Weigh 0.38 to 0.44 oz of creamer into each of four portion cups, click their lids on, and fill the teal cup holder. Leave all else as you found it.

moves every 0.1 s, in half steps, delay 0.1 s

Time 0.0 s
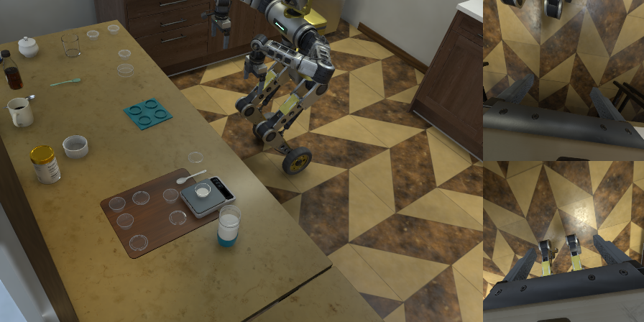C546 R505776716500600500449500586110e492732787 L546785644500600500551500414110e612740617

hold
R503492503498498501500 L502490499498500501500
R503478507498494501500 L505474493497498505500
R506460513497490505500 L511450488492496512500
R509442518495486507500 L515426483488494517500
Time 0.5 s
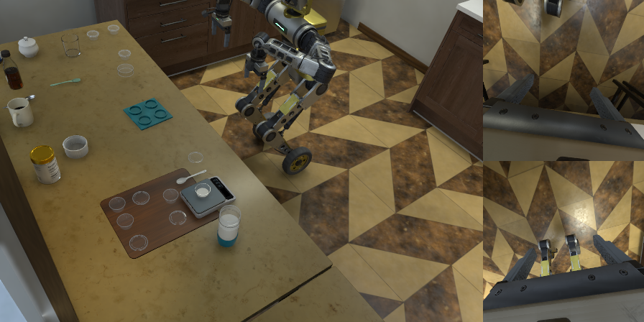C546 R505773717499600499447500585110e493731787 L547781643497600499552500414110e613740617

R515426524493482508500 L518408481487492519500
R517416527492480509500 L521400478485490520500
R517414527492478509500e521460529 L522398477484490521500
R517412527492478509500e529448533 L521396475484490521500e529470510
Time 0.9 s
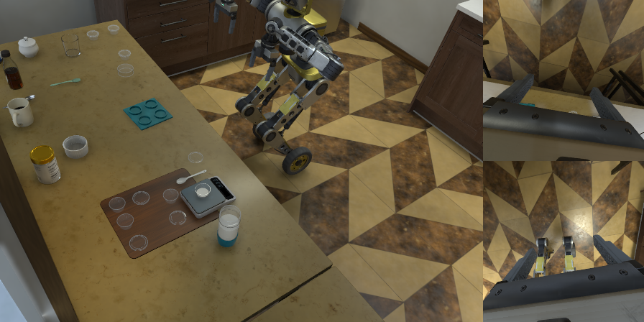C546 R508757722493599493436501577110e495726792 L551761639483598488557500418110e620735618

R514416527493480508500e530454530 L520400476484492521500e524470511
R515426524493482508500e530458527 L519406479485492520500e522472511
R511442520495486507500e526466523 L515426483489494514500e520474512
R507458512498490504500e517478515 L511448488492496512500e516478510
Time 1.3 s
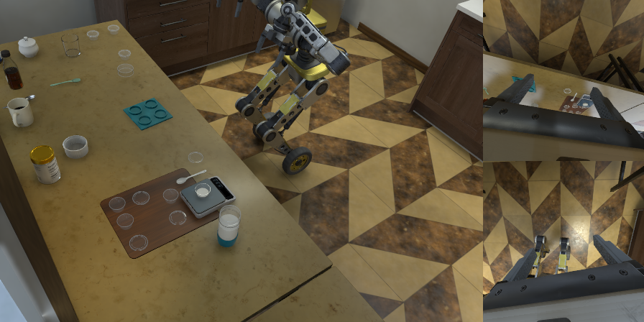C546 R512740728488598486425500566110e501716799 L555740634469592476562500421110e626729620

R502478506498494501500 L505472493
R501492502 L500490497
hold
L500500500
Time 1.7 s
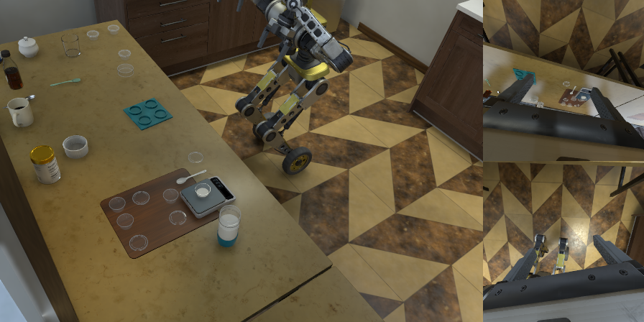C546 R512736729488598485423500563110e503713801 L556735633466590473563500422110e628726621

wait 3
B500500502
B502500509
B503500518
B505500527
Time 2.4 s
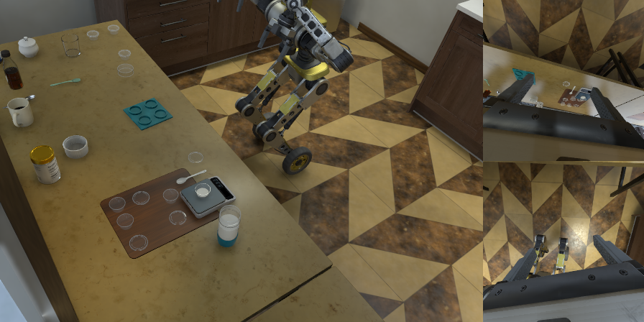C546 R512736728488598485422500563110e503713800 L557735632466590473564500423110e629726621

R502500499 B506500536
L502500499500498500500 B508500544
B509501551
B510501558
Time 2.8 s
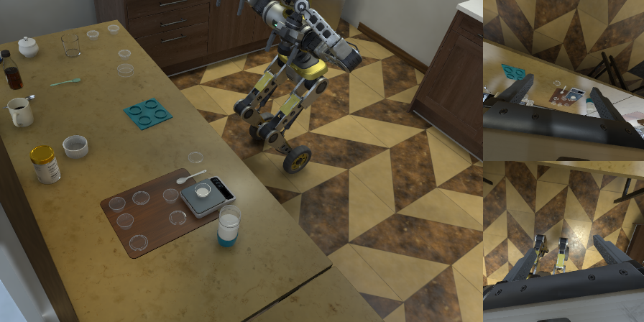C546 R512736718489598483416500555110e495713788 L566735627470590469571500430110e639726623

B511501564
R502500499500498500500 B512500570
B513501574
B513501578
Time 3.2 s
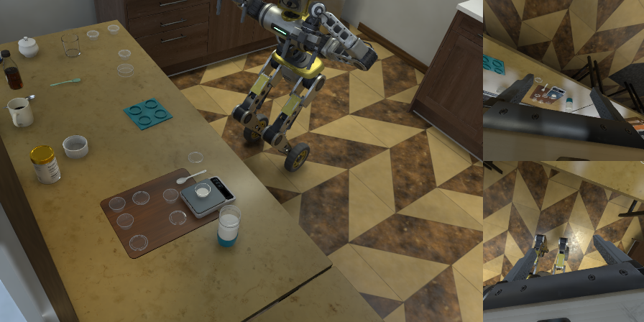C546 R515736698493598482407500537110e485713764 L585735619476590464584500445110e657726630

L503500500 B514501580
R500500500 B514501582
L500500500 B514501583
B514501582
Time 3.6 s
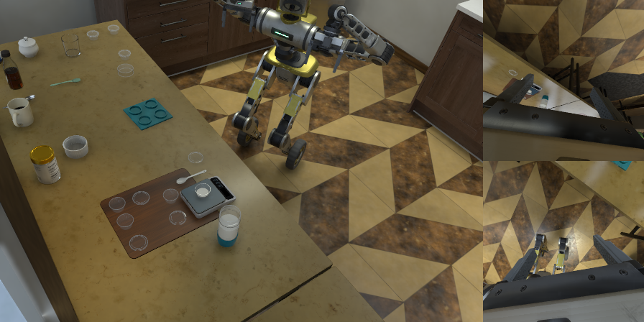C546 R524736675497598481401500514110e479713732 L611735616485590459594500466110e678727642

B514501581
B514501578
B513501575
B512501571
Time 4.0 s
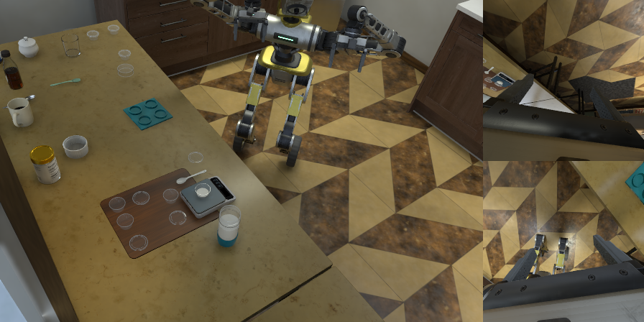C546 R538736655502598481401500490110e481713699 L637735618495590457600500490110e696727660

B511501566
B510501559
B509500552
B508500545
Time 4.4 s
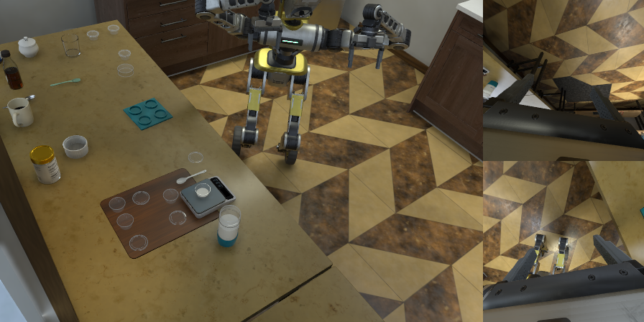C546 R553736641506598481405500470110e488713673 L657735624504590457599500510110e707727678

R497500500 L497500500 B507500538
L499500498 B505500529
B503500520
B502500511
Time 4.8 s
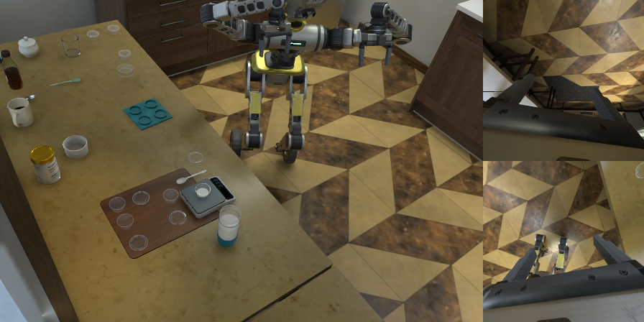C546 R563736634508598482409500459110e495713658 L668735630509590458598500522110e711726688

R498500501500502500500 L497500500 B502500504
B506500500
B513500500
B522500500
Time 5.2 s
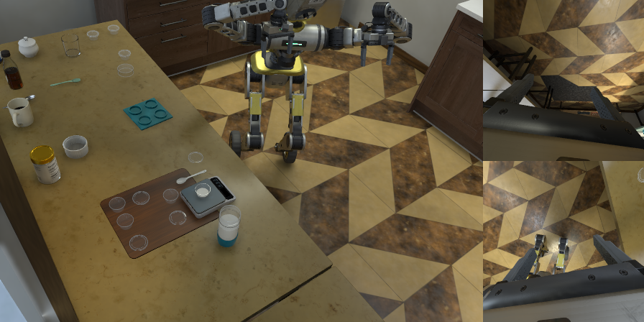C546 R564736633508598482409500458110e496713655 L670735630510590458597500524110e711726689

B530500500
B537500500
B543500500
L502500499 B549500500
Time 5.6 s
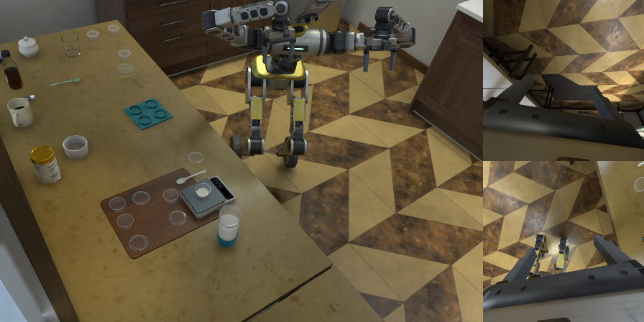C546 R565736621508598482409500458110e497713643 L671735618510590458597500524110e712726677

B555500500
B559500500
B563500500
B567500501
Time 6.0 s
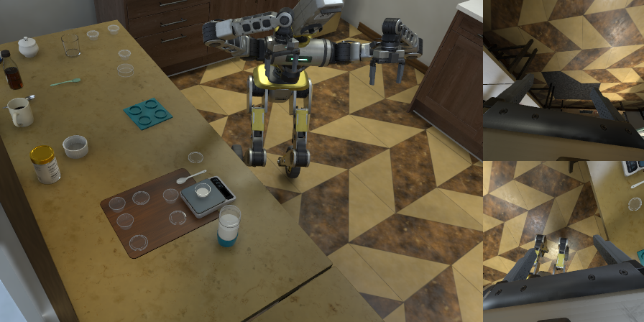C546 R567736598508598482409500458110e499713621 L673735595510590458597500524110e714726654

B570500501
B571500500
B572500500
B572500500
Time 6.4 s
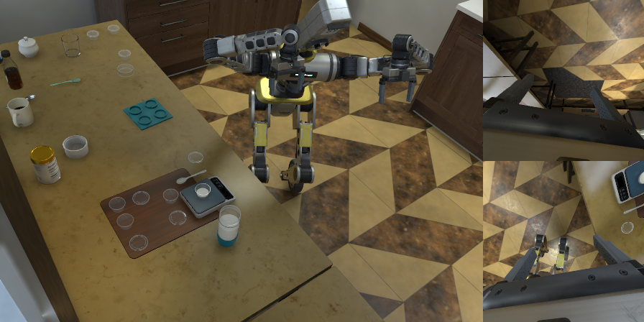C546 R570736568508598482409500458110e501713591 L675735565510590458597500524110e717726625

B571500500
B569500500
B567500500
B564500500
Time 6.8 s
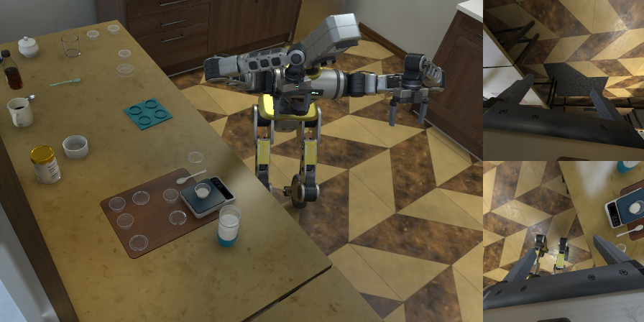C546 R572736537508598482409500458110e504713560 L678735535510590458597500524110e719726594

B560500500
B555500500
B549500500
B543500500
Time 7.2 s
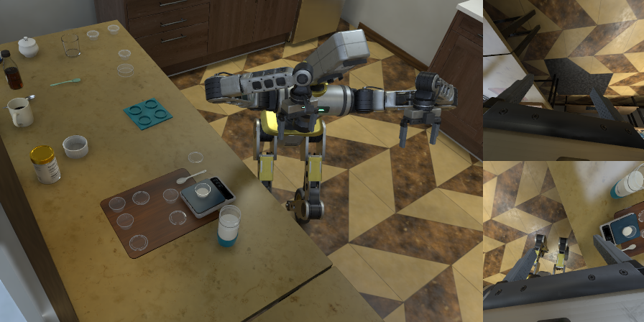C546 R574736511508598482409500458110e506713534 L680735509510590458597500524110e722726568

B537500500
B530500500
B522500500
B515500500
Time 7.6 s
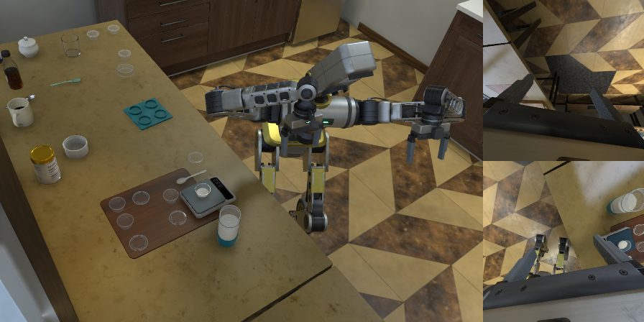C546 R576736495508598482409500458110e507713518 L682735492510590458597500524110e723726552

B507500500
B503500497
B502500490
B505500481
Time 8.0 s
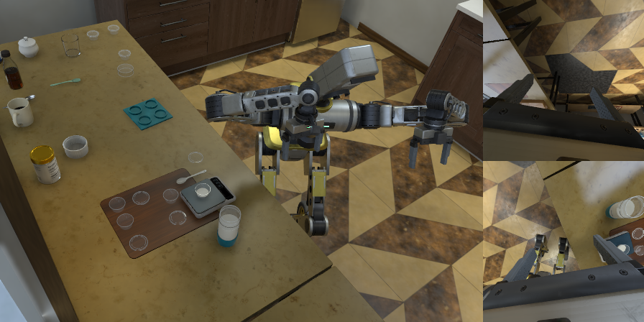C546 R576736491508598482409500458110e507713514 L682735488510590458597500524110e723726547

B508500471
L499500498500502500500 B511500462
B513500453
R498500501 L499500498 B515499445
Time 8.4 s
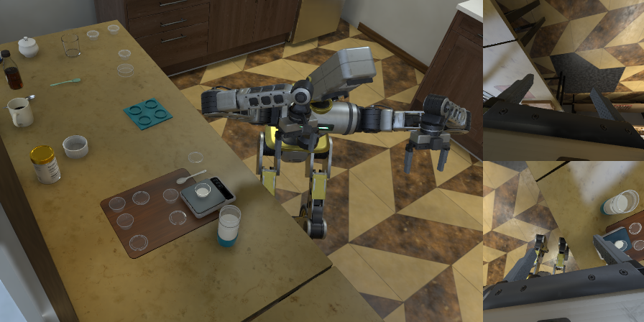C546 R569736490507598482406500466110e503713519 L674735479506590457599500515110e721726535

B516499439
R497500500 B518499433
L499500498 B519499428
B520498424
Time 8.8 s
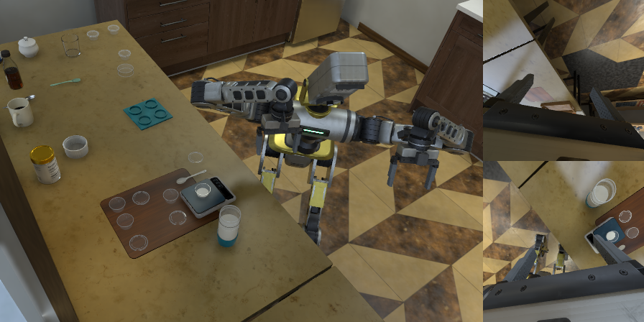C546 R554736491503598481401500483110e494713531 L655735461498590457600500497110e711726507

B521498421
L498500501 B522499418
B522499417
B521498418
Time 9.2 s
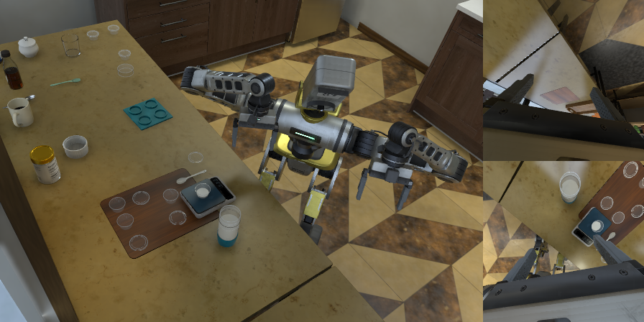C546 R534736495499598480400500507110e485713548 L625735442488590458596500473110e691726474

B521498420
B520498423
B520499426
B518499430
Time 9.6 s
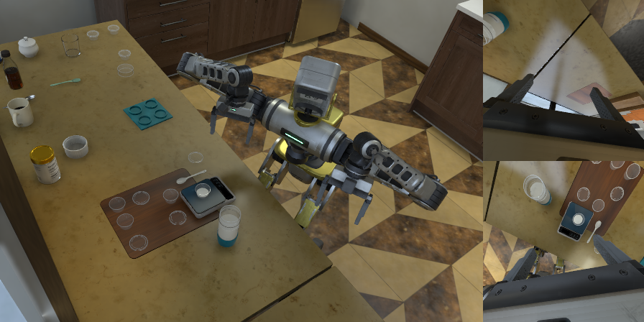C546 R516736505494598481405500530110e481713568 L592735431479590463587500451110e663726447

B517499436
B515499443
B513500451
L503500500 B511500458
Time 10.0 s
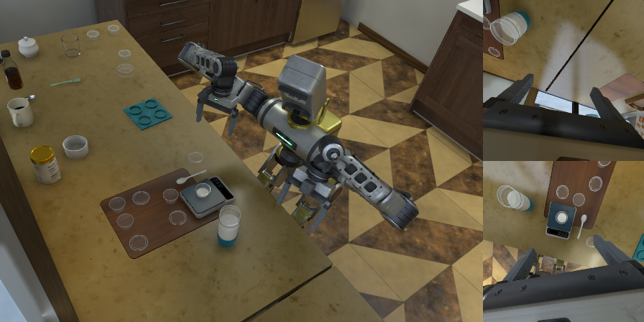C546 R503736516491598483412500548110e481713584 L563735429472590467576500435110e636726430

B509500467
R502500499 B507499476
L502500499 B504500485
hold
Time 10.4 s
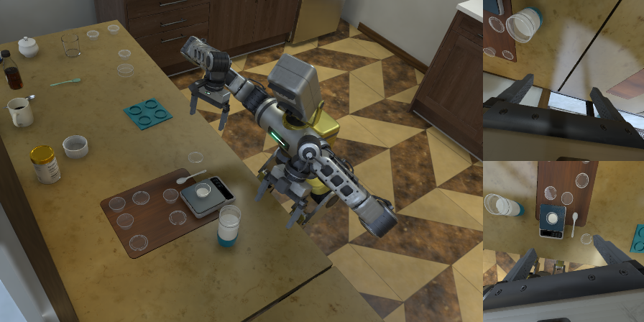C546 R497736522489598484418500557110e483713593 L548735429469590470569500428110e621726423

hold
hold
L500500500
hold
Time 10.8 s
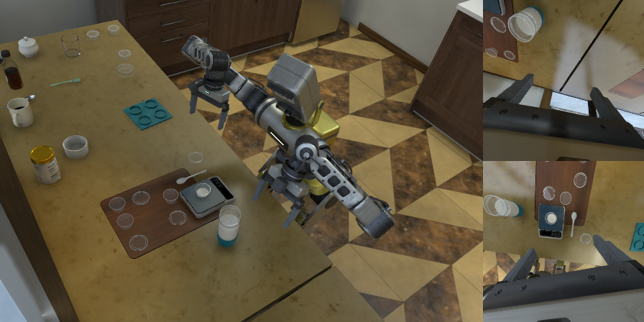C546 R497736523489598484419500558110e483713593 L547735429468590471568500427110e619726423

hold
R500502500500500500466 L500502500
R501516494500498500500 L496512501508504501500
R501532486500494500500 L494524502516506500500
R501556476502488499500 L491538502524508501500
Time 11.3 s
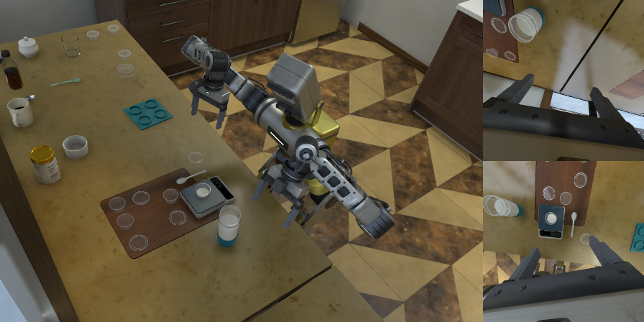C546 R497737522489598484418500558080e483713593 L547736430468591473567502426110e620727423

R502576468502486499500 L487546503530512502500
R503588462502484499500e480530478 L487548503532514502500
R504594461502482499500e481530474 L488548504531514500500
R503596462502482499500e480536470 L488548504531512500500
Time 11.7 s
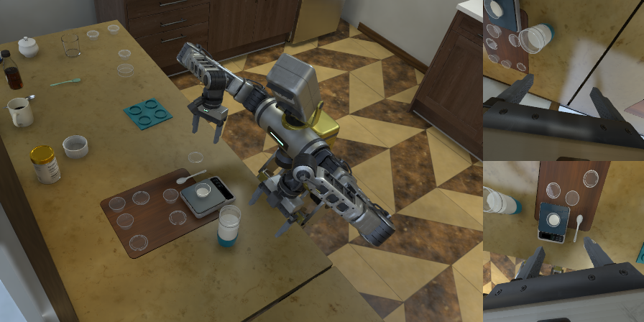C546 R498752516491598484413500549076e479719589 L544745430466594495561518423110e622734421

R501596460502480499500e481538467 L487548503532512502500
R503596459502480499500e483540463 L487548503532514502500
R504594461502482499500e486540460 L488546504532514502500
R504590463502484499500e487540464 L488546504531512500500
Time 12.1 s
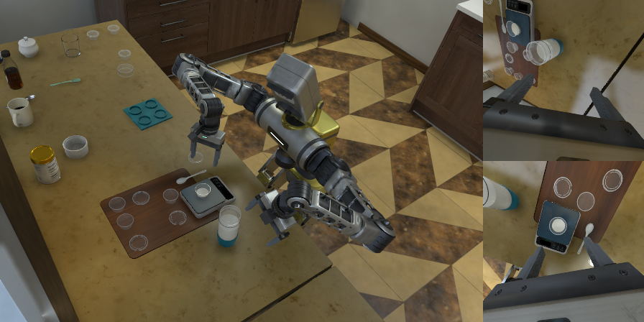C546 R498773507494599485407500536076e474727582 L542755431466592520553537424110e624740420

R502580468500486500500e491536466 L490542503530512502500
R501560476500488500500 L491534502525510503500
R502538483500492500500 L494526502518508501500
R501518492 L497514503510504500500
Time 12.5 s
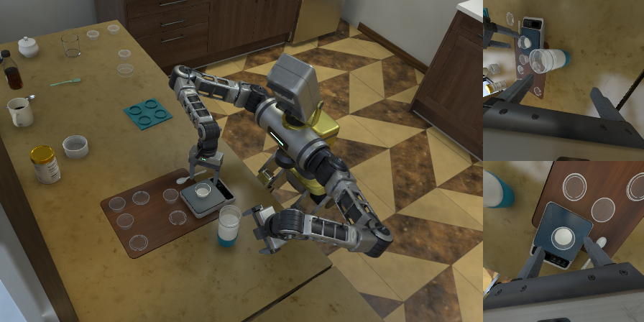C546 R498790500496599486403500526076e472735574 L539764432468584543546554430110e623744419

hold
hold
hold
hold
R500512500 L500504503508494494500
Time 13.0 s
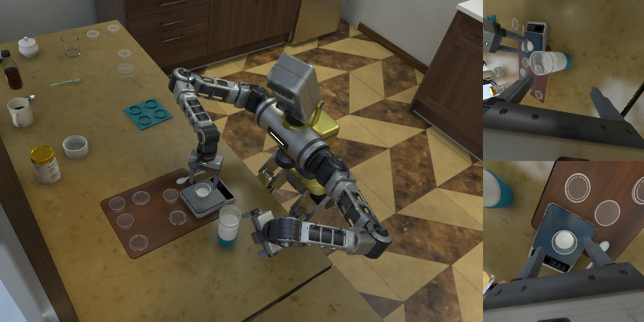C546 R499792499496599485403500524076e472736573 L539766432469582547545557431110e623745419

R500524500 L498510507517486489500
R500536500 L495516509523480484500
R500542500 L495516509525478483500
R500538500 L496516511525478483500
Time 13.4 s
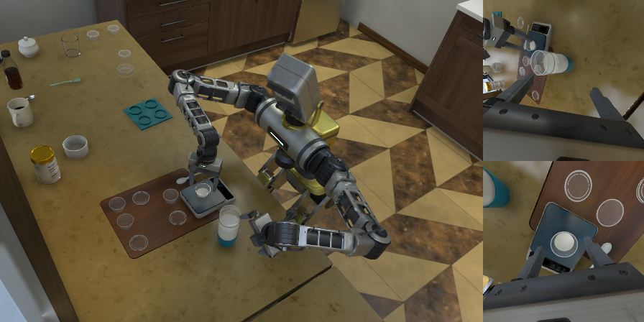C546 R499797499496599485403500525076e471738573 L539768433470580553555559442110e622746418

R500528500500498500472 L496514511525478483500
R500514500 L496514508526478481500
L495516509526478481500
R500502500502500499494 L495516509526476481500
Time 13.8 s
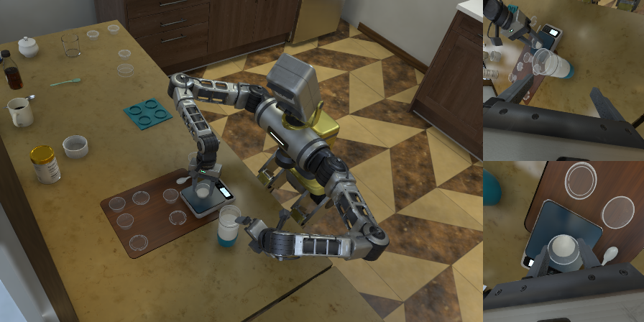C546 R499803499496599485403500524052e471741573 L538771435471573562572560464110e622747418

L495514509525476483500
L495514509525478483500
L495514509525478483500e507500502
L495514509527476483500
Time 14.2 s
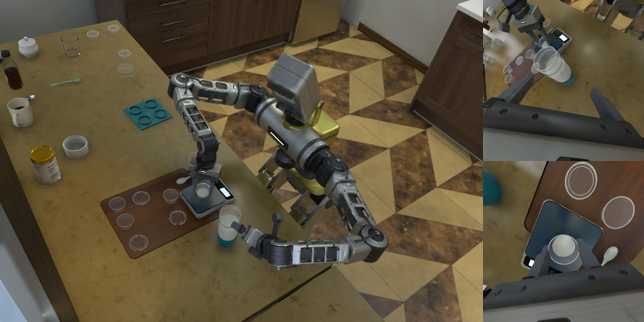C546 R499803499497599486403500524050e471741572 L537774437469564570584553488110e622749418

L495514509527476483500
L493516508525478483500
L493514508525478483500
L493514508526478481500
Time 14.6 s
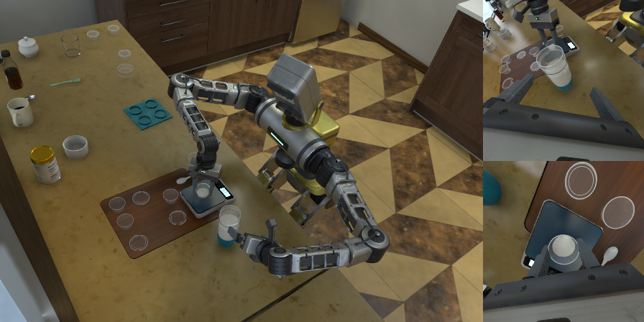C546 R499803499496599486403500524050e471741572 L535778439465555576590542512110e624750418

L493516508526478481500
L492514506525478483500
L492514506525476483500
L493514508525476483500
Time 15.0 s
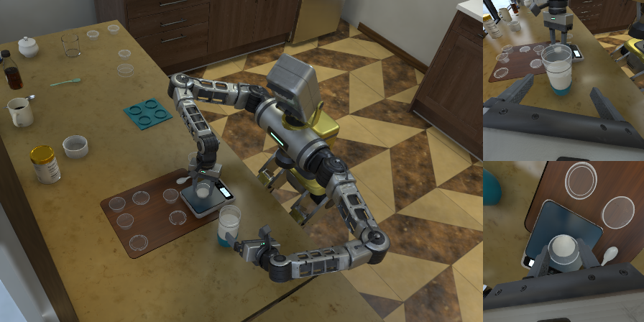C546 R499803499497599486403500524050e471741572 L534781441458545579591524534110e625752418

L493514508525478483500
L494512505523480484500
L495510504518484488500
L497506503511490494500
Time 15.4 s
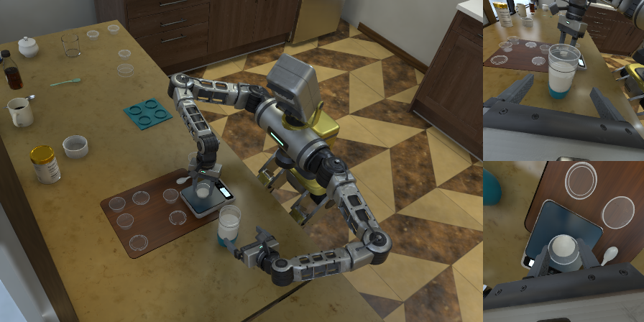C546 R499803499497599486403500524050e471741572 L532784443451537579586505551110e628754419

hold
hold
hold
hold
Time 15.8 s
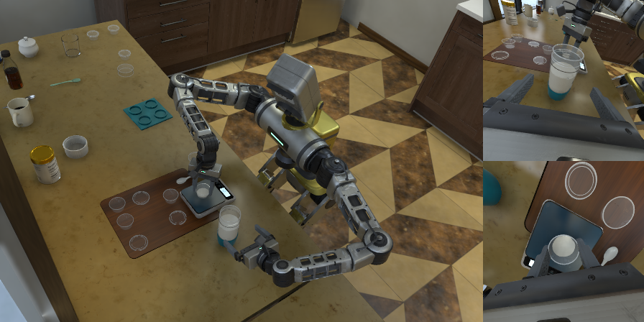C546 R499803499497599486403500524050e471741572 L532784443448534578583500555110e629755419

R500490500 L492512512
R500478500 L480524526
R500470500 L467538542
R498472501 L460544553
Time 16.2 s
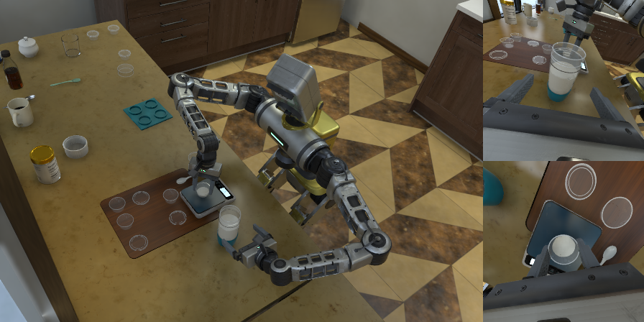C546 R499801499497599486403500524050e471740572 L530787446448534578583500555110e628755419

R498482501 L462542554e467524494
R500494500 L467534548500500500500e471532496
L473524540e475530497
L478516530e480520498
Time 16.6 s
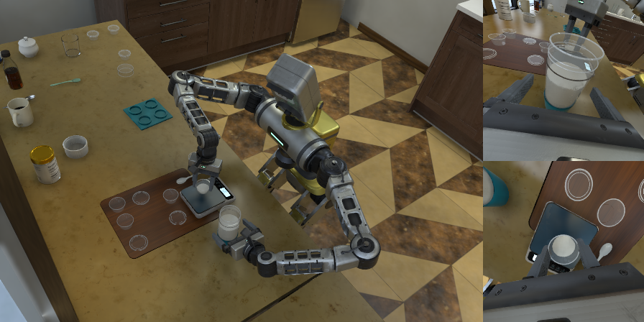C546 R498796499497599486403500524050e471738573 L522796457449534579584500555110e620760417

L488508517
hold
hold
L502500499500500500460
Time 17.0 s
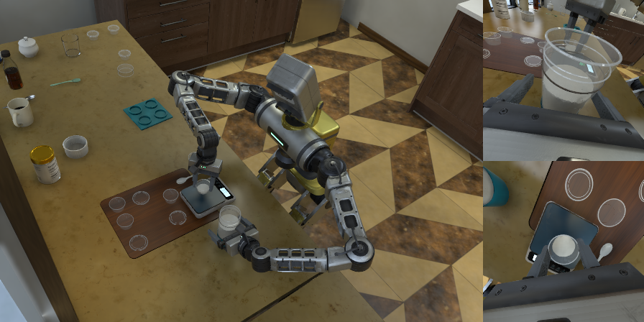C546 R499797499497599486403500524050e471739573 L519798461449534578584500555110e618762417

L500500500500500500460
L500500500500500500461
hold
hold
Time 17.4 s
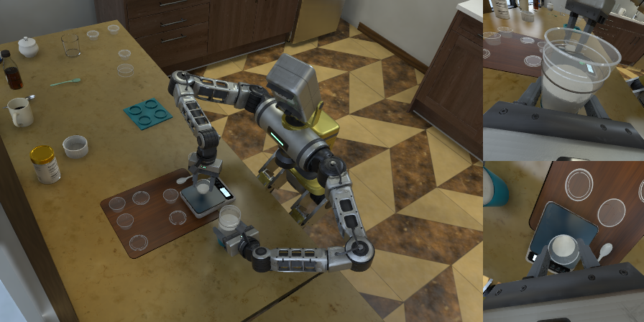C546 R499797499497599486403500524050e471739573 L520798461449534579584500555068e618762417

hold
hold
L499500498500500500490
hold
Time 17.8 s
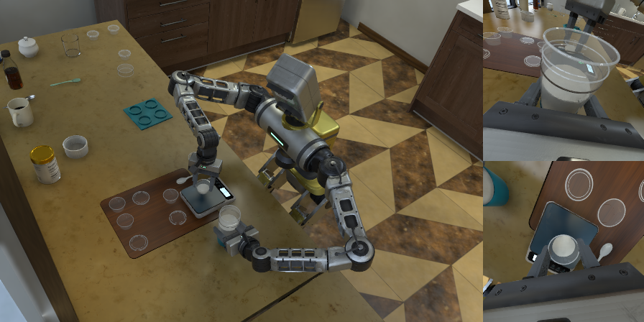C546 R499797499497599486403500524050e471739573 L519798461449534579584500555068e618762417

L500500500
hold
R500502500 L500498500
R500512500 L500484500
R500522500e499504498 L500466500499500498500e508498501
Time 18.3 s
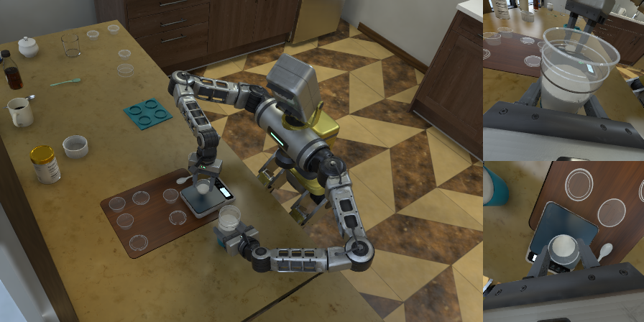C546 R499797499497599486403500524050e471739573 L519797461449535579584500555068e618762417

R500526500e499504498 L503454500491500495500
R500524500 L504452499484500490500
R500518500 L506462498477500485500
R500508500498500501520 L509482498475500482500
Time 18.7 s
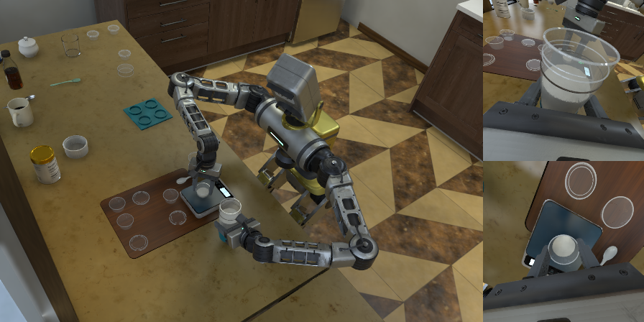C546 R499802499497599486403500524050e471740572 L520788461450544575584500555068e619759417

L507498497472500481500
R500500500 L507504497472500481500
R498486501 L507506497471500480500
R499468506500500500506 L509506495469500481500
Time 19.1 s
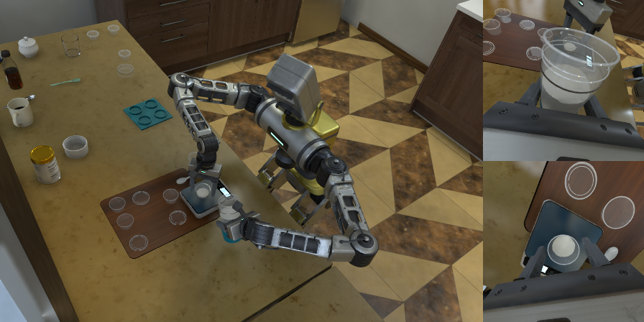C546 R498803499496599485403500524070e471741572 L522788460458565564584500555068e617754417

R496456524493496501500 L509504495469500481500
R492452545487492503500 L509504495471500480500
R490460567481488502500 L507504497471500480500
R490468580478484502500 L509504495472500481500
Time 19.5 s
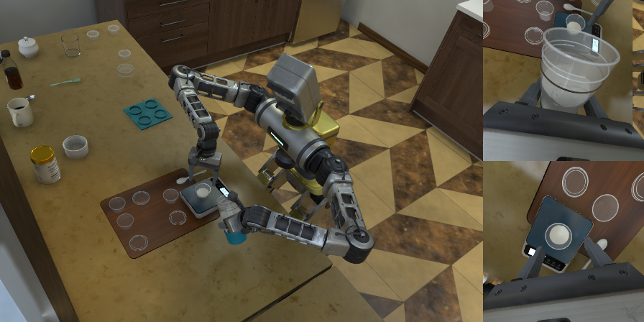C546 R497793506496598479402500520076e471738581 L524789459469583547584500555068e611749416

R489476581478484502500 L509504495472500481500e464470503
R490482570481486502500 L511502494471500480500e461464506
R493488552487490503500 L509502492469500481500
R496492534491494502500 L509502492471500483500
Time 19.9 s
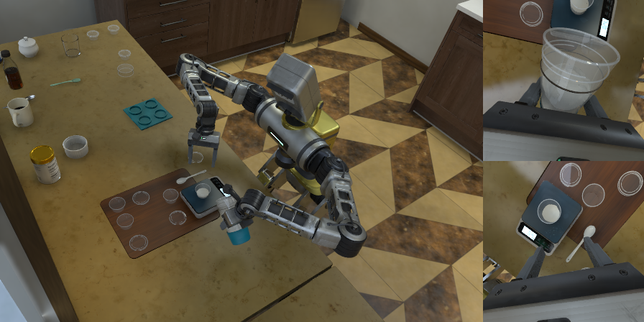C546 R496789522497593464400500509076e475742608 L526790458482594528584500555068e604743417

R497496515 L508500494473500483500
L507500497480500485500
L505500496488500492500
hold
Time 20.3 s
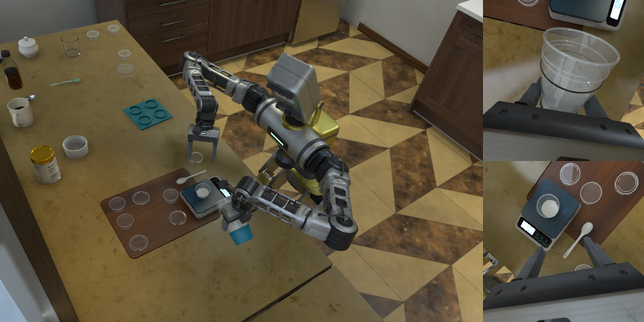C546 R495788525497592461400500507076e478744616 L527791457493599511584500555068e596737419

hold
hold
hold
hold
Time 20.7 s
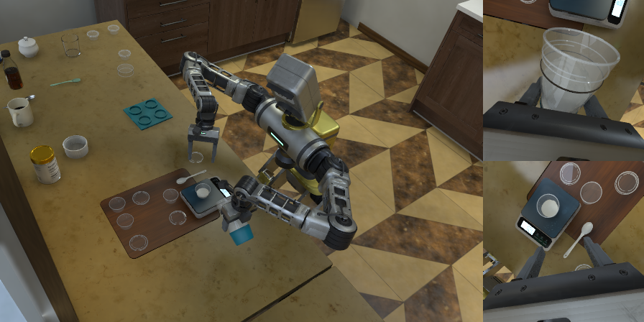C546 R495788525497592461400500507076e478744616 L527791456493599510584500555068e596737419

hold
hold
hold
L492500512499500498500
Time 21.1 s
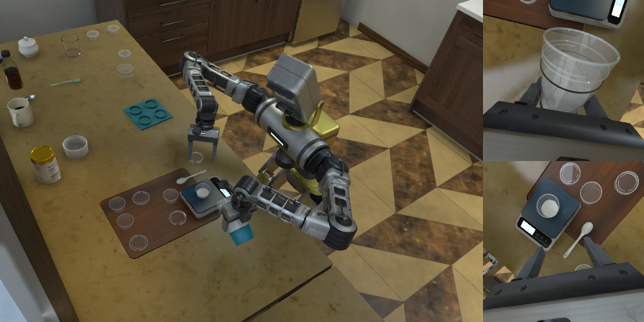C546 R495788525497592461400500507076e478744616 L527791456493599510584500555068e596737419

L481504528
L468508546496500498500
L458512560496500498500
L453514569495500497500e414482534
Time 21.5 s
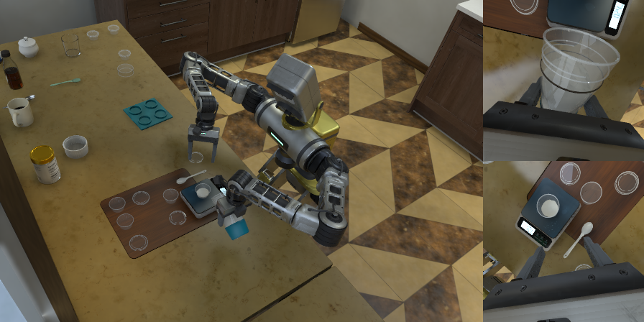C546 R495788525497592461400500507076e478744615 L523792464494600508584500555068e589736421

L455514568491500495500
L466512551484500490500
L480512532479500486500
L489506514477500485500
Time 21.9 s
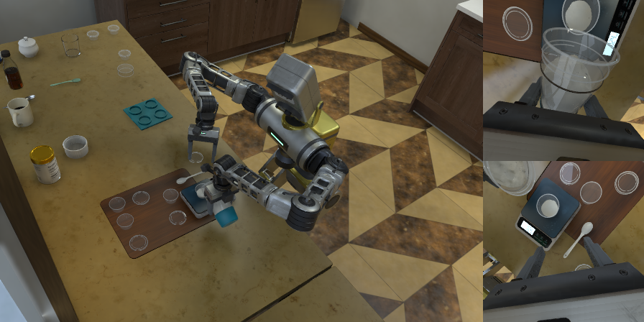C546 R495788525497592461400500507076e478744615 L514795476501600499584500555068e570732429

L495500507479500486500
L498496501483500488500
L500494500484500490500
L500484500479500486500
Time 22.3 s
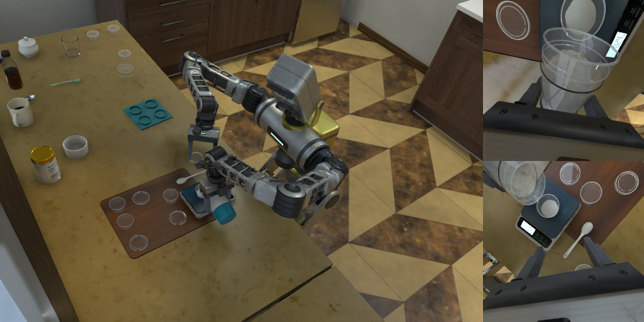C546 R495788525497592461400500507076e478744615 L513796477510598484584500555068e561730437

L500476503475500485500e466466553
L500492503493500495500e493466526
L502510499512500508500
L502502496504500502500
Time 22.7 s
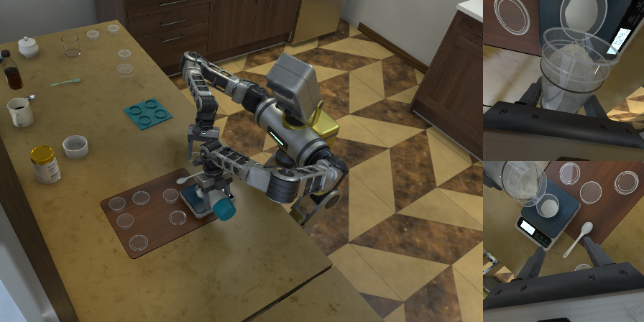C546 R495788525497592461400500507076e478744615 L513794478516596476583500555068e556724445

L498484501486500489500
R500500503 L498492504493502495500
L502510499512500508500
L500502497503500503500
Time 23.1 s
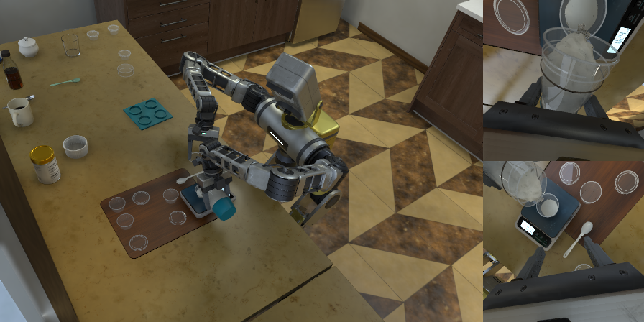C546 R495788525497592461400500507076e478744616 L513793478517595474584500554068e555724446

L500484503484500490500
L498494504495500497500
L502510499512500508500
L502500496501500502500
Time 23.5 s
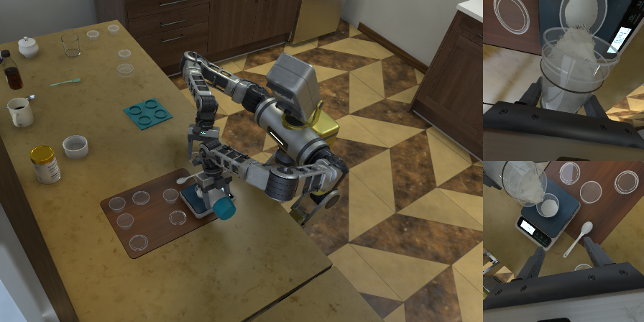C546 R495788525497592461400500507076e478744616 L513793478517595473584500555068e555724446

L500484503484500490500e482476538
L498494504495500497500e496470527
L500510500512500508500e520488486
L500502497504500502500e506494498
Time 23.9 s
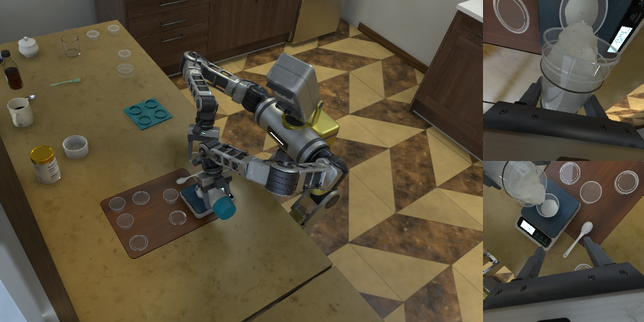C546 R495788525497592461400500507076e478744616 L513793478518594472584500555068e555721449

L498486501488500492500
L498494501496500498500
L502514499515500509500
L503514497516500510500
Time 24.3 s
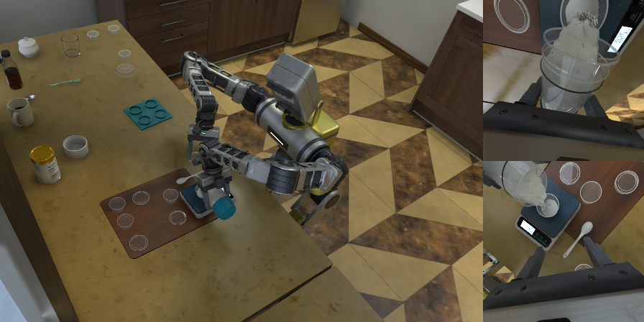C546 R495788525497592461400500507076e478744616 L513793478518594472584500555068e555720449

L500504500507500505500
hold
hold
hold
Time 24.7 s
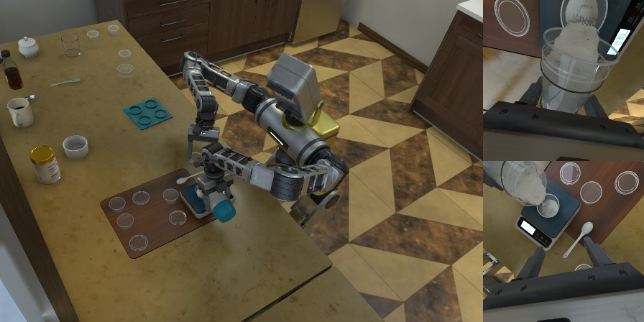C546 R495788525497592461400500507076e478744616 L513794477514596477584500555068e558721445

hold
hold
hold
hold
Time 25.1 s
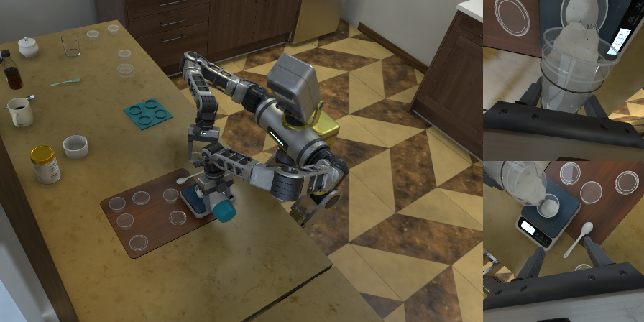C546 R495788525497592461400500507076e478744616 L513794477515596477584500555068e558721445

L500496500499500498500
L500488503488500492500
L500480503480500488500
L498494501495500497500
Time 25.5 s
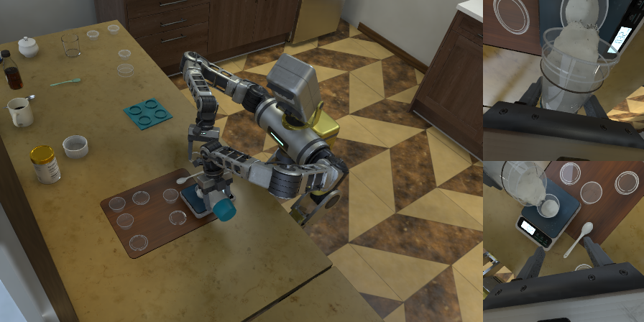C546 R495788525497592461400500507076e478744616 L513793478518594472584500555068e557721447

L502512499513500507500
L502504499504500502500
L498486501488500492500
L497494503496500498500
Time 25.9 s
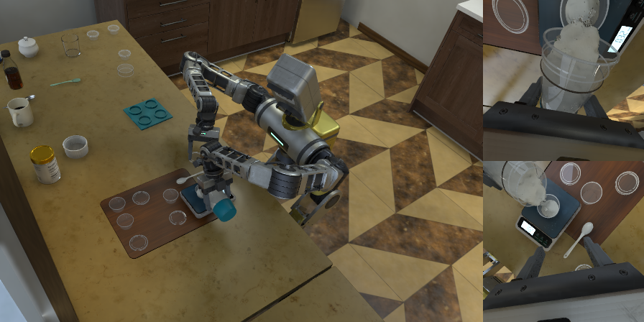C546 R495788525497592461400500507076e478744616 L513793477518594472584500555068e556721447

L502514499513500510500
L503514497516500510500
hold
hold
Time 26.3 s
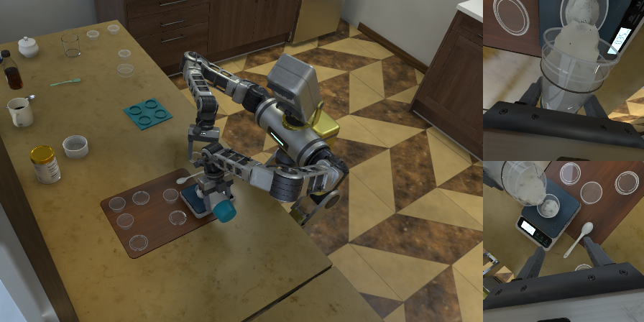C546 R495788525497592461400500507076e478744616 L513794477515596477584500555068e558722445

hold
hold
hold
hold
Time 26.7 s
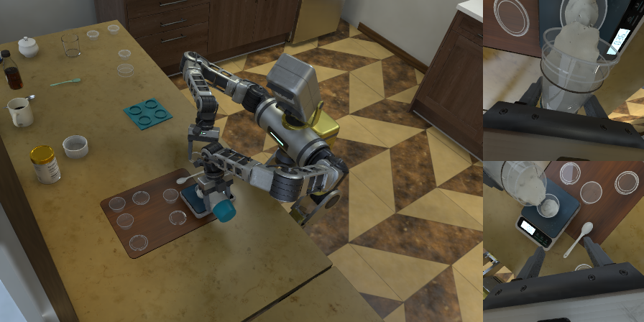C546 R495788525497592461400500507076e478744616 L513794478515596477584500555068e558722445

L500492500491500495500
L500486500487500493500
L498498501500500500500e503494503
L502514499516500510500e521504475
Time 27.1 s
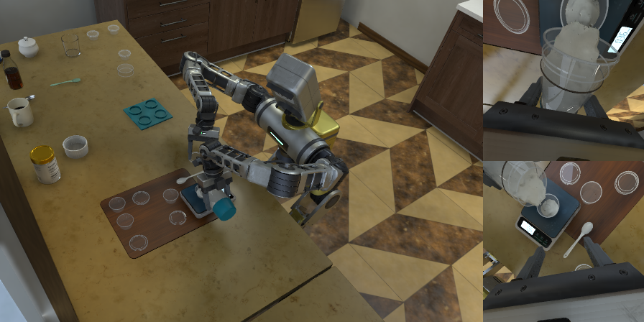C546 R495788525497592461400500507076e478744616 L513793478518594472584500555068e556721448

L502504499504500502500
L498486501488500492500
L497494503496500498500
L502512499513500510500
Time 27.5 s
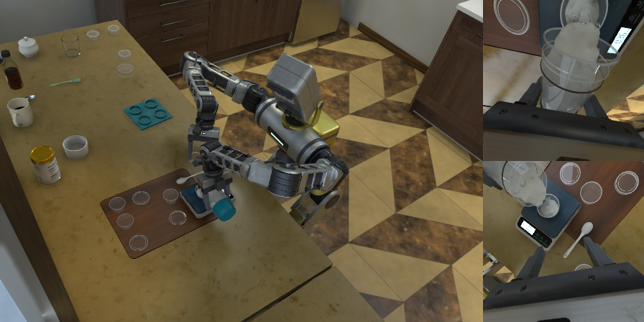C546 R495788525497592461400500507076e478744616 L513793478518595473584500555068e556720448

L503514497516500510500
hold
hold
hold
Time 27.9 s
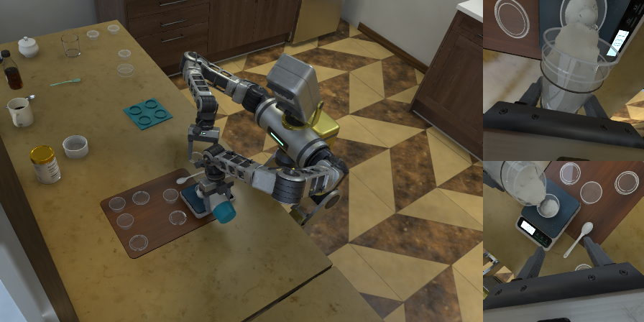C546 R495788525497592461400500507076e478744616 L513795478512597481584500555068e559722443

hold
hold
hold
hold
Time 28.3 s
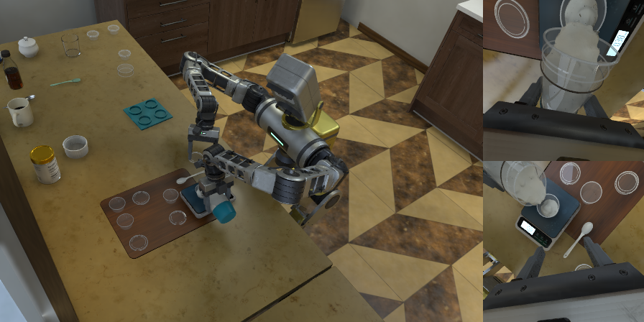C546 R495788525497592461400500507076e478744616 L513795478512597481584500555068e559722443

L500496500496500498500
L500492500492500493500
L498482501483500488500
L498478501479500486500
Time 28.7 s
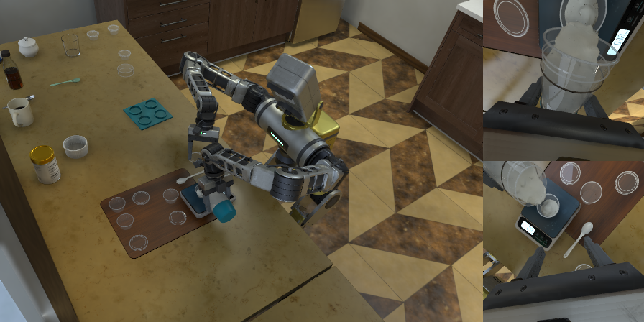C546 R495788525497592461400500507076e478744616 L513794477516596477584500555068e558721445

L501494502496500498500
L502514499516500510500
L502514496516500510500
L500504500
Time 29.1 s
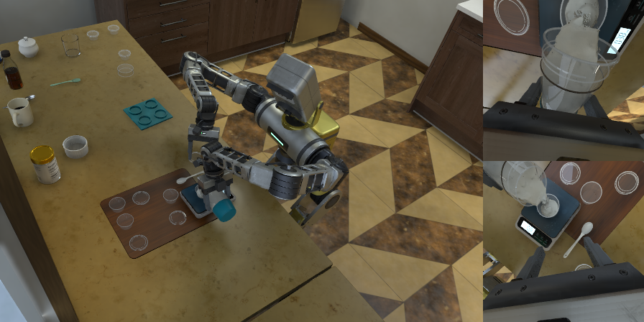C546 R495788525497592461400500507076e478744616 L513794477515596477584500555068e557721446

hold
hold
hold
hold
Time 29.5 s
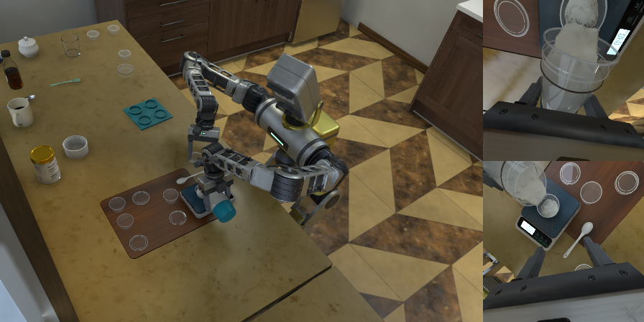C546 R495788525497592461400500507076e478744616 L513794478514596478584500555068e558722445

hold
hold
hold
L500504500511500507500
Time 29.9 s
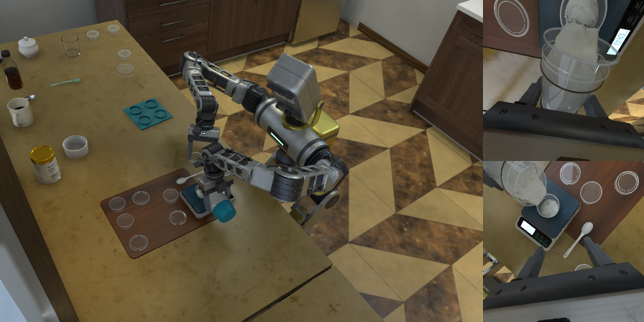C546 R495788525497592461400500507076e478744616 L513794478514596478584500555068e558722445

R500500497 L500510500521500514500
R503502485504502499500 L505506493527500517500
R505506468509506498500 L511496486527500517500e561510448
R507512442516510497500e472468402 L527482460521498514500
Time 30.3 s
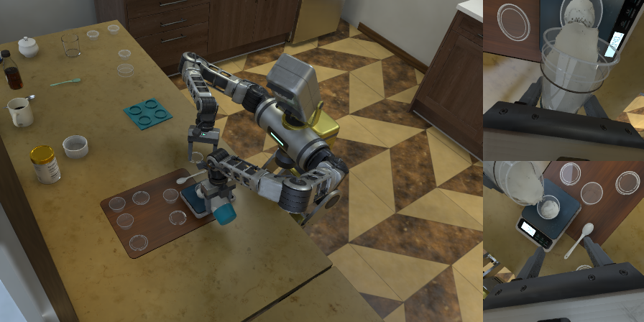C546 R495788523497593463400500509076e477744614 L514795477505600493584500554068e564724438

R509514423522514498500 L542472438513498510500
R513514415524516498500 L550470426507500505500
R513514420523514497500 L552474427
R509512438516512497500 L541482443
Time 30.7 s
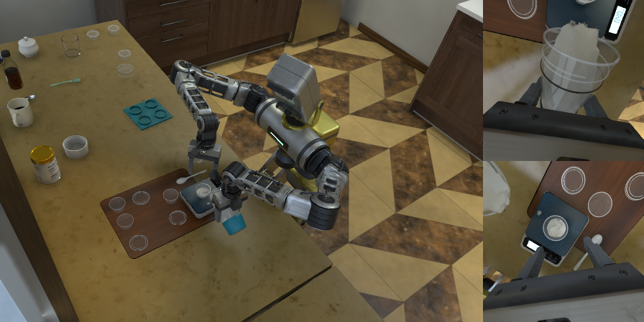C546 R497791507496598479402500519076e471737588 L523790463498600502584500555068e582726426

R506506459510508500500 L527488460
R503502482 L512492480
L505496493
R500500500
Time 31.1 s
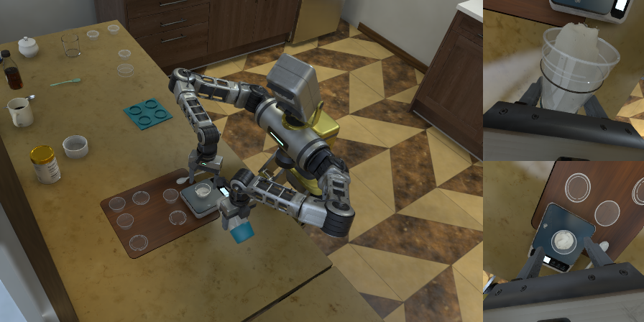C546 R498792499496599486403500524076e472736573 L528788456499600502584500555068e592727423

hold
hold
hold
R502512499
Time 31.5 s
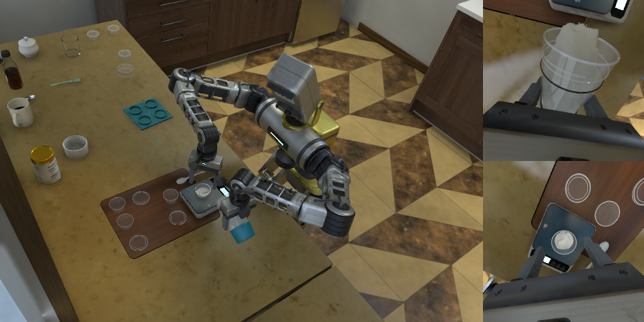C546 R498792499496599485403500523076e472736573 L528788456499600502584500555068e592727423

R502524499
R502536499
R500542500
R500536500
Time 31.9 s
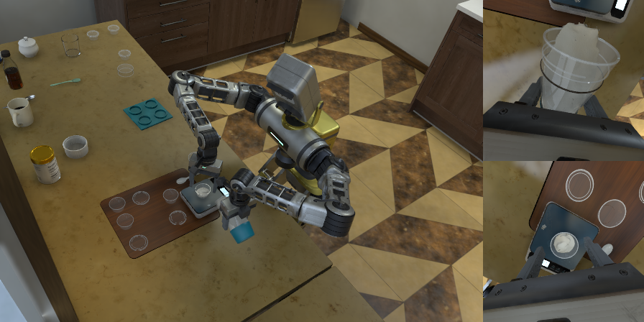C546 R499798499496599485403500523076e472738573 L528788456499600502584500555068e592727423

R500526500
R500514500
hold
hold
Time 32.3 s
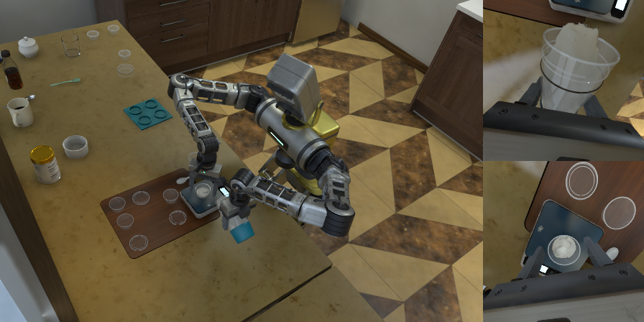C546 R499803499496599485403500523076e471741572 L528788456499600502584500555068e592727423

R500500500500500500472
hold
hold
R500498500500500500493
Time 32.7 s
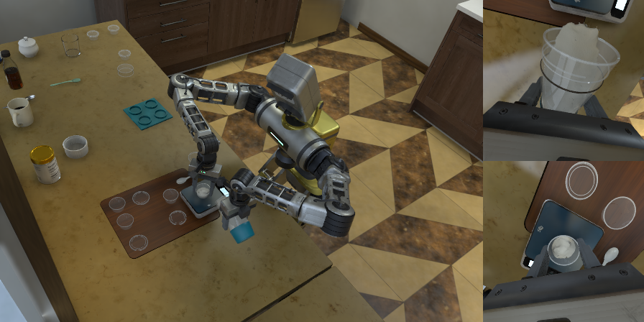C546 R499803499496599485403500523052e471741572 L528788456499600502584500555068e592727423

hold
hold
R500500500500500500506
hold
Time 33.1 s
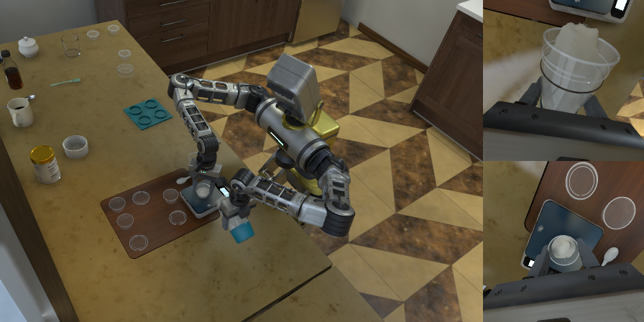C546 R499803499496599485403500523050e471741572 L528788456499600502584500555068e592727423

hold
hold
hold
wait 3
R497482503500502500500
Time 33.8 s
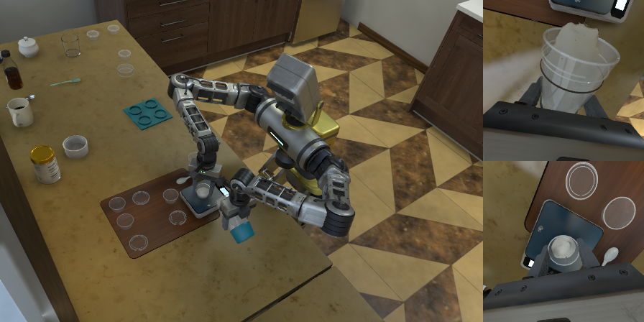C546 R499803499496599485403500523050e471741572 L528788456499600502584500555068e592727423

R492466506500504500500e503476513
R476464525500508500500
R456476544500514500500
R437494562500520500500
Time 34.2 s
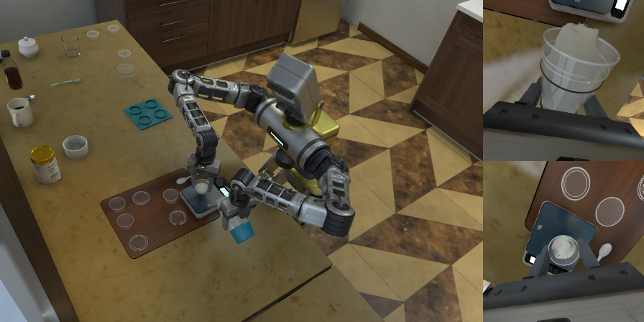C546 R496798501496599486404500526050e471738576 L528788456499600502584500555068e592727423

R426510573502524499500
R422518579502526499500
R421520580500526500500
R422522579501524502500e517516584
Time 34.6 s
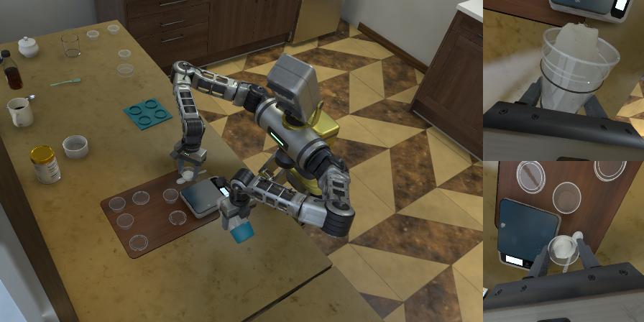C546 R481798516494599486409501542050e471741594 L528788456499600502584500555068e592727423

R426524573501524502500
R440528559500520500500
R456534544500514500500
R476538525501508502500
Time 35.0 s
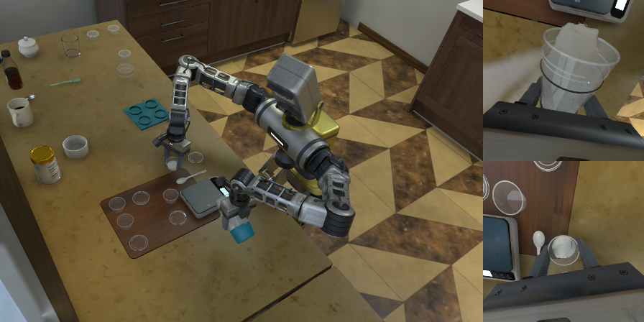C546 R466804532492599487418501557050e475746610 L528788456499600502584500555068e592727423

R490534510
R497522503
R500510500500500500520
hold
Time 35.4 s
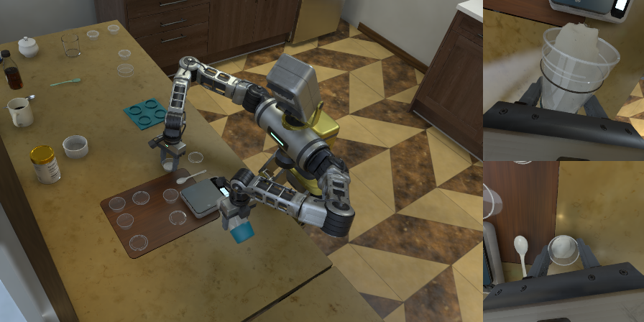C546 R463811535491599488420500560050e476749613 L528788456499600502584500555068e592727423

hold
R500500500
hold
hold
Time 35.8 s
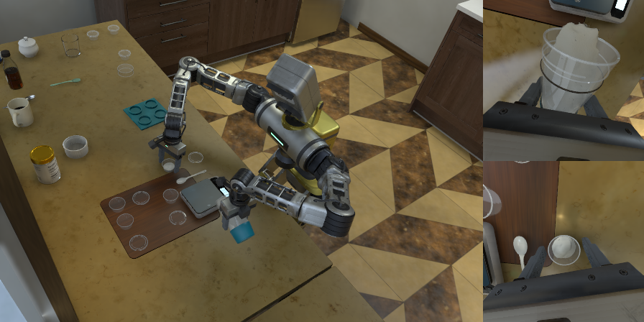C546 R463811535491599488420500560070e476749613 L528788456499600502584500555068e592727423

R500484500
R501468494500500500506
R504458479498500501500
R506456457497500503500
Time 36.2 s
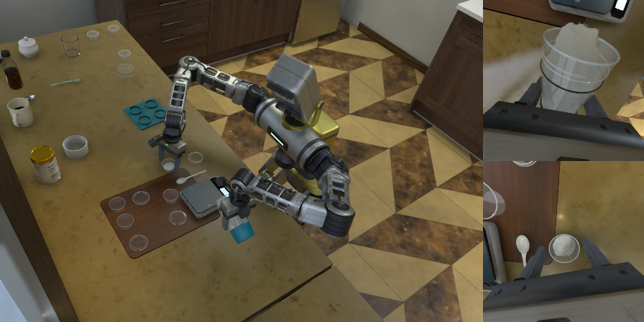C546 R463808535491599488420500560076e476748613 L528788456499600502584500555068e592727423

R511468432497500503500e482476443
R515482413495500504500e480478424
R517494404493500503500e482486414
R516498402493500503500e486494413
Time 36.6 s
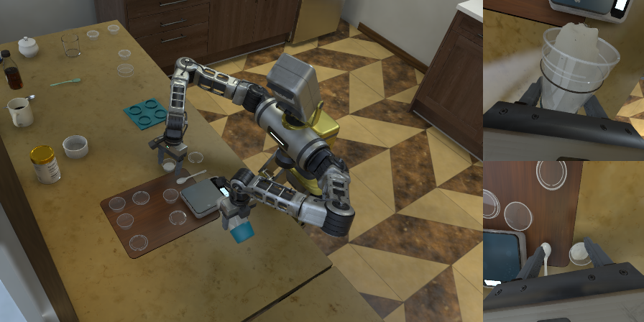C546 R465801521489598486420500560076e472743601 L528788456499600502584500555068e592727423

R515498408494500505500e492496417
R514498419495500504500e498492427
R511498440494500502500
R507498461
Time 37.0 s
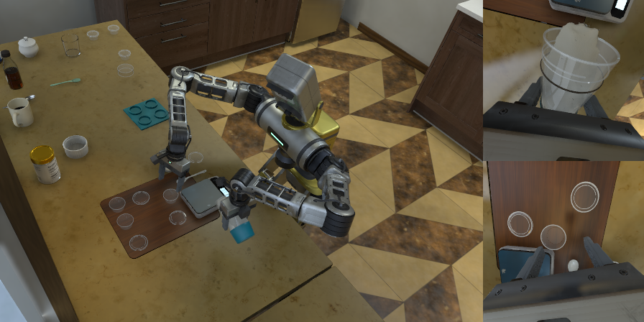C546 R468801501486597482420500560076e470742583 L528788456499600502584500555068e592727423

R503500482498500501500
hold
hold
hold
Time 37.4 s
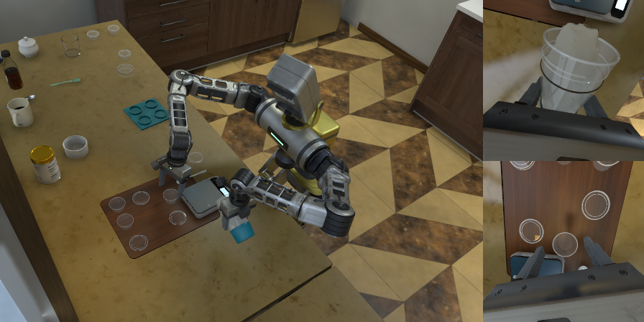C546 R469800496485597480420500560076e470741578 L528788456499600502584500555068e592727423

R500500500
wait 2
R500510500
R500524500
R498536501
R500540500
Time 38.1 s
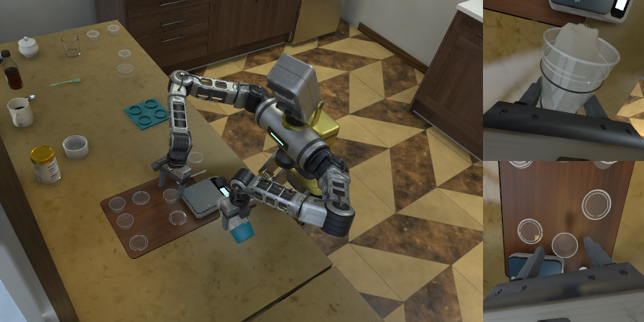C546 R469803496485597480420500560076e470743578 L528788456499600502584500555068e592727423

R501536502
R501526502
R498514501
hold
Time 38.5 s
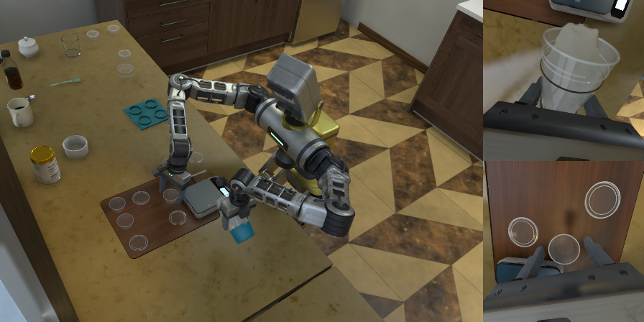C546 R469810496485597480420500560076e470746578 L528788456499600502584500555068e592727423

hold
R502500499500500500471
hold
hold
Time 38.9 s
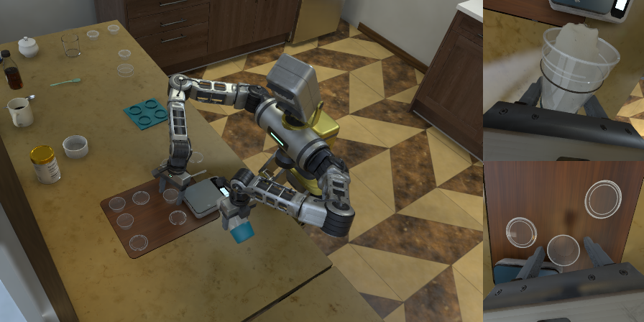C546 R469811496485597480420500560064e470746578 L528788456499600502584500555068e592727423

hold
hold
hold
R500480500500500500495
R503460500
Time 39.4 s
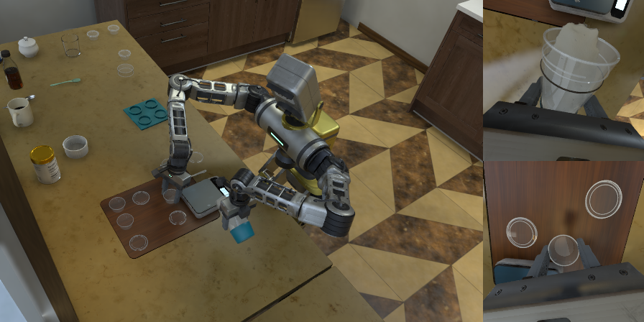C546 R469811496485597480420500560051e470746578 L528788456499600502584500555068e592727423

R513440503500494500500
R528432503500488500500
R555444504500478500500
R581466504500470500500
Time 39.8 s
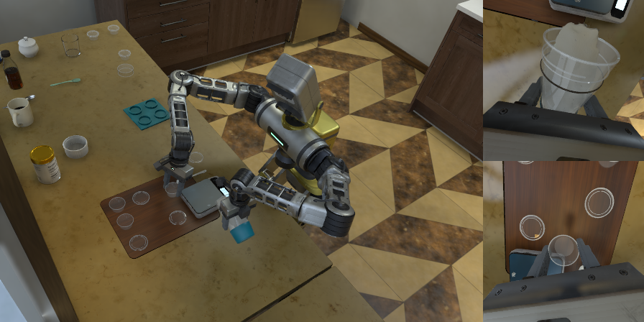C546 R472799496486597480418500557050e470741579 L528788456499600502584500555068e592727423

R593486504500466500500
R595502506500464500500e503490487
R581516504500468500500
R562526504502476499500
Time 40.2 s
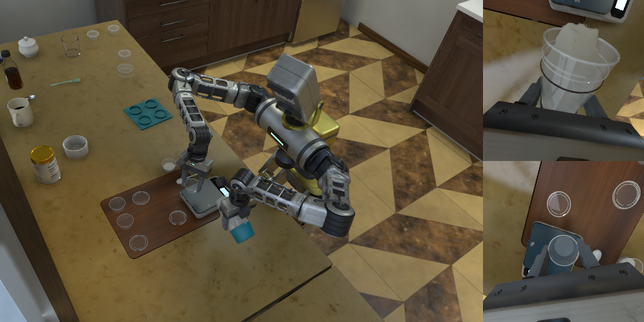C546 R490795497491597477406500535050e471739578 L528788456499600502584500555068e592727423

R535532502500486497500
R517534502
R506522501
R500510500500500500520
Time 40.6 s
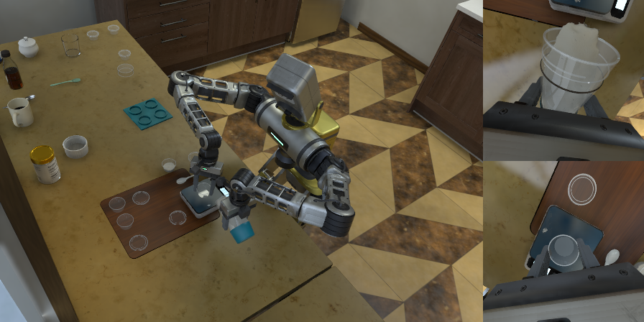C546 R499802498495597476403500524050e471741575 L528788456499600502584500555068e592727423

hold
hold
hold
hold
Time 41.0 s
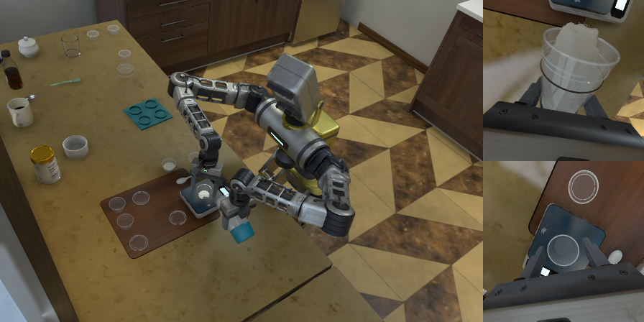C546 R499803498495597476403500524070e471742575 L528788456499600502584500555068e592727423

hold
R501484502 L492502512
R499468506498498501506 L483506527
R495456525496496501500 L470508545499500498500e445486521
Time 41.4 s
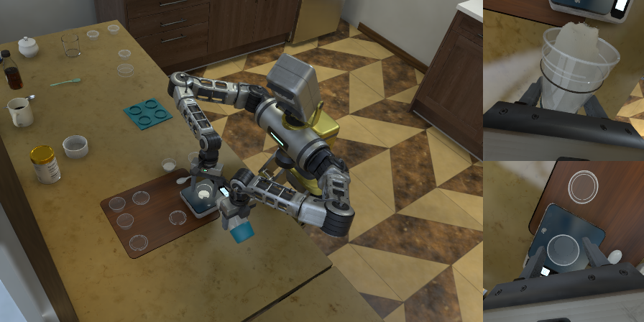C546 R500802498495597476403500524070e471741575 L527789457499600502584500555068e591727423

R491452549493492501500 L460512558496500498500e430482531
R488458571488488502500 L455514568492500496500e416484540
R486470584488484502500 L458516565489500493500e414486546
R487478583488484502500 L468512549484500490500e422486553
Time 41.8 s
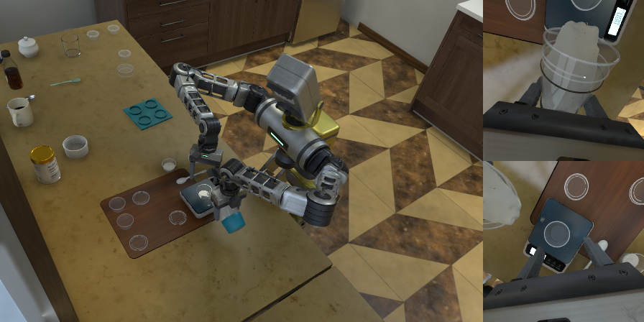C546 R498792507495595470402500518076e471739589 L519791469501600498584500555068e577724429

R488484574488486502500 L481510531479500486500e433486554
R491488556491490502500 L491504515479500486500
R493492536496494501500 L495500507479500486500
R498496517 L498496501483500488500
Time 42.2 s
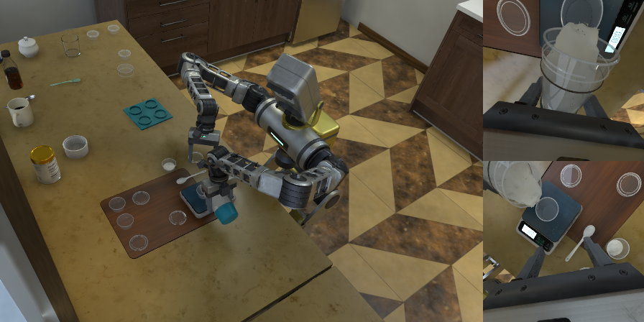C546 R496788523497592462400500508076e477743613 L515794476510598484584500555068e563721440

L498494501485500491500
R500500500
hold
hold
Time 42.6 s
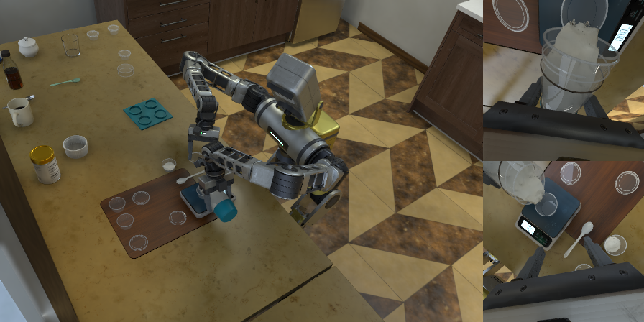C546 R495788525497592461400500507076e478744616 L514793477516595474584501555068e558720446

hold
hold
hold
L500486503487500490500
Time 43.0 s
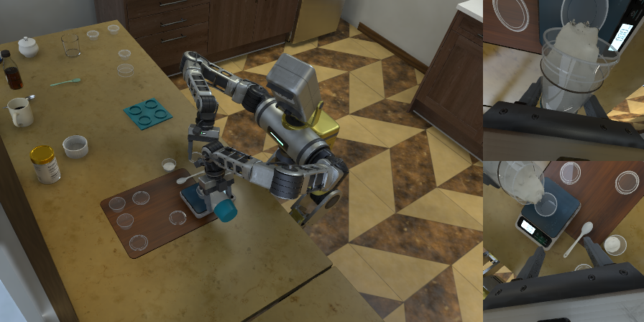C546 R495788525497592461400500507076e478744616 L514793477516595474584501555068e558720446

L501478504477500485500
L500494503493500495500
L500512497512500508500
L500502497504500502500
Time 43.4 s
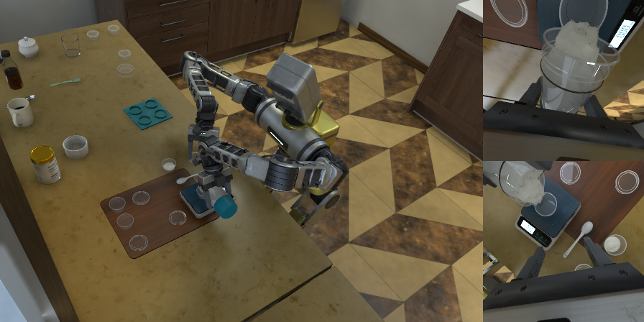C546 R495788525497592461400500507076e478744616 L514791477522592467584500555068e555719451

L500486503488500492500
L498494504496500498500
L502512499512500508500
L502502499504500502500
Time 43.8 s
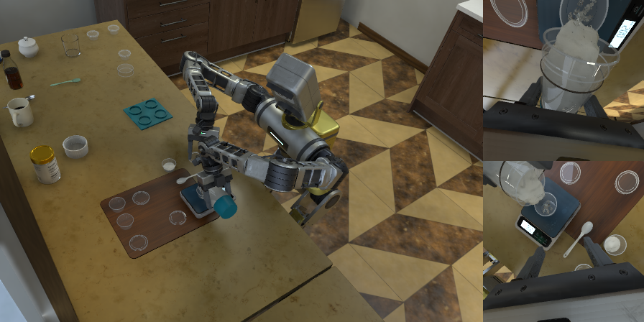C546 R495788525497592461400500507076e478744616 L514791477521592467584500555068e555719450

L500486503488500492500
L498494504496500498500
L500512497512500508500e518500478
L502504496504500502500
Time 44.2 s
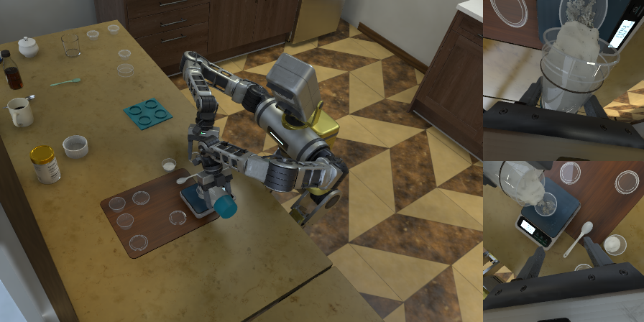C546 R495788525497592461400500507076e478744616 L514791478521592467584500555068e554720450

L500486503488500492500
L498494504496500498500
L500510497512500508500
L500502497504500502500
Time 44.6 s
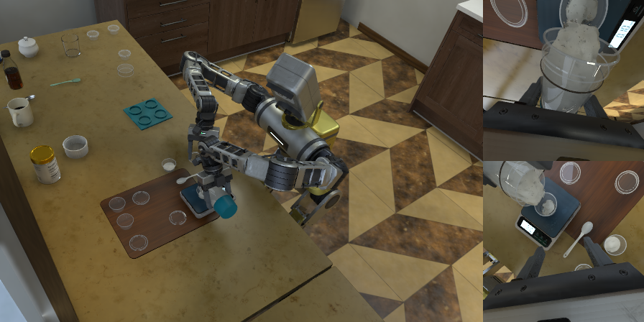C546 R495788525497592461400500507076e478744616 L514791477522592467584500555068e555719451

L498486504488500492500
L498496504496500498500
L503514497513500510500
L503514495516500510500
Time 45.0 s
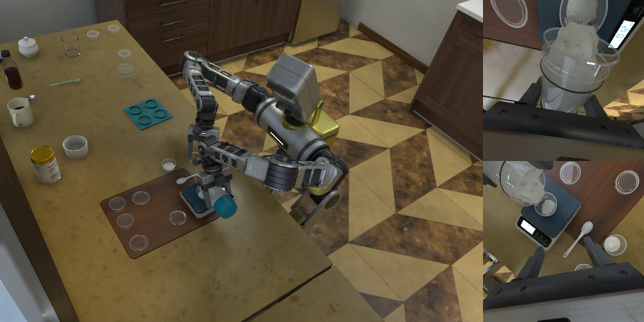C546 R495788525497592461400500507076e478744616 L514791478522592467584500555068e554719451

hold
hold
hold
hold
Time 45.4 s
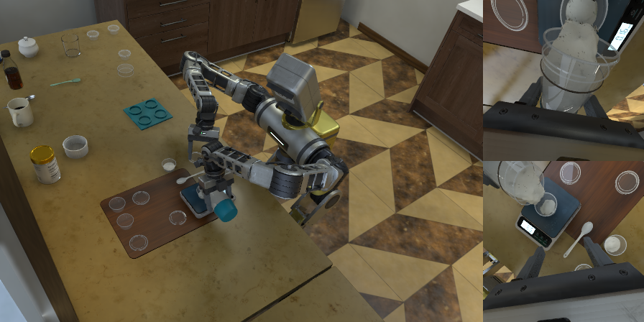C546 R495788525497592461400500507076e478744616 L514793477517595474584500555068e557720446

hold
hold
hold
L500486503488500492500
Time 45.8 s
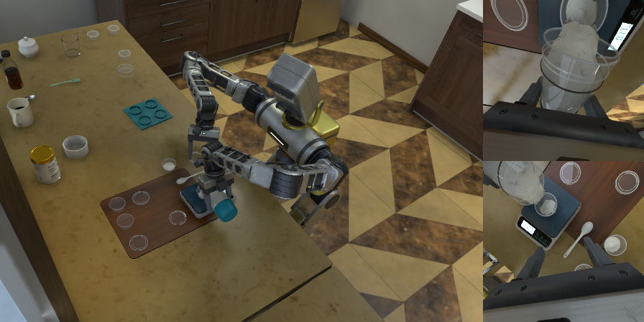C546 R495788525497592461400500507076e478744616 L514793477517595474584500555068e557720446

L498478504479500486500
L498494504493500495500
L500512497512500508500
L502502496503500503500
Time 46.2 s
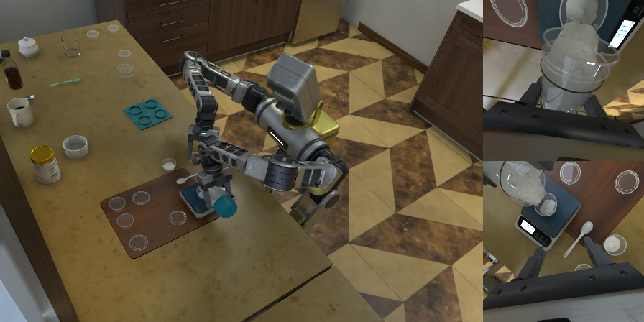C546 R495788525497592461400500507076e478744616 L514791478522592467584500555068e554719451

L500486503488500492500e486488530
L498494504496500498500
L500510497512500508500
L502502499504500502500
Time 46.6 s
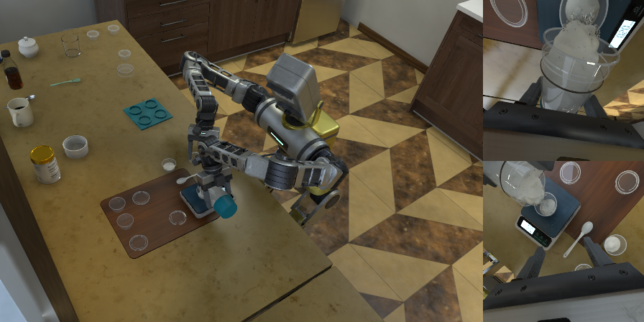C546 R495788525497592461400500507076e478744616 L514791477522592466584500555068e554719451

L498486504488500492500
L498494504496500498500
L502514496514500511500
L503516495516500510500
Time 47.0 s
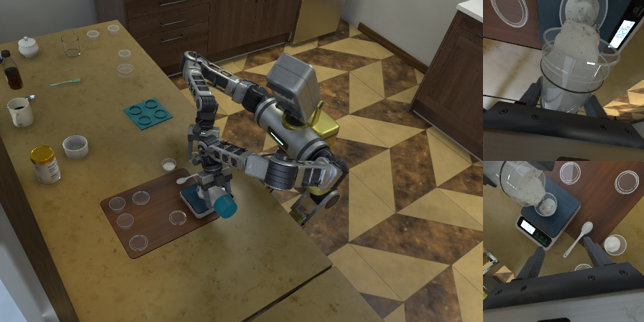C546 R495788525497592461400500507076e478744616 L514791478522592466584500555068e554719451

hold
hold
L500498500500500500500
hold
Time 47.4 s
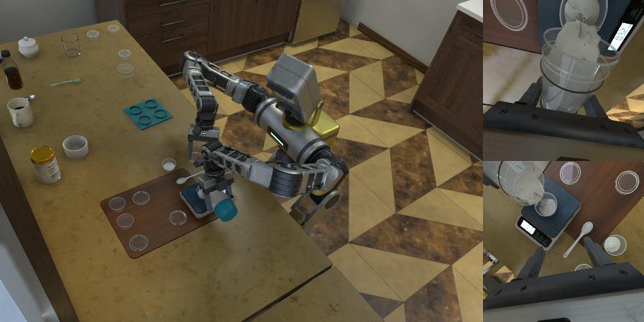C546 R495788525497592461400500507076e478744616 L514793477518595473584500555068e557720447

hold
hold
hold
hold
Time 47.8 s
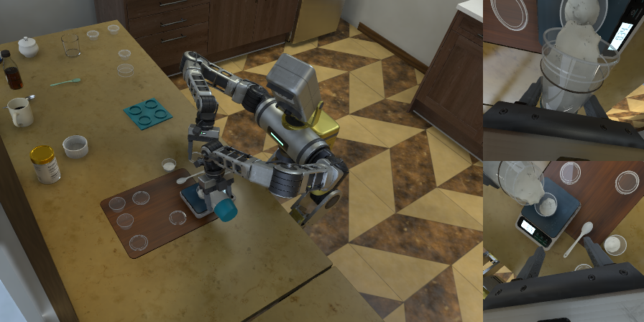C546 R495788525497592461400500507076e478744616 L514793477518595473584500555068e557720447

hold
hold
hold
L500492503493500495500
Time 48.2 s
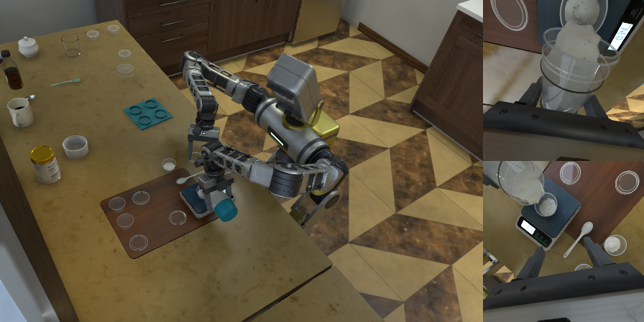C546 R495788525497592461400500507076e478744616 L514793477518595473584500555068e557720447

L500488503489500493500
L500500500501500502500
L500514497516500510500
L502504499504500502500
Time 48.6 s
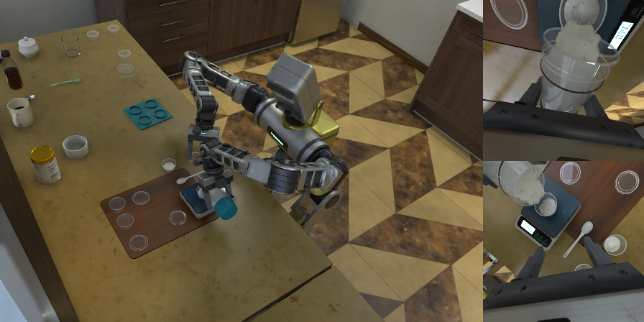C546 R495788525497592461400500507076e478744616 L514792477519594471584500555068e556720448

L500486503488500492500
L498494504496500498500
L500514497513500510500
L502516496516500510500
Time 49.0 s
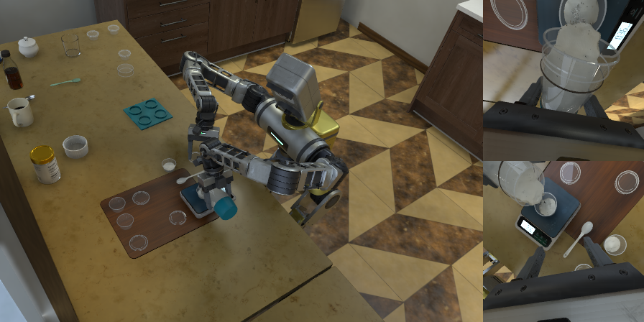C546 R495788525497592461400500507076e478744616 L514792477519594471584500555068e556720448

hold
hold
hold
hold
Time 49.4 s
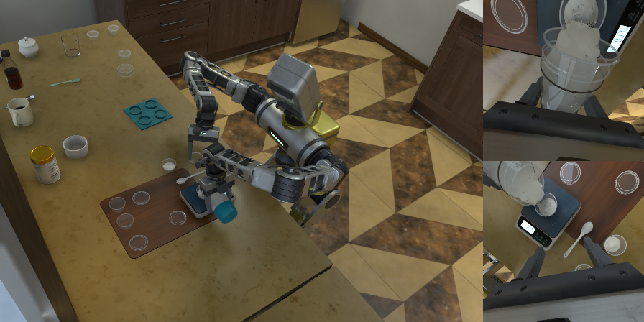C546 R495788525497592461400500507076e478744616 L514794477515596478584500555068e559721444

hold
hold
hold
hold
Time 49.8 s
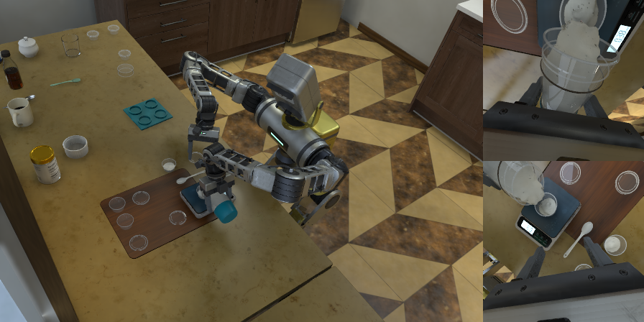C546 R495788525497592461400500507076e478744616 L514794477515596478584500555068e559721444

hold
hold
L500496500497500500500
L500492500495500497500
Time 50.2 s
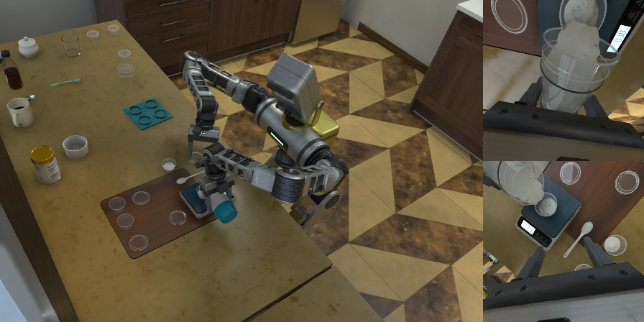C546 R495788525497592461400500507076e478744616 L514794477515596478584500555068e559721444

L498484501484500490500
L497480503479500486500e473482545
L500496503495500497500
L502514499516500510500
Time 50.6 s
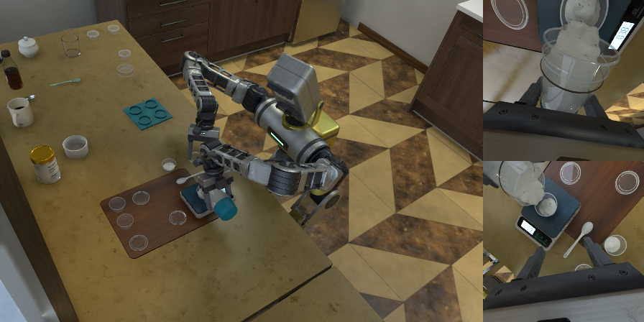C546 R495788525497592461400500507076e478744616 L514791477521593468584500555068e555719450

L502514496517500512500
hold
hold
hold
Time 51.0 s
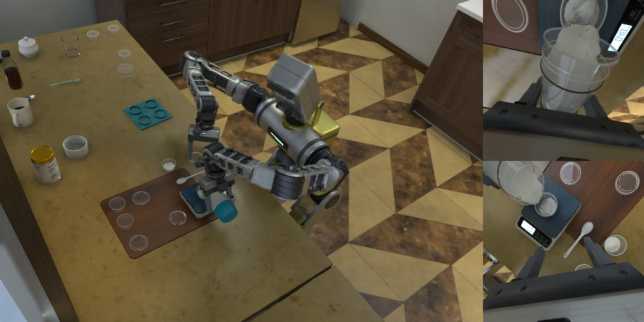C546 R495788525497592461400500507076e478744616 L514794477515596476584500555068e558720445

hold
hold
hold
hold
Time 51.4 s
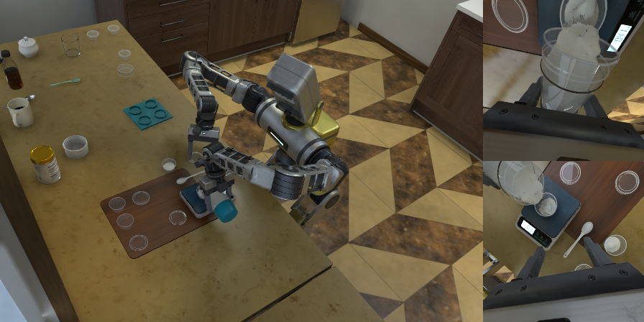C546 R495788525497592461400500507076e478744616 L514794477516596476584500555068e558720445

L500504500509500505500
R500500497 L502508499520500512500
R503502485504502499500 L505508493528500519500
R506506467509506498500 L510500487529500520500
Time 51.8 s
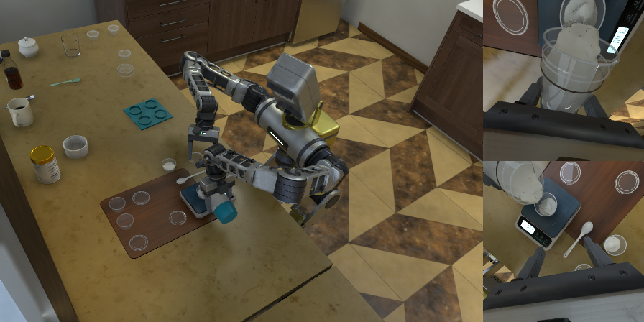C546 R495788525497592461400500507076e478744615 L514795477512598483584500555068e561722442

R511512440516510497500 L525486464524500517500
R515514421522514498500e471464366 L537474441517500512500
R518514414523516497500e485464358 L546472427
R516512418522516498500 L549474427503500500500
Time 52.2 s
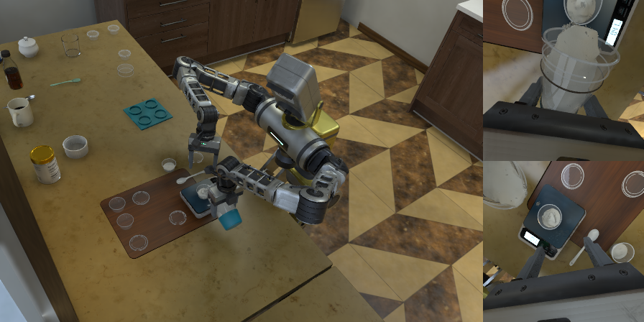C546 R497790513497596472401501514076e472739596 L519792470499600500584501555068e578725428

R512512436517512499500 L539480443e562502481
R509508457510508500500 L525488461e539498491
R505504481504504499500 L512494483
hold
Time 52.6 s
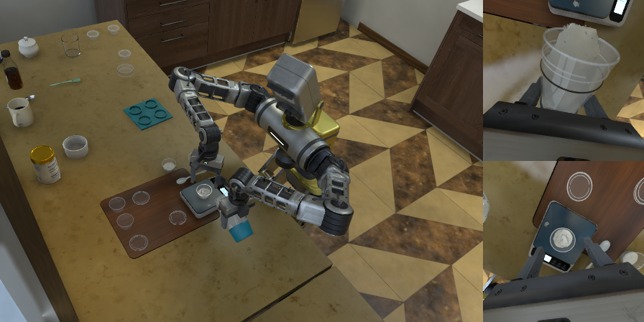C546 R500792499496599485403500523076e472735573 L527788457498600502584500555068e592726423

L500498500
L500498500
hold
hold
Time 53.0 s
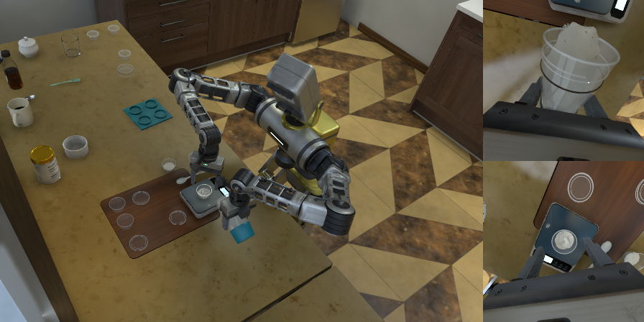C546 R500793498496599486403500524076e472735572 L528788456499600502584500555068e592726423

R499510498
R499522498
R499536498
R500542500
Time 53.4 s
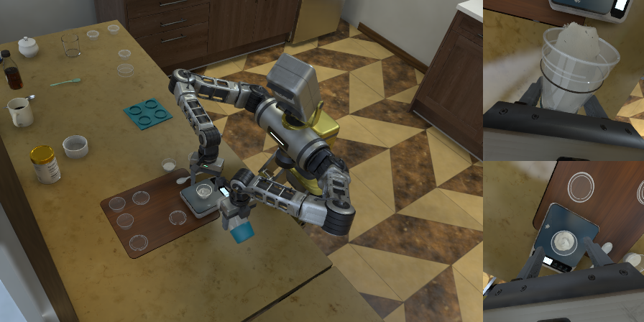C546 R500795498496599486403500524076e472736572 L528788456499600502584500555068e592726423

R500536500
R500526500
R500514500
hold
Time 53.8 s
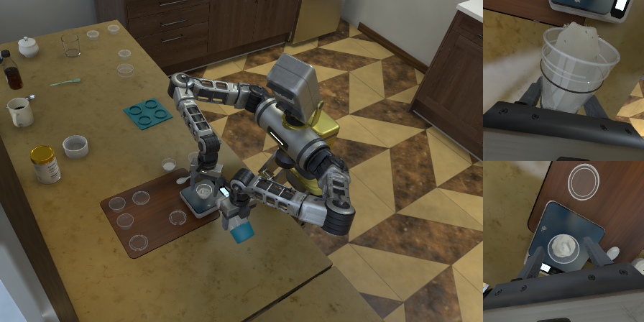C546 R500802498496599486403500524076e471740571 L528788456499600502584500555068e592726423

hold
R500500500500500500472
hold
hold
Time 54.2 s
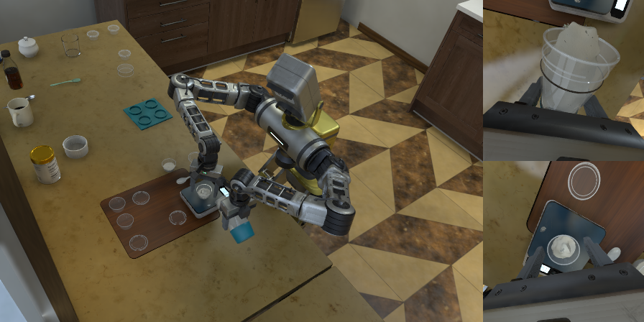C546 R500803498496599486403500524070e471740571 L528788456499600502584500555068e592726423

R500500500500500500492
hold
hold
hold
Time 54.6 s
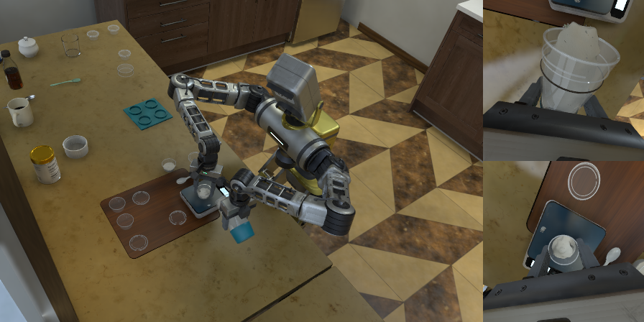C546 R500803498496599486403500524050e471740571 L528788456499600502584500555068e592726423

hold
R498482501500500500507
R491466505500502500500
R468462511500506500500
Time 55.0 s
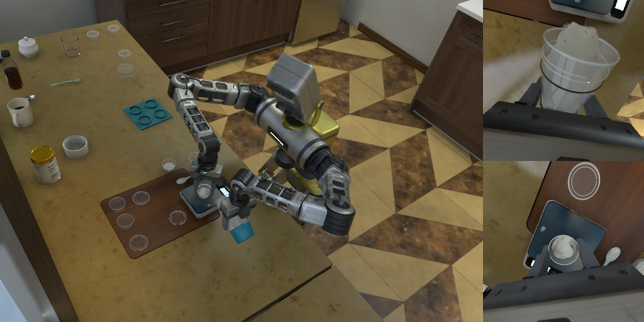C546 R500802498496599486403500524050e471740571 L528788456499600502584500555068e592726423

R442472521500510500506
R419490530500516500500
R404506537500520500500e495510561
R398516539500520500500e498510558
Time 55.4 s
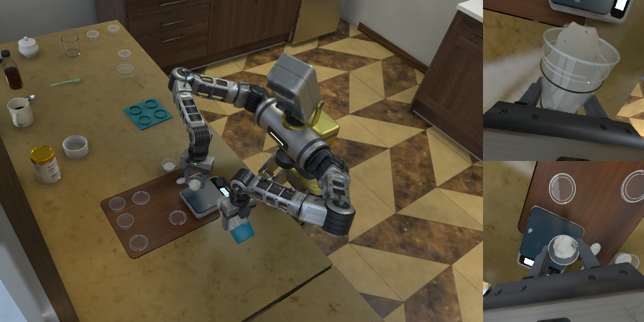C546 R488796502496599486405500531050e471739580 L528788456499600502584500555068e592726423

R396516540500520500500
R398514539501520502500
R398516539501520502500
R399518538500520500500
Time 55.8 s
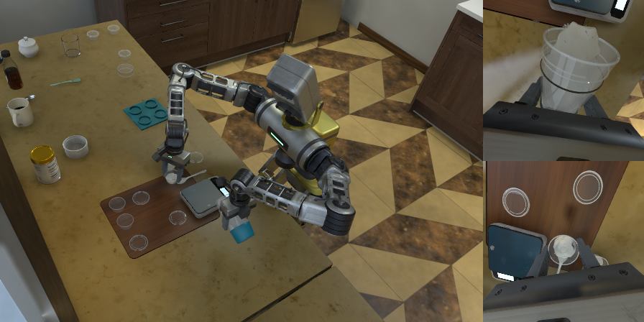C546 R466799511494599487411501545050e471742591 L528788456499600502584500555068e592726423

R404520537498518501500
R421526530500516503500
R444534523501512502500
R468536511
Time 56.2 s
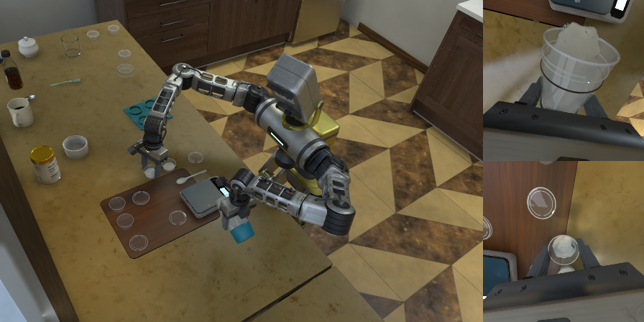C546 R447804519492599487417500556050e471746595 L528788456499600502584500555068e592726423

R487534503
R498522501
R500510500498502501520
hold
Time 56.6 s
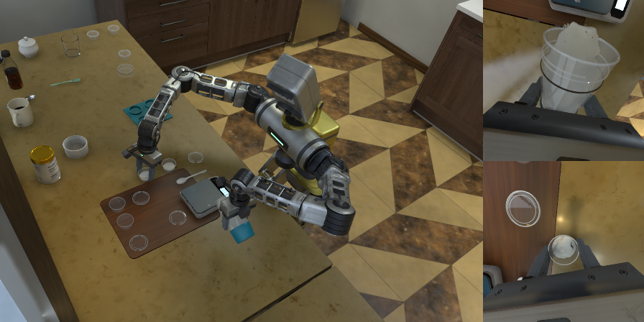C546 R442811521491599488419500558050e470749595 L528788456499600502584500555068e592726423

R500500500500500500500
hold
hold
hold
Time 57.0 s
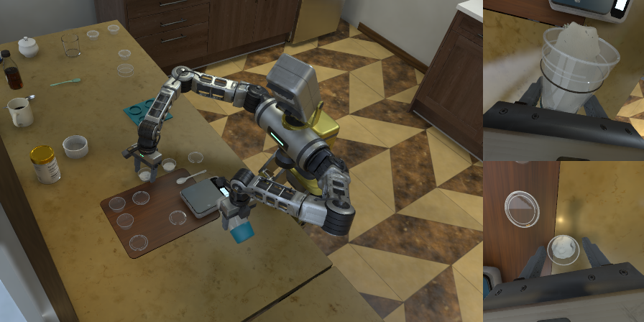C546 R442811521491599488419500559070e470749595 L528788456499600502584500555068e592726423

R500482497
R498466494500500500506e501482494
R488456476498504501500e501476482
R476456455497508503500
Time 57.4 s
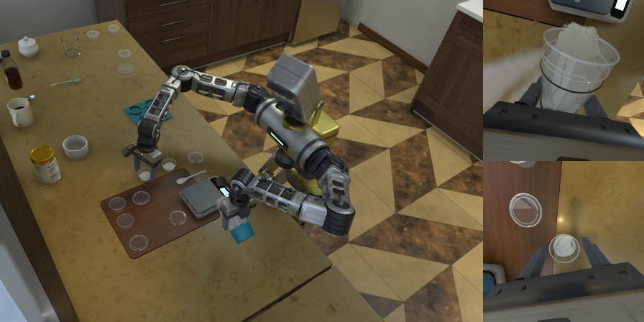C546 R442807520491599488419500559075e471747595 L528788456499600502584500555068e592726423

R466470430494510505500
R458484413492512506500
R454496406492514506500
R453498404492514509500
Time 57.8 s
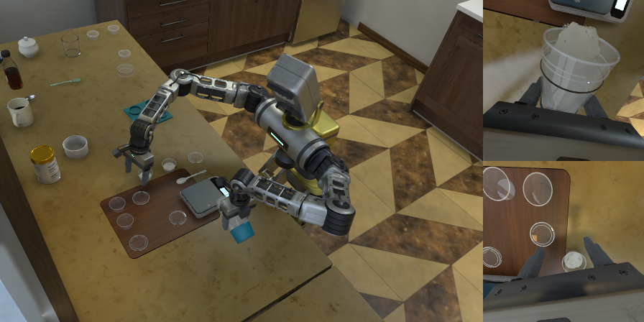C546 R435801507487598485423500564076e470745582 L528788456499600502584500555068e592726423

R455498410492514509500
R460500419492512506500
R468500438494508505500
R478500461497506505500
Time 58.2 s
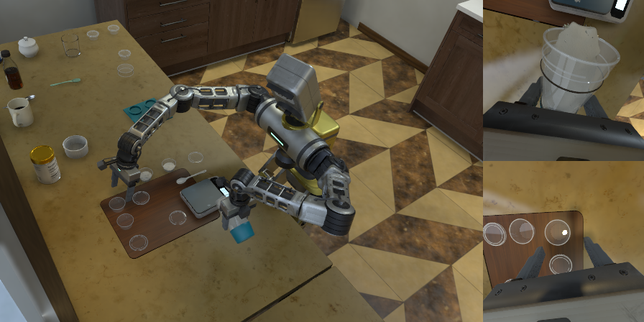C546 R426800488481596481430500572076e473747560 L528788456499600502584500555068e592726423

R488498482
R497500493
R499502498498500501500
hold
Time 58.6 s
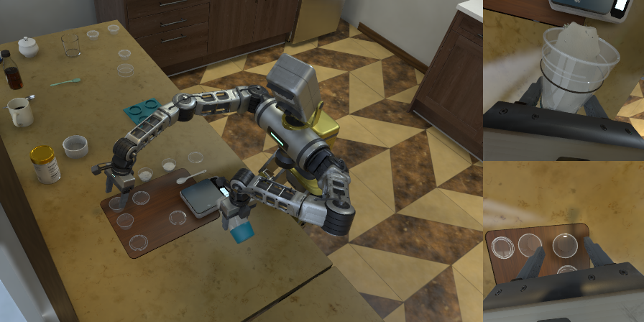C546 R423800482479596480432500574076e476748552 L528788456499600502584500555068e592726423

hold
hold
R500510503
R500522503
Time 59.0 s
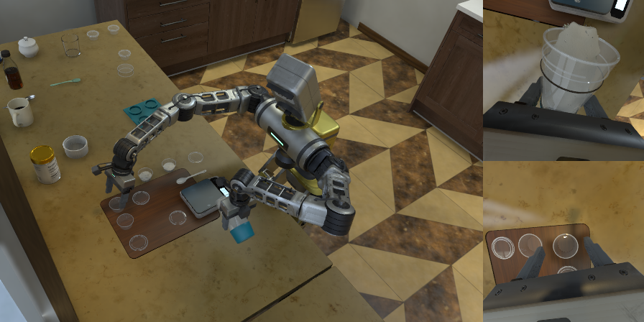C546 R423800482478595480432500573076e475748553 L528788456499600502584500555068e592726423

R500536503
R500542500
R500538500
R500528500
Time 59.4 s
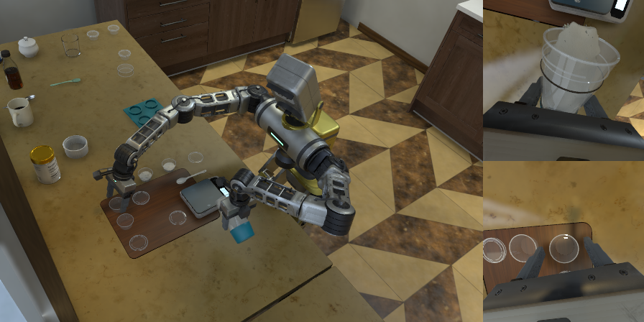C546 R423808483478596480432500574076e475751553 L528788456499600502584500555068e592726423

R500512500
R500504500
hold
R500500500500500500471
hold
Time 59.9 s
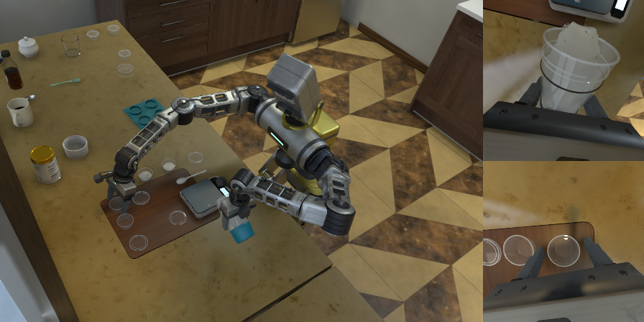C546 R423811482478596480432500573076e475753553 L528788456499600502584500555068e592726423

hold
hold
hold
hold
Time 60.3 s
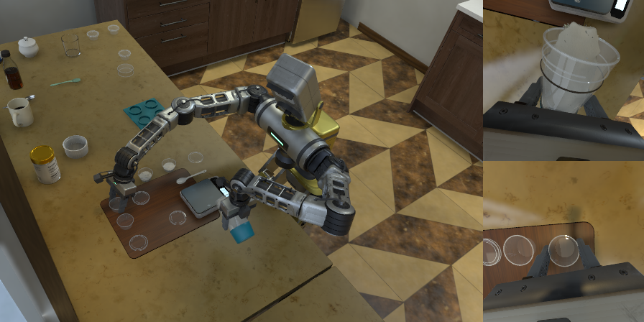C546 R423811482478596480432500573051e475753553 L528788456499600502584500555068e592726423

R503482500500500500495
R511464501500498500500
R538454508500492500500
R565456514500486500500
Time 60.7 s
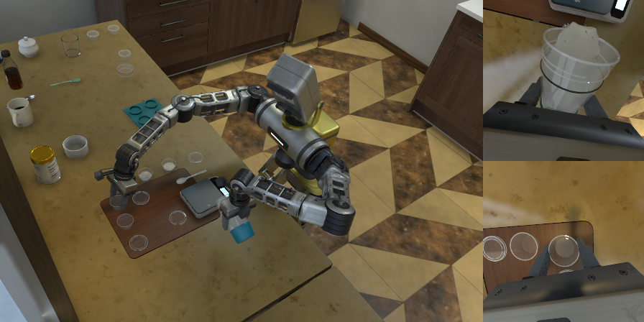C546 R425806483478595479431500573050e474751554 L528788456499600502584500555068e592726423

R589468521500480500500e482466566
R606482522502476499500e489468568
R613490525500476497500
R614490523500476497500
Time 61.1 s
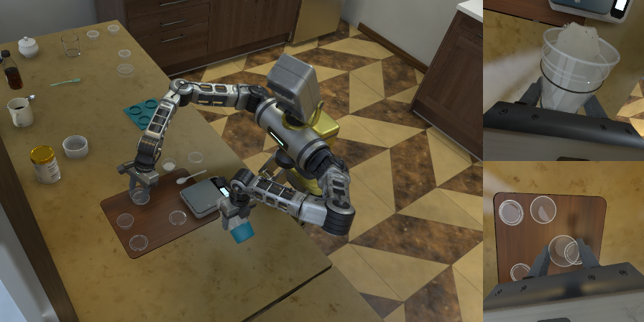C546 R444800487481595476421499561050e471744568 L528788456499600502584500555068e592726423

R614490523502474499500
R614490523502474499500
R613490525500474497500
R613492525500476497500
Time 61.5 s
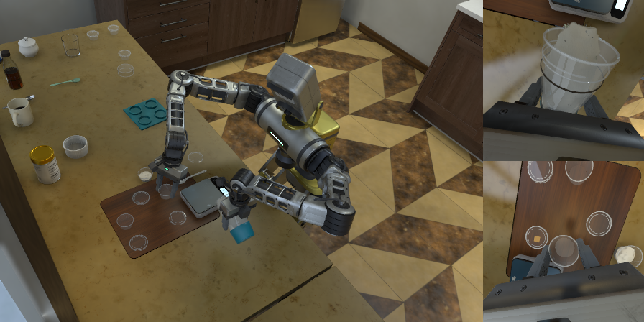C546 R468798491486595474411500546050e471741577 L528788456499600502584500555068e592726423

R611492523502476499500
R609494523500476500500e504482499
R593506520500478500500
R571518515502484499500
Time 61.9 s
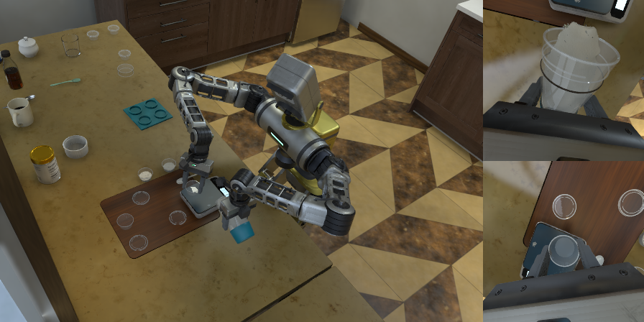C546 R492796496491595471404499530050e471738579 L528788456499600502584500555068e592726423

R542530507500490497500
R518532503
R506522501
R501510502500500500520
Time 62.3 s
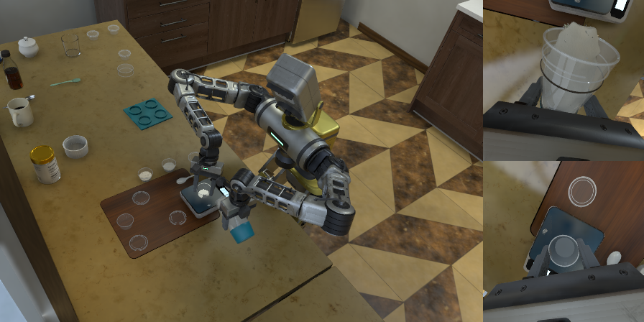C546 R499802497493595471403500524050e471740577 L528788456499600502584500555068e592726423

R500502500
hold
hold
R500500500
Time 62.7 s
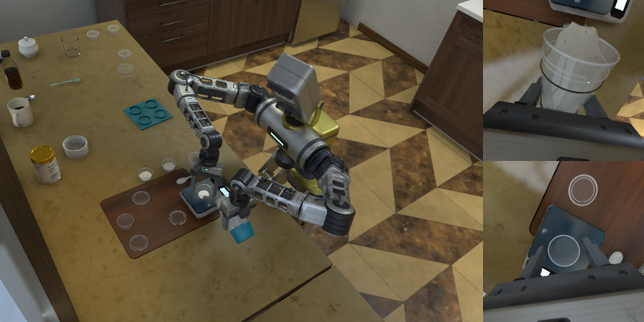C546 R499803497493595471403500524070e471740577 L528788456499600502584500555068e592726423

hold
hold
R498484501 L492500512
R499468506500498500506 L483504527497500500500
R495456525498496501500 L470508545495500497500
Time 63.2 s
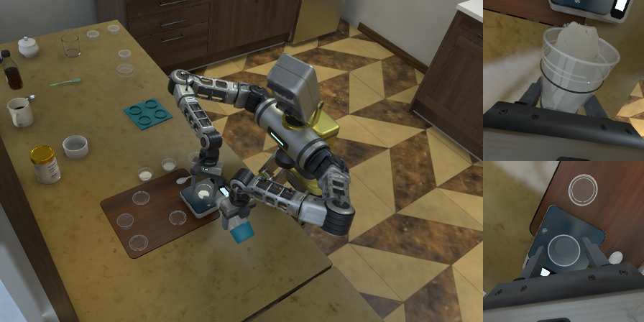C546 R499802497493595471403500524070e471740577 L527788457499600502584500555068e591726423

R492454548496492501500 L460510558493500495500
R488458571493488501500 L455510568492500493500
R487470585493484501500 L458512565488500492500
R486478584491484502500e522514619 L468512549481500490500e421480559
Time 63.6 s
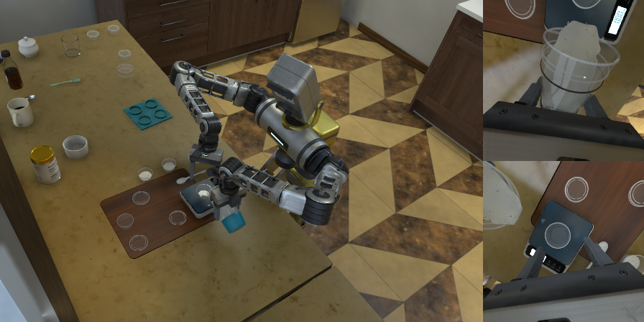C546 R498792507494594468402500518076e471738591 L519791469503600497584500555068e576724430

R486484575493486501500e529516608 L480508529476500486500
R493488558494490499500 L490502513477500485500
R495492538497494500500 L495500507480500488500
R498496517 L498498504484500490500
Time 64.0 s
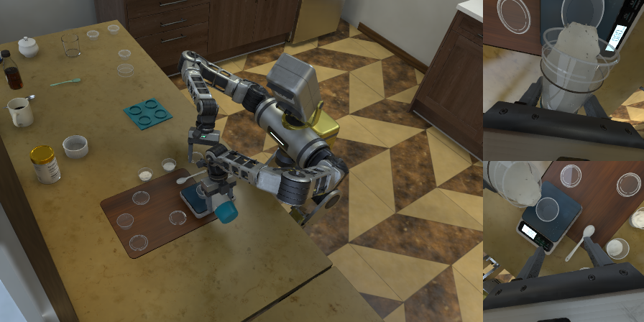C546 R495788523497592461400500508076e477741613 L515793476512597481584500555068e561720442

L498496501485500491500
R500500500500500500500 L500496500
hold
L500498500500500500500
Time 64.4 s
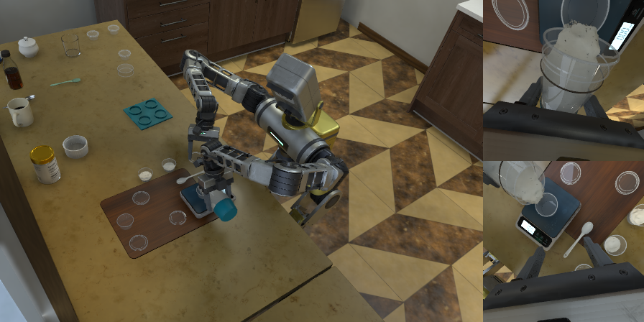C546 R495788525497592461400500507076e478742616 L514792477518594472584500555068e557719448

hold
hold
hold
L498486504487500490500
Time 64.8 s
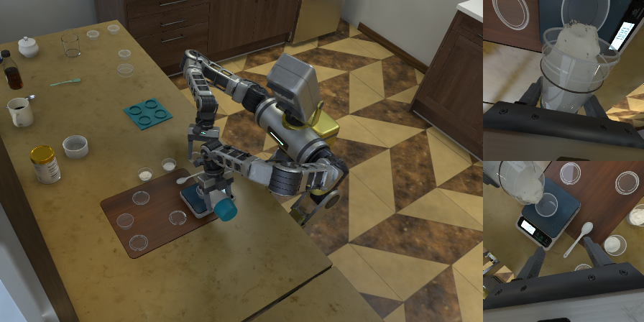C546 R495788525497592461400500507076e478742616 L514792477518594472584500555068e557719448

L498478507477500485500e470480555
L498494504493500495500e494476531
L503512497512500508500e520488486
L502502496504500502500e507496497
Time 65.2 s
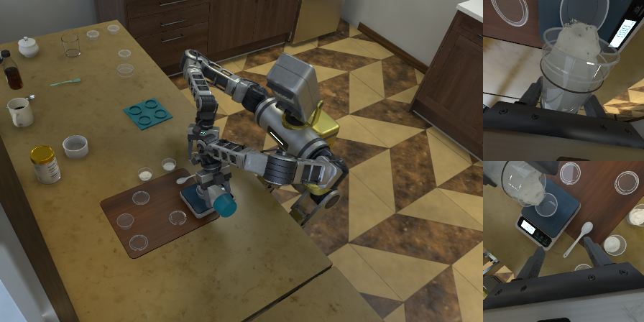C546 R495788525497592461400500507076e478742616 L514790478523590464584500555068e554716454

L498486504488500492500e484494528
L498494504496500498500
L500510497512500508500
L502504496504500502500
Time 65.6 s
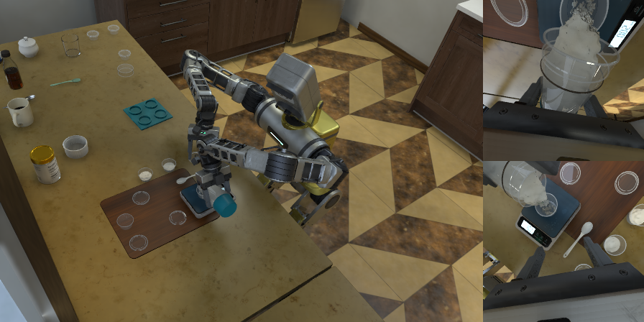C546 R495788525497592461400500507076e478742616 L514790478523590464584500555068e554715455

L498488504488500492500
L498494504496500498500
L502510499512500508500
L502502496504500502500
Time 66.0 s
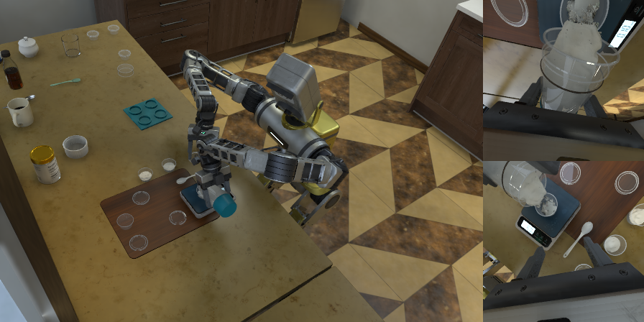C546 R495788525497592461400500507076e478742616 L514790478523590464584500555068e554716455

L500488503488500492500
L498496504496500498500
L502512499512500508500
L502502496504500502500
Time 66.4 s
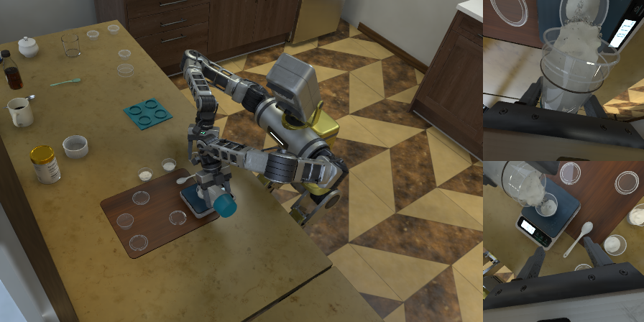C546 R495788525497592461400500507076e478742616 L514790478523590464584500555068e554716455

L500486503488500492500
L498494504496500498500
L500514497513500510500
L503514495516500510500
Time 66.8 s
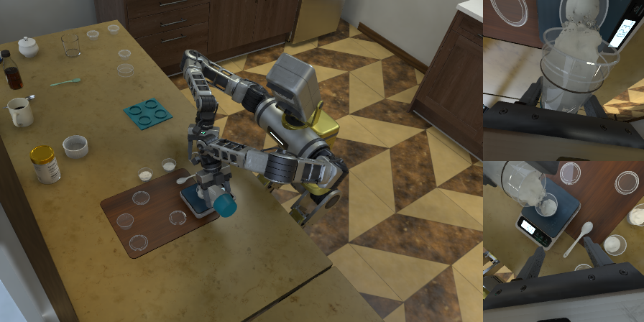C546 R495788525497592461400500507076e478742616 L514790478523591464584500555068e554716455

hold
hold
hold
hold
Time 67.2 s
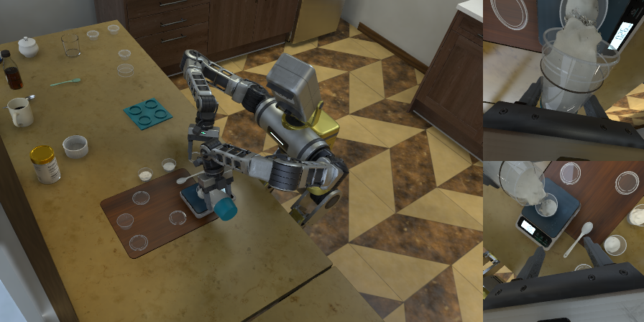C546 R495788525497592461400500507076e478742616 L514792477519594471584500555068e556717450

hold
hold
hold
hold
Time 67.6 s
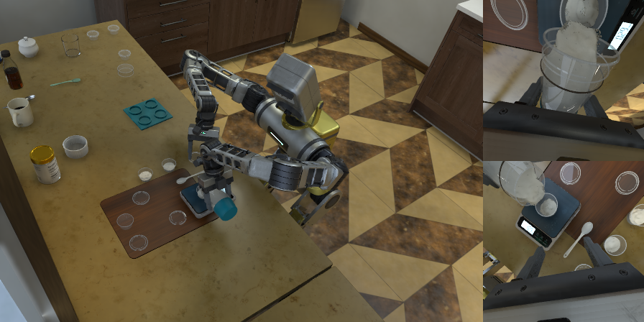C546 R495788525497592461400500507076e478742616 L514792477519594471584500555068e556717450

hold
hold
hold
L498490501489500493500
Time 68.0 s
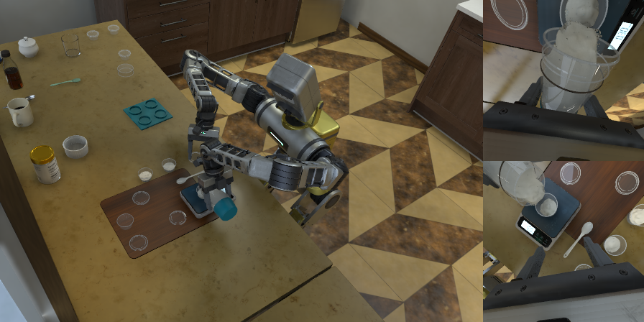C546 R495788525497592461400500507076e478742616 L514792477519594471584500555068e556717450

L497484503483500488500e479488540
L498496501497500500500
L502512499513500510500
L502502499504500502500
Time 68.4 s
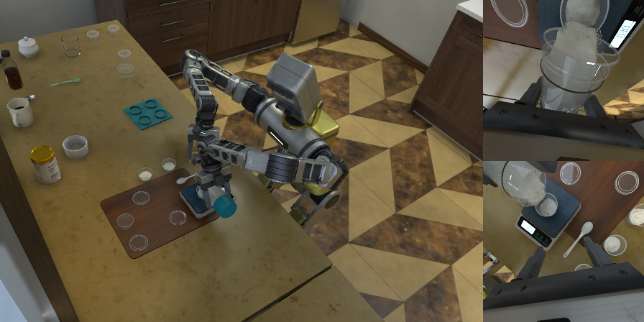C546 R495788525497592461400500507076e478742616 L514791478522591466584500555068e555715454

L500486503487500490500
L500496503496500498500
L502514496516500510500
L502514496517500512500
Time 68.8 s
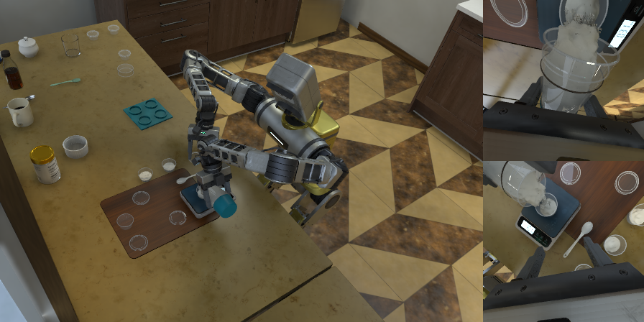C546 R495788525497592461400500507076e478742616 L514791478522591465584500555068e554716454

L500504500
L498498501500500500500
hold
hold
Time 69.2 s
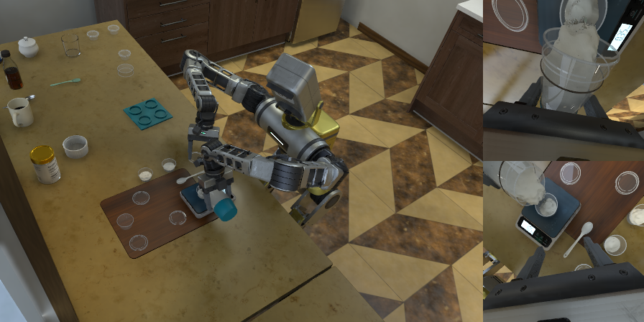C546 R495788525497592461400500507076e478742616 L514793477518595473584500555068e557717450

hold
hold
hold
hold
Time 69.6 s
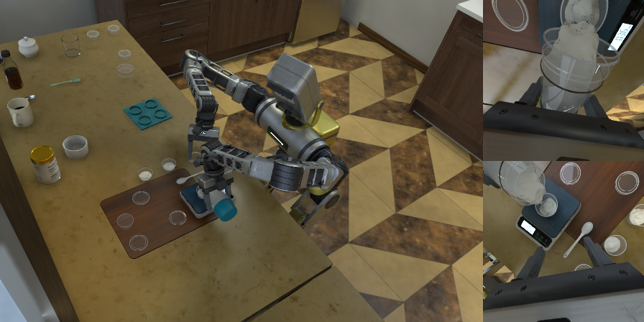C546 R495788525497592461400500507076e478742616 L514793477518595473584500555068e557717450

hold
hold
hold
hold
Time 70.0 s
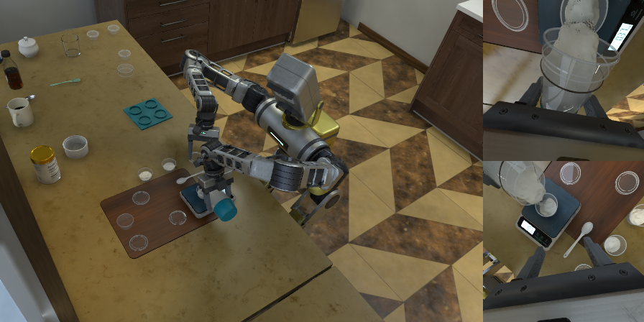C546 R495788525497592461400500507076e478742616 L514793477518595473584500555068e557717450

L500488503489500493500
L500482503481500487500
L500496503496500498500
L502516499516500510500
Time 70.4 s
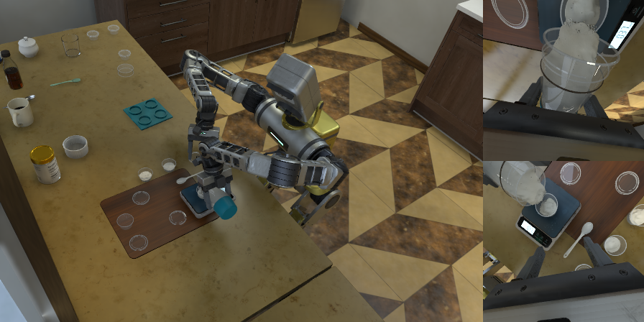C546 R495788525497592461400500507076e478742616 L514791477522591466584500555068e555716454

L502514496516500510500
L502504499507500505500
hold
hold
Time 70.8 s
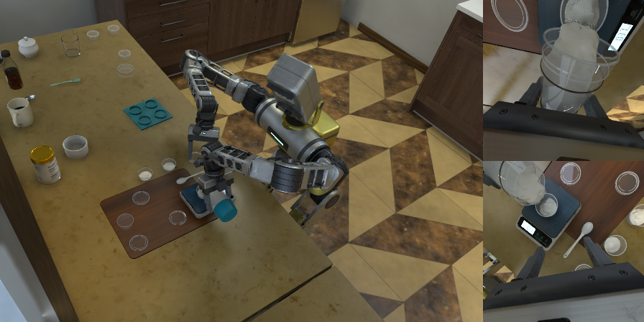C546 R495788525497592461400500507076e478742616 L514793477517595474584500555068e558717449

hold
hold
L498488501488500492500
L497480503480500485500
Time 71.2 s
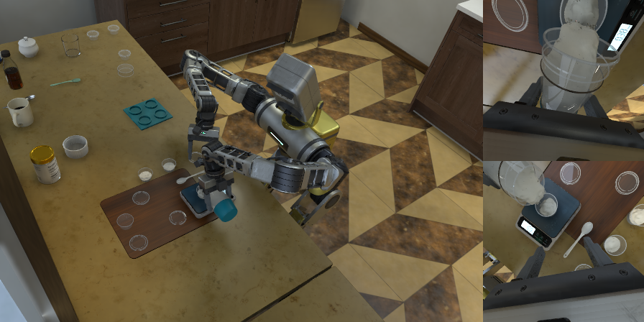C546 R495788525497592461400500507076e478742616 L514793477517595474584500555068e558717449

L497494503495500497500
L502514499513500510500e520502474
L505514496516500510500e523502471
L502504499e511500488
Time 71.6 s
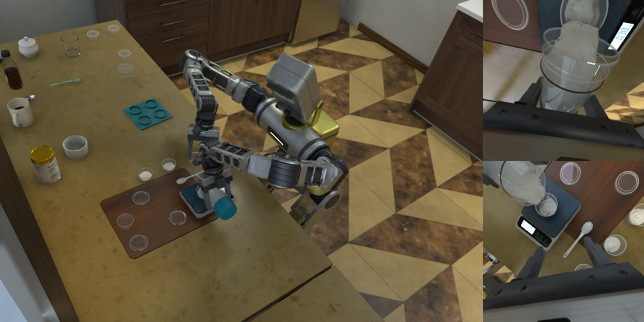C546 R495788525497592461400500507076e478742616 L514792477519594471584500555068e556717451

R498500501
hold
hold
hold
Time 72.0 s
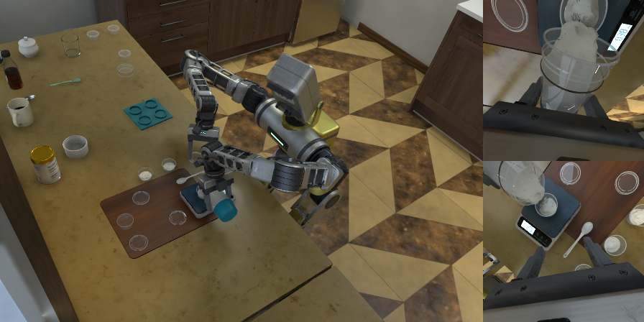C546 R495788525497592461400500507076e478743616 L514793477517595474584500555068e558717449

hold
hold
hold
hold
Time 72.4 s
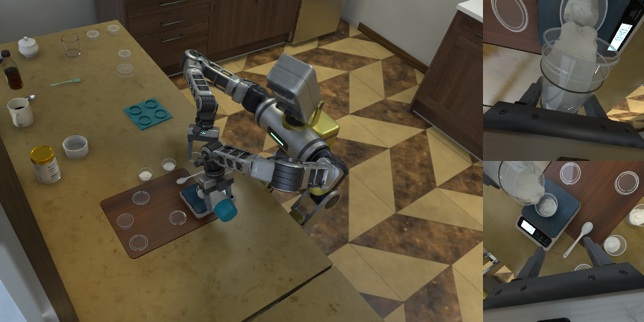C546 R495788525497592461400500507076e478743616 L514793477517595474584500555068e558717449

hold
L500504500511500507500
R500500497 L500510500521500514500
R505504483504502499500 L505508493528500519500
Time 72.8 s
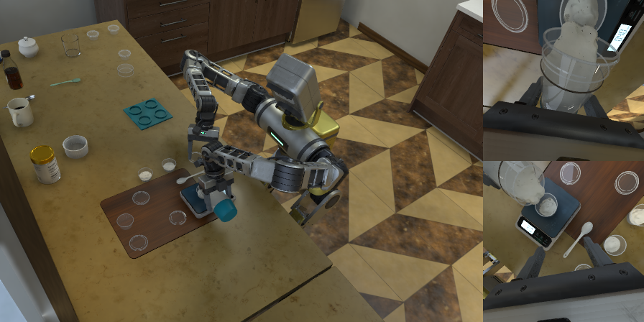C546 R495788525497592461400500507076e478743616 L514793477515596476584500555068e559717448

R506506467510506500500 L510502487529500520500
R509510441517512499500 L524488465527498517500
R514514422520514496500 L537478444520498512500
R516516412523516497500e484466356 L547474428511500507500e598506449
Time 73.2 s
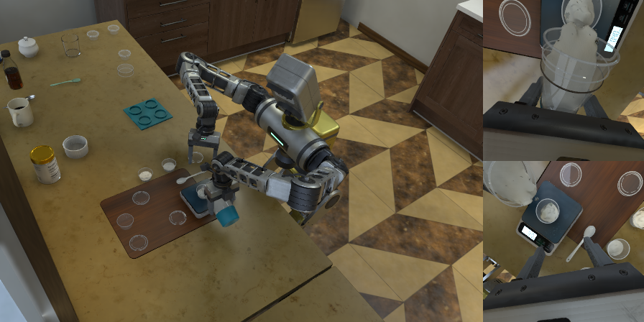C546 R496789518496595468401500511076e474739604 L517794473502600497584500555068e572721434

R517514416522516498500e498470365 L550474426e588504465
R512510436517512499500 L541480439500500500500e566506477
R507508458512508498500 L527488460e543506486
R502504480 L513494481
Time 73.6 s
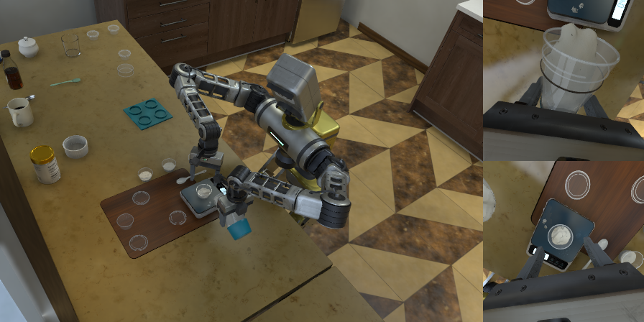C546 R499792501496599484402500522076e472734576 L526789459498600502584500555068e590723425

L503496495
R500500500
hold
hold
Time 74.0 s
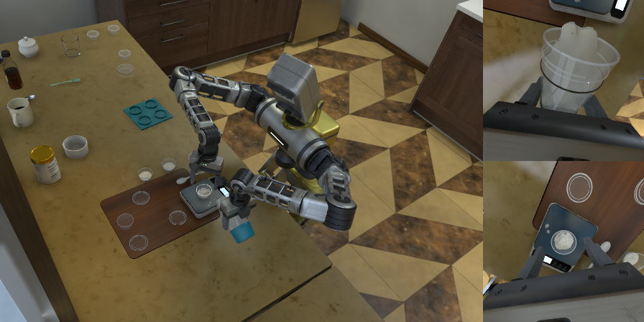C546 R499793498496599486403500524076e473733572 L528788456499600502584500555068e593723425

hold
hold
hold
hold
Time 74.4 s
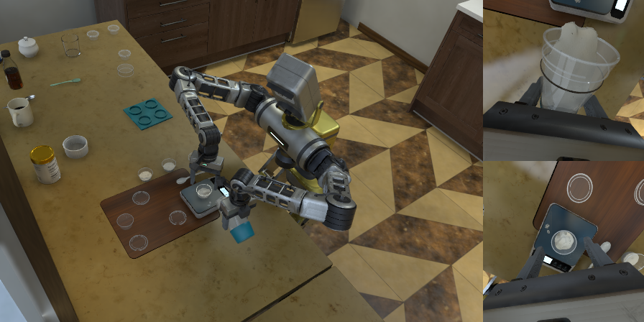C546 R499793498496599485403500524076e473733572 L528788456499600502583500555068e593723425

R500510500
R502522499
R502536499
R500542500
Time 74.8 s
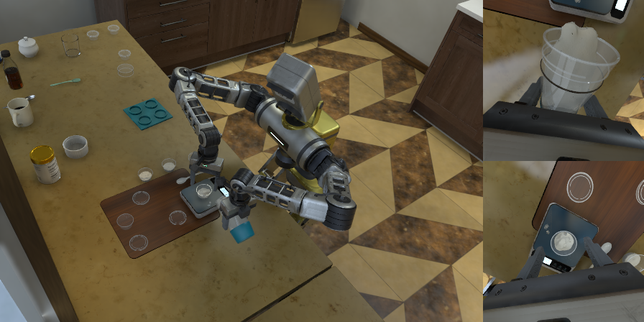C546 R499795498496599485403500524076e473734572 L528788456499600502583500555068e593723425

R500536500
R500526500
R501514502
hold
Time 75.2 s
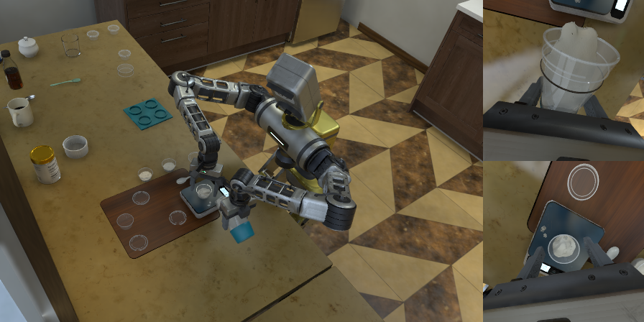C546 R500802498496599485403500524076e472738571 L528788456499600502583500555068e593723425

R500500500
R500500500500500500472
hold
hold
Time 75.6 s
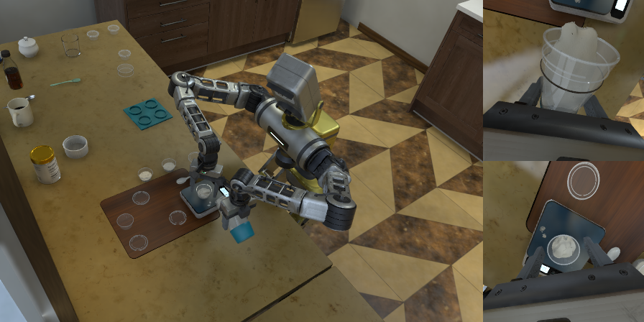C546 R500803498496599485403500524070e472738571 L528788456499600502583500555068e593723425

R500500500500500500492
hold
hold
hold
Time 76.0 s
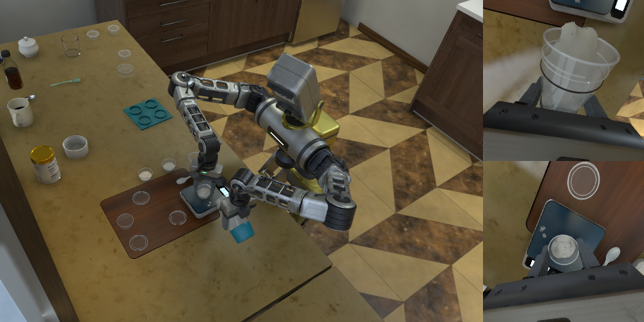C546 R500803498496599485403500524050e472738571 L528788456499600502583500555068e593723425

hold
R498482501500500500507
R494466505500502500500
R477462519500508500500
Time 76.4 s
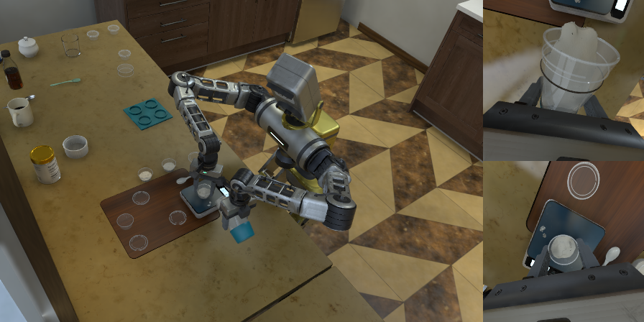C546 R500802498496599485403500524050e472738571 L528788456499600502583500555068e593723425

R457468535500512500500
R438482553500518500505
R425496563500522500500e498506584
R419504568502524499500e502510586
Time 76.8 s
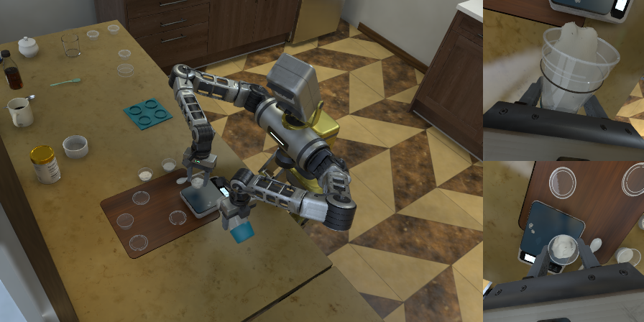C546 R491795505495599485405500532050e471736582 L528788456499600502583500555068e593723425

R417506570502526499500e507512582
R417508570501526502500
R418508567501524502500
R418508567500524500500
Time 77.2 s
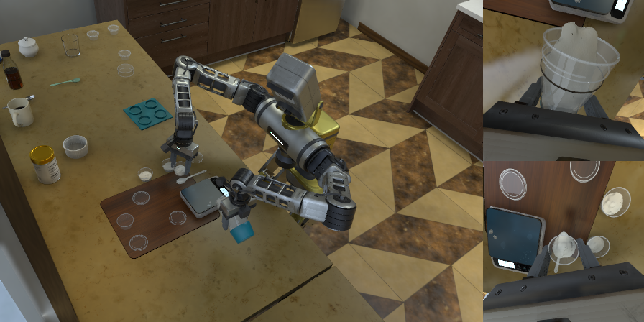C546 R474796521493599487413500549050e473739600 L528788456499600502583500555068e593723425

R419506568500524500500
R420506570501524502500
R420508567501524502500
R425518560500522500500e515508534
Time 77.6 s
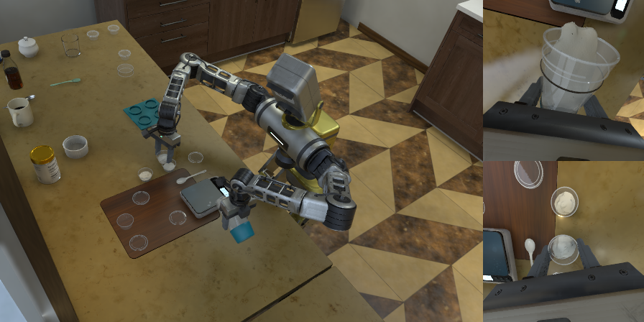C546 R456798536491599488423500564050e476744613 L528788456499600502583500555068e593723425

R438526550500518500500
R458534534501512502500
R476542522501508502500
R488542510
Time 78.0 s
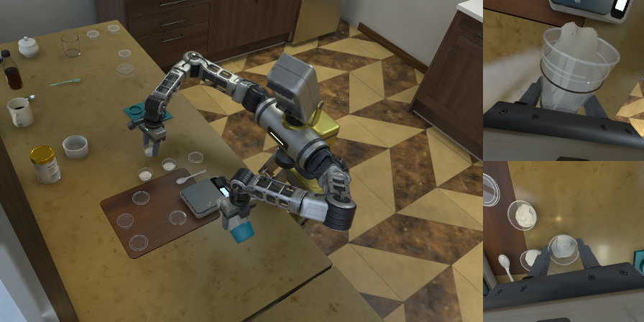C546 R443803547490599490432500573050e479746618 L528788456499600502583500555068e593723425

R497534503
R500520500
R502510499500500500520
hold
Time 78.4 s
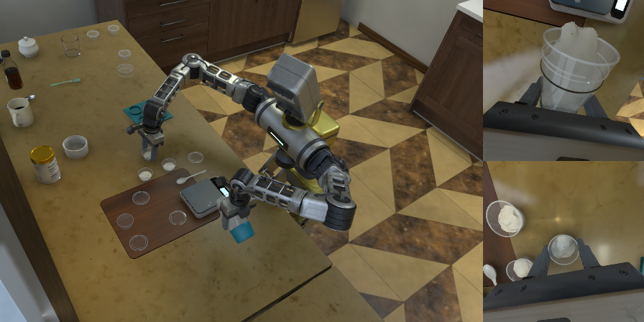C546 R442810548489599490433500574050e479748618 L528788456499600502583500555068e593723425

R500500500
hold
hold
hold
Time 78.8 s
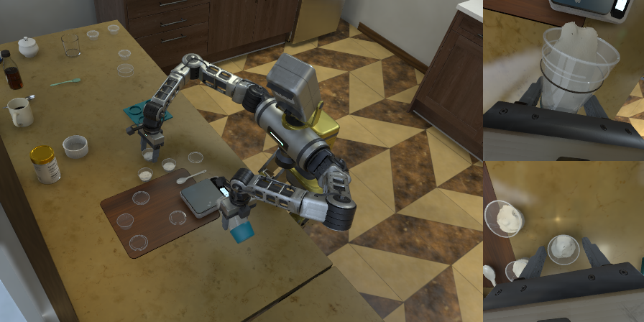C546 R442811548489599490433500575070e479748618 L528788456499600502583500555068e593723425

hold
R500482497
R499464493498500501506
R498454468497500503500
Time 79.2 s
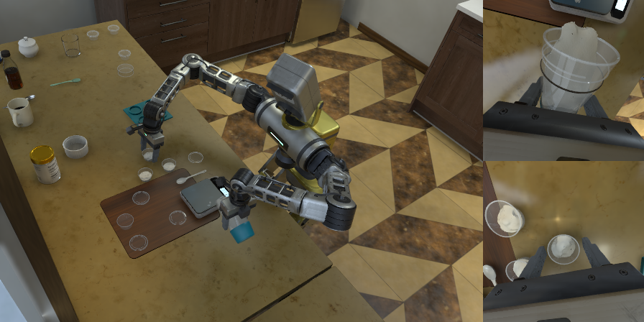C546 R442810548489599490433500575070e479748618 L528788456499600502583500555068e593723425

R495456440497500503500
R491470412497500505500
R490488395495500507500
R490498389493500508500e475486409
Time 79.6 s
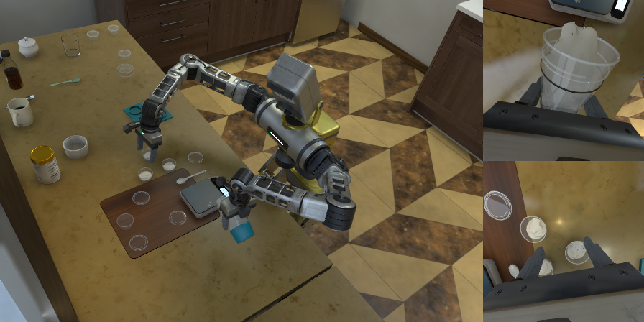C546 R441801536486598488433500575076e475745610 L528788456499600502583500555068e593723425

R489500388493500508500e481488407
R489498388491500508500e487494408
R489500388491500508500
R489500388493500508500
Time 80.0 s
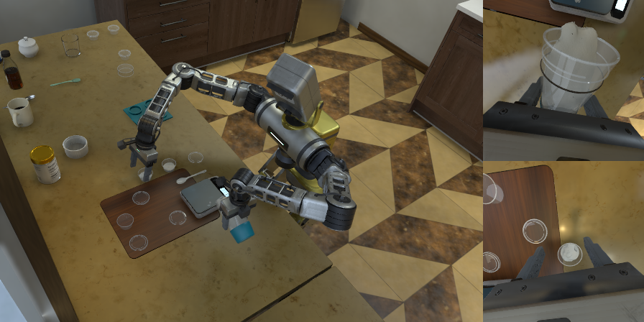C546 R438801512481597483433500575076e470742590 L528788456499600502583500555068e593723425

R489500385493500508500
R488498386492500509500
R487498389492500509500
R488498394493500508500
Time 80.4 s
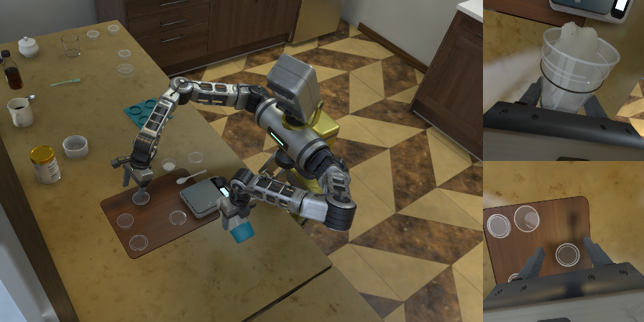C546 R435800488476595479434500575076e471744568 L528788456499600502583500555068e593723425

R490500402493500508500
R492500427
R494500451495500504500
R495498475
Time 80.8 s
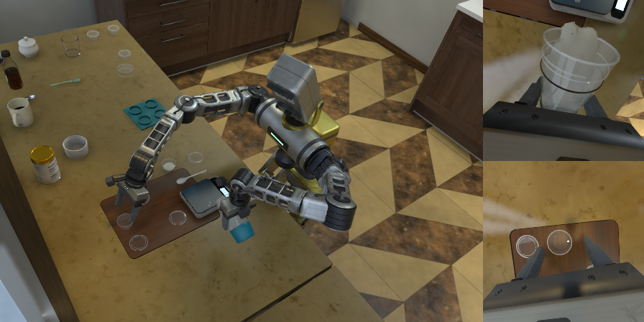C546 R433800467472593476434500575076e478747547 L528788456499600502583500555068e593723425

hold
hold
hold
hold
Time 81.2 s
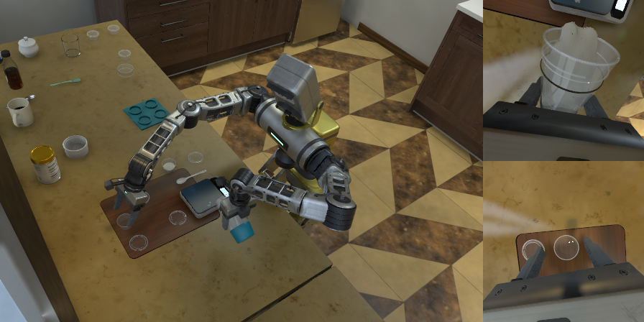C546 R433800464471592474434500575076e480748543 L528788456499600502583500555068e593723425

hold
R498510501
R498524504
R498538504
R498542501
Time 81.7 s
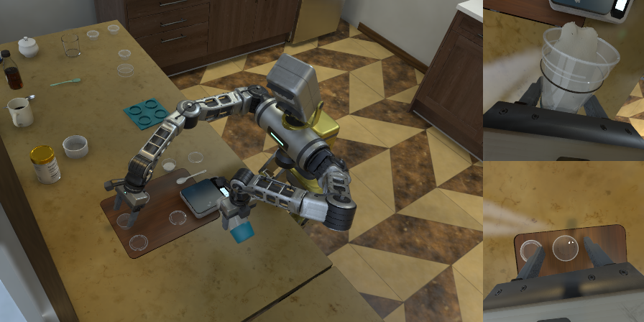C546 R433802465471592474434500575076e480749544 L528788456499600502583500555068e593723425

R500536500
R502528499
hold
R500504500
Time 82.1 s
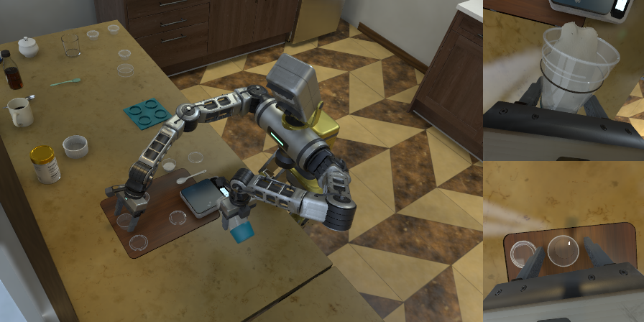C546 R432810465471592474434500575076e480753544 L528788456499600502583500555068e593723425

hold
R500500500500500500472
hold
hold
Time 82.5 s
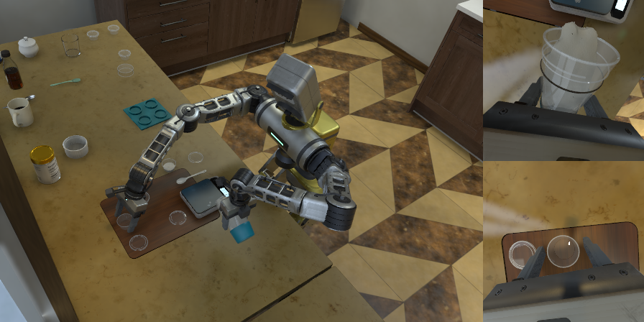C546 R432811465471592474434500575058e480753544 L528788456499600502583500555068e593723425

R501500502500500500492
hold
hold
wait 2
R501484502500500500507
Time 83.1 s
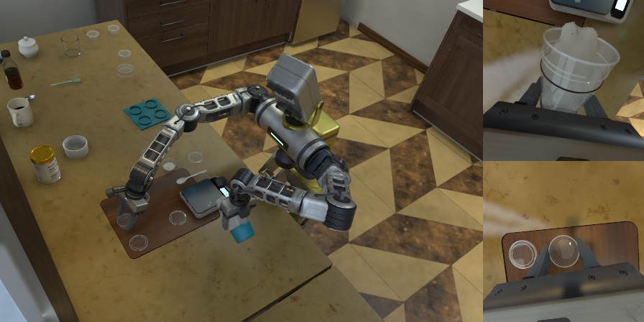C546 R433810465471592474434500575050e480753544 L528788456499600502583500555068e593723425

R508466504500498500500
R530454514500492500500
R554456526500486500500
R576468539500480500500
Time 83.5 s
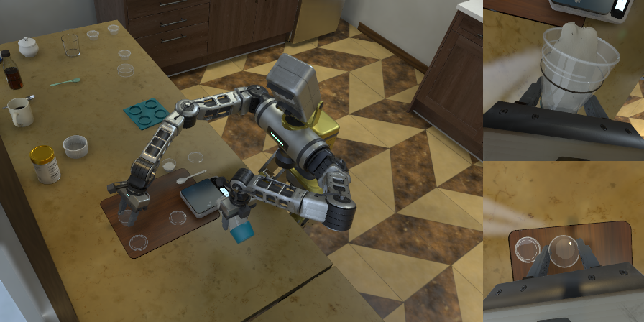C546 R435805466472592473432500573050e478749548 L528788456499600502583500555068e593723425

R592482547500476500500e475464577
R600490550502474499500
R600490550502472499500
R600490550502472499500
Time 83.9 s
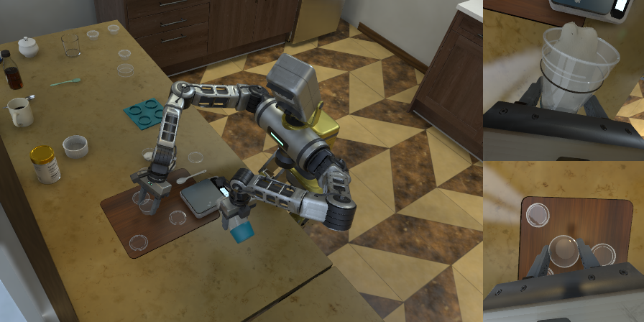C546 R454799475475592469421500561050e473742564 L528788456499600502583500555068e593723425

R600490550500474497500
R600490550502474499500
R599490549502474499500
R599492549502474499500e501484530
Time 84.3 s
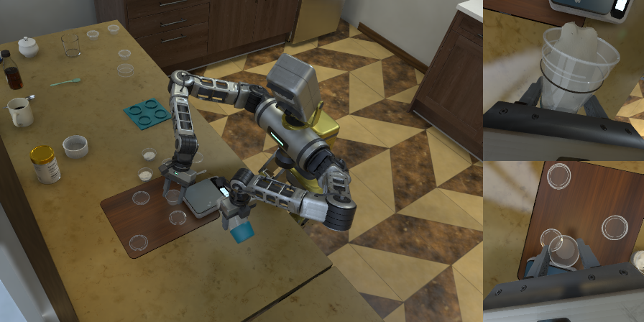C546 R475797485482592465410500544050e471739575 L528788456499600502583500555068e593723425

R595496547502476499500e502486524
R581508540502478499500e500496516
R560520529499484498500e499506508
R535530518499490498500
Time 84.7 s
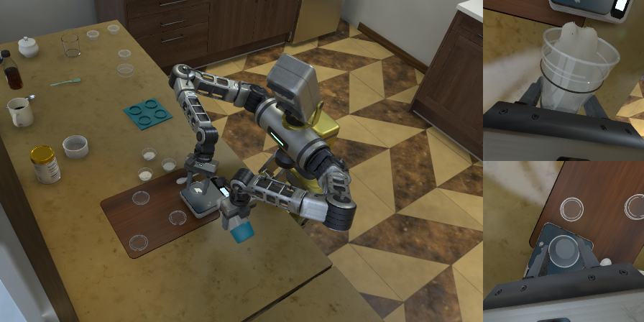C546 R494797495488592463404499528050e471736581 L528788456499600502583500555068e593723425

R516532507
R504522502
R503510500502500499520
R500502500
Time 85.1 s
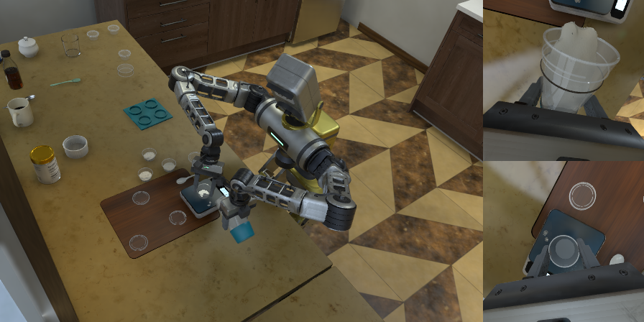C546 R499802497491592462403500524050e471739581 L528788456499600502583500555068e593723425

hold
hold
hold
hold
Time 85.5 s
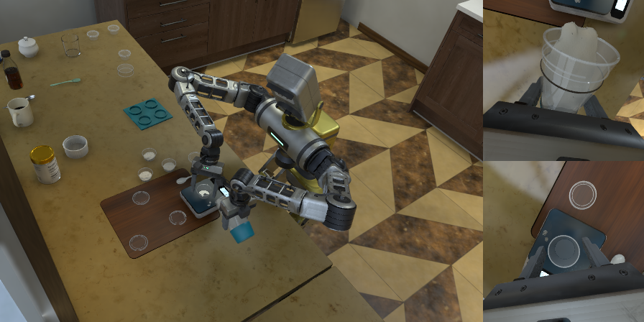C546 R499803497491592462403500524070e471739580 L528788456499600502583500555068e593723425

R501484502 L493502511499500498500
R499468506500498500506 L483504527496500498500
R496456527500496500500 L470506545495500497500
R491454549500492500500 L460508558493500495500
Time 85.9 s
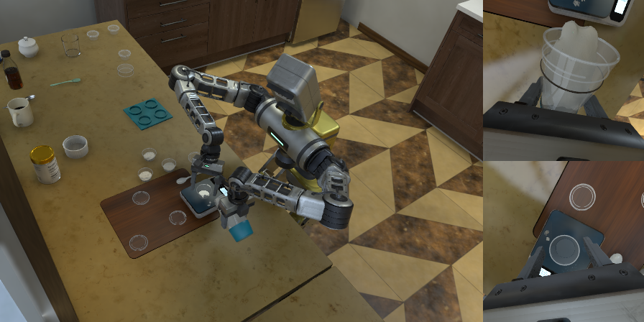C546 R499799497491592462403500523076e471738582 L526789459500600500583500555068e589722426

R488460571498488501500 L456510567489500493500e411478549
R487470585500484500500 L458510565484500490500e408478562
R487478585500484500500 L468510549480500488500e418482564
R488484577500486500500 L480508529477500485500
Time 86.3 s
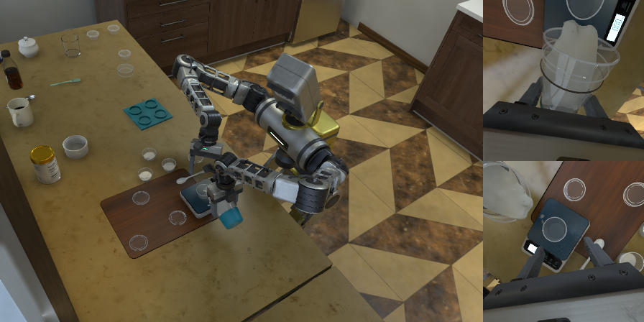C546 R497791512494592461401500515076e473737600 L517791472506600492583500555068e571718436

R490488557501490502500 L490504513477500485500
R493492536503494500500 L495500509479500486500
R497496518 L498496504481500490500
L498494501485500491500
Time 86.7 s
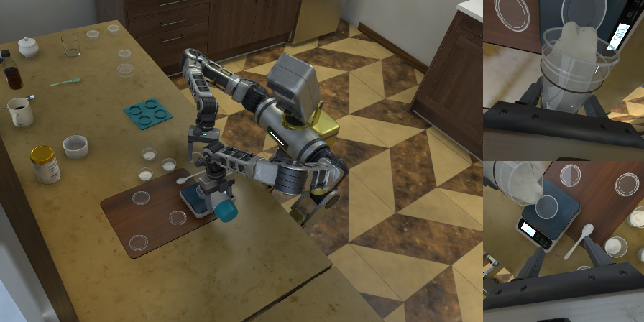C546 R495788524497592461400500507076e478741615 L514792477516596476583500555068e559716448

R500500500500500500500
hold
hold
hold
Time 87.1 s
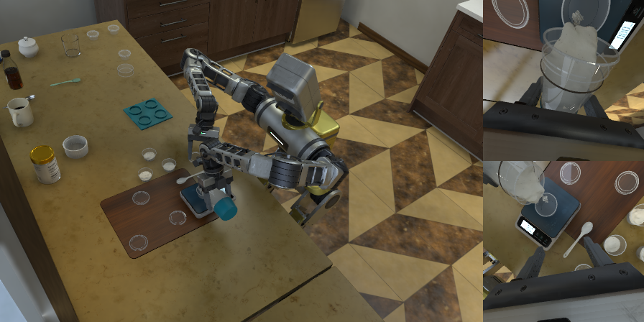C546 R495788525497592461400500507076e479741616 L514792477520593470583500555068e556716451

hold
L500500500499500498500
hold
L500498500
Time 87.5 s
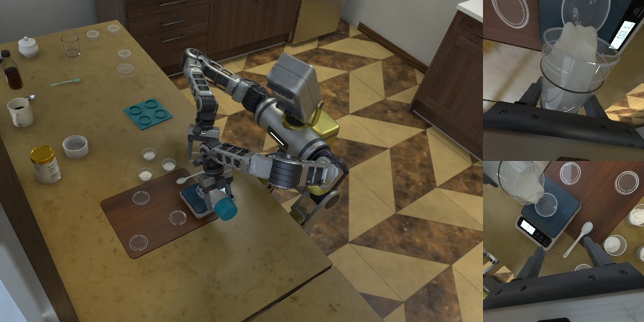C546 R495788525497592461400500507076e479741616 L514792477520593469583500555068e556716451

L500490503491500495500
L498478507479500486500
L498488504488500492500
L502508499511500507500
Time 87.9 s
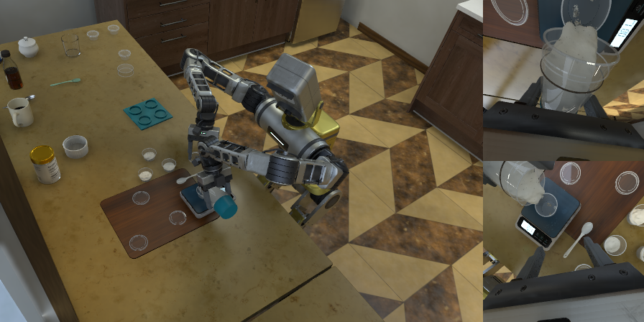C546 R495788525497592461400500507076e479741616 L514790477525589463583500555068e553715456

L502508496509500505500
L498490501489500493500
L498492504491500495500
L502508499511500507500
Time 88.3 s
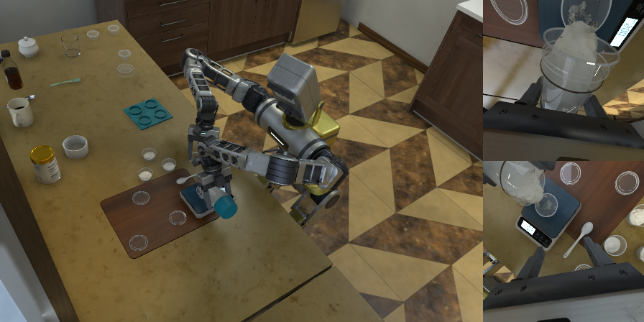C546 R495788525497592461400500507076e479741616 L514790477525589463583500555068e553716456

L502506496509500505500
L500488503489500493500
L497490505491500495500
L500510500511500507500e515498483
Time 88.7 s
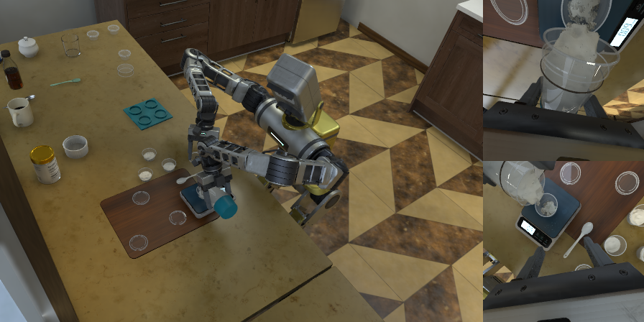C546 R495788525497592461400500507076e479741616 L514790477525589463583500555068e553716456

L502508496509500505500
L500488500489500493500
L498490504491500495500
L502508499511500507500
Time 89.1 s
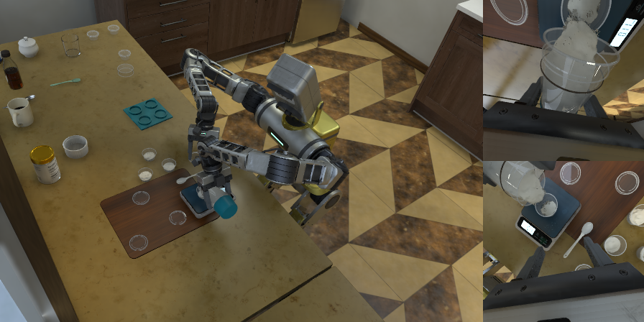C546 R495788525497592461400500507076e479741616 L514790477525589463583500555068e553715456

L502506496509500505500
L498488501489500493500
L497492505491500495500
L500510500511500507500
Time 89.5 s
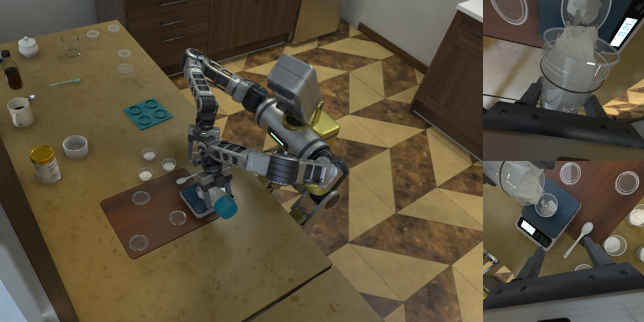C546 R495788525497592461400500507076e479741616 L514790477525589463583500555068e553715456

L503516495517500512500
hold
hold
hold
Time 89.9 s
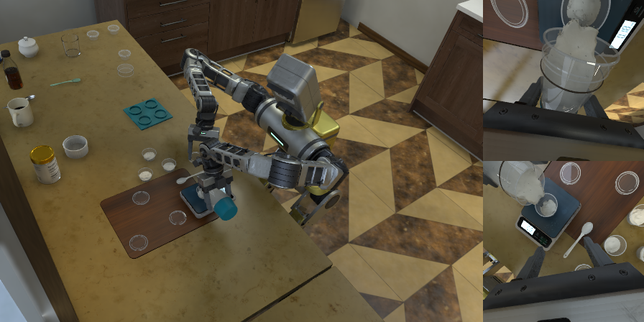C546 R495788525497592461400500507076e479741616 L514792477520593469583500555068e556716452

hold
hold
hold
hold
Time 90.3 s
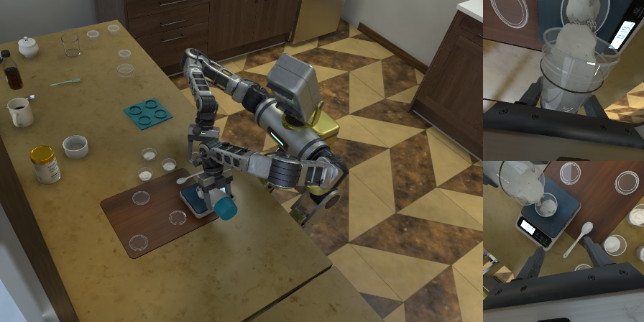C546 R495788525497592461400500507076e479741616 L514792477521593469583500555068e556716452

hold
hold
hold
L500488503488500492500
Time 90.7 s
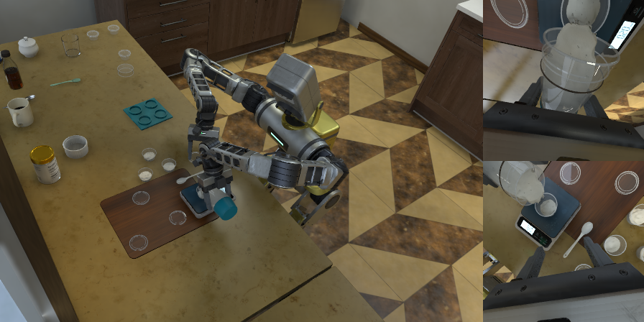C546 R495788525497592461400500507076e479741616 L514792477521593469583500555068e556716452

L498480504481500487500
L498494501495500497500
L502510496512500508500
L502502499504500502500
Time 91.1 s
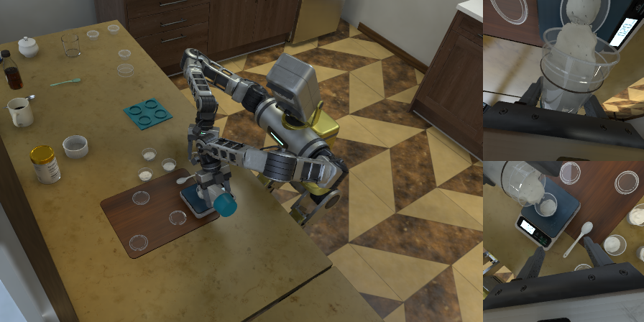C546 R495788525497592461400500507076e479741616 L514790478525589463583500555068e553716456

L498486504488500492500
L498496504496500498500e497492513
L500512497513500510500
L500502497503500503500
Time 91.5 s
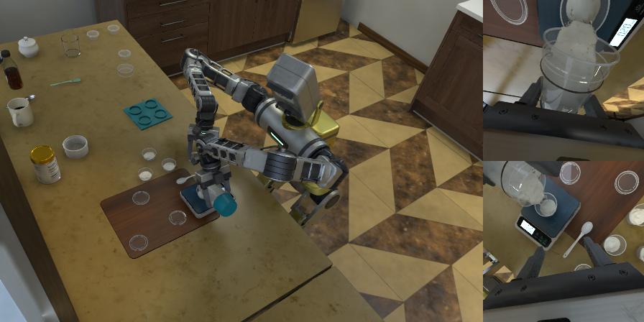C546 R495788525497592461400500507076e479741616 L514790478525589463583500555068e553715456

L498486504487500490500
L498494504496502498500
L502514496514500511500
L503514495516500510500
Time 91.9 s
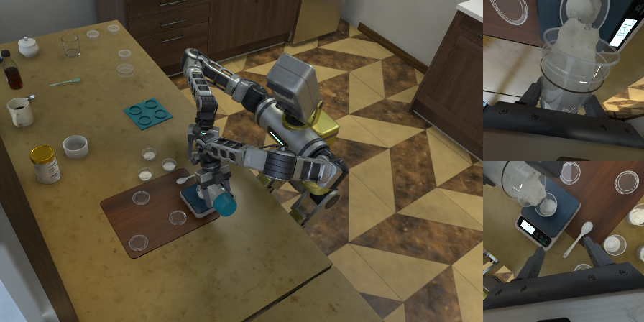C546 R495788525497592461400500507076e479741616 L514790478525589462584500555068e553715456

hold
hold
hold
hold
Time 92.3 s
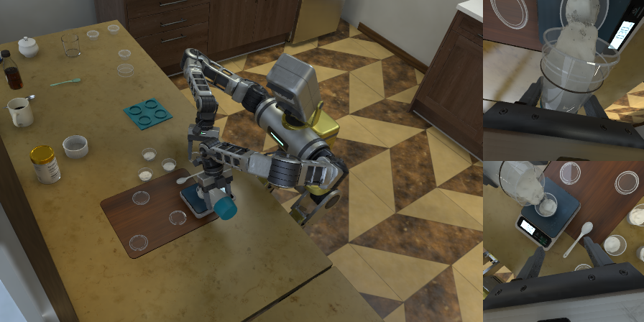C546 R495788525497592461400500507076e479741616 L514792477520593469584500555068e556716452

hold
hold
hold
hold
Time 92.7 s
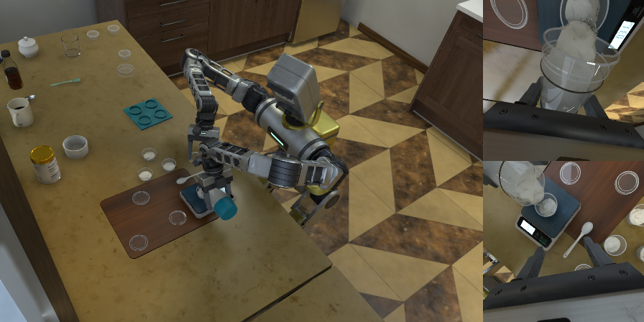C546 R495788525497592461400500507076e479741616 L514792477521593469584500555068e556716452

hold
hold
hold
hold
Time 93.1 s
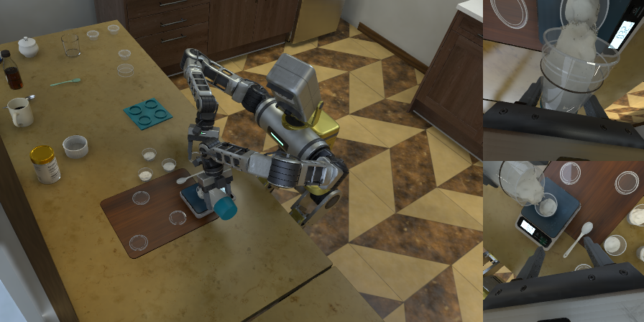C546 R495788525497592461400500507076e479741616 L514792477521593469584500555068e556716452

L500488503489500493500
L498482504483500488500
L498496501496500498500
L502512496513500510500
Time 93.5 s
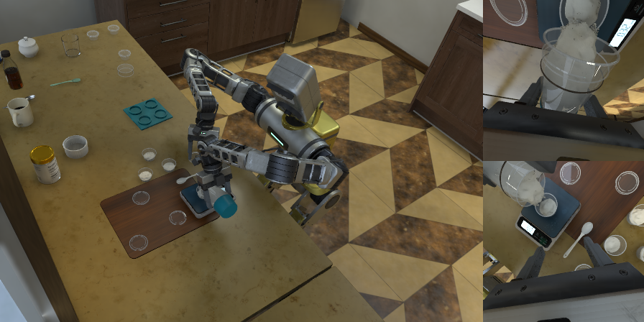C546 R495788525497592461400500507076e479741616 L514790478525590463584500555068e553715456

L502502496504500502500
L500486503488500492500
L498496504496500498500
L500514497513500510500
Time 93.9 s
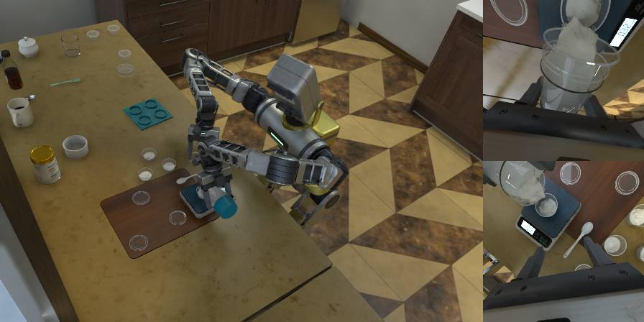C546 R495788525497592461400500507076e479741616 L514790477524590463584500555068e554716455

L503514495516500510500
hold
hold
hold
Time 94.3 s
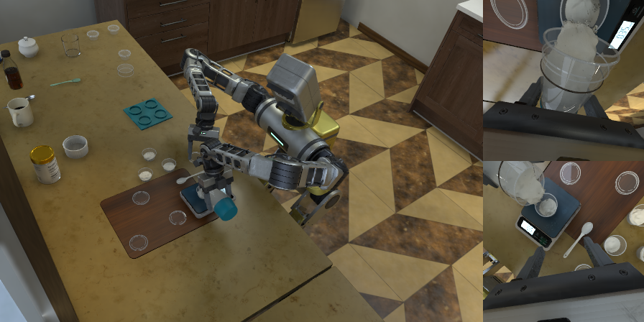C546 R495788525497592461400500507076e479741616 L514792477519593470584500555068e556716451

L500500500
hold
hold
hold
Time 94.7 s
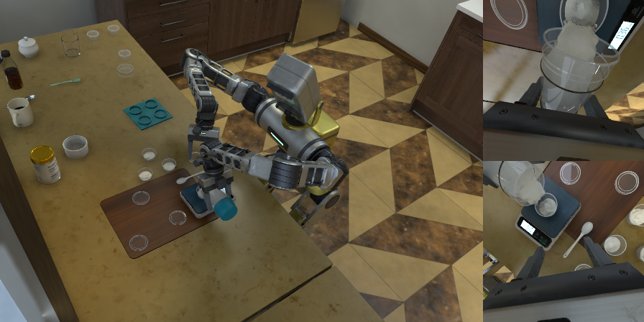C546 R495788525497592461400500507076e479741616 L514792477520593470584500555068e556717451

hold
hold
hold
hold
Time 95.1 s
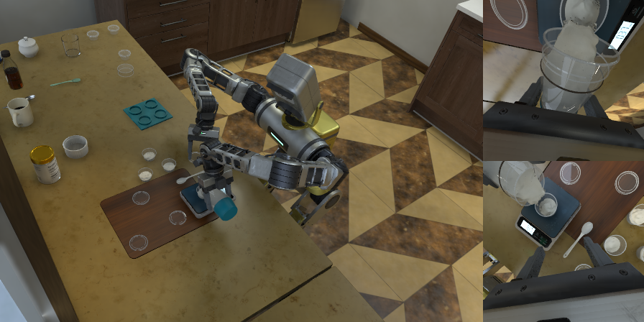C546 R495788525497592461400500507076e479741616 L514792477520593470584500555068e556717451

L498488501489500493500e487490529
L498480504481500487500
L498494504496500498500
L500514497514500511500
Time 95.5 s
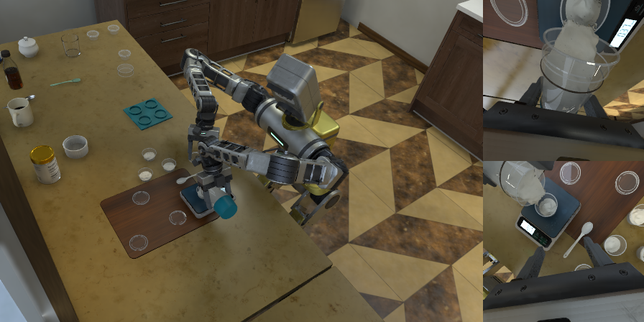C546 R495788525497592461400500507076e479741616 L514790477524590464584500555068e554715456

L503514495516500510500
hold
hold
L500500500
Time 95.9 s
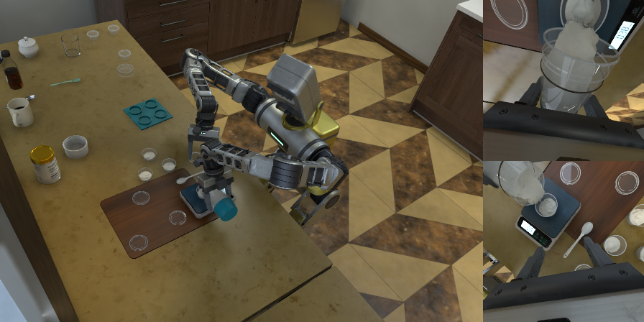C546 R495788525497592461400500507076e479741616 L514792477519594471584500555068e557716451

L500500500
hold
hold
hold
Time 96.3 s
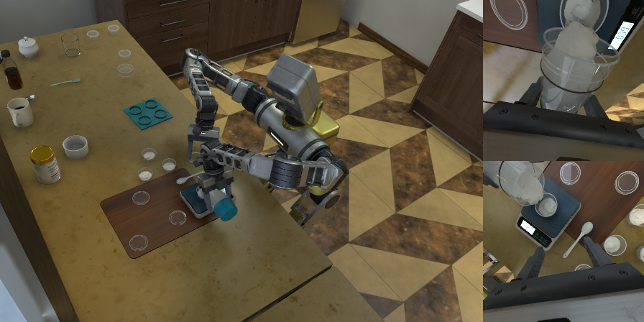C546 R495788525497592461400500507076e479741616 L514792477519594471584500555068e557716451

hold
L500504500511500507500
R500500497 L502510499523500515500
R505502483504502499500 L505508493528500519500
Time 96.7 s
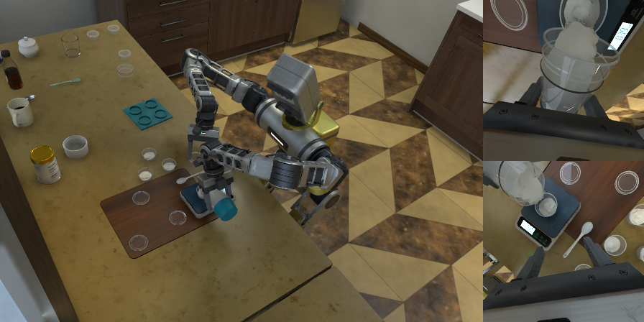C546 R495788525497592461400500507076e479741616 L514793477518595473584500555068e558716450

R506506467509506498500e481476441 L509502485529500520500
R509512441516512497500e472462399 L522492464528500519500
R514514422522514498500e474458366 L537482444523498515500
R518516414523516497500e485466355 L546476429515498509500
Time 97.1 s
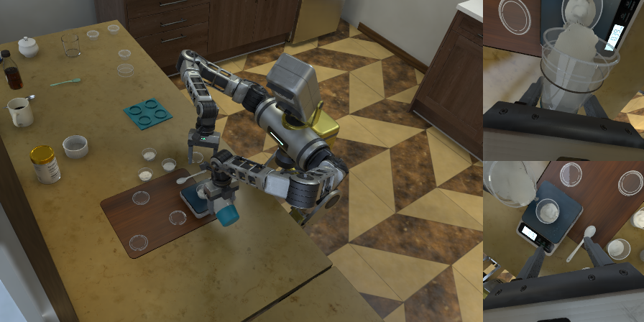C546 R496789518497594467401501512076e475736604 L517793473504600494584500555068e571719436

R516514418522516498500 L549476427508500504500
R512510436517512499500 L542482440
R509506457512506498500 L528488459500500500500
R505504481504504499500 L512494480
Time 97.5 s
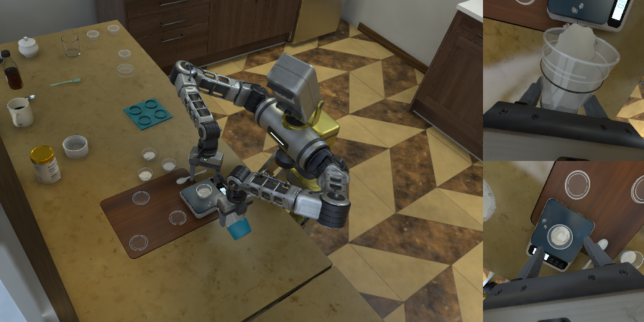C546 R499792501496599484402500522076e473731576 L526789459499600502583500555068e590723425

L503498495
R500500500
hold
hold
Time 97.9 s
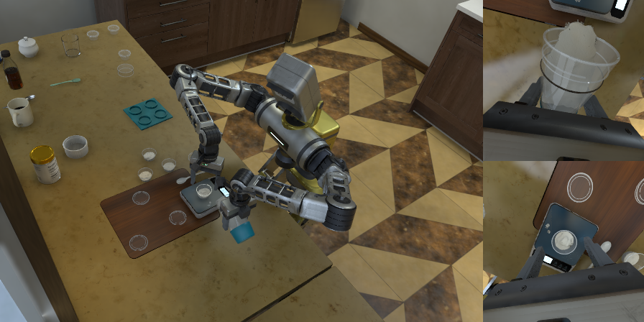C546 R500793498496599486403500524076e474731572 L528788456499600502583500555068e593723424

hold
R499510498
R499522498
R499536498
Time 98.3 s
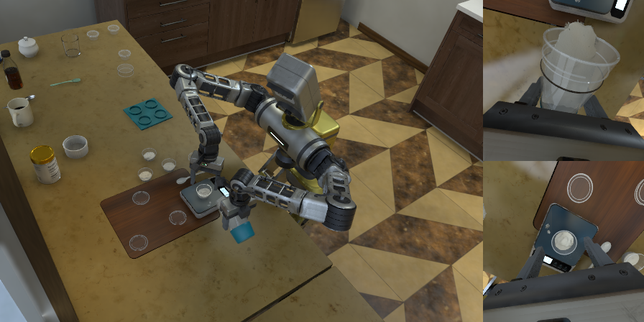C546 R500793498496599485403500524076e473731572 L528788456499600502583500555068e593723424

R500542500
R500538500
R500526500
R500514500
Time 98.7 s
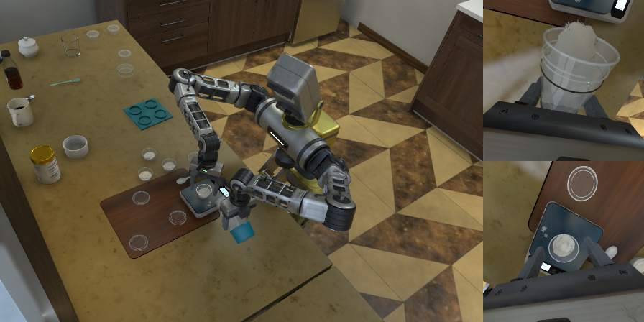C546 R499801498496599485403500524076e473735571 L528788456499600502583500555068e592723424

hold
hold
R500498500500500500471
hold
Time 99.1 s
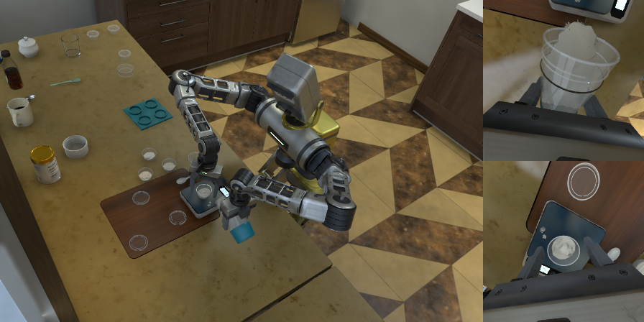C546 R499803498496599486403500524076e472736571 L528788456499600502583500555068e592723424

hold
hold
hold
hold
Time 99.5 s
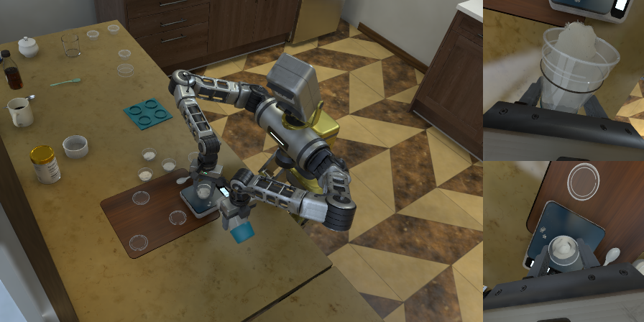C546 R499803498496599486403500524051e472736571 L528788456499600502583500555068e592723424

R500500500500500500496
R500490503 L498498501505500503500
R498474504 L494500502514500511500
R488464517500506500500e501478530 L493502503524500517500
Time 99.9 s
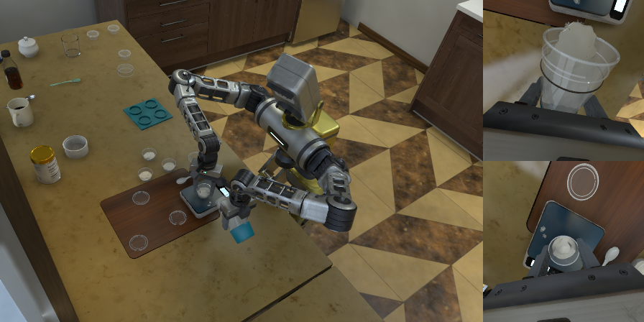C546 R499801498496599485403500524050e472736571 L527788456497600505583500555068e593724424

R472466541500514500500e500482554 L492502506529500520500e543530483
R455480565500520500500e496494581 L491502508532500520500
R443496582502526499500e497508598 L489500509532500520500
R437508590502530499500e503516606 L489500506530500522500
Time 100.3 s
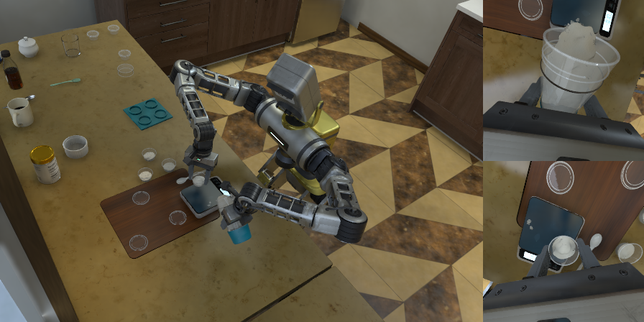C546 R492796509495599485406500534050e472733582 L526789458483595526583500555068e602730420

R435510594500530500500e511520609 L489500506530500522500
R435510594501530502500 L491498505532500520500
R436512593501530502500 L491498505532500520500
R435512591502530499500 L491498505530500522500
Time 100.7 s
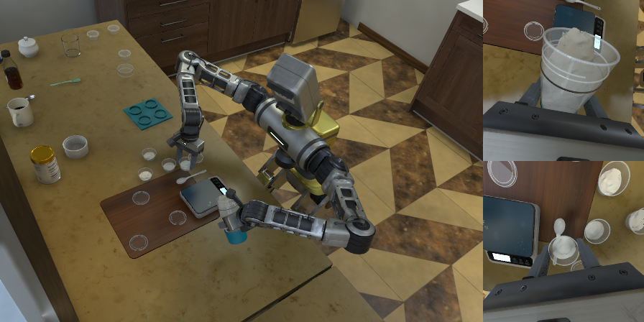C546 R479798529492599487416500555050e475737605 L523789459469583547583500555068e610739418

R435512594502530499500 L491498505530500522500
R435512594501530502500 L491496505533500522500
R436512593501530502500 L491496505533500522500
R435512591501530502500 L493498503532500520500
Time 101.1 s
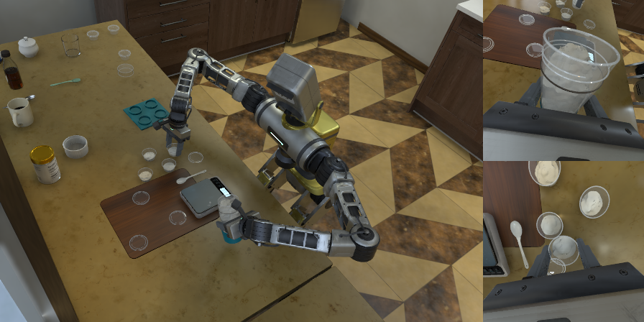C546 R465800549489599489431500572050e483745624 L521789460457563565583500555068e616747417

R437514590500530500500 L493500503530500522500
R443518579500526500500 L494510502529500520500
R456526564501520502500 L494526502524500517500
R472534541503514500500 L496536501516500510500
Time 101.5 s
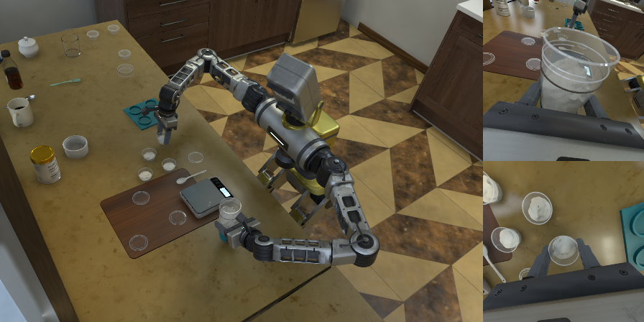C546 R453804567488599491447501585050e492751636 L520790461449540576583500555068e619755417

R485536520 L498538501509500505500e494538502
R493528508500502500500 L500528500e498528501
R498514501 L501516502500500500500e498516501
R500506500500500500520 L500504500498500501532e498510501
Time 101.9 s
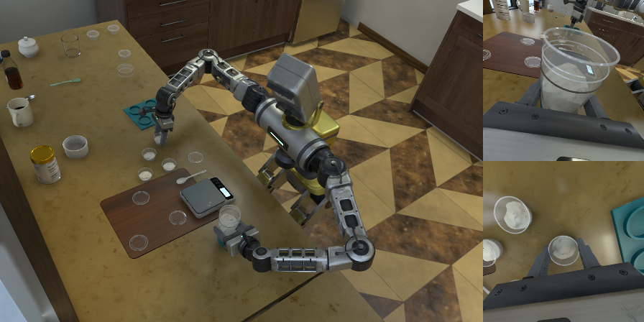C546 R450811572487599493451500587050e494753638 L519797461448534578583500555068e618761417

hold
hold
hold
hold
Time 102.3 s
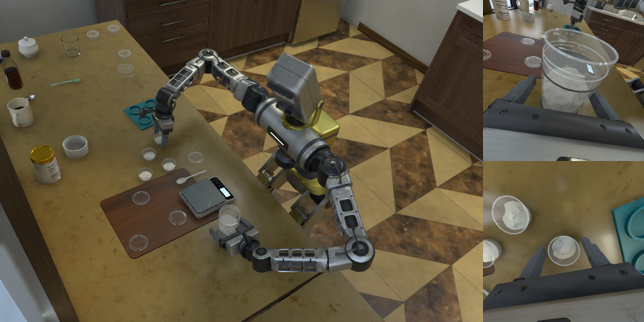C546 R450811572487599493450500587070e494753638 L519797461448534578583501555100e618763417

hold
hold
hold
R500500500500500500477 L500500500500500500462
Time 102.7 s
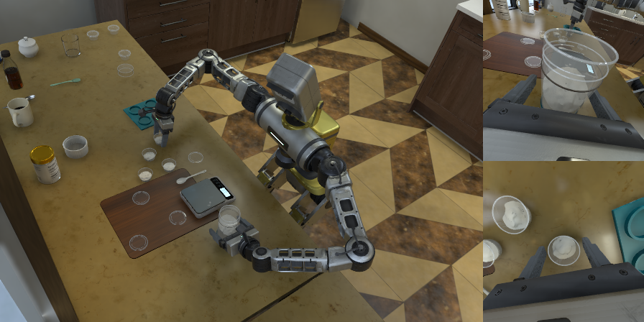C546 R450811572487599493450500587070e494753637 L519797461448534578583500555100e618763417

hold
hold
hold
hold
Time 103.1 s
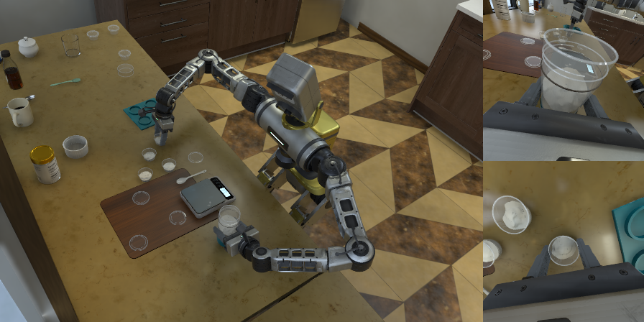C546 R450811572487599493450500587051e494753637 L519797461448534578583500555068e618763417

hold
R500500500500500500496 L500500500500500500490
hold
hold
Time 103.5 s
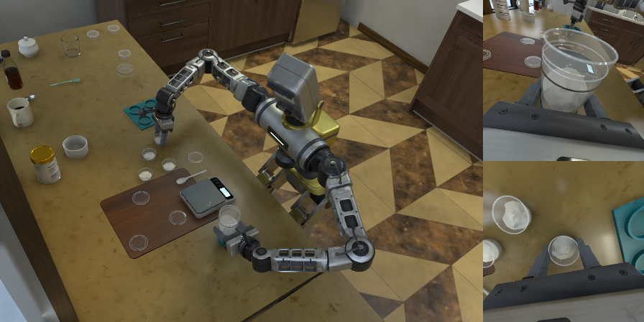C546 R450811572487599493450500587050e494753637 L519797461448534578583500555068e618763417

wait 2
R503482497 L500484500
R507464492500498500500 L500466500499500498500e506498501
R520456471500490500500 L502452499492500493500
R538458446500482500500e481476477 L504452499483500488500
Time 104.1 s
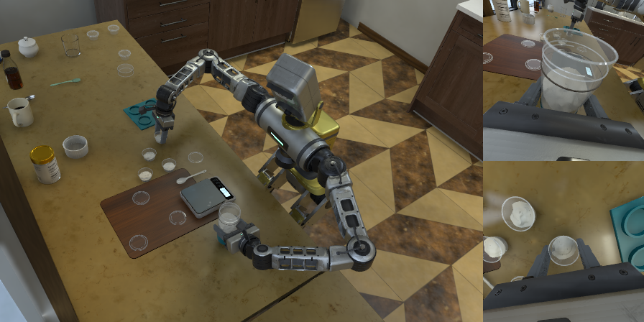C546 R451806570487599492449500586050e494753637 L519793461448536578583500555068e619762417

R553470426500476500500 L506464498477500485500
R559482414500474500500 L509482498473500483500
R564492407500470500500 L507496497472500481500
R565492409499470498500 L507504497471500480500
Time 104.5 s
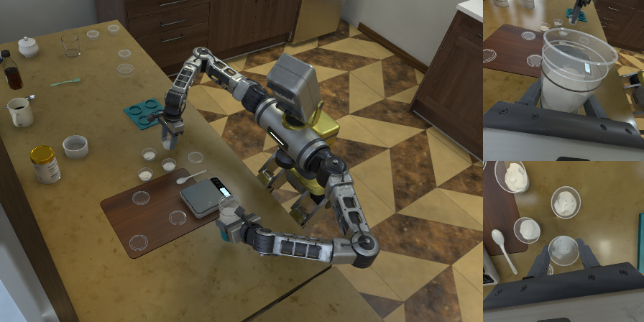C546 R462800553489599491435499576050e487747630 L521787460454554570583500555068e619756417

R565490409499470498500 L507508497471500480500
R564490407499470498500e462464418 L507506497471500480500
R567492407499470498500e467462411 L509504495472500481500
R565492409498470501500 L509504495471500483500
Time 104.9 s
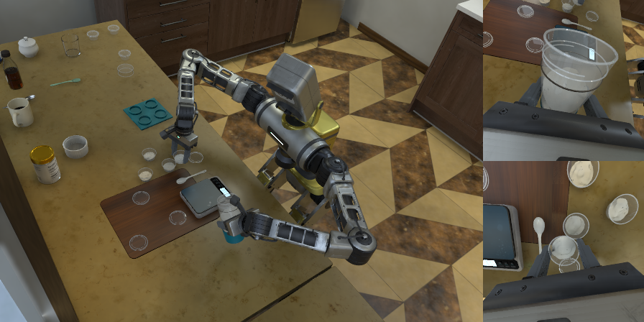C546 R475799533491599488419500559050e478740614 L523788460463574556583500555068e614751416

R565490409498470501500 L509506495469500481500
R562490408499470498500 L509504495471500480500
R562492408499470498500e494480397 L509504492471500480500
R560496412500472500500e501482399 L509502492471500480500
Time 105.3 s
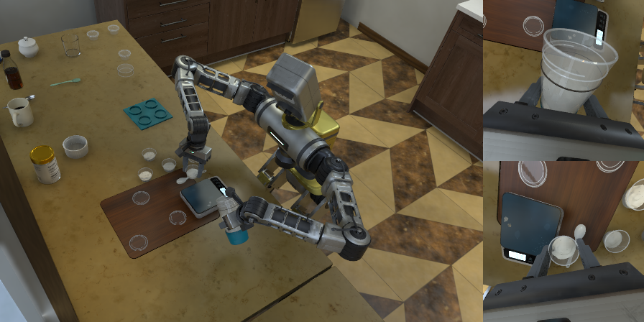C546 R489797513494599487408500540050e472735593 L525789458475589538583500555068e608746417

R552506427498478501500e505492414 L511502494471500480500e462460507
R540520444499482498500e504504435 L511502494472500481500e462458510
R523530468499488498500 L509500495473500483500
R510532487 L506500495479500486500
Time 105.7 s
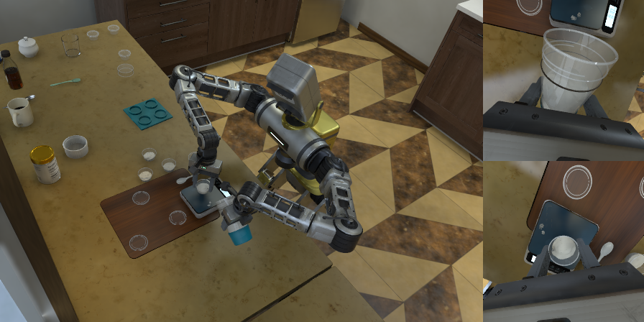C546 R499799499497599486403500524050e473733573 L527790457488598518583500555068e600738418

R500522497 L503500497488500492500
R500510500500500500520 L502500499
hold
hold
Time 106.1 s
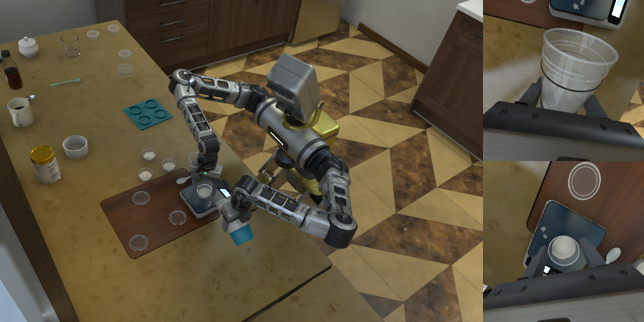C546 R500803498497599486403500523070e473735571 L527790456493599510583500555068e596736419

hold
hold
hold
R498484501498500501500 L492500512496500498500
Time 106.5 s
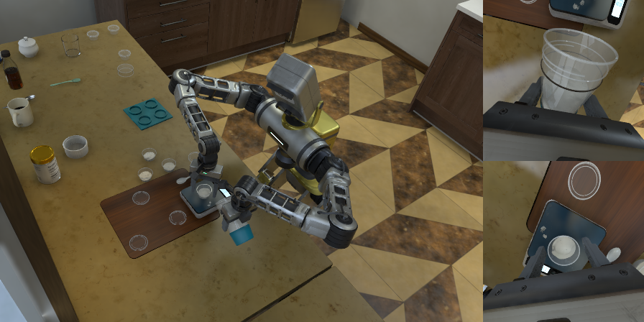C546 R500803498497599486403500523070e473735571 L527790457493599510583500555068e596736419

R498466507497500500506 L483500527493500495500
R495454525493496501500 L471500544489500493500
R492452548488490502500 L461502557485500491500
R487460570481486502500 L458502565480500488500
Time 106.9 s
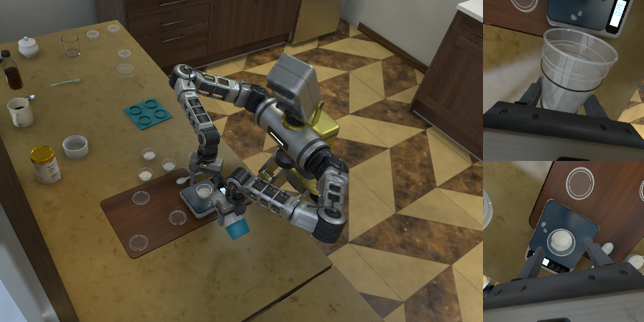C546 R499796502496598482402500521076e473733575 L523791463497600504583500555068e588733422

R484470582478486502500 L459504564477500485500e394468563
R486478581480486504500 L468504549475500485500e408472567
R490482573481486502500 L480504529473500483500e425478563
R492488553486490501500 L491504515476500483500
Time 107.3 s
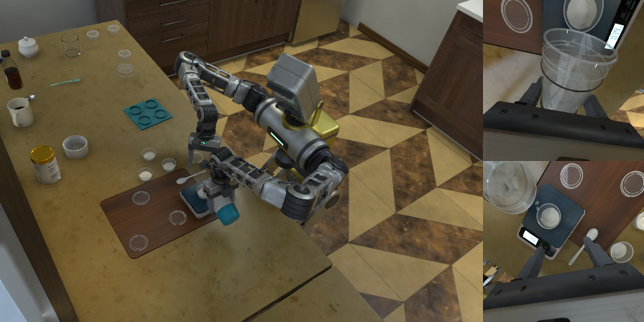C546 R496789518497594467401500511076e474736602 L515792475509599486583500555068e566727434

R495492535491494502500 L495500509479500486500
R498496517 L497498503483500488500
L498496501487500490500e480484532
R498500501500500500500 L500496500
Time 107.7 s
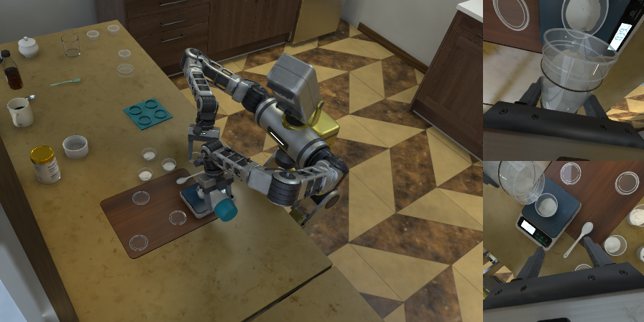C546 R495788525497592461400500507076e479741616 L514792477519594472583500555068e557725444

L500498500497500500500
hold
hold
hold
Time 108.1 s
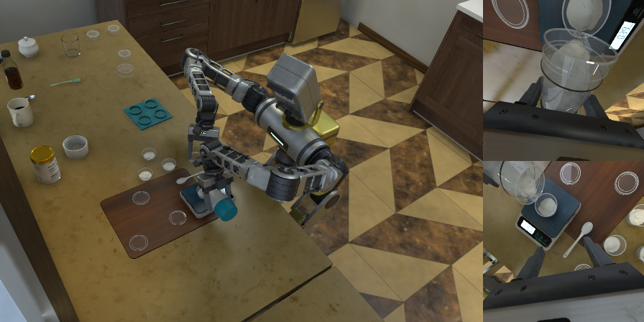C546 R495788525497592461400500507076e479741617 L514792477519593470583500555068e555723446

hold
hold
hold
hold
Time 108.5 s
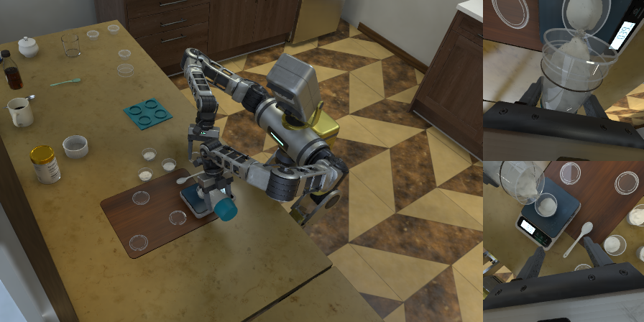C546 R495788525497592461400500507076e479741616 L514792477519593470583500555068e555723446

hold
hold
hold
L499486506487500490500e483476539
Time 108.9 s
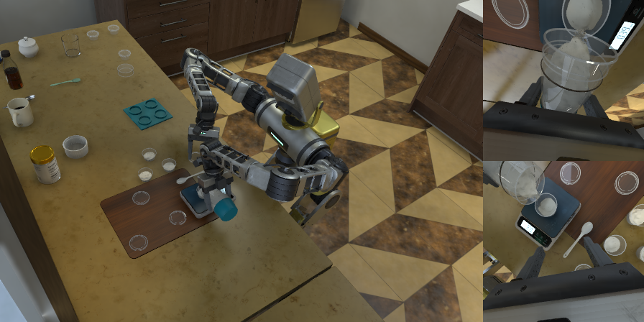C546 R495788525497592461400500507076e479741616 L514792477519593470583500555068e555723446

L499478508477500485500e474456570
R500500500 L499492506493502495500e496462539
L502512496515500509500e523486484
L502514493516500510500
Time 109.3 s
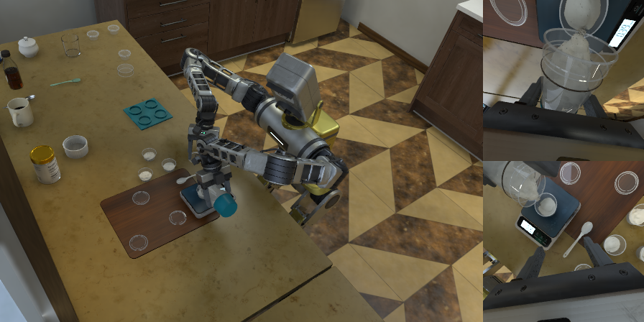C546 R495788525497592461400500507076e479741616 L514790478523590464584500555068e553717455

L500506500507500505500
L500500503
hold
hold
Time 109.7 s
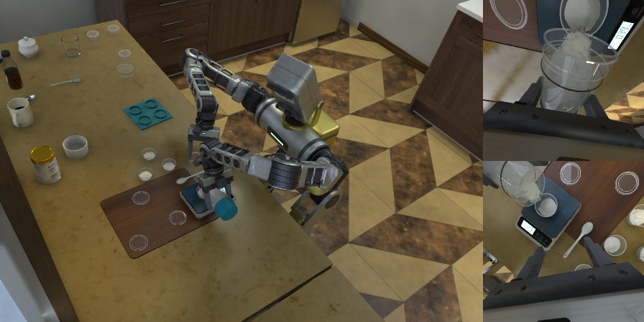C546 R495788525497592461400500507076e479741616 L514792477520593469584500555068e556717451

L500498500
hold
hold
hold
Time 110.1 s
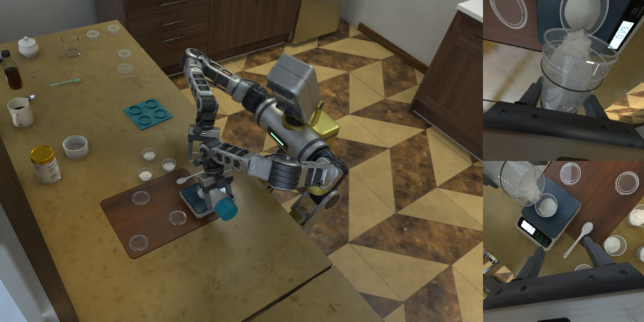C546 R495788525497592461400500507076e479741616 L514792477520593469584500555068e556717451

L498488501489500493500
L498482504483500488500
L500496503496500498500
L502516496516500510500
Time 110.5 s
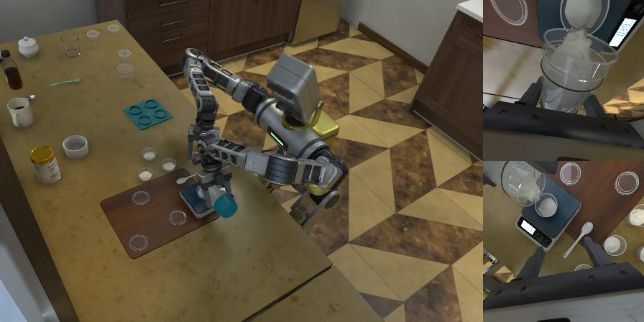C546 R495788525497592461400500507076e479741616 L514790478524590463584500555068e554716455

L503516495517500512500
hold
hold
hold
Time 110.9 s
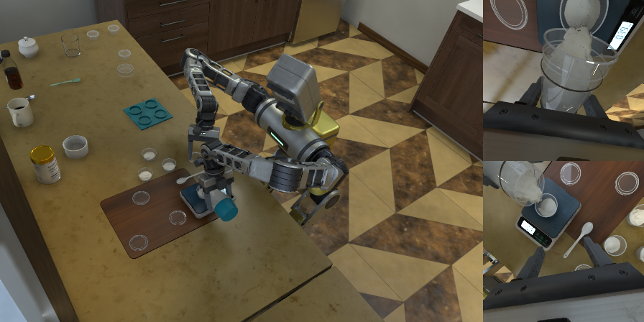C546 R495788525497592461400500507076e479741616 L515792477519594471584500555068e557717450

hold
hold
L497488503488500492500
L497480503480500485500
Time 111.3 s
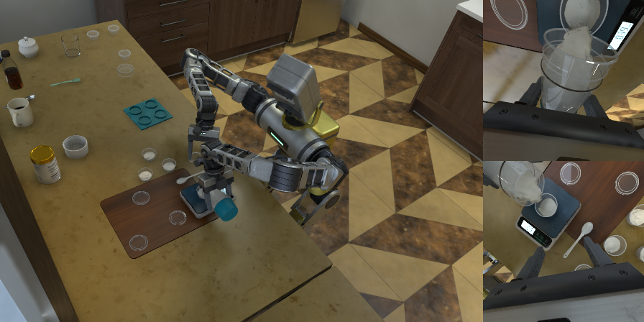C546 R495788525497592461400500507076e479741616 L515792477519593470584500555068e557717450

L500494503493500495500
L503512497513500510500
L502514496516500510500
L500504500507500505500
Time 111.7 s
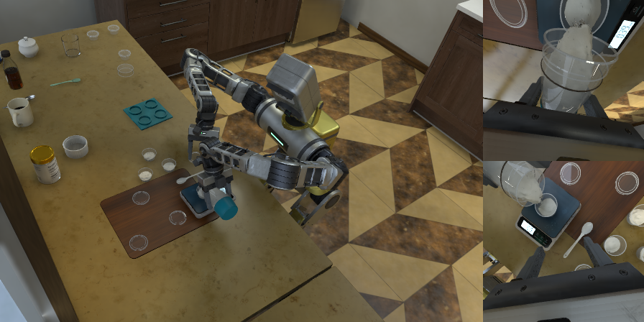C546 R495788525497592461400500507076e479741616 L515792477520593469584500555068e555717452

hold
hold
hold
hold
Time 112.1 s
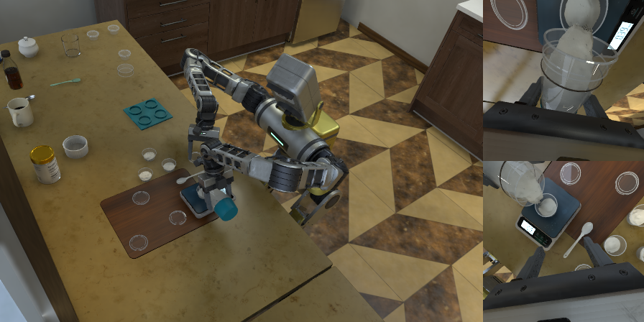C546 R495788525497592461400500507076e479741616 L514792477519594471584500555068e556718450

hold
hold
L500498500499500498500
L498488501488500492500
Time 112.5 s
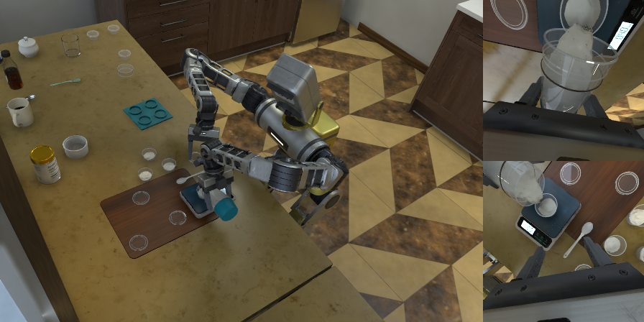C546 R495788525497592461400500507076e479741616 L514792477519594470584500555068e556718450

L498480504481500487500
L498494501495500497500
L500514497513500510500e520500474
L502514496516500510500e522500470
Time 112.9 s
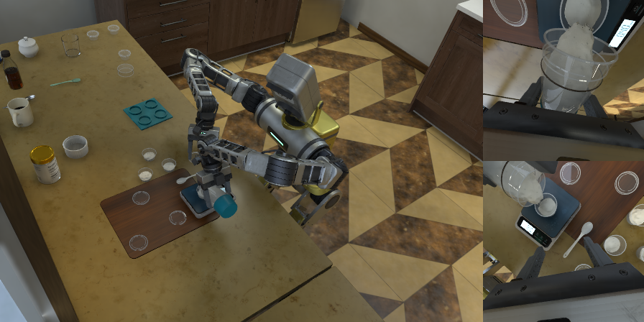C546 R495788525497592461400500507076e479741616 L514791477522591466584500555068e554717454

L502504499507500505500e510498487
hold
hold
hold
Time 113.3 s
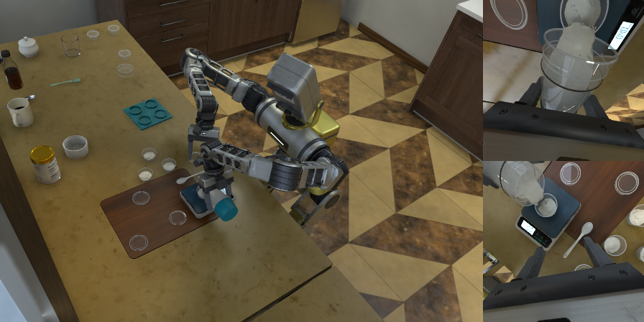C546 R495788525497592461400500507076e479740616 L514792477519594471584500555068e556717450

hold
hold
hold
hold
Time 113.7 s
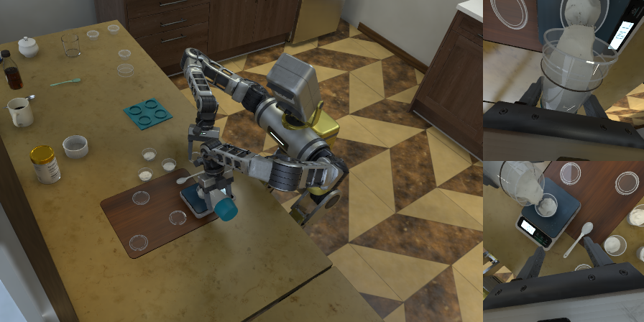C546 R495788525497592461400500507076e479740616 L514792477519594471584500555068e556717450

hold
hold
hold
L500504500511500507500
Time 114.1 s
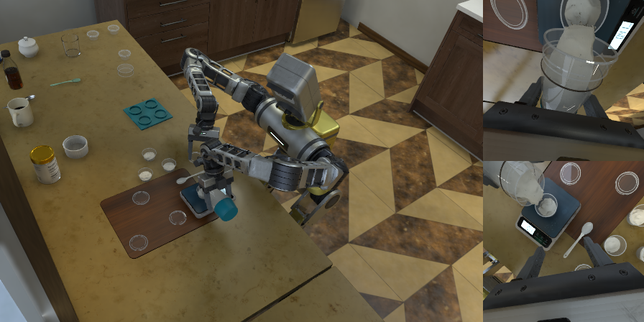C546 R495788525497592461400500507076e479740616 L514792477519594471584500555068e556717450

R500500497 L500510500521500514500
R503504485504502499500 L505508493528500519500
R506506467509506498500 L511502486529500520500
R511510440516512497500e472462399 L524492465528500519500
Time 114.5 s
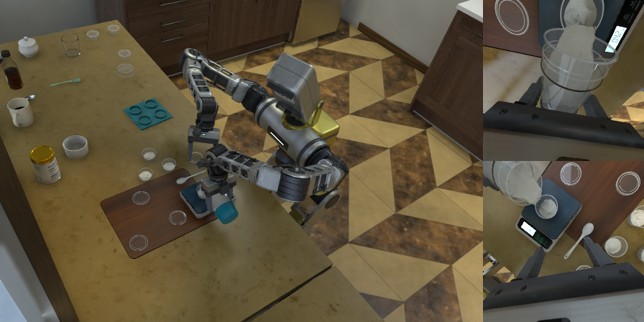C546 R495788523497593463400500508076e478740614 L515794476509599486584500555068e562719443

R515514421522514498500e476454365 L536482445524500514500
R518514414523516497500 L544476428516500510500
R516514418523516497500 L549478424e594510460
R512510436516512497500 L541484439503500500500e568506476
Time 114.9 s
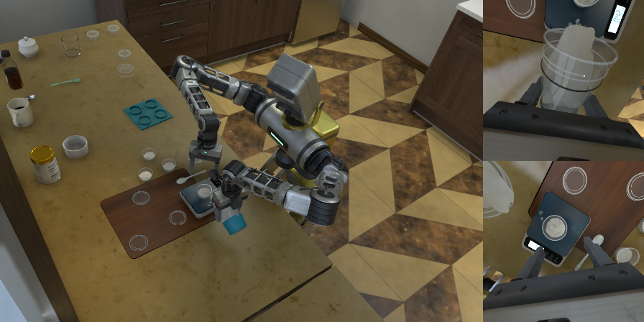C546 R498791506496598478402501519076e473732588 L523790464499600501584500555068e582723428

R509508457510508500500 L527488460
R505504481504504499500 L513494481
hold
L500498500
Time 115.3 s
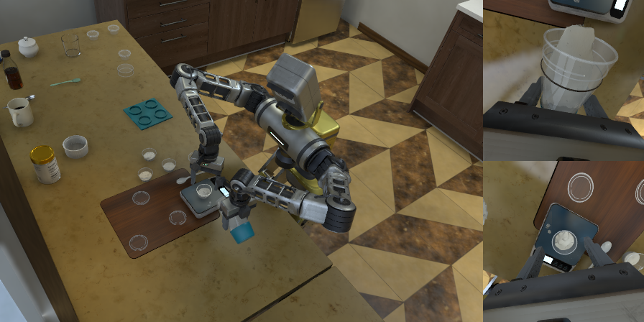C546 R500793498497599486403500524076e474730572 L528788456499600502584500555068e592724424

hold
hold
hold
hold
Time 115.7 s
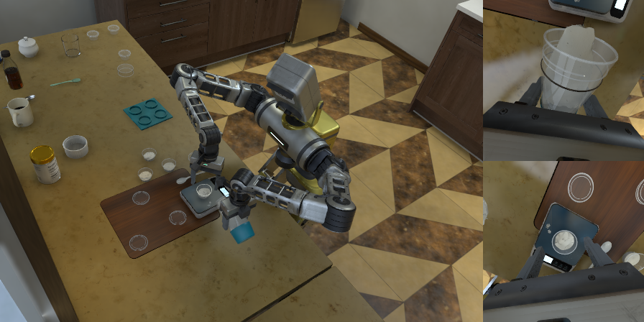C546 R500793498497599485403500524076e474730572 L528788456499600502584500555068e592724424

R499510498
R499524498
R499536498
R500540500
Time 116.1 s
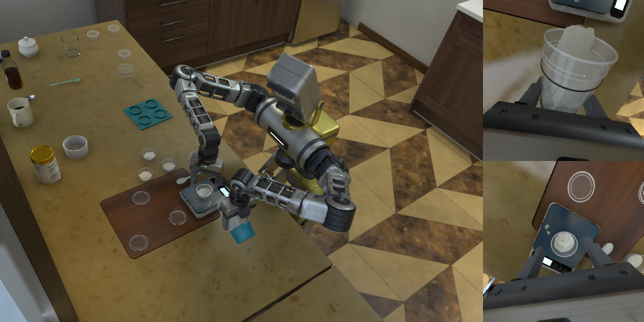C546 R500796498497599485403500524076e473731572 L528788456499600502584500555068e592724424

R500536500
R500528500
hold
R500504500
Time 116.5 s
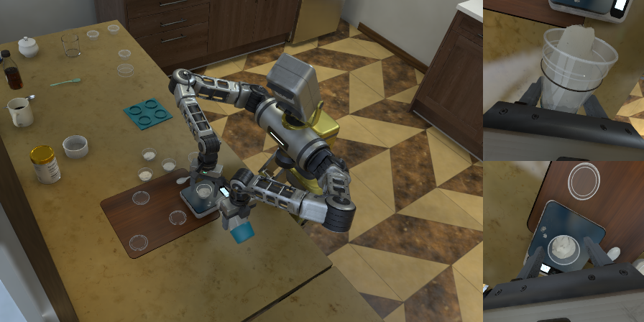C546 R500803498497599485403500524076e473735571 L528788456499600502584500555068e592724424

hold
R500500500500500500471
hold
hold
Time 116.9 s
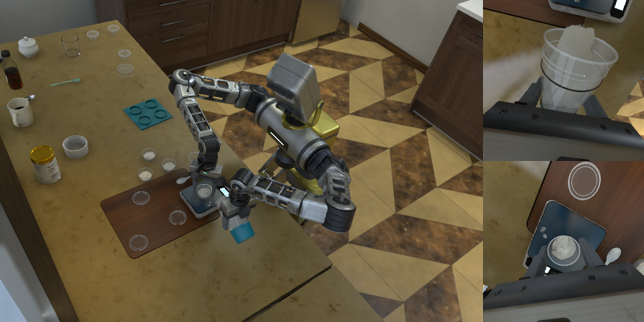C546 R500803498497599485403500524052e472735571 L528788456499600502584500555068e592724424

hold
hold
hold
R500500500500500500496
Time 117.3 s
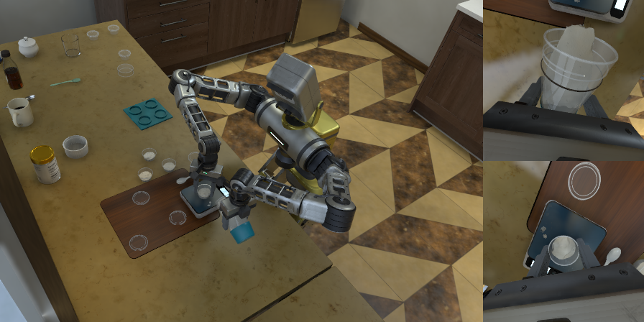C546 R500803498497599485403500524051e472735571 L528788456499600502584500555068e592724424

R500490503 L498500501505500503500
R498472504 L494500502514500511500
R488462517500506500500 L493502503524500517500
R472466541500514500500 L492502506529500520500
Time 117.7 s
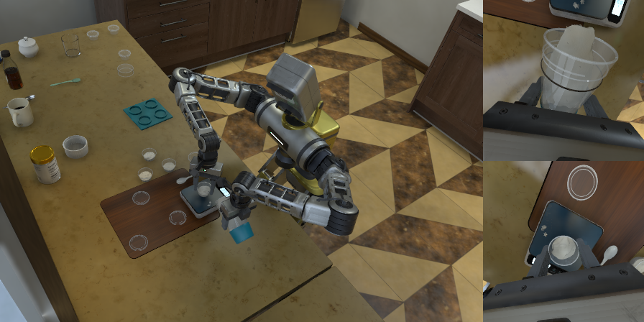C546 R499799499497599485403500524050e473734572 L527788457494599509584500555068e595726423

R452480565500522500500e499490578 L491502508530500522500
R442496581500526500500 L491500508532500520500
R437506590503528500500 L489500506532500520500
R435510594503530500500 L489500506532500520500
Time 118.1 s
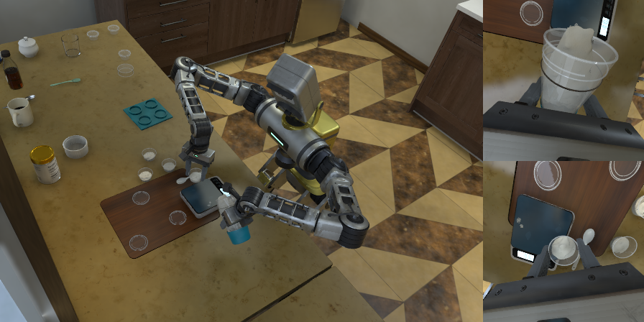C546 R489796513494599486408500540050e473733588 L525789458479593532584500555068e604734419

R436512593500530500500 L489498506530500522500
R436512593500530500500e526524602 L491498505530500522500
R435512594501530502500 L491498505533500522500
R433510593501530502500 L491498505533500522500
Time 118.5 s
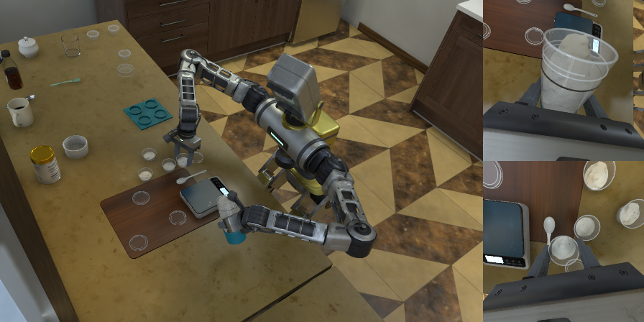C546 R475799534492599487419501559050e476739610 L523789459466578552584500555068e611743417

R433512593503530500500 L491496505532500520500
R433512593502530499500 L491496505532500520500
R435512591500530500500 L493498503530500522500e514526501
R438514592501530502500 L493500503530500522500e516526500
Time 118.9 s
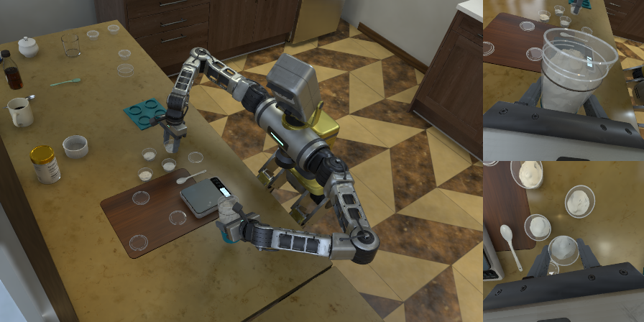C546 R461801554489599490435501576050e485746628 L521788460455557569584500555068e617750417

R445518581501526502500 L494510502529500520500
R455526562501520502500 L496526501525500515500
R470534540501514502500 L496536501516500510500e498538501
R485536520500508500500 L497538503508500507500e498536501
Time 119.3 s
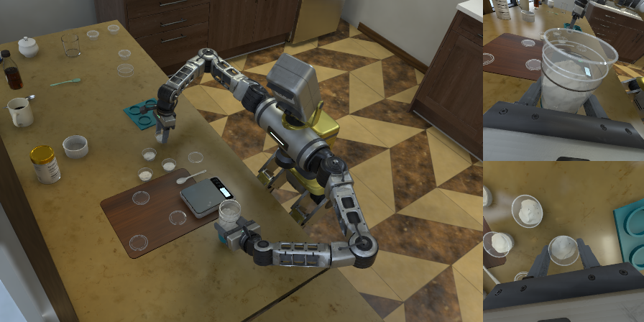C546 R451806570487599492449500586050e493752637 L520792460449537578583500555068e618757417

R493528508 L501530502e500530503
R498516501 L500514500e501514502
R500506500500500500520 L500504500500500500532e498508501
L500502500
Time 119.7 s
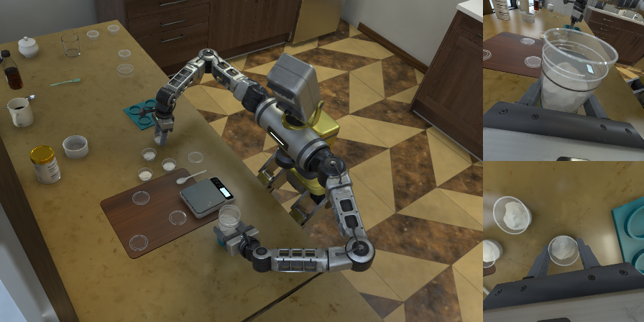C546 R450811572487599492451500587050e494753638 L519797461448534578583501555069e618763417

hold
hold
hold
hold
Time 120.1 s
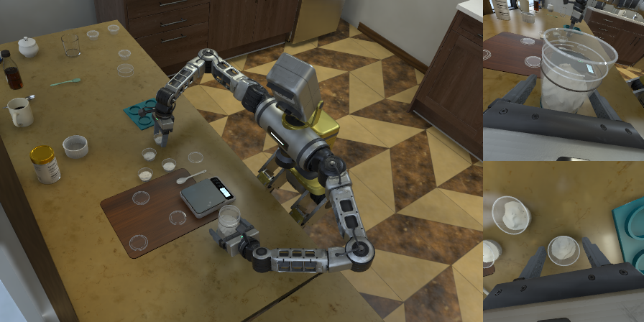C546 R450811572487599492451500587070e494753638 L519797461448534578583500555100e618763417

hold
hold
R502482499 L510494487499500498510
R502464493500500500512 L520486468
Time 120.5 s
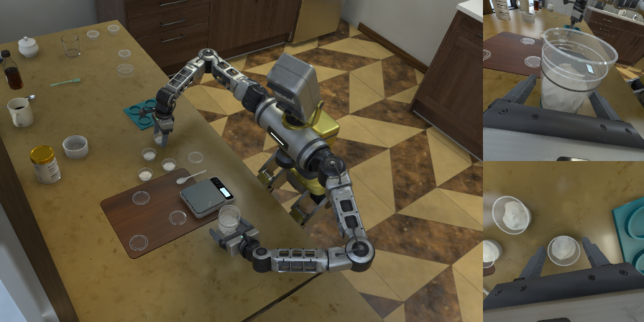C546 R450811572487599493451500587070e494753638 L520797461448534578584500555103e618763417

R500456472500500503500 L536476445500500500500
R498458447498500504500 L547466431
R498470422497498505500 L552454424
R499486403495498507500e452466438 L550444426
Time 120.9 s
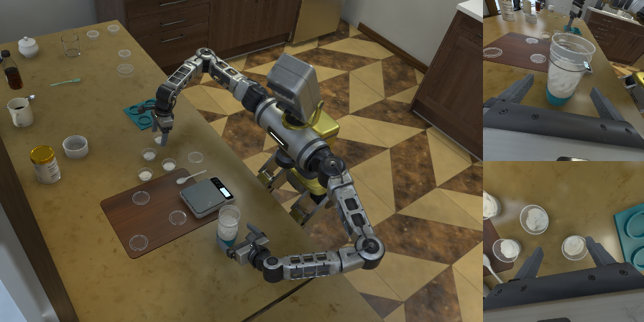C546 R449802564485598491451500587082e490750634 L528791448448534578583500555110e625761419

R498498393495500509500e451464427 L545438432
R498498393495500509500e454470421 L540436442
R501500393493498508500e460472419 L530448458
R498500393493498508500 L519466472
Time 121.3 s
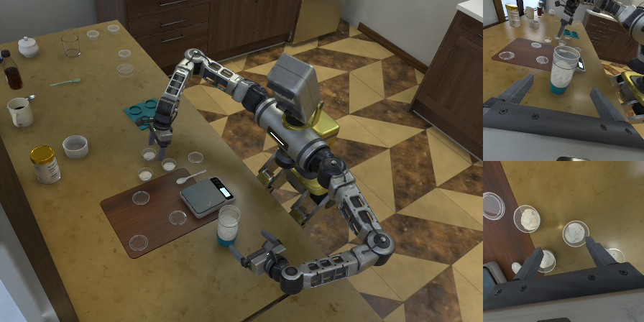C546 R449801541479597488450500587082e480743619 L537778434448534578583500555110e631757420

R498500393495500509500 L507482487
R498500393495500509500
R498500393493498508500
R498498393492498509500
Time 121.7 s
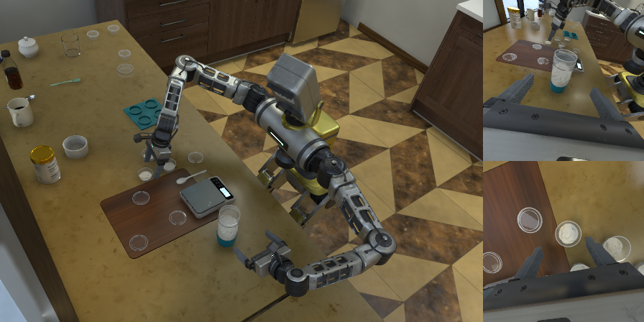C546 R448801518473595485450500586082e473739600 L539775432448534578583500555110e632757420

R498500393493498511500
R500500392495498509500
R498498393493498508500
R498498393493500508500e514498406
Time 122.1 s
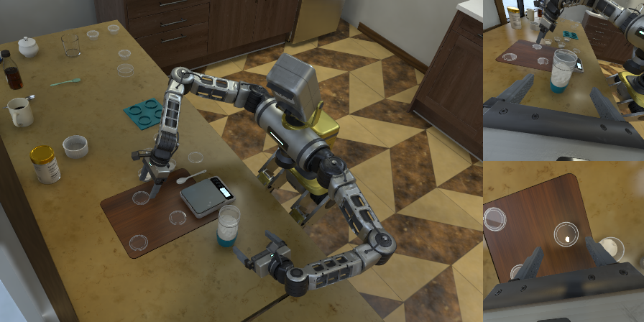C546 R448801494467592481449500586082e471739579 L539775432448534578583500555110e632757420

R497498394495500509500
R498498393495498509500
R498500393495498509500
R497500394493500511500
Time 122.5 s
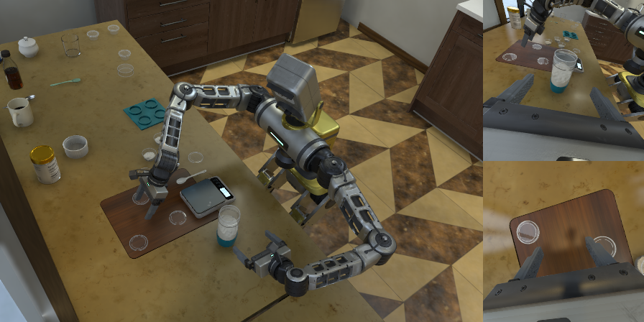C546 R447801471462590477448500585082e475740558 L539775432448534578583500555110e632757420

R496498400495498509500
R497498410493498508500
R499498432495500507500
R498500456
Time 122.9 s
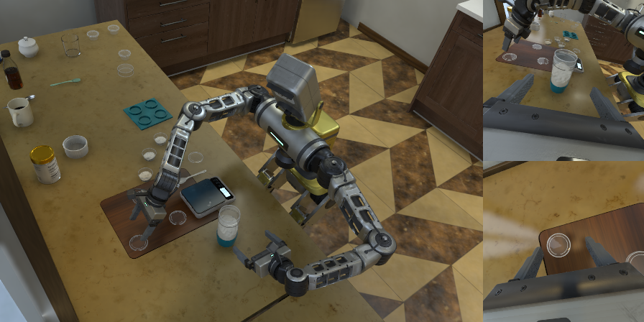C546 R447801451457586473448500585082e485745538 L539775432448534578583500555110e632757420

R496498480
hold
hold
hold
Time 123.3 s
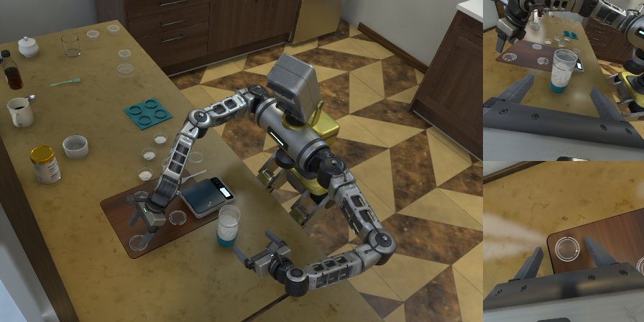C546 R447800447456586473448500585082e490748531 L539775432448534578583500555110e632757420

hold
R498512501498500501500
R497526503
R497540503
R498546501
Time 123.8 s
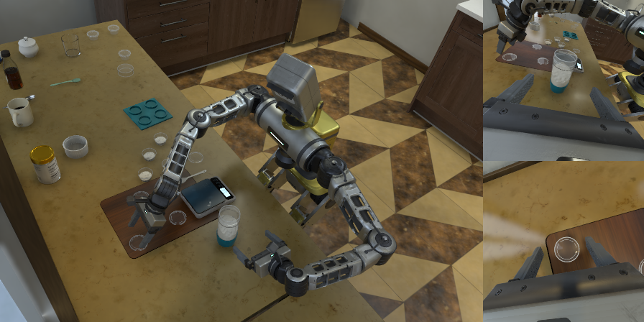C546 R446803447456585472448500585082e489749532 L539775432448534578583500555110e632757420

R501542502
R500530500
R500518500
R500508500
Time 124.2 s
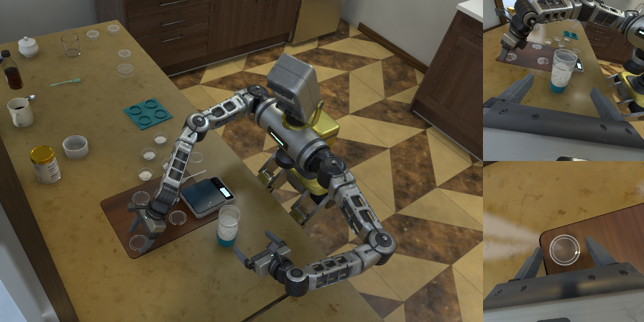C546 R446811447456585473448500585082e489753531 L539775432448534578583500555110e632757420

hold
hold
R500502500500500500471
hold
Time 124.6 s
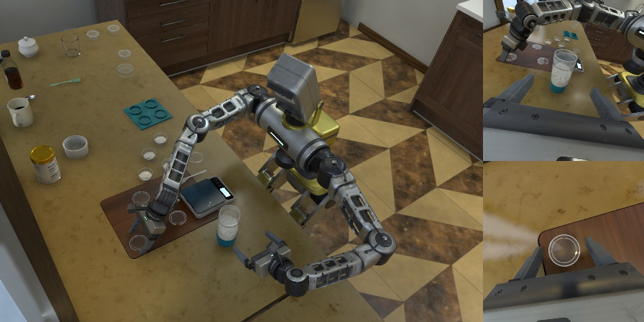C546 R446812447455585472448500585082e489754531 L539775432448534578583500555110e632757420

R500500500
hold
hold
hold
R500484500500500500490
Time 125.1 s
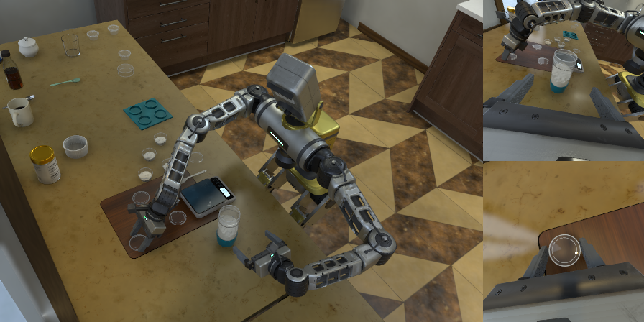C546 R446812447455585472448500585060e489754531 L539775432448534578583500555110e632757420

R499468506
R499454524
R497454547
R494464572
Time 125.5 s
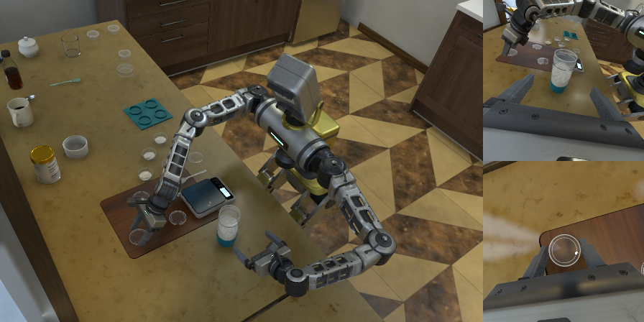C546 R446805451455585472448500585060e487750534 L539775432448534578583500555110e632757420

R492480592
R489490601 L500500500
R491494603
R492496602
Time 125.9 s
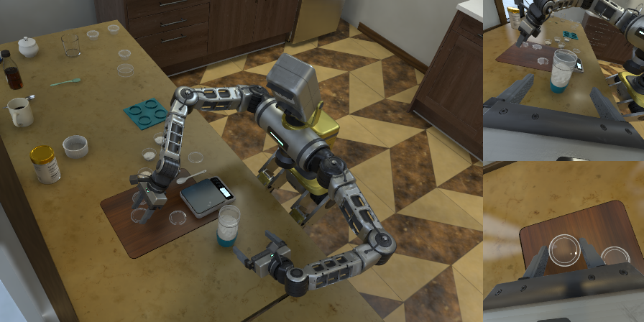C546 R445801470455585472448501585060e476741553 L539775432448534578583500555110e632757420

R492496602
R491494603
R491496603
R489496601e500490598
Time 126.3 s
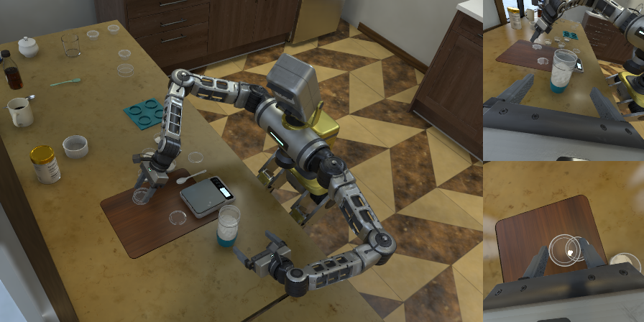C546 R443799492455585472448501585060e471738575 L539775432448534578583500555110e632757420

R491496600
R492494594
R492496586
R495496563
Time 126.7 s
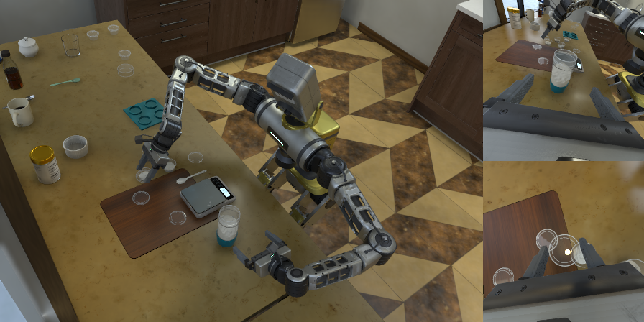C546 R442798513455585472448501585060e472738596 L539775432448534578583500555110e632757420

R497498541
R498500520
hold
hold
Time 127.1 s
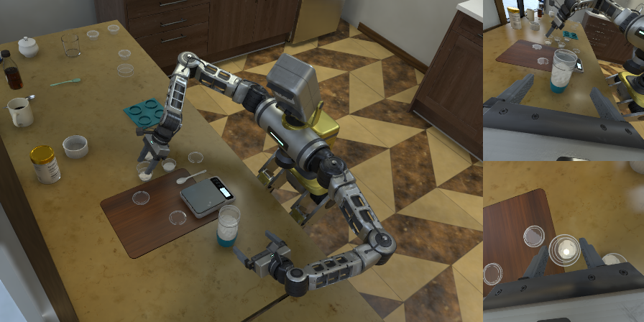C546 R441798520456585472448500585060e475739606 L539775432448534578583500555110e632757420

hold
hold
R497514500
R496528501
R498534501
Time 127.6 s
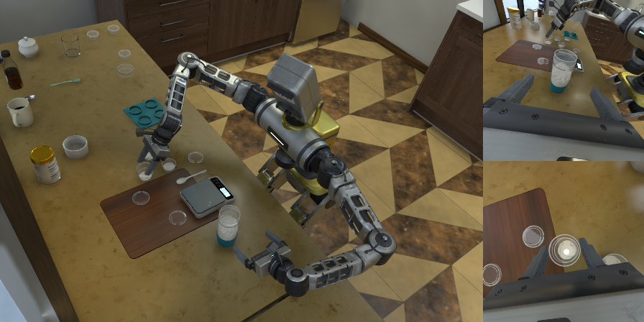C546 R441800520455585472448500585060e475739606 L539775432448534578583500555110e632757420

R500528500
R500520500
R500514500
R500510500
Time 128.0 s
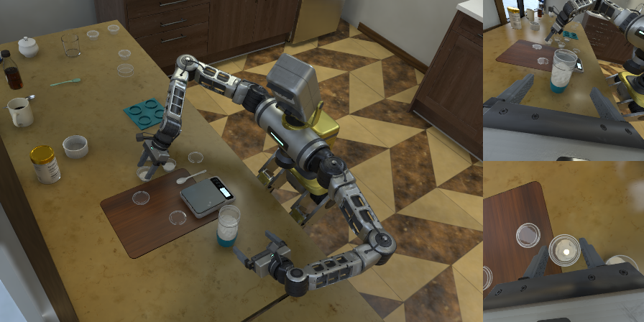C546 R441805520456585473448500585060e474742605 L539775432448534578583500555110e632757420

R500510500
R500512500
R500516500
R501520502
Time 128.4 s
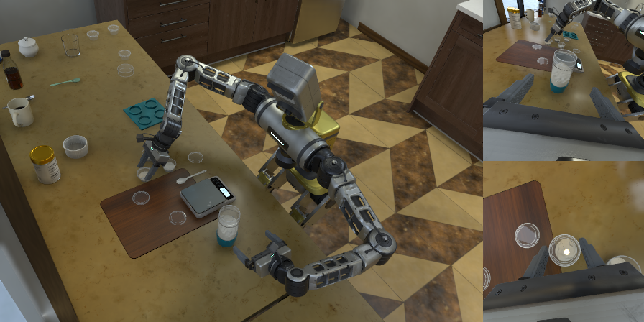C546 R441806520455585472448500585060e474742605 L539775432448534578583500555110e632757420

R501524502
hold
hold
hold
R501508502
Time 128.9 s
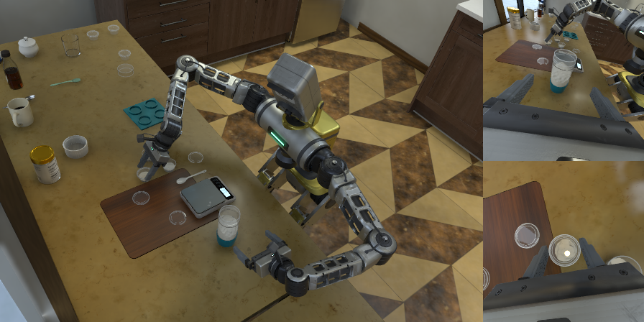C546 R441806520454584472448500585060e474743605 L539775432448534578583500555110e632757420

R501494502
R501476502
R498460504e506478508
R494450518
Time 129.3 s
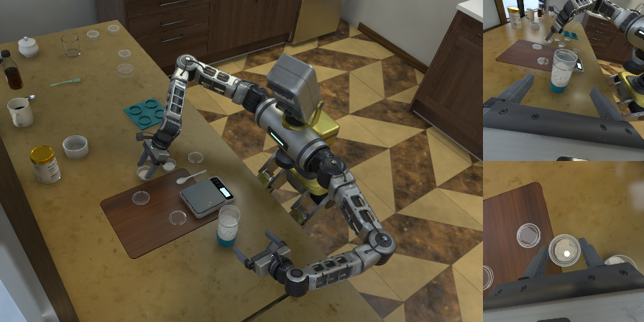C546 R441803520456585472448500585060e474742605 L539775432448534578583500555110e632757420

R488446536500504500500
R478456562500508500500
R471474582500508500500
R466490595500510500500
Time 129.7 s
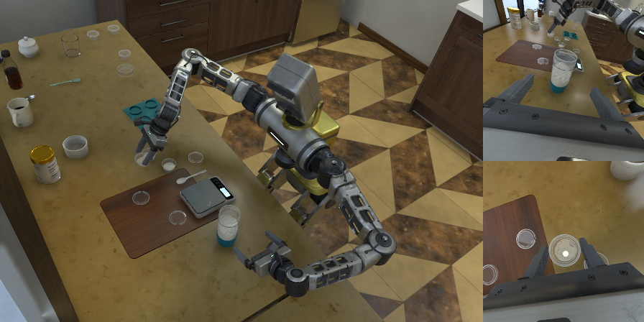C546 R437793530454585474451500587060e477739613 L539775432448534578583500555110e632757420

R464496599501512502500
R464500599503512500500
R464500599500512500500
R464498599500510500500
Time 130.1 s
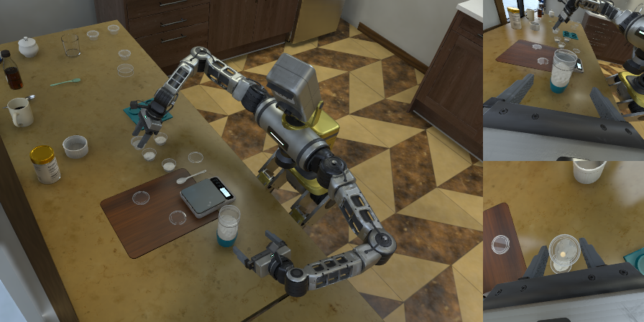C546 R430793552453585478458500591060e485745628 L539775432448534578583500555110e632757420

R465498600500510500500
R464498599500512500500
R464498599501512502500
R464500599503512500500
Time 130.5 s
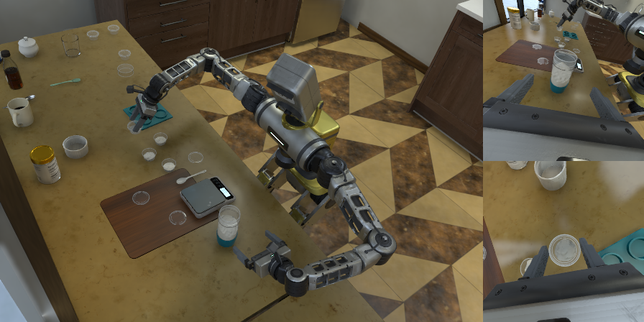C546 R423792573451585481465501594060e494752638 L539775432448534578583500555110e632757420

R465500600500512500500
R464498599500512500500
R466498597500510500500
R468500590501510502500e515516509
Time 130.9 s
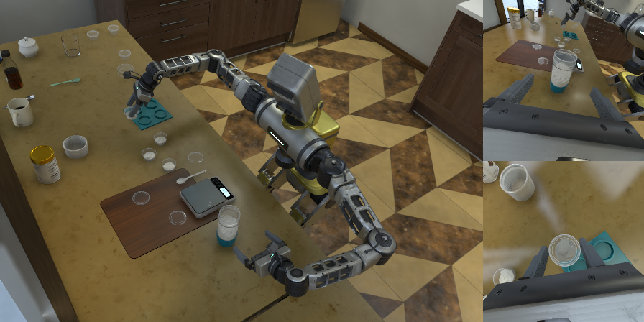C546 R416792595450585486473500596060e501756643 L539775432448534578583500555110e632757420

R471500582501510502500e509514505 Le498494501
R478498562500508500500e504508502
R486498543500506500500
R492502522
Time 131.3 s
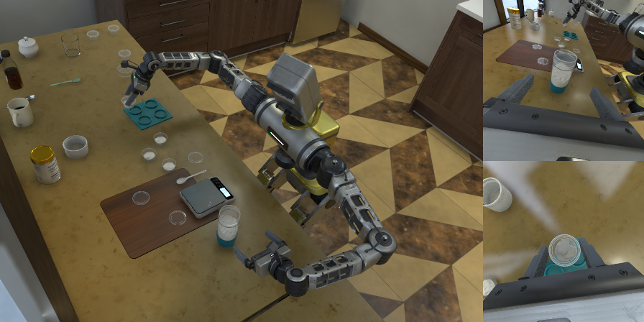C546 R410792611449585489479501598060e503759645 L539775432448534578584500555110e632756420

hold
hold
hold
hold
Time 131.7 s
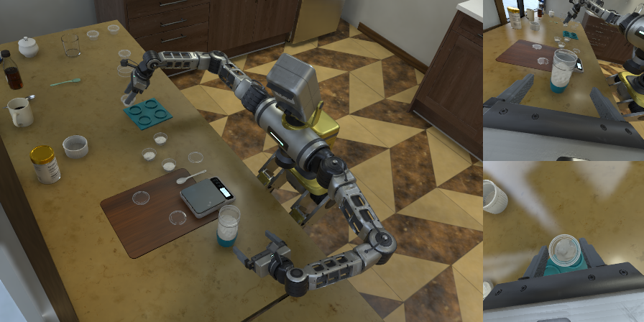C546 R410792612449585489480500598060e504759645 L539775432448534578583500555110e632756420

hold
R512504508500502500500
R523510515500504500500
R526512520500504500500
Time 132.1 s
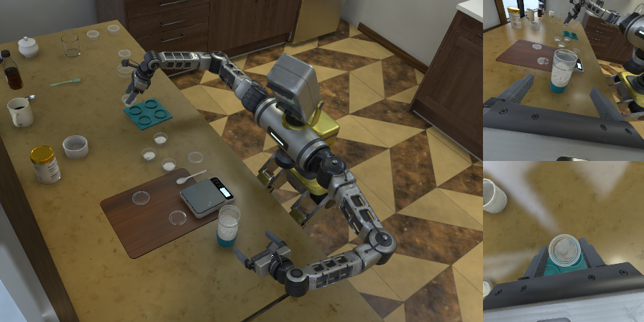C546 R411792613448585490481500598060e504759645 L539775432448534578583500555110e632756420

R524510517500504500500
R514506511
hold
R500500500
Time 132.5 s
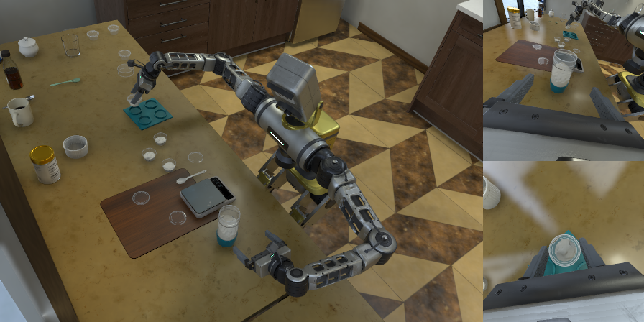C546 R415794616448585491483500599060e509763648 L539775432448534578583500555110e632756420

hold
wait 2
R500512500
R500524500
R501532502
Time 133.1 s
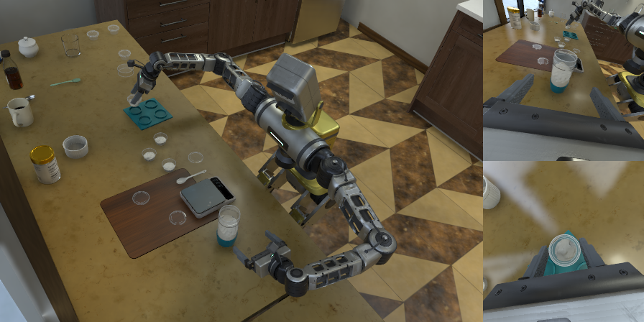C546 R415795616448585491483500599060e509763648 L539775432448534578583500555110e632756420

R503534500
R502532499
R500526500e503508500
R500516500
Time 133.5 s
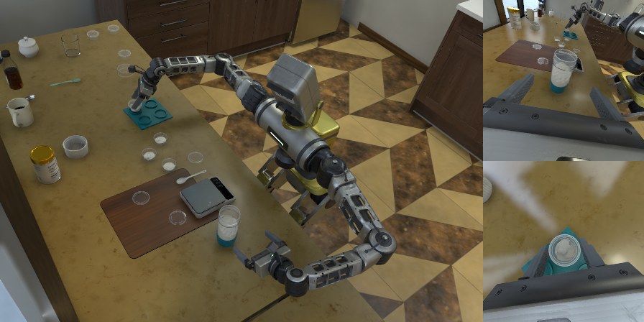C546 R416802616448585491483500599060e510763648 L539775432448534578583500555110e632756420

R500508500500502500510
hold
R500500500
hold
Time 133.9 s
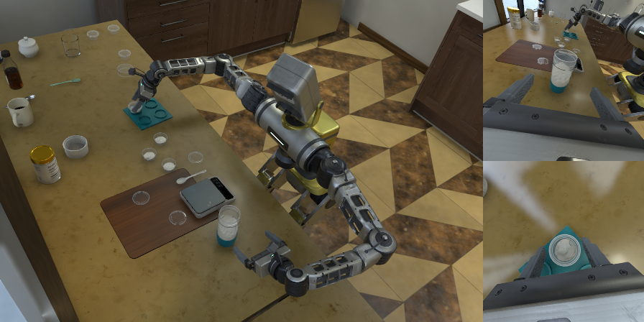C546 R416804616448585492484500599070e510764648 L539775432448534578583500555110e632756420

hold
hold
R500482500
R501466494500498500512
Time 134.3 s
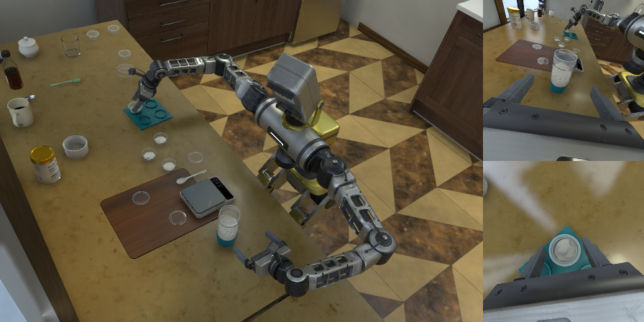C546 R416804616448585492484500599070e510764648 L539775432448534578583500555110e632756420

R506458472500498497500
R511460450501498494500
R518476424502498493500
R522494407502498493500
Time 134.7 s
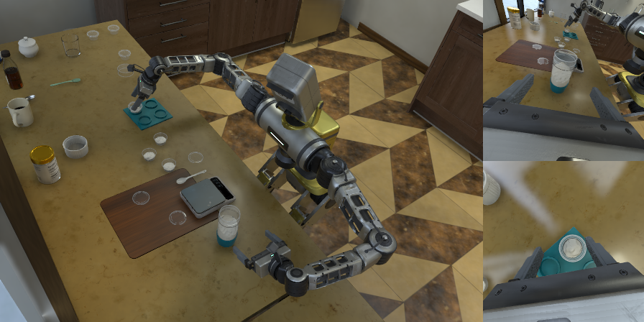C546 R417796611450586491483500598082e508762647 L539775432448534578583500555110e632756420

R523504399504496492500
R524506396502496490500
R524506396501496492500
R525506397501496492500
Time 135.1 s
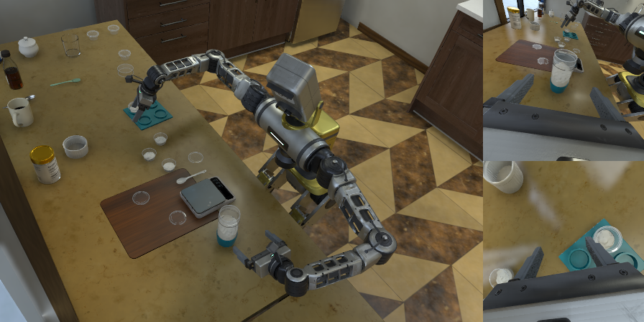C546 R421796589455589492481499598082e499755642 L539775432448534578583500555110e632756420

R525506397501496492500e450460448
R524506396502496490500
R522504397501496492500
R525506397501496492500
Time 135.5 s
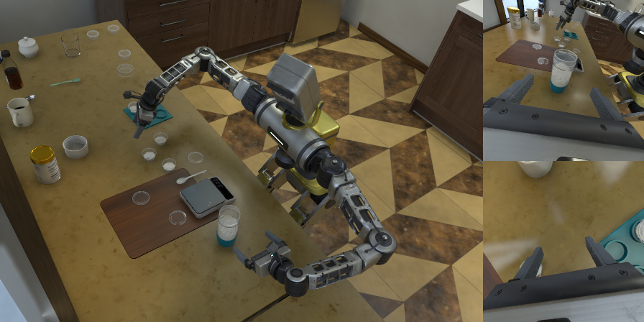C546 R426797567461592492478499598082e488747631 L539775432448534578583500555110e632756420

R525506397501496492500
R524506396501496492500e459468415
R524506396501496492500
R523504399501496492500
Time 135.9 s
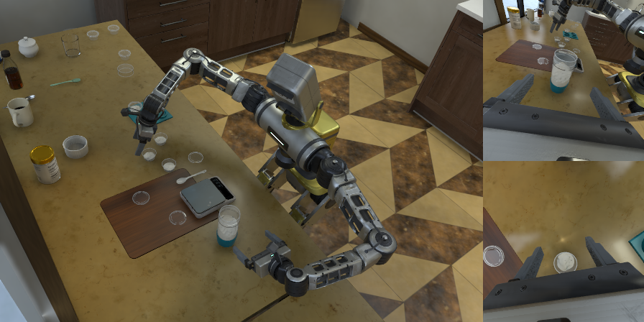C546 R431799545467594492475499597082e478740615 L539775432448534578583500555110e632756420

R523506399502496490500
R525506397502496490500
R524506396501496492500
R523506399502496493500
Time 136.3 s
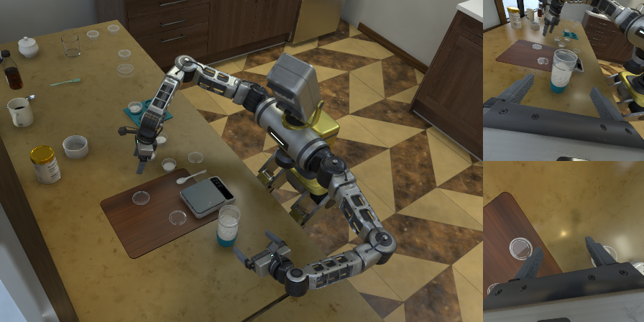C546 R436800522474596493473499596082e472737594 L539775432448534578583500555110e632756420

R522504403502498493500e502498403
R522504413501498494500e506500412
R515502433499498496500
R509502457500498497500
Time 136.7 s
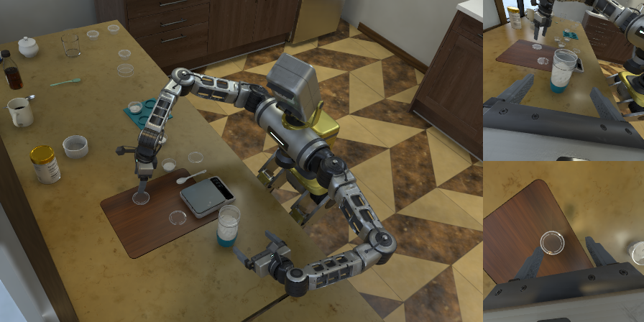C546 R440801502479598494471499596082e472737573 L539775432448534578583500555110e632756420

R504502479
hold
R500500500
hold
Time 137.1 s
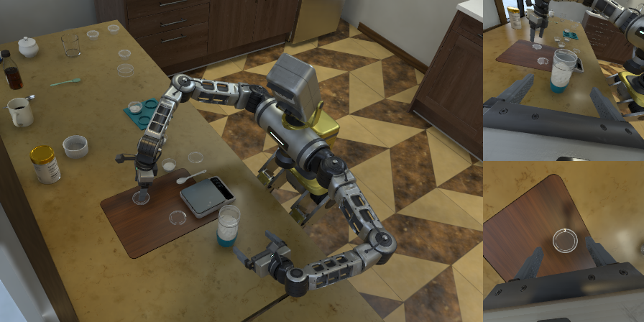C546 R442801496481598495470499595082e472738567 L539775432448534578583500555110e632756420

hold
R500512503
R498526504499500498500
R500540503
R498546501
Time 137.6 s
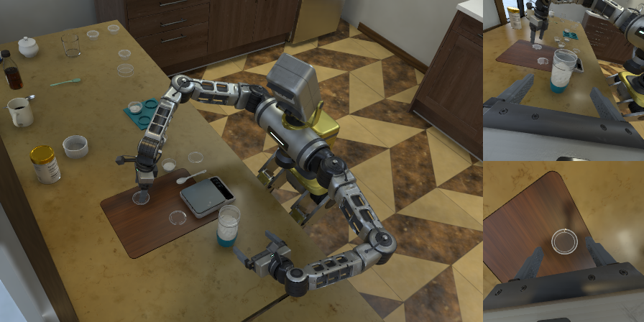C546 R442805496481598494470500595082e472739568 L539775432448534578583500555110e632756420

R500540500
R500530500
R500516500
R500508500
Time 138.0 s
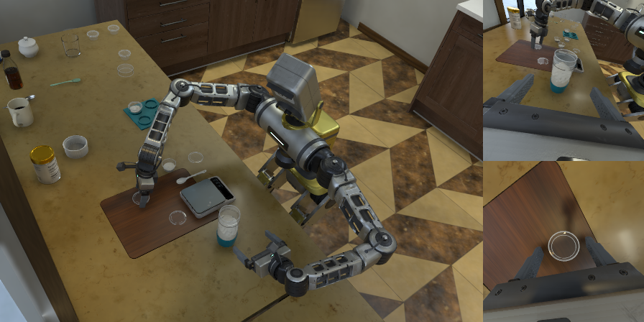C546 R442813496481598494470500595082e471743567 L539775432448534578583500555110e632756420

hold
R500502500
R500500500500500500472
hold
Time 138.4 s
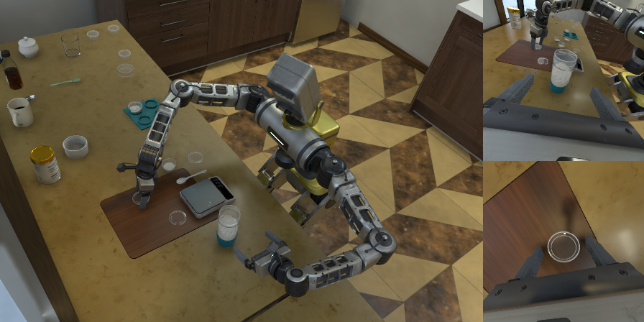C546 R442813496481598494470500595082e471744567 L539775432448534578583500555110e632756420

hold
hold
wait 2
R501484502500500500490
R501468507
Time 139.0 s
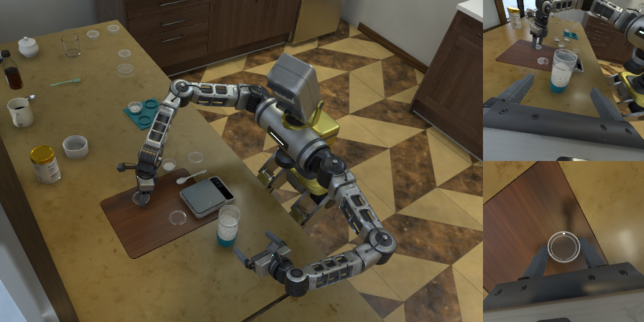C546 R442813496481598494470500595061e471744567 L539775432448534578583500555110e632756420

R500454526
R499452547
R498462574
R499478591e499482588
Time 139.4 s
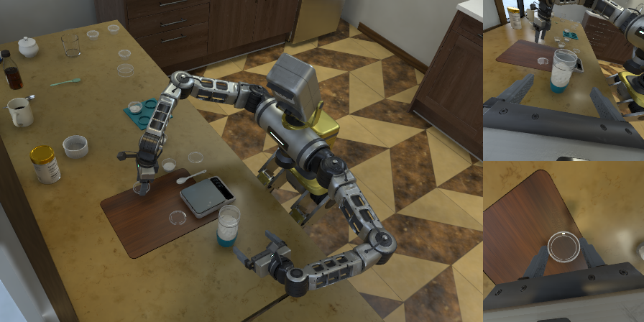C546 R442803503481598494470500595061e471740574 L539775432448534578583500555110e632756420

R498488599e505488599
R498490602e510496598
R498492602
R499494601
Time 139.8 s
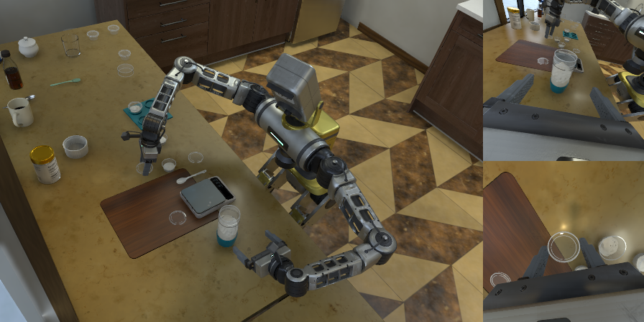C546 R442800525481598493470501595061e472737594 L539775432448534578583500555110e632756420

R500494595
R498492587
R499494565
R500496541
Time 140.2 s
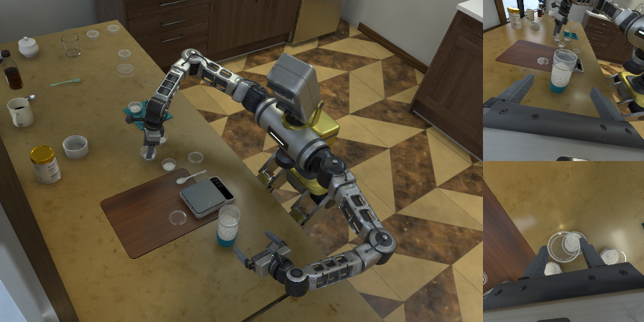C546 R442799544481598493470501595061e477740613 L539775432448534578583500555110e632756420

R499498518
R499500506
hold
hold
hold
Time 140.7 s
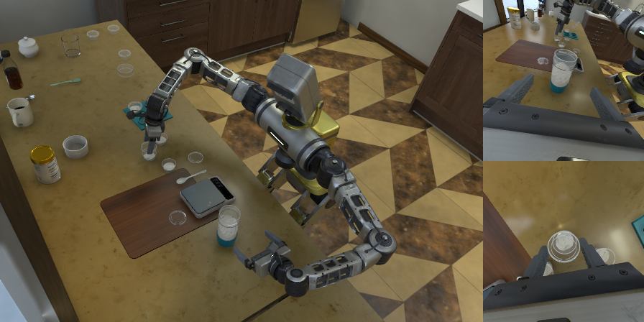C546 R442799548481598494470500595061e480741618 L539775432448534578583500555110e632756420

R500514500
R500528500
R500534503
R500528500
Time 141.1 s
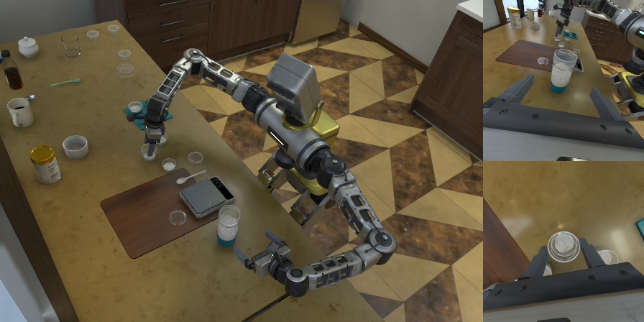C546 R442803548481598494470500595061e479742618 L539775432448534578583500555110e632756420

R500520500
R500514500
R500512500
R500510500
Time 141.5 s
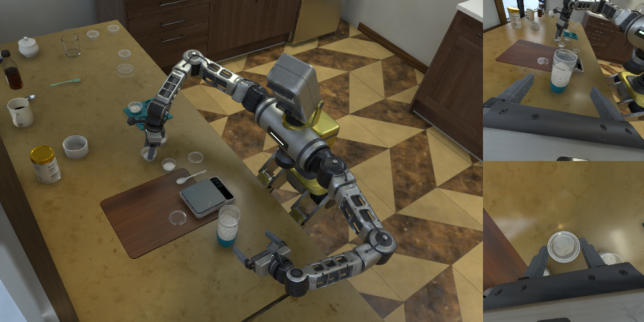C546 R442807548481598494470500595061e479744618 L539775432448534578583500555110e632756420

R500510500
R500516500
R500520500
R501524502
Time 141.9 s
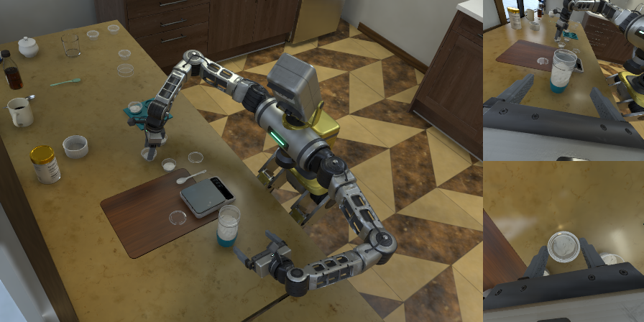C546 R442807548481598494470500595061e479744618 L539775432448534578583500555110e632756420

hold
hold
R501508502e500492497
R501492502e502490499
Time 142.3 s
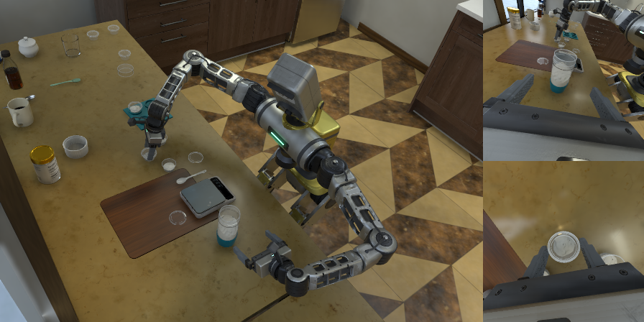C546 R441807548480598494470500595061e479744618 L539775432448534578583500555110e632756420

R501474502
R499456506
R496446524500502500500
R492444545500504500500
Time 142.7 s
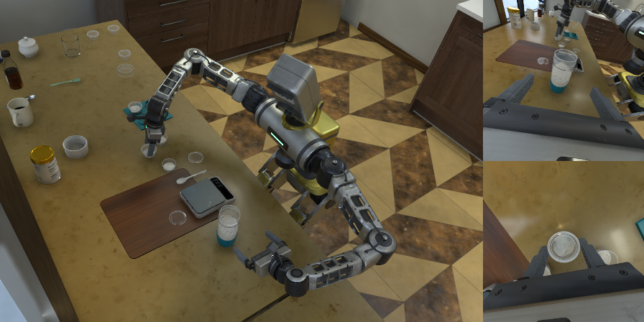C546 R442801549481598494470500595061e480742618 L539775432448534578583500555110e632756420

R489462576500508500500
R487482598501510502500
R486496609501512502500
R486500609500512500500
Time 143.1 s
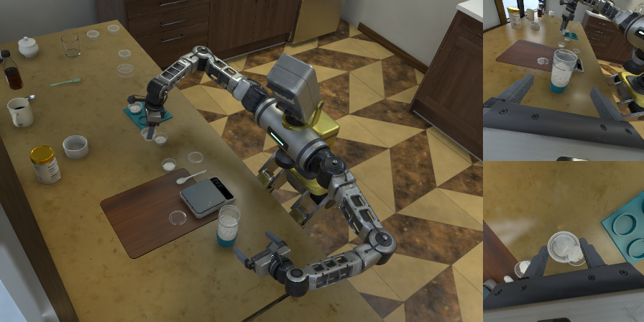C546 R439794567480598495476500597061e486745629 L539775432448534578583500555110e632756420

R484504611502512499500
R485502612502512499500
R485502612501512502500
R484502611501512502500
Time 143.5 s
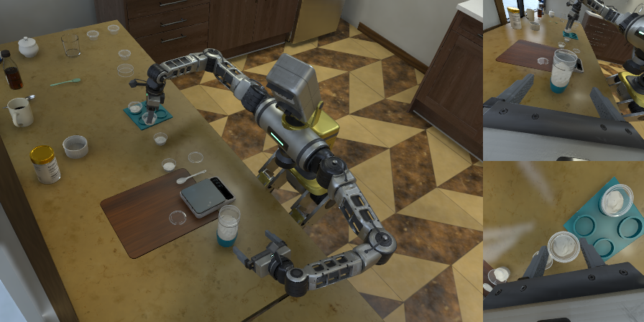C546 R437794591481598496485501599061e497754641 L539775432448534578583500555110e632756420

R484502611502512499500
R484502611502512499500e532530518
R486502607500510500500e526532513
R487502595501510502500e522518511
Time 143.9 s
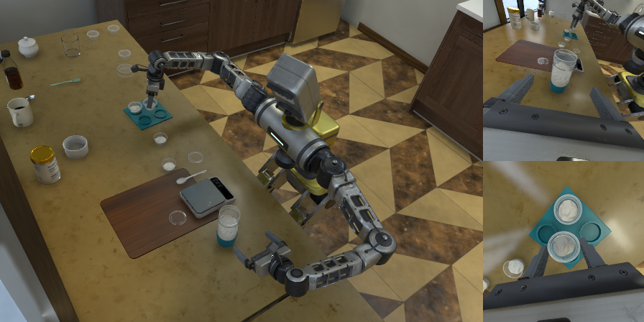C546 R434795615481598498493500600061e506760646 L539775432448534578583500555110e632756420

R491502574501508502500e513508507
R493502549501506502500e508506504
R496500524
hold
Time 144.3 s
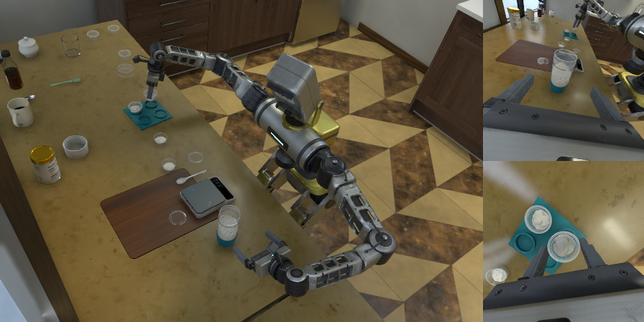C546 R432795629480598499498500600061e509764648 L539775432448534578583500555110e632756420

R500500500
hold
hold
hold
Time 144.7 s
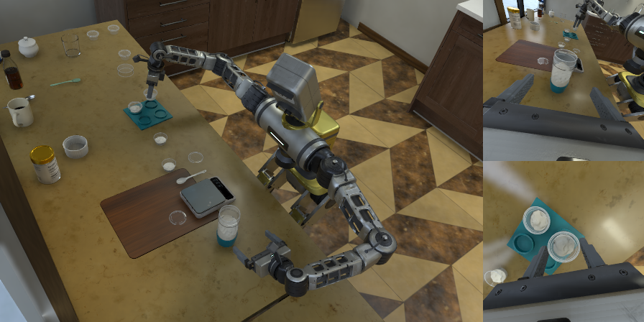C546 R432795629480598500498500600061e509764648 L539775432448534578583500555110e632756420

R500512500
R500524500
R500532500
R500534500
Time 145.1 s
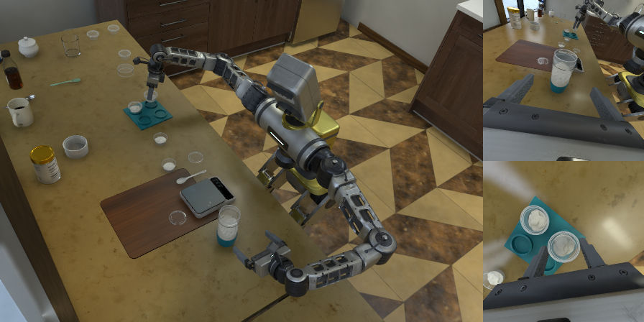C546 R432798629480598500498500600061e510764648 L539775432448534578583500555110e632756420

R500530500
R500524500
R500514500
R500508500499500498510
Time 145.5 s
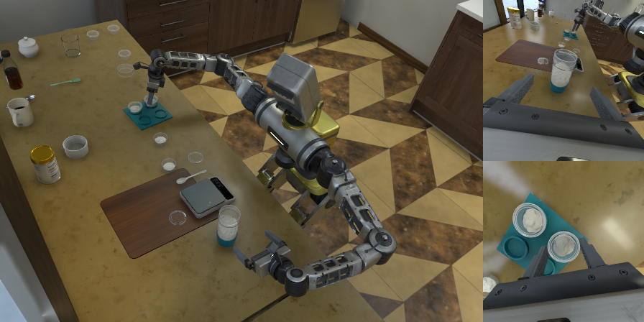C546 R432804629480598500498500600061e511764649 L539775432448534578583500555110e632756420

hold
R500502500502500499500
hold
R500500500
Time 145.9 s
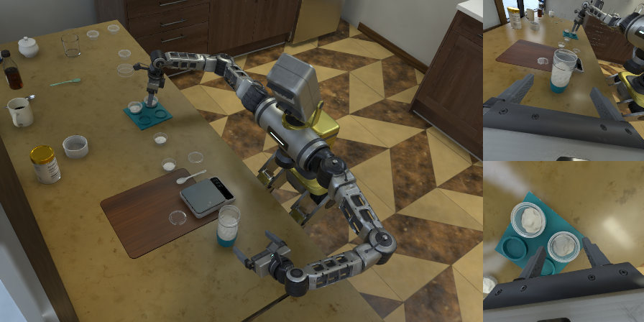C546 R432805629481598500498500600071e511764649 L539775432448534578583500555110e632756420

hold
hold
R502480499
R505462493500500500511
R518456475e495506497
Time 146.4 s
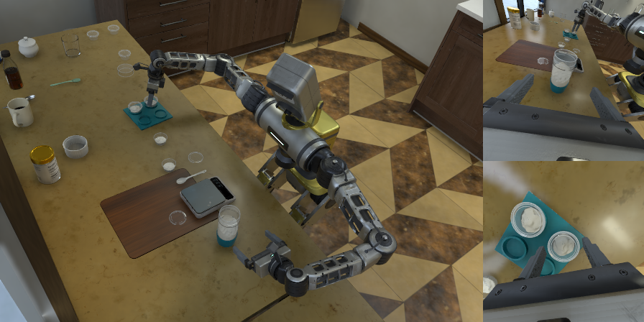C546 R432804629481598500498500600071e511764649 L539775432448534578583500555110e632756420

R535462454500498497500
R553478432499498496500
R563496416501498494500
R568506412501498494500
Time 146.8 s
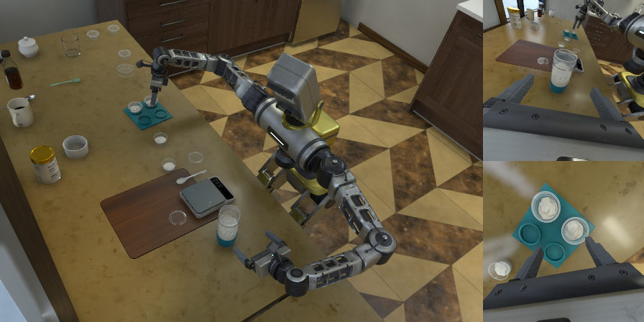C546 R439796620482598500497500600082e511765649 L539775432448534578583500555110e632756420

R569510411499496493500e495500497
R569510411e491500495
R568508409498498494500e484490493
R568508409499498493500e473480489
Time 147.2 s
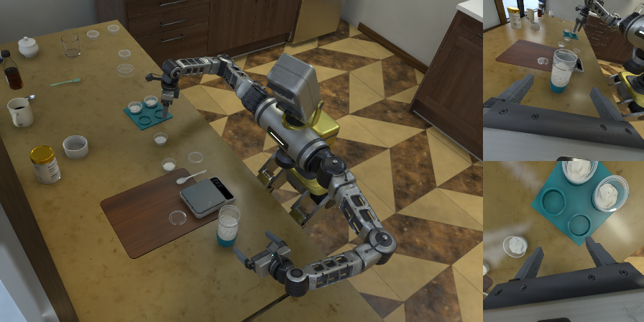C546 R453797601485599500496499600082e511765648 L539775432448534578583500555110e632756420

R568508409499496493500
R568510409499496493500
R569508411
R569508408499498493500
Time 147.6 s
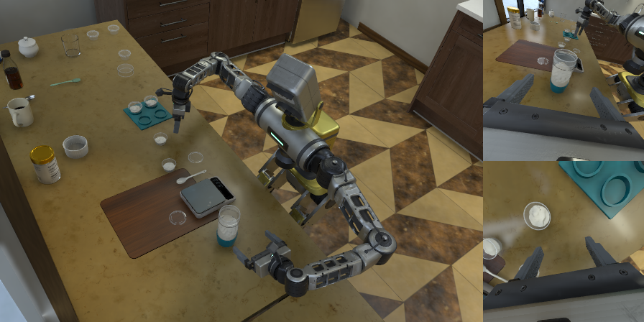C546 R467799581489599500493499600082e504759645 L539775432448534578583500555110e632756420

R568508409499496493500
R564508414498496494500e440440435
R559506421498498494500e445442432
R545504438
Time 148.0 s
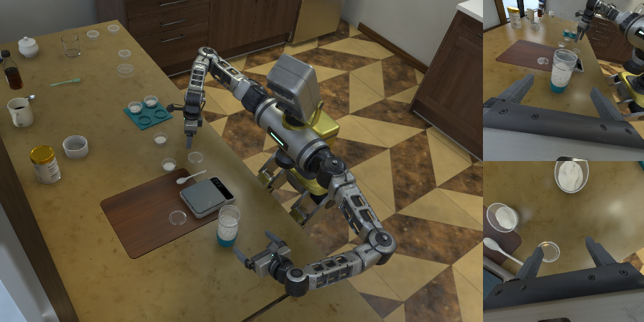C546 R481801562493600500491499600082e491748634 L539775432448534578583500555110e632756420

R532506456499498496500
R516502479
R507500492
hold
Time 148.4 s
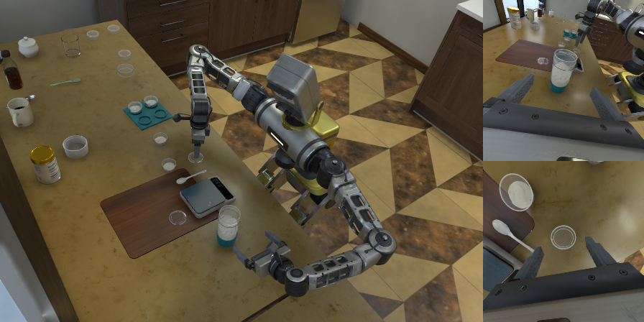C546 R488801553495600500490499600082e484741624 L539775432448534578583500555110e632756420

hold
hold
R500514500
R501528502
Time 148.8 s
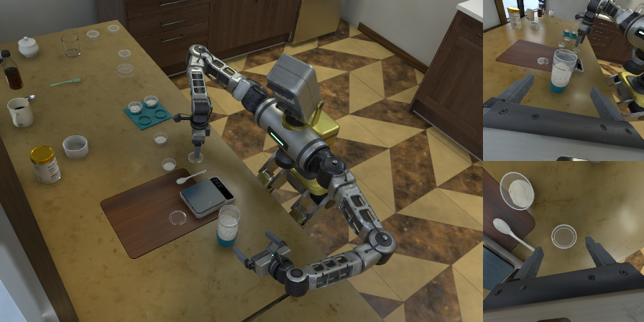C546 R489802552495600500490500600082e484741624 L539775432448534578583500555110e632756420

R501540502
R501544502
R500540500
R500530500
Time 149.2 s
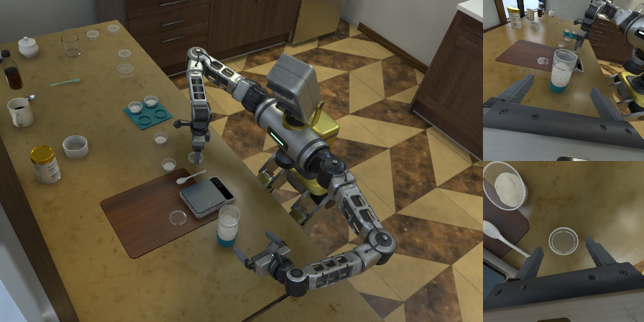C546 R489810553495600500490500600082e483744624 L539775432448534578583500555110e632756420

R500518500
R500508500
hold
hold
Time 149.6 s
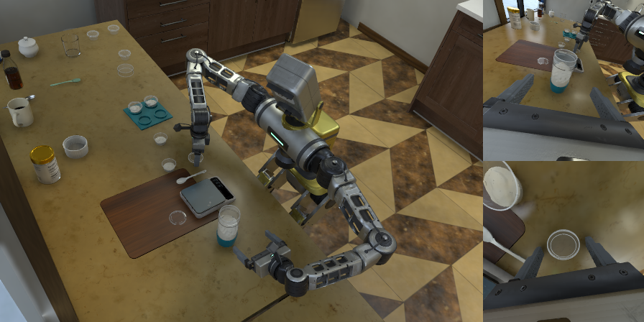C546 R489814553495600500490500600082e482745623 L539775432448534578583500555110e632756420

R500500500500500500472
hold
hold
hold
hold
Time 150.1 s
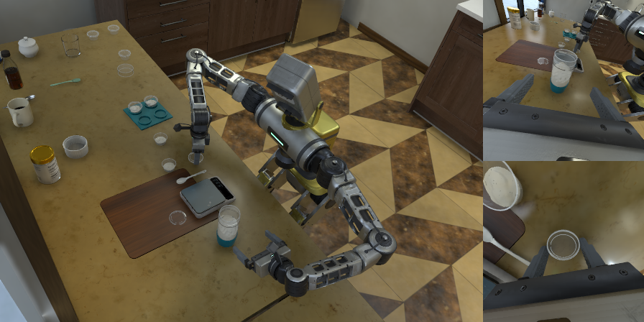C546 R489814553495600500490500600061e482745623 L539775432448534578583500555110e632756420

hold
R497484500500500500490
R494466502
R476452512
R454452522
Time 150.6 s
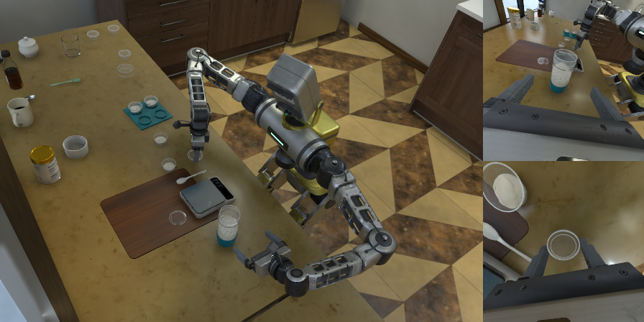C546 R488809553495600500490500600061e483745624 L539775432448534578583500555110e632756420

R430464534
R413478542
R406486546
R406488546
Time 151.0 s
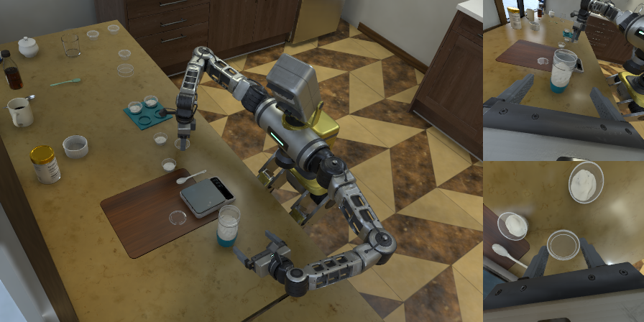C546 R472802561496600499490500600061e488747631 L539775432448534578583500555110e632756420

R412490543e510504512
R419492540e506498508
R439494529e501496502
R460496520e499498498
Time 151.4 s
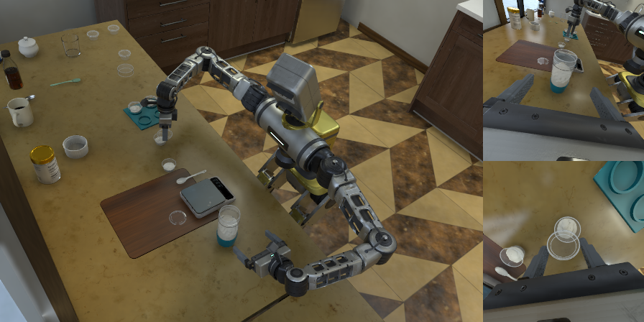C546 R454800570496600499490500600061e490749634 L539775432448534578583500555110e632756420

R479498509
hold
hold
hold
hold
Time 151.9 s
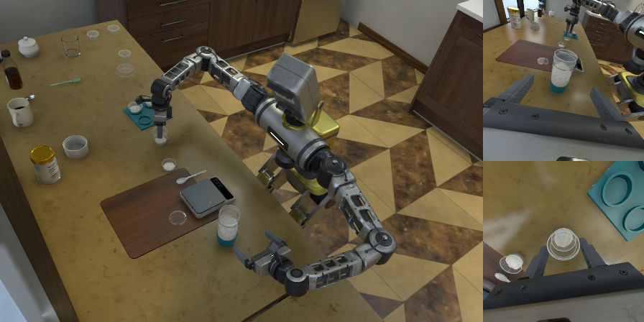C546 R450799572495600500490500600061e490748634 L539775432448534578583500555110e632756420

R502512499
R503526500
R503532500
R501530502
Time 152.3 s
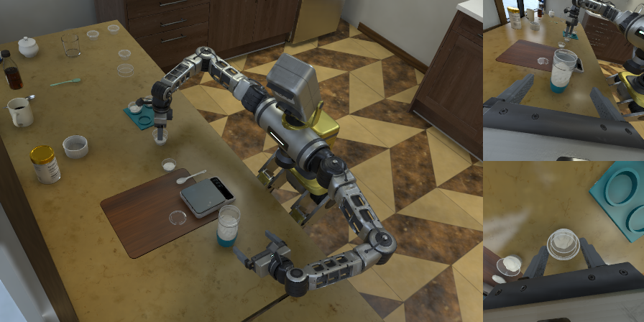C546 R451803572495600500490500600061e490749634 L539775432448534578583500555110e632756420

R500522500498502501500
R500514500
R500508500
R500510500
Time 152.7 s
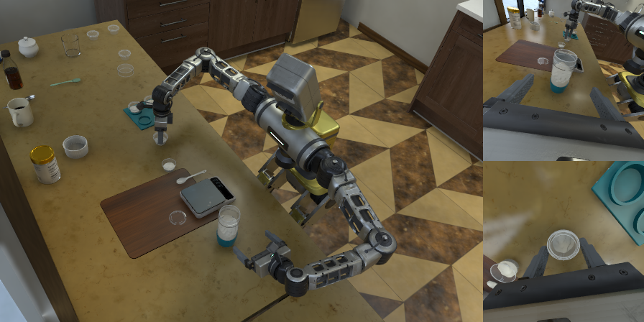C546 R451807572495600499491500600061e491750634 L539775432448534578583500555110e632756420

R500512500
R500516500
R500520500
R500524500
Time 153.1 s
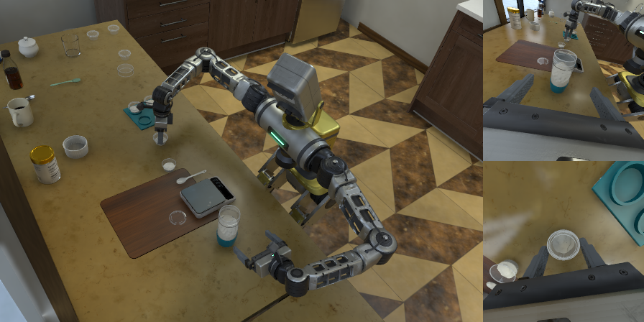C546 R451807572494600499491500600061e491750634 L539775432448534578583500555110e632756420

hold
hold
R500508500
R501492502
R500476503
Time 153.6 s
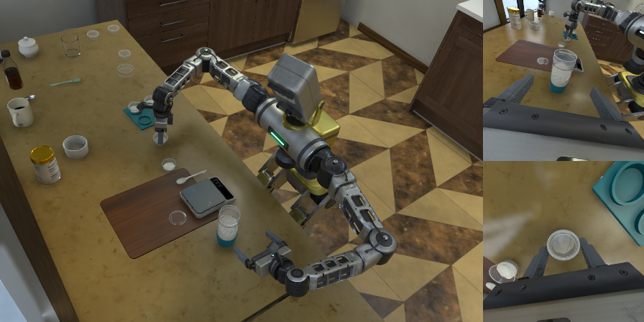C546 R451808572494600499491500600061e490750634 L539775432448534578583500555110e632756420

R493460508
R479456528
R462458551
R448472573
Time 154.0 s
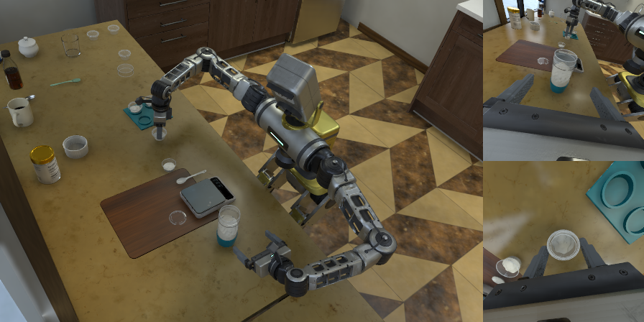C546 R449801575495600499491500600061e491750635 L539775432448534578583500555110e632756420

R440484585
R438492586
R443494579
R455496559
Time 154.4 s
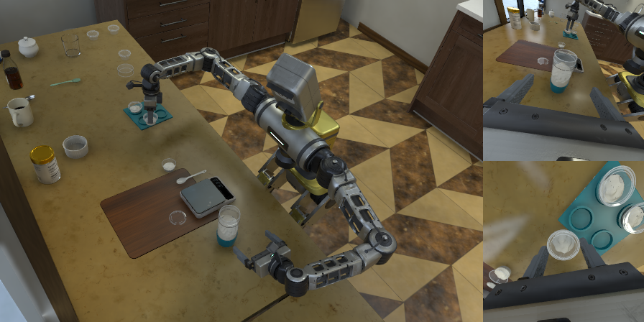C546 R437796592495600499491501600061e494752638 L539775432448534578583500555110e632756420

R472496538
R487498519
hold
hold
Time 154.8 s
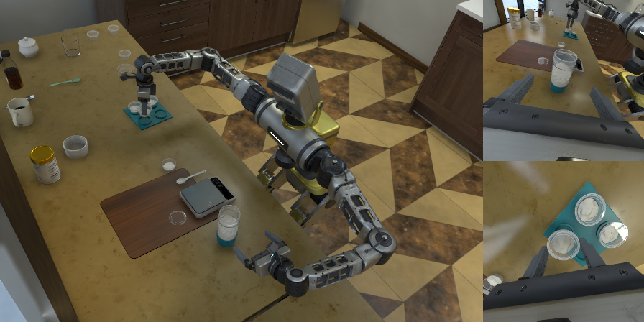C546 R431795601495600499491500600061e495752638 L539775432448534578583500555110e632756420

hold
hold
hold
R499512498
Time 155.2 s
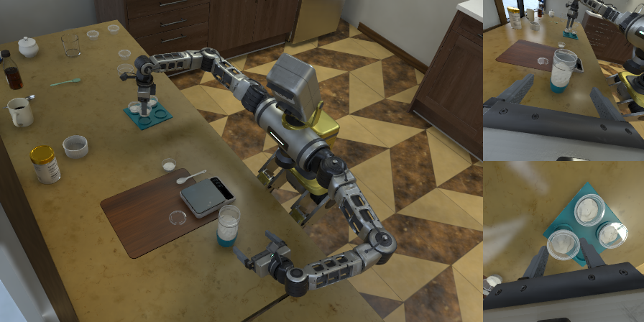C546 R431795601495600499491500600061e495752638 L539775432448534578583500555110e632756420

R497524497
R499532498
R499534498
R500532500
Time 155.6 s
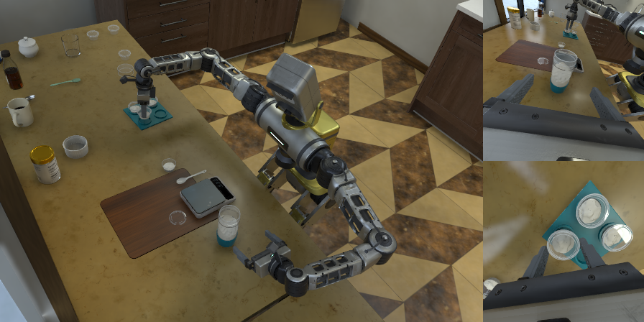C546 R430800601495600499491500600061e494752638 L539775432448534578583500555110e632756420

R500524500
R500514500
R500508500500498500510
hold
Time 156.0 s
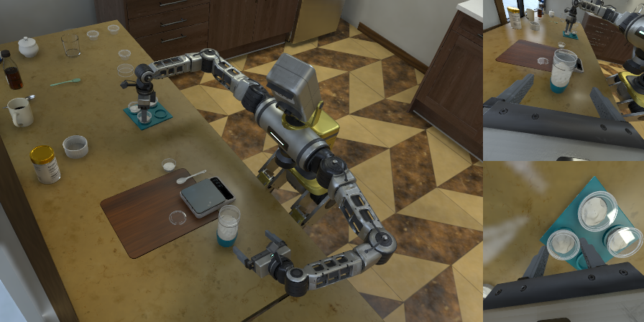C546 R430805601495600499491500600061e495753638 L539775432448534578583500555110e632756420

hold
hold
hold
hold
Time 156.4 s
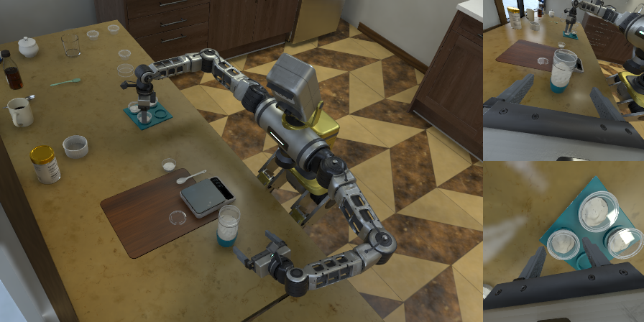C546 R430805601495600499490500600071e495753638 L539775432448534578583500555110e632756420

hold
R500482497
R504462492500500500511
R513454469500496500500
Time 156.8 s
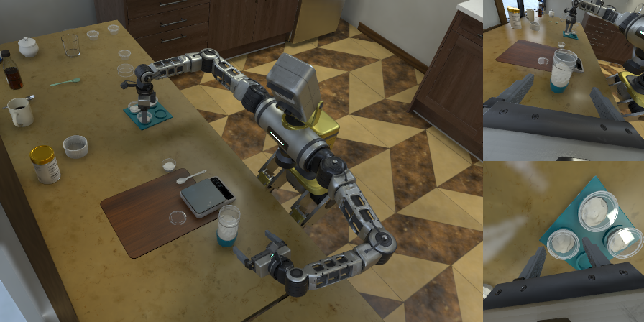C546 R430804601495600499490500600071e495753638 L539775432448534578583500555110e632756420

R523460443498494501500
R531476418500490503500
R537494403500488503500
R541504395500488503500
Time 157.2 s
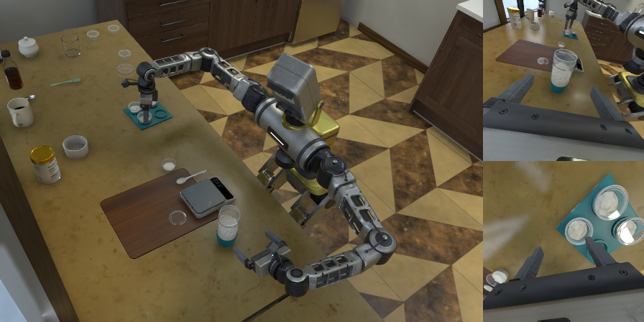C546 R434796589494600499486500599082e493751636 L539775432448534578583500555110e632756420

R542506394498488504500e471476464
R542506394497486503500
R541502395497486503500
R542504396497488503500
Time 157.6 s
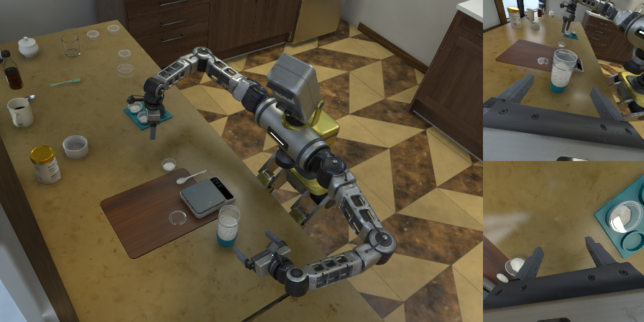C546 R443797567491600498477500597082e486746629 L539775432448534578583500555110e632756420

R542506396497488503500
R541506395498486504500
R541504395498486504500e467476421
R542504394497488503500e472472415
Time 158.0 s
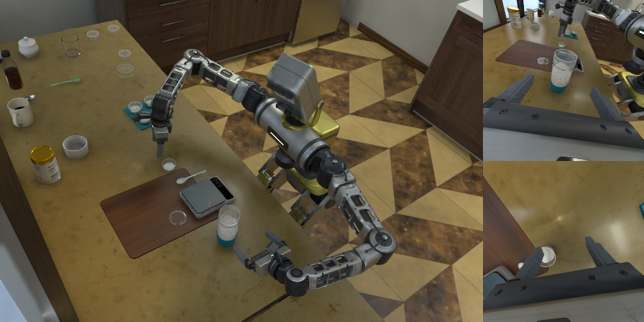C546 R452798544489599496467501595082e478742615 L539775432448534578583500555110e632756420

R541504395497488503500
R541504395498486504500
R541504395498486504500
R541504395497488503500
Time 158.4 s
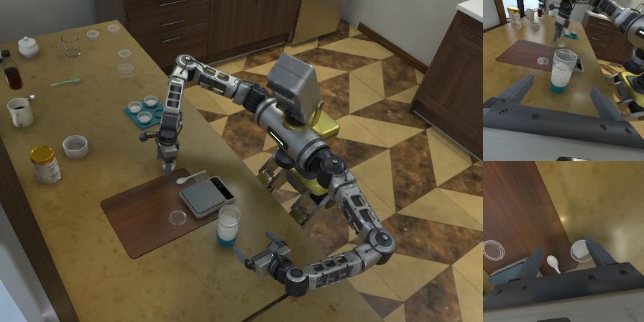C546 R460799521487599494458500591082e472738596 L539775432448534578583500555110e632756420

R541506395497488503500
R541506395498488504500
R541504395498486504500e515494398
R540504400498488504500
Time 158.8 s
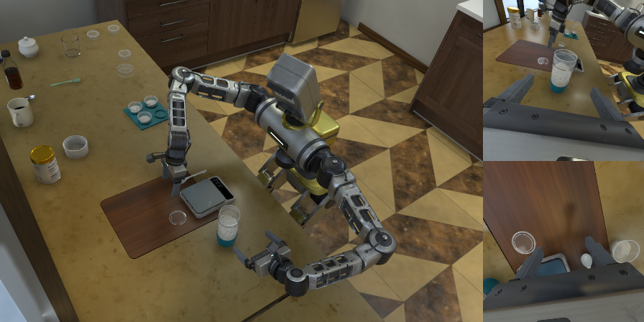C546 R469800498485599491450500587082e472737574 L539775432448534578583500555110e632756420

R537504409497488503500
R527504429497492503500
R518500452498494501500
R508500478
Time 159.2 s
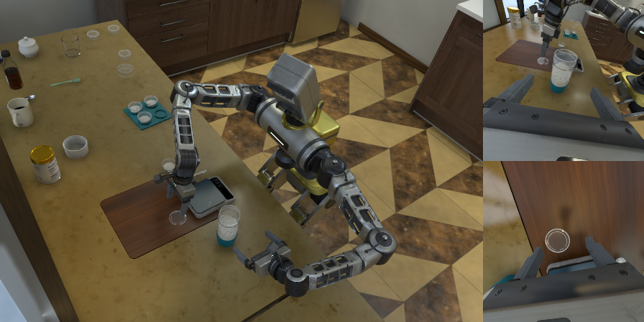C546 R476801479484598489443500582082e476737556 L539775432448534578583500555110e632756420

R503500495
R500500500498500501500
hold
hold
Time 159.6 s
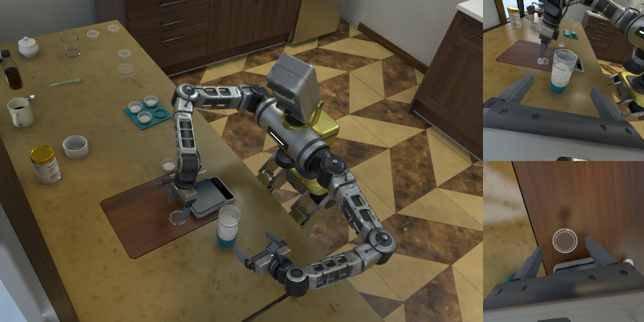C546 R478801476484598489442500582082e477738553 L539775432448534578583500555110e632756420

R500512503
R501526502
R501540502
R500546500
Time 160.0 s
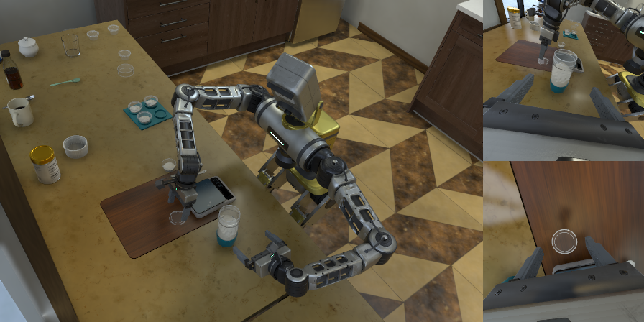C546 R477804476484598488442500582082e477739553 L539775432448534578583500555110e632756420

R500542500
R500530500
R501518502
R500508500
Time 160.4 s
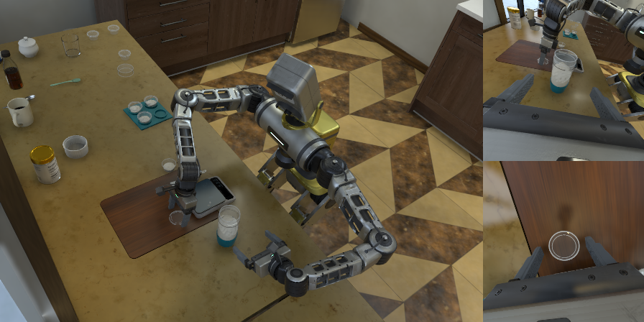C546 R478812476484598488442500582082e476743552 L539775432448534578583500555110e632756420

hold
R500502500
R500502500500500500472
R500500500
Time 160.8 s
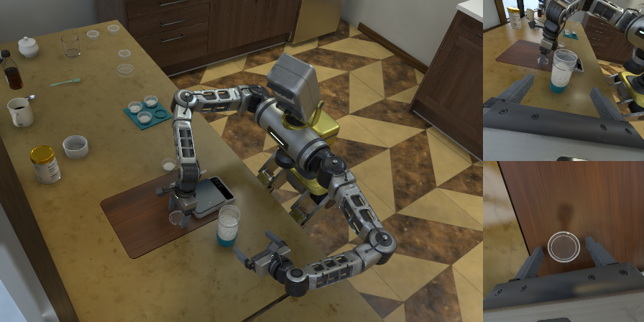C546 R478813476484598488442500582082e476744552 L539775432448534578583500555110e632756420

hold
hold
hold
hold
R500484500500500500490
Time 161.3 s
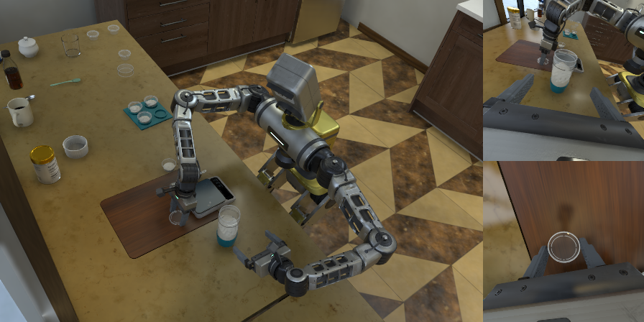C546 R478813476484598488442500582060e476744552 L539775432448534578583500555110e632756420

R500464503
R495446517
R491442533
R484452557
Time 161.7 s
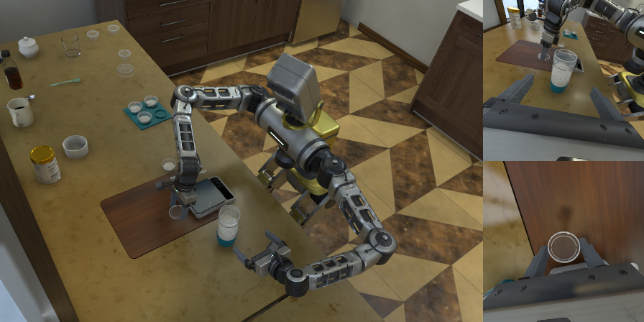C546 R477805478484598488442500582060e476740554 L539775432448534578583500555110e632756420

R477470580e482476579
R474486595e482484595
R475496600
R475500600
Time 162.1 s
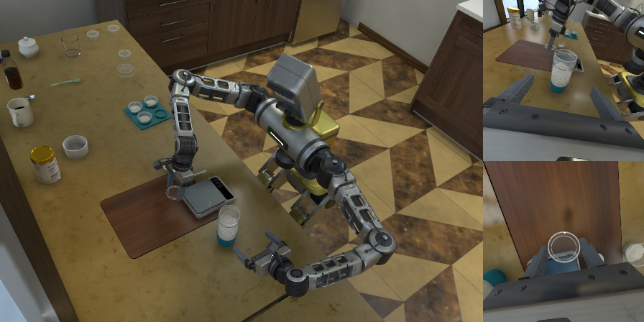C546 R473799496483598488442500582060e473735571 L539775432448534578583500555110e632756420

R473500600
R473500600
R473500600
R476500594
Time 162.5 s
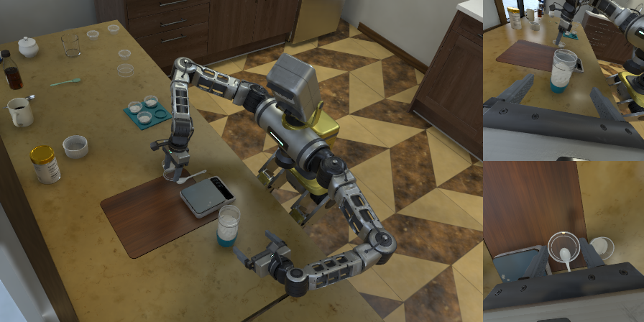C546 R467799517484598488442501582060e472737593 L539775432448534578583500555110e632756420

R478500584e522510585
R482500564
R487500541
R494500521
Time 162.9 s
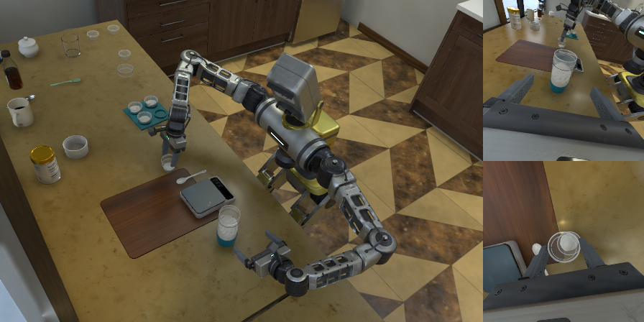C546 R463799534484598488442500582060e476740611 L539775432448534578583500555110e632756420

hold
hold
hold
hold
R500512500
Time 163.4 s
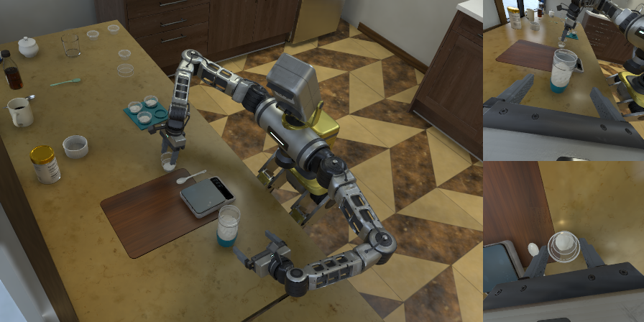C546 R463799535484598488442500582060e477741613 L539775432448534578583500555110e632756420

R500526500
R501532502
R501530502
R500522500
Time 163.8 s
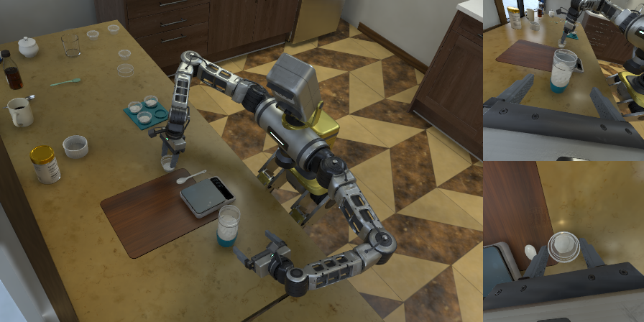C546 R463804535484598488442500582060e477742613 L539775432448534578583500555110e632756420

R500514500
R500510500
R500510500
R500510500
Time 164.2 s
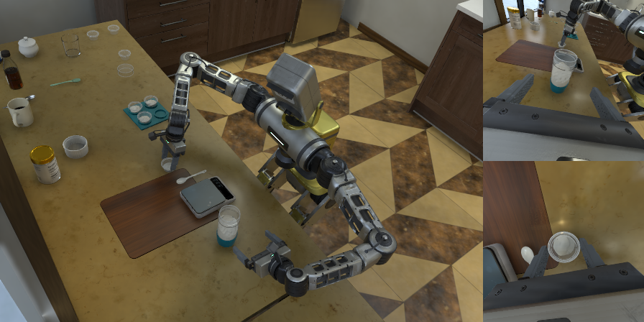C546 R463807535484598488442500582060e477744613 L539775432448534578583500555110e632756420

R500514500
R500518500
R500522500
hold
R500522500
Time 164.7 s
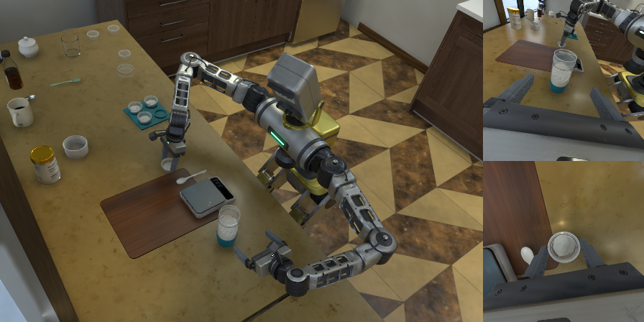C546 R463807535483598488442500582060e477744613 L539775432448534578583500555110e632756420

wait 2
R500506500
R501492502
R500476503
R496460508500502500500
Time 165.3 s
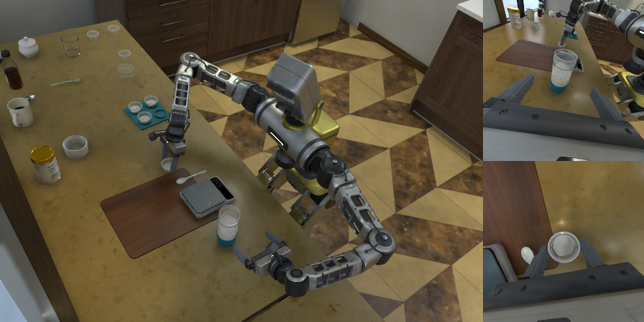C546 R463807535484598488442500582060e477744613 L539775432448534578583500555110e632756420

R491458530500508500500
R485462558500512500500
R480474583500518500500
R476486597502522499500
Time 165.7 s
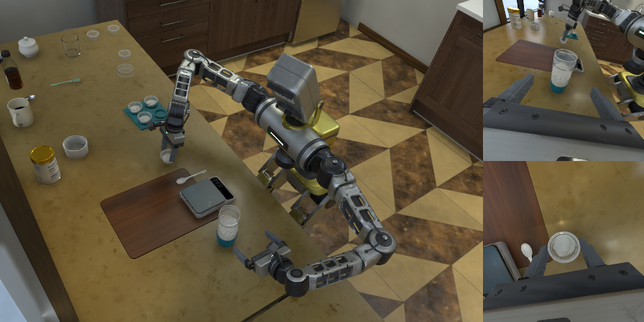C546 R461799542483598489446500584060e480743619 L539775432448534578583500555110e632756420

R474494604502524499500
R473498607501524502500
R473498607501524502500
R474496604500524500500
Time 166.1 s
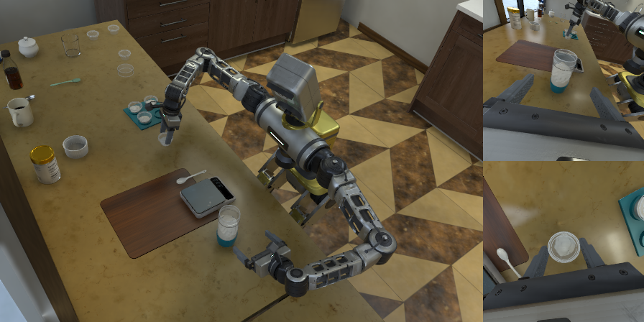C546 R456797564482598492462501592060e492750635 L539775432448534578583500555110e632756420

R474496604502524499500
R475498605503524500500e553536534
R475498605501524502500e550540529
R474496604500522500500
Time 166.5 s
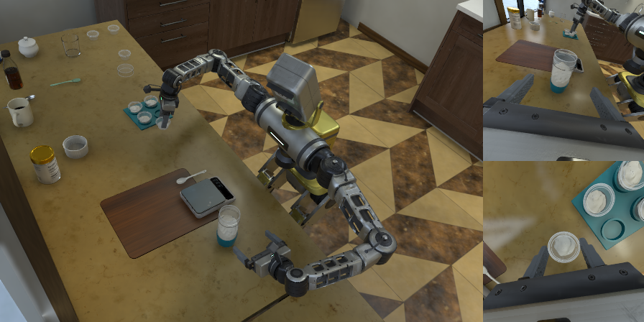C546 R451796587481598496478500598060e504758645 L539775432448534578583500555110e632756420

R476498597502522499500
R478498587503520500500
R482498566501516502500
R488498546500510500500
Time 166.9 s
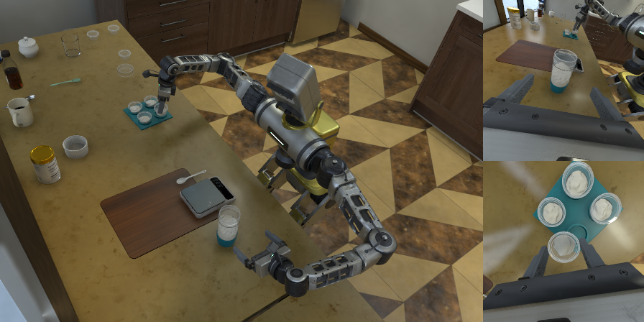C546 R446795607480598499494500600060e512763649 L539775432448534578583500555110e632756420

R495500522
hold
hold
hold
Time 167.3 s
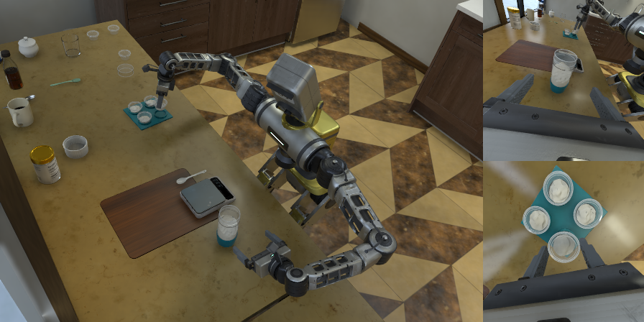C546 R445795614481598499499500600060e514764650 L539775432448534578583500555110e632756420

hold
R502510499
R502522499
R503532500501502502500
R501536502e510512502
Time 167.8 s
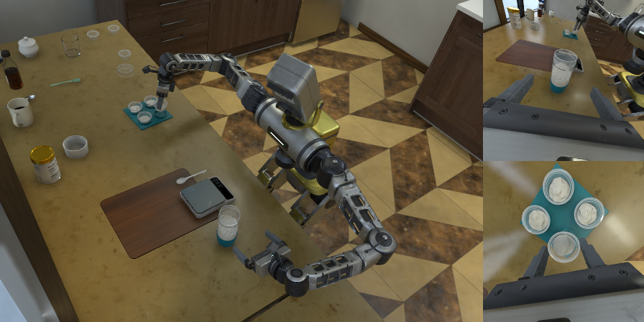C546 R445797613480598500499500600060e514764650 L539775432448534578583500555110e632756420

R500532500500500500500
R500524500
R500514500
R500508500500500500510
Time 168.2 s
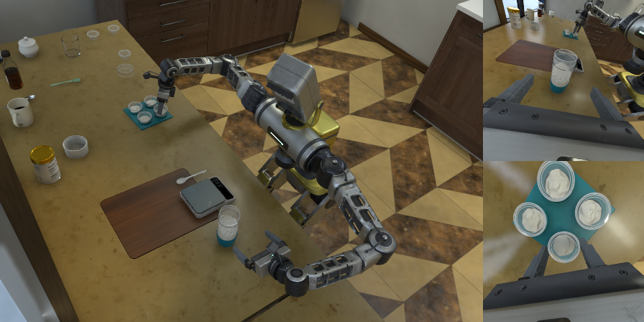C546 R445804614480598500499500600060e516765651 L539775432448534578583500555110e632756420

hold
hold
hold
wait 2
R500484500
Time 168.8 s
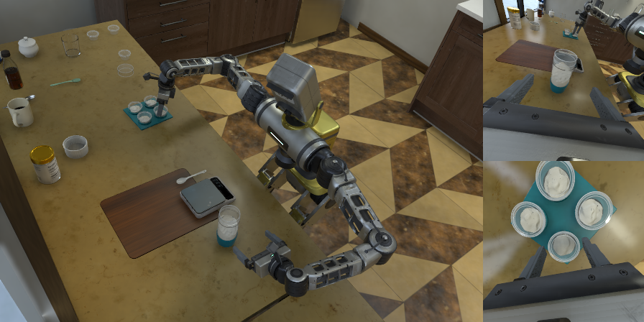C546 R445805614480598500499500600070e516765651 L539775432448534578583500555110e632756420

R503464500
R507440499
R513422500500500500520
R526410500
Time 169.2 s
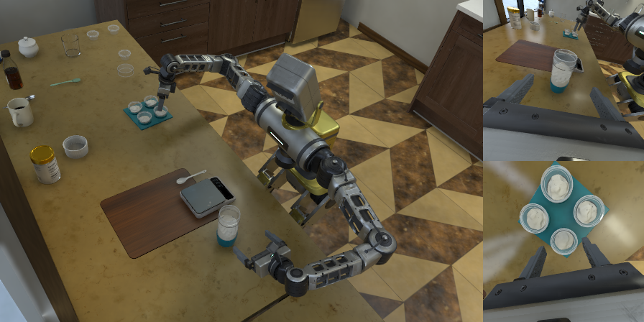C546 R446795614480598500499500600071e515765650 L539775432448534578583500555110e632756420

R537410501
R541416500e500480503
R540426501e500472503
R531444500e500472503
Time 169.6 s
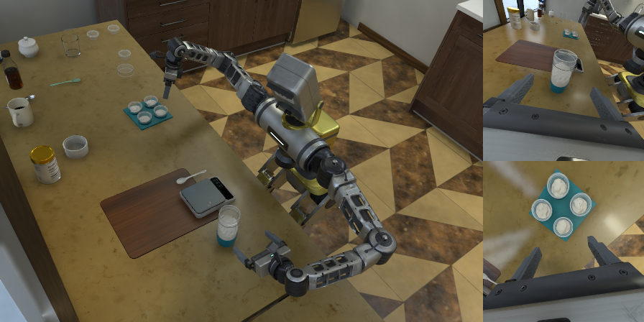C546 R454777614480598500499500600090e514762650 L539775432448534578583500555110e632756420

R520464499e503474503
R510482500e507482505
hold
hold
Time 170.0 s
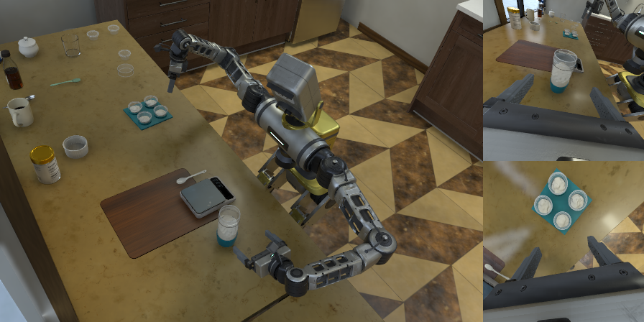C546 R457770613480598500499500600090e515757651 L539775432448534578583500555110e632756420

hold
hold
hold
hold
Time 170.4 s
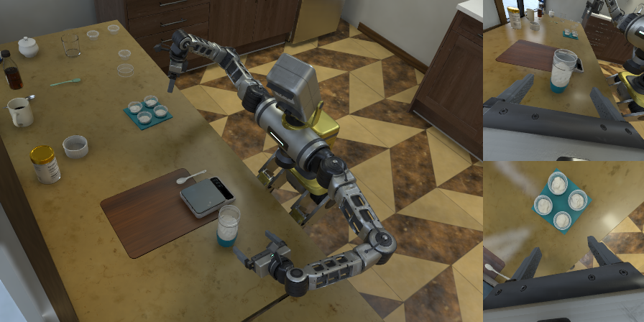C546 R457770614480598500499500600090e515757651 L539775432448534578583500555110e632756420

hold
hold
hold
hold
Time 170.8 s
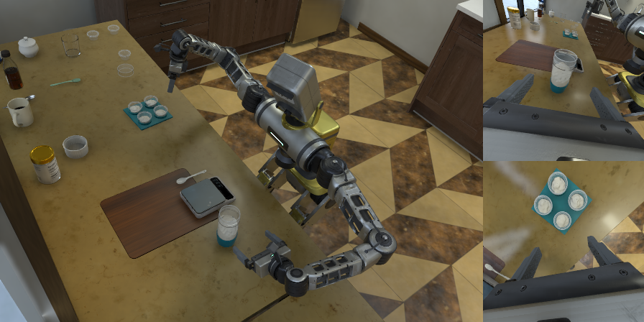C546 R457770614480598500500500600090e515757651 L539775432448534578583500555110e632756420

done
